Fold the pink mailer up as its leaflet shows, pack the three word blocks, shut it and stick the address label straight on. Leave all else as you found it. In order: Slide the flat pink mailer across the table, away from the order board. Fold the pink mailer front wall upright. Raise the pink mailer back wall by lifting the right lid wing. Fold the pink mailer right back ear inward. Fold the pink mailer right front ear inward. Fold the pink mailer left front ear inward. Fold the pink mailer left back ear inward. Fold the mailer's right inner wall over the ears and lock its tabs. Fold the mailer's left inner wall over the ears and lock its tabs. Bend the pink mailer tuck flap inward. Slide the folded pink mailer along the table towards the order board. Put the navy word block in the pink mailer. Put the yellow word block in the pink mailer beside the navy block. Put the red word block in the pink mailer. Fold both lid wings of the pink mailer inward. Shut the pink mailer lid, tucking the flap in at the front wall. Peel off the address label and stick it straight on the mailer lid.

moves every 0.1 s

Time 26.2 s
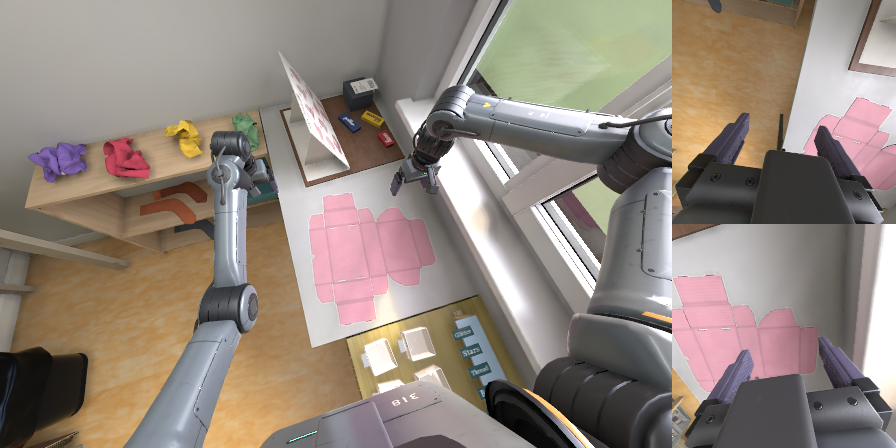C568 R559658343500600500596500528094e609560298 L440660340500600500596500528094e446624251 E484568

hold
R500498500 L500498500
R500492500e500492500 L500492500e500492500
R500484500e500483500 L500483500e500483500
R500477501e500478500 L500477501e500478500
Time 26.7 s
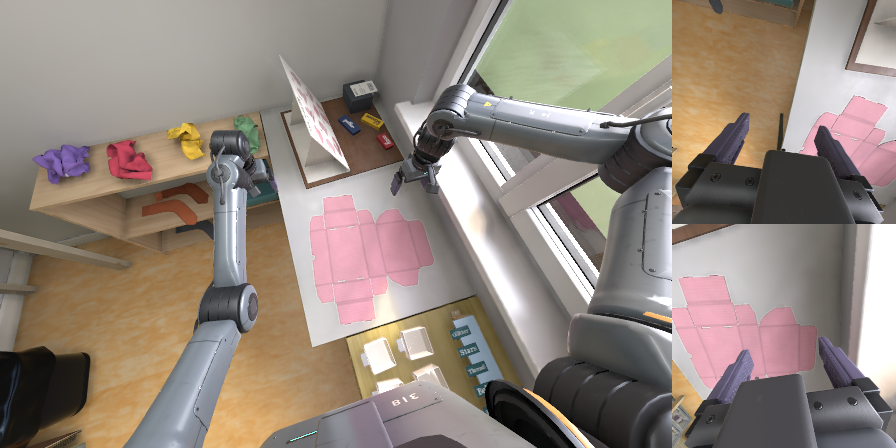C568 R559657343500600500596500528094e609561298 L439660340500600500596500528094e446625252 E484568

R500474500e501477499 L500474500e500478501
R500476500e501478500 L500476500e500479501
R500479500e500480500 L500479500e500480500
R500481500e500481500 L500482500e500480500
R500481500e500480500 L500481500e500480500
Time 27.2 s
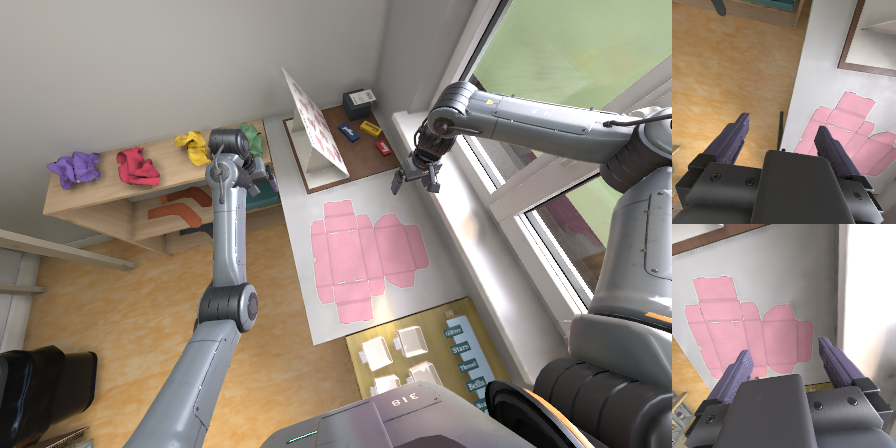C568 R559656343500600500596500528094e610561297 L439659340500600500596500528094e446625252 E484568

R500481500e500480500 L500481500e500480500
R500481500e500480500 L500481500e500480500
R500486500e499482501 L500486500e500481499
R500493500e499490501 L500493500e500488499
hold
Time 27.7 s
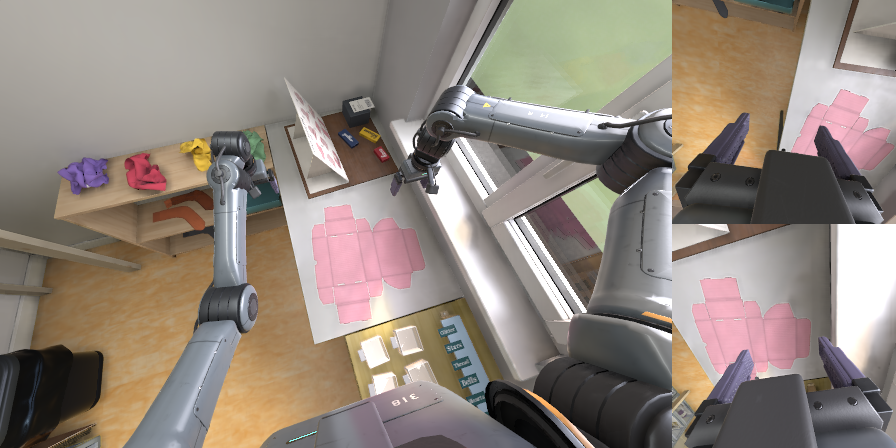C568 R559658343500600500596500528094e609560298 L439661340500600500596500528094e446624251 E484568

hold
hold
hold
E501500
E515500
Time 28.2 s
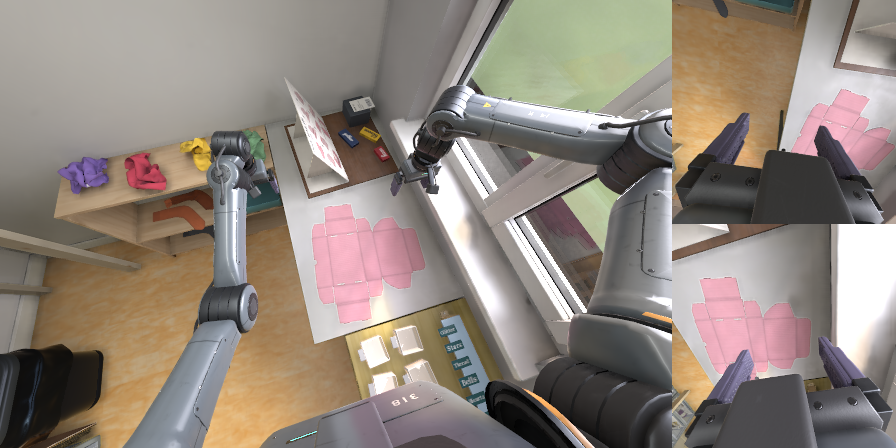C568 R560658343500600500596500527094e610560297 L440660340500600500596500527094e446624252 E484568

E542501
E571502
E588502
E584502
E559501
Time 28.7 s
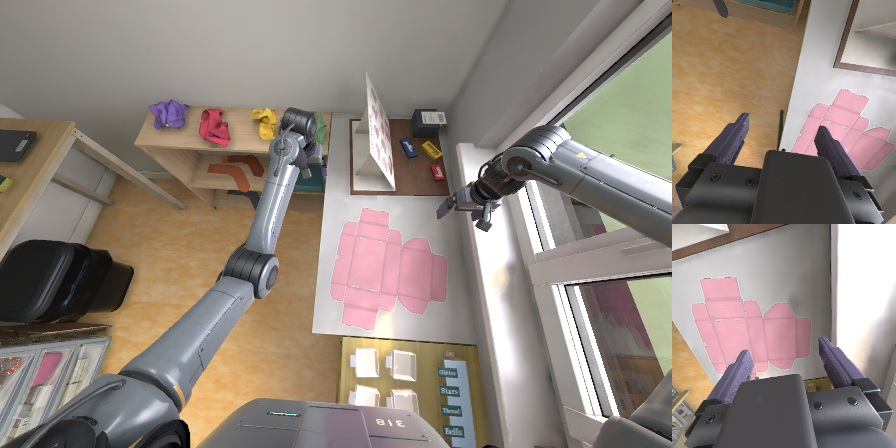C569 R595658313500600500599500490094e625560253 L483660355500600500599500490094e456624271 E506569

hold
hold
hold
hold
hold
hold
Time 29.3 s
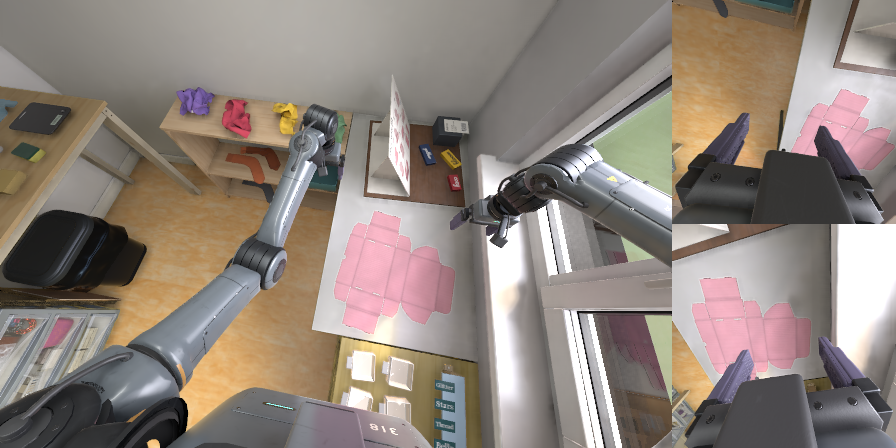C569 R600657307500600500598500483094e626560244 L492660356500600500599500483094e459624274 E510569

R489520498500498500460 L502516504511502504460
R477540496500496500460 L504532509522504507460
R472548493500495500460 L503541507526506508460
R473545496501495500500e488521514 L506540508527507507500
R474545495500495500460e485520516 L509544505526509502460
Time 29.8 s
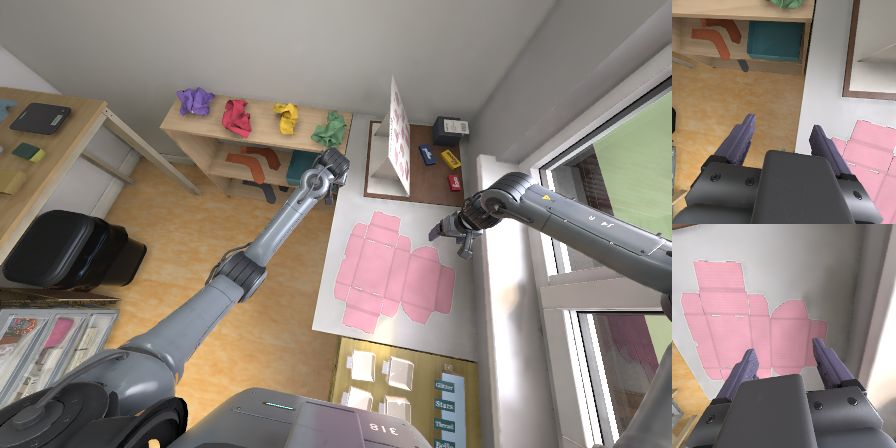C569 R588679304500600500600500491071e621570250 L494678360490591541595520478071e445633268 E510569

R474545495500495500460 L510548501524512497460
R474546495500495500460 L511550493519516491460
R474545495501495500460 L512546487512519485460
R473545495501495500465e479527513 L512538482504520482460
R474545495500495500500e476527513 L510530479497521482500
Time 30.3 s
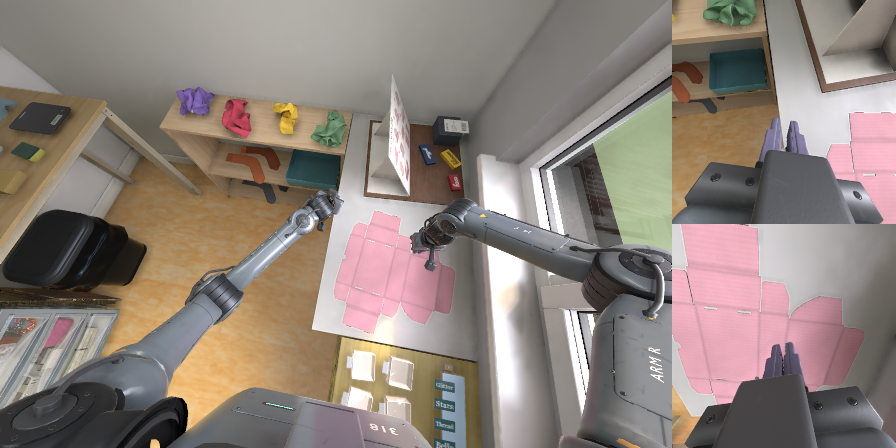C569 R574704301500600500600500500000e610584258 L501702354526578558588506452005e429641256 E510569

R474545496500495500500e474531510 L507523477493522484500
R476542496500496500500e474529508 L504520474489523487500
R485526497e484517504 L500519472486522495500
R496507500501499500500e496504501 L498516473485521504500
L497514478486519512500
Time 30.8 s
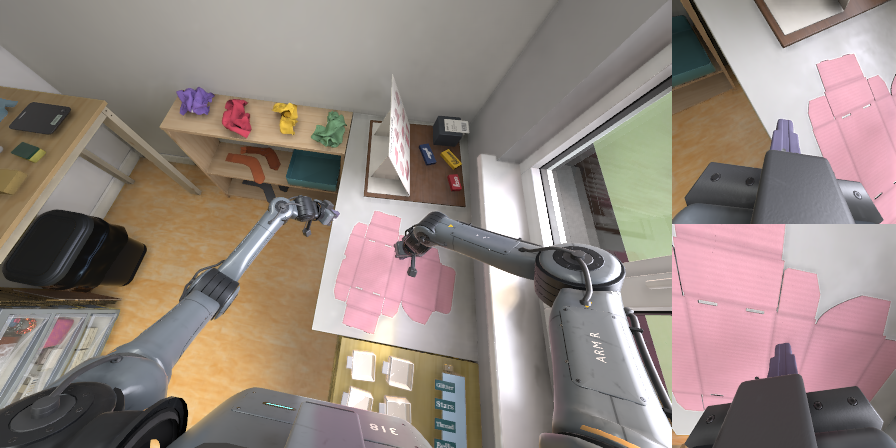C569 R566719300501600500600499505000e600596262 L501712340549584523563484424000e428640259 E510569

L493513482488516519500
L490511487491512524500
R500500500 L490509490493510526500
L490508492494510526500
L490507494495509525500
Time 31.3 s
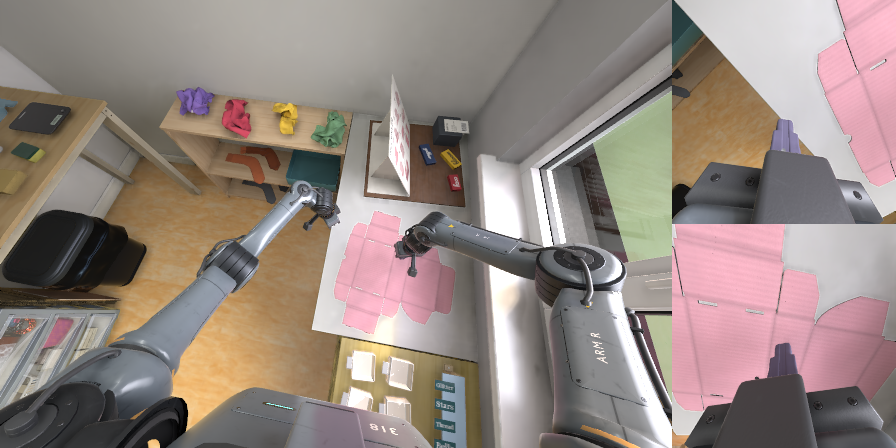C569 R566719300500600500600500505000e600595262 L496718334510600502549497413000e441629273 E510569

L493503497497505516500
hold
hold
hold
hold
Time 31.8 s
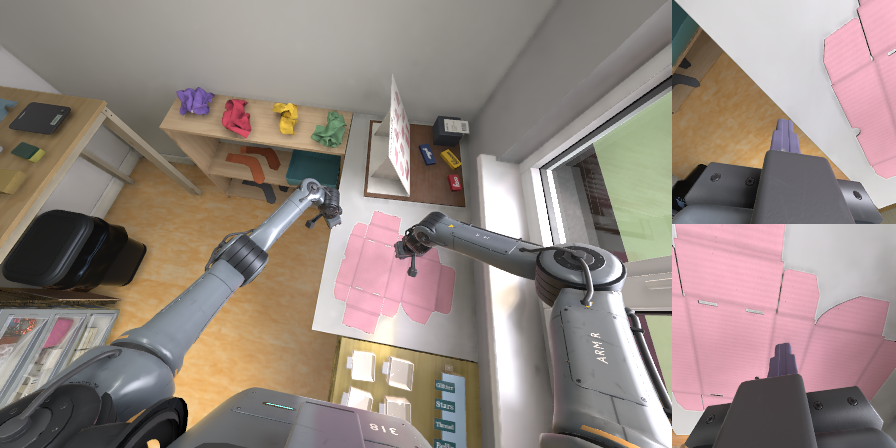C569 R566719300500600500600500505000e600595262 L495718334500600500547500412000e447626276 E510569

hold
B500501498
B501504494
B502508487
B504512479
B505516472
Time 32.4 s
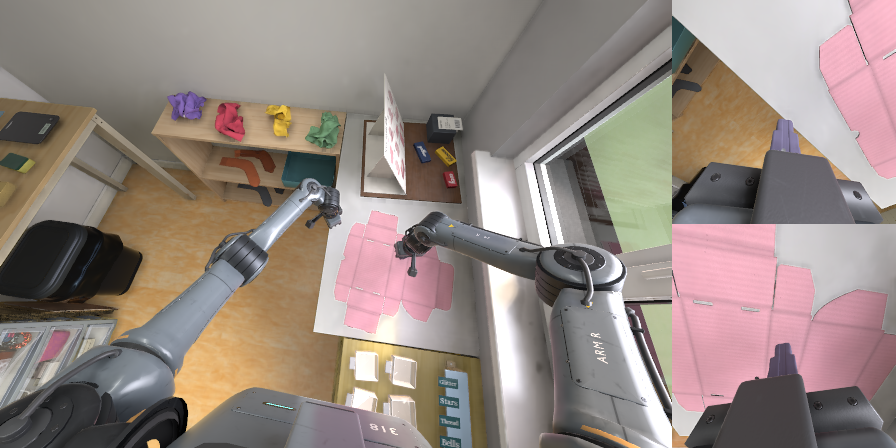C569 R566719300500600500600500505000e600595263 L495718333500600500547500412000e447626275 E510569

L500500500 B506519465
B507523459
B509526453
B510530447
B511533442
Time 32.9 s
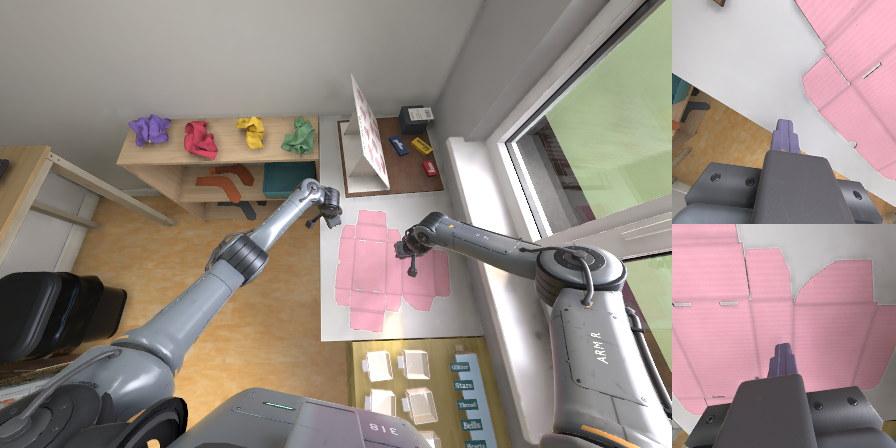C569 R566719300500600500600500505000e601595264 L495718333500600500547500412000e447626274 E510569

B512535437
B513537432
B514539429
B515541426
B516543423
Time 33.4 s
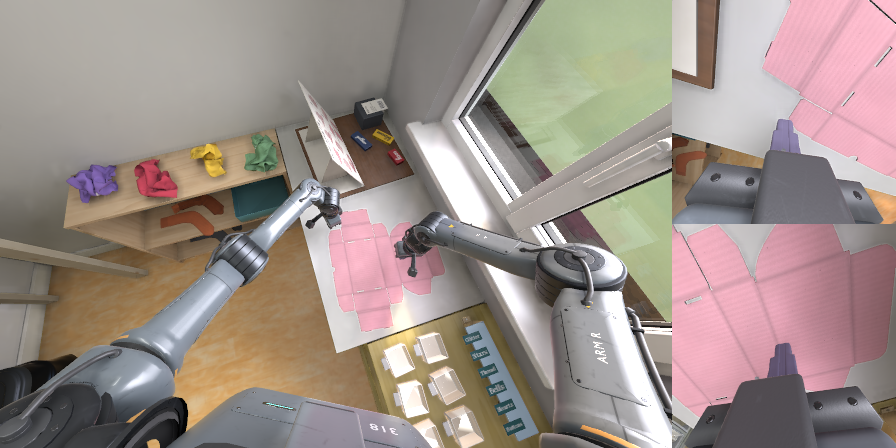C569 R565719300500600500600500505000e601595264 L495719333500600500547500412000e447626273 E510569

B516544420
B516545419
B516545418
B517545418
B517545418
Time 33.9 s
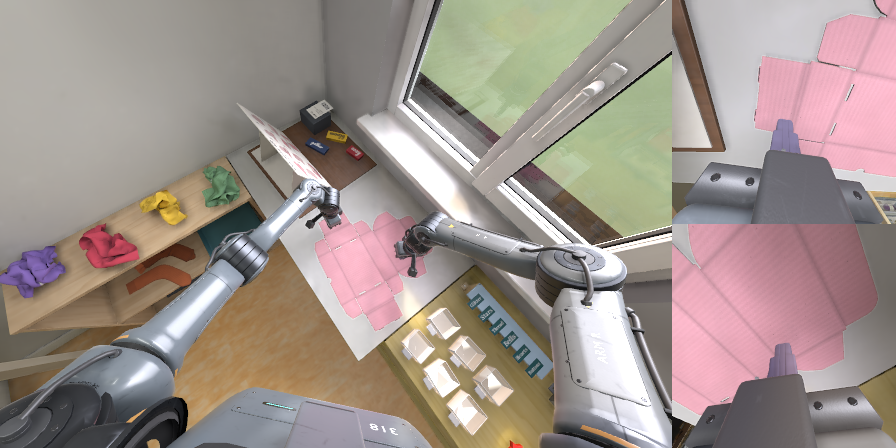C569 R566719300500600500600500505000e601595264 L495719333500600500547500412000e447626273 E510569

B516545420
B516544421
B515543423
L501500501500500500500 B515541426
B514539429
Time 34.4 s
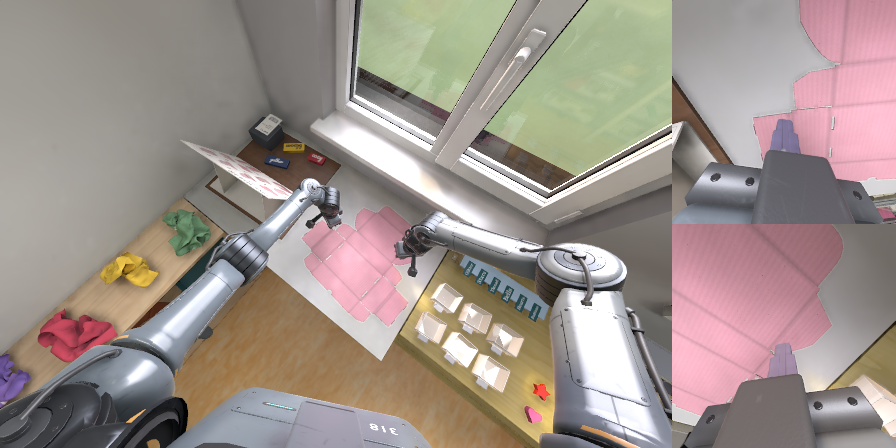C569 R565719300500600500600500505000e601595264 L495719333500600500547500412000e447625274 E510569

B513537433
B512534438
B511532443
B509529448
B508526454
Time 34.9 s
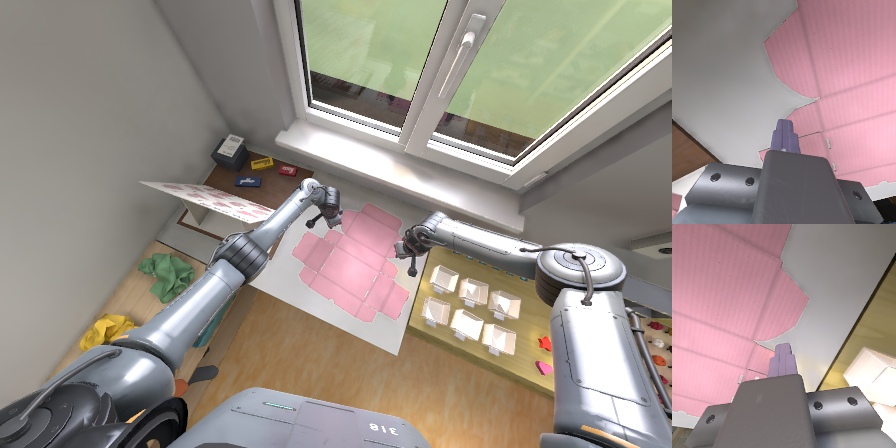C569 R565719300500600500600500505000e601595263 L495719334500600500547500412000e448625275 E510569

B507522460
B506518467
B505515474
B504511480
B502507487
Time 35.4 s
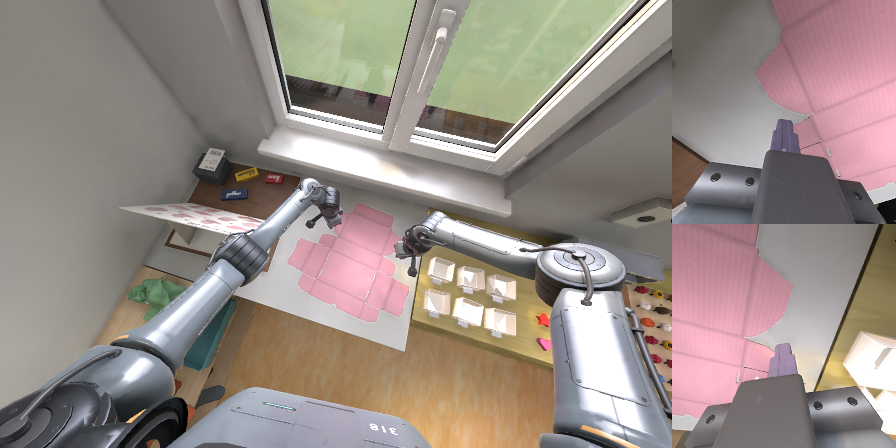C569 R565719300500600500600500505000e600595262 L495719334500600500547500412000e447625276 E510569

B500503494
hold
hold
hold
hold
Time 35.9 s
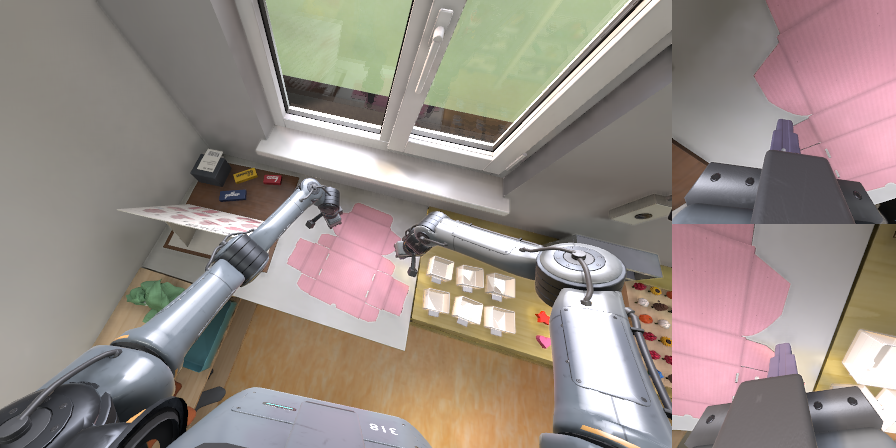C569 R566719300500600500600500505000e600595262 L495719334500600500547500412000e447626276 E510569

R496511501 L496511499500499500500
R493522502500499500500 L492521499
R492524501 L490524497500499500500
R494520502500499500500 L493521499500499500500
R497515502 L496515499
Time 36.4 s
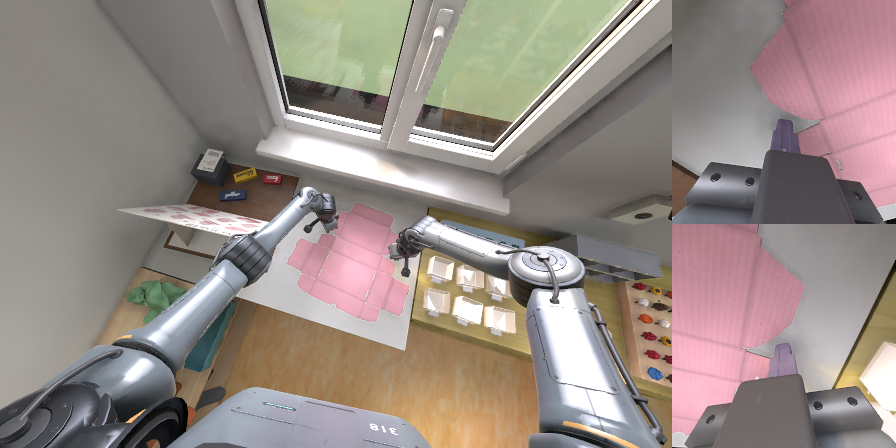C569 R562729301500600500600500507000e594602263 L492729333500600500548500412000e450625276 E510569

R499509500 L499508500
R500504500 L500504500
hold
hold
R495502500 L504501496
R490500499 L506500493
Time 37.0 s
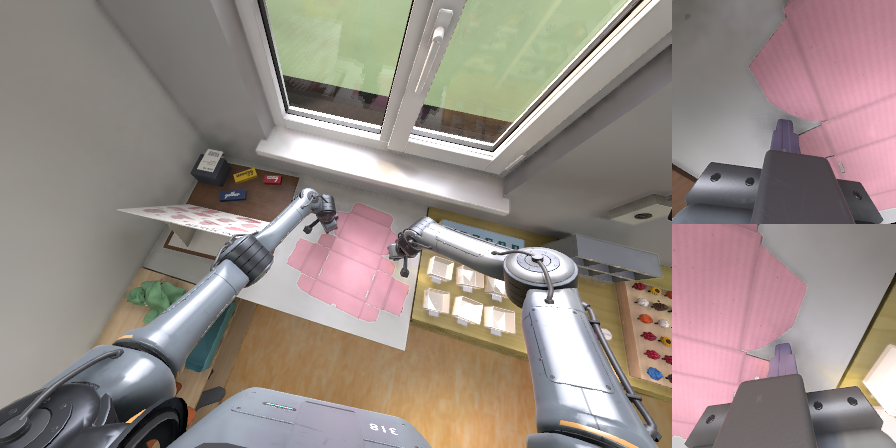C569 R562730301501600500600499507000e592604262 L492730332500600500548500412000e450626275 E510569

R487500497 L501500489
R490500494 L493500488
R490500491e500498501 L489500486
R489500488e500498501 L487500483
R487500487 L484500480
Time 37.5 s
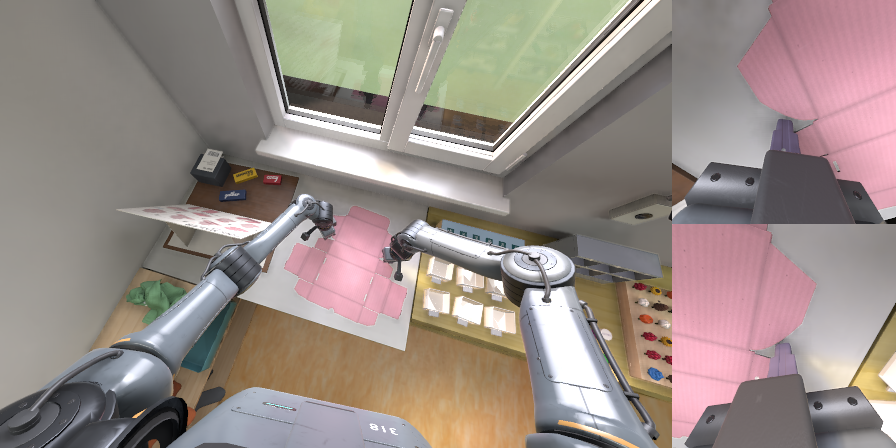C569 R557729298500600500600500507000e591604263 L490729326500600500548500412000e441632270 E510569

R487500487 L483500479
R486500486 L483500478
R486500486 L483500478
R486500486 L483501478
R486500486 L484501478
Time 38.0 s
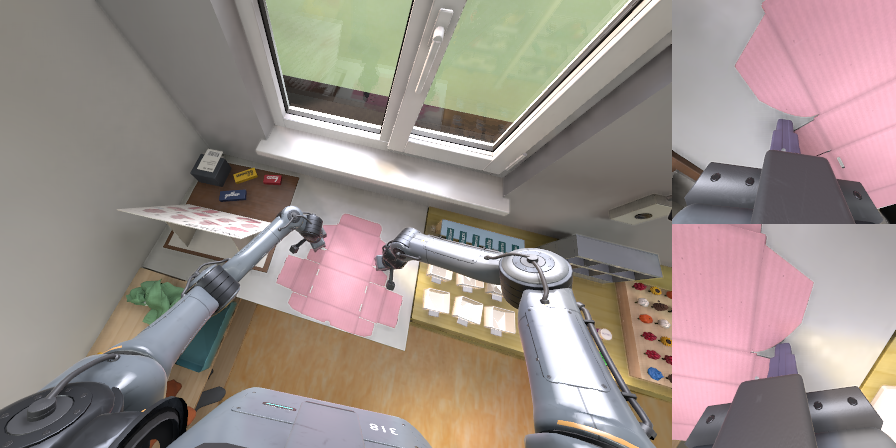C569 R548729290500600500600500507000e591605262 L479730313500600500548500412000e426639260 E510569

R487500487 L485500480
R487500488 L486500482
R489501490 L488501485
R491501492e496500502 L490501487
R495500495 L495500492
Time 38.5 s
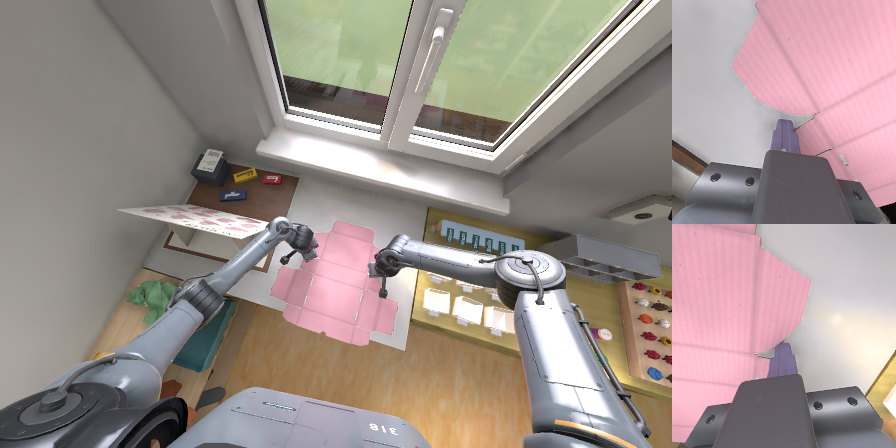C569 R542730284500600500600500507000e590607262 L472730304500600500548500412000e417641252 E510569

R498500498
hold
hold
hold
hold
R505495501500500502540 L496495497503501499530
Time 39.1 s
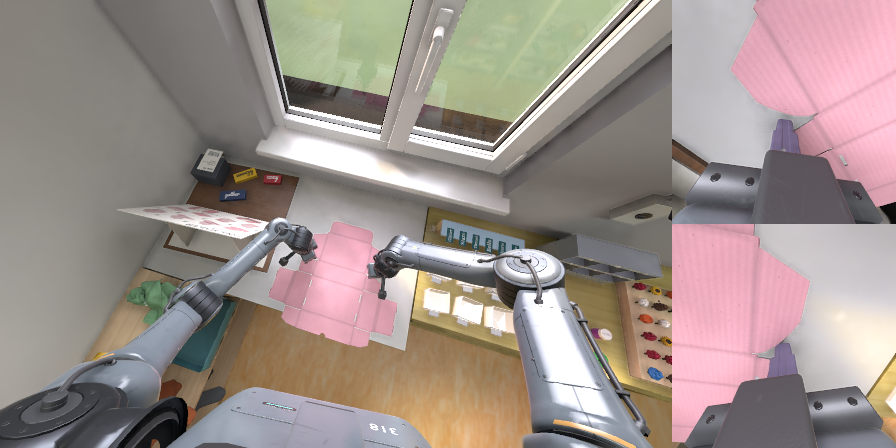C569 R542729283500600500600500507000e590606262 L472729303500600501548500412000e417641252 E510569

R510489501501500504500 L493490492506504497500
R514484502503502512500 L493489478512510493500
R514480503505504520500 L496489464517515490500
R514478503505504522500 L500490455518517488500
R513478505505503522500e541486469 L501489458519516488518
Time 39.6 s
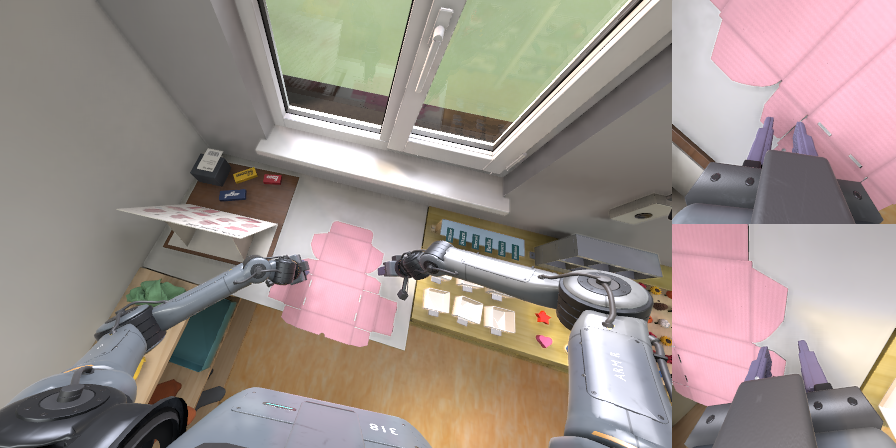C569 R548720284475597506597525503040e611600251 L470724289516596522531516406030e390635238 E510569

R510480508505503521500 L499489461519515490500e457474473
R508483507503504520500 L499492461519514492500e471482469
R506485507502504521520 L499494460521514493500e482489469
R505485510502504523500 L499496458524514494500
R503486511502504524500 L499498455526514495500
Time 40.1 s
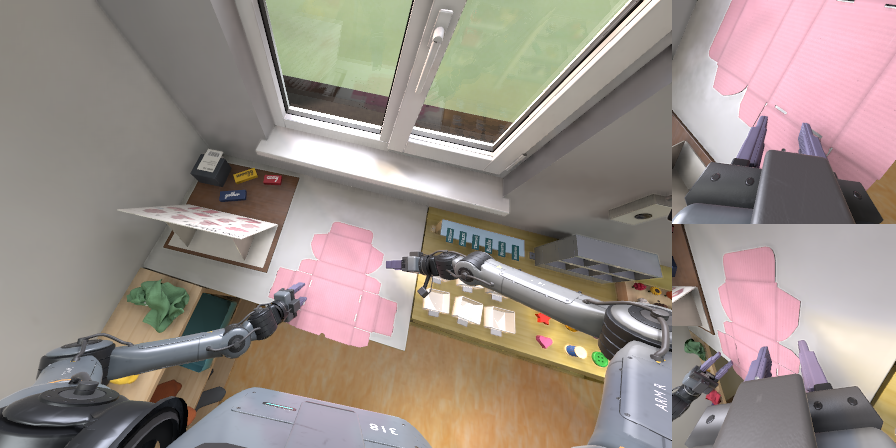C569 R553710290436575516576565499040e623598238 L470719264542576550508552415046e376627222 E510569

R500488513501504524500 L499501453527513497500
R497489515500505525500 L500502454527513498500
R496490516500505525500 L501501453527513499500
R496491516499504524500 L501501453527512499500
R496490516499504524500 L502502452527512498500
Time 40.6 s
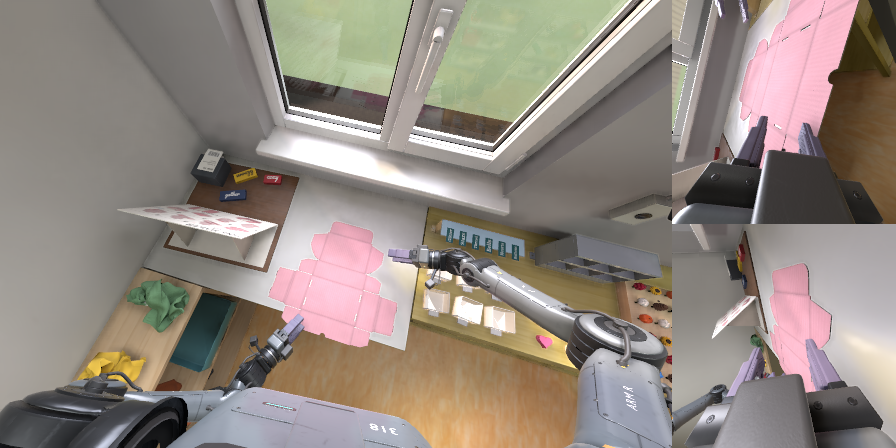C569 R551704298411539522539592494060e619609233 L470720238559543568493587451046e382632205 E510569

R497492513500504521500 L505505459526511497500
R498497505500502511500 L510513474523508496500
L512516487517505496500
R501498502 L508509495
L500503499
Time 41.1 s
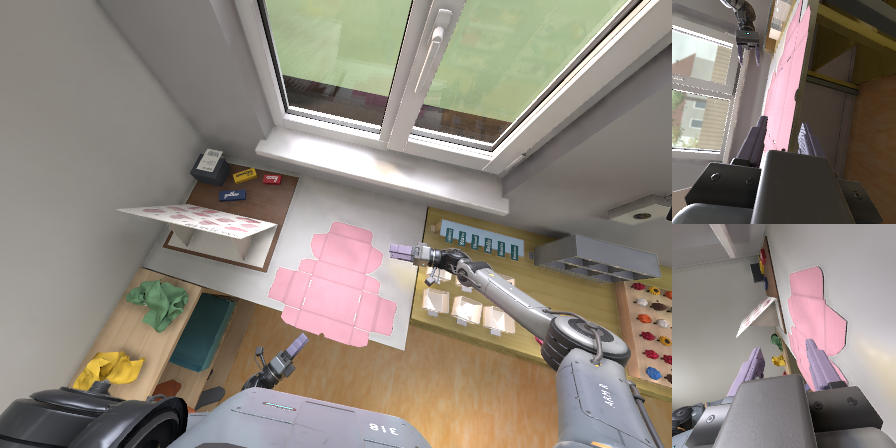C569 R551702301407526524525596493060e613617232 L474725228568518571495598480046e402641193 E510569

hold
hold
L505502505500500500494
L508503510
L510503512
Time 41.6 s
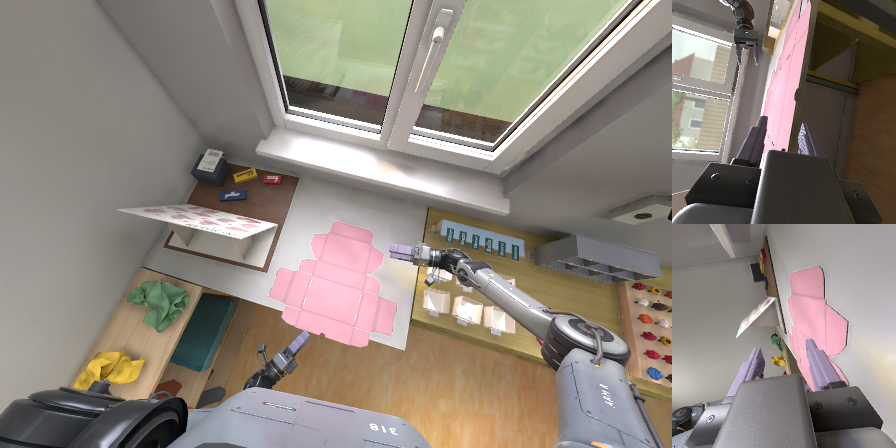C569 R551702301407526524525597493060e613617232 L476726231568519571494598480046e403642194 E510569

L510504510
L510504510500499500500
L510503510
L506502506
L501501502
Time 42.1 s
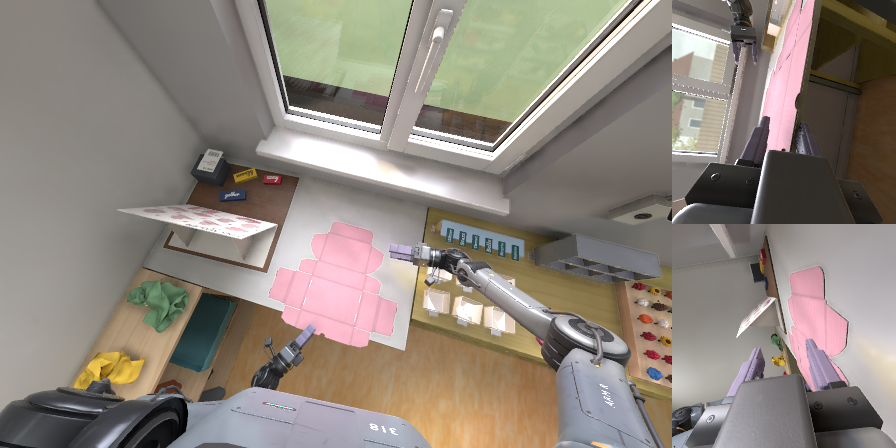C569 R551702301407526524525596493060e614617232 L480727235567518572494598480040e407644196 E510569

hold
L500500500500500500460
hold
hold
hold
hold
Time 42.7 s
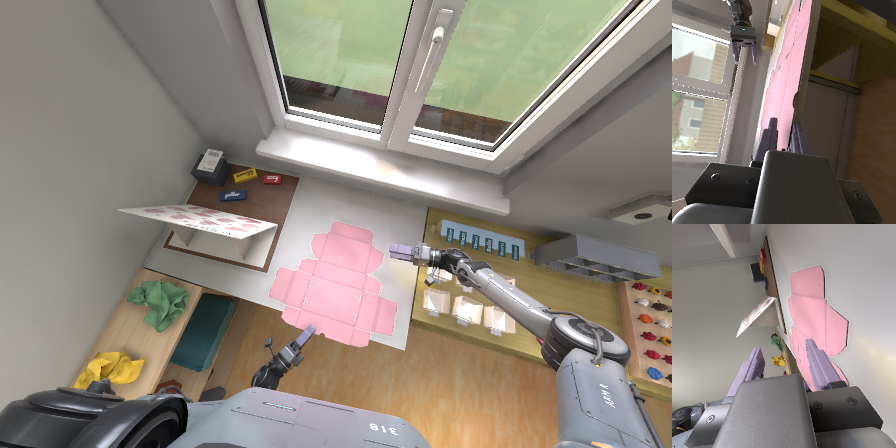C569 R551702301407526524525596493060e614617232 L480727235567518572494598480020e407644196 E510569

hold
hold
L500500500
L499499500500500499500
L499491500501500494500
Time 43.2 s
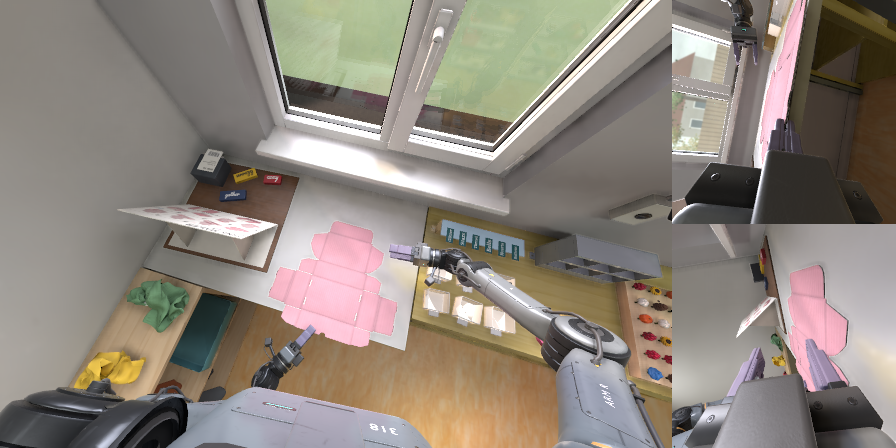C569 R551702301407526524525596493060e614617232 L480727235568517572495598481002e407644196 E510569

L498483501503499487500
L497480501504499484500
L497480500505498484500
L496480501505498484500
L496481500504498486500
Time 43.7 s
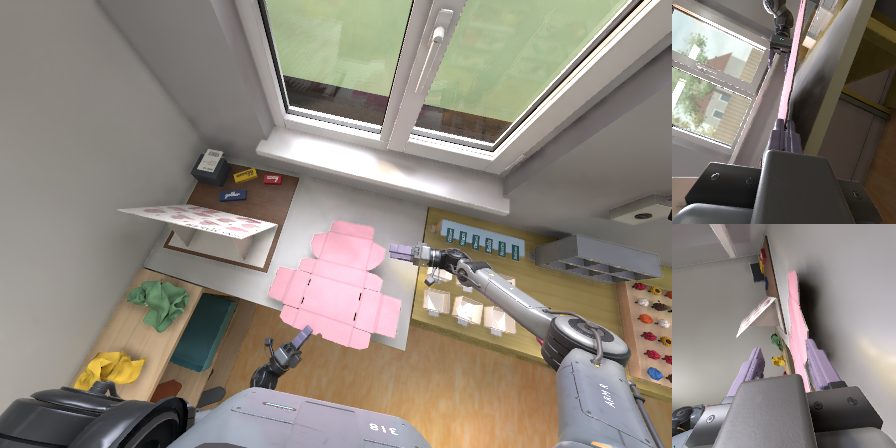C569 R551702301407526524525596493060e614617232 L478717235568493573522597489002e416645189 E510569

L497488501503498492500
hold
L500499500
L499500500500500499500
hold
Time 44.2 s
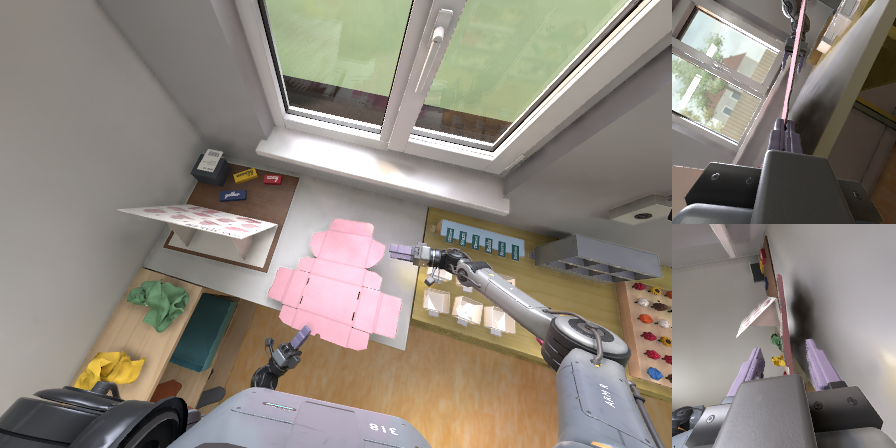C569 R551702301407526524525597493060e614617232 L477714235566487574529595491002e420645187 E510569

hold
L501499500
hold
R497501500499500500476
R491502501498500499500
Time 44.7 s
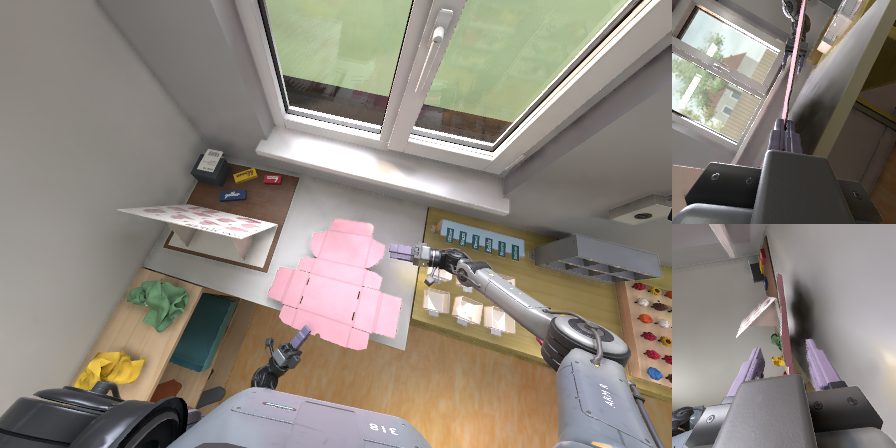C569 R550703301407526524525596492060e613617232 L478714235566487574530595491002e420645187 E510569

R486503502497501499500
R486503503497501499500
R487503502497501498500
R486503502497501498500
R489502501
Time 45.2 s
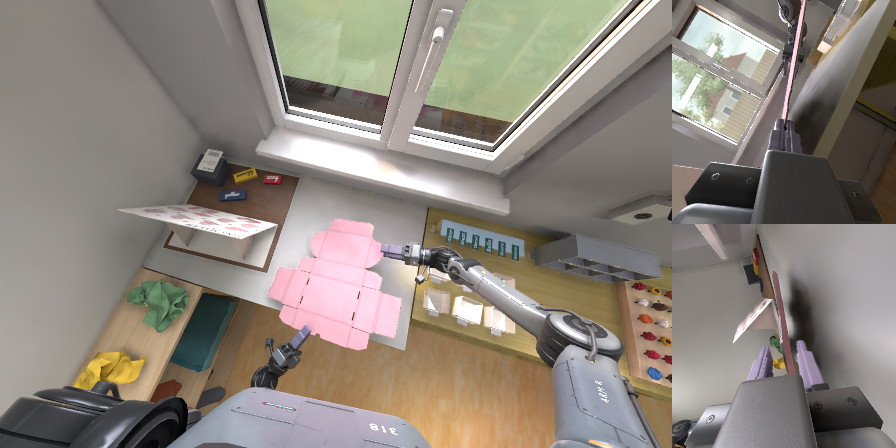C569 R543704302408530524528595486036e612618234 L478714236566486574530595491002e420645187 E510569

R495501501
hold
hold
R500500499500500500464
hold
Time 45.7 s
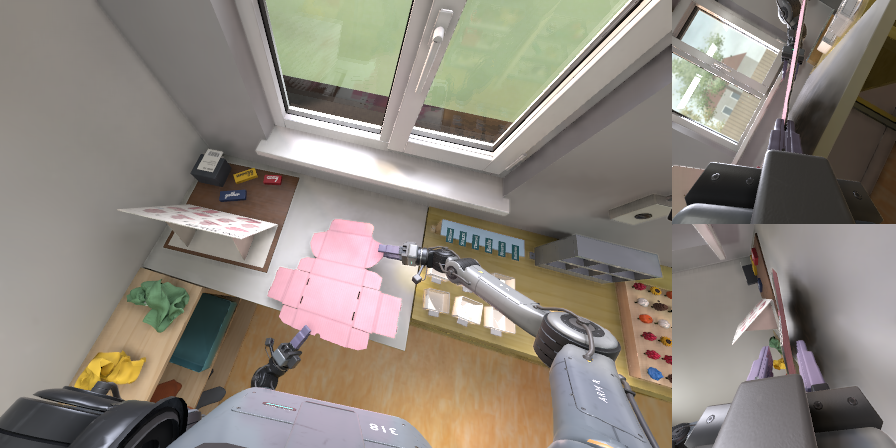C569 R541705302408531524528595486036e611618234 L477714235566486574530595491002e420645187 E510569

R500500500
hold
hold
hold
hold
hold
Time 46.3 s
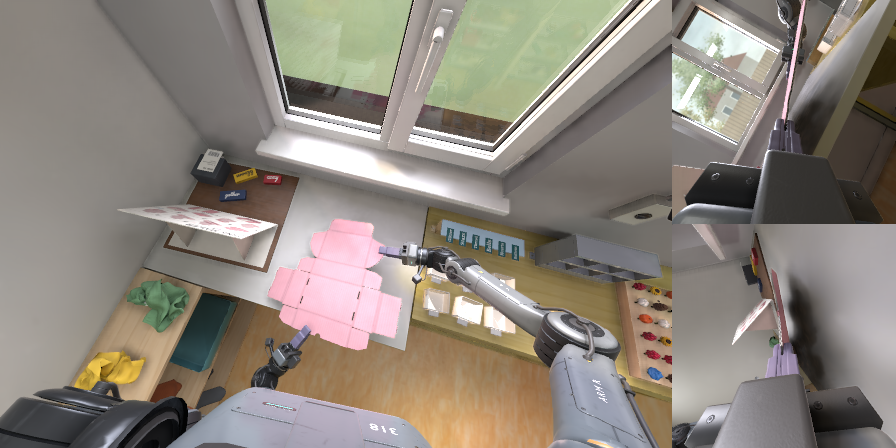C569 R541705302408531524528595486002e611618234 L477714235566486574530595491002e420645187 E510569

R496487503507497498500
R493474505515494496500e513480506 L500499501498501501500
R493473504520493495500 L501500501497502502500
R494479499523492496500 L499502500497502503500
R495483493526492497500 L501505498496502506500
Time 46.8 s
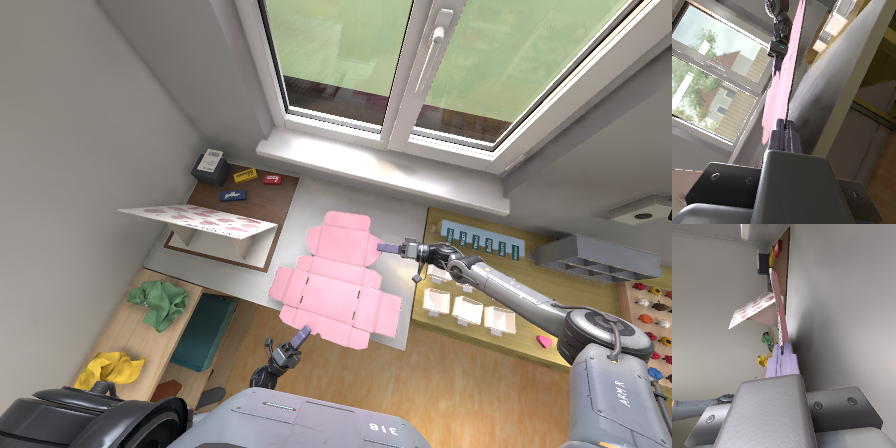C569 R538694303408530524534593516002e617611235 L478714236567491574527595487002e414644189 E510569

R497487489528492498500 L502508499495503508500
R498492485529493499500 L501510500494503509500
R499497480529493501500 L503512499494502511500
R501502476528494501500 L503514499495501511500
R502505472528495501500 L504514500495501511500
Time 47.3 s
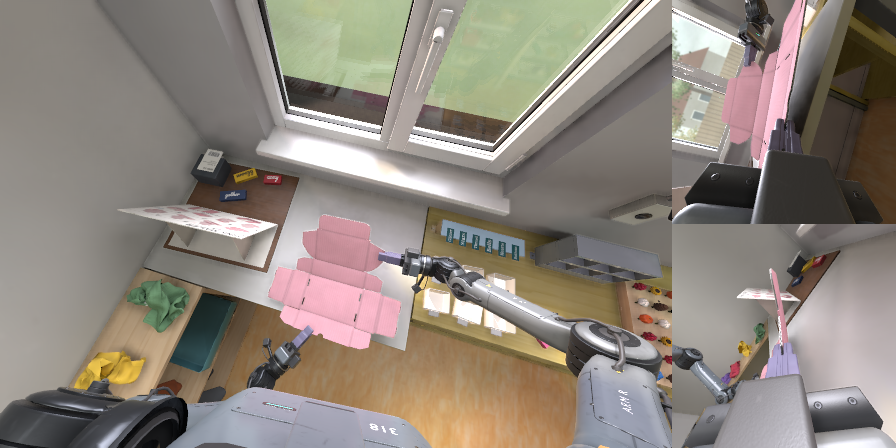C569 R538691293405516527530566569002e619612230 L479721235570512571507597477002e403642196 E510569

R501507470528496501500e497512490 L503512502494501511500
R499507468528496500500e496512491 L502511502494500511500
R497504467527497499500e498509490 L502508502494500509500
R496503465526498497500 L503506502494500507500
R493500465526498495500 L501503502495500505500
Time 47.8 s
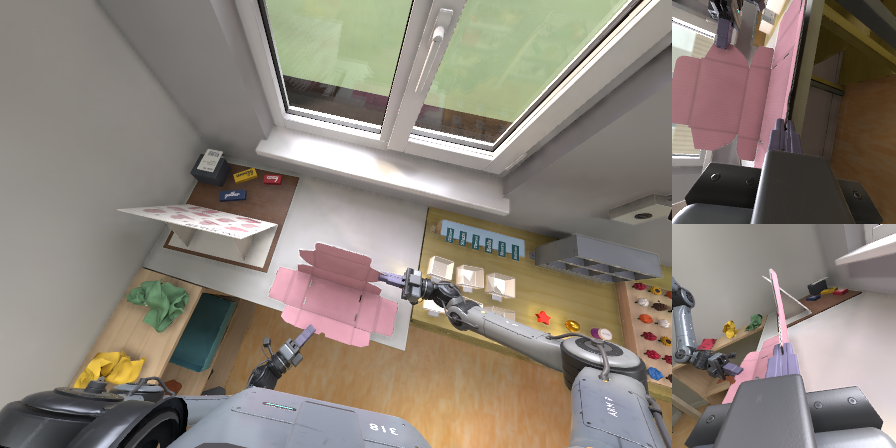C569 R537693275404504528528520594002e619617224 L480725235567530568491594467002e396640201 E510569

R490497465526499494500 L500501502497500502500
R489498466526499493500 L500501502498499501500
R489500466526499492500
R490504466525499492500
R490508466525499492500e498507491
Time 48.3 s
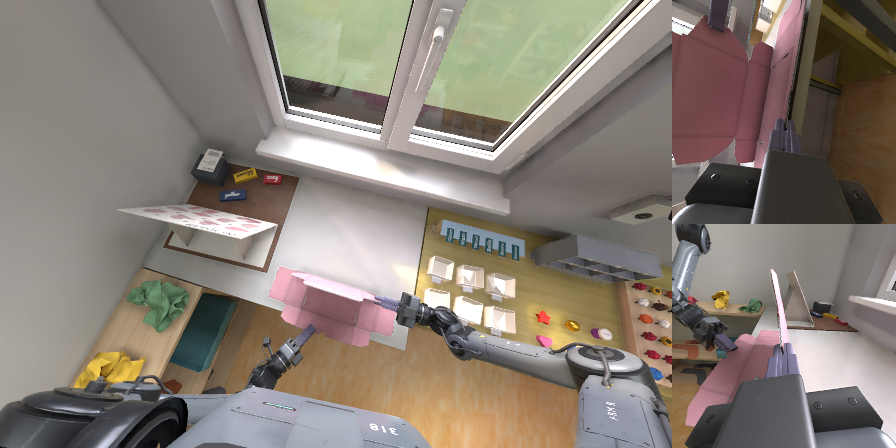C569 R532693256405503530527469591002e621616221 L480725235567532567490593465002e394640202 E510569

R491512468525499493500e496510487
R491514471524499493500e494513488
R492515474522499493500e491514492
R493517477521499494500e488515495
R494516481518499495500
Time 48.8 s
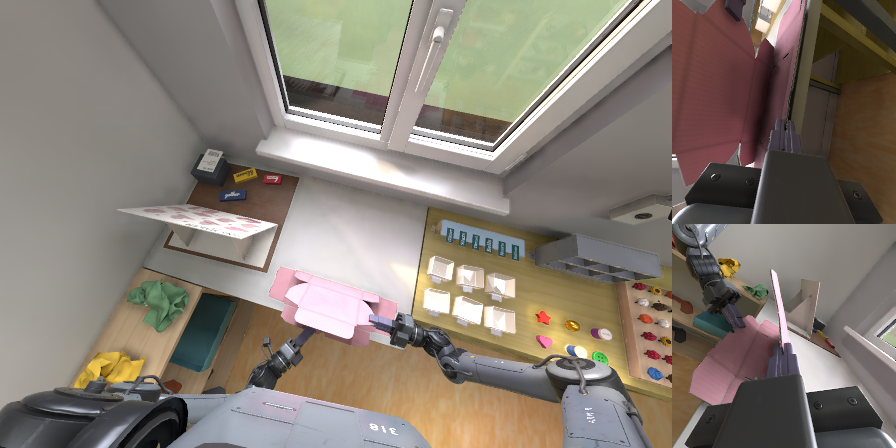C569 R527702242405502531520430568002e616623215 L480725235567532567489593465002e394640202 E510569

R495513486514499496500
R497510490510499497500
R498506494506499498500
R500500500499499500500
R502493506492499502500 L501500502497499501500
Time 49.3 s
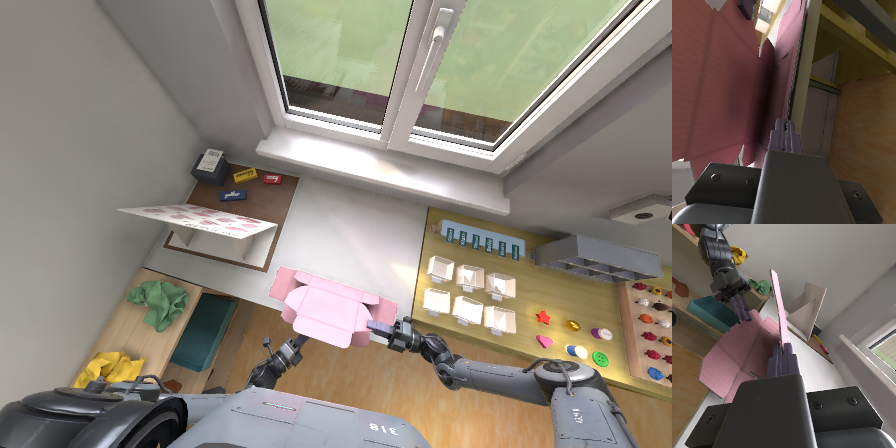C569 R527704239405502531518423561002e613627213 L480725235567533567489593465002e394640202 E510569

R505484517482499505500 L502496505486499504500
R508477527473500508500 L502492508473499507500
R511477537468500510500 L503490511465499510500
R512480541465500511500e511482509 L504490513462500511500
R512486539468500509500 L505492513464500510500
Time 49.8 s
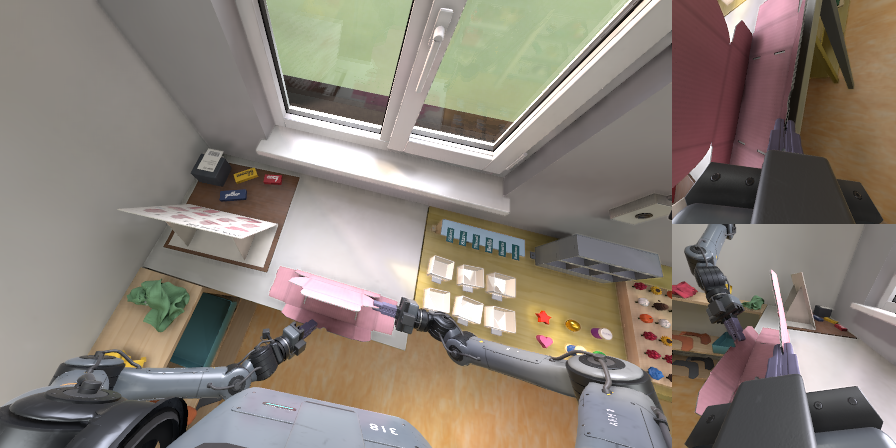C569 R531694256404503529527470592002e621617217 L481720239558572538477559422003e379630216 E510569

R510492535472500508500 L505494513468500508500e490487547
R510496532474500507500 L505497511470501508500e499490558
R509499529477500506500 L505499511471502507500e509493561
R509502526479500505500 L505501510472502507500e519495560
R507502520483500504522 L503502508477501506500e523497551
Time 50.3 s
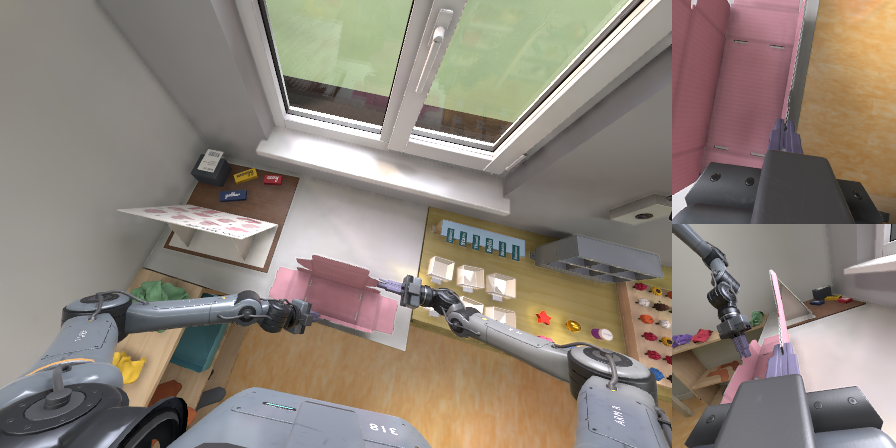C569 R536692271404503527527513595002e620617220 L483717245546589498473512405002e380625244 E510569

R504502510491500502500 L502503504487501503500
hold
hold
hold
hold
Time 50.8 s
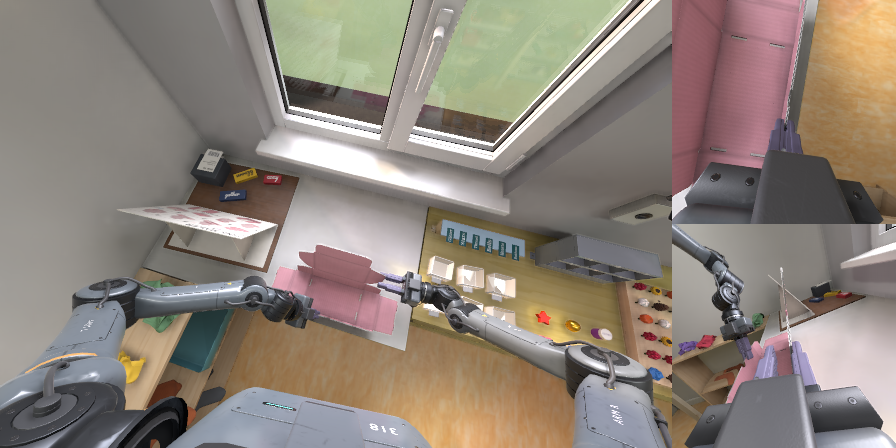C569 R537693274404503527527521594024e620617220 L483717247543590489472501404002e383624251 E510569

hold
R500500500
R504500499499500500500 L500504499498500500500
R513500497 L500505499
R519504497498500497476 L500505499497500500500
R517514499495501490500
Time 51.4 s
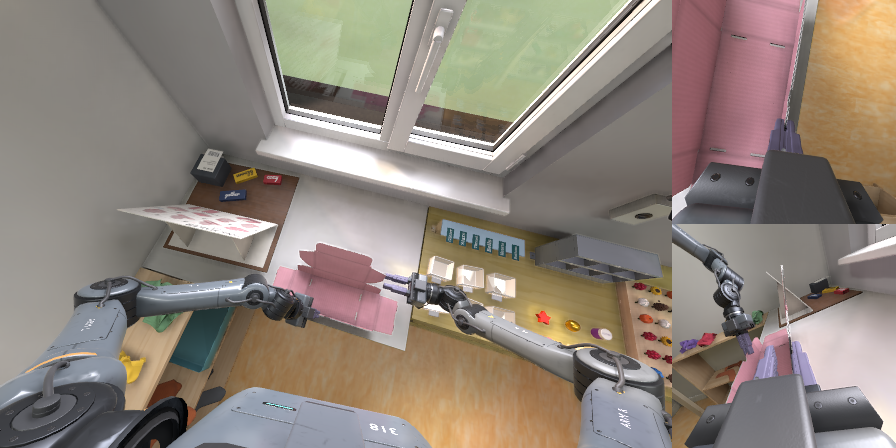C569 R542694273404508527528522593024e621616219 L483717247543590487472499404002e383624252 E510569

R513524501492501484500
R508531502491501480500
R505534503491502477500
R505534502490502476500e501484520
R506533502490501476500
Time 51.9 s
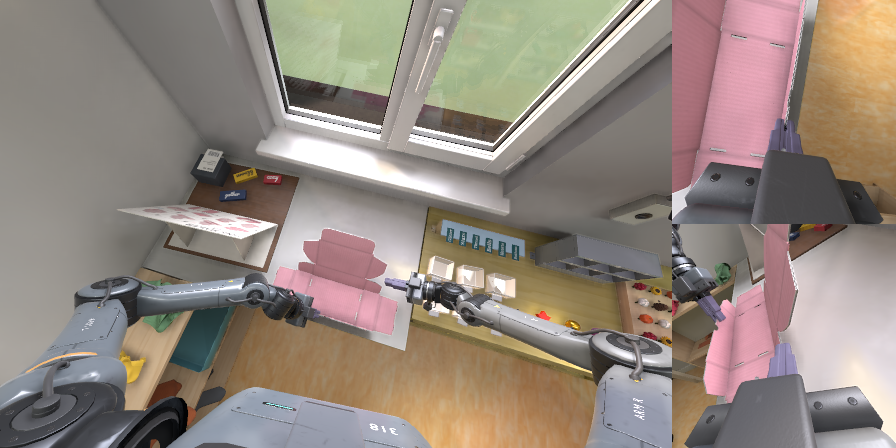C569 R546712274417549525541524588000e624608226 L483717247542590487472499404002e384624252 E510569

R506533503490501476500
R505528501491501479500
R503514500
R502504500499500497500
hold
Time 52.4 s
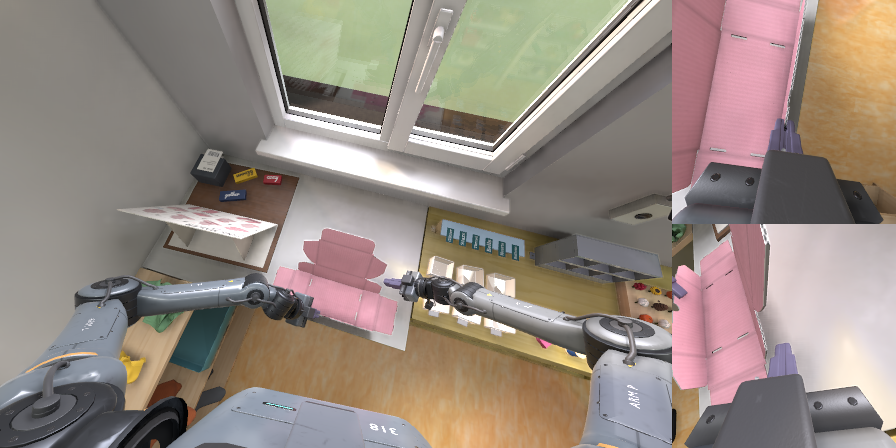C569 R548721275431569520547522585000e621605233 L483717247542590487472499404002e384624252 E510569

hold
hold
R498509501499500496500
R496516503498500493500
R489512504497501495500
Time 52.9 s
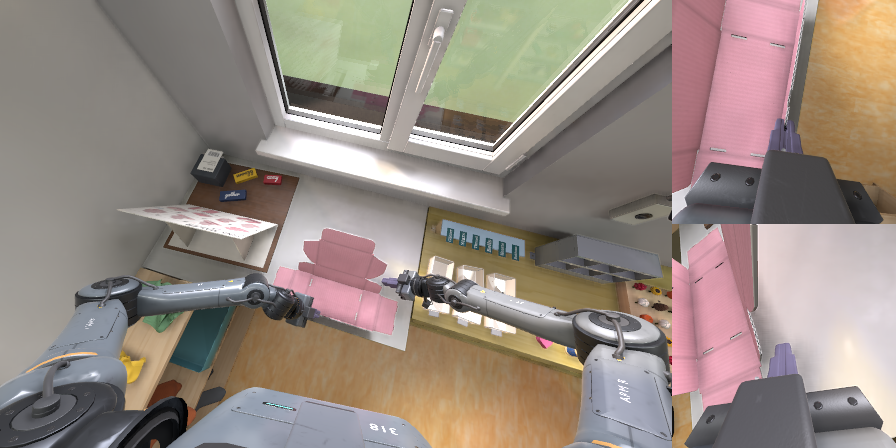C569 R547725276435574519549521585000e619607235 L483717247542590487472499404002e384624252 E510569

R485504503
R484500500
R487497495501499500500
R492494489505495497500
R497492485509493494500e510495490
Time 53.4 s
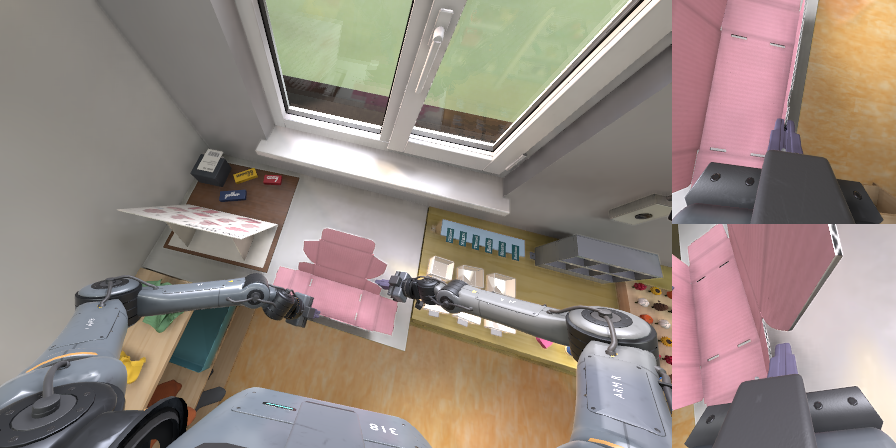C569 R540724274437576519546515588000e618608237 L483717247542590487472499404002e384624252 E510569

R498490482512491491500
R496490480514490488500e510496487
R491490483515491487500e507501487
R486492485513492487500e501504494
R483493489508494487500
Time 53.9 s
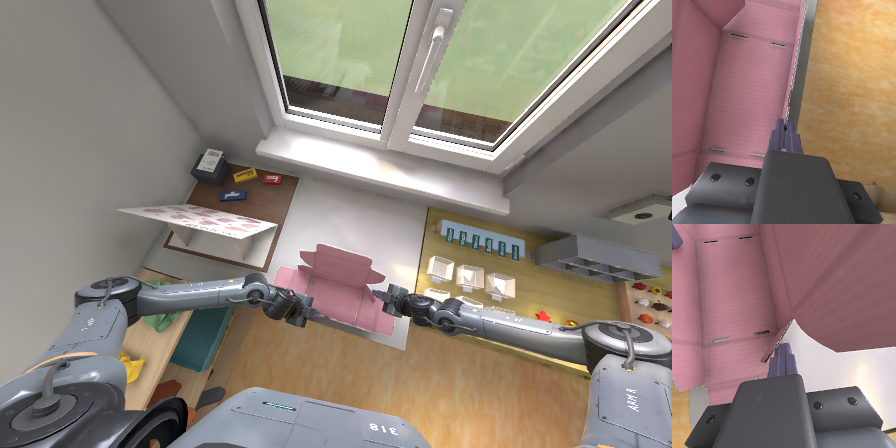C569 R537719265450582529532486594000e622607231 L483717247542590487471499404002e384624252 E510569

R480495492502497487500
R479497495498500487500
R478499498496502488500
R479503501496502489500
R479505505497502489500
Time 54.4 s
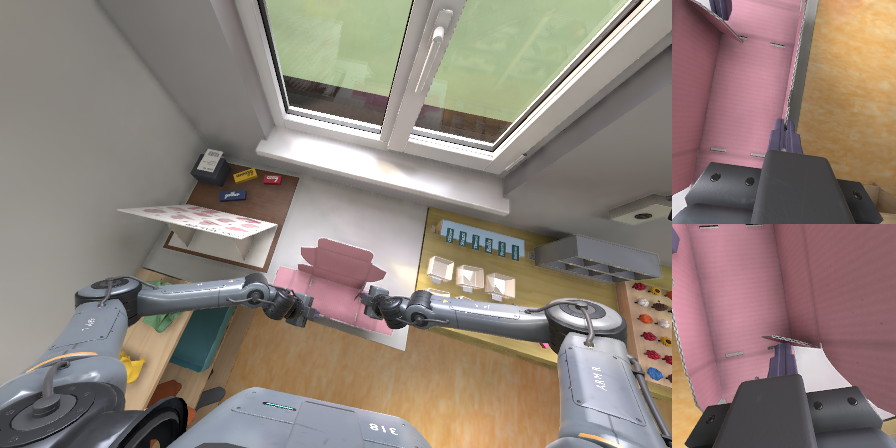C569 R525719263473593526526481594000e612612240 L483717247542590487472499404002e384624252 E510569

R480508508497502490500
R482510511496502492500
R487511511495502493500
R491510511495502495500
R493510510495501496500
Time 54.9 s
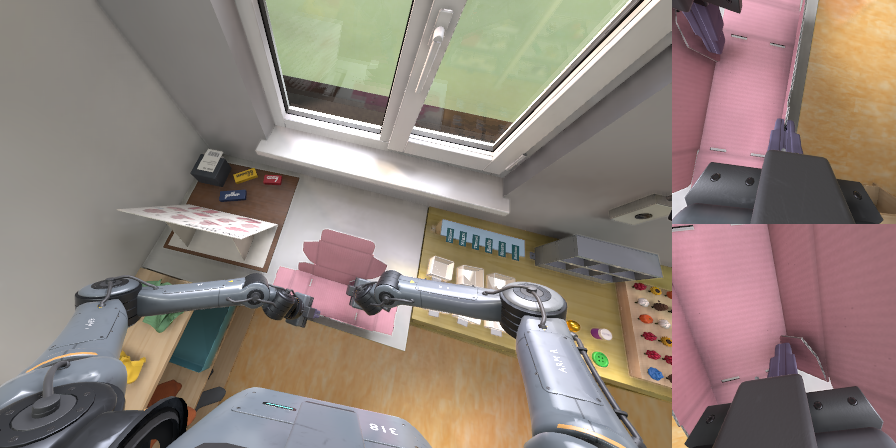C569 R517724269486597520527484595000e596619249 L483717247542590487472499404002e384624252 E510569

R495510509496501497500e481504510
R497506505497501499500
R499501502
R500492499501500499500
R501482498502500499500
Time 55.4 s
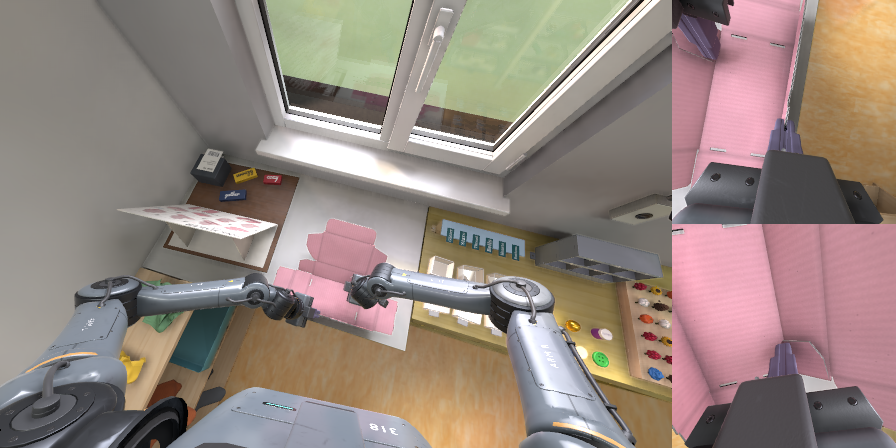C569 R516723271489598518527486595000e592619251 L483717247542590487472499404002e384624252 E510569

R502477498503500500500
R502477498503500499500
R501478496502500499500
R502478494502500500540
R505482484502500500540e512493497
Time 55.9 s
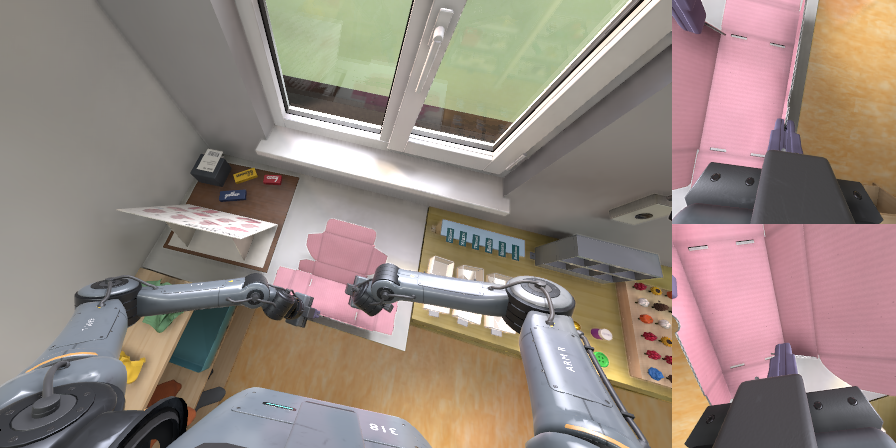C569 R518710268490597523527481594000e597616251 L483717247542590487472499404002e384624252 E510569

R508487471502499501540e517494491
R510492460502499503540e523497483
R512497454501499503534e525498480
R510501451500499503500e522498480
R507503450499500504500e518497483
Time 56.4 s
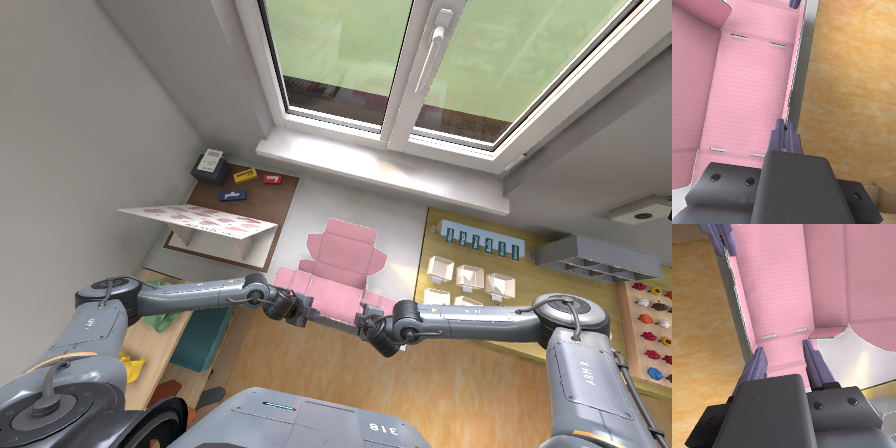C569 R523708245484596524527481594052e608614243 L483717247542590487472499404002e384624252 E510569

R506504449498500504500
R505506451497499504500e513504479
R504511458e511511473
R503517469499500502500e506514473
R501521486499500502500e502513478
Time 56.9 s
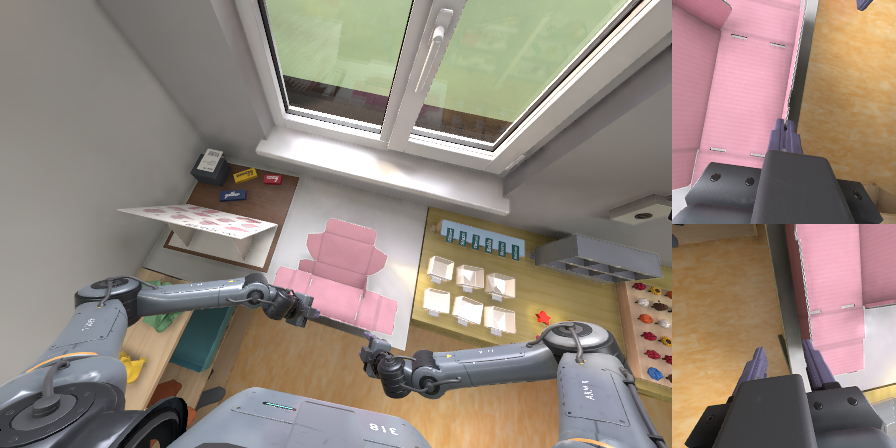C569 R525714223479596520527486595052e614618231 L483717247542590487472499404002e384624252 E510569

R502522500e501510482
R504514514e503504487
R505506522e505498495
R502501527
R496500528
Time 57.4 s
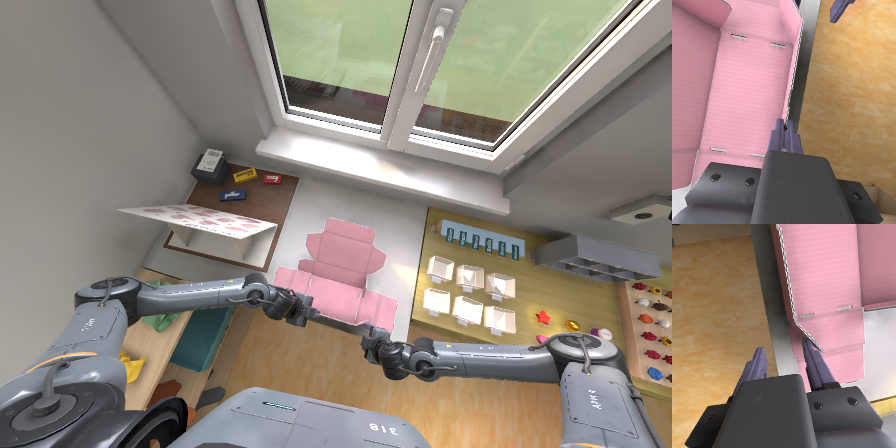C569 R526719232479596520527486595052e615619226 L483717247542590488473499404002e384624252 E510569

R489500526
R483500521500501500479
R478499513498500501500
R475498506495500502500
R475498500492500502500e481510510
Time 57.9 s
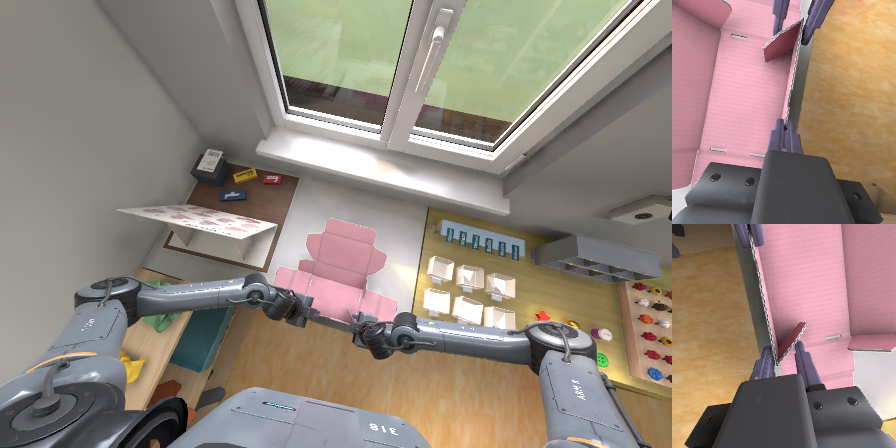C569 R516719240477596515528492596031e608624230 L483717247542590487472499404002e384624252 E510569

R479498496490500503469
R487498498493500502500
R496499499
hold
hold
hold
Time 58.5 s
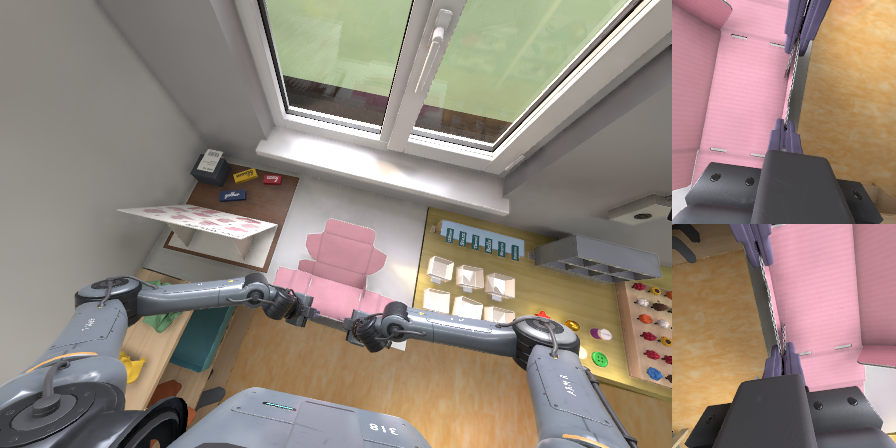C569 R512719239476597508529499596007e604626233 L483717247542590487472499404002e384624252 E510569

L500500499500500500500
hold
hold
hold
L500500500
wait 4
L500500500
hold
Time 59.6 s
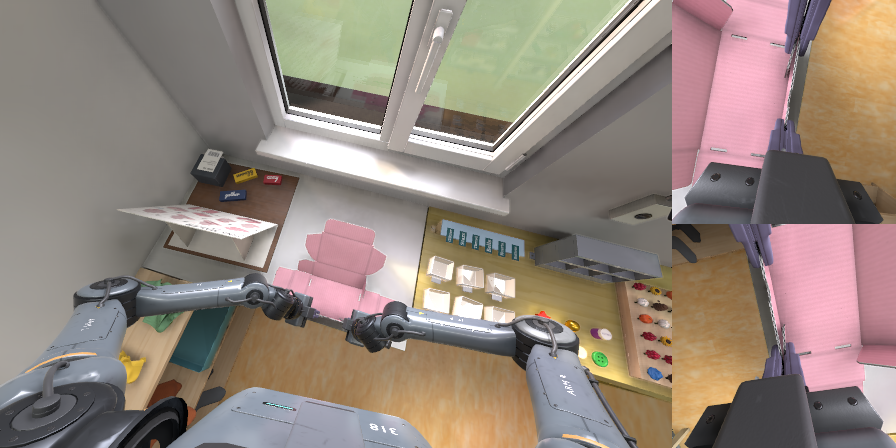C569 R512718239476597508529500596007e603626233 L483717247542590487473499404002e383624252 E510569

hold
hold
L500500500500500500512
hold
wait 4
L499498500
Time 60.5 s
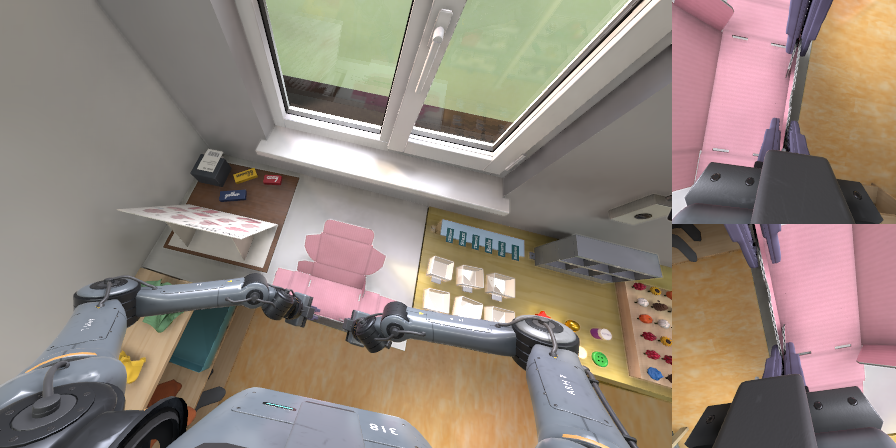C569 R512718239476597507528500596007e603626233 L483717247542590487473499404014e383624252 E510569

L497493500499501499500
L494488501499500500500
L492484501500497501500
R503500502500498501500 L493486498501492502500
R511500506500493501500 L494493491503484503500
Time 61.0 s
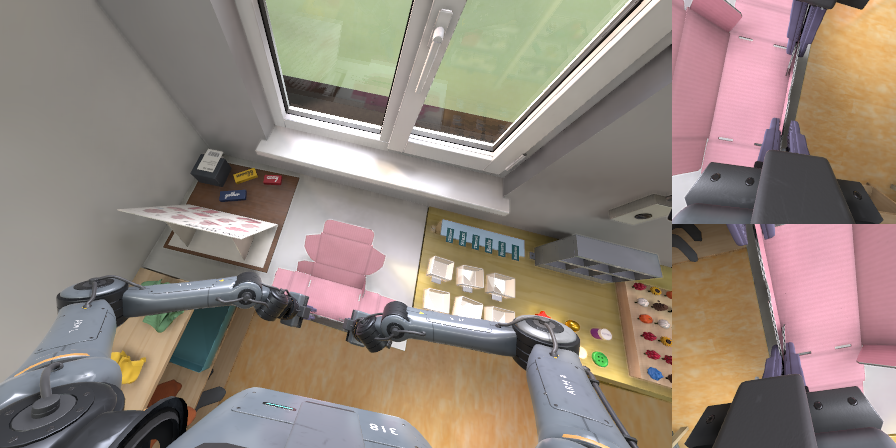C569 R512718239475597507527500596007e604626233 L480710247542590489478499402014e379620251 E510569

R518500509500489500500 L497498485504478505500
R520501510500488500500 L496500483504475506500
R520501510500488500500 L496501484504475506500
R518500510499488500500 L495501484504477505500
R518500509499489500500 L495501485504478505486e505512482
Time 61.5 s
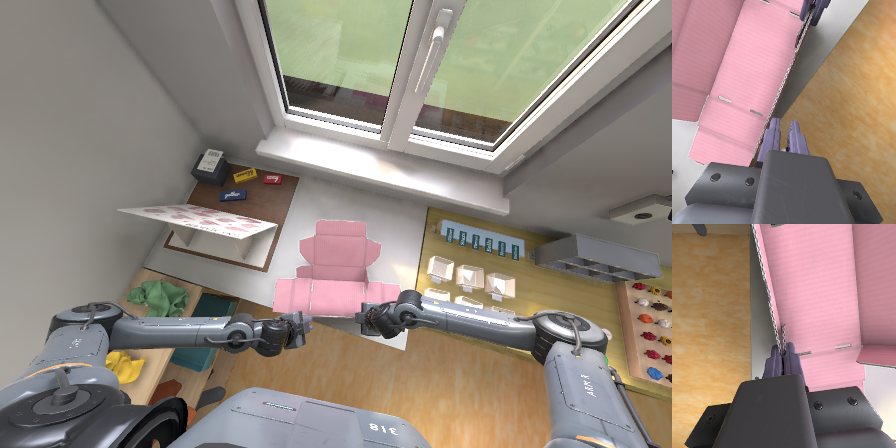C569 R522718245474597501504500600007e610619236 L478710238532594513522506403014e376624238 E510569

R519501510500489500500 L493507487502477504500e511515486
R518501509500490500500 L494513490500475502500e514517487
R511501506500494500500 L495518498498476499500
R504502503 L495520506497478497500
L495513515496478495500
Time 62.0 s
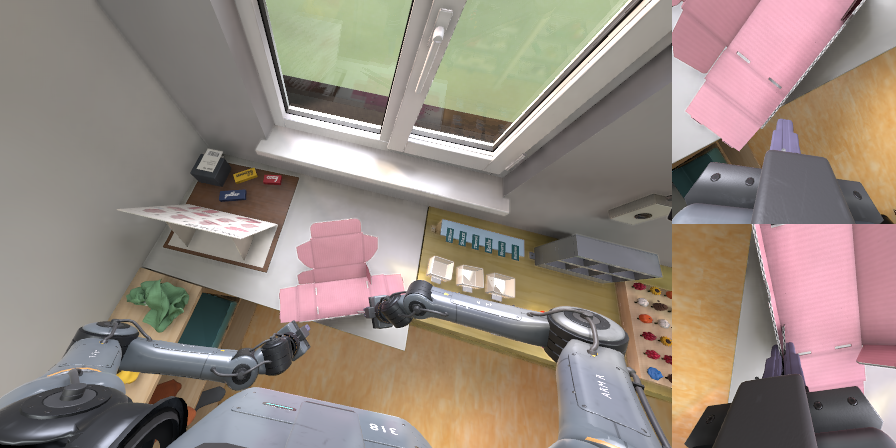C569 R529719248475597498489500599007e613615237 L474717235522595523562505421000e381630230 E510569

R499502501 L497505521495477494500
L498501524494476494500
L500501524494475494500
L504500523494475494500
L510499521494476494500
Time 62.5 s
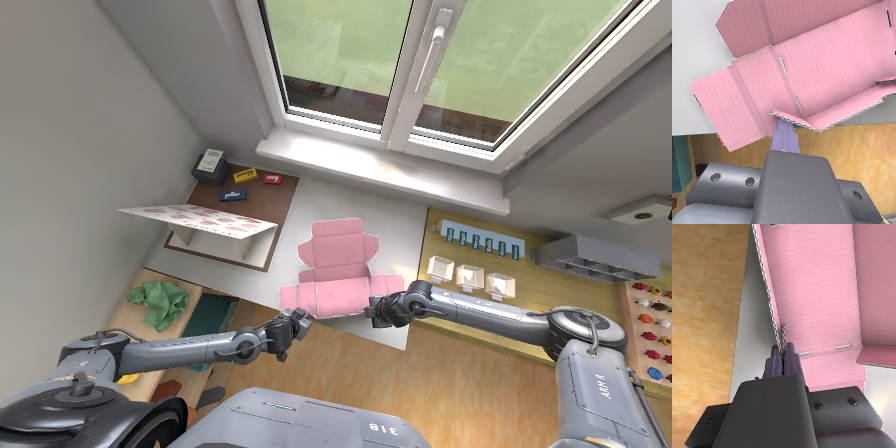C569 R529719249475597498491500600007e613615237 L474719247522595522590489458000e380631225 E510569

L515500519495476494500e514512492
L520500516495476494500
L523499510495477495500
L524499505495480496500
L523499499497488497500
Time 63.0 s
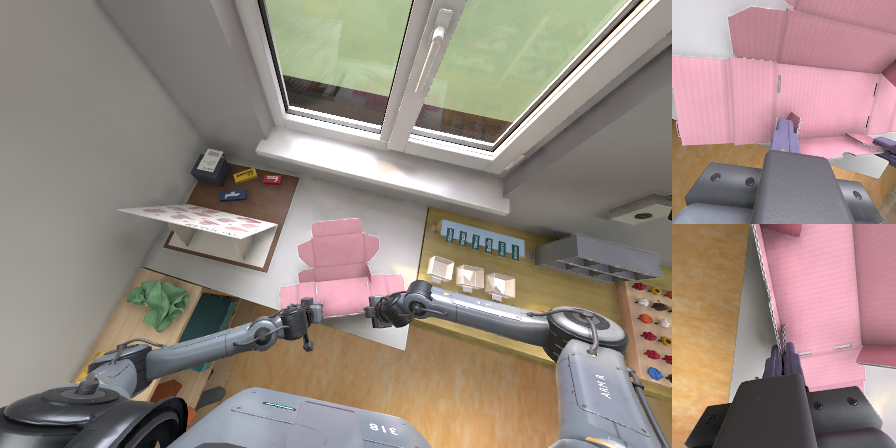C569 R529719248475597498491500600007e613615237 L485719254521595522597478501000e390639218 E510569

L522500494
L518500491501499499500
L513500491
L506500494
hold
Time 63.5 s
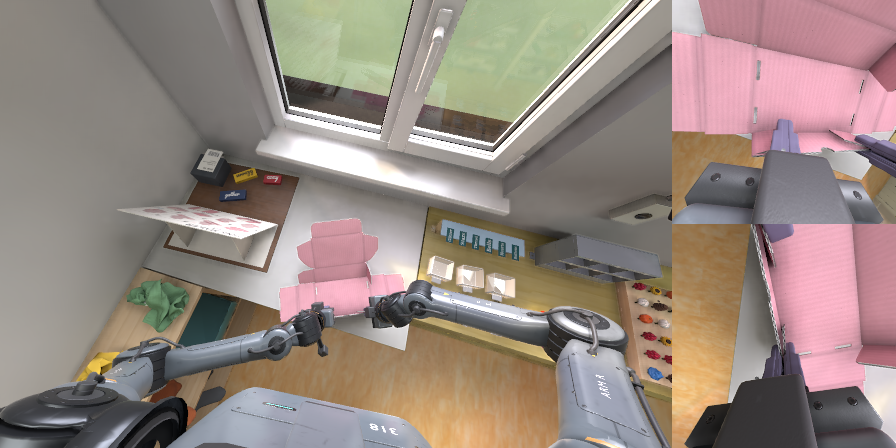C569 R529719248475597498490499599007e613615237 L493719250522595523597476506000e396642219 E510569

hold
hold
L498491503501500501500
L496483506502499500500
L490481509501499498500
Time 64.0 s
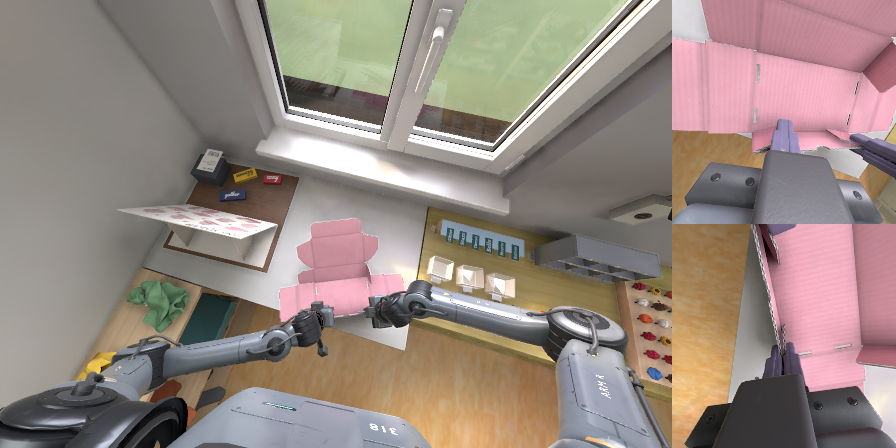C569 R529719248475597498490499599007e612615237 L493715252522594525597476506000e395641221 E510569

L484484511500500495500e478487488
L476489515498501491500e472482481
L469494518497502488500
L463496518496503487500
L462496519495503486500
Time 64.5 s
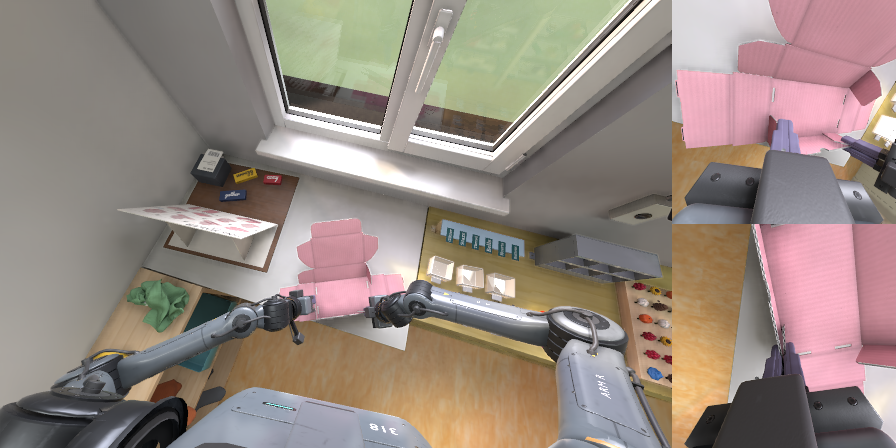C569 R529719248475597498490499599007e613615237 L478709260539590521591460505000e379631214 E510569

L464500523494502485500
L468505526495502484500
L474511531496502484500
L481517534496501485500
L486521535497501486500
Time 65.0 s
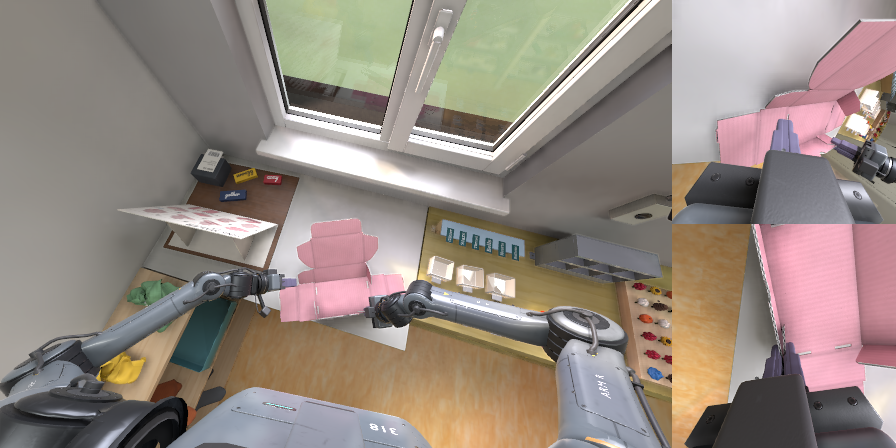C569 R529719248475597498490500599007e612615237 L462714276563577511576436507000e372623222 E510569

L488524533498501486500
L493526523499500490500
L499528510499500496500
L507521502
L514508502
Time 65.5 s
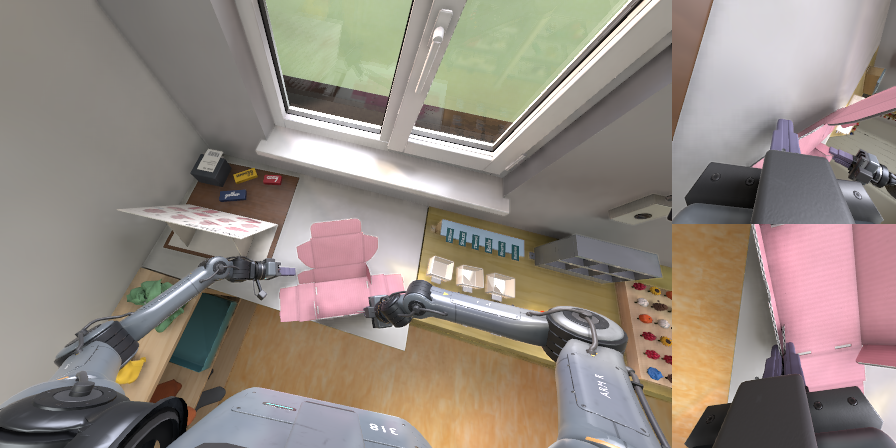C569 R529719248475597498490499599007e612615237 L460727286574567509566425508000e381631230 E510569

L518501502
L519500502
L513500498
L506499493
L502495487500500502500
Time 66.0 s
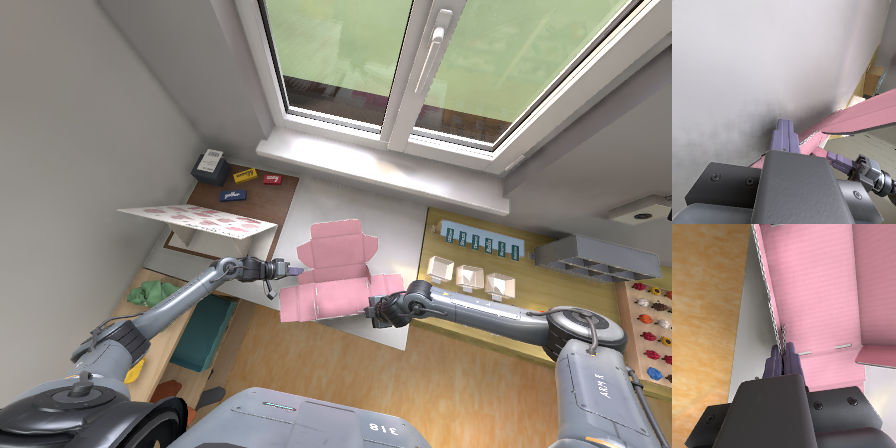C569 R529719248475597498489500599007e612615237 L467727286574567509566426508000e384633230 E510569

L501491482499500505500
L503489480499500507500e487491491
L504489482500500509500
L508488486501500511500
L510488488502500514500
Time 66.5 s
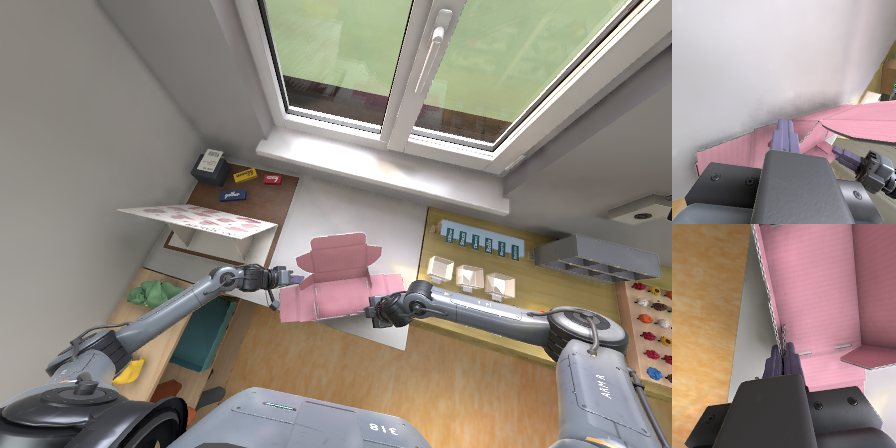C569 R529719248474597498490500599007e613614237 L470721277563577509577437508000e379630225 E510569

R499502499 L514489491501499514500
L516492492500499514500
L518494495500500513500
L519496497499500513500
L520500498499499513500
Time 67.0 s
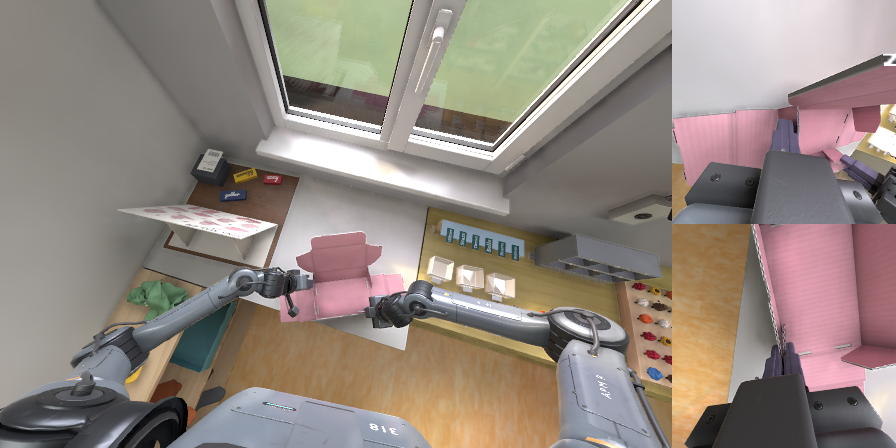C569 R529719248474597498490499599007e613615237 L478717273540591510591459509000e386635227 E510569

L521503500499499512500
L520507501499500510500
L518510504498500509500
L515511505497500508500
L512511506496500506500
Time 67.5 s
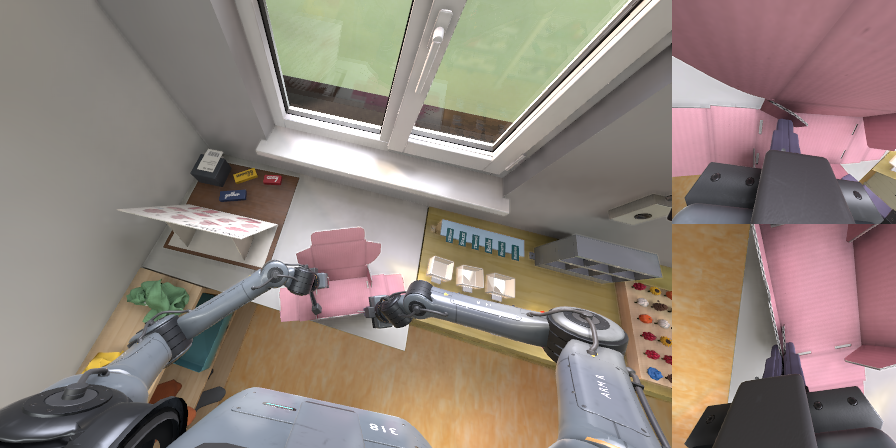C569 R529719248475597498490499600007e613615237 L489721274522597508597478510000e404644233 E510569

L508512506496500505500
L507512506496500504500
L504508504497500503500
hold
L500495499500500500500
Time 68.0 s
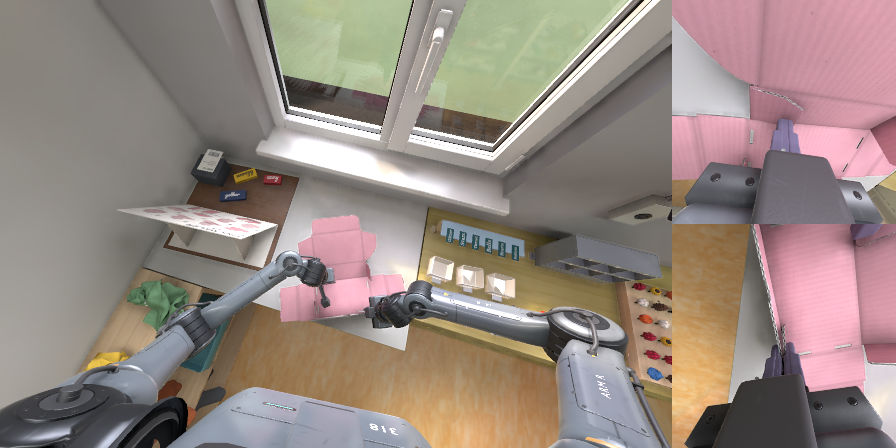C569 R529719248475597498490499600007e613615237 L491725277515599502598485512000e414646237 E510569

L499484499502500500500
L498478500503500500500e496500497
L497477500503500500500e497500497
L497477500e502502495
L497477500502500501540
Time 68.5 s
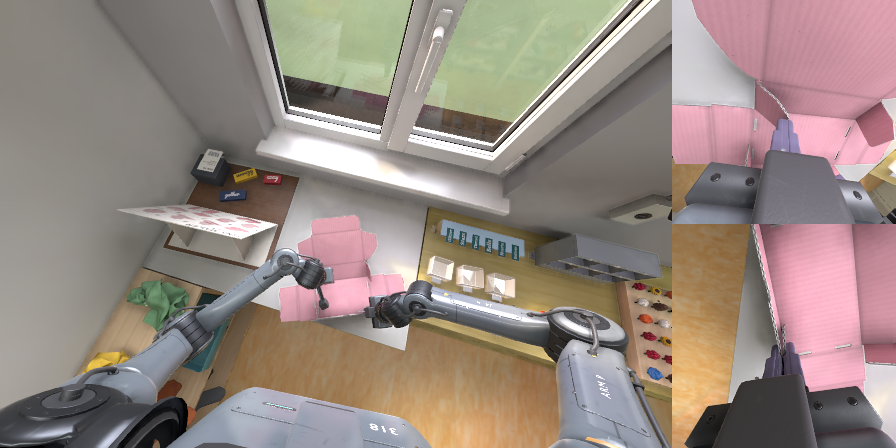C569 R529719248475597498490499600007e613615237 L491715277515599506598484511000e413646235 E510569

L496484500501500502540
L494493501500500503540e508501503
L493497502499499503540e506499508
L504493504500501501533e498491531
L509492503e486475561
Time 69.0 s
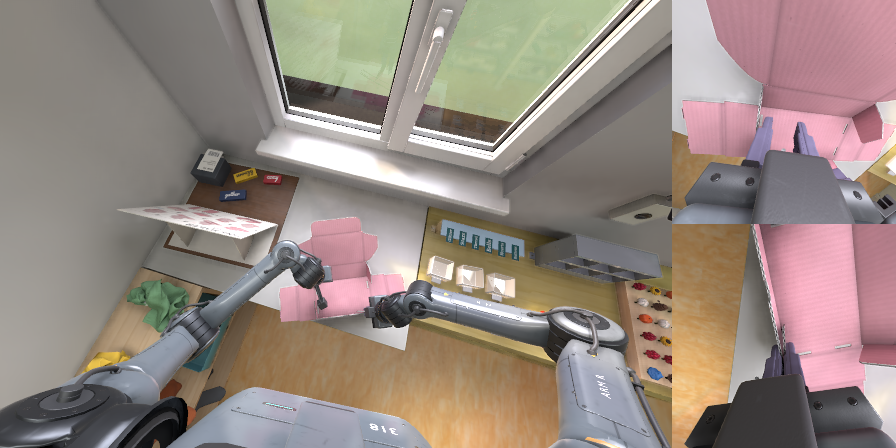C569 R529719248475597498490499599007e613615237 L490708278512599507599487510039e415646240 E510569

L491498501499500504500e476460575
L476504498497498506500e480462557
L479503499497499505500e491478528
L488499500497500504500e499491512
L492498501498500503500e502493510
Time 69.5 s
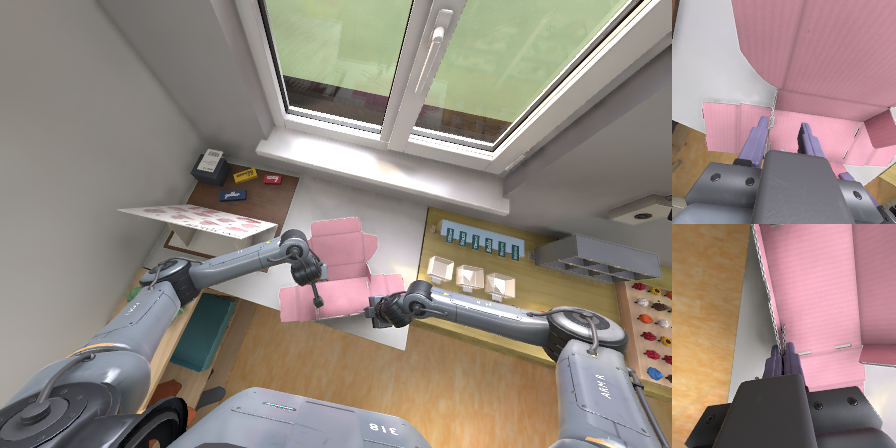C569 R529719248475597498490499599007e613615237 L483708278504600504599495511043e408632264 E510569

L493497501499500503500e502491513
L492498500499500503500e502489515
L494498501499499503500e501492511
L496499501e501496505
L499500500499500500500
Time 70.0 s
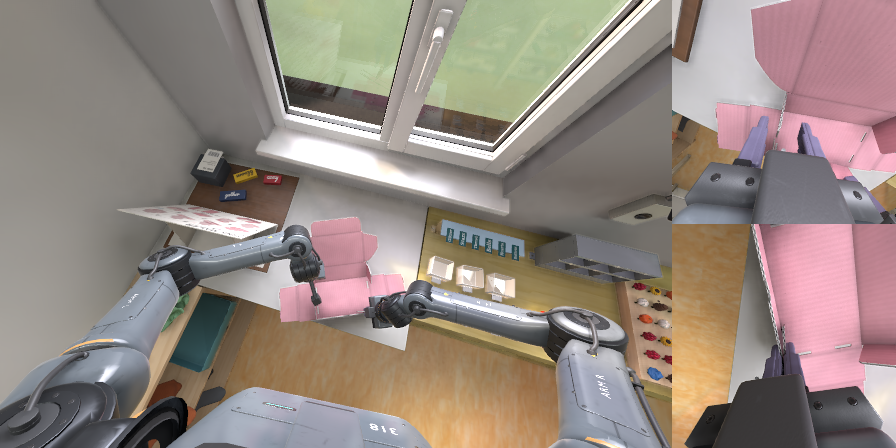C569 R529719248475597498490499599007e613615237 L480706279500600503599500512043e408627269 E510569

hold
hold
L500510497506500501486
L500519496510500501500
L500521496507500501500
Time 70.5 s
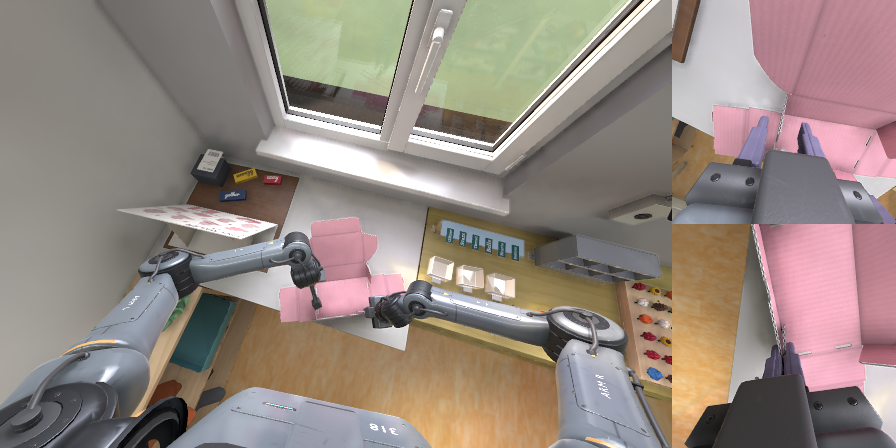C569 R529719248475597498490499599007e613615237 L480711278499600510599500512043e408629267 E510569

L499518501
L500511502501500500500
hold
hold
L499500500500500500470
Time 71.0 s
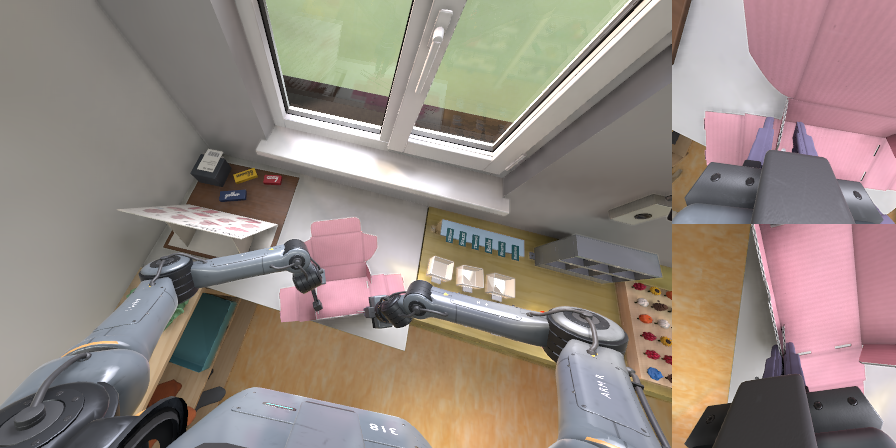C569 R529719248475597498490499599007e613615237 L480716278498599513599500512029e407630265 E510569

hold
hold
hold
L500500499
Le499508488
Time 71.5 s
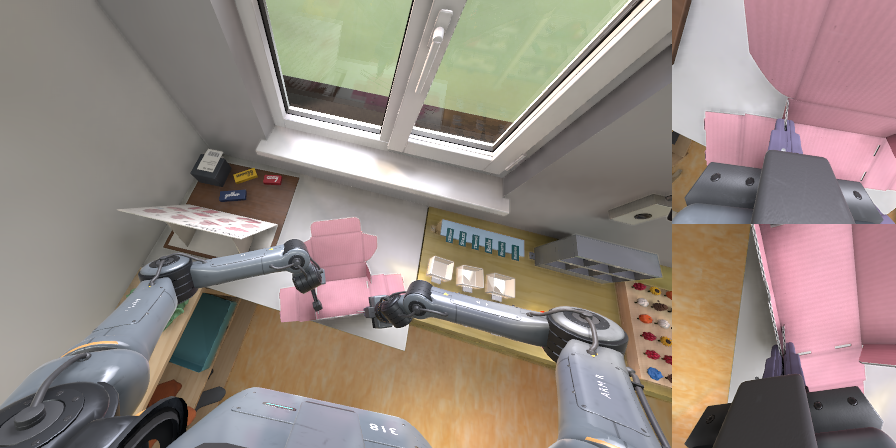C569 R529719248475597498490499599007e613615237 L479716278498599513599500512002e407630265 E510569

Le498517475
Le499519470
L501500500e501519469
Le503518468
Le504517467
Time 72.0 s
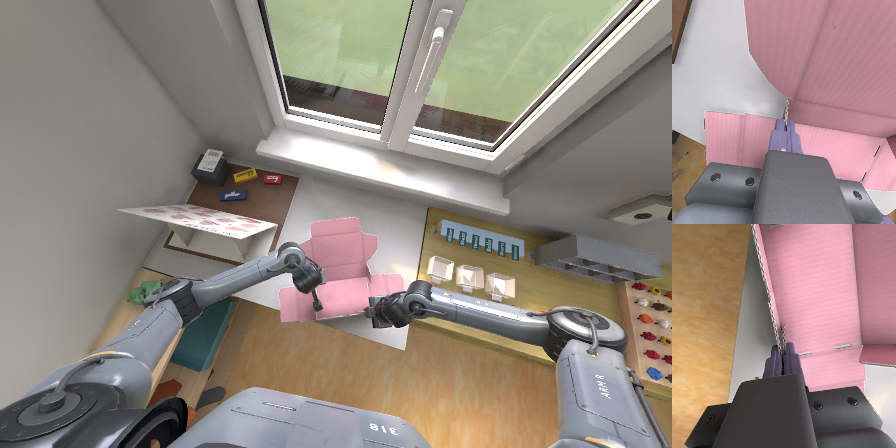C569 R529719248475597498490499599007e613615237 L480716278498599513599500513002e407638252 E510569

Le506520457
Le509524446
L500499500e509525445
Le516534418
Le510521435
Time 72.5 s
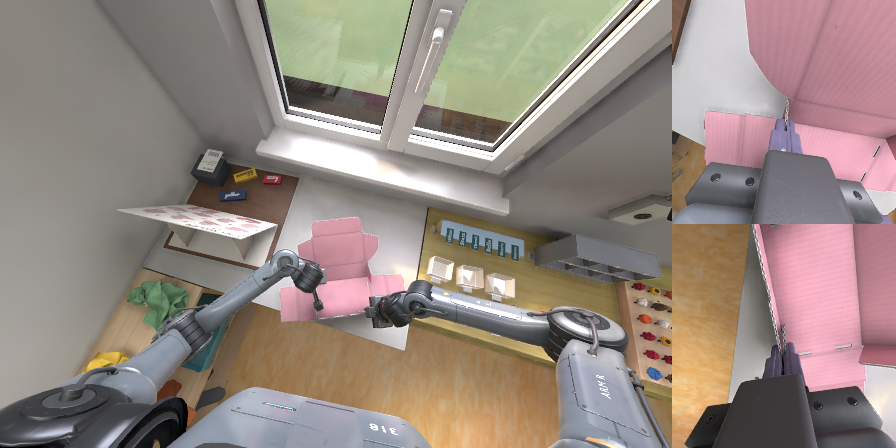C569 R530719248475597497489500599007e613614237 L480716278498599512599500513002e412646235 E510569

Le502507466
Le504506469
L500500500500500500500e506507460
Le505508453
L499500496e500502471
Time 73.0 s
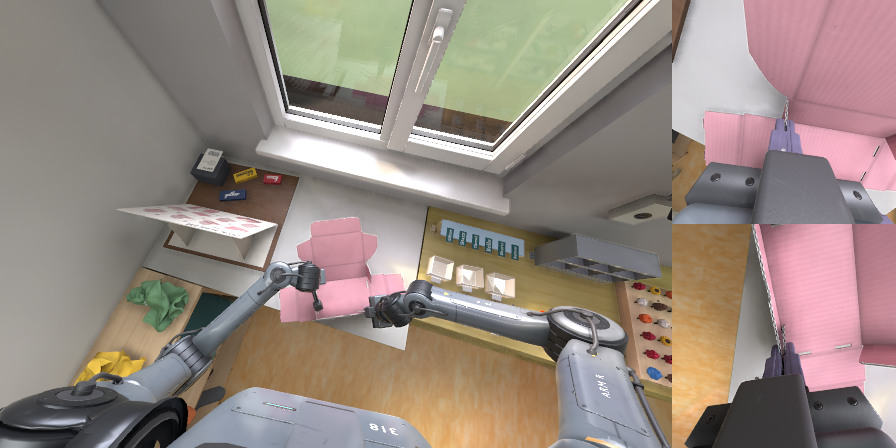C569 R529719248474597498489499599007e612614237 L480716278498599513599500513002e413648221 E510569

Le499500484
R499502500499500500500 Le500500487
Le500500489
Le501501489
Le502501490
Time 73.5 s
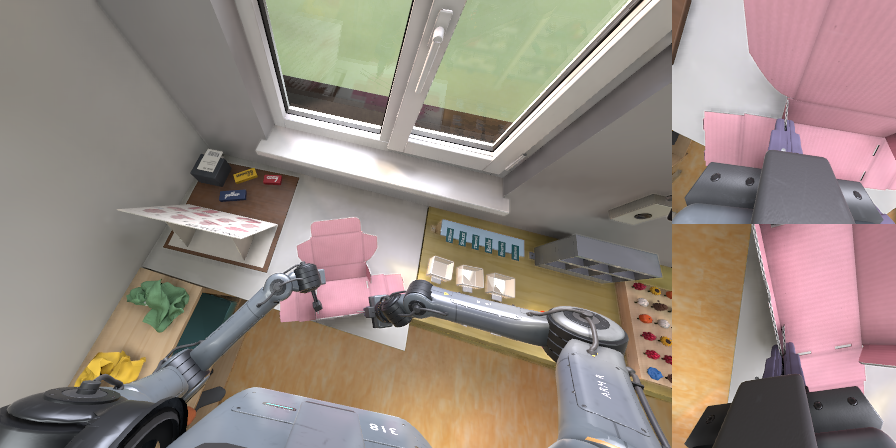C569 R529719248474597497490500599007e612615237 L480716278498599513599500512002e413648214 E510569

hold
Le502500493
hold
Le503500494
L500500500501501500500
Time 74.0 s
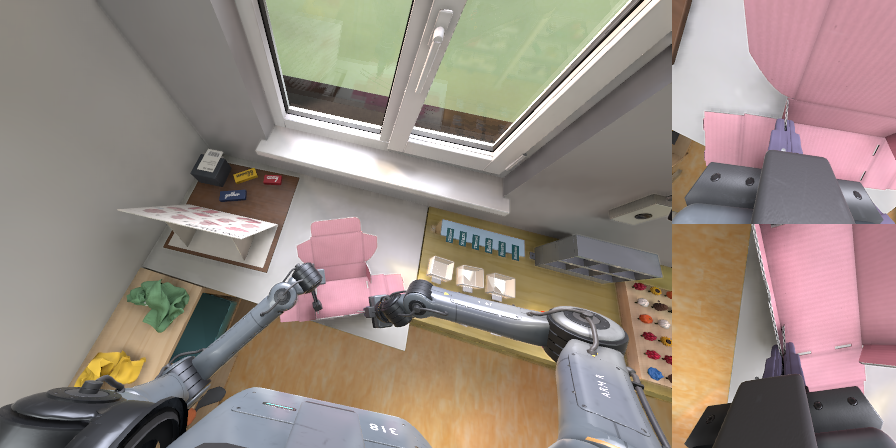C569 R529719248474597497489500599007e613615237 L479716278498599513599500513002e415649210 E510569

R497502498500502500500 L500500500505502501500
R494502497500505500500 L501499501509505501500e474493521
R491502496499506500500 L500499501513507501500
R490502495499507500500 L500499500515507501500
R488502495499507500500 L499499500515507501500e475482552
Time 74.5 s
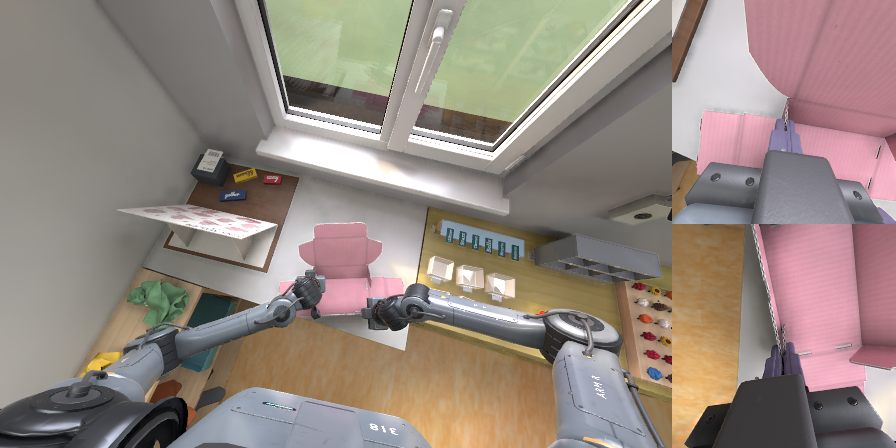C569 R526719248474597501500499600007e612616236 L480715279499594535600500503002e400643226 E510569

R489502495499507500500 L499501498515508500500
R489502495499507500500 L498503497515508500500e498486545
R488502496500507500500 L497503498515508500500
R488502496500507500500 L496503498516508500500
R488502496500507500500 L496503499516508499500
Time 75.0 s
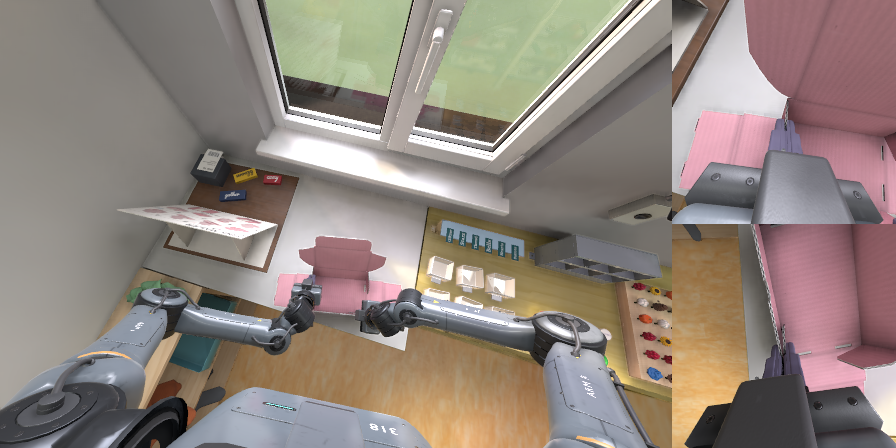C569 R521719246475597504513500599007e609620235 L478716279508578562599499489002e400637248 E510569

R488502496499508500500 L497504499516507499500
R488502496499508501500e493506501 L497504500516507499500
R489502497500507500500 L497504500516507498500
R488502497500507500500 L497504501515507498500e501508483
R490502497499506501500 L498505500512506498500e499507479
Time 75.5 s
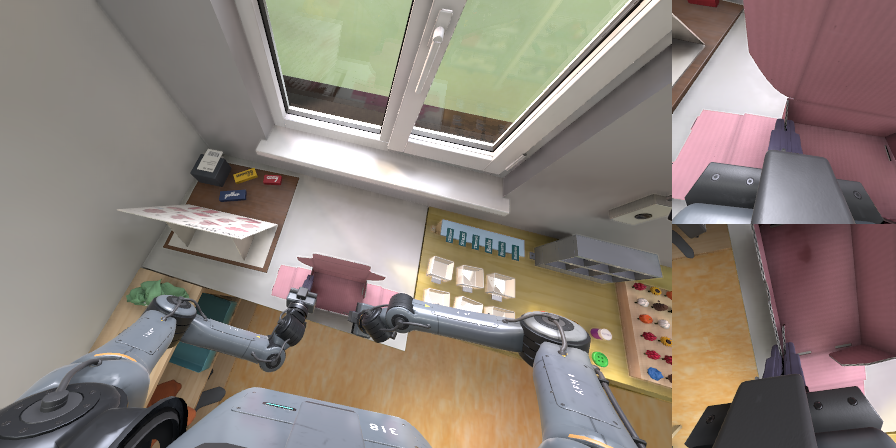C569 R515718245476597507526499597007e606623235 L477718279520556580597500476002e403640244 E510569

R492502498499504501500 L498505499509505498500e499505481
L498504500505503499500e500503489
L499503500
hold
hold
R499500500500500500500
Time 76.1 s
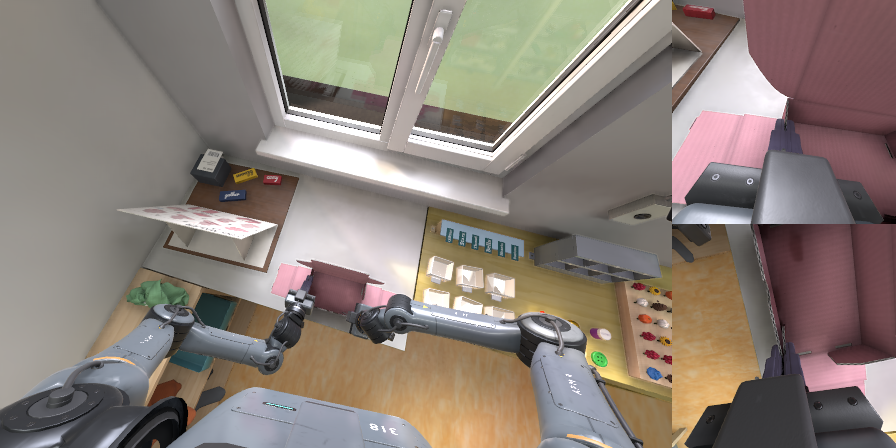C569 R515719244476597508528500596007e605624234 L476719279524551583596500472002e402642239 E510569

hold
hold
hold
R500500500
hold
hold
hold
R500500500500500500515
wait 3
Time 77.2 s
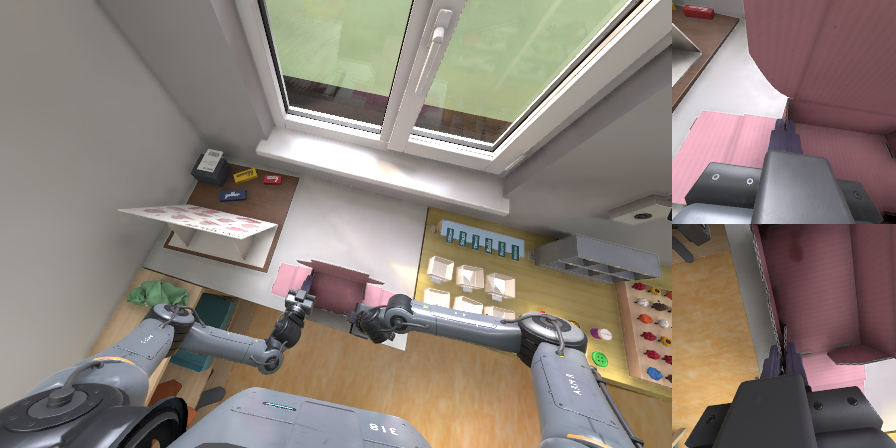C569 R515719244476597508528500596019e605624234 L476719279524551582596500472002e402642239 E510569

hold
hold
R499499499
R498492499
R499485498500500501478
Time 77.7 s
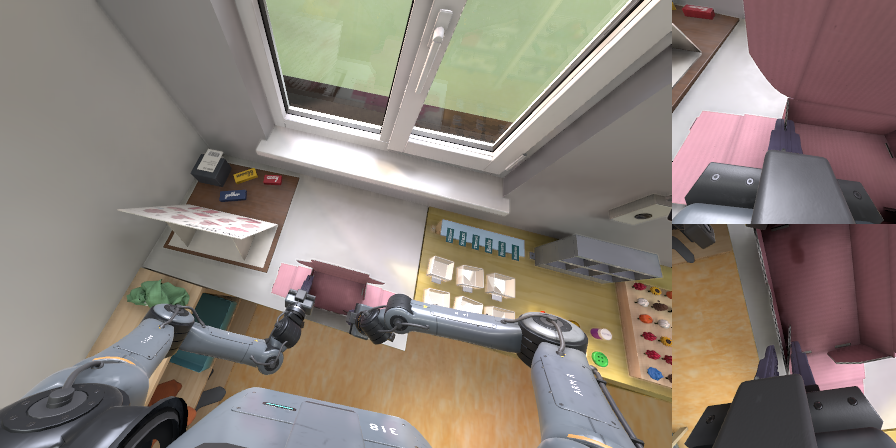C569 R514716244475597508528500596022e605624234 L476719279524551582596500472002e402641239 E510569

R503482498500502501500
R510483498500505502500 L499502500500499499500
R523487498501514504500 L498502500499499496500
R534491498502523507500 L497501501498499493500e490497496
R538493498503526508500 L497500501498499491500
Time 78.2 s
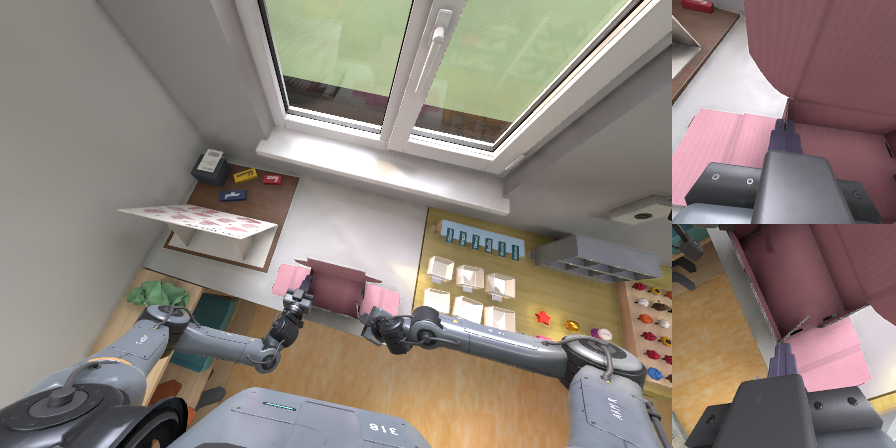C569 R526709243471594516552501585000e618617224 L475719279527551582596493473002e400640239 E510569

R538495498503526509500 L497499501498500492500e489496496
R537497499502525510500 L498499500499500495500
R536500501501525511500
R533502503500524513500e515479473
R532505503500524514500e511482479
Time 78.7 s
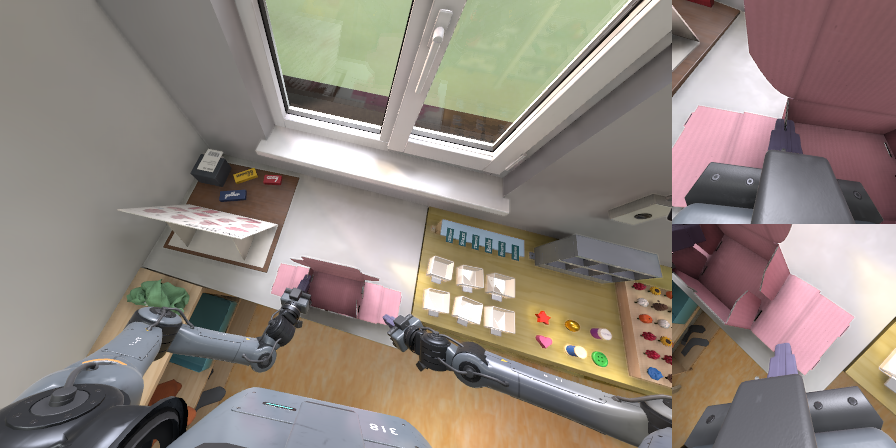C569 R543708243465588532582513556000e632605203 L475718280530550581595487473002e397639238 E510569

R531507504499523514500
R530508503498522515500
R530507505499523515500
R529509505499522515500
R527515504500519514500 L500501500500500499500
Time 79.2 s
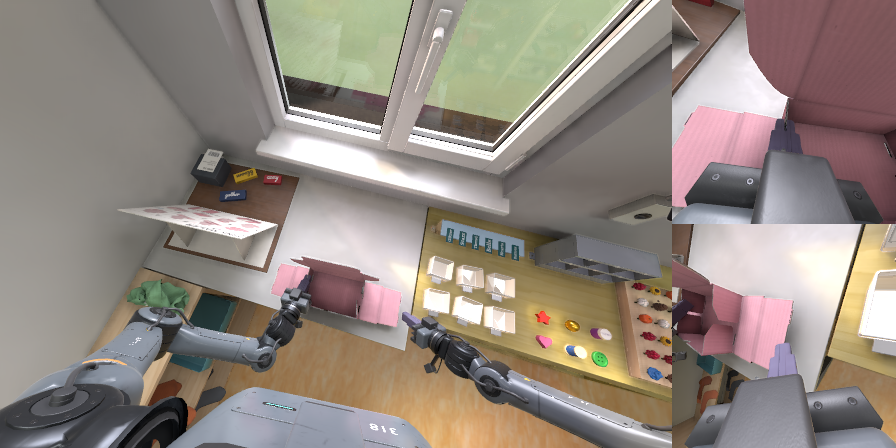C569 R562713246458577548590541513000e635600195 L475719280530551581595487473002e397639238 E510569

R522521504501516511500
R511526502501509507500
R501526502502502503500
R491518503502500501500
R484507505
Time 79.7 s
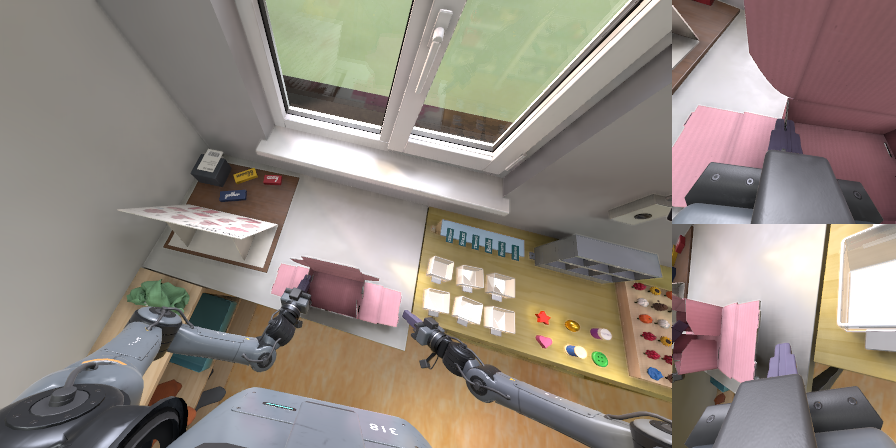C569 R564725248456571555587550505000e630609195 L475719280530551581595486473002e397639238 E510569

R480498507
R478491507500499500500 L501500500501500500500
R480482507e502497506 L502501499502500504500
R482474507500500500540 L504502499502500507500
R481472509500500500540 L506503498503500507500
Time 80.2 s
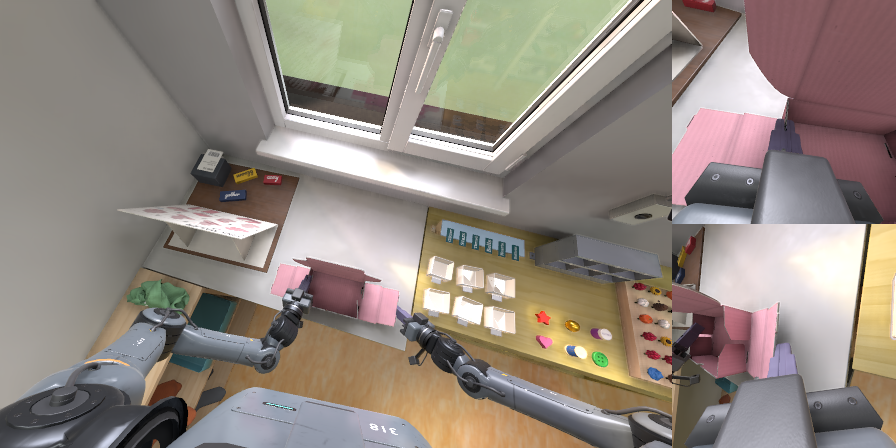C569 R553716251456571555587549505000e630609197 L475719279525552582596495473002e399640237 E510569

R480474511500501499540 L505503498503501506500e511507491
R479477514500502497540 L504503499502501504500e506505492
R477482514499502496539
R473488512499502496500
R470493510499502497500
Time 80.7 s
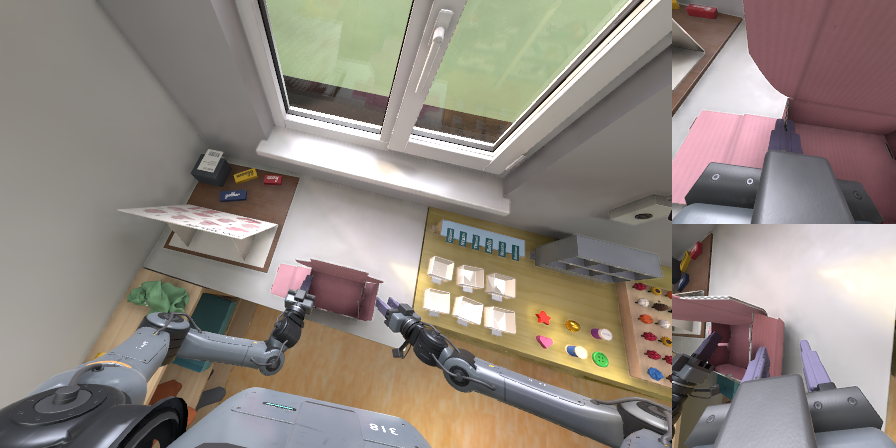C569 R539706258462574555590544501045e628611200 L476719279523552583596500473002e401642235 E510569

R472498508499502497500
R476502508499502496500e483520514
R479506507499502496500e481521514
R481509507500503496500e481521511
R486512506501503495500
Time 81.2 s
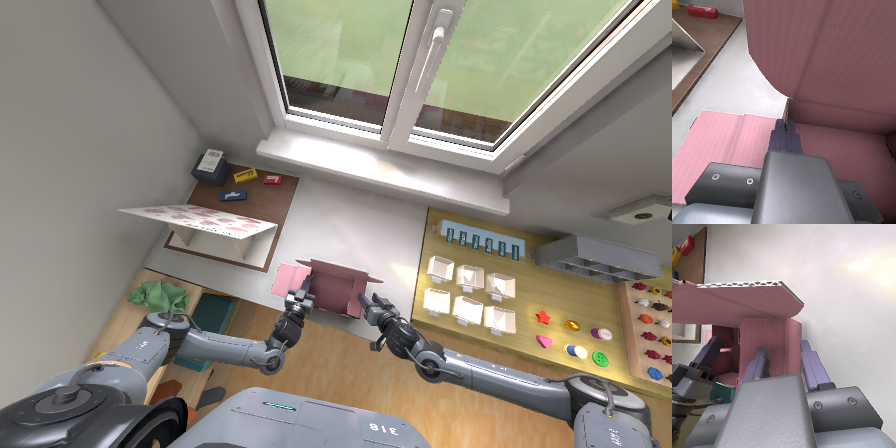C569 R527709262470577556593538497045e619622207 L476719279523552583596500473002e401642235 E510569

R489514507502503494500
R494516507503504493500
R498517508504505492500
R501518508504506491500
R504519508503507490500
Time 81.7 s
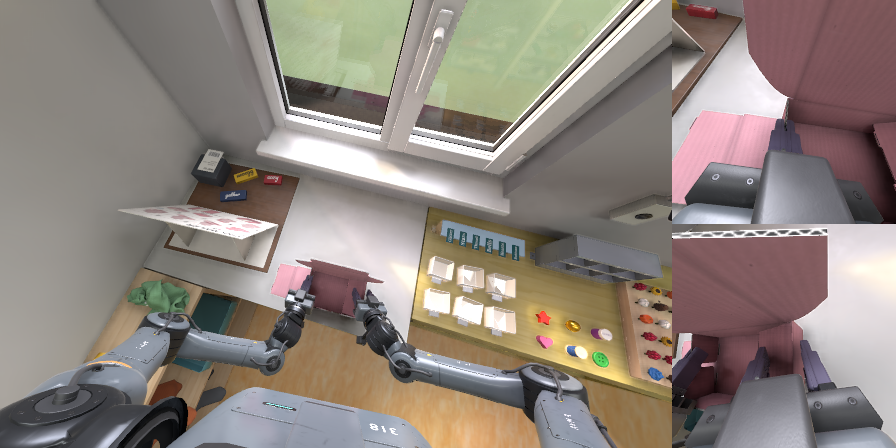C569 R524716266486577562596525491045e607633209 L476719279523552583596500473002e401642235 E510569

R508521504501509487500
R508518506501510485500
R508513503500511485500e462518512
R508511500499510486460
R505506500499506492460
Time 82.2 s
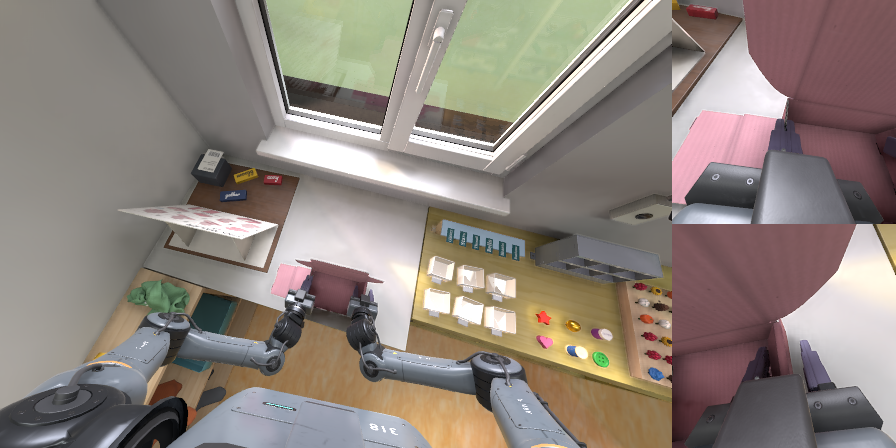C569 R527724268515577562597502474045e589643213 L476719279523552583596500473002e401642235 E510569

R503502499499503497460
R504501500500501499460
R505501500500500499470
hold
hold
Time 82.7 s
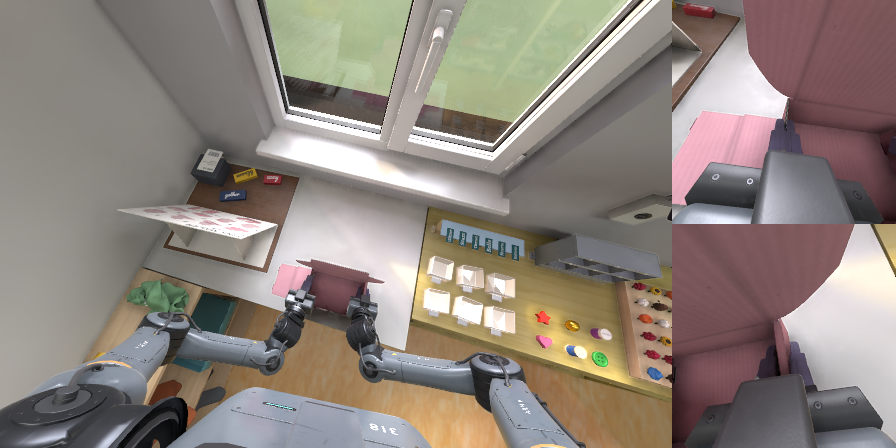C569 R527723268514576564596504474019e588643213 L476719279524551582596499473002e401642235 E510569

hold
hold
hold
hold
R500500500500500500500
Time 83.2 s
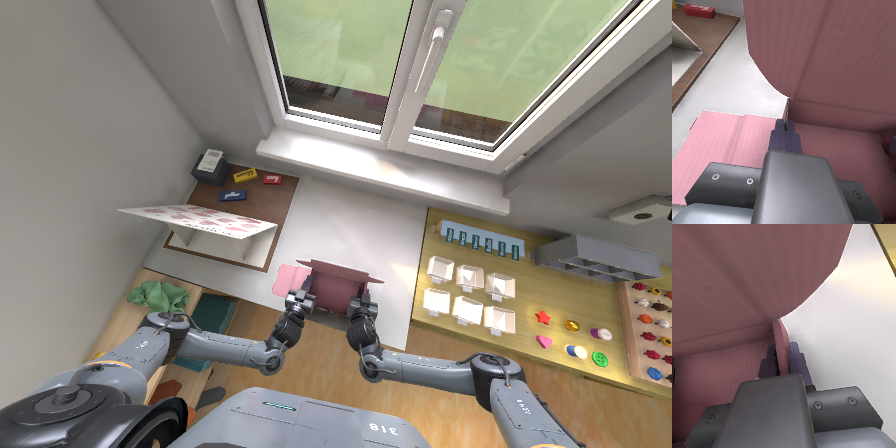C569 R527724268514576564596505474017e588643213 L476719279524551582596499473002e401642235 E510569

hold
hold
hold
R500500500500500500500
hold
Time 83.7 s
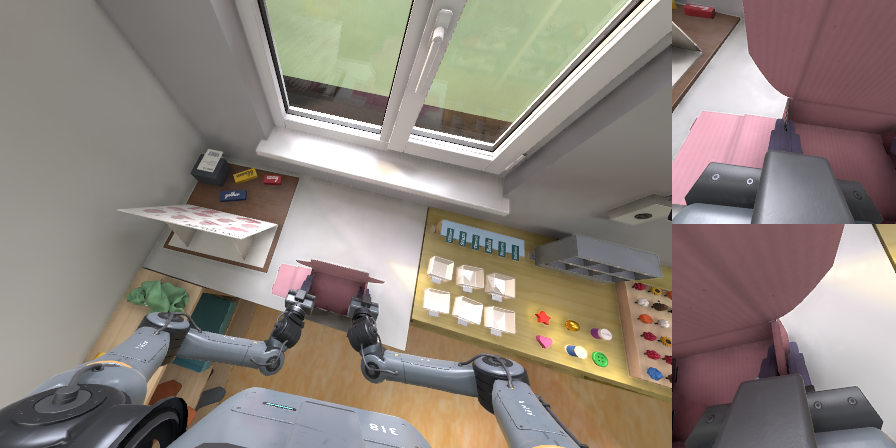C569 R527723268513576564596506474016e589643212 L476719279524551582596499473002e401642235 E510569

hold
hold
R500500500500500500500
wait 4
R500500500500500500511
hold
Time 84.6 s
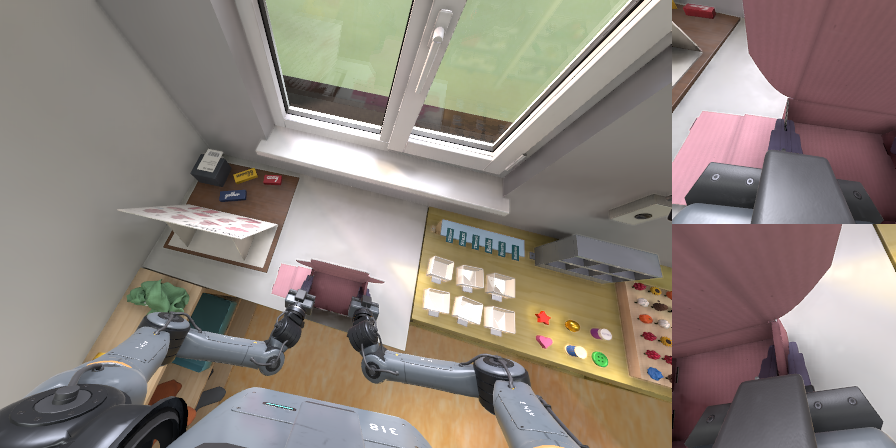C569 R527723268512576564596507474016e590643212 L476719279524551582596499473002e401642235 E510569

hold
hold
hold
hold
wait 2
R500500500499501497500
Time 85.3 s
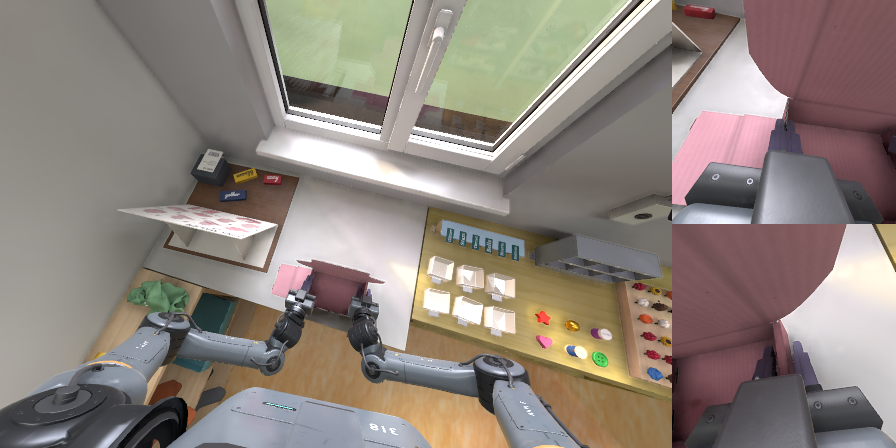C569 R528723268513576564596506474027e590643212 L476719279524551582596500472002e401642235 E510569

R501500500498501495500
R500500500498501497500
hold
hold
hold
R501501499499500496500
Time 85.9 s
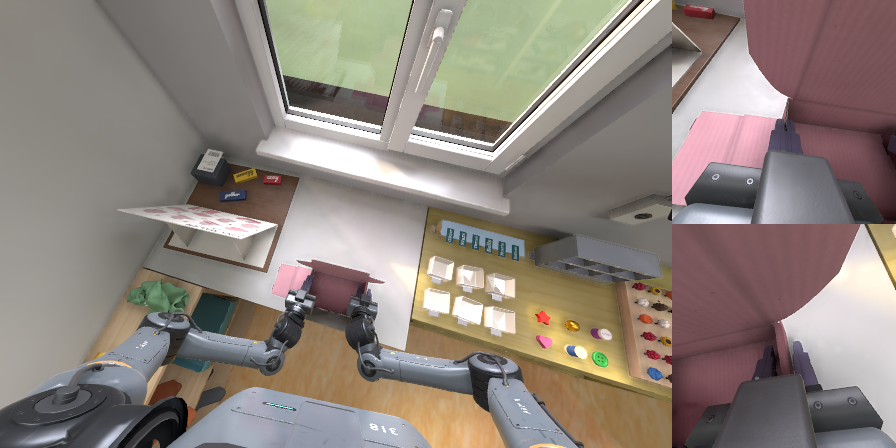C569 R528723268517577562596501472027e587644213 L476719279524551582596500472002e401642235 E510569

R502501498497500491500
R501500499497500490500
R502500499497500491500
hold
R501501499500500498500
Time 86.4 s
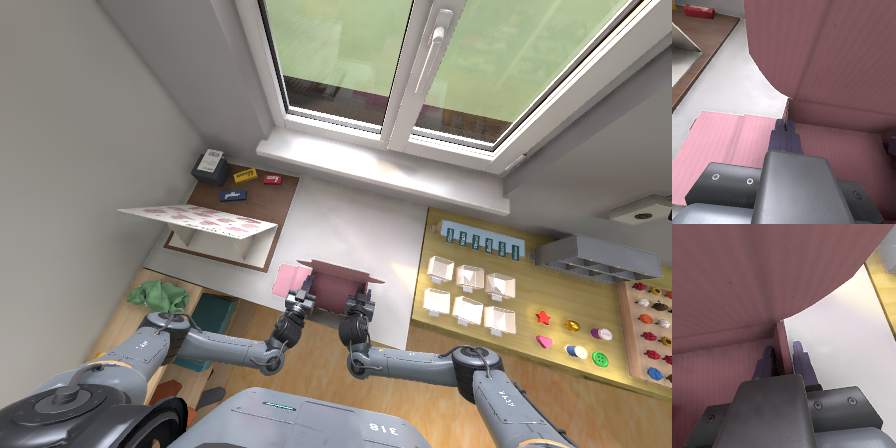C569 R528724267527576559595486473027e580645217 L476719279524551582596500472002e401642235 E510569

hold
R501501499500500500473
hold
hold
hold
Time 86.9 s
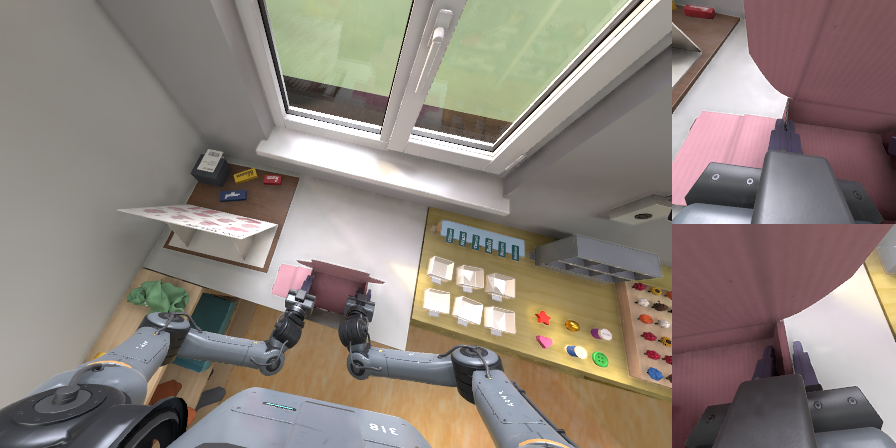C569 R528724267527576559595487473024e579645217 L476719279524551582596500472002e401642235 E510569

hold
hold
hold
hold
hold
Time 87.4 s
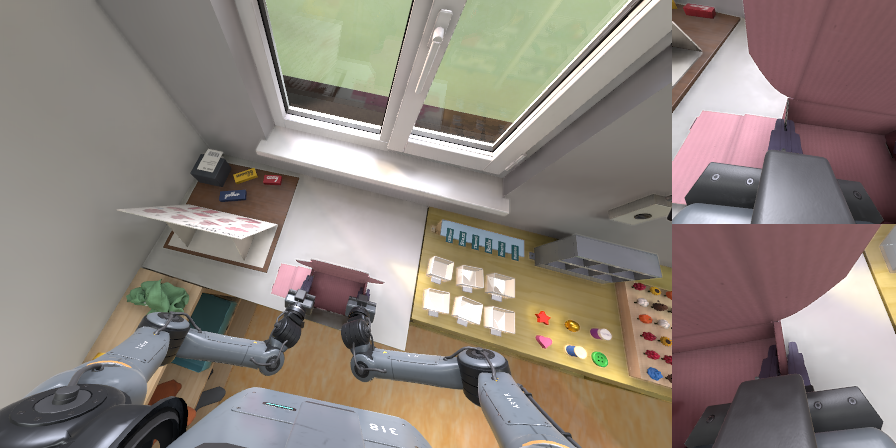C569 R528723267524576561596490475015e582645216 L476719279524551582596499473002e401642235 E510569

R501503501498502495500
R500504501498502496509
R500507501499502497500
R500508501499502499500
R499510501499502499500
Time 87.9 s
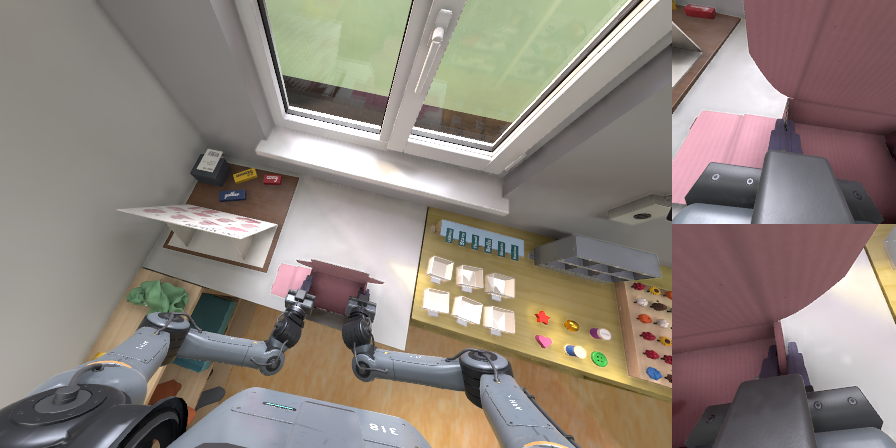C569 R528723267522576561596493474014e584644215 L476719279523551583596500473002e401642235 E510569

R499512501499502499509
R499512501501501501509
R498513501502501501500
R499513501
R499513501e491503502
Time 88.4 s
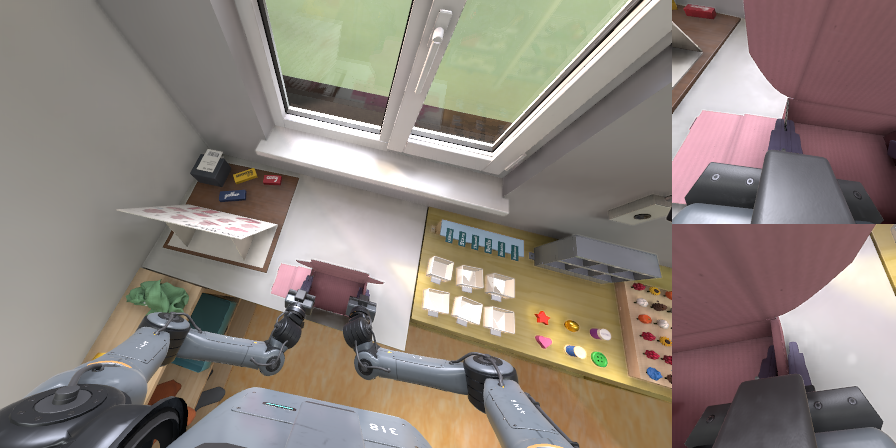C569 R528726267520578559596495474016e585645212 L476719279523551583596500473002e401642235 E510569

R499512502
R499512502
R499512503505501499500
R499509503505501500509
R499503503506501501500
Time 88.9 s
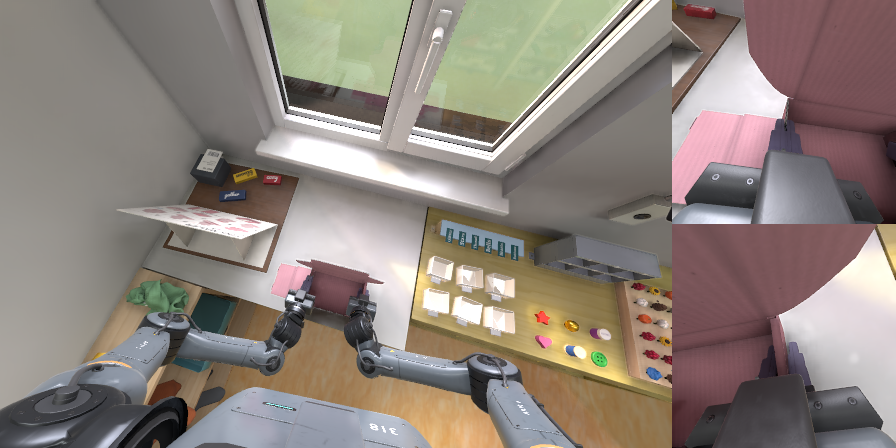C569 R528727267518580558596497474016e587644212 L476719279523551582596500473002e401642235 E510569

R499501503506501501500
hold
R499502502
hold
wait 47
L499500500500500500500
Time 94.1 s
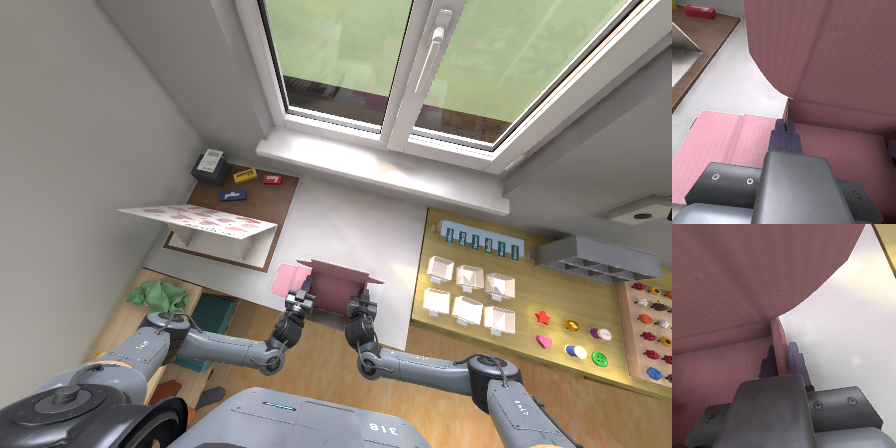C569 R528726267517578561596500473016e587644212 L476719279524551583596500473002e401642235 E510569

hold
hold
hold
L499500500500500500500
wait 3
R499503501502501499490 L499500500500500500518
hold
hold
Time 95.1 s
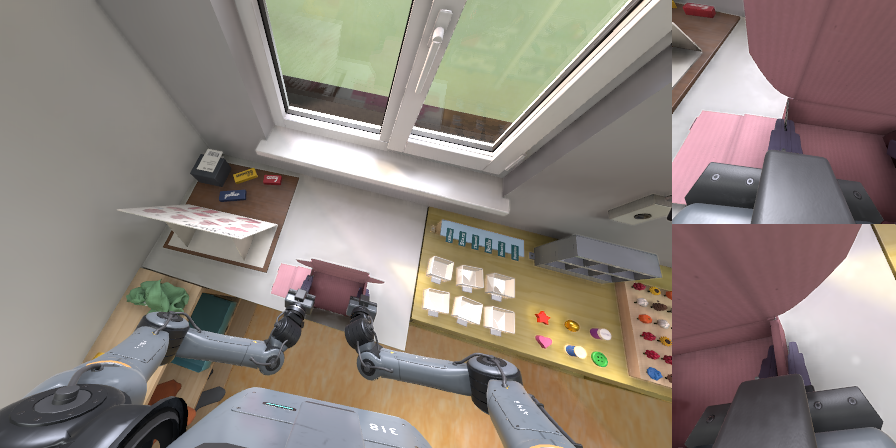C569 R528726267517578561596500473015e586644212 L476719279523552582596500473002e400642235 E510569

hold
hold
R499503502502500499493
R499503502502501499493
R499503502502501499493
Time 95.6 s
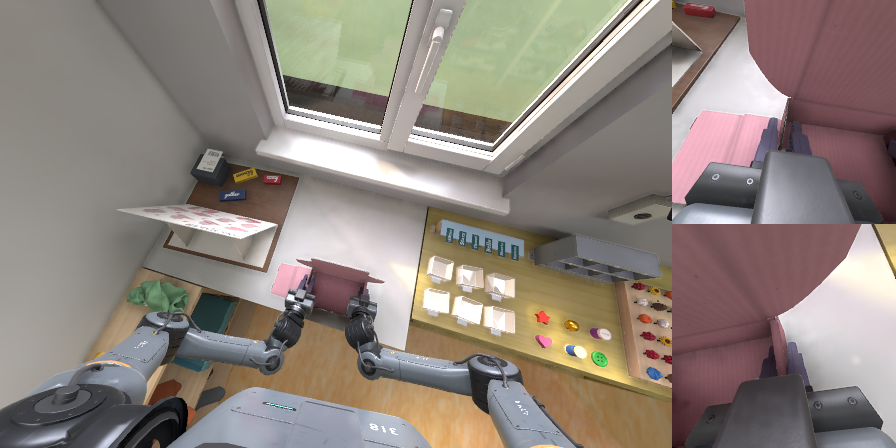C569 R528726267517578561596500473013e587644212 L476719279523552582596500473020e400642235 E510569

R499500500500500500500
hold
hold
hold
hold
R500502502501501500500 L500502500501500500500
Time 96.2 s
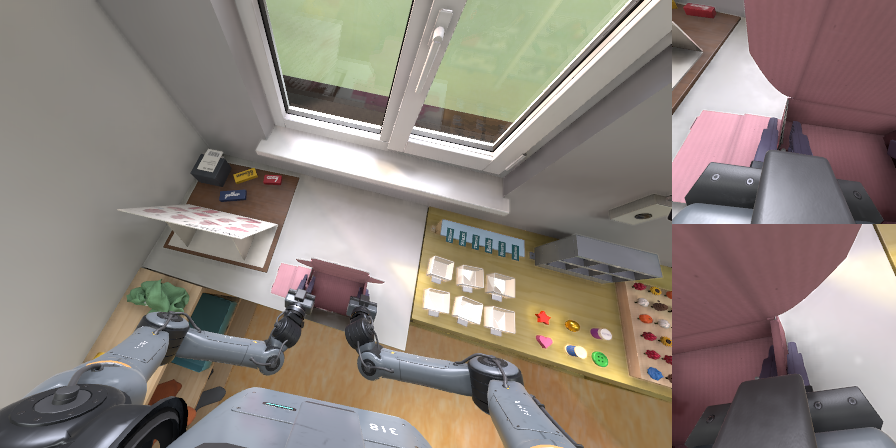C569 R527726267517578561596500474013e587644212 L476719279523552582596500473020e400642235 E510569

R501503502502501499500 Le501502492
R501503502 L500493497501500500500e495500488
L498483494e488497487
L497477494499501500500e483495488
R500503501502501500500 L494478494498502499480e479491491
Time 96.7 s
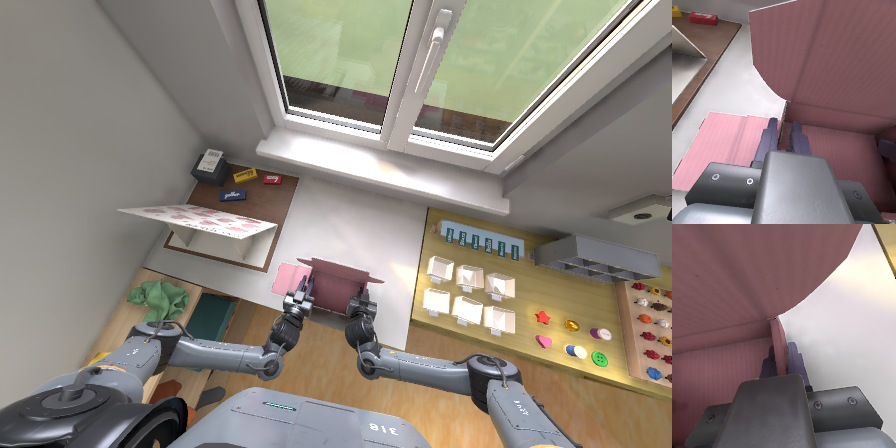C569 R528726267517578561596500473013e586644212 L476713277524552582596500472020e396641230 E510569

R499503497503501503500 L487486496493506497500e466478505
R499502493504501507500 L479494498487510496500
R497503490504500508500 L472499500484512495500
R497502488504500508500 L470502497483512494500
R498502491503500505500 L462504498483511494500
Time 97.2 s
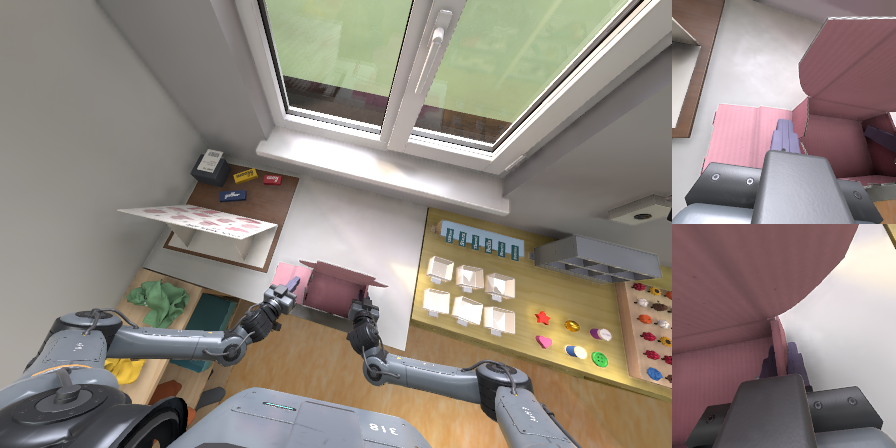C569 R527726265509577563595512472013e591643208 L464709276541566563590485458000e373621237 E510569

L453507499482511493500
L447508501482510492500
L447509500483509493500
L450512499484509493500
L456516500486508493500
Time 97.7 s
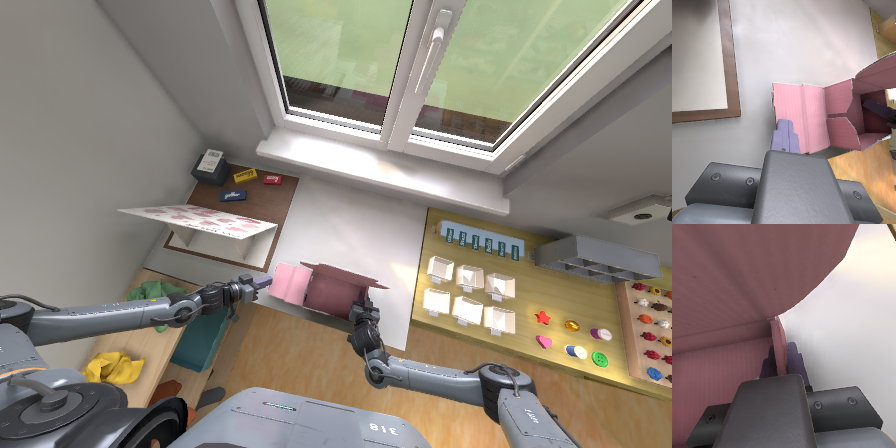C569 R527726264508576564595513472013e591643208 L440713276558574535579462452000e359597240 E510569

L473523500492505494500
L491528499497503496500
L506523496500502498500e511520506
L514512496e508513505
L520502495501500500500e505507503
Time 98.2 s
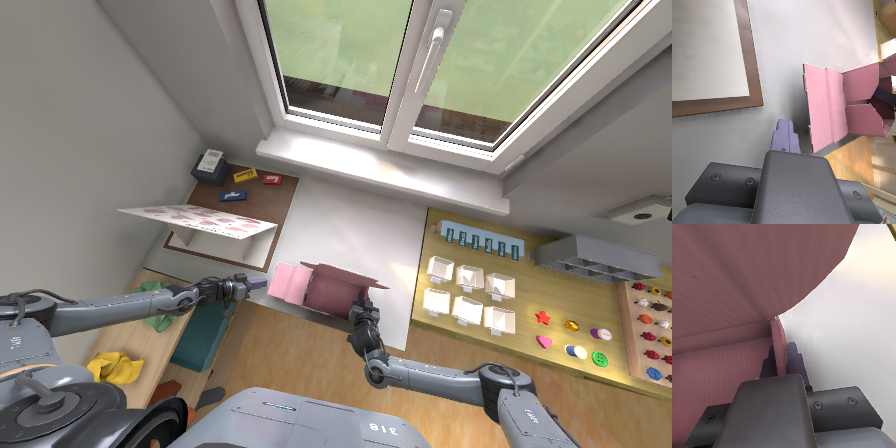C569 R527726264508576564595513472013e591643208 L434724275566571523571450450000e363604243 E510569

L523493495
R499504498500499496500 L522483498500500500500
R499504498499499493500 L520476501500500500540
R497505499500499492500 L523473503500500500540
R497506499500500492500 L523474505500500501540
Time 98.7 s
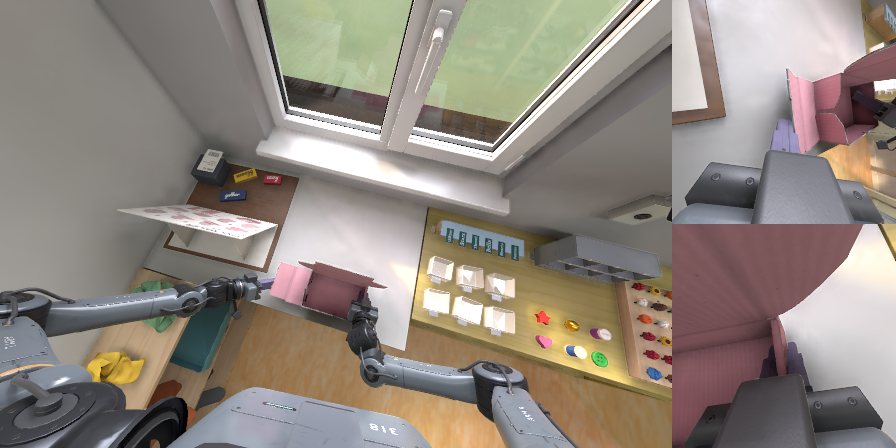C569 R527726264514578561596505472013e588644209 L446715275566571524571451450000e362601243 E510569

R497506499501499494500 L524478507500499502540
L526482507501498503540
R498506499502499499500 L529487503501498503532
L530491499501498503500
L529496496501498504500
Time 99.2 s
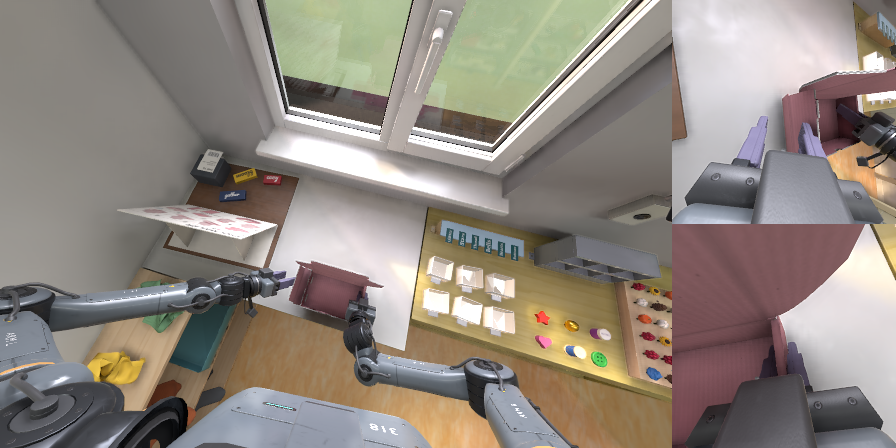C569 R527726264518578560596500472013e585645210 L461706277561574527575455452045e364603246 E510569

L527500495501498504500
L524504494501498503500
L520508495502497503500e514519506
L516511496503497504500
L514513497504497504500
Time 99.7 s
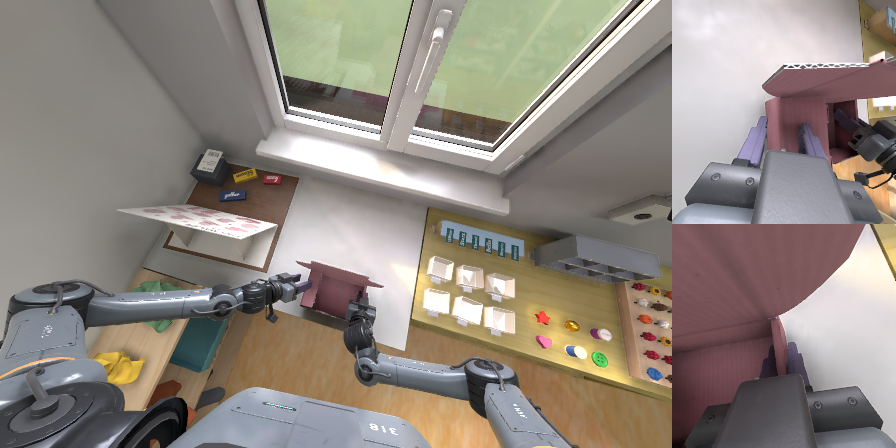C569 R527726264518578560596500472013e585645210 L473708275556577531580461454045e371612248 E510569

L510515499505497504500
L508516501506496505500
L505517504507495505500
L503518506508494506500
L499518507508493509500
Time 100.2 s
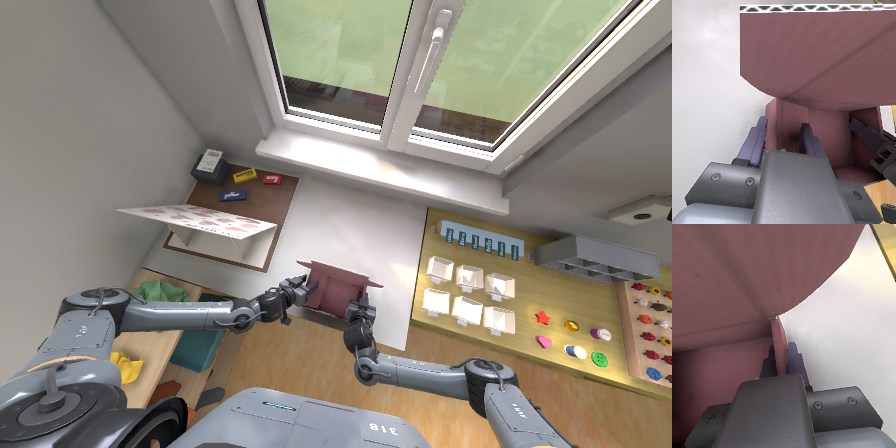C569 R527726264518578560596500472013e585645210 L478717276545577545587475457045e380624246 E510569

L497517507508492512500
L495514506508492514500
L493511504508492515500
L492508504508492515500e532521498
L492507503507492515460e532518500
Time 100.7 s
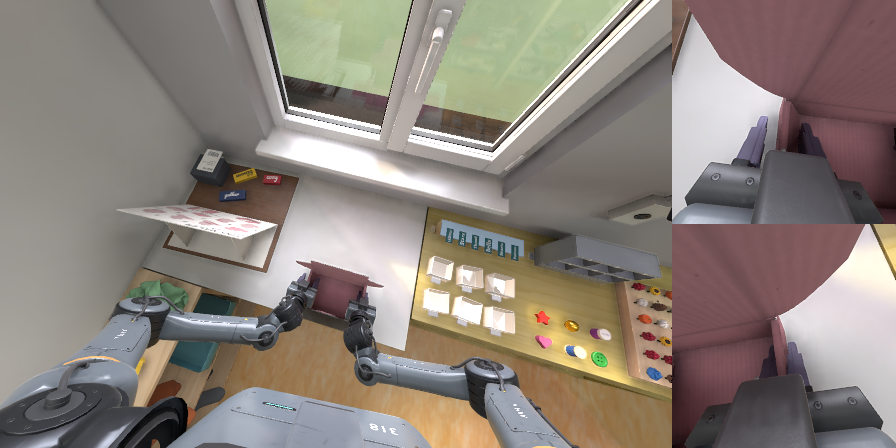C569 R527726264517578560596500472013e585645210 L477723279518577561595503468045e394636243 E510569

L494504502504495510460
L494503501501498504460
L493502502500499502460
hold
hold
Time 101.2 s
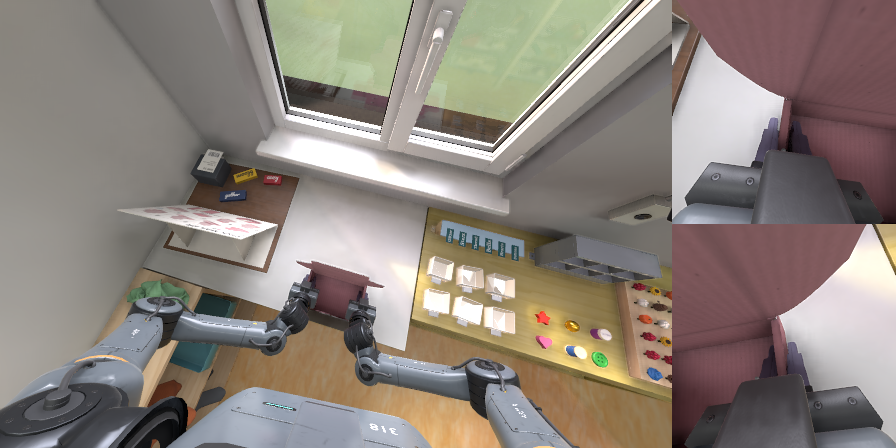C569 R527726264517578560596500472013e586645210 L476723280512576563596508472015e397638243 E510569

hold
hold
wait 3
L499503500
hold
hold
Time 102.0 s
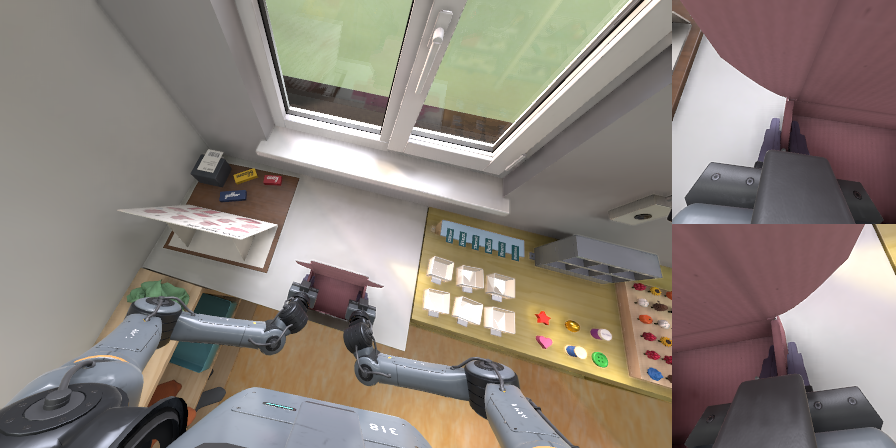C569 R526726264517578560596500472013e585645210 L475723280512577563596508472014e397638243 E510569

R500505498503500499513 L500506500501499502509
L501510500501499500500
L501513500500499500500
L501516499500499499500
L501515499500500499509
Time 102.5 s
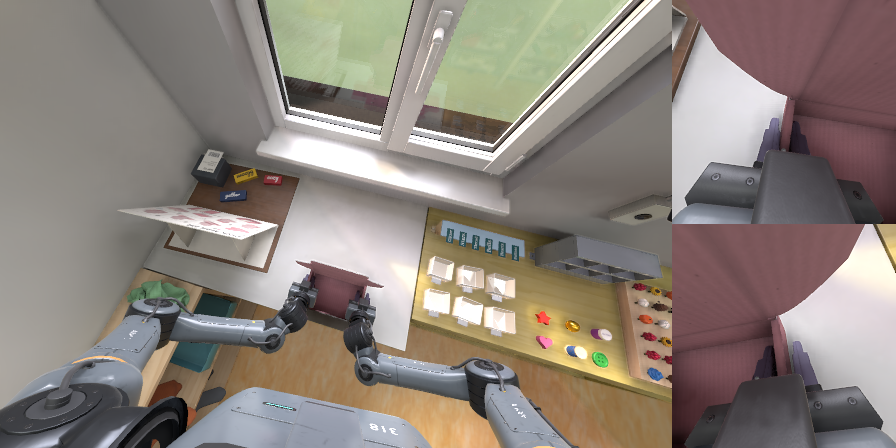C569 R526726264517578560596501472026e585645210 L476725280514577562596505472015e396637242 E510569

R501503497 L501514499
R501494496e497501505 L501512500
R500483494 L501513500
R500476495502500499500e497501500
R500474496e496503490 L502511500504500498500
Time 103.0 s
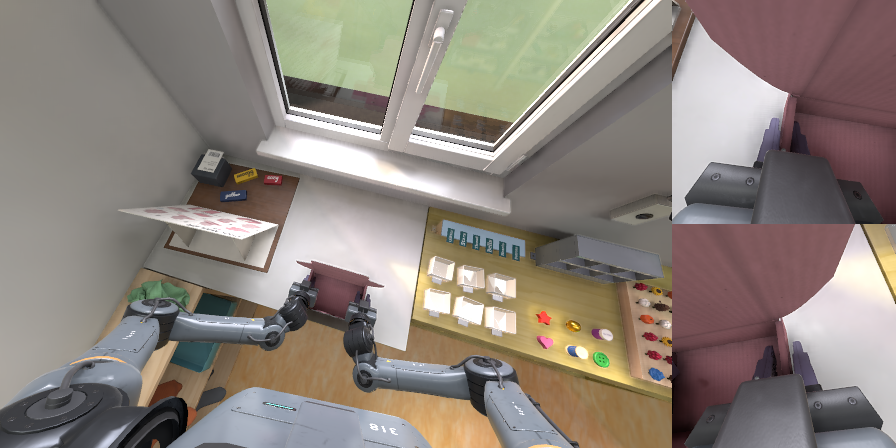C569 R526719263517577562596501473026e585645211 L476726279514579560596504473015e396637242 E510569

R500474495e494507470 L502507500503500496500
R500475496e491508455 L502502500503500496500
R502485497e493504467 L502501501
L501502500503500498500
L501502500
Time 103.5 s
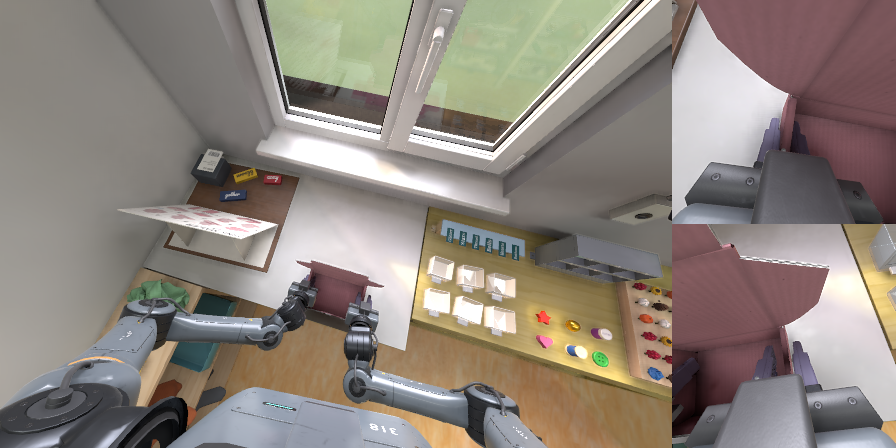C569 R526710261518577562596500472026e583647197 L476726279517578560596500473015e395637242 E510569

L501503500502500499509
hold
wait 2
L501500500500500500500
hold
hold
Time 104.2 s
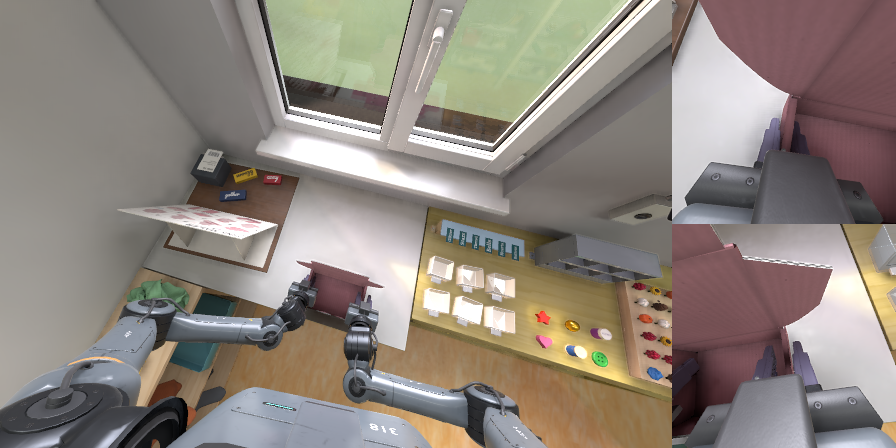C569 R526710261518576562596500473026e582647197 L476726279517578560596500473015e395637242 E510569

R500500500
hold
L499501500
L499502500502500500500
R500501499e499501493 L499504500503500499500
Re498501493
hold
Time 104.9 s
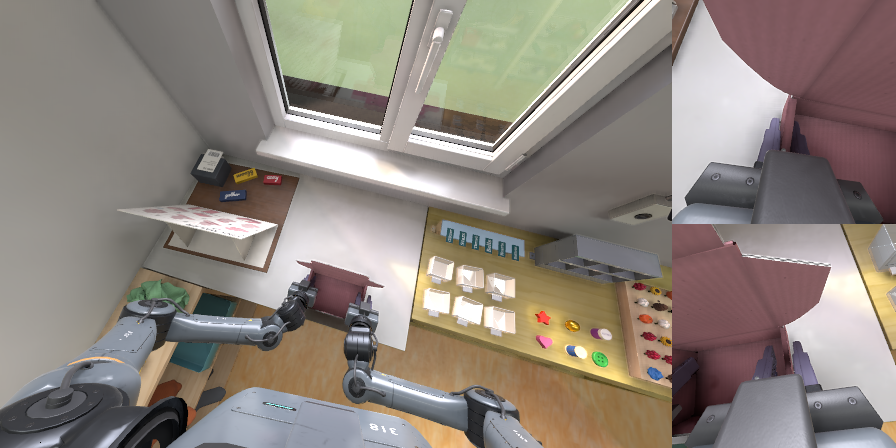C569 R526710261518576562596500472026e582647195 L476726280518577561596499473015e395637242 E510569

hold
L499504499502500500509
R500499499500499500514 L499504499502500500490
R502492499505491503500e524491488
R503485499511481506500e549479485
R504481496514475507500e561469494 L501502498
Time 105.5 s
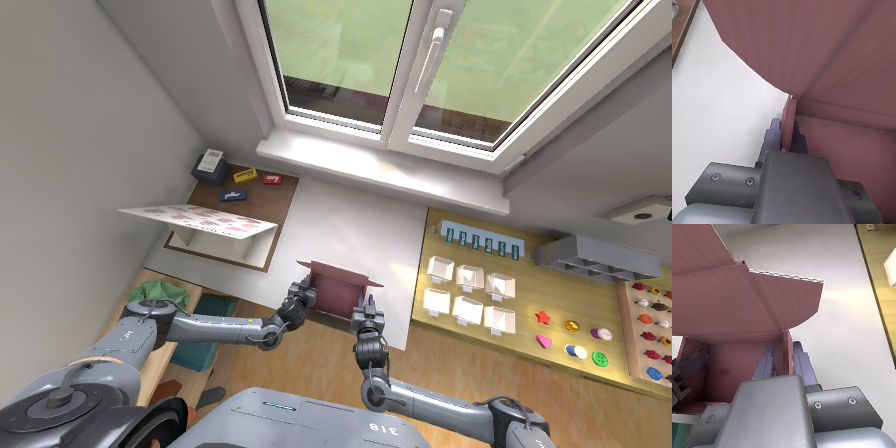C569 R527705261501570572599507491032e592643192 L476726280517577561596500473013e395637242 E510569

R503479497515474508500 L501500498502499500493
R506479498514472509500 L503499496501497500493
R509479499514470509500 L505500494501496499493
R512478502514469509500 L507500494501495499500
R513478503514468509500 L507500492501494500500
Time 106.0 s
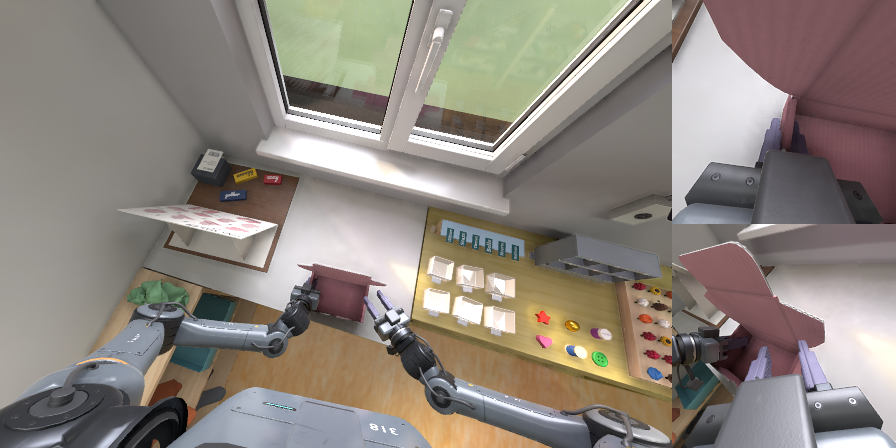C569 R530695261456548576590517541040e622620195 L478726277514577563598500478013e398639240 E510569

R516479506513468509500 L509500492501493500500
R518479509513468510500 L508501491500492500500
R518478512513467510500 L508501491500492500500
R519478514513467510500e507483526 L509500491501492500500
R518478516512468511500e501491533 L509500491501493500500
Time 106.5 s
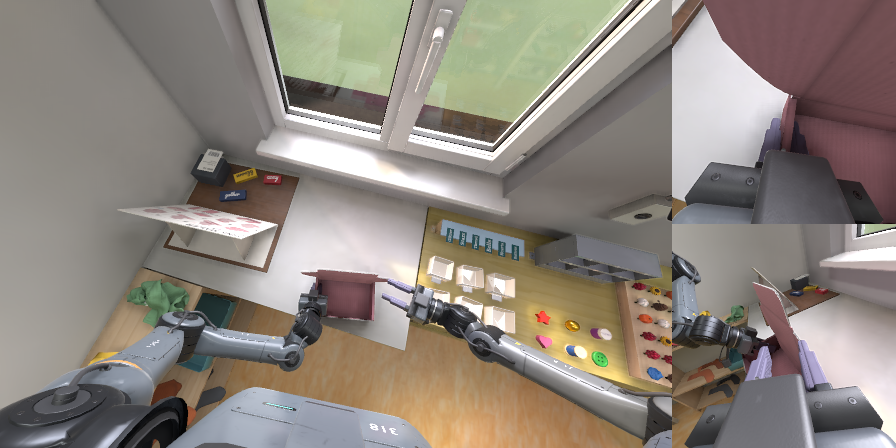C569 R541682267409518539541511591040e632604204 L483725272505576564600499493013e408645235 E510569

R515479516512468511500 L508501491500494500500
R509480517511471510500 L506503493500495500500
R501482518509475509490 L505505495501495500500
R487488515506484506500 L503505497
R476496509
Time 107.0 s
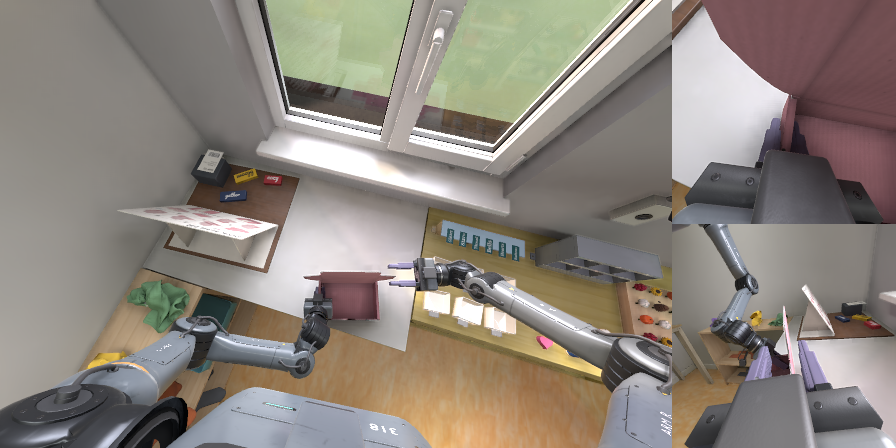C569 R540673276400500499499499600040e627605224 L485726269500577564600500500013e415648232 E510569

R473500502
R476500500500500500463
R486500500
R495500500
hold
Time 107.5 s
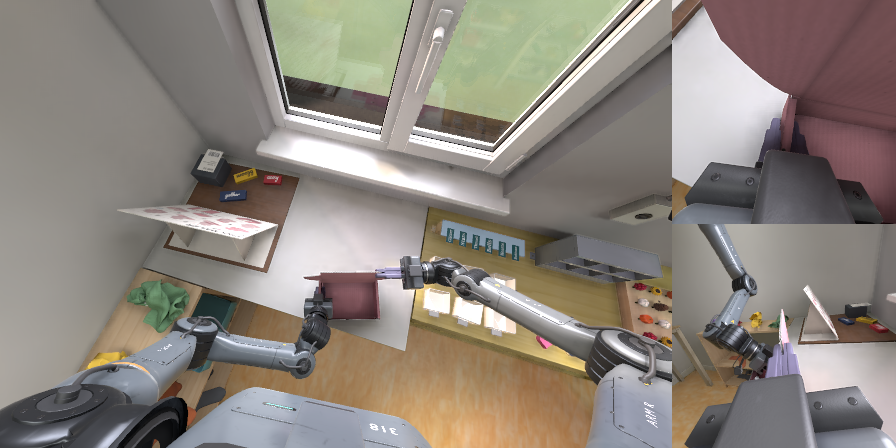C569 R531673276400500499499499600002e624608227 L486726269499577564600500501013e416648232 E510569

hold
hold
hold
R500500496512500500500
R500501493525500500500
R500503490538501500500
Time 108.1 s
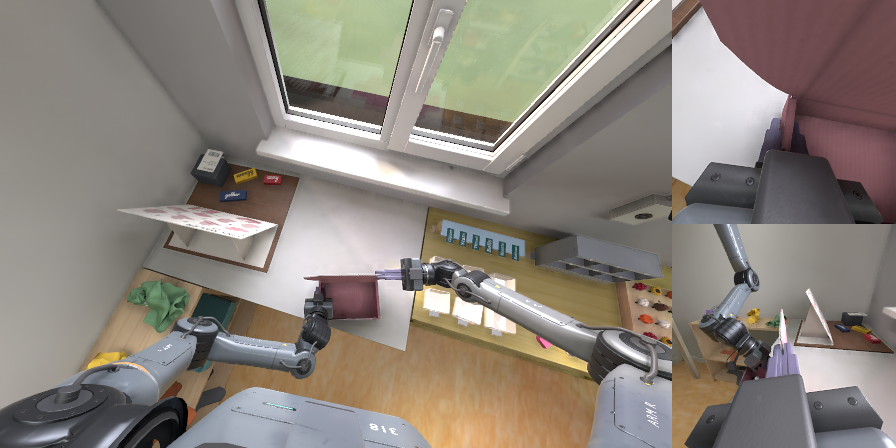C569 R531673275400500499499481598002e624607227 L486726269499577564600500502013e416648232 E510569

R501506488548501500500
R501508489552501500500e498496508
R500511491553501500500
R500513493553501500500
R500514495553501499500
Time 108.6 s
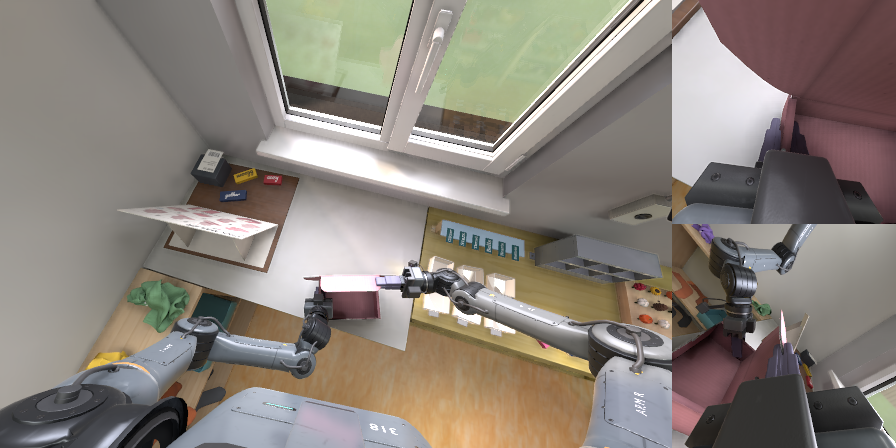C569 R531678269400499499500409541002e622606231 L486726269499577564600500502013e416648232 E510569

R500515498553501499500
R500515501552501500500
R499515503550501500500
R499513504545501500500
R499509503531501500500 L501504499501500500500
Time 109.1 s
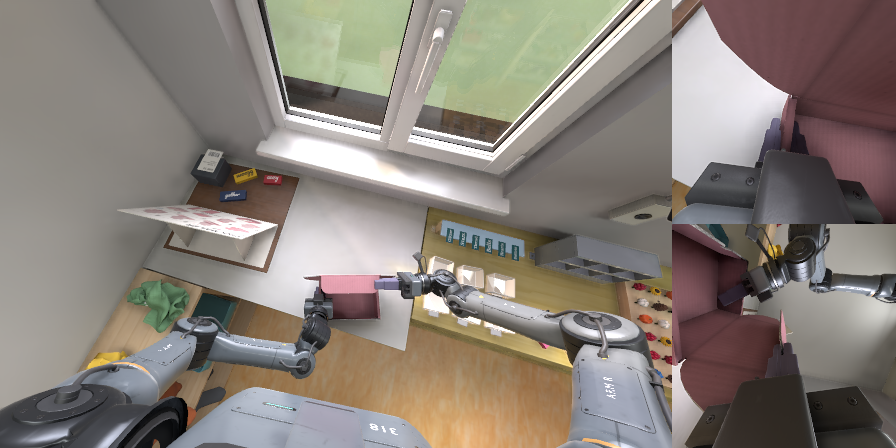C569 R531685270400500499501414449002e617611235 L486726269499577564600500501013e416648232 E510569

R499505501514501500500
R499500498491501500500
R499496496471501499500
R499492495456501499500
R499489496448501500500e511491492
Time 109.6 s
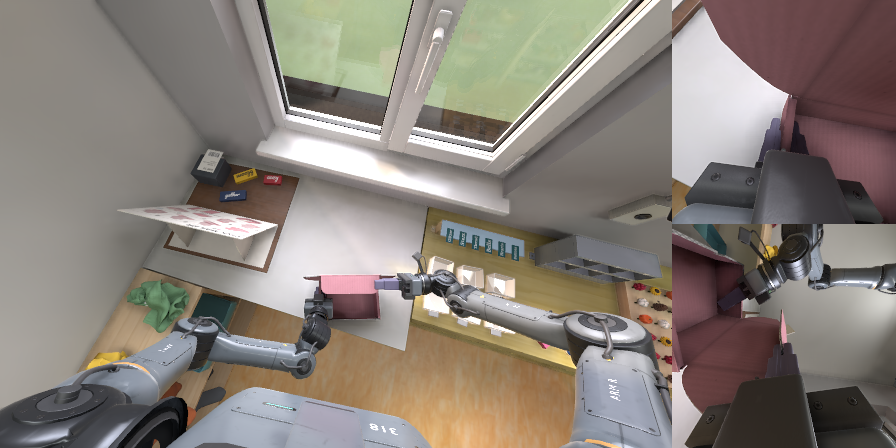C569 R531683269400500499500404472002e619609234 L486726269499577564600500501013e416648232 E510569

R499488498446501500500
R499488501449501499524
R499493500468501500500
R500498500488501500500
hold
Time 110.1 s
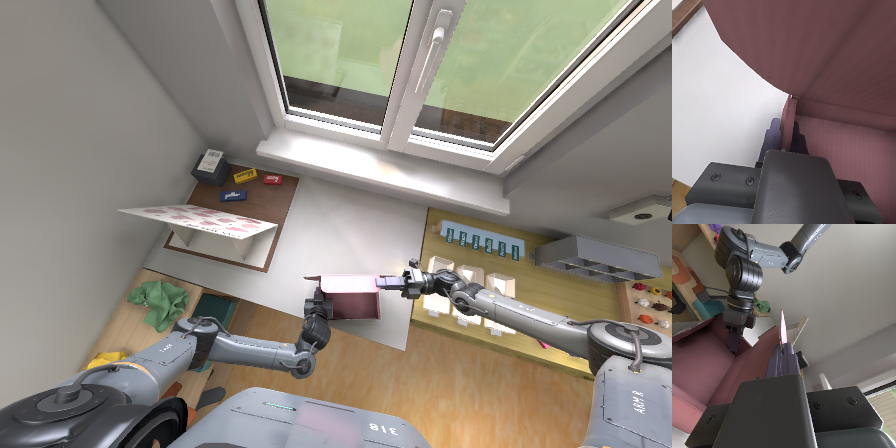C569 R531678269400500499500408539002e623606231 L486726269499577564600500501013e416648232 E510569

hold
hold
hold
hold
R502500499 L500504500
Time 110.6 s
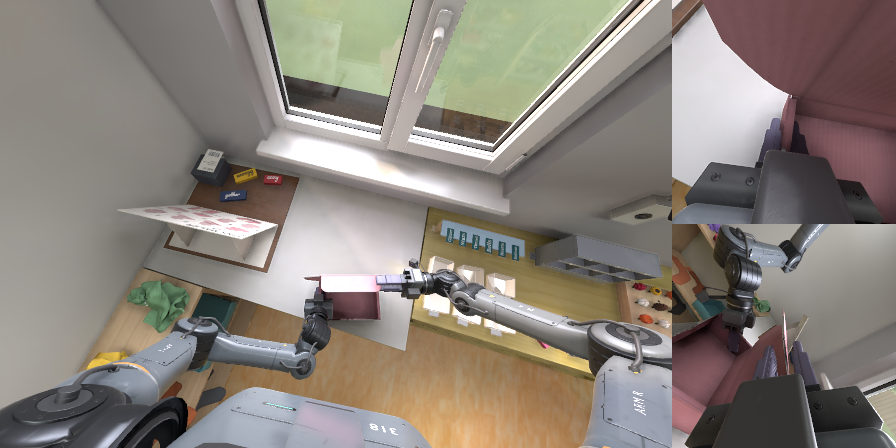C569 R531678269400500499500408539026e623606231 L486726269500577564600500501013e416648232 E510569

R511500500498500500500 L500502500
R520500500497500500518 L500501500e502500504
R524500501495501499500
R523500502492502496500 L501500501
R517502504487505491500
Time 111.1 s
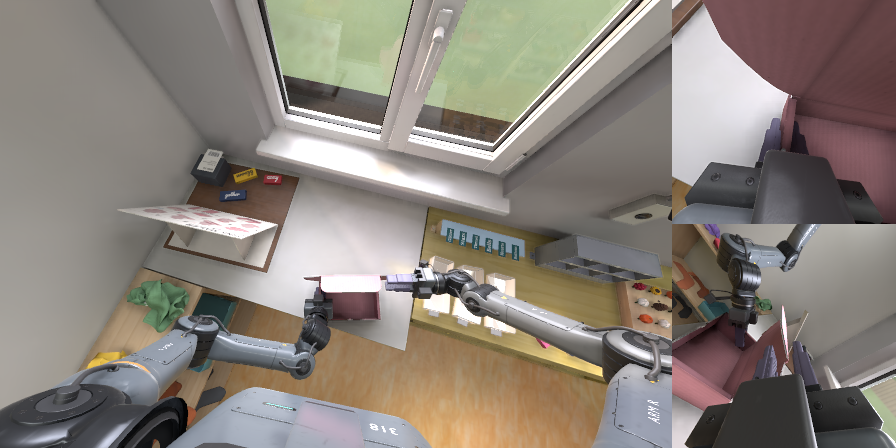C569 R541678270400503501498412547031e626603227 L486726268500577564600500501013e416648233 E510569

R512504506481508487500
R509505507479509485500
R509505506479510484500
R509504506479510484500
R509505506478510484500
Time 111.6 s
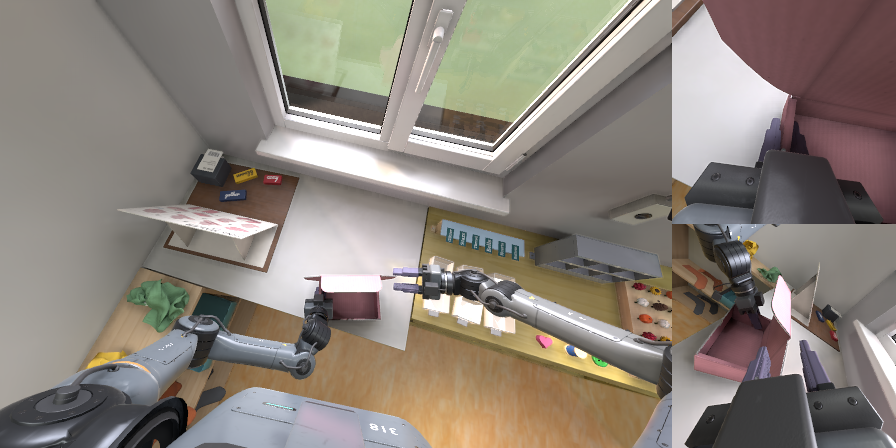C569 R546680273406533512488439578044e633591223 L486726269500577564600500501013e416648233 E510569

R509505505478509484500
R509504504479509484500
R510504505479510484500e501485507
R510504504479510485500e499484512
R509504504479509485500e497488514
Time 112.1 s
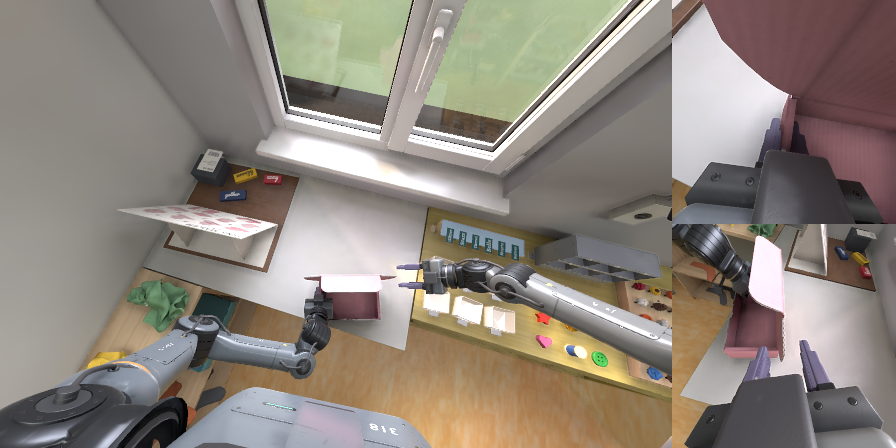C569 R552683275423563508493479597044e634582225 L486726269500577564600500501013e416648233 E510569

R509503503480508485500e495491516
R506502502488505490500
R502501501496502497500
hold
hold
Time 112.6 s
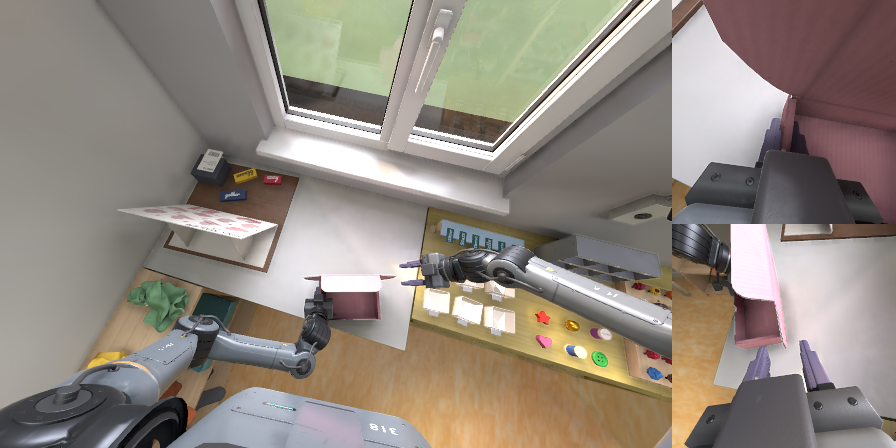C569 R554684276433574501500499600044e633580229 L486726269500577564600500501013e416648233 E510569

hold
Le503498514
Le507495528
Le509493532
Le511491532
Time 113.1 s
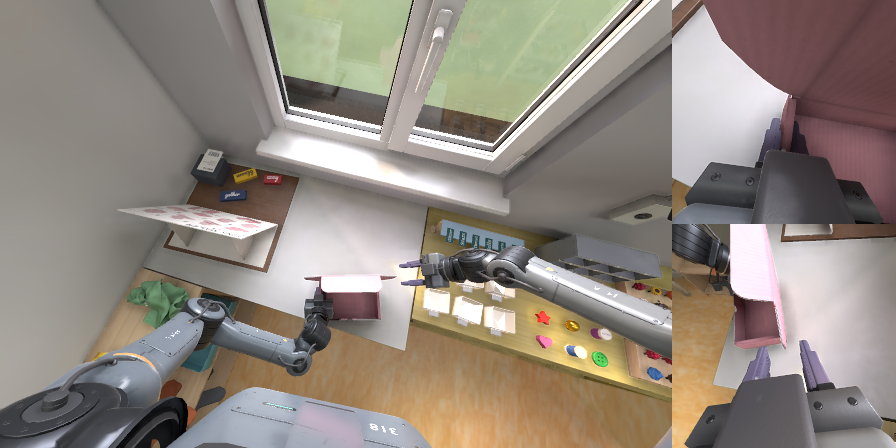C569 R554684276433574501499499600044e633580229 L486726269500576564600500501013e418646243 E510569

Le511490531
Le512490529
R500500500 Le512489527
Le511488525
Le509488522
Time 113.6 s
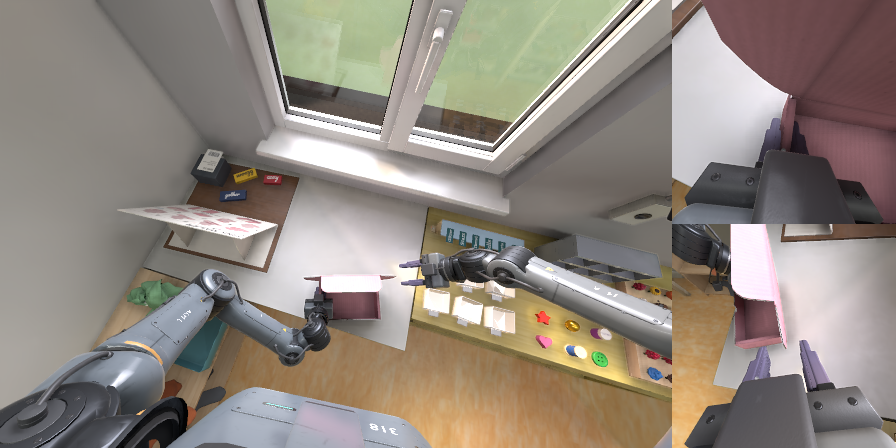C569 R554684276433574501499499600044e633580229 L486726269500576565600500501013e425640258 E510569

Le507490518
hold
hold
hold
hold
Re501507495
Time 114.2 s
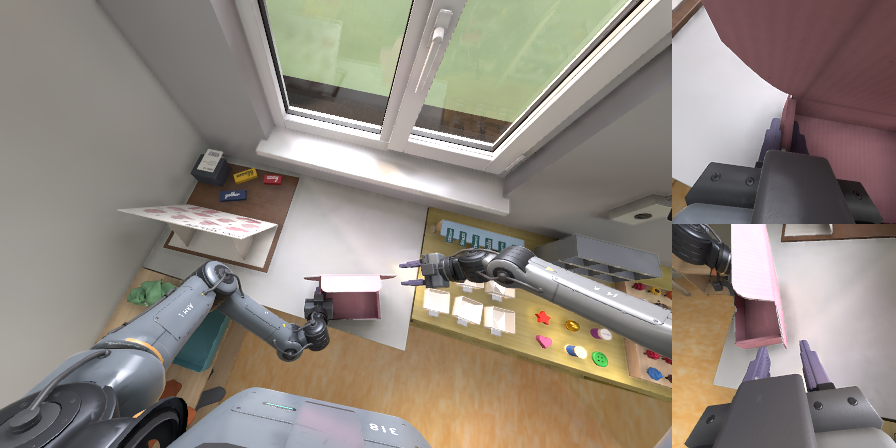C569 R554684276433574501499499600044e633580229 L486726269500577564600500501013e426637263 E510569

Re502513490
Re502514488
Re501514489
Re500513491
Re500512491
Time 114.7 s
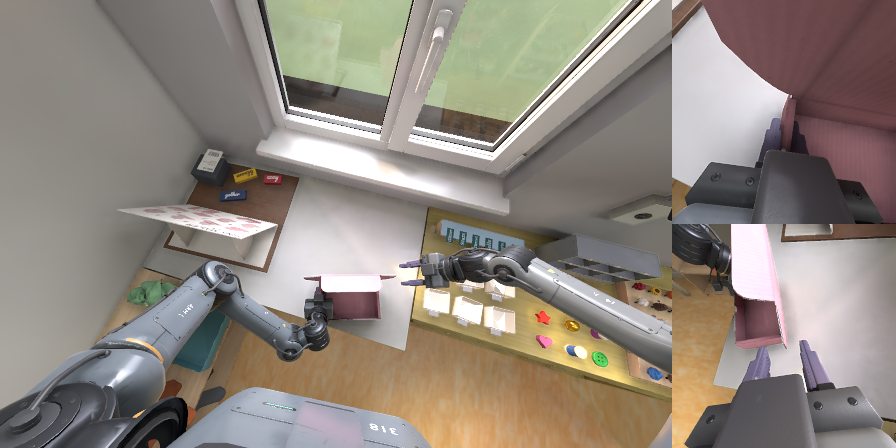C569 R554684276433574500499499600044e634587224 L486726269500577564600500501013e426637263 E510569

Re500510492
hold
hold
hold
B504500498
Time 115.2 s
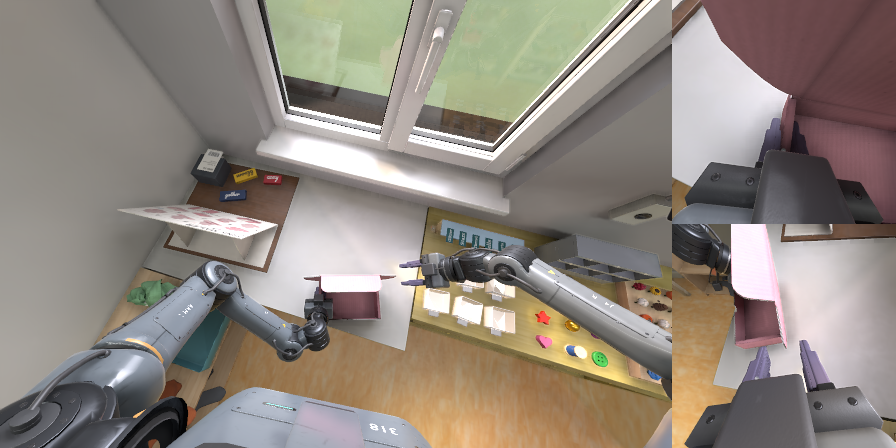C569 R554684276433574501499499600044e634590222 L486726269499577564600500501013e426637263 E510569

B513501492
L500500502 B526502484
B538503477
B548504472
B555504467
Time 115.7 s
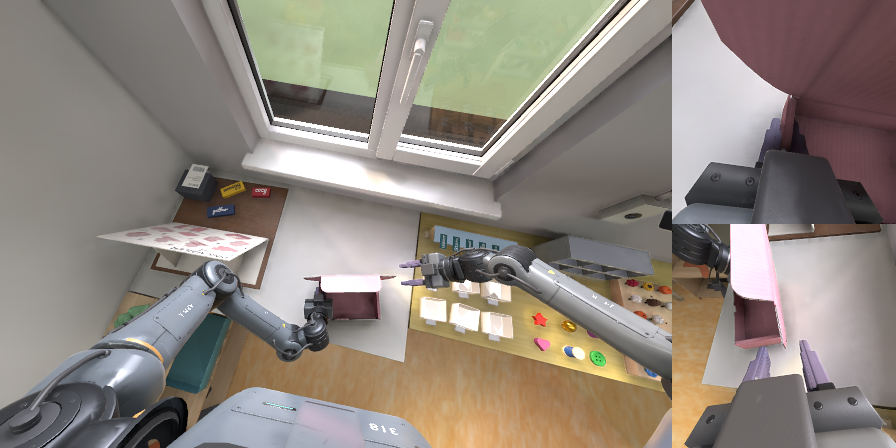C569 R554684276433574501499499600044e634589222 L486726268500577564600500501013e426637263 E510569

B560504464
B562504463
B560504464
B556504466
B550503470
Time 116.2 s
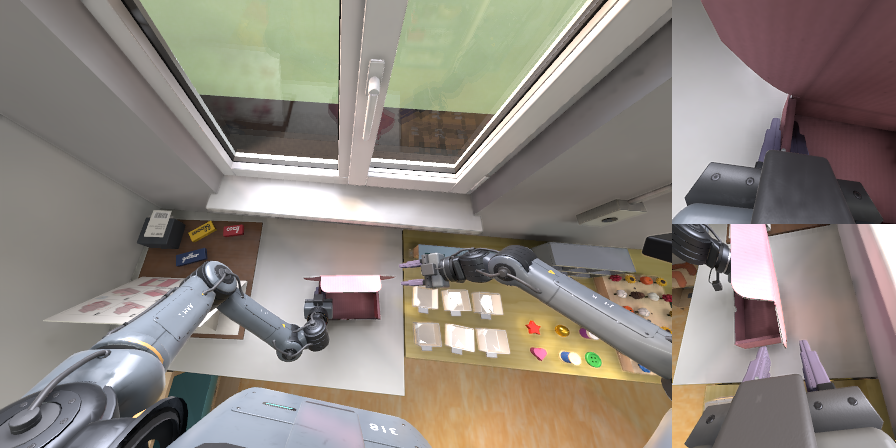C569 R554684276433574501499499600044e634590222 L486726269500576564600500501013e426637263 E510569

B541503475
B530502481
B517501489
hold
hold
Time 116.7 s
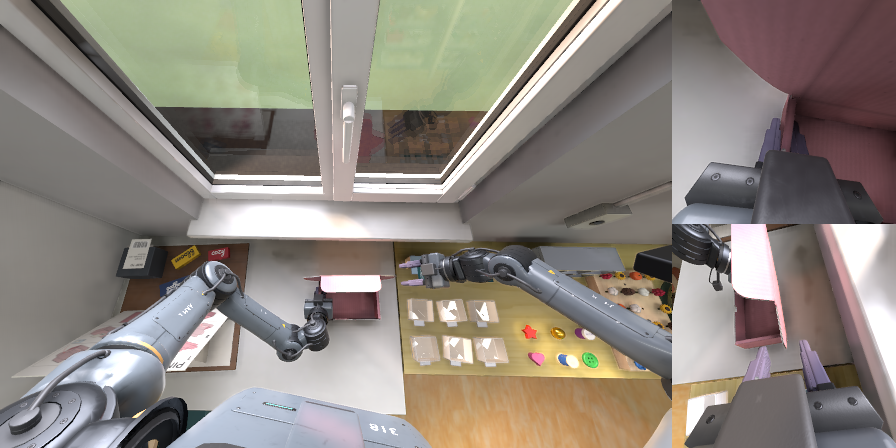C569 R554684277433574501499499600044e634590222 L486726269499576565600500501013e426637263 E510569

hold
hold
hold
L500500500500500500513
hold
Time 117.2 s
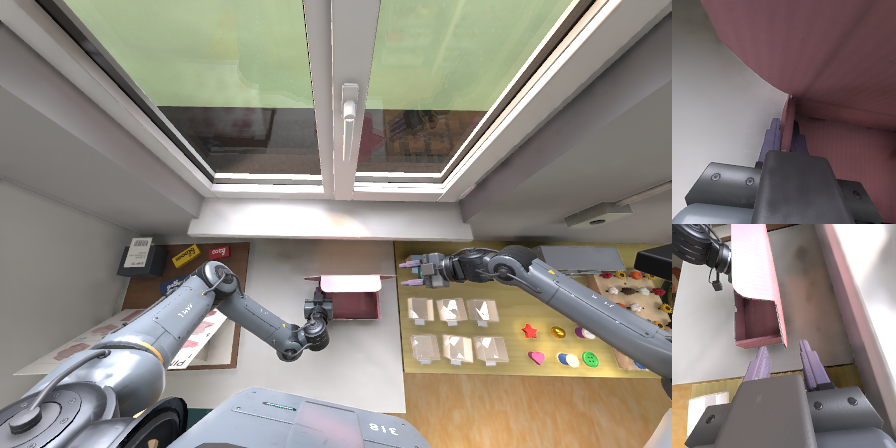C569 R554684276433574500499499600044e634590222 L486726269499577564600500501013e426637263 E510569

hold
hold
hold
hold
L500498499
L501490495
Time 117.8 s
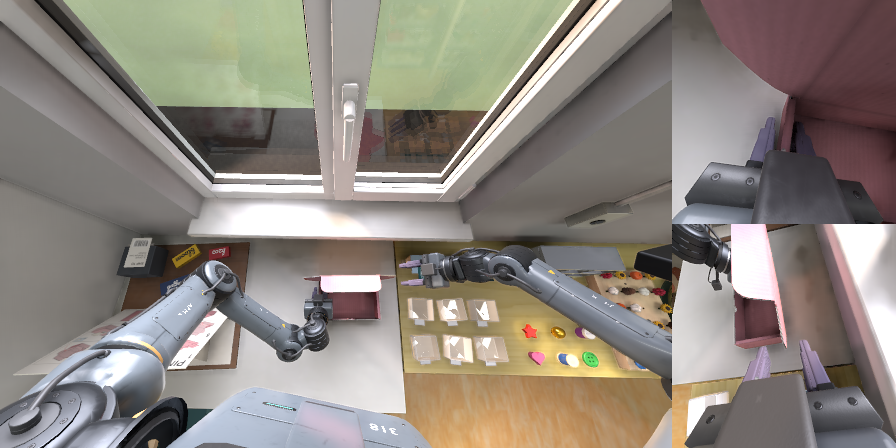C569 R554684276433574501499499600044e634590222 L486725268499577564600500501026e426637263 E510569

L501482492500500500500
L501477490498500500500e523480526
L498474488496500501500e513475529
L494471486494500501500e497476525
L487470484491501501500e477479519
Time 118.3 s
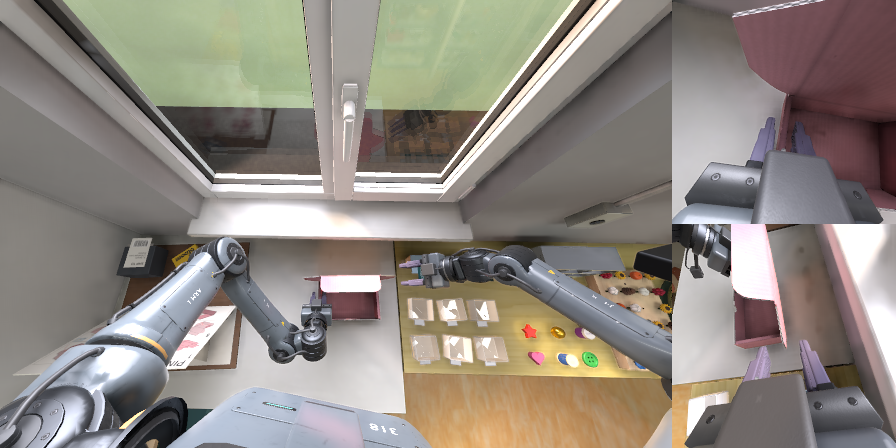C569 R554684276433574501499499600044e634590222 L485712262499580560600500501026e433626276 E510569

L470473485488503502500e447481511
L455479490488506503500e425479501
L449487499490509504500e420478490
L450493507493511505500e418478476
L451497511495512505500e416478458
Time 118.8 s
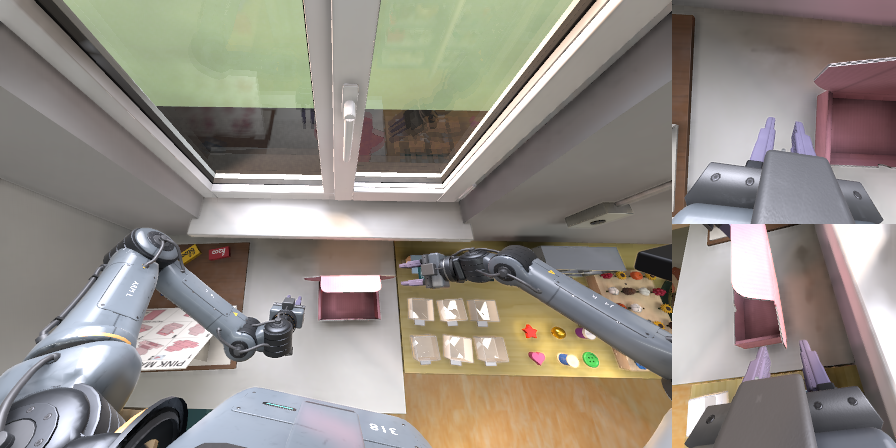C569 R554683276433574501499499600044e634589222 L462702259500590543599506487026e395614274 E510569

L451499516497512505500e421474445
L449500519498513506500
L445500523498514506500
L441501525497516507500
L440501523497516507500
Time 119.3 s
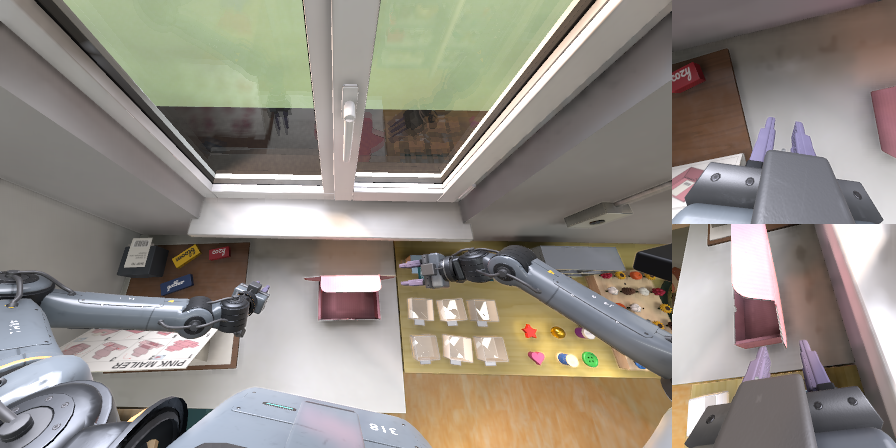C569 R554684276433574501499499600044e634590222 L433702270500592538591516461026e362595250 E510569

L440501521497516506500
L440502518497517504500
L439502515497517503538
L439501510497516501500
L439501506496516499500
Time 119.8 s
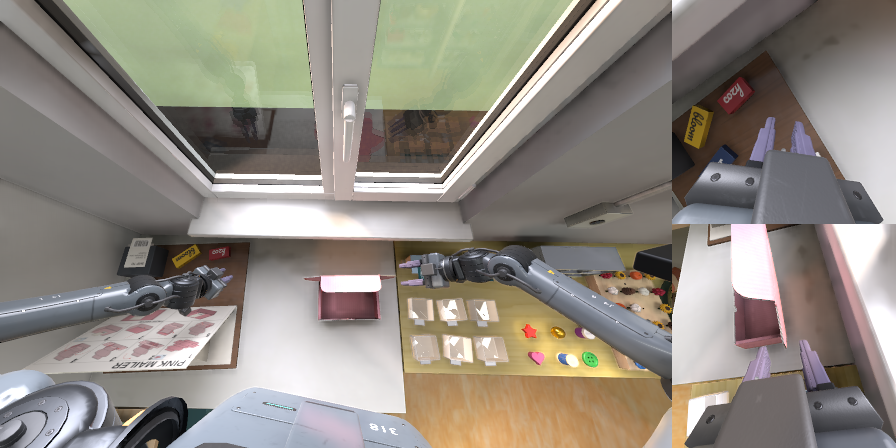C569 R554684276433574501499499600044e634590222 L399703279505594533573519434026e353576236 E510569

L439501500495516498500
L439501496495516497500
L439502492495516496500
L440502491495516495500
L440503491495515494500
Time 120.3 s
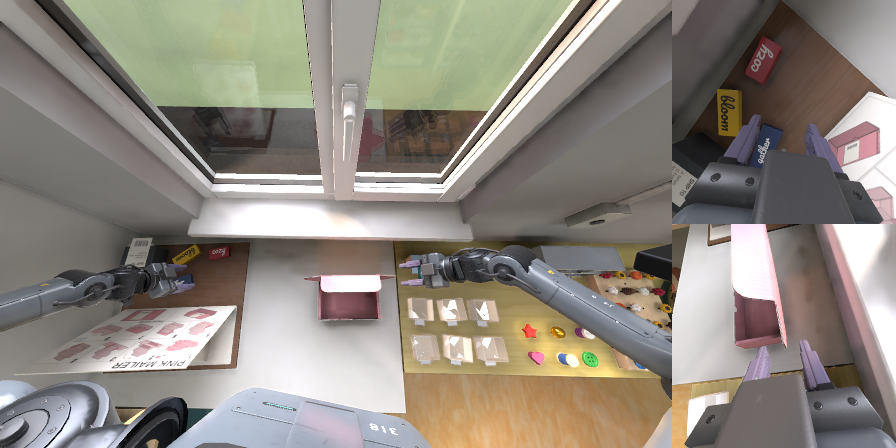C569 R554684276433574501499499600044e634590222 L365703277519596520549508413064e351568230 E510569

L446510491495514495500
L462523494496510497500
L479529496497506498500
L492520498
L498509499
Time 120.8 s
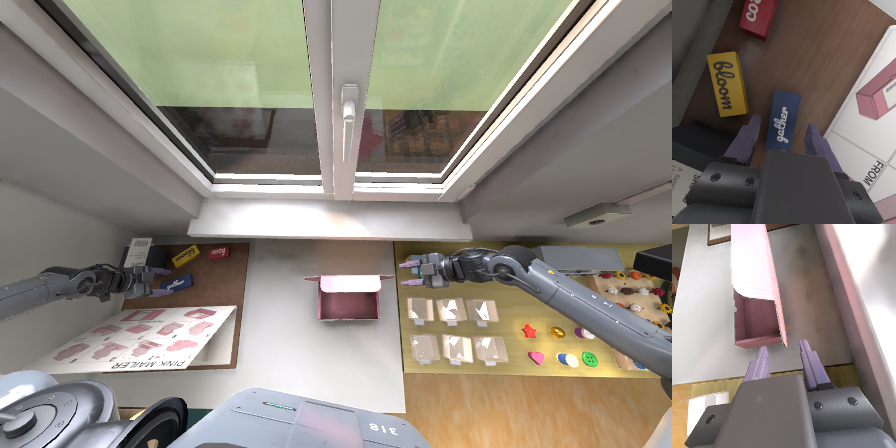C569 R554684276433574501499499600044e634590222 L347713274528596510534500406064e354579237 E510569

hold
L500501500
hold
hold
L501510500
L501519500
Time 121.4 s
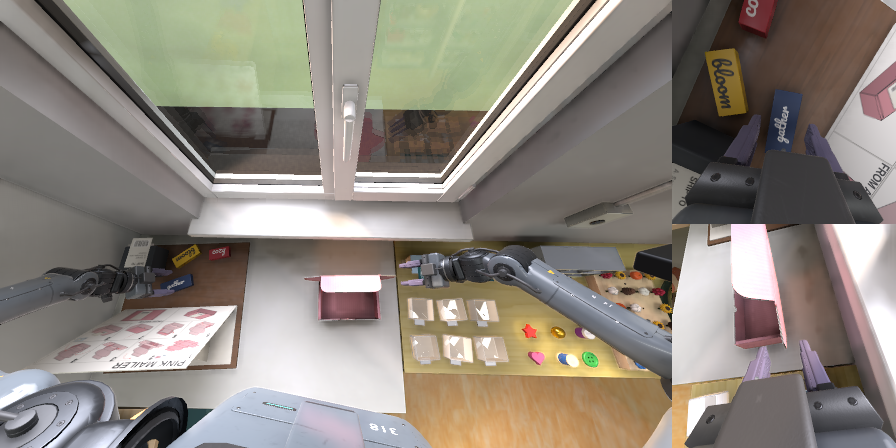C569 R554684276433574501499499600044e634590222 L346716274527596510535500406064e354581239 E510569

L502522500
L499519501e507517511
L499517501
L500514501
L500508499
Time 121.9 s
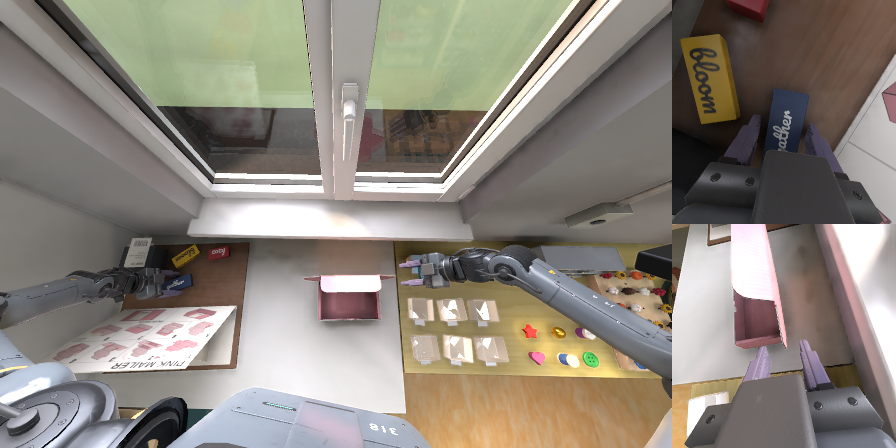C569 R554683276433574501499499600044e634589222 L347725274528596510535500406064e358590243 E510569

L500502500
hold
L500500500500501500476
hold
hold
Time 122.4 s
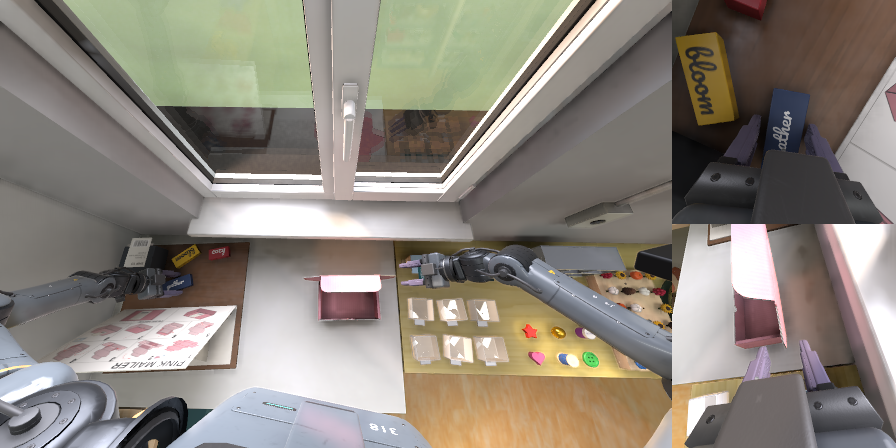C569 R554683276433574501499499600044e634589222 L347726274528596510534500406064e358591244 E510569

hold
hold
hold
hold
hold
hold
L500500500500500500490
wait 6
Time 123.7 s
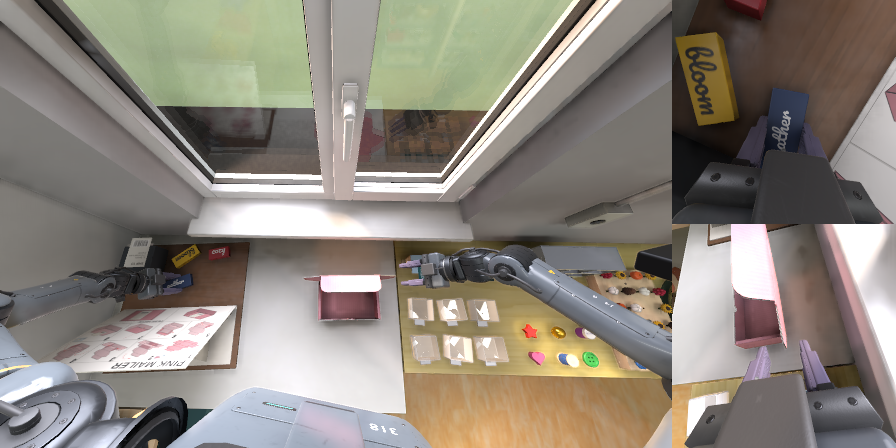C569 R554683276433574501499499600044e634589222 L347726274527596510534500406046e358591244 E510569

L500489500
L500477500
L499462501501499500500
L506454501501498500500
L523459503502494501500
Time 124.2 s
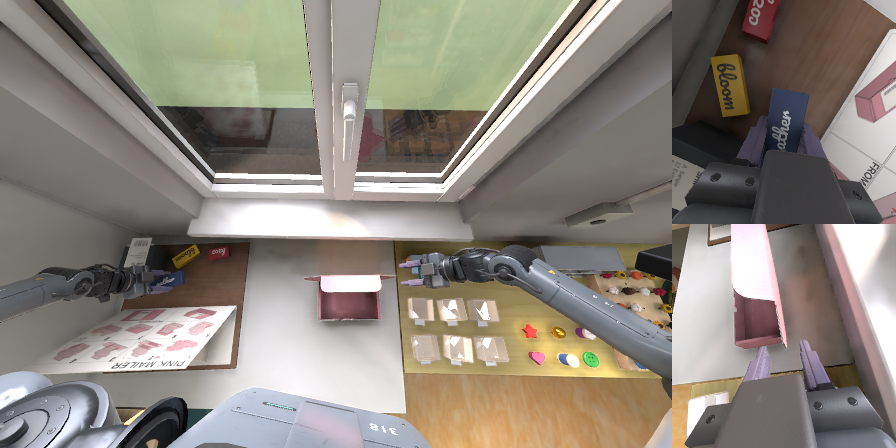C569 R554683276433574501499499600044e634589222 L349708274526596512537502407046e353576236 E510569

L543471507503490503500
L557485509504486504500
L562494510506484505500
L564498509506484505500
L565499507506484504500
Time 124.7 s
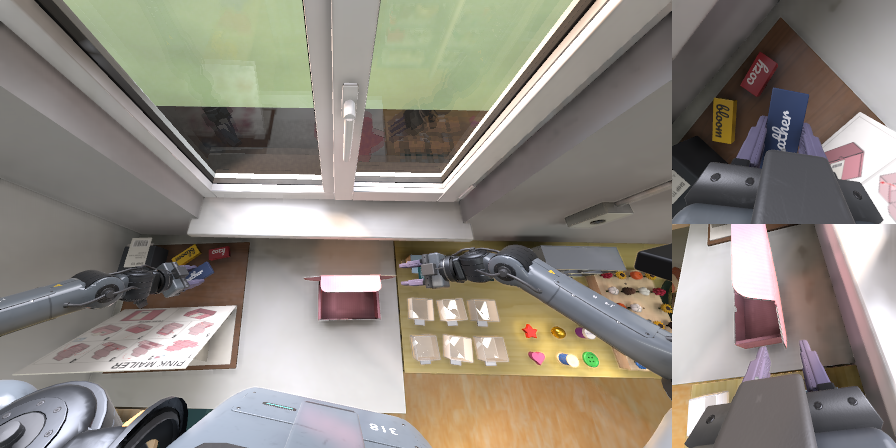C569 R554683276433574500499499600044e634589222 L381702279512596526560514421046e351569230 E510569

L565499504505483503500
L564499498504483502500
L563499493504483500500
L563499489504483498500e514530529
L563499483503483496500
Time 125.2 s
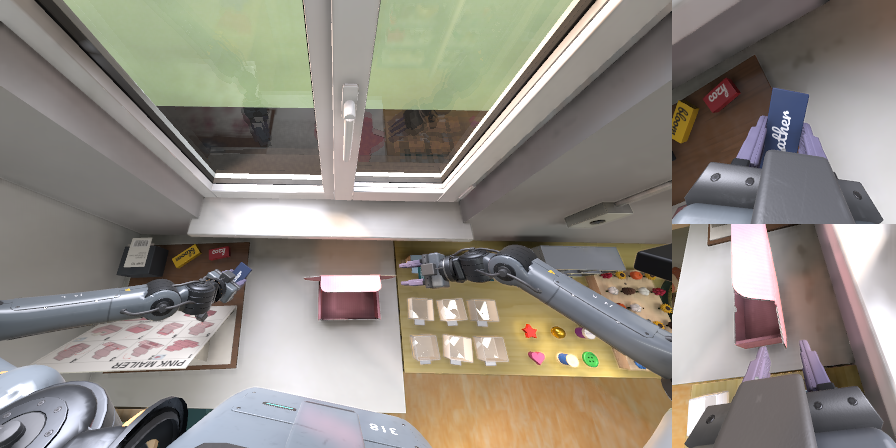C569 R554684276433574500499499600044e634590222 L417702276502593536582519447046e355582242 E510569

L562499481503483495500
L561500476502483494500
L561499475503484493500
L558499477503485494500e540548529
L555499479502486495500e557544543
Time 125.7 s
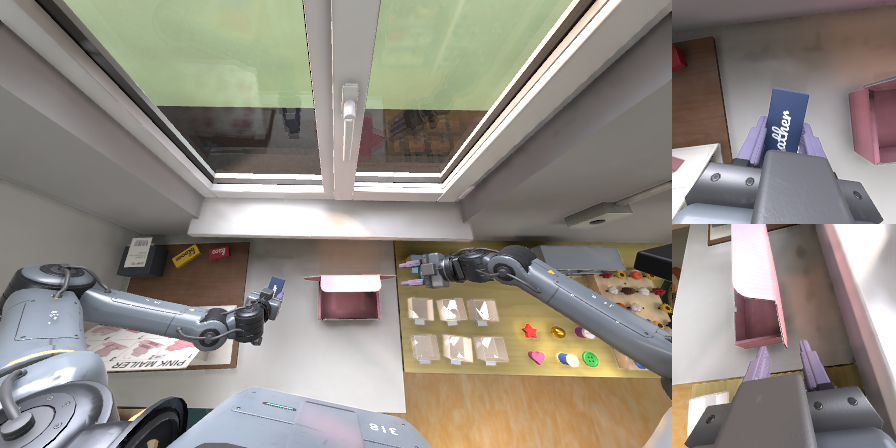C569 R554684276433574500499499600044e634589222 L450702263500592540596510476046e371606256 E510569

L557499485503488495500e574537553
L560499486503489495500
L562499490503490496500
L562498491502492497500
L561498494502494497500
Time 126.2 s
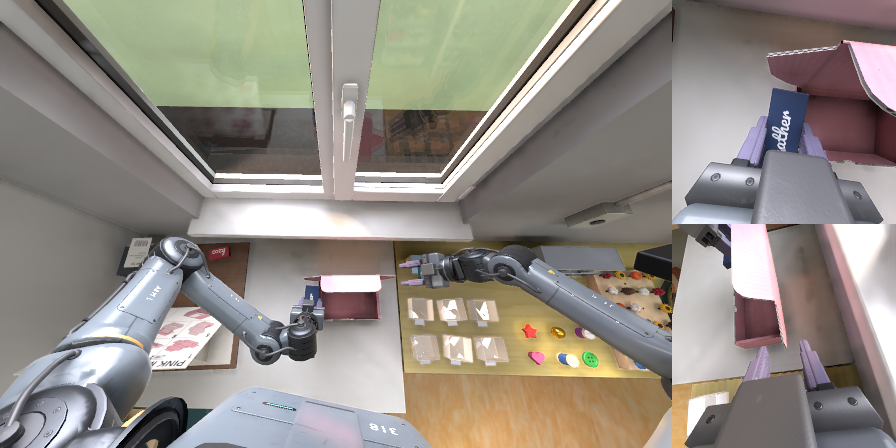C569 R554684276433574500499499600044e634590222 L483701257499589545600504494046e410624274 E510569

L562498499503496497500
L562498501503497498500
L561499501503497498500
L555505503501498498500
L545512506499498498500
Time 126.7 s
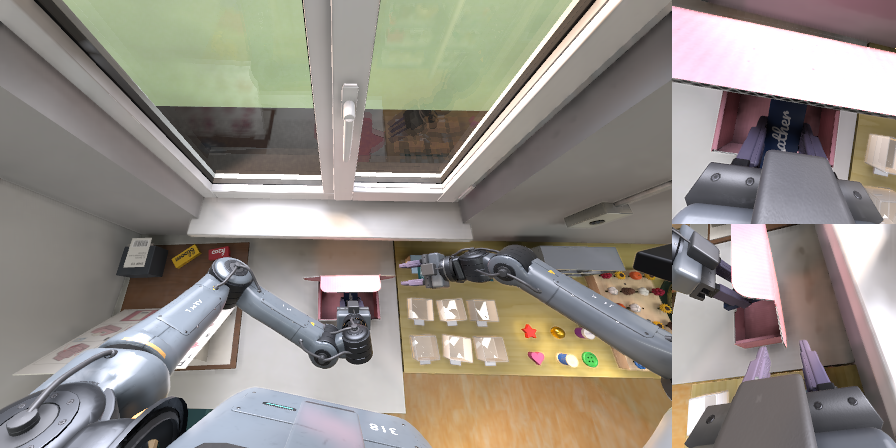C569 R554684276433574500499499600044e633590222 L516702258499588548600501501046e436636265 E510569

L527513505
L511509503
L501505502
hold
L499500501499500500500
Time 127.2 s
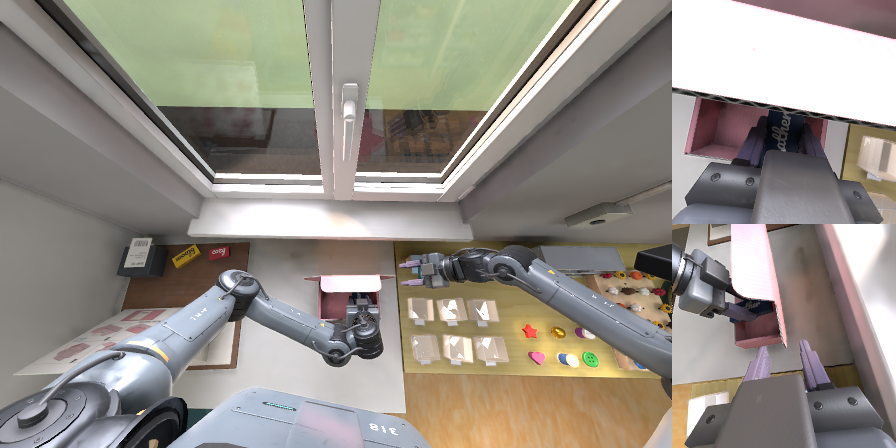C569 R554684276433574500499499600044e634590222 L520706259500588547600500501046e440640258 E510569

hold
hold
L500500499
hold
hold
L501499499
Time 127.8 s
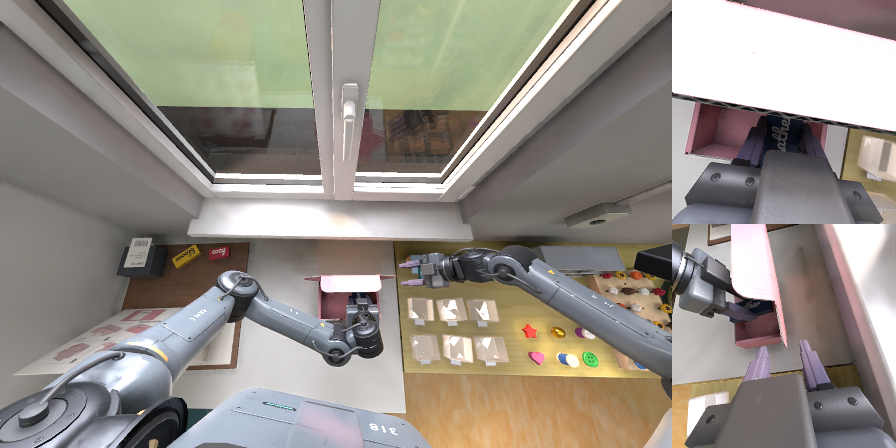C569 R554684276433574501499499600044e634590222 L520706259500588547600500501046e439640258 E510569

hold
hold
hold
L501512502497500500500
L502525504494500500500
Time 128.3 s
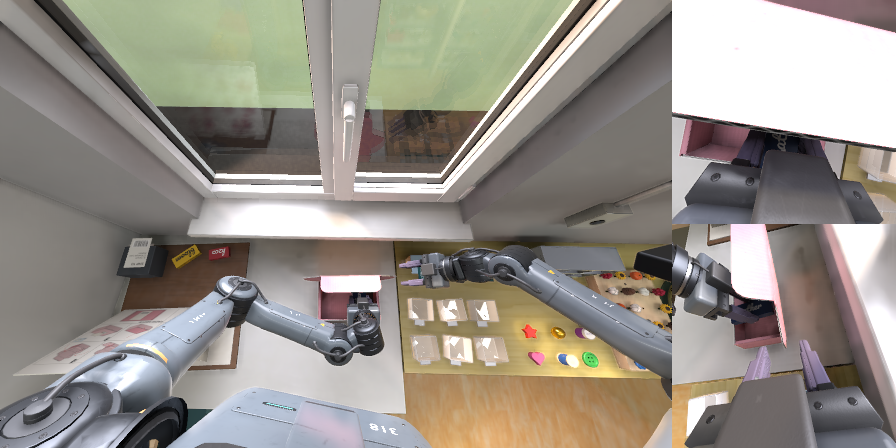C569 R554684276433574501499499600044e634590222 L521709259499590544600500502046e439642255 E510569

L500530503492500500500
L500529503492500500500
L500527502492500500500
L500525500493500499500
L499520500496500499500
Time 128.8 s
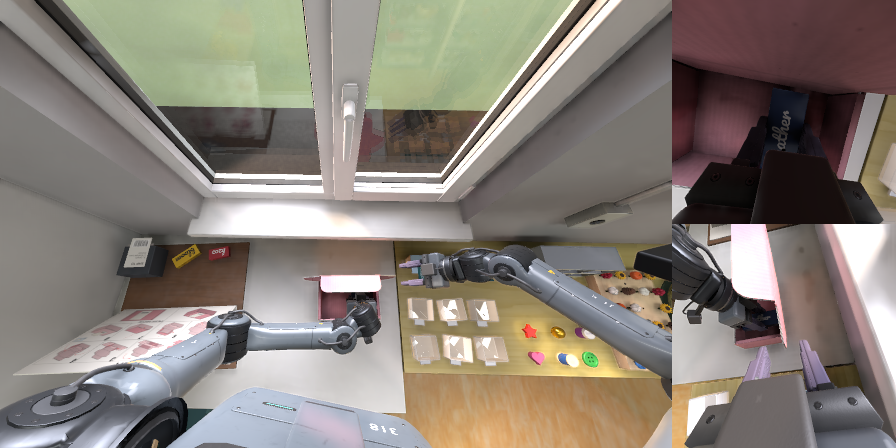C569 R554684276433574500499499600044e634589222 L521724260499595530600500502046e436649235 E510569

L499515500498500500510
L500508500499500500508
hold
hold
hold
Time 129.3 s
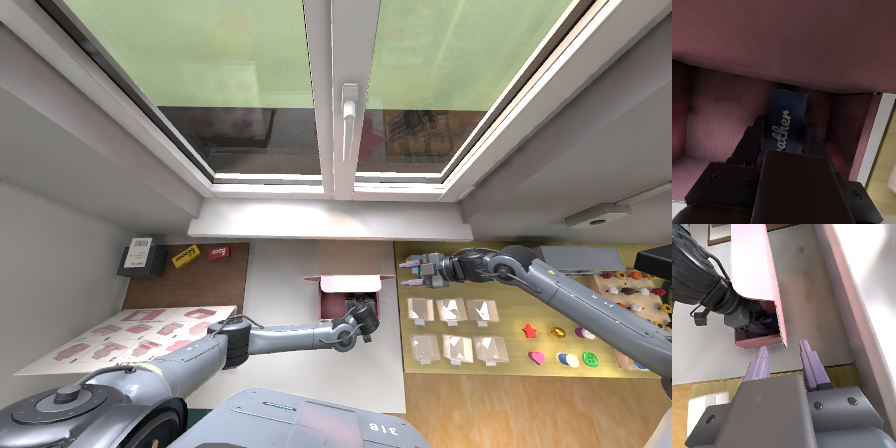C569 R554684276433574501499499600044e634590222 L521727260500596529600500502054e437650232 E510569

hold
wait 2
L500489500502500500500
L501477498504500500500
L501464495507500500500
L499455490510500500500
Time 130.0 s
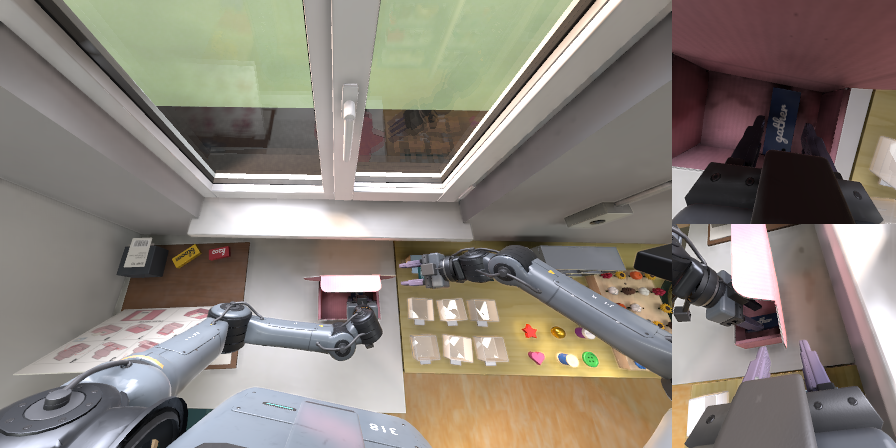C569 R554684276433574501499499600044e634590222 L521717259500594535600499502054e436648241 E510569

L491454488510500501500
L479458489509501501500
L459474494505501501500
L441491499501501502500
L434499500498502502500
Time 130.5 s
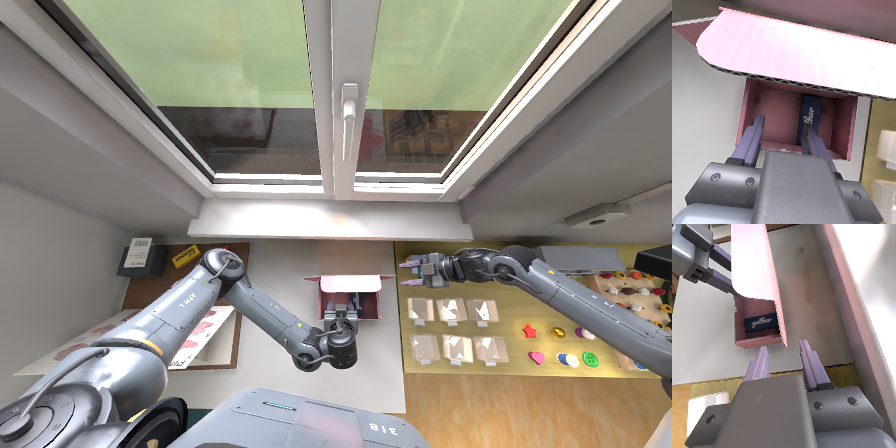C569 R554684276433574501499499600044e634590222 L501700255500589546600501499054e432633269 E510569

L435501502498503502500
L435502504498503502500
L436503507497504503500
L436503510497506503500
L438502512498507503500
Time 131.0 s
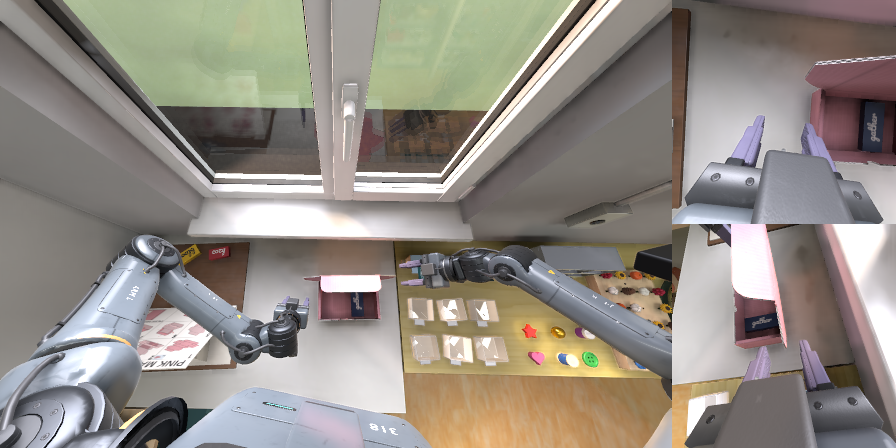C569 R554684276433574501499499600044e634589222 L465701258500591542599505490054e400619273 E510569

L445501515498508503500
L450502517498508504500
L447502519498509505500
L445501524498511504500
L441501524498512504500e467451479
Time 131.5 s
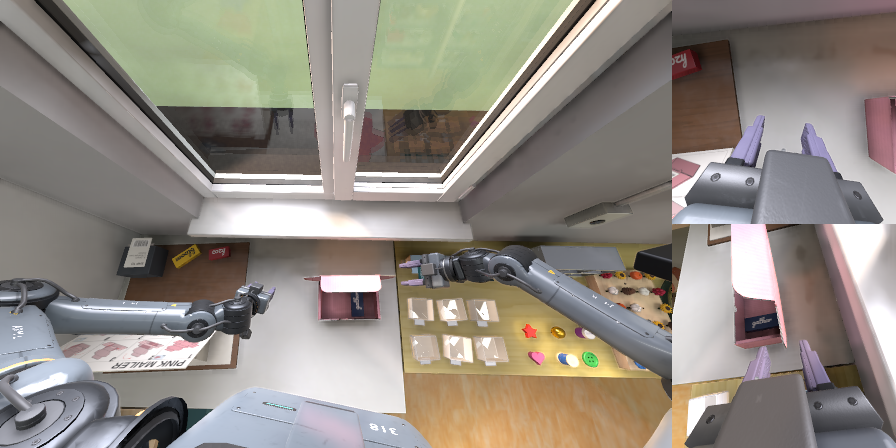C569 R554684276433574501499499600044e634589222 L435702269500592539595512472054e364600248 E510569

L440501524498512505500
L441501525497512504500
L441501524497512503500
L441501524497512502510
L442501524497512501500
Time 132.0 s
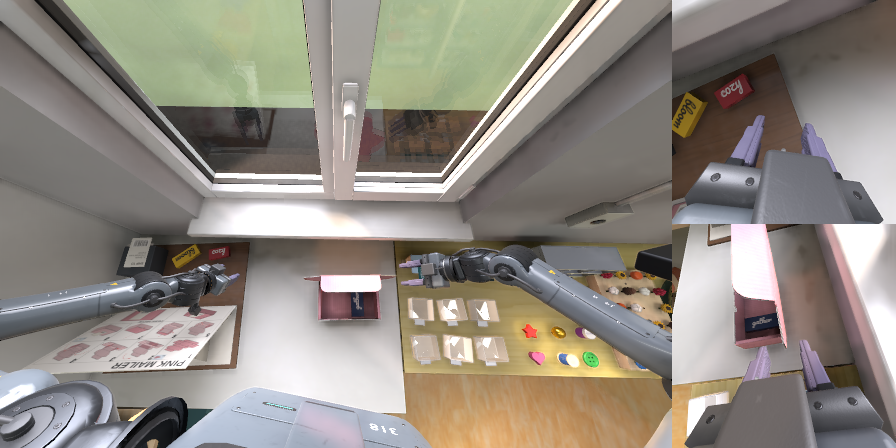C569 R554683276433574501499499600044e634589222 L402702283503594534585515450054e354579239 E510569

L442501524497512500500
L442501523497512498500
L442501523497512497500
L442501523496512496500
L443502522496512495500
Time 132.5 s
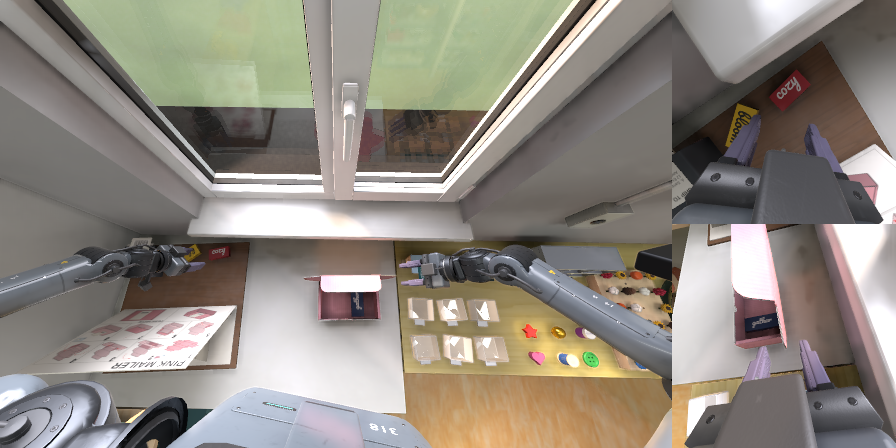C569 R554683276433574501499499600044e634589222 L372703294513596526573508432064e352573235 E510569

L444503522496511495500
L450511519497510496500
L464524514498507498500
L479528507498504499500e514528524
L492520502e510516515
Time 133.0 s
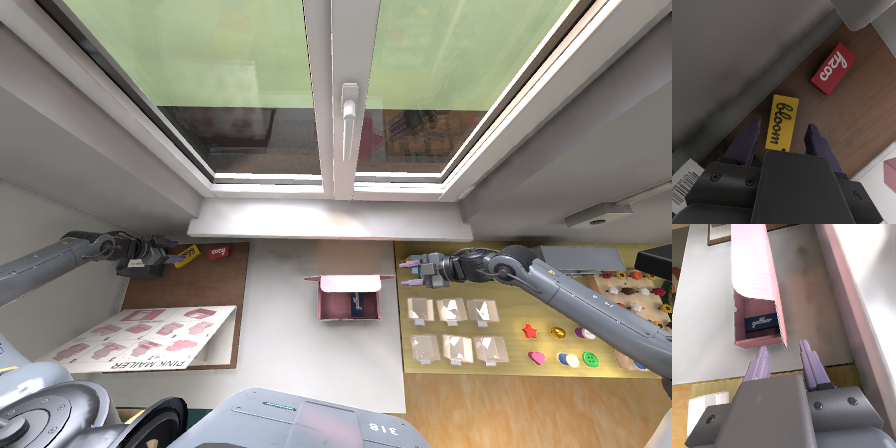C569 R554683276433574501499499600044e634589222 L349712303524595518561499421064e358585246 E510569

L497509502
L499504499500500501500
hold
hold
hold
L501509499500499500500
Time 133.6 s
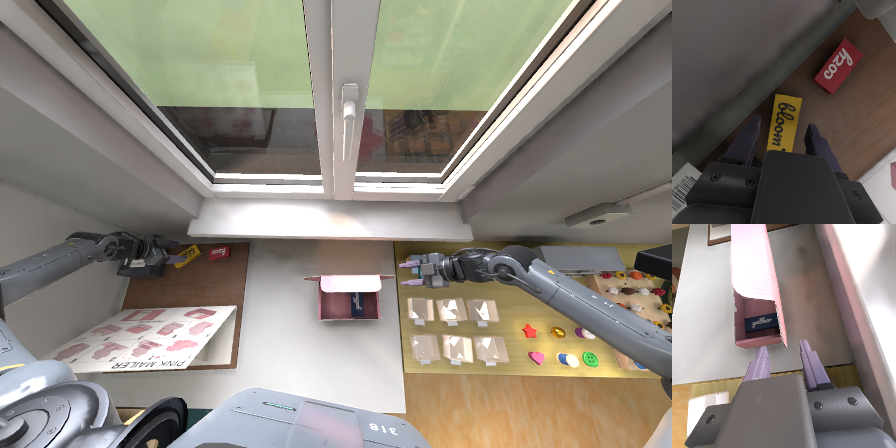C569 R554684276433574500499499600044e634590222 L349714303523596518561500421064e359587248 E510569

L501519497
L502522497
L501519499
L500516500
L500514499500499500500
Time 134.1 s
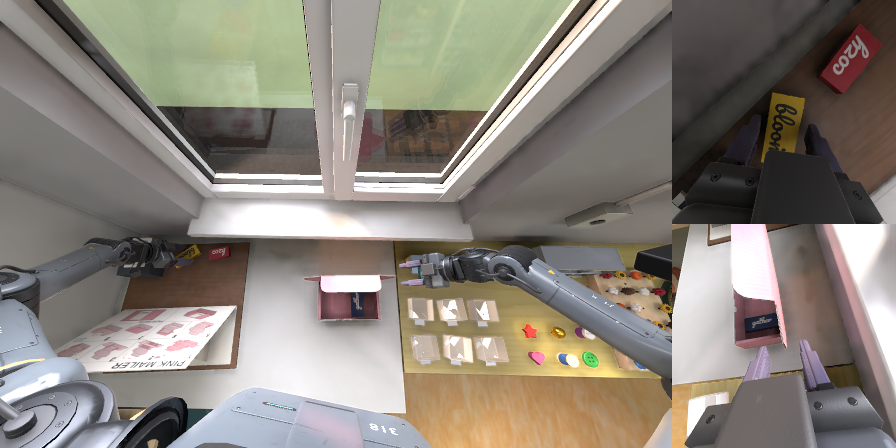C569 R554684276433574501499499600044e634590222 L350724302523596518562500421064e363596251 E510569

L500509500
L500503500
hold
L500500500500500500475
L500500500
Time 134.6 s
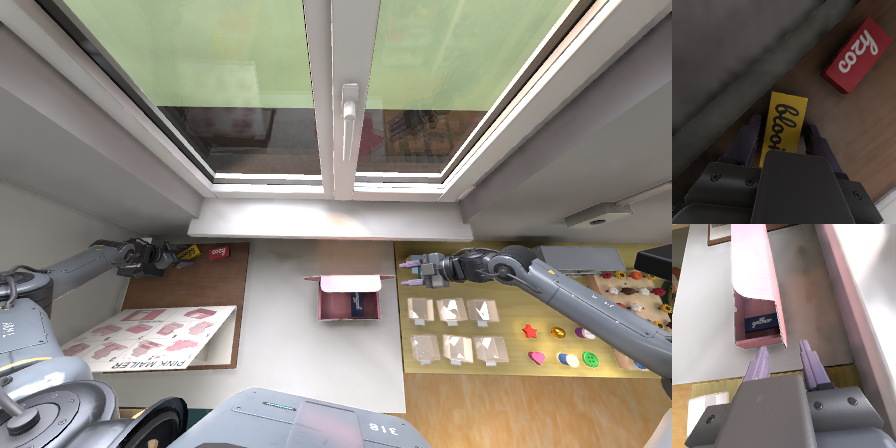C569 R554684276433574501499499600044e634589222 L350726302523596518563500422064e364598251 E510569

hold
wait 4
L500500500500500500492
hold
hold
L500489500
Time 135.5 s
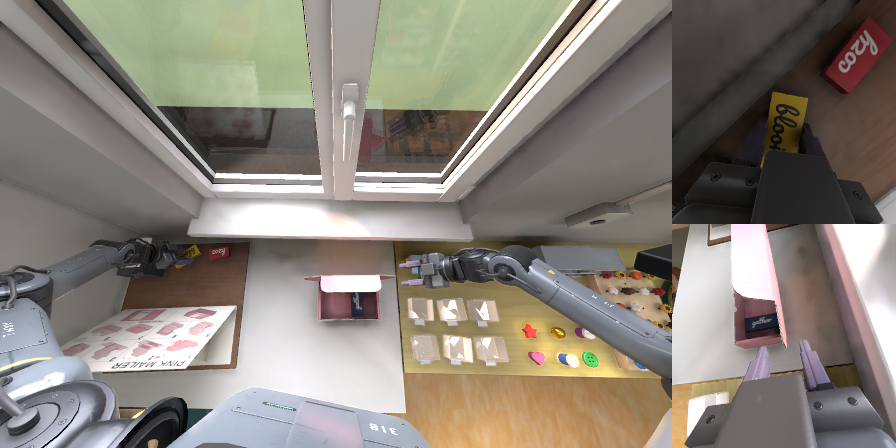C569 R554684276433574500499499600044e634589222 L350726302523596518562500422045e364598251 E510569

L500476500
L500462500
L505454498500499500500
L521459492501496502500
L540471486503493503500
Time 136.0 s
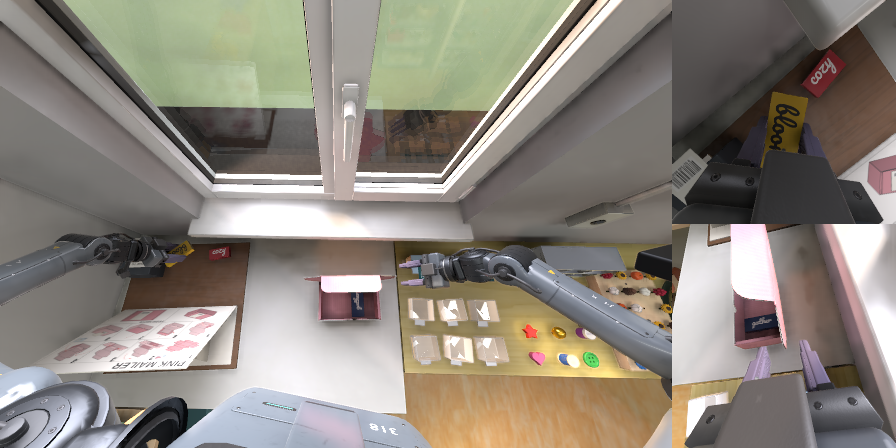C569 R554684276433574501499499600044e634590222 L356705300519596521566503425045e355580242 E510569

L554485481504490503500
L559494479504488503500
L562498478504488503500
L562499477503488503500
L561500477503488503500
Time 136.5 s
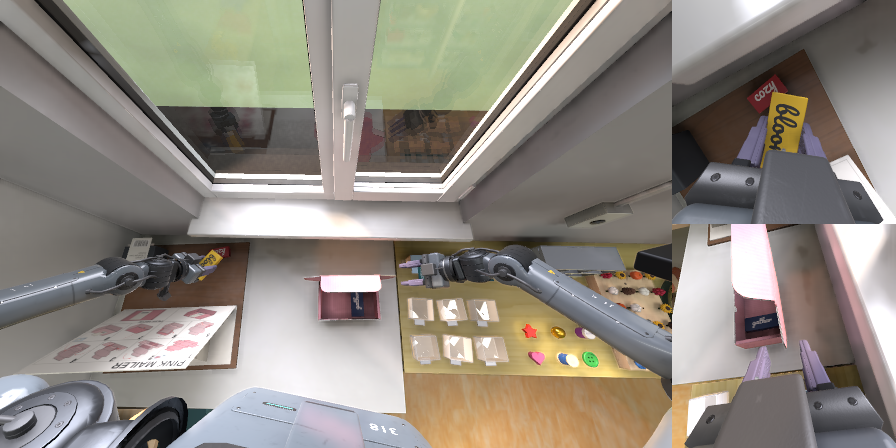C569 R554684276433574500499499600044e634589222 L389702288507595531581513442045e352573235 E510569

L561500477503488502500
L560499476503488500500
L560499476503488499500e509525517
L560499475503488498500e513531520
L560499476503488497500e516536520
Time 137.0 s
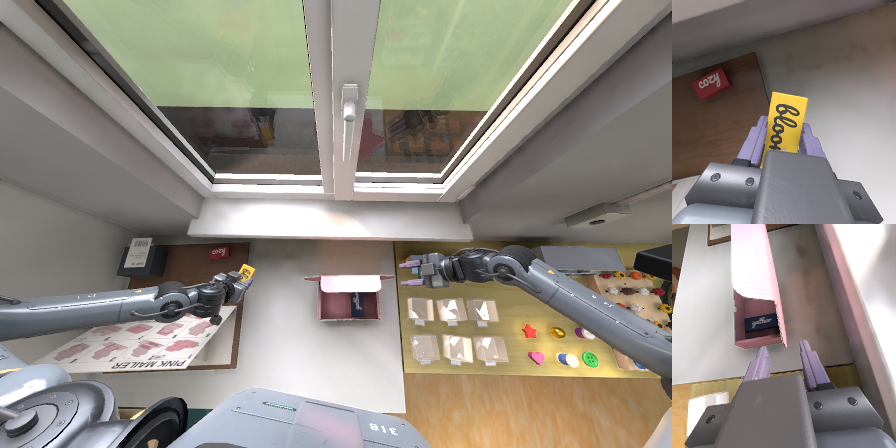C569 R554684276433574500499499600044e634589222 L422702274500593537592514464045e357586243 E510569

L560500474502488496500e521542519
L560499475503488495500e527547518
L556499477503489495500e535546525
L550499479502490496500e549542540
L548499485502491496500e566534555
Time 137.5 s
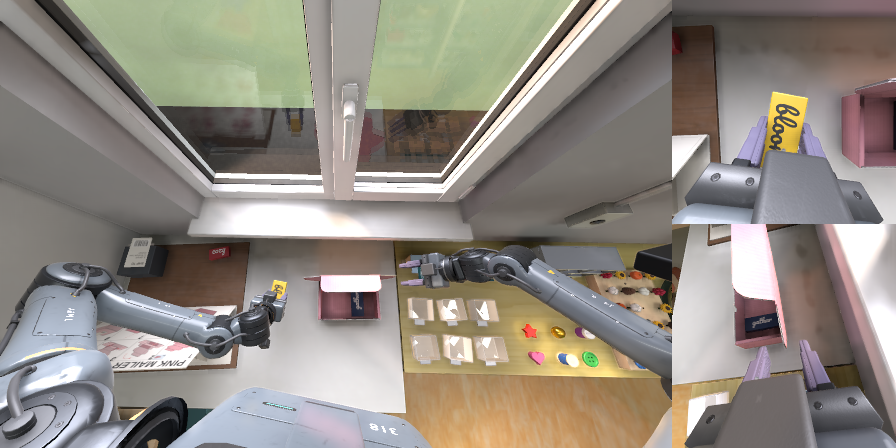C569 R554684276433574500499499600044e634589222 L453701261500591540599507484045e375610257 E510569

L549499487502492497500e576524557
L551499489503492497500e575520542
L556498491503493497500
L559499492503494498500
L561499497503495498500
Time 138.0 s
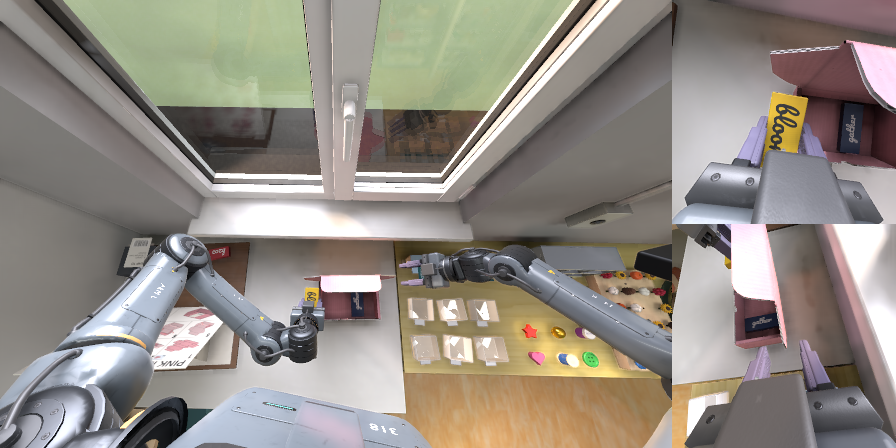C569 R554684276433574500499499600044e634589222 L484701256499589546600502498045e413623275 E510569

L560499502503496497500
L552506505
L541513507500499499500
L522512506
L507507504500500499500
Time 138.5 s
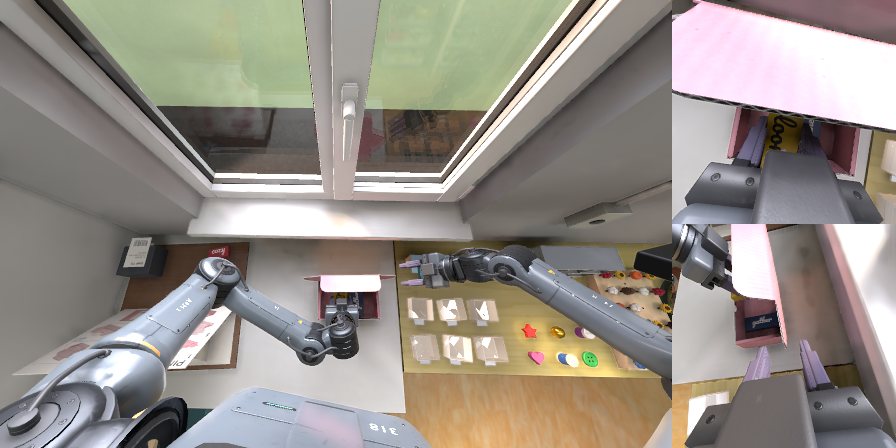C569 R554684276433574500499499600044e634589222 L505705259499588547600500502045e429636265 E510569

L500503502
hold
hold
hold
hold
L500512502496500500500
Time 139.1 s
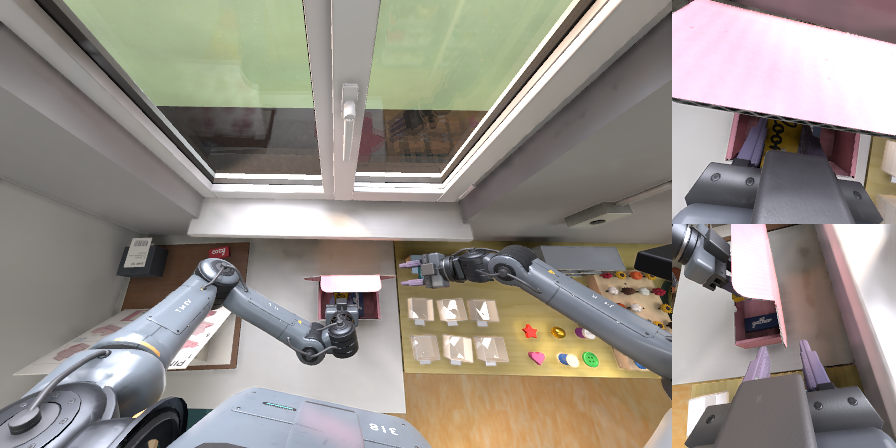C569 R554684276433574501499499600044e634589222 L505705259499588547600500501045e428636264 E510569

L500525503493500500500
L498530501492500500500
L499529502492500499500
L499528502493500499500
L499526500494500500500
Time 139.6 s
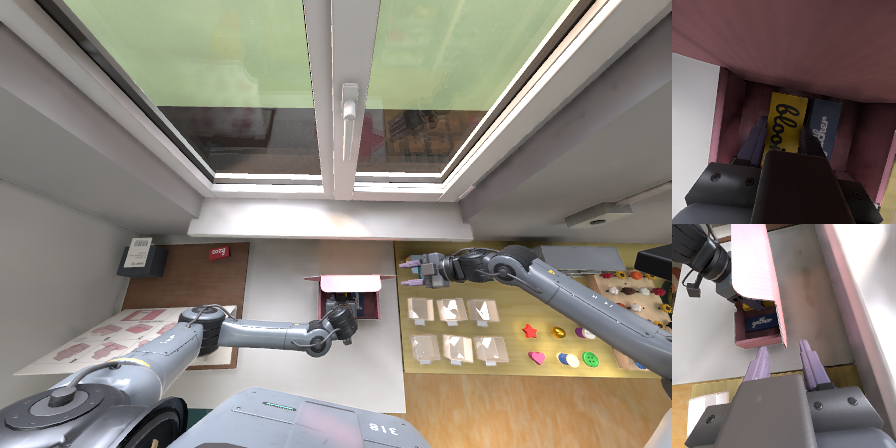C569 R554684276433574500499499600044e634589222 L505722260499595533600500502045e420647238 E510569

L500520500496500500500
L499515500497500500510
L499508500499500500508
hold
hold
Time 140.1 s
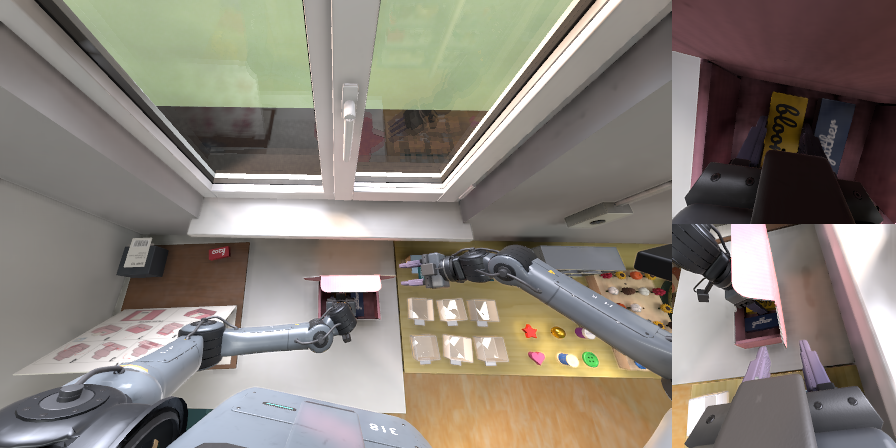C569 R554684276433574501499499600044e634589222 L505727260499596530600500502052e421649231 E510569

hold
hold
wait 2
L500489500502500500500
L501477498504500500500
L502465495507500500500
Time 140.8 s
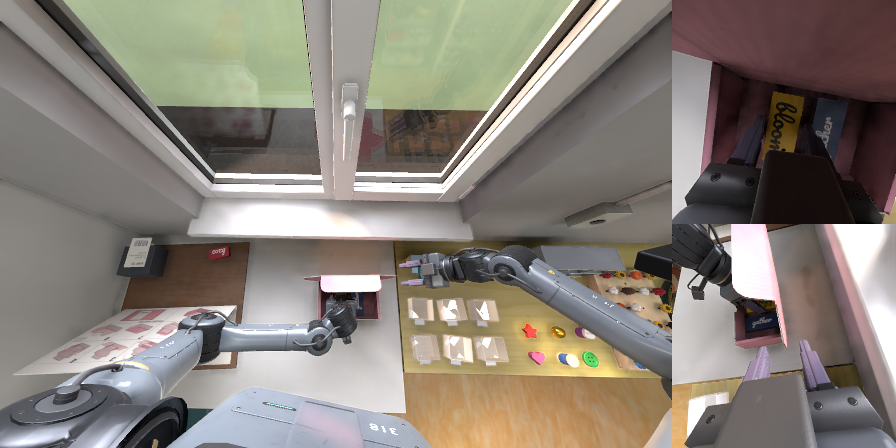C569 R554684276433574501499499600044e634589222 L505722260500595533600500502053e420648236 E510569

L501458490509500500500
L491456489509500500500
L478457489508500501500
L458471494505499501500
L441489499501499501500e467467530
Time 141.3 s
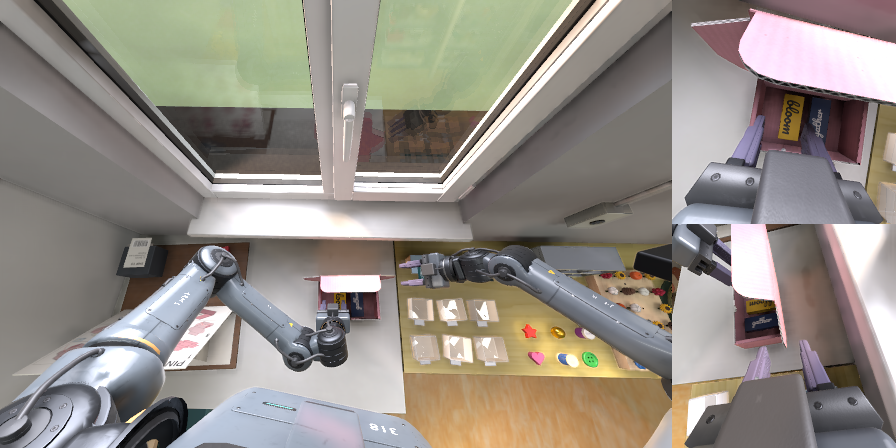C569 R554683276433574501499499600044e633590222 L496701255500589546600499501053e426629273 E510569

L432500503498499501500
L433503507497498500540
L436503513498497500540
L436502517499497500540
L439502521500497500539
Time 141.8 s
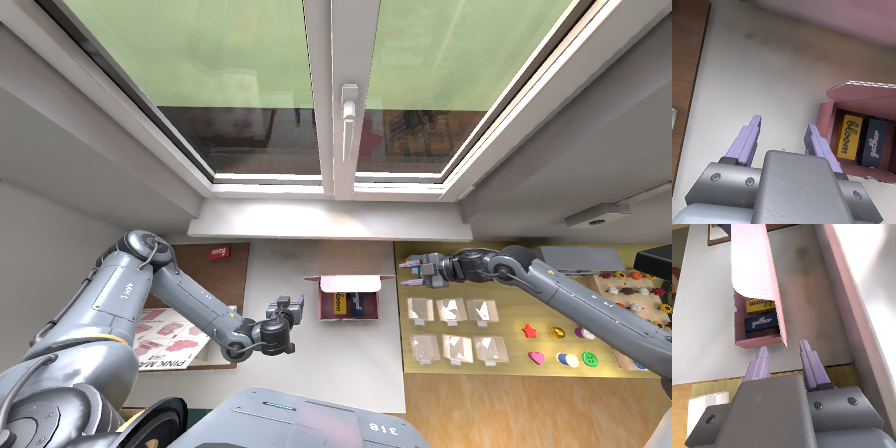C569 R554684276433574501499499600044e634590222 L459701260498590543600499506070e393614273 E510569

L442502523500497500500
L442502526501497500500e434463448
L438501529501496501500e453456463
L439500531501496501500e466457471
L438501530501496500500e476462476
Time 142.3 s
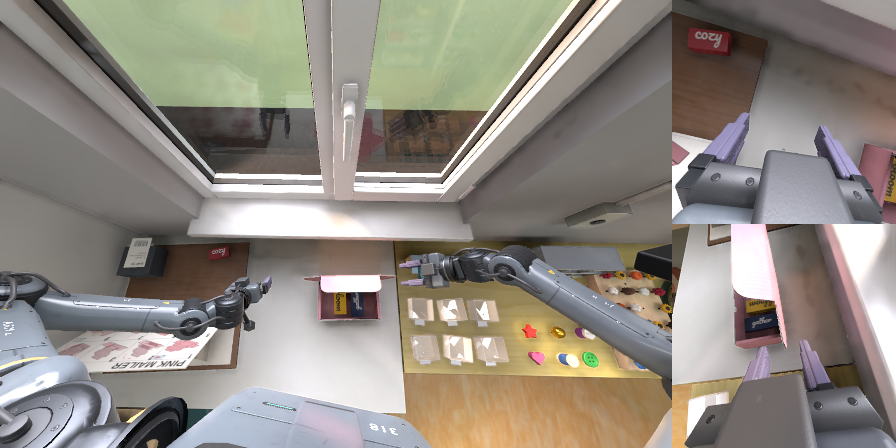C569 R554683276433574501499499600044e634589222 L426702275494589544599500512094e361594249 E510569

L439502529501496500500e482467480
L439501529501496500500e487472483
L440502529501496500500
L441505531501495501500
L450513529501496501500
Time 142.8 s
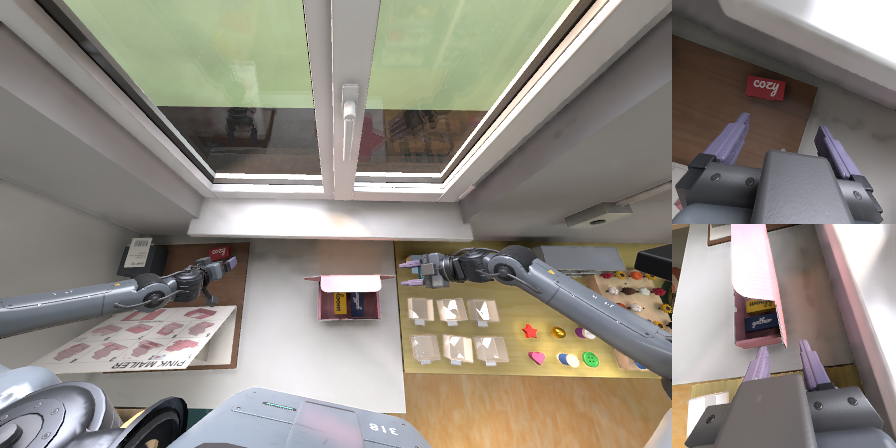C569 R554684276433574501499499600044e634589222 L392704292491589546598500520094e355580240 E510569

L466524525
L482526518500499500500
L494517510
L499507503
L500502500
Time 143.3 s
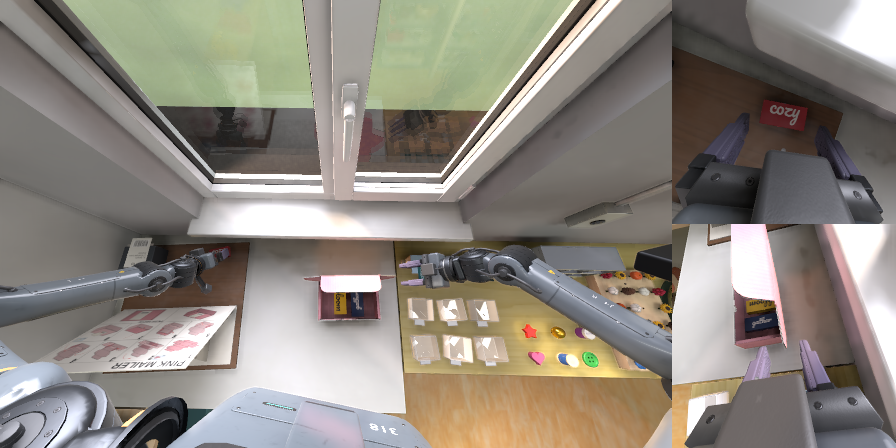C569 R554684276433574501499499600044e634589222 L382713300490588546597500522094e357585245 E510569

hold
L500500500
hold
L500505502
L499515506500501500500
L499520509
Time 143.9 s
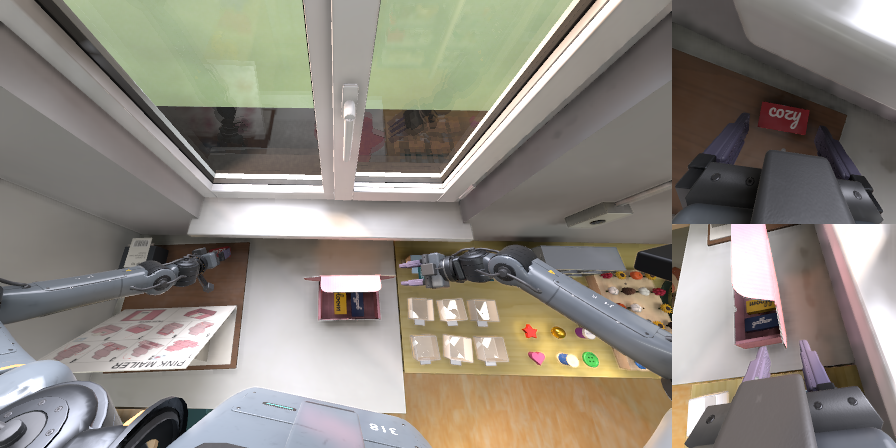C569 R554684276433574501499499600044e634589222 L382716301490588546598500522094e358587247 E510569

L500519508500501500500
L499517508
L499516506
L499512505
hold
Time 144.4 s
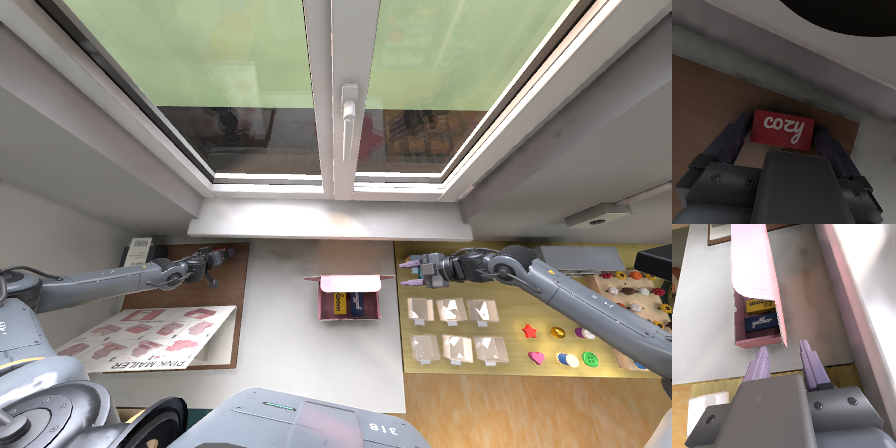C569 R554684276433574501499499600044e634589222 L381726305490588546598500521094e363595251 E510569

hold
L500500499500500500479
hold
hold
hold
hold
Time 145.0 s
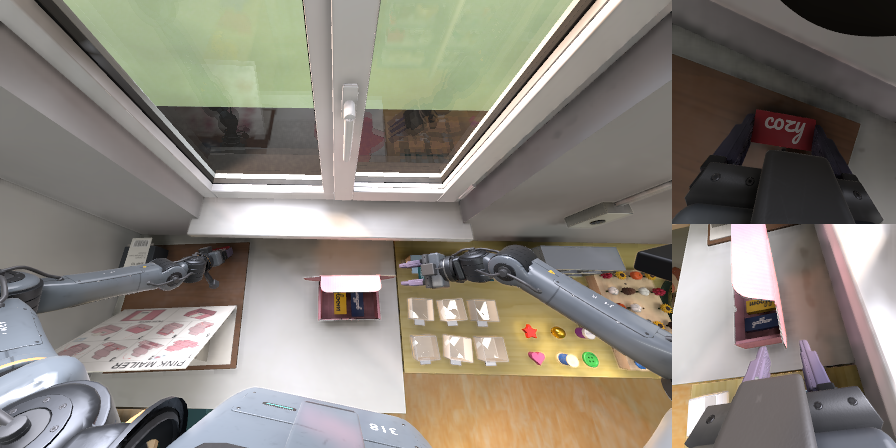C569 R554684276433574501499499600044e634589222 L382726305490588546598500521079e363595251 E510569

hold
hold
L500500500500500500492
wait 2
L501492497
L502482493
L502469488
L505459483
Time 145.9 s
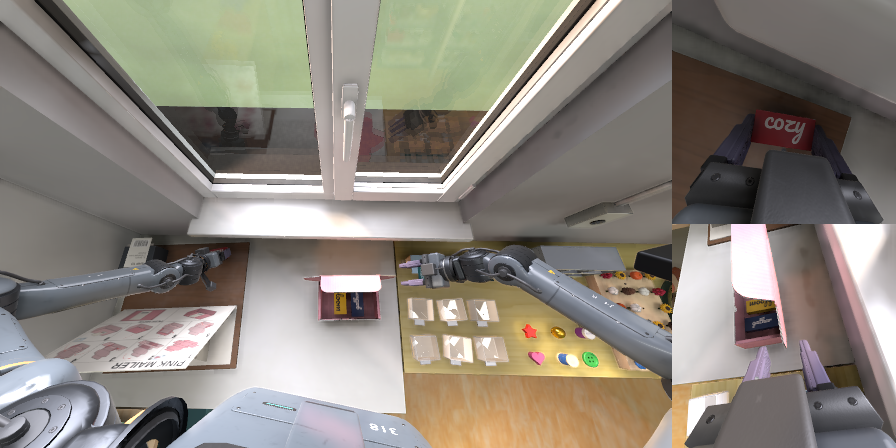C569 R554684276433574501499499600044e634589222 L382718302490588546598500521079e359589247 E510569

L513459478500501500500
L525465475500502500500
L540478473500503500500
L552491472499503499500
L558498471499503499500e508517514
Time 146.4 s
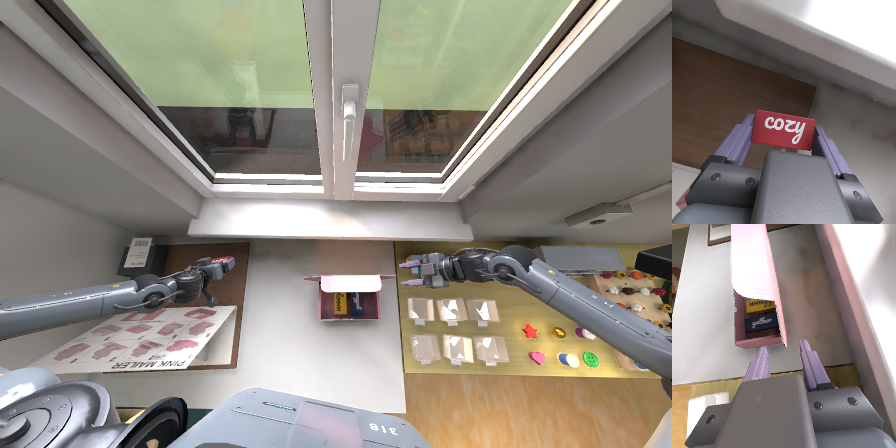C569 R554684276433574500499499600044e634589222 L399703288492589546598500517079e355581240 E510569

L558499472499504500500e511521519
L557499473499504500500
L557499472499503500500
L557499471499503500500
L557499472499504499500e530540525
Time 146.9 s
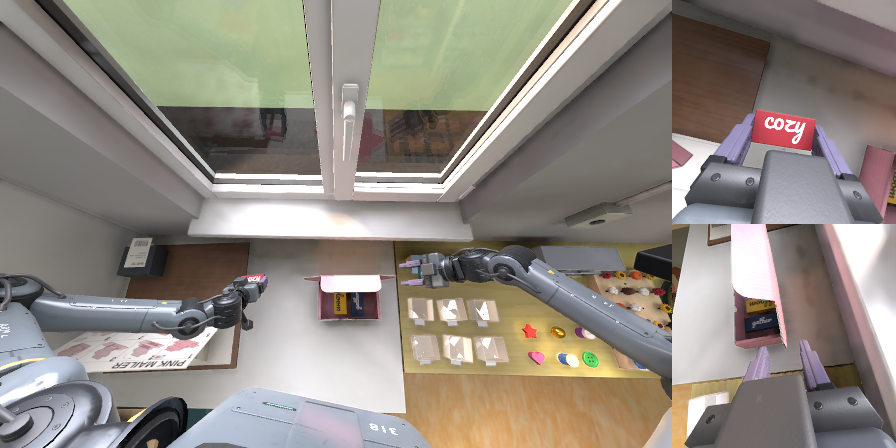C569 R554684276433574500499499600044e634590222 L431702272495590544599500511079e364597251 E510569

L556500475499504499500e542541534
L554499477499503500500e558539545
L555499479500502500500e574532553
L555499482501502500500e580525547
L557498485501502500500e572523527
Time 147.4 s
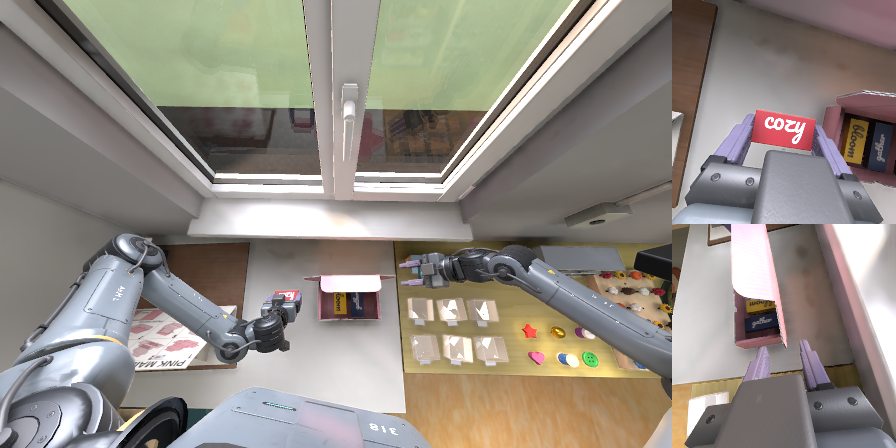C569 R554684276433574501499499600044e634590222 L462702260498590544600499505079e397616274 E510569

L558498486501502500500e554524507
L558498490501502500500
L558498496502501500500
L558498498503501500500
L558498500503501500500
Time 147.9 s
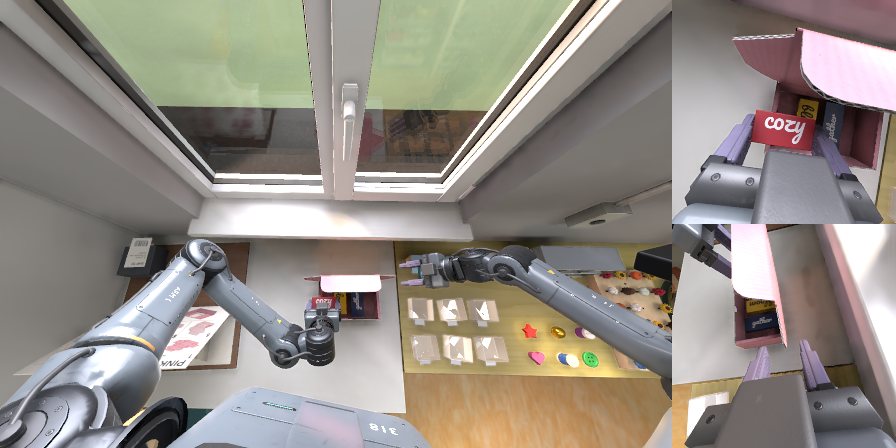C569 R554684276433574500499499600044e634590222 L494701256499588547600500502079e425629273 E510569

L552504503
L542512505
L526513504499501499500
L510509503
hold
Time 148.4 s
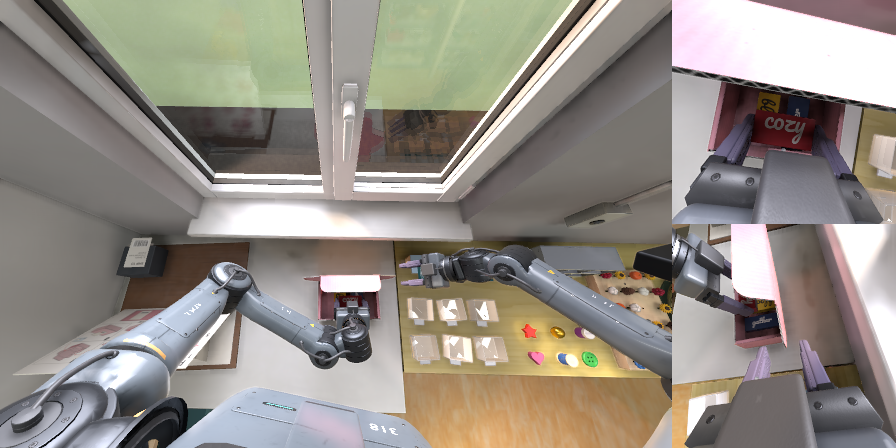C569 R554684276433574500499499600044e634590222 L513705257499588547600500501079e435638262 E510569

L499501501
hold
hold
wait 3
L500500501
hold
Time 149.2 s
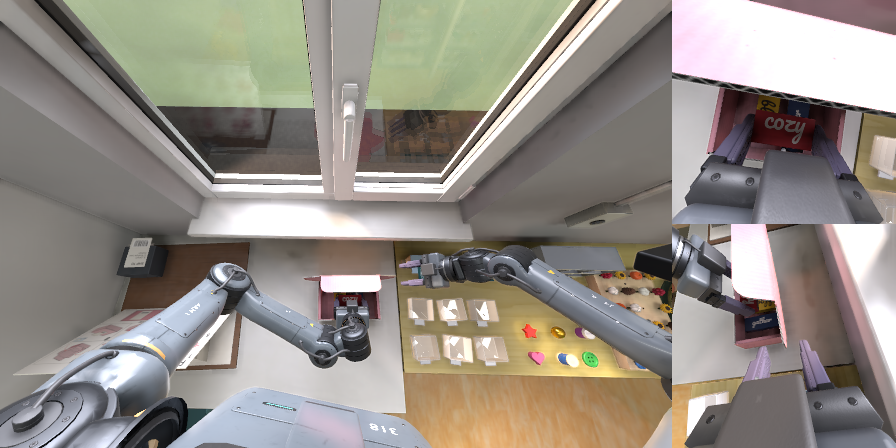C569 R554684276433574501499499600044e634590222 L513705258500588547600500501079e435638262 E510569

hold
L500510503
L500520506
L499524504
L500523502500500500500
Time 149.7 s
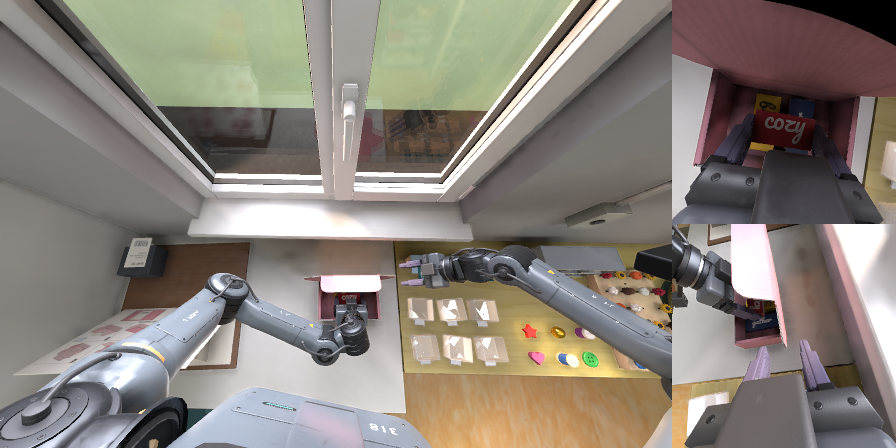C569 R554684276433574500499499600044e634590222 L512714259499588547600500501079e433641257 E510569

L500521501
L501519500
L500515500
L500511500500500500510
L500506500500500500508
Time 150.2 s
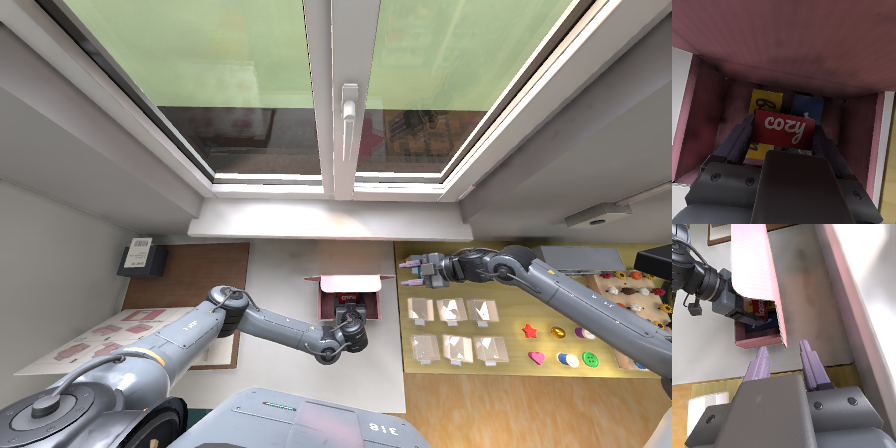C569 R554684276433574500499499600044e634590222 L513722260499588547600500501079e433645249 E510569

hold
hold
L499500500
hold
hold
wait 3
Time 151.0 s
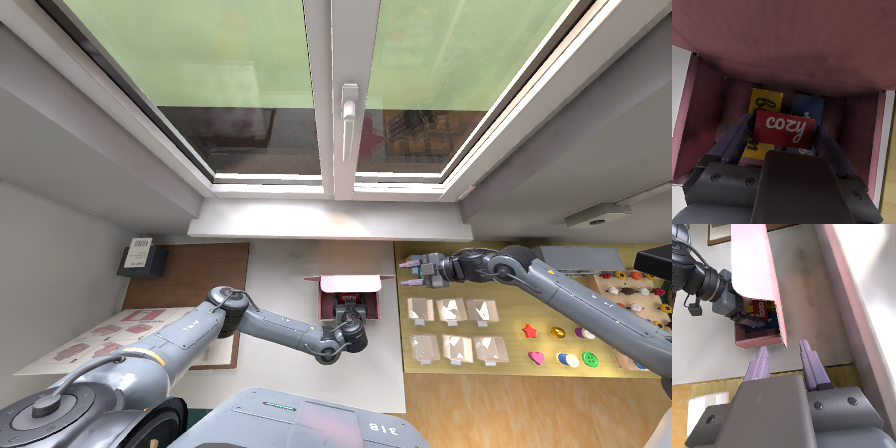C569 R554684276433574501499499600044e634590222 L512723259499588547600500501087e433645249 E510569

L500491500
L499479498500501498500
L493469494499504494500
L484465490497508492460
L470469490496514494460
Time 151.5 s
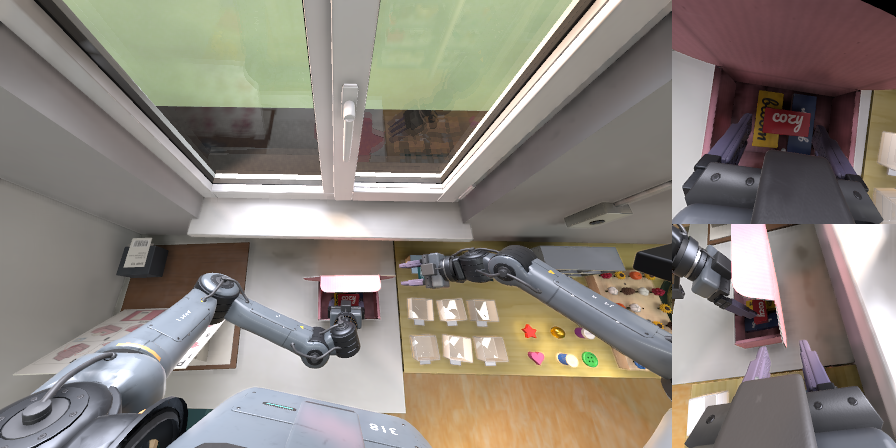C569 R554684276433574501499499600044e634590222 L509710257509589545600493495087e425640258 E510569

L460476492495519497460
L458482494495520500500
L460486495495519501466
L463487498496518501500
L464489499497517501500
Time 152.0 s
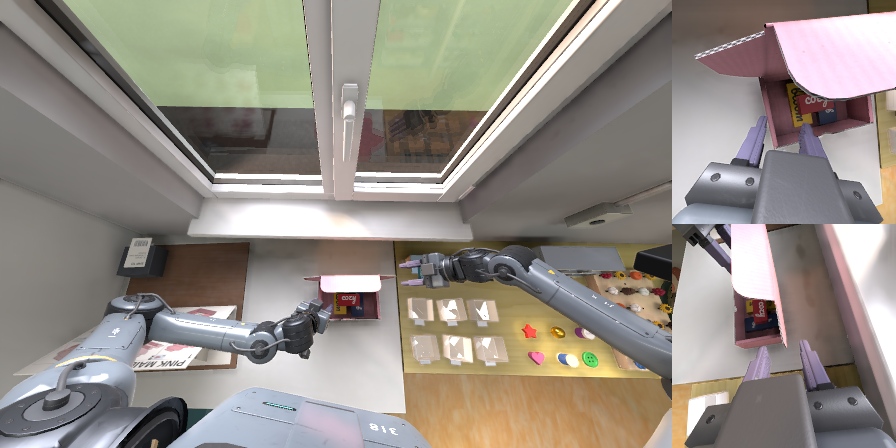C569 R554684276433574501499499600044e634589222 L488700254523592530592490462047e387632241 E510569

L468489500498517501500
L470489502499519501500
L471488508501522499500
L475487512502525496500
L482487515504526494500
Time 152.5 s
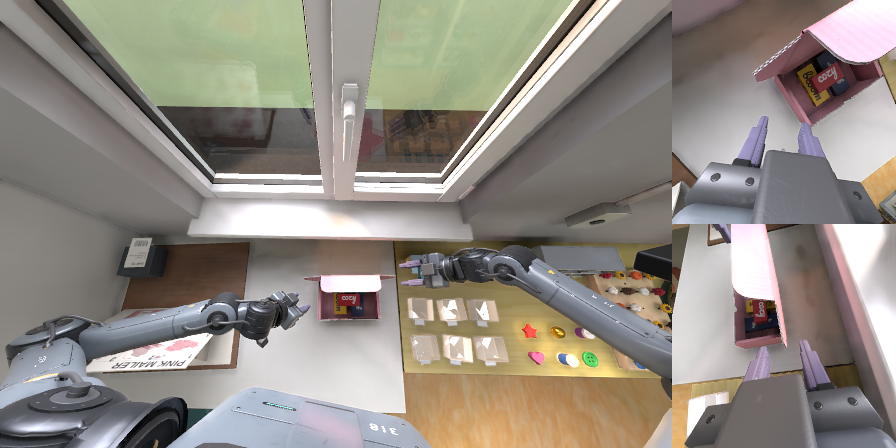C569 R554684276433574501499499600044e634590222 L472693256535592519570489429044e369617233 E510569

L490488518506526493500
L496489520507525492500
L500489522508524491500
L502490523509523490500
L504491523509522489500
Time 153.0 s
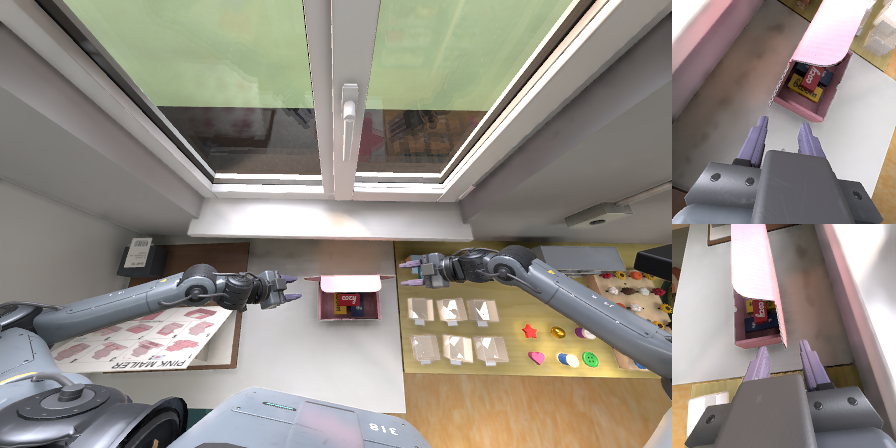C569 R554684276433574501499499600044e634590222 L469687268555583510528493404044e362604238 E510569

L505491521508521490500
L504492516506517492500
L502496510504510495500
L501499504502504498500
hold
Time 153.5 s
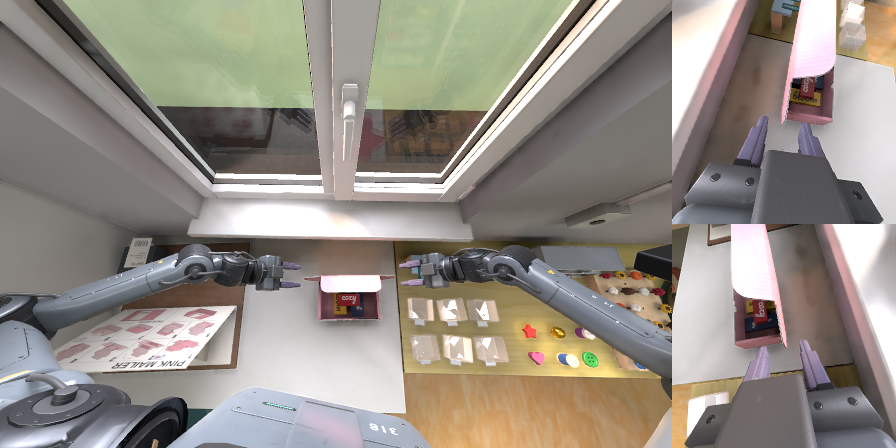C569 R554684276433574501499499600044e634590222 L471684275567574502501502400044e363603241 E510569

L500500500
hold
hold
R494507500500500500486 L506507499499499500486
R488513500499500500500 L512513499499498500500
R487514500 L513514499
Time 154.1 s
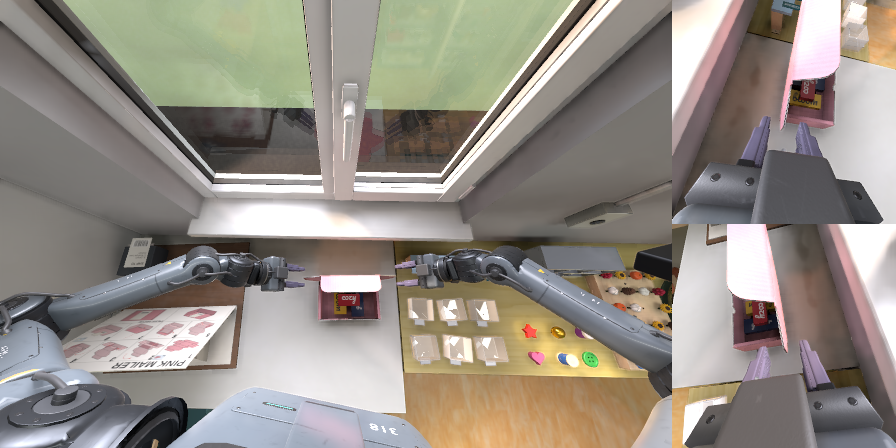C569 R551687276433574500499500600044e632592224 L474687275567574503503501400032e365607242 E510569

R488512501 L511512500
R489511500 L511511500
R491510500 L509510501
R495506500 L506506501
R498502500
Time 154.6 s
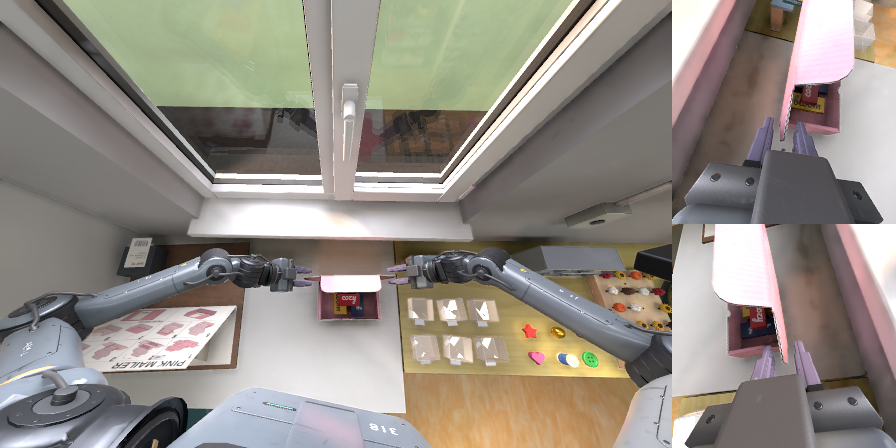C569 R546692276433574500499500600030e629596227 L478692275567574503503501400030e369613242 E510569

hold
R500500500500501500470 L500500500500500500470
hold
hold
hold
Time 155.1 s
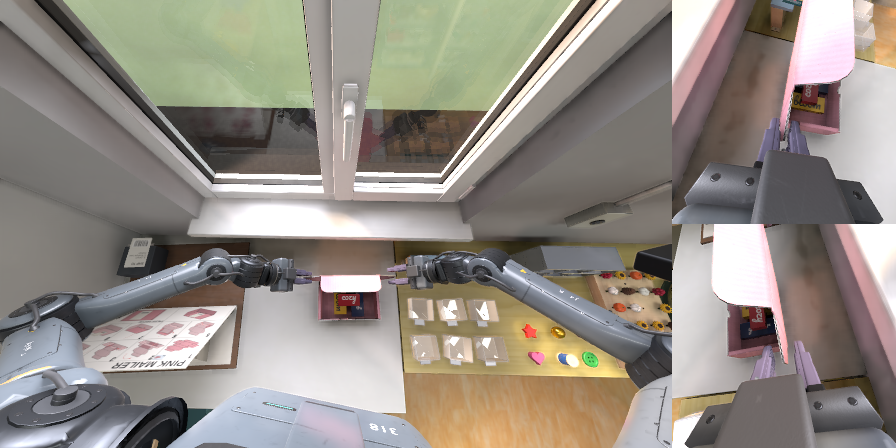C569 R546692276433574500500500600029e629596227 L478692275567574503503501400007e369613242 E510569

hold
hold
hold
hold
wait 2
R500501495503507500500 L501500495503492500500e494497491
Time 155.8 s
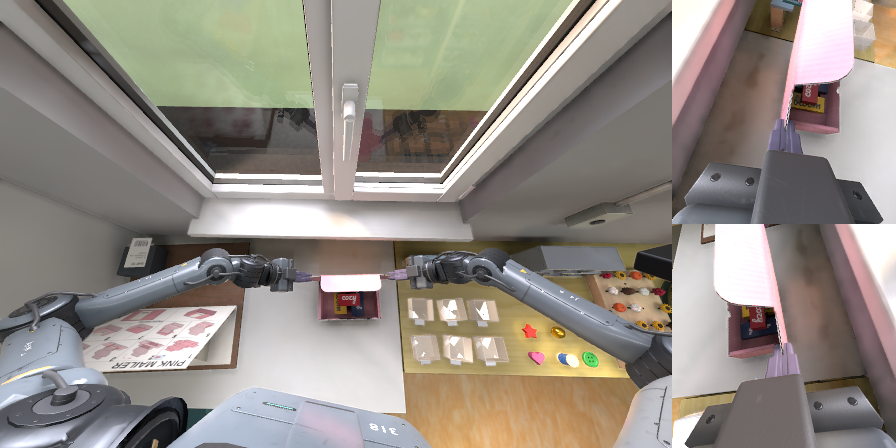C569 R546692276433574500500499600002e629596227 L478692275567574503503500400002e369613242 E510569

R500501490505516500500 L502500490506483499500
R498502483507524501500 L503501484507476498500
R497503483508529503500 L505502484508472497500
R495504483508531504500 L506503483508470495500
R493504484507531505500 L507503484508469494500
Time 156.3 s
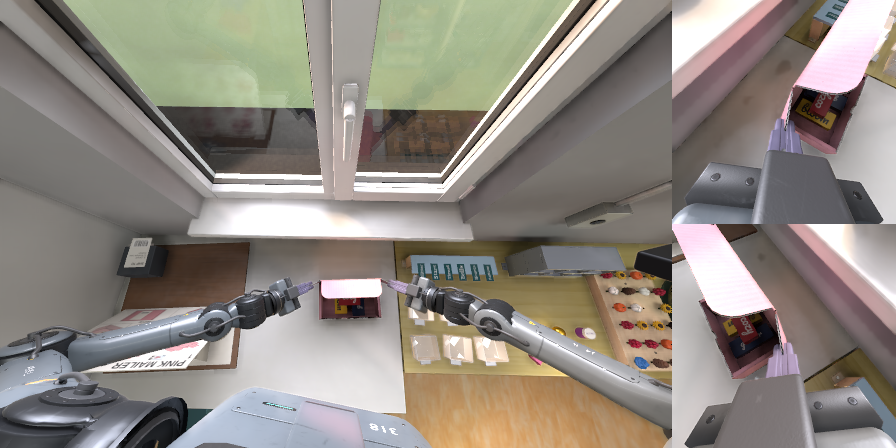C569 R546693270440569540544487589002e635597206 L480693268559570541546513412002e368618224 E510569

R492504485506531506500e493521480 L509503486507468493500
R491504486505532507500e486531486 L510504487506467493500
R489504489504533507500 L510503489505467492500
R488504491503533508500 L510503491504468492500
R488504493502531508500 L511503493503469492500
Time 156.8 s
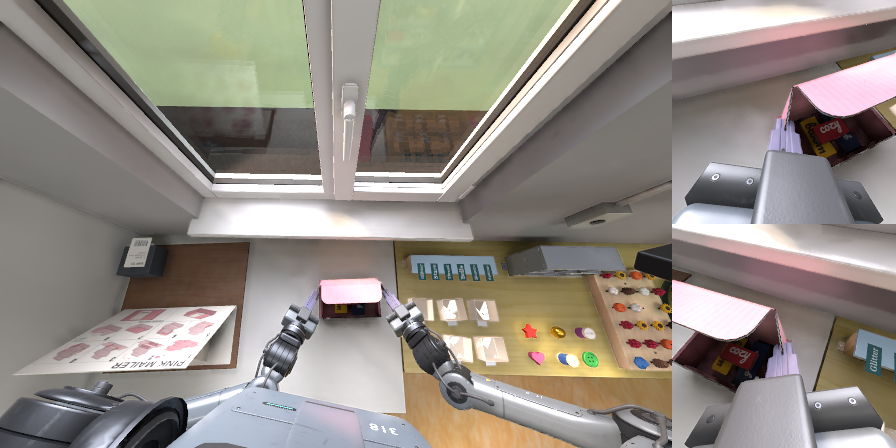C569 R541694263469558576589489544002e626616197 L484695262528558577590511459002e395637191 E510569

R489503494502529508500 L511502495502471492500e562515469
R490503495503526508500 L510502496503474492500e557509476
R490504495505523507500e455537478 L509503496506477492500e555501473
R493508492511517506500e457529469 L506507493511483494500e549495472
R496513487519510505500e461520465 L503512489519490496500e539492478
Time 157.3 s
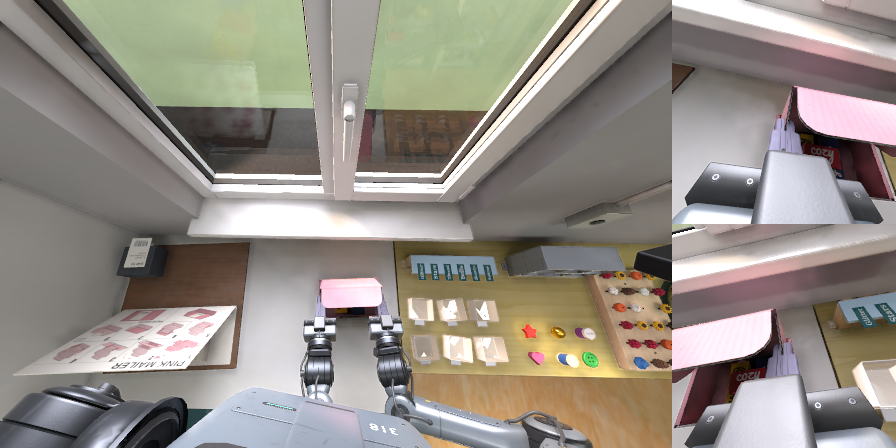C569 R537697261500546589600501499002e602637185 L489697259496546588600500505002e427640175 E510569

R499516486523505503500e462515467 L501516487524496498500e537494486
R500517487524502501512e457515472 L500517488524499500500e541499498
R500513491518501500500e466510482 L500513490518500500500
R500506495e484504492
R501501499 L501501499
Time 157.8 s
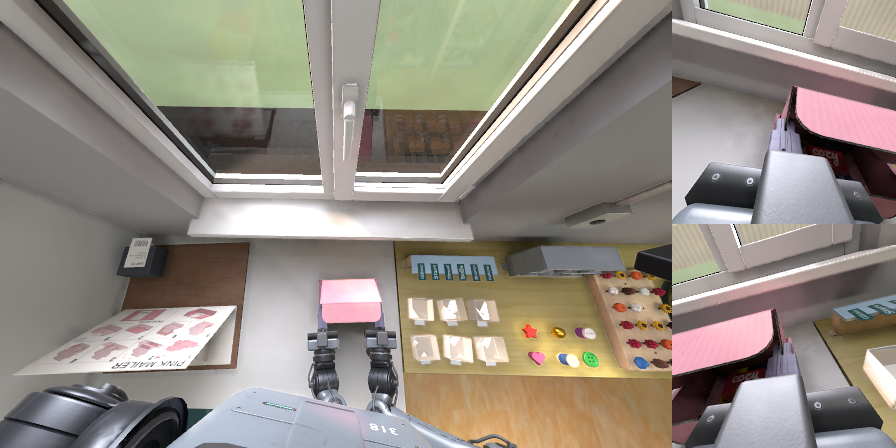C569 R536703255503514599600504497002e585643173 L489703254493514599600496507002e443639173 E510569

hold
R500500500500500500500
R499500499
R499500494
R500498485500499499536e501495485
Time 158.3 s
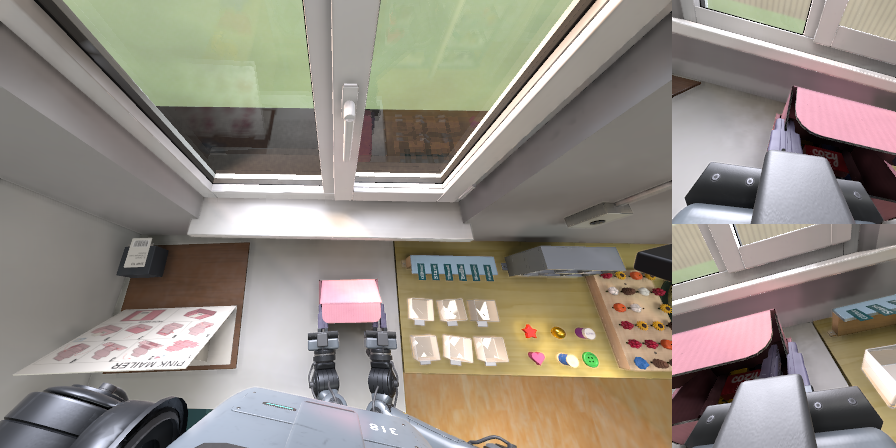C569 R537703254503514599600504496014e585643173 L489703254494514599600495507002e443639173 E510569

R502497480497495496500e513487479
R507496482493490493500e531480484
R511495491490485490500e548474498
R513495497487480487500
R515495499485478486500
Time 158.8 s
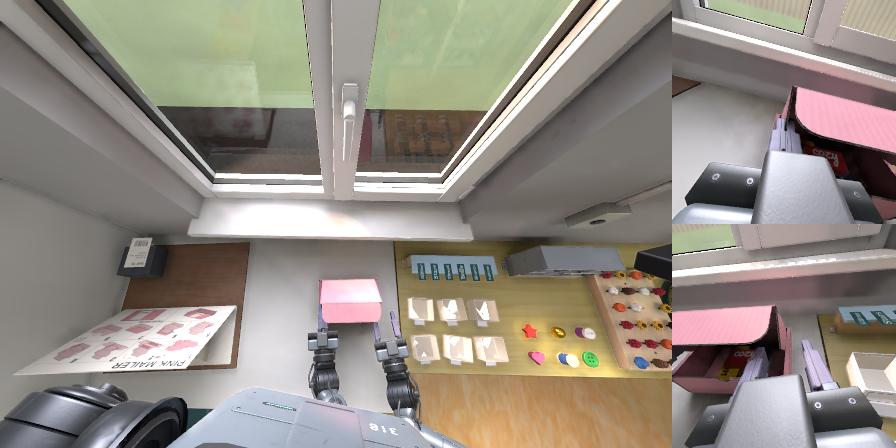C569 R540701247484529594598490519050e605631169 L489703254493514599600496507002e443639173 E510569

R515495499484478486500
R512493500484477486500
R509491502484476486500
R505487506485476487500
R500482510486475488500
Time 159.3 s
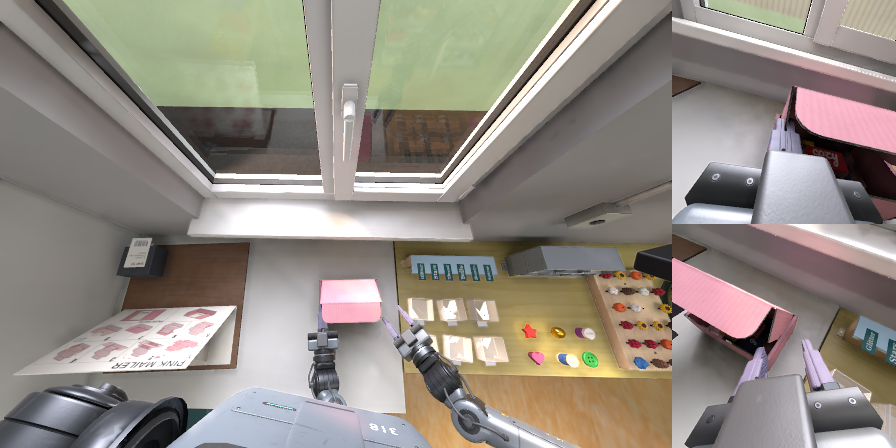C569 R546696248460562568574479563050e630607181 L489703254493514599600496507002e443639173 E510569

R495480511486475490500
R492480511487476490500
R487481510487477490513
R480484509487478491500
R472488507487480491500
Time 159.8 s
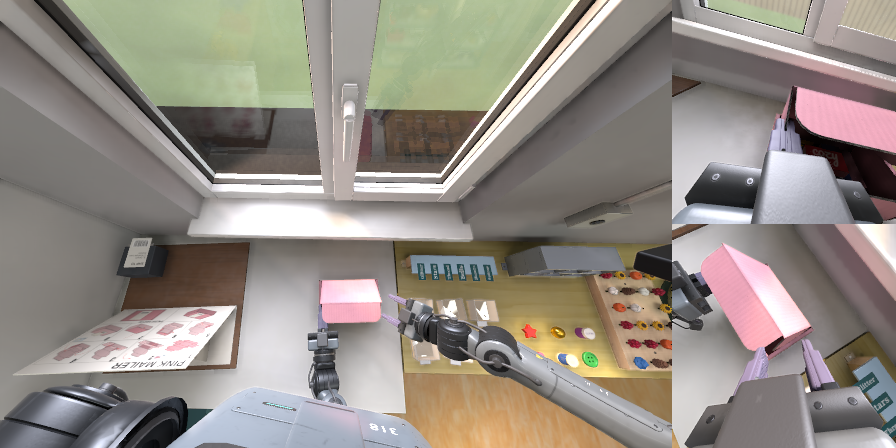C569 R540686253452583529535487593050e635600196 L489703254493515599600496507002e443639173 E510569

R460494503487482491500e473538565
R451498500487485492500
R447500499488486493500
R449501498489487493492
R458505498493489494500e451512558
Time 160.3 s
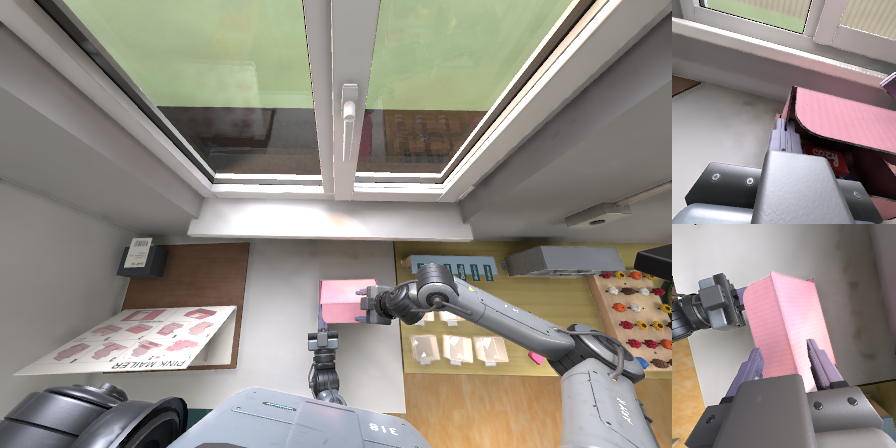C569 R516685253462592497505505600063e612619232 L489703254493515599600496507002e443639173 E510569

R470510498499493496500e467503538
R486516498504497497500e485506510
R495517498506499499500
R500510499504500500500
R500503499502500501500
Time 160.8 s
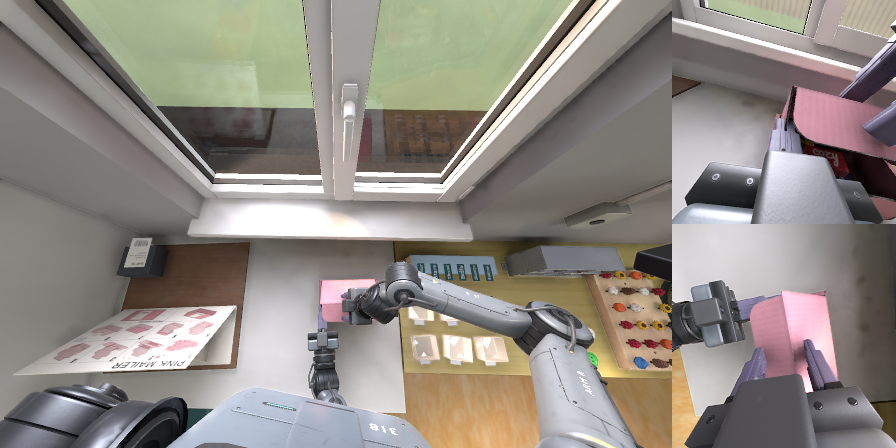C569 R508691252466594498498501600055e604621239 L489704254493514599600496507002e443639173 E510569

hold
R500501500500500500500
L500500500500500500512
hold
hold
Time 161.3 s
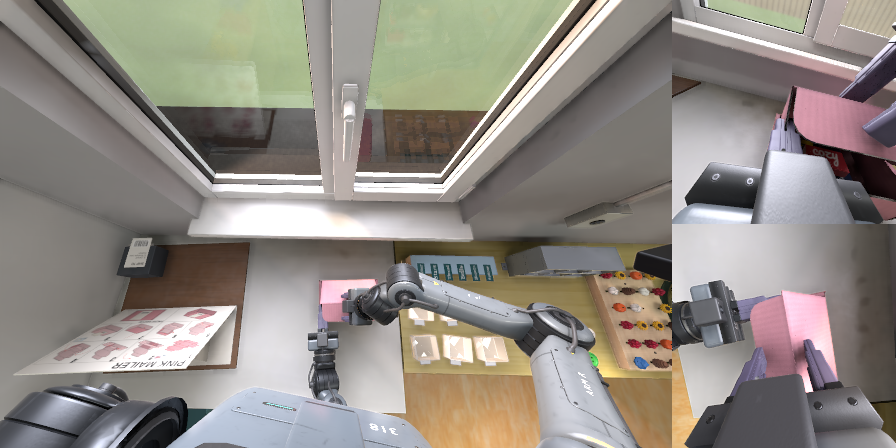C569 R508691252466594499498500600055e605621238 L489704254493514599600496507002e443639173 E510569

hold
hold
R500500500
L501500498
L501499489500501500500
L499498481499502501486
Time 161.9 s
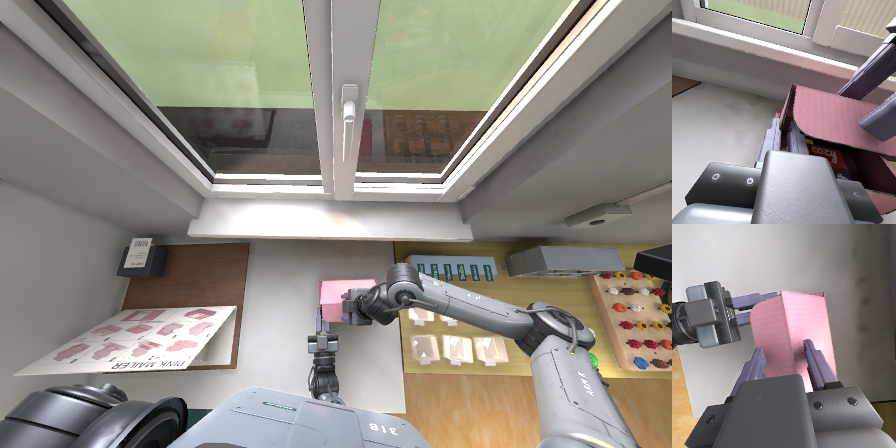C569 R508691252466594499498500600055e605621238 L489703251494515599600496506014e443639172 E510569

L492499481492506500500e468490482
L485499487485509498500e442488481
L479501493479512497500e425486491
L479502500475515495500
L481503508473515492500
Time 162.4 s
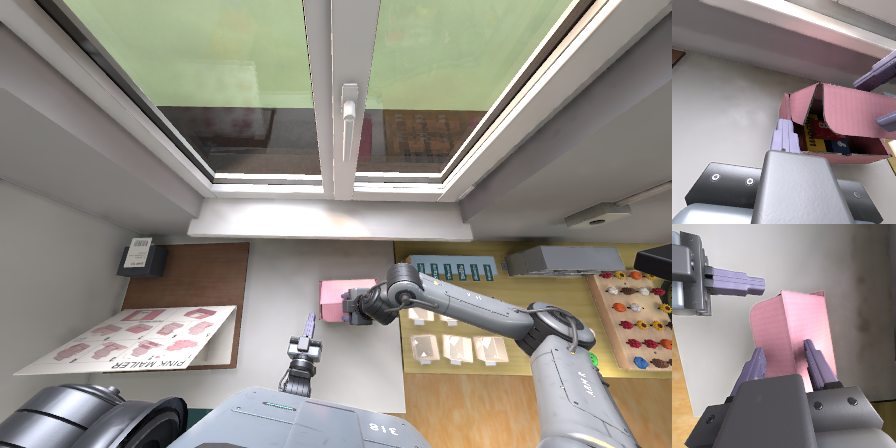C569 R508691252466594499498500600055e605621239 L480704247516548586599489488000e413632167 E510569

L486503517472513491500
L493504529472511489500
L497505536473509487500
L498504536475508488500
L498504533477507490500e465497567
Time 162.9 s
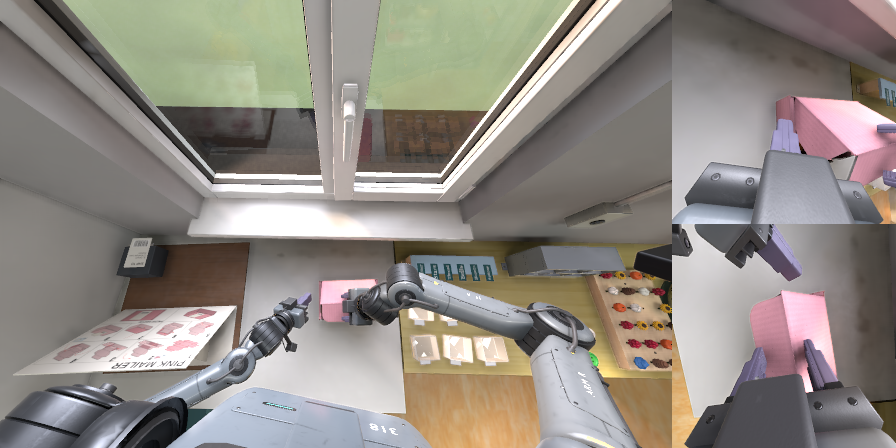C569 R508691252466594499498500600055e605621239 L477706263543576549590460482000e384629190 E510569

L499505531478506490500e472497575
L501506531478505490500e487501568
L506508529476505490500e505508557
L518511528473503488500
L529514527471501486500
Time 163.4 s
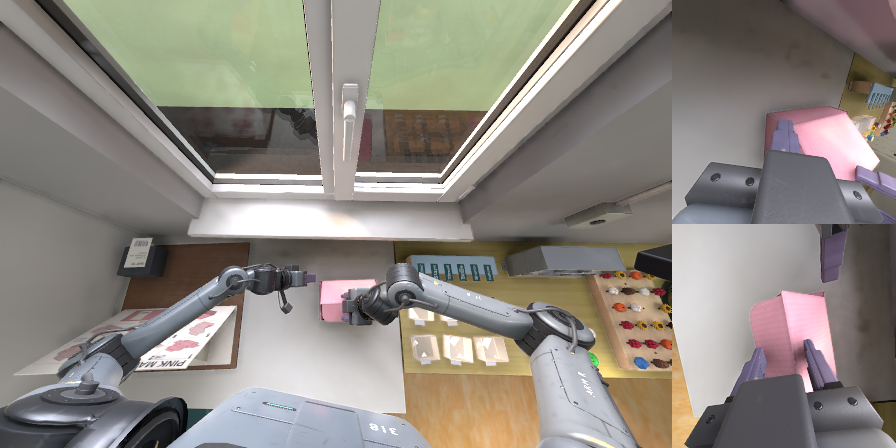C569 R508691252466594499498500600055e605621239 L482710279561578509579439498000e382632223 E510569

L539515523471501486500
L543514518473500488500
L540512506483500492500
R500501500502500500491 L532511494493500497500
R499505499511500501500 L528512488
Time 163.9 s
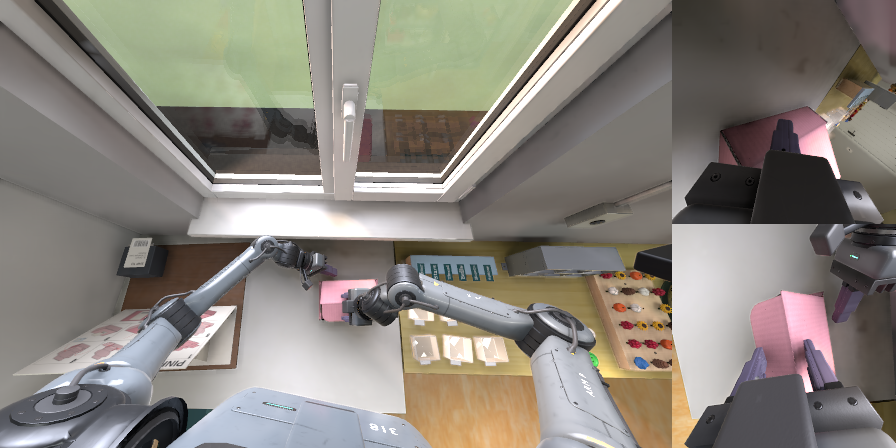C569 R508692252466594503498496600055e605621238 L502718283572567485569430520000e406642242 E510569

R499508498520499501500 L526510490500500500500
R500507496519499500500 L516506492
R500505497515500500500e514506466
R499504499513500501500e513504468
R500505498512500500500e510501478
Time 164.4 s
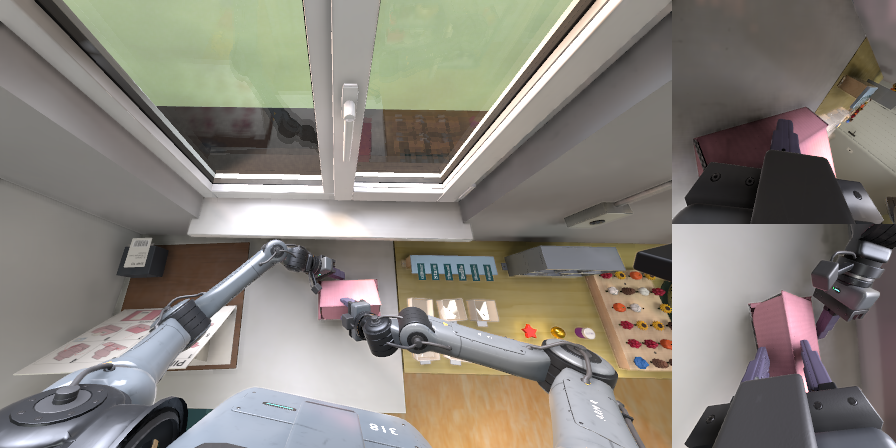C569 R508695251465589530497467594046e612624222 L508720280572567485569430519000e411644241 E510569

R502511502
R502518506
R501519509497501500500
R500517508494500500500
R500515504500500500500e496506494
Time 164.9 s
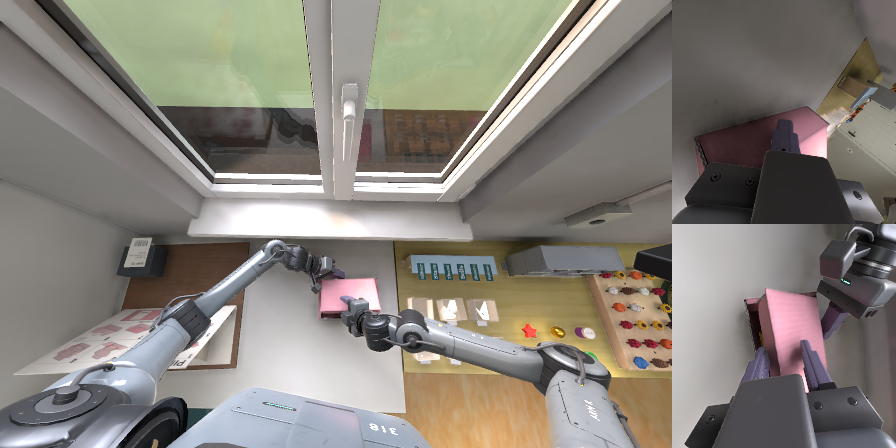C569 R508702254465589529497468595046e611626220 L508720281572567485569430519000e411644241 E510569

R500513498509500500500e500508482
R501512492e500506483
R502511491499500500500
R501510492492500500500
R500509492486500499519
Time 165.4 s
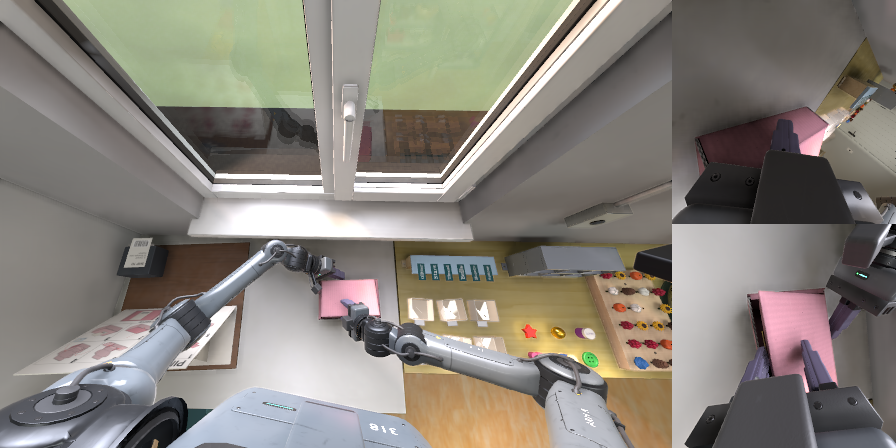C569 R508708251464589530497467594048e611628215 L508720280572567485569430519000e411644241 E510569

R500508490484501499500
R501508486485501499500
R501511487486500499500
R501512495487500500500
R500512497490500500500
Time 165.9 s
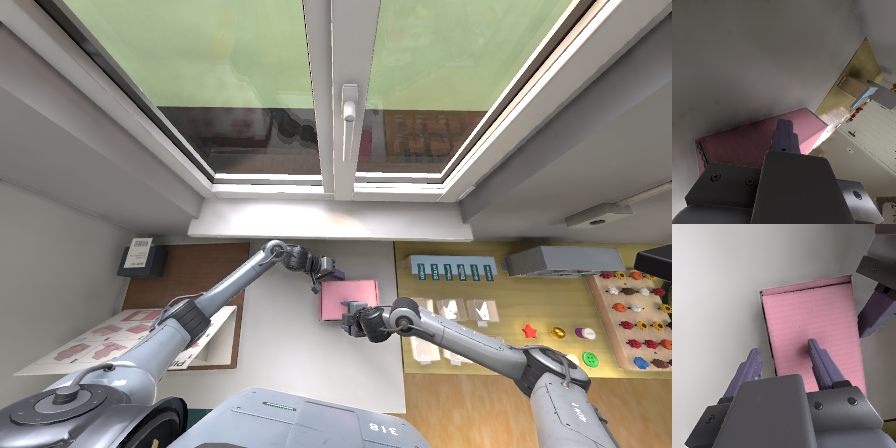C569 R508712246465593508498490600067e606631218 L508720281572567485569430519000e411644241 E510569

R500511498
R500508498
hold
hold
R501496498 L488489501
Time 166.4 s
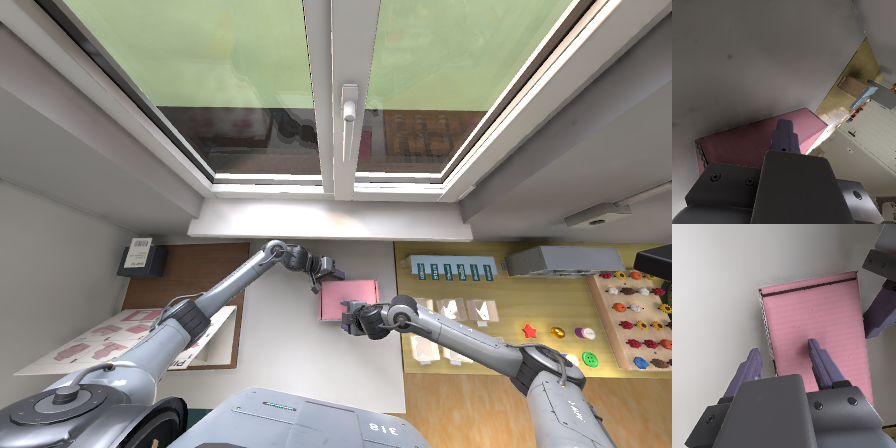C569 R508713246466594507498492600067e605632219 L507719280572567485569430519000e411644241 E510569

R503488499498500499460 L476478503
R511482506499500499460 L470475504
R525481511499500499460 L470476503501500501526
R536483514498500498500 L459482502505504510500
R539485516498500497460 L445490504509507520500
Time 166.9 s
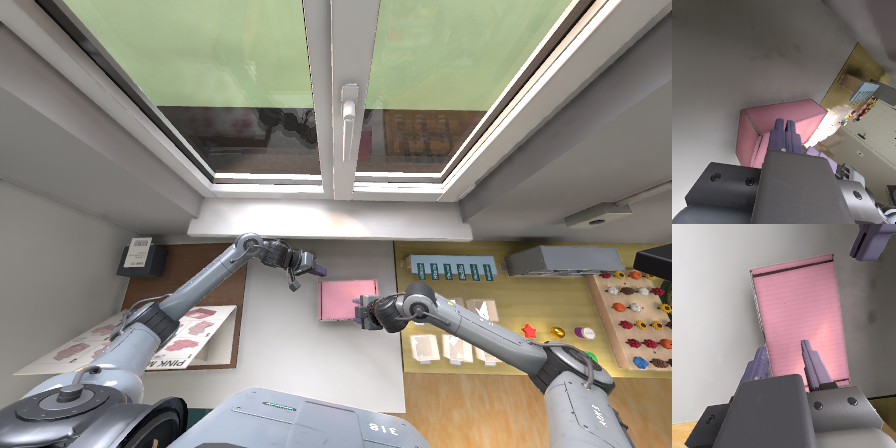C569 R521704251468595505498494600041e611626220 L487708282564576487577437513010e396638239 E510569

R540485518499500497460 L437493506511508523500
R542485517499500497467 L436495505511508523500
R541485516499499497500 L436498505510508522500
R538486515499500497500 L435499506509507522500
R523492509499500498500 L435500507508506521500
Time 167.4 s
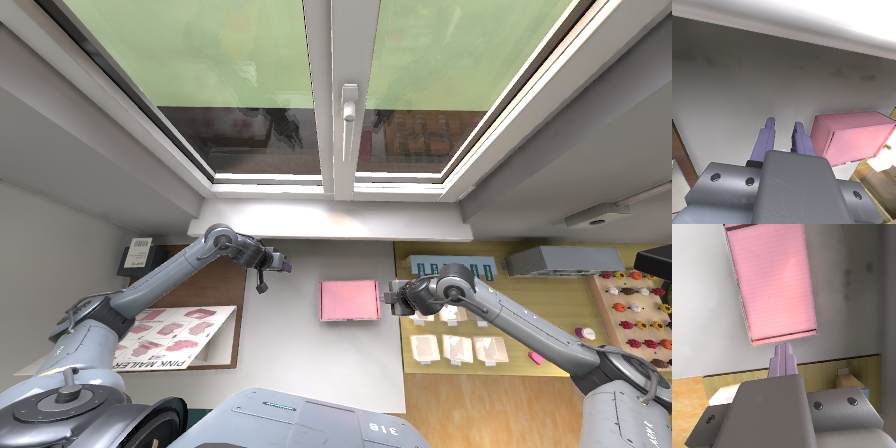C569 R542696260473596503497496600000e622614220 L451705285525597498596475492026e379625242 E510569

R508498503 L435500507508506520500
L434501507507506519500
L436501507507506519500
L436502508507506519500
L436502508506505518500
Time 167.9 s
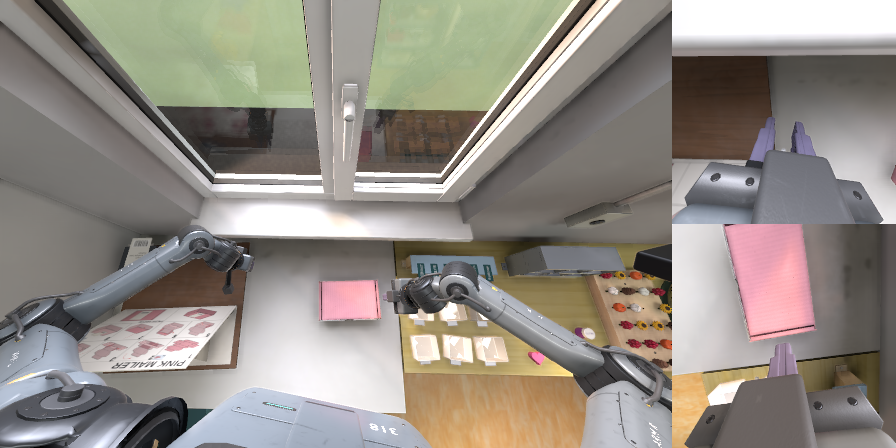C569 R543696260474596503497496600000e623613220 L415706290490599510597512479026e368613240 E510569

R499500500 L436501509506505518500
L437501510507506518500
L437501510507506518500
L437500511506506519500e488478498
Re501497503 L438499513506506519500
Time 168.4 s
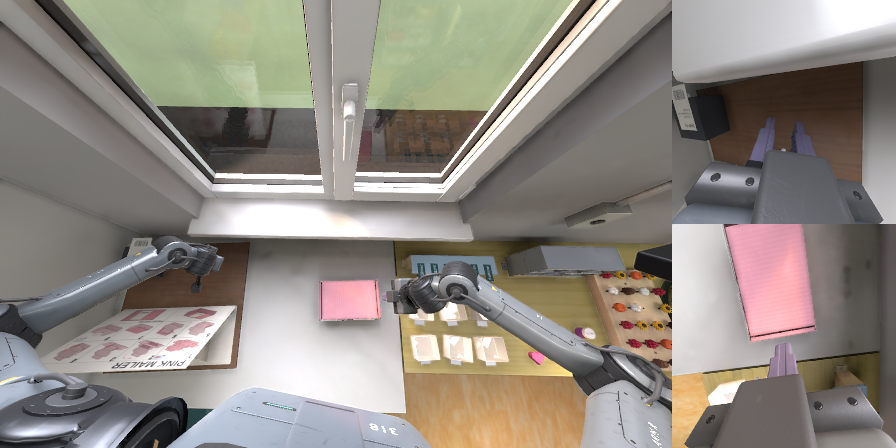C569 R542696260474596503497497600000e623613220 L380706296458588524584547473026e360600237 E510569

L438498515507506519500
L438497514508507519500
L439496515508508520500
L439494518509508521500
L441492520509508522500
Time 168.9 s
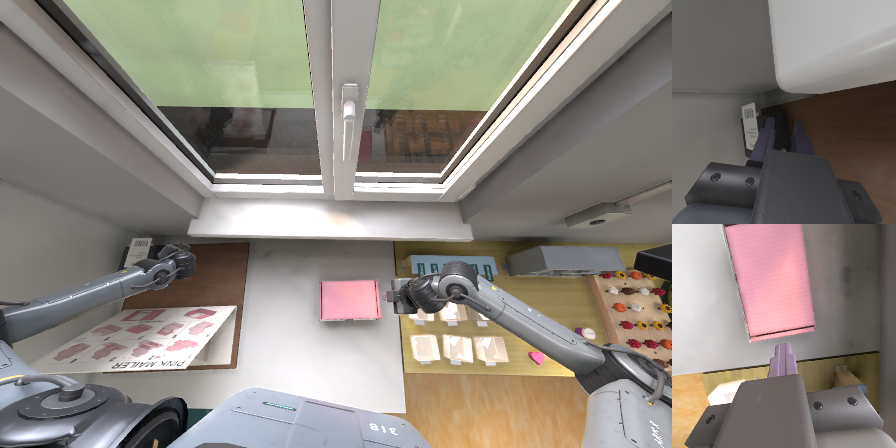C569 R542696260474596503497496600000e623613221 L346704305434562543555579472026e357594237 E510569

L445489520509509522500
L453488519509509520500
L470491513507506513500
L487496507504503507500
L497500504
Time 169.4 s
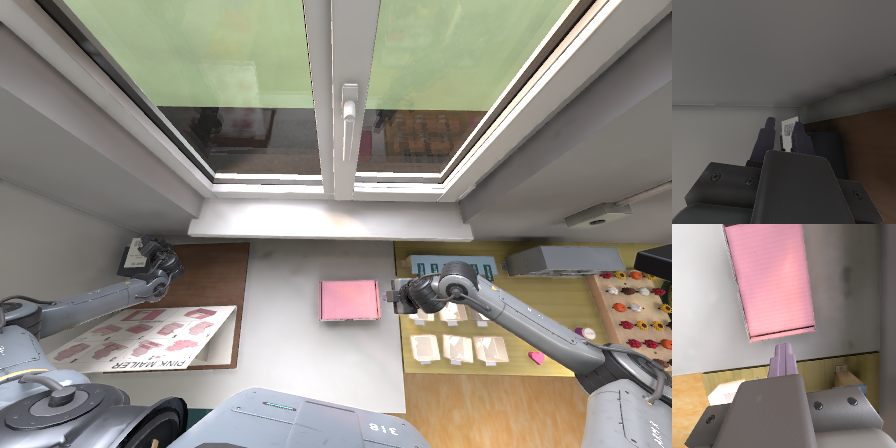C569 R542696260474596503497496600000e623613221 L327699311426538555530593477026e361601239 E510569

hold
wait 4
L500501499
hold
hold
hold
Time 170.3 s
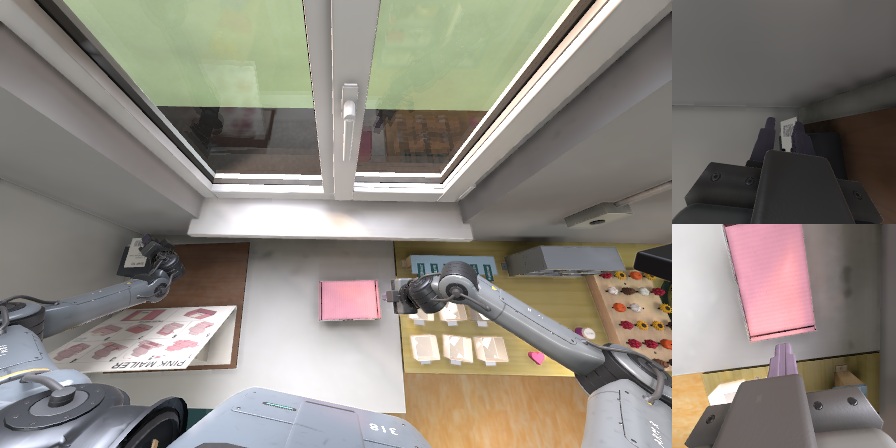C569 R543696260474596503497496600000e623613221 L328700311426537556530593478026e361602239 E510569

L499507502503493505500
L498514504505486510500
L502518505506483512500
L499516504506483513496e547547520
L496514505506486511500e548540519
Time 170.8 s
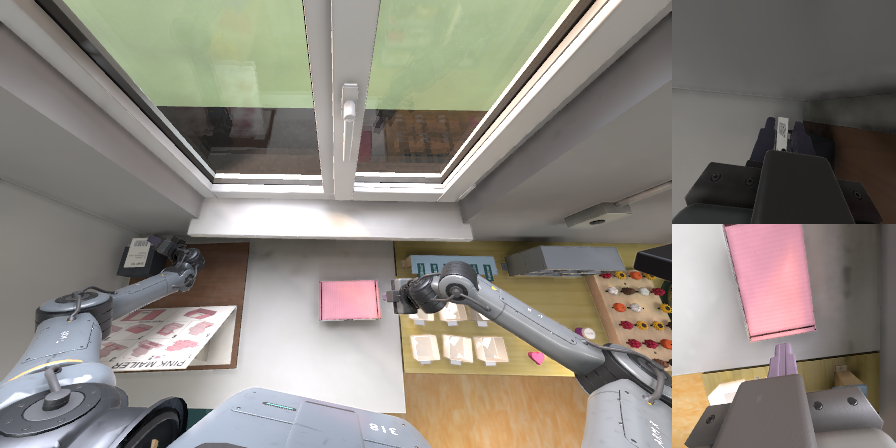C569 R543696260474596503497496600000e623613221 L326706313410519539517598491026e377621246 E510569

L493510505505489508500e547533516
L488505504502493504500e533521510
L485502504e518509506
L482500504e511506506
R500500500 L484500505500500500478e513505507
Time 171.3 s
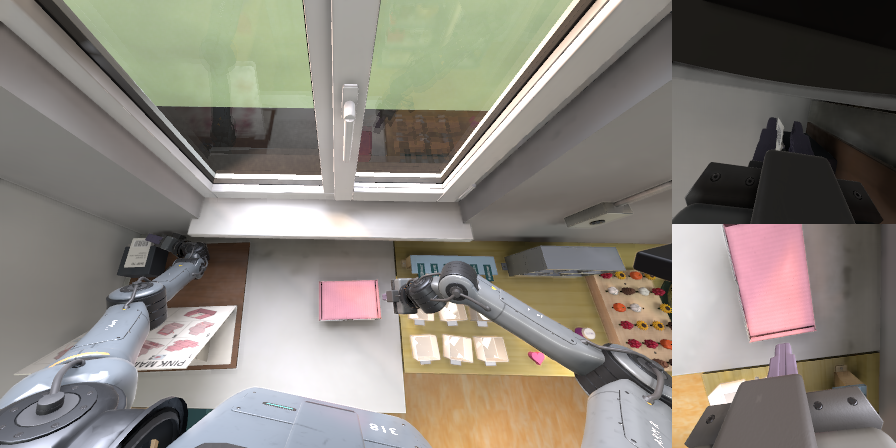C569 R542696260474596503497496600000e623613221 L319709316405510530510599497022e393632251 E510569

L491501503e510504505
Le503501502
hold
L500501500
L500495499
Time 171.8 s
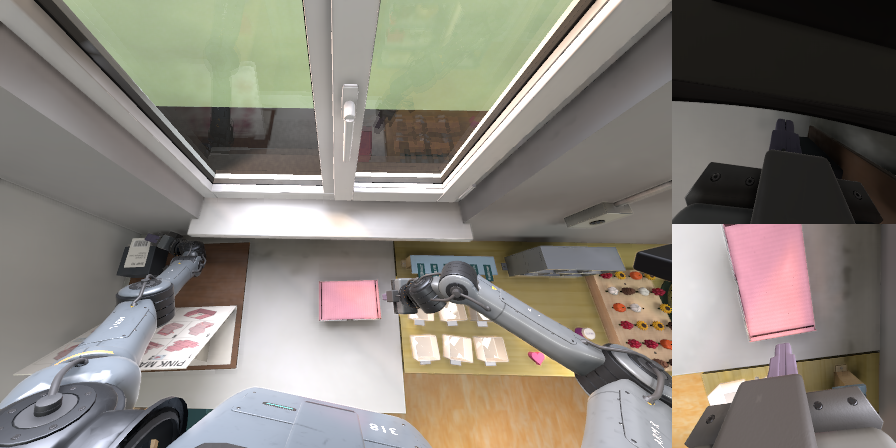C569 R543696260474596503497496600000e623613221 L317709316405510530510599497000e396632253 E510569

L500488497500500500500
L500483490500500501500
L500478483500500502500
L500479481500500502500
L502484483501500502500
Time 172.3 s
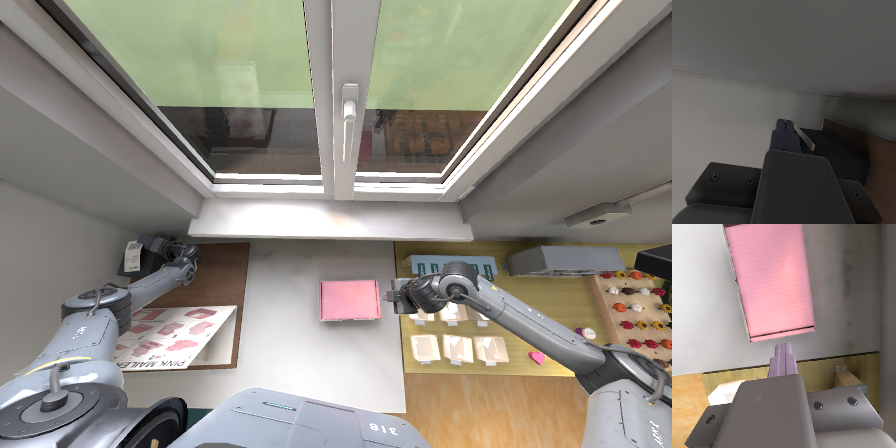C569 R542696260473596503497497600000e623613221 L318700311405509530508600497000e379623246 E510569

L502490488
L501494493
hold
L500499500
hold
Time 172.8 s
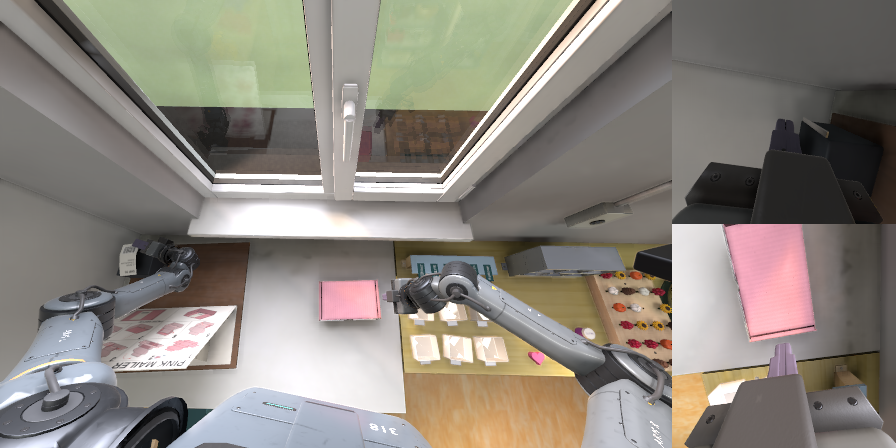C569 R543696260474596503497496600000e623613221 L318697307405507530507600498000e375619245 E510569

hold
hold
L519500500495511497500
L538499499489521494500
L543499494487524493500
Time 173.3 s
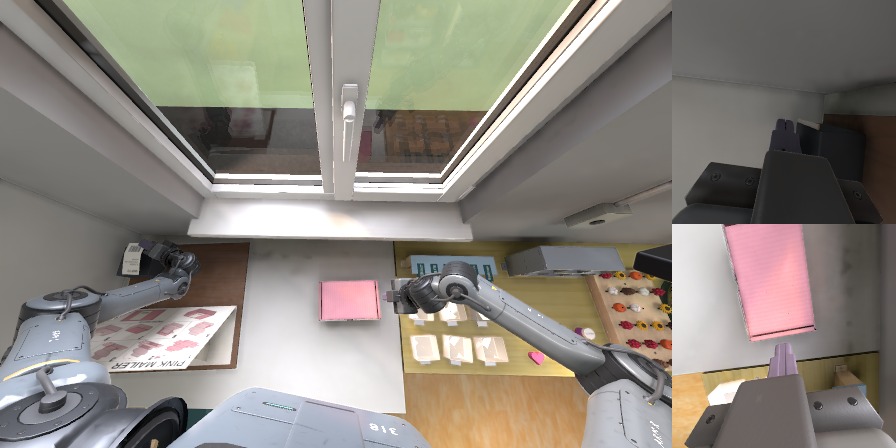C569 R543696260474596503497496600000e623613221 L327696307411515544511599489000e370613245 E510569

L545500495488524493500
L547500494489524493500
L548500494489525493500
L549499493489526493500
L551499492490526492500
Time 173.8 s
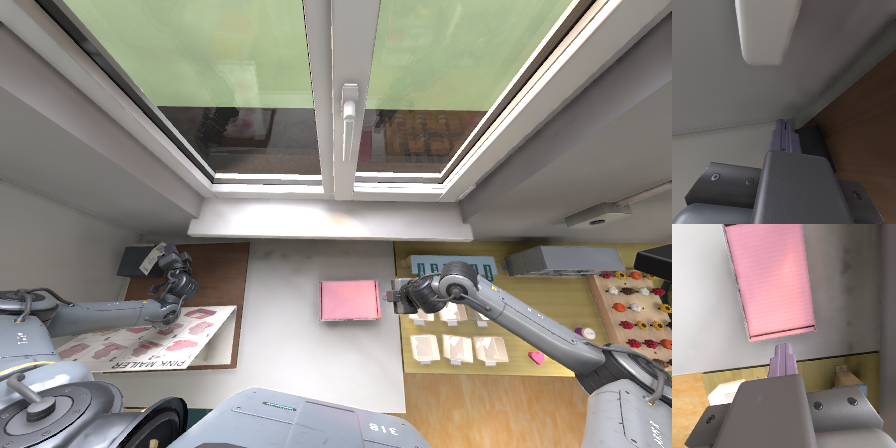C569 R543696260474596503497496600000e623613221 L353696304442538572512591461000e362600244 E510569

L552499491491526492500
L554499490492526492500
L556499489492527492500e492481496
L557498488493527493500
L558497486494527493500
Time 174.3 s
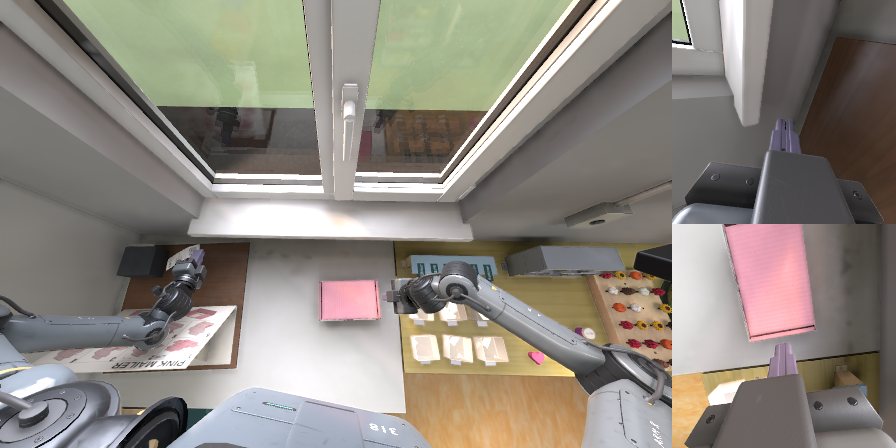C569 R543696260474596503497496600000e623613221 L382695298488556582501583444000e357590240 E510569

L560497483494528493500
L561497483495528493500
L562498482496528494500
L563498480496528494500
L562498478497529494500
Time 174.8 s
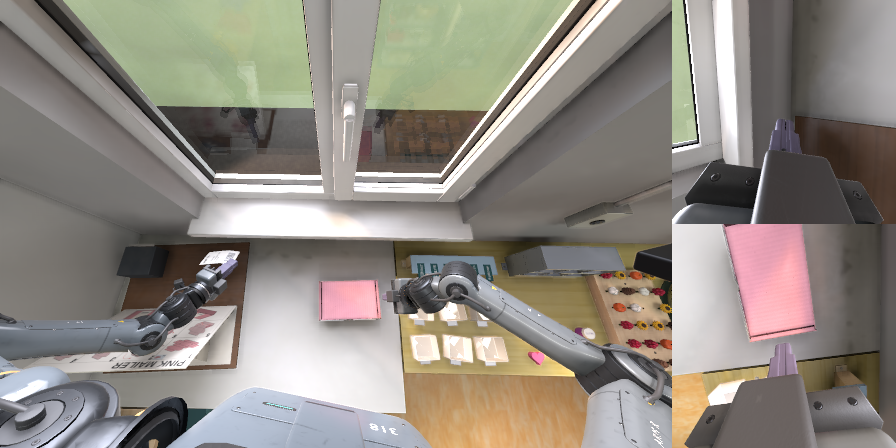C569 R543696260474596503497496600000e623613221 L416694288535562571480579441000e355586239 E510569

L561499477498528494500e503503509
L562499477498528495500e506506514
L562499477499527495500
L560499475499527495500
L560500474500526495500
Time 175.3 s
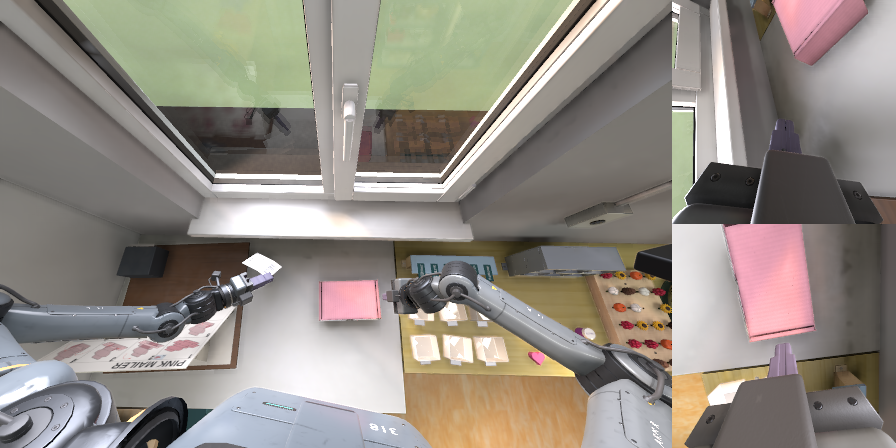C569 R543696260474596503497496600000e623613221 L446694277567559545462580453000e359590245 E510569

L558500474500525496500
L558500473500524496500
L557500474500524495500e525520530
L556502473501523495500e530521533
L555502474501522495500
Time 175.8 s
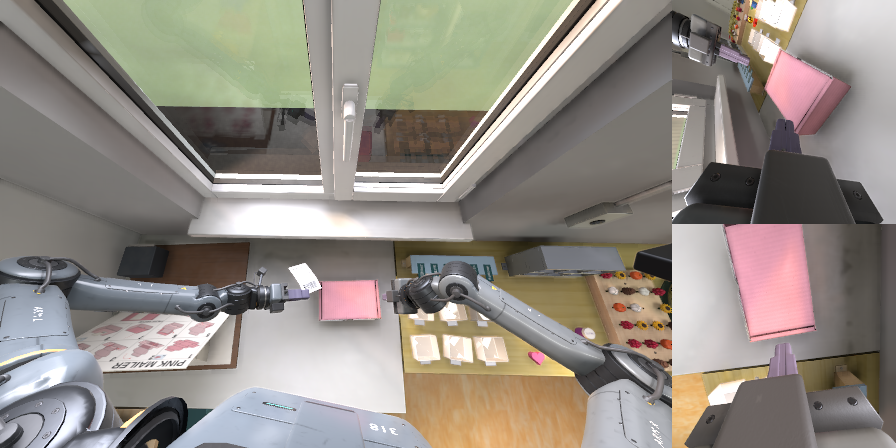C569 R543696260474596503497496600000e623613221 L481694261586551506452585477000e371602260 E510569

L554503472501521495500
L554503473501521495500
L553503473501520495500e548521528
R498500501500500499500 L549504475501519495500
R485503506500500496500 L530509484501512497500
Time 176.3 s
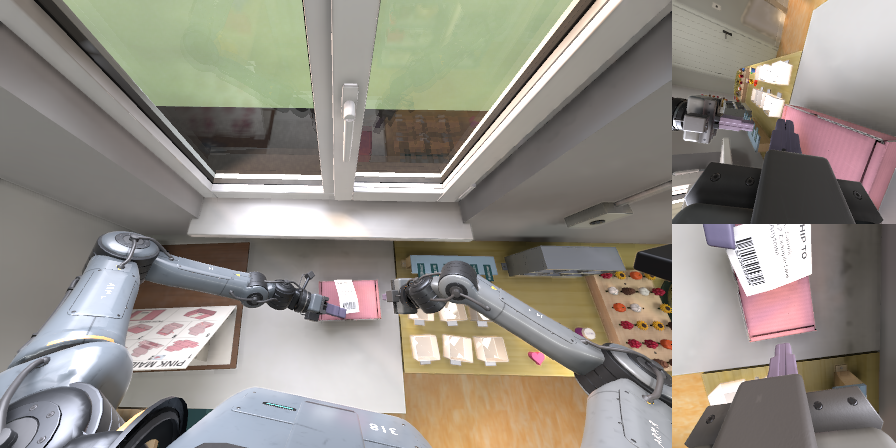C569 R542696260474597503497497600000e622613221 L510696246586542472455589497000e395614275 E510569

R469505512500501492500 L509515496
R460505515500501490500e456515551 L497518500
R462505515500500489500e453504557 L498517501
R465506516501500489500e449496556 L501516500
R467508514501500490500e449492549 L500514500
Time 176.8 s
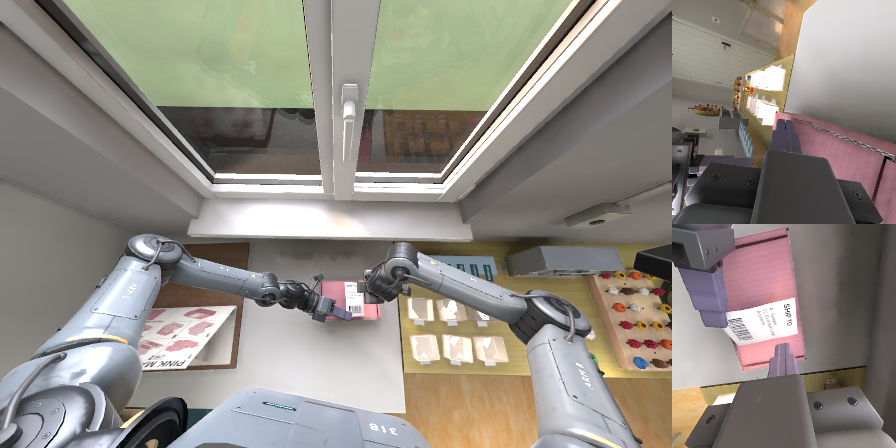C569 R524699268492600503497497600000e599618247 L513705245586541469456590499000e402620274 E510569

R479512509500500493500e464492532 L499509500
R491515504e483494516 L500504500
R498512501e494495508
R499506500500500500500e498495505
Re499497502
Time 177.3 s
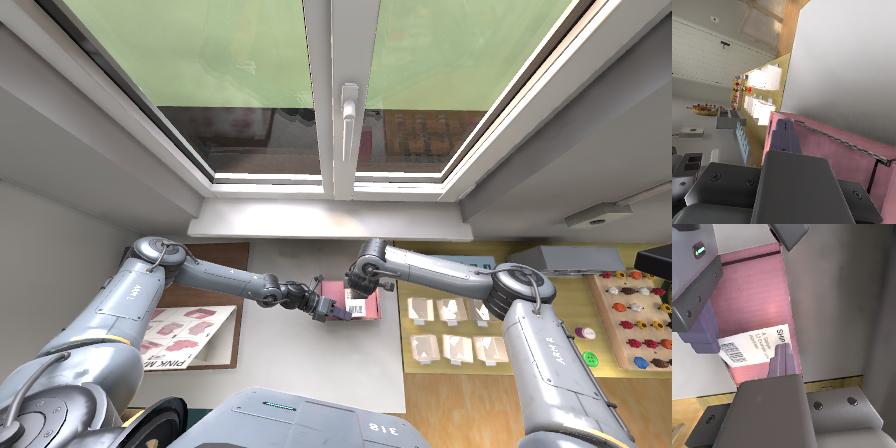C569 R518705270498600503497497600000e588614257 L513707244586542470456590499000e402621273 E510569

hold
hold
R500506500
R499512500499500500500
R498515499
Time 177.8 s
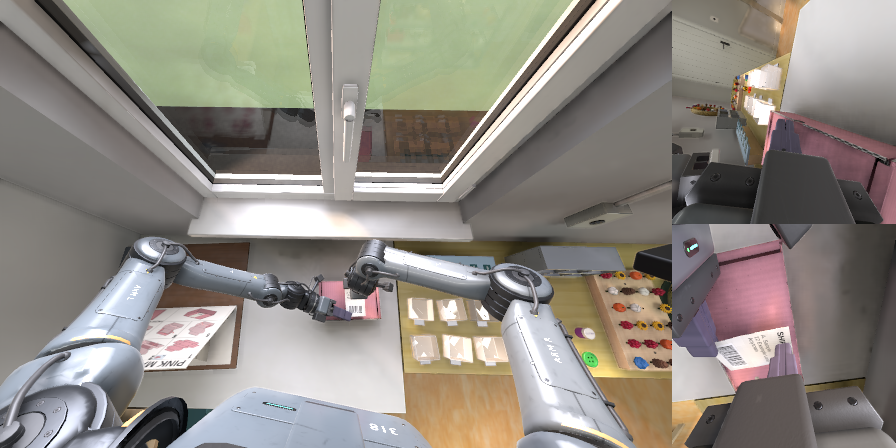C569 R517708270498600503497497600000e588615257 L513708244586542470456590499000e402621273 E510569

R499514499499500500500
R500511499
R500507500
R499506500
R499506500 L500500500500500500512
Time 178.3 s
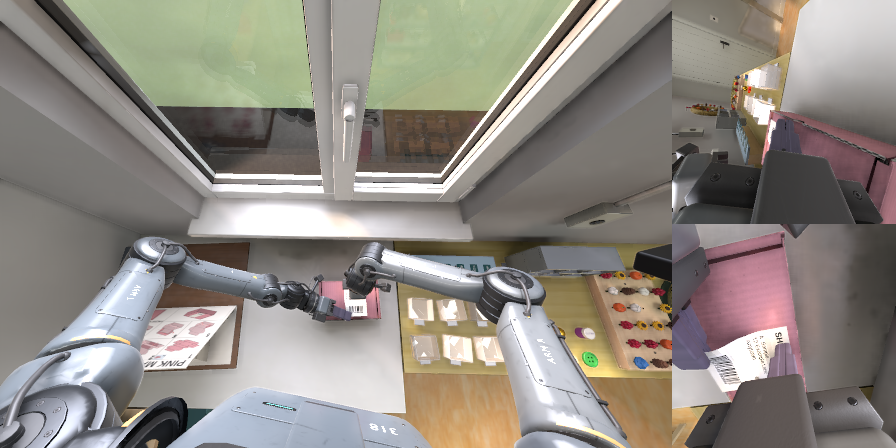C569 R517713270498600502497498600000e586618256 L513708245586542470456590499000e402621273 E510569

hold
hold
hold
hold
hold
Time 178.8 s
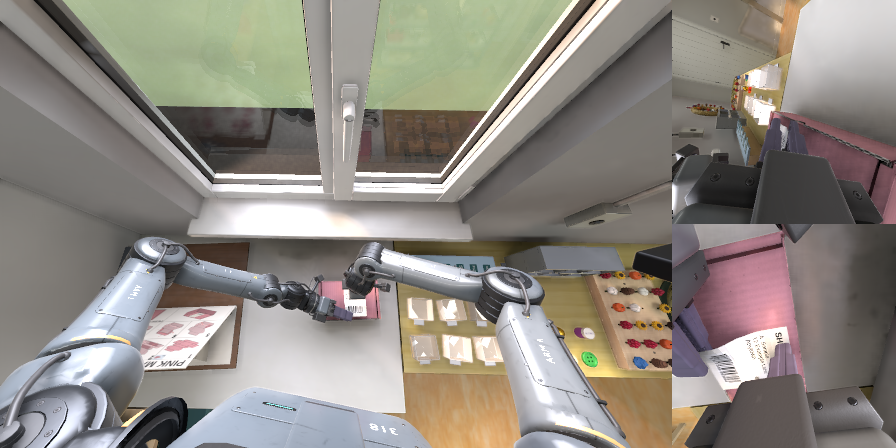C569 R517713270499600502497498600000e586618256 L513708244586542470456590499012e403621273 E510569

L498500501
L495501502
L491503502
L488503503
L487502503500500500540
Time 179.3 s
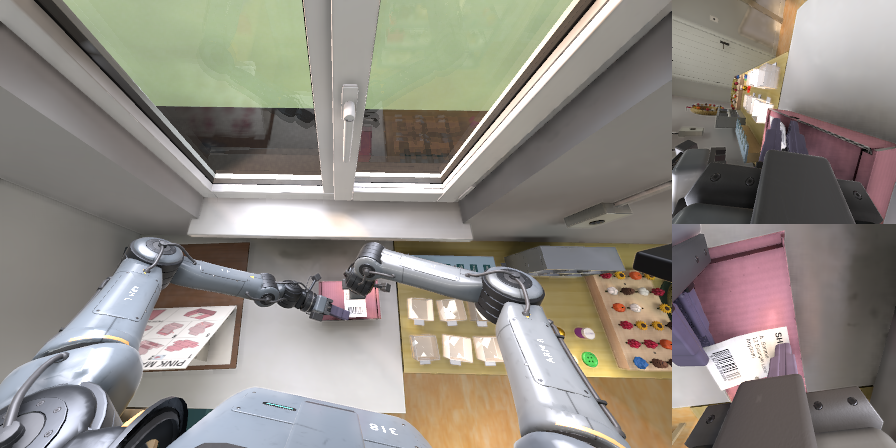C569 R517713270499600502497498600000e586618256 L510709246586542470456590499012e401620273 E510569

R499505500503500501500 L486498504500500500540
R499504500505500501500 L484493505500500500540
R500499500504500501500 L483484505500500500540
R500495497 L483476505500500500540
R500495486497500500500 L484473505500500500535
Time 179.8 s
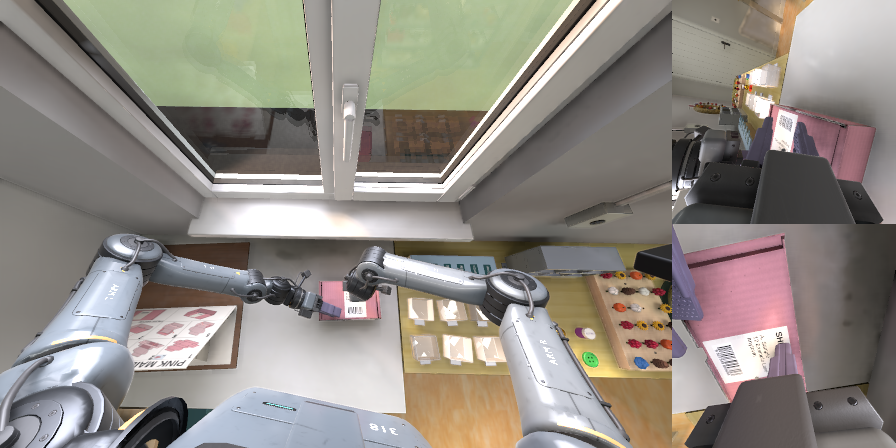C569 R517712269498600507497493600000e588618255 L501702248586542470456590499039e392613273 E510569

R500498476493500500500 L485474504
R500503481 L490484502
R501506494498500500500
R501507500
R499506500
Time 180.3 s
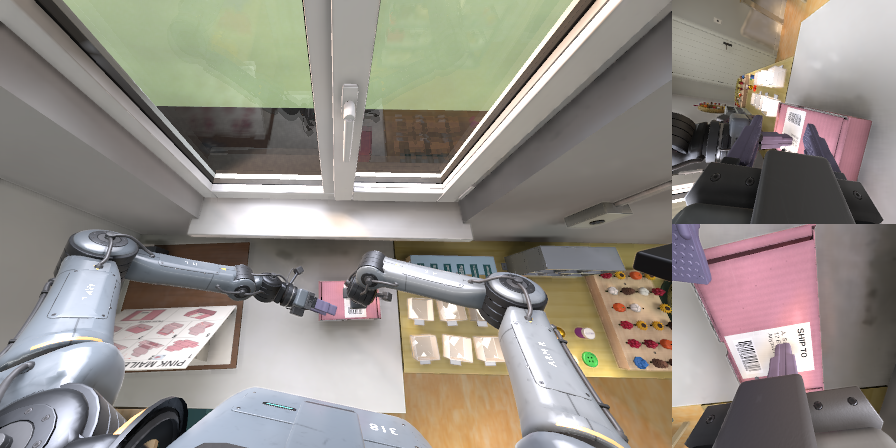C569 R517713263498600500497500600000e588619254 L497695249586542470456590499060e386607273 E510569

R499506500504500500500
R499505500507500500500
R499500500505500501500
R499495497501500501500
R500494486496500500500e501498502
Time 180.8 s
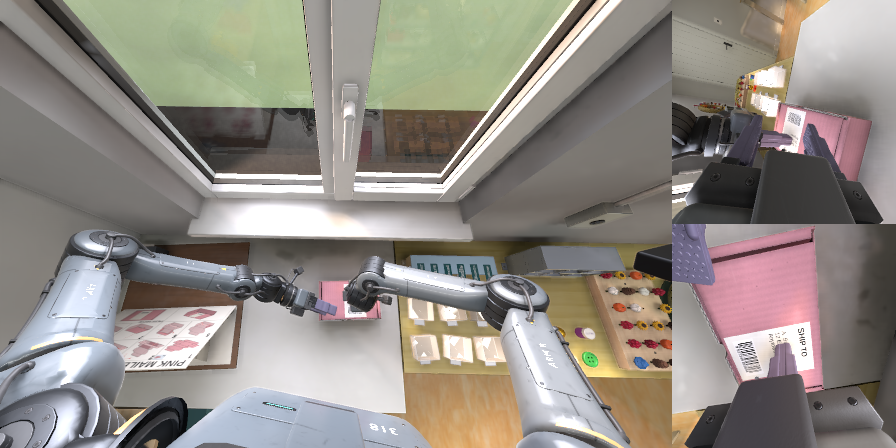C569 R517712262498600506497494600000e589620253 L497695249586542470456590499060e386608273 E510569

R501498477493500500500
R500503483
R500506494
R500507500
R500507500
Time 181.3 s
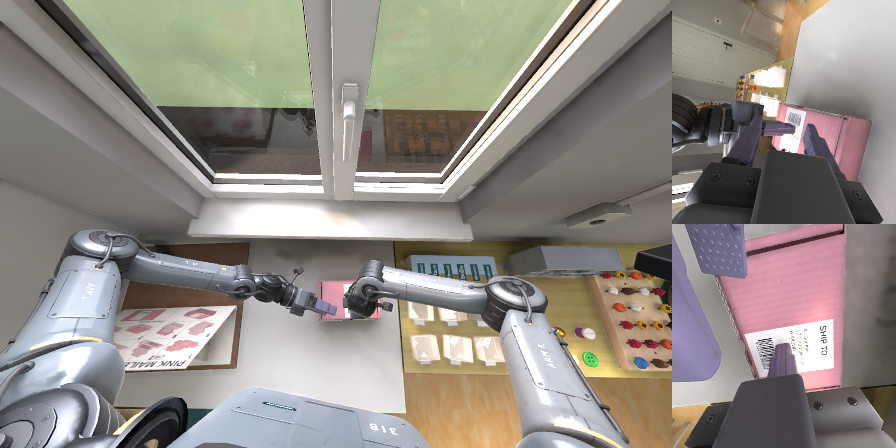C569 R517713256498600500497500600000e589621252 L497695249586542470456590499060e386607273 E510569

R500506500504500500500
R500505500507500500500
R500500500
R501495497
R501494486497500501500
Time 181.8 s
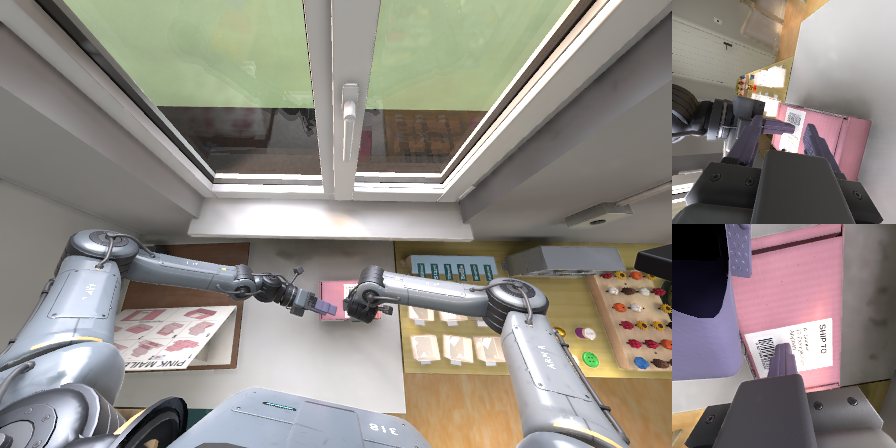C569 R517713255499600506497494600000e590621251 L497695249586542470456590499060e386608273 E510569

R501498476493500500500
R500503482
R499506494
R500507500
R500506500
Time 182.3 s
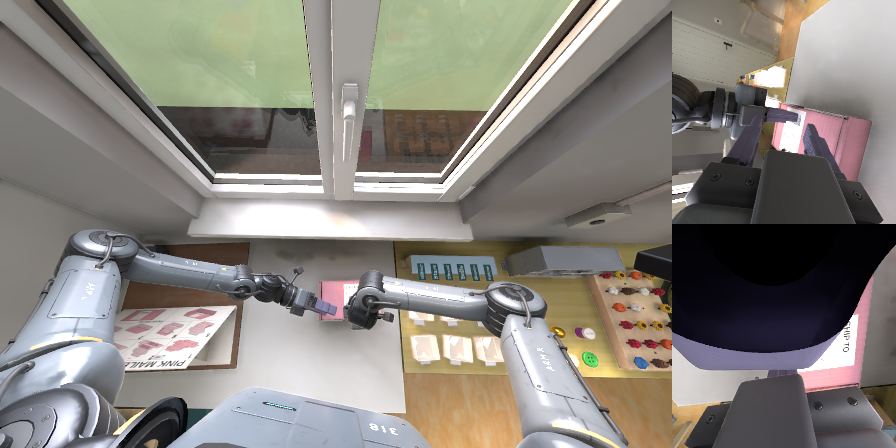C569 R518714249499600500497500600000e590623249 L497695249586542470456590499060e386607273 E510569

R500506500503500501500
R500506500507500501500
hold
hold
hold
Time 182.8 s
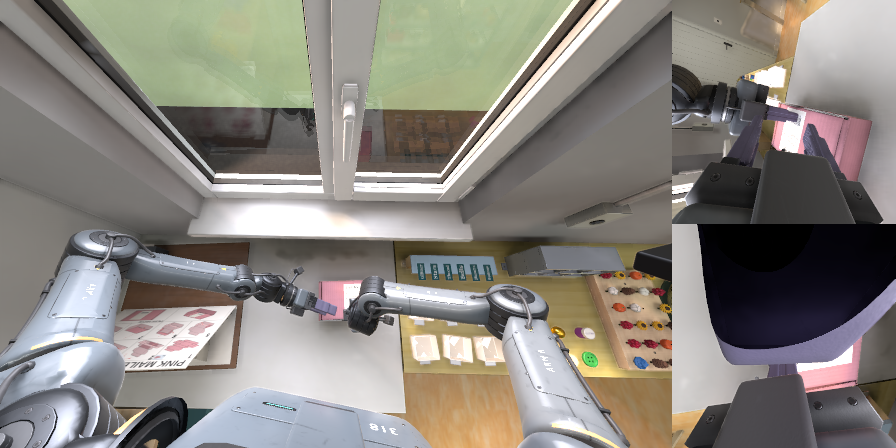C569 R518714249498600507497493600000e591623248 L497695249586542470456590499060e386608273 E510569

hold
hold
L499499500
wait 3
R500498500
R503489500501500500540
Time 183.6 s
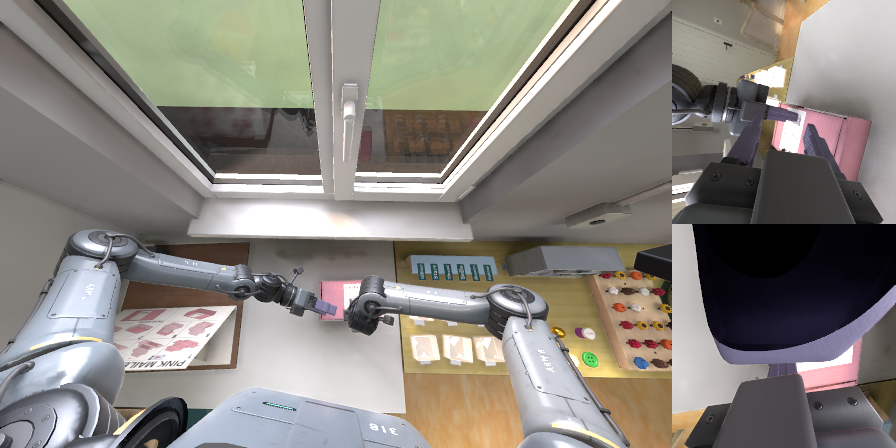C569 R518713248498600506497494600000e591623248 L497695249586542470456590499060e386607273 E510569

R514481500500500501540e516488501
R526479500499500502540e529481497
R535479500499500502540
R537479499499500502540
R538480499499500501532
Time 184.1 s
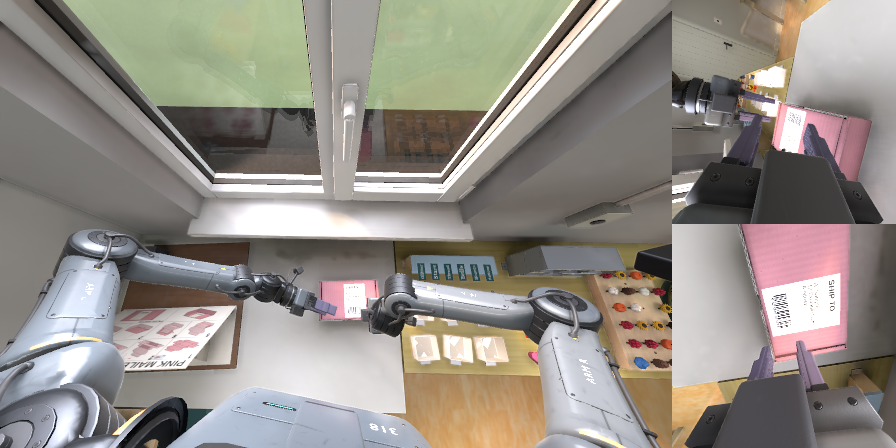C569 R530703248496600506497494600035e607613244 L497695249586542470456590499060e386607273 E510569

R538480499499500501500
R537480498498500502500
R535481499
R522489500
hold
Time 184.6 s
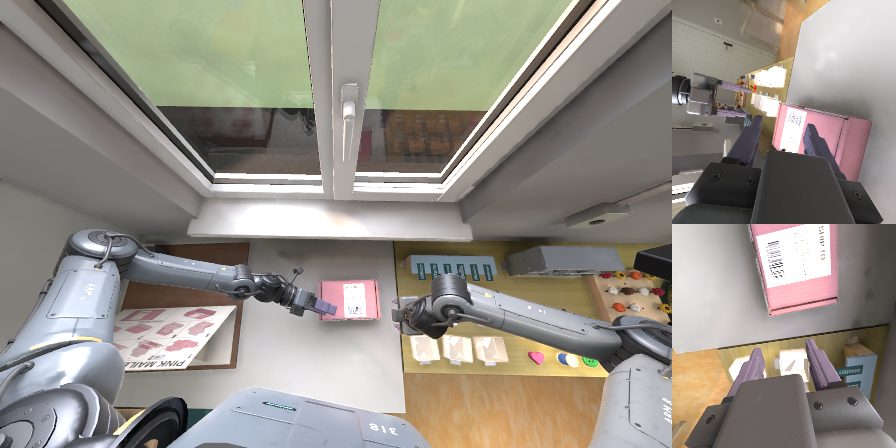C569 R550692248494600504497496600060e624601232 L497695249586542470456590499060e386607273 E510569

hold
hold
hold
hold
hold
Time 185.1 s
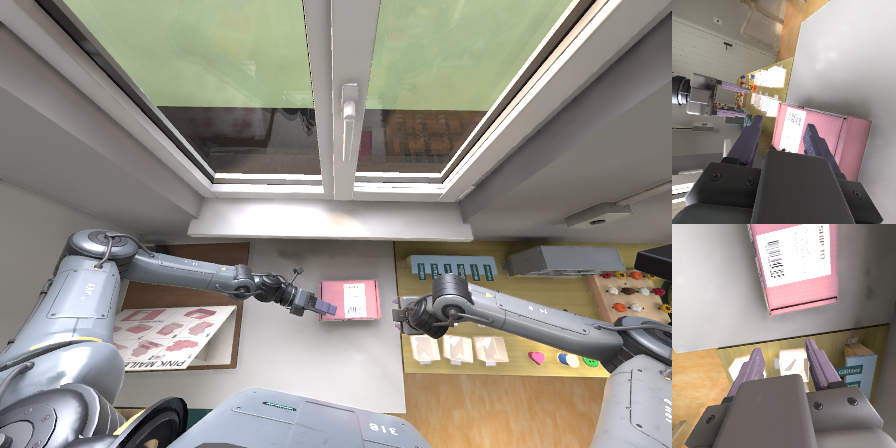C569 R550692248494600504497496600060e624601232 L497695249586542470456590499060e386607273 E510569

hold
hold
hold
hold
hold
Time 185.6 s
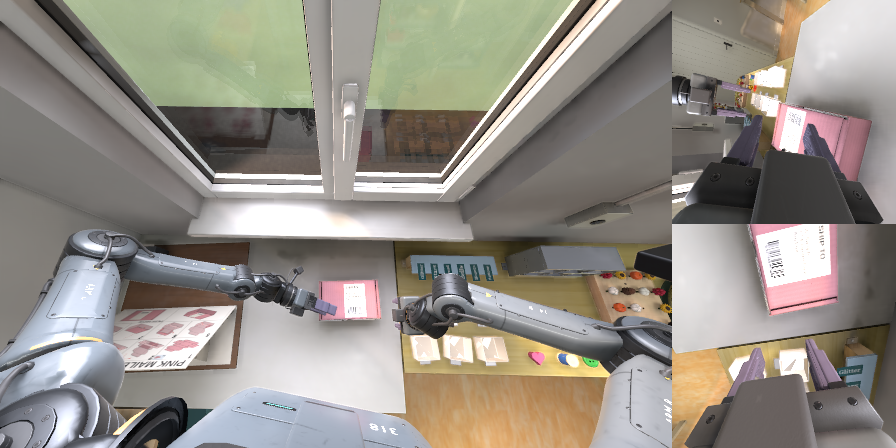C569 R550692248494600504497496600060e624601232 L497695249586542470456590499060e386607273 E510569

done
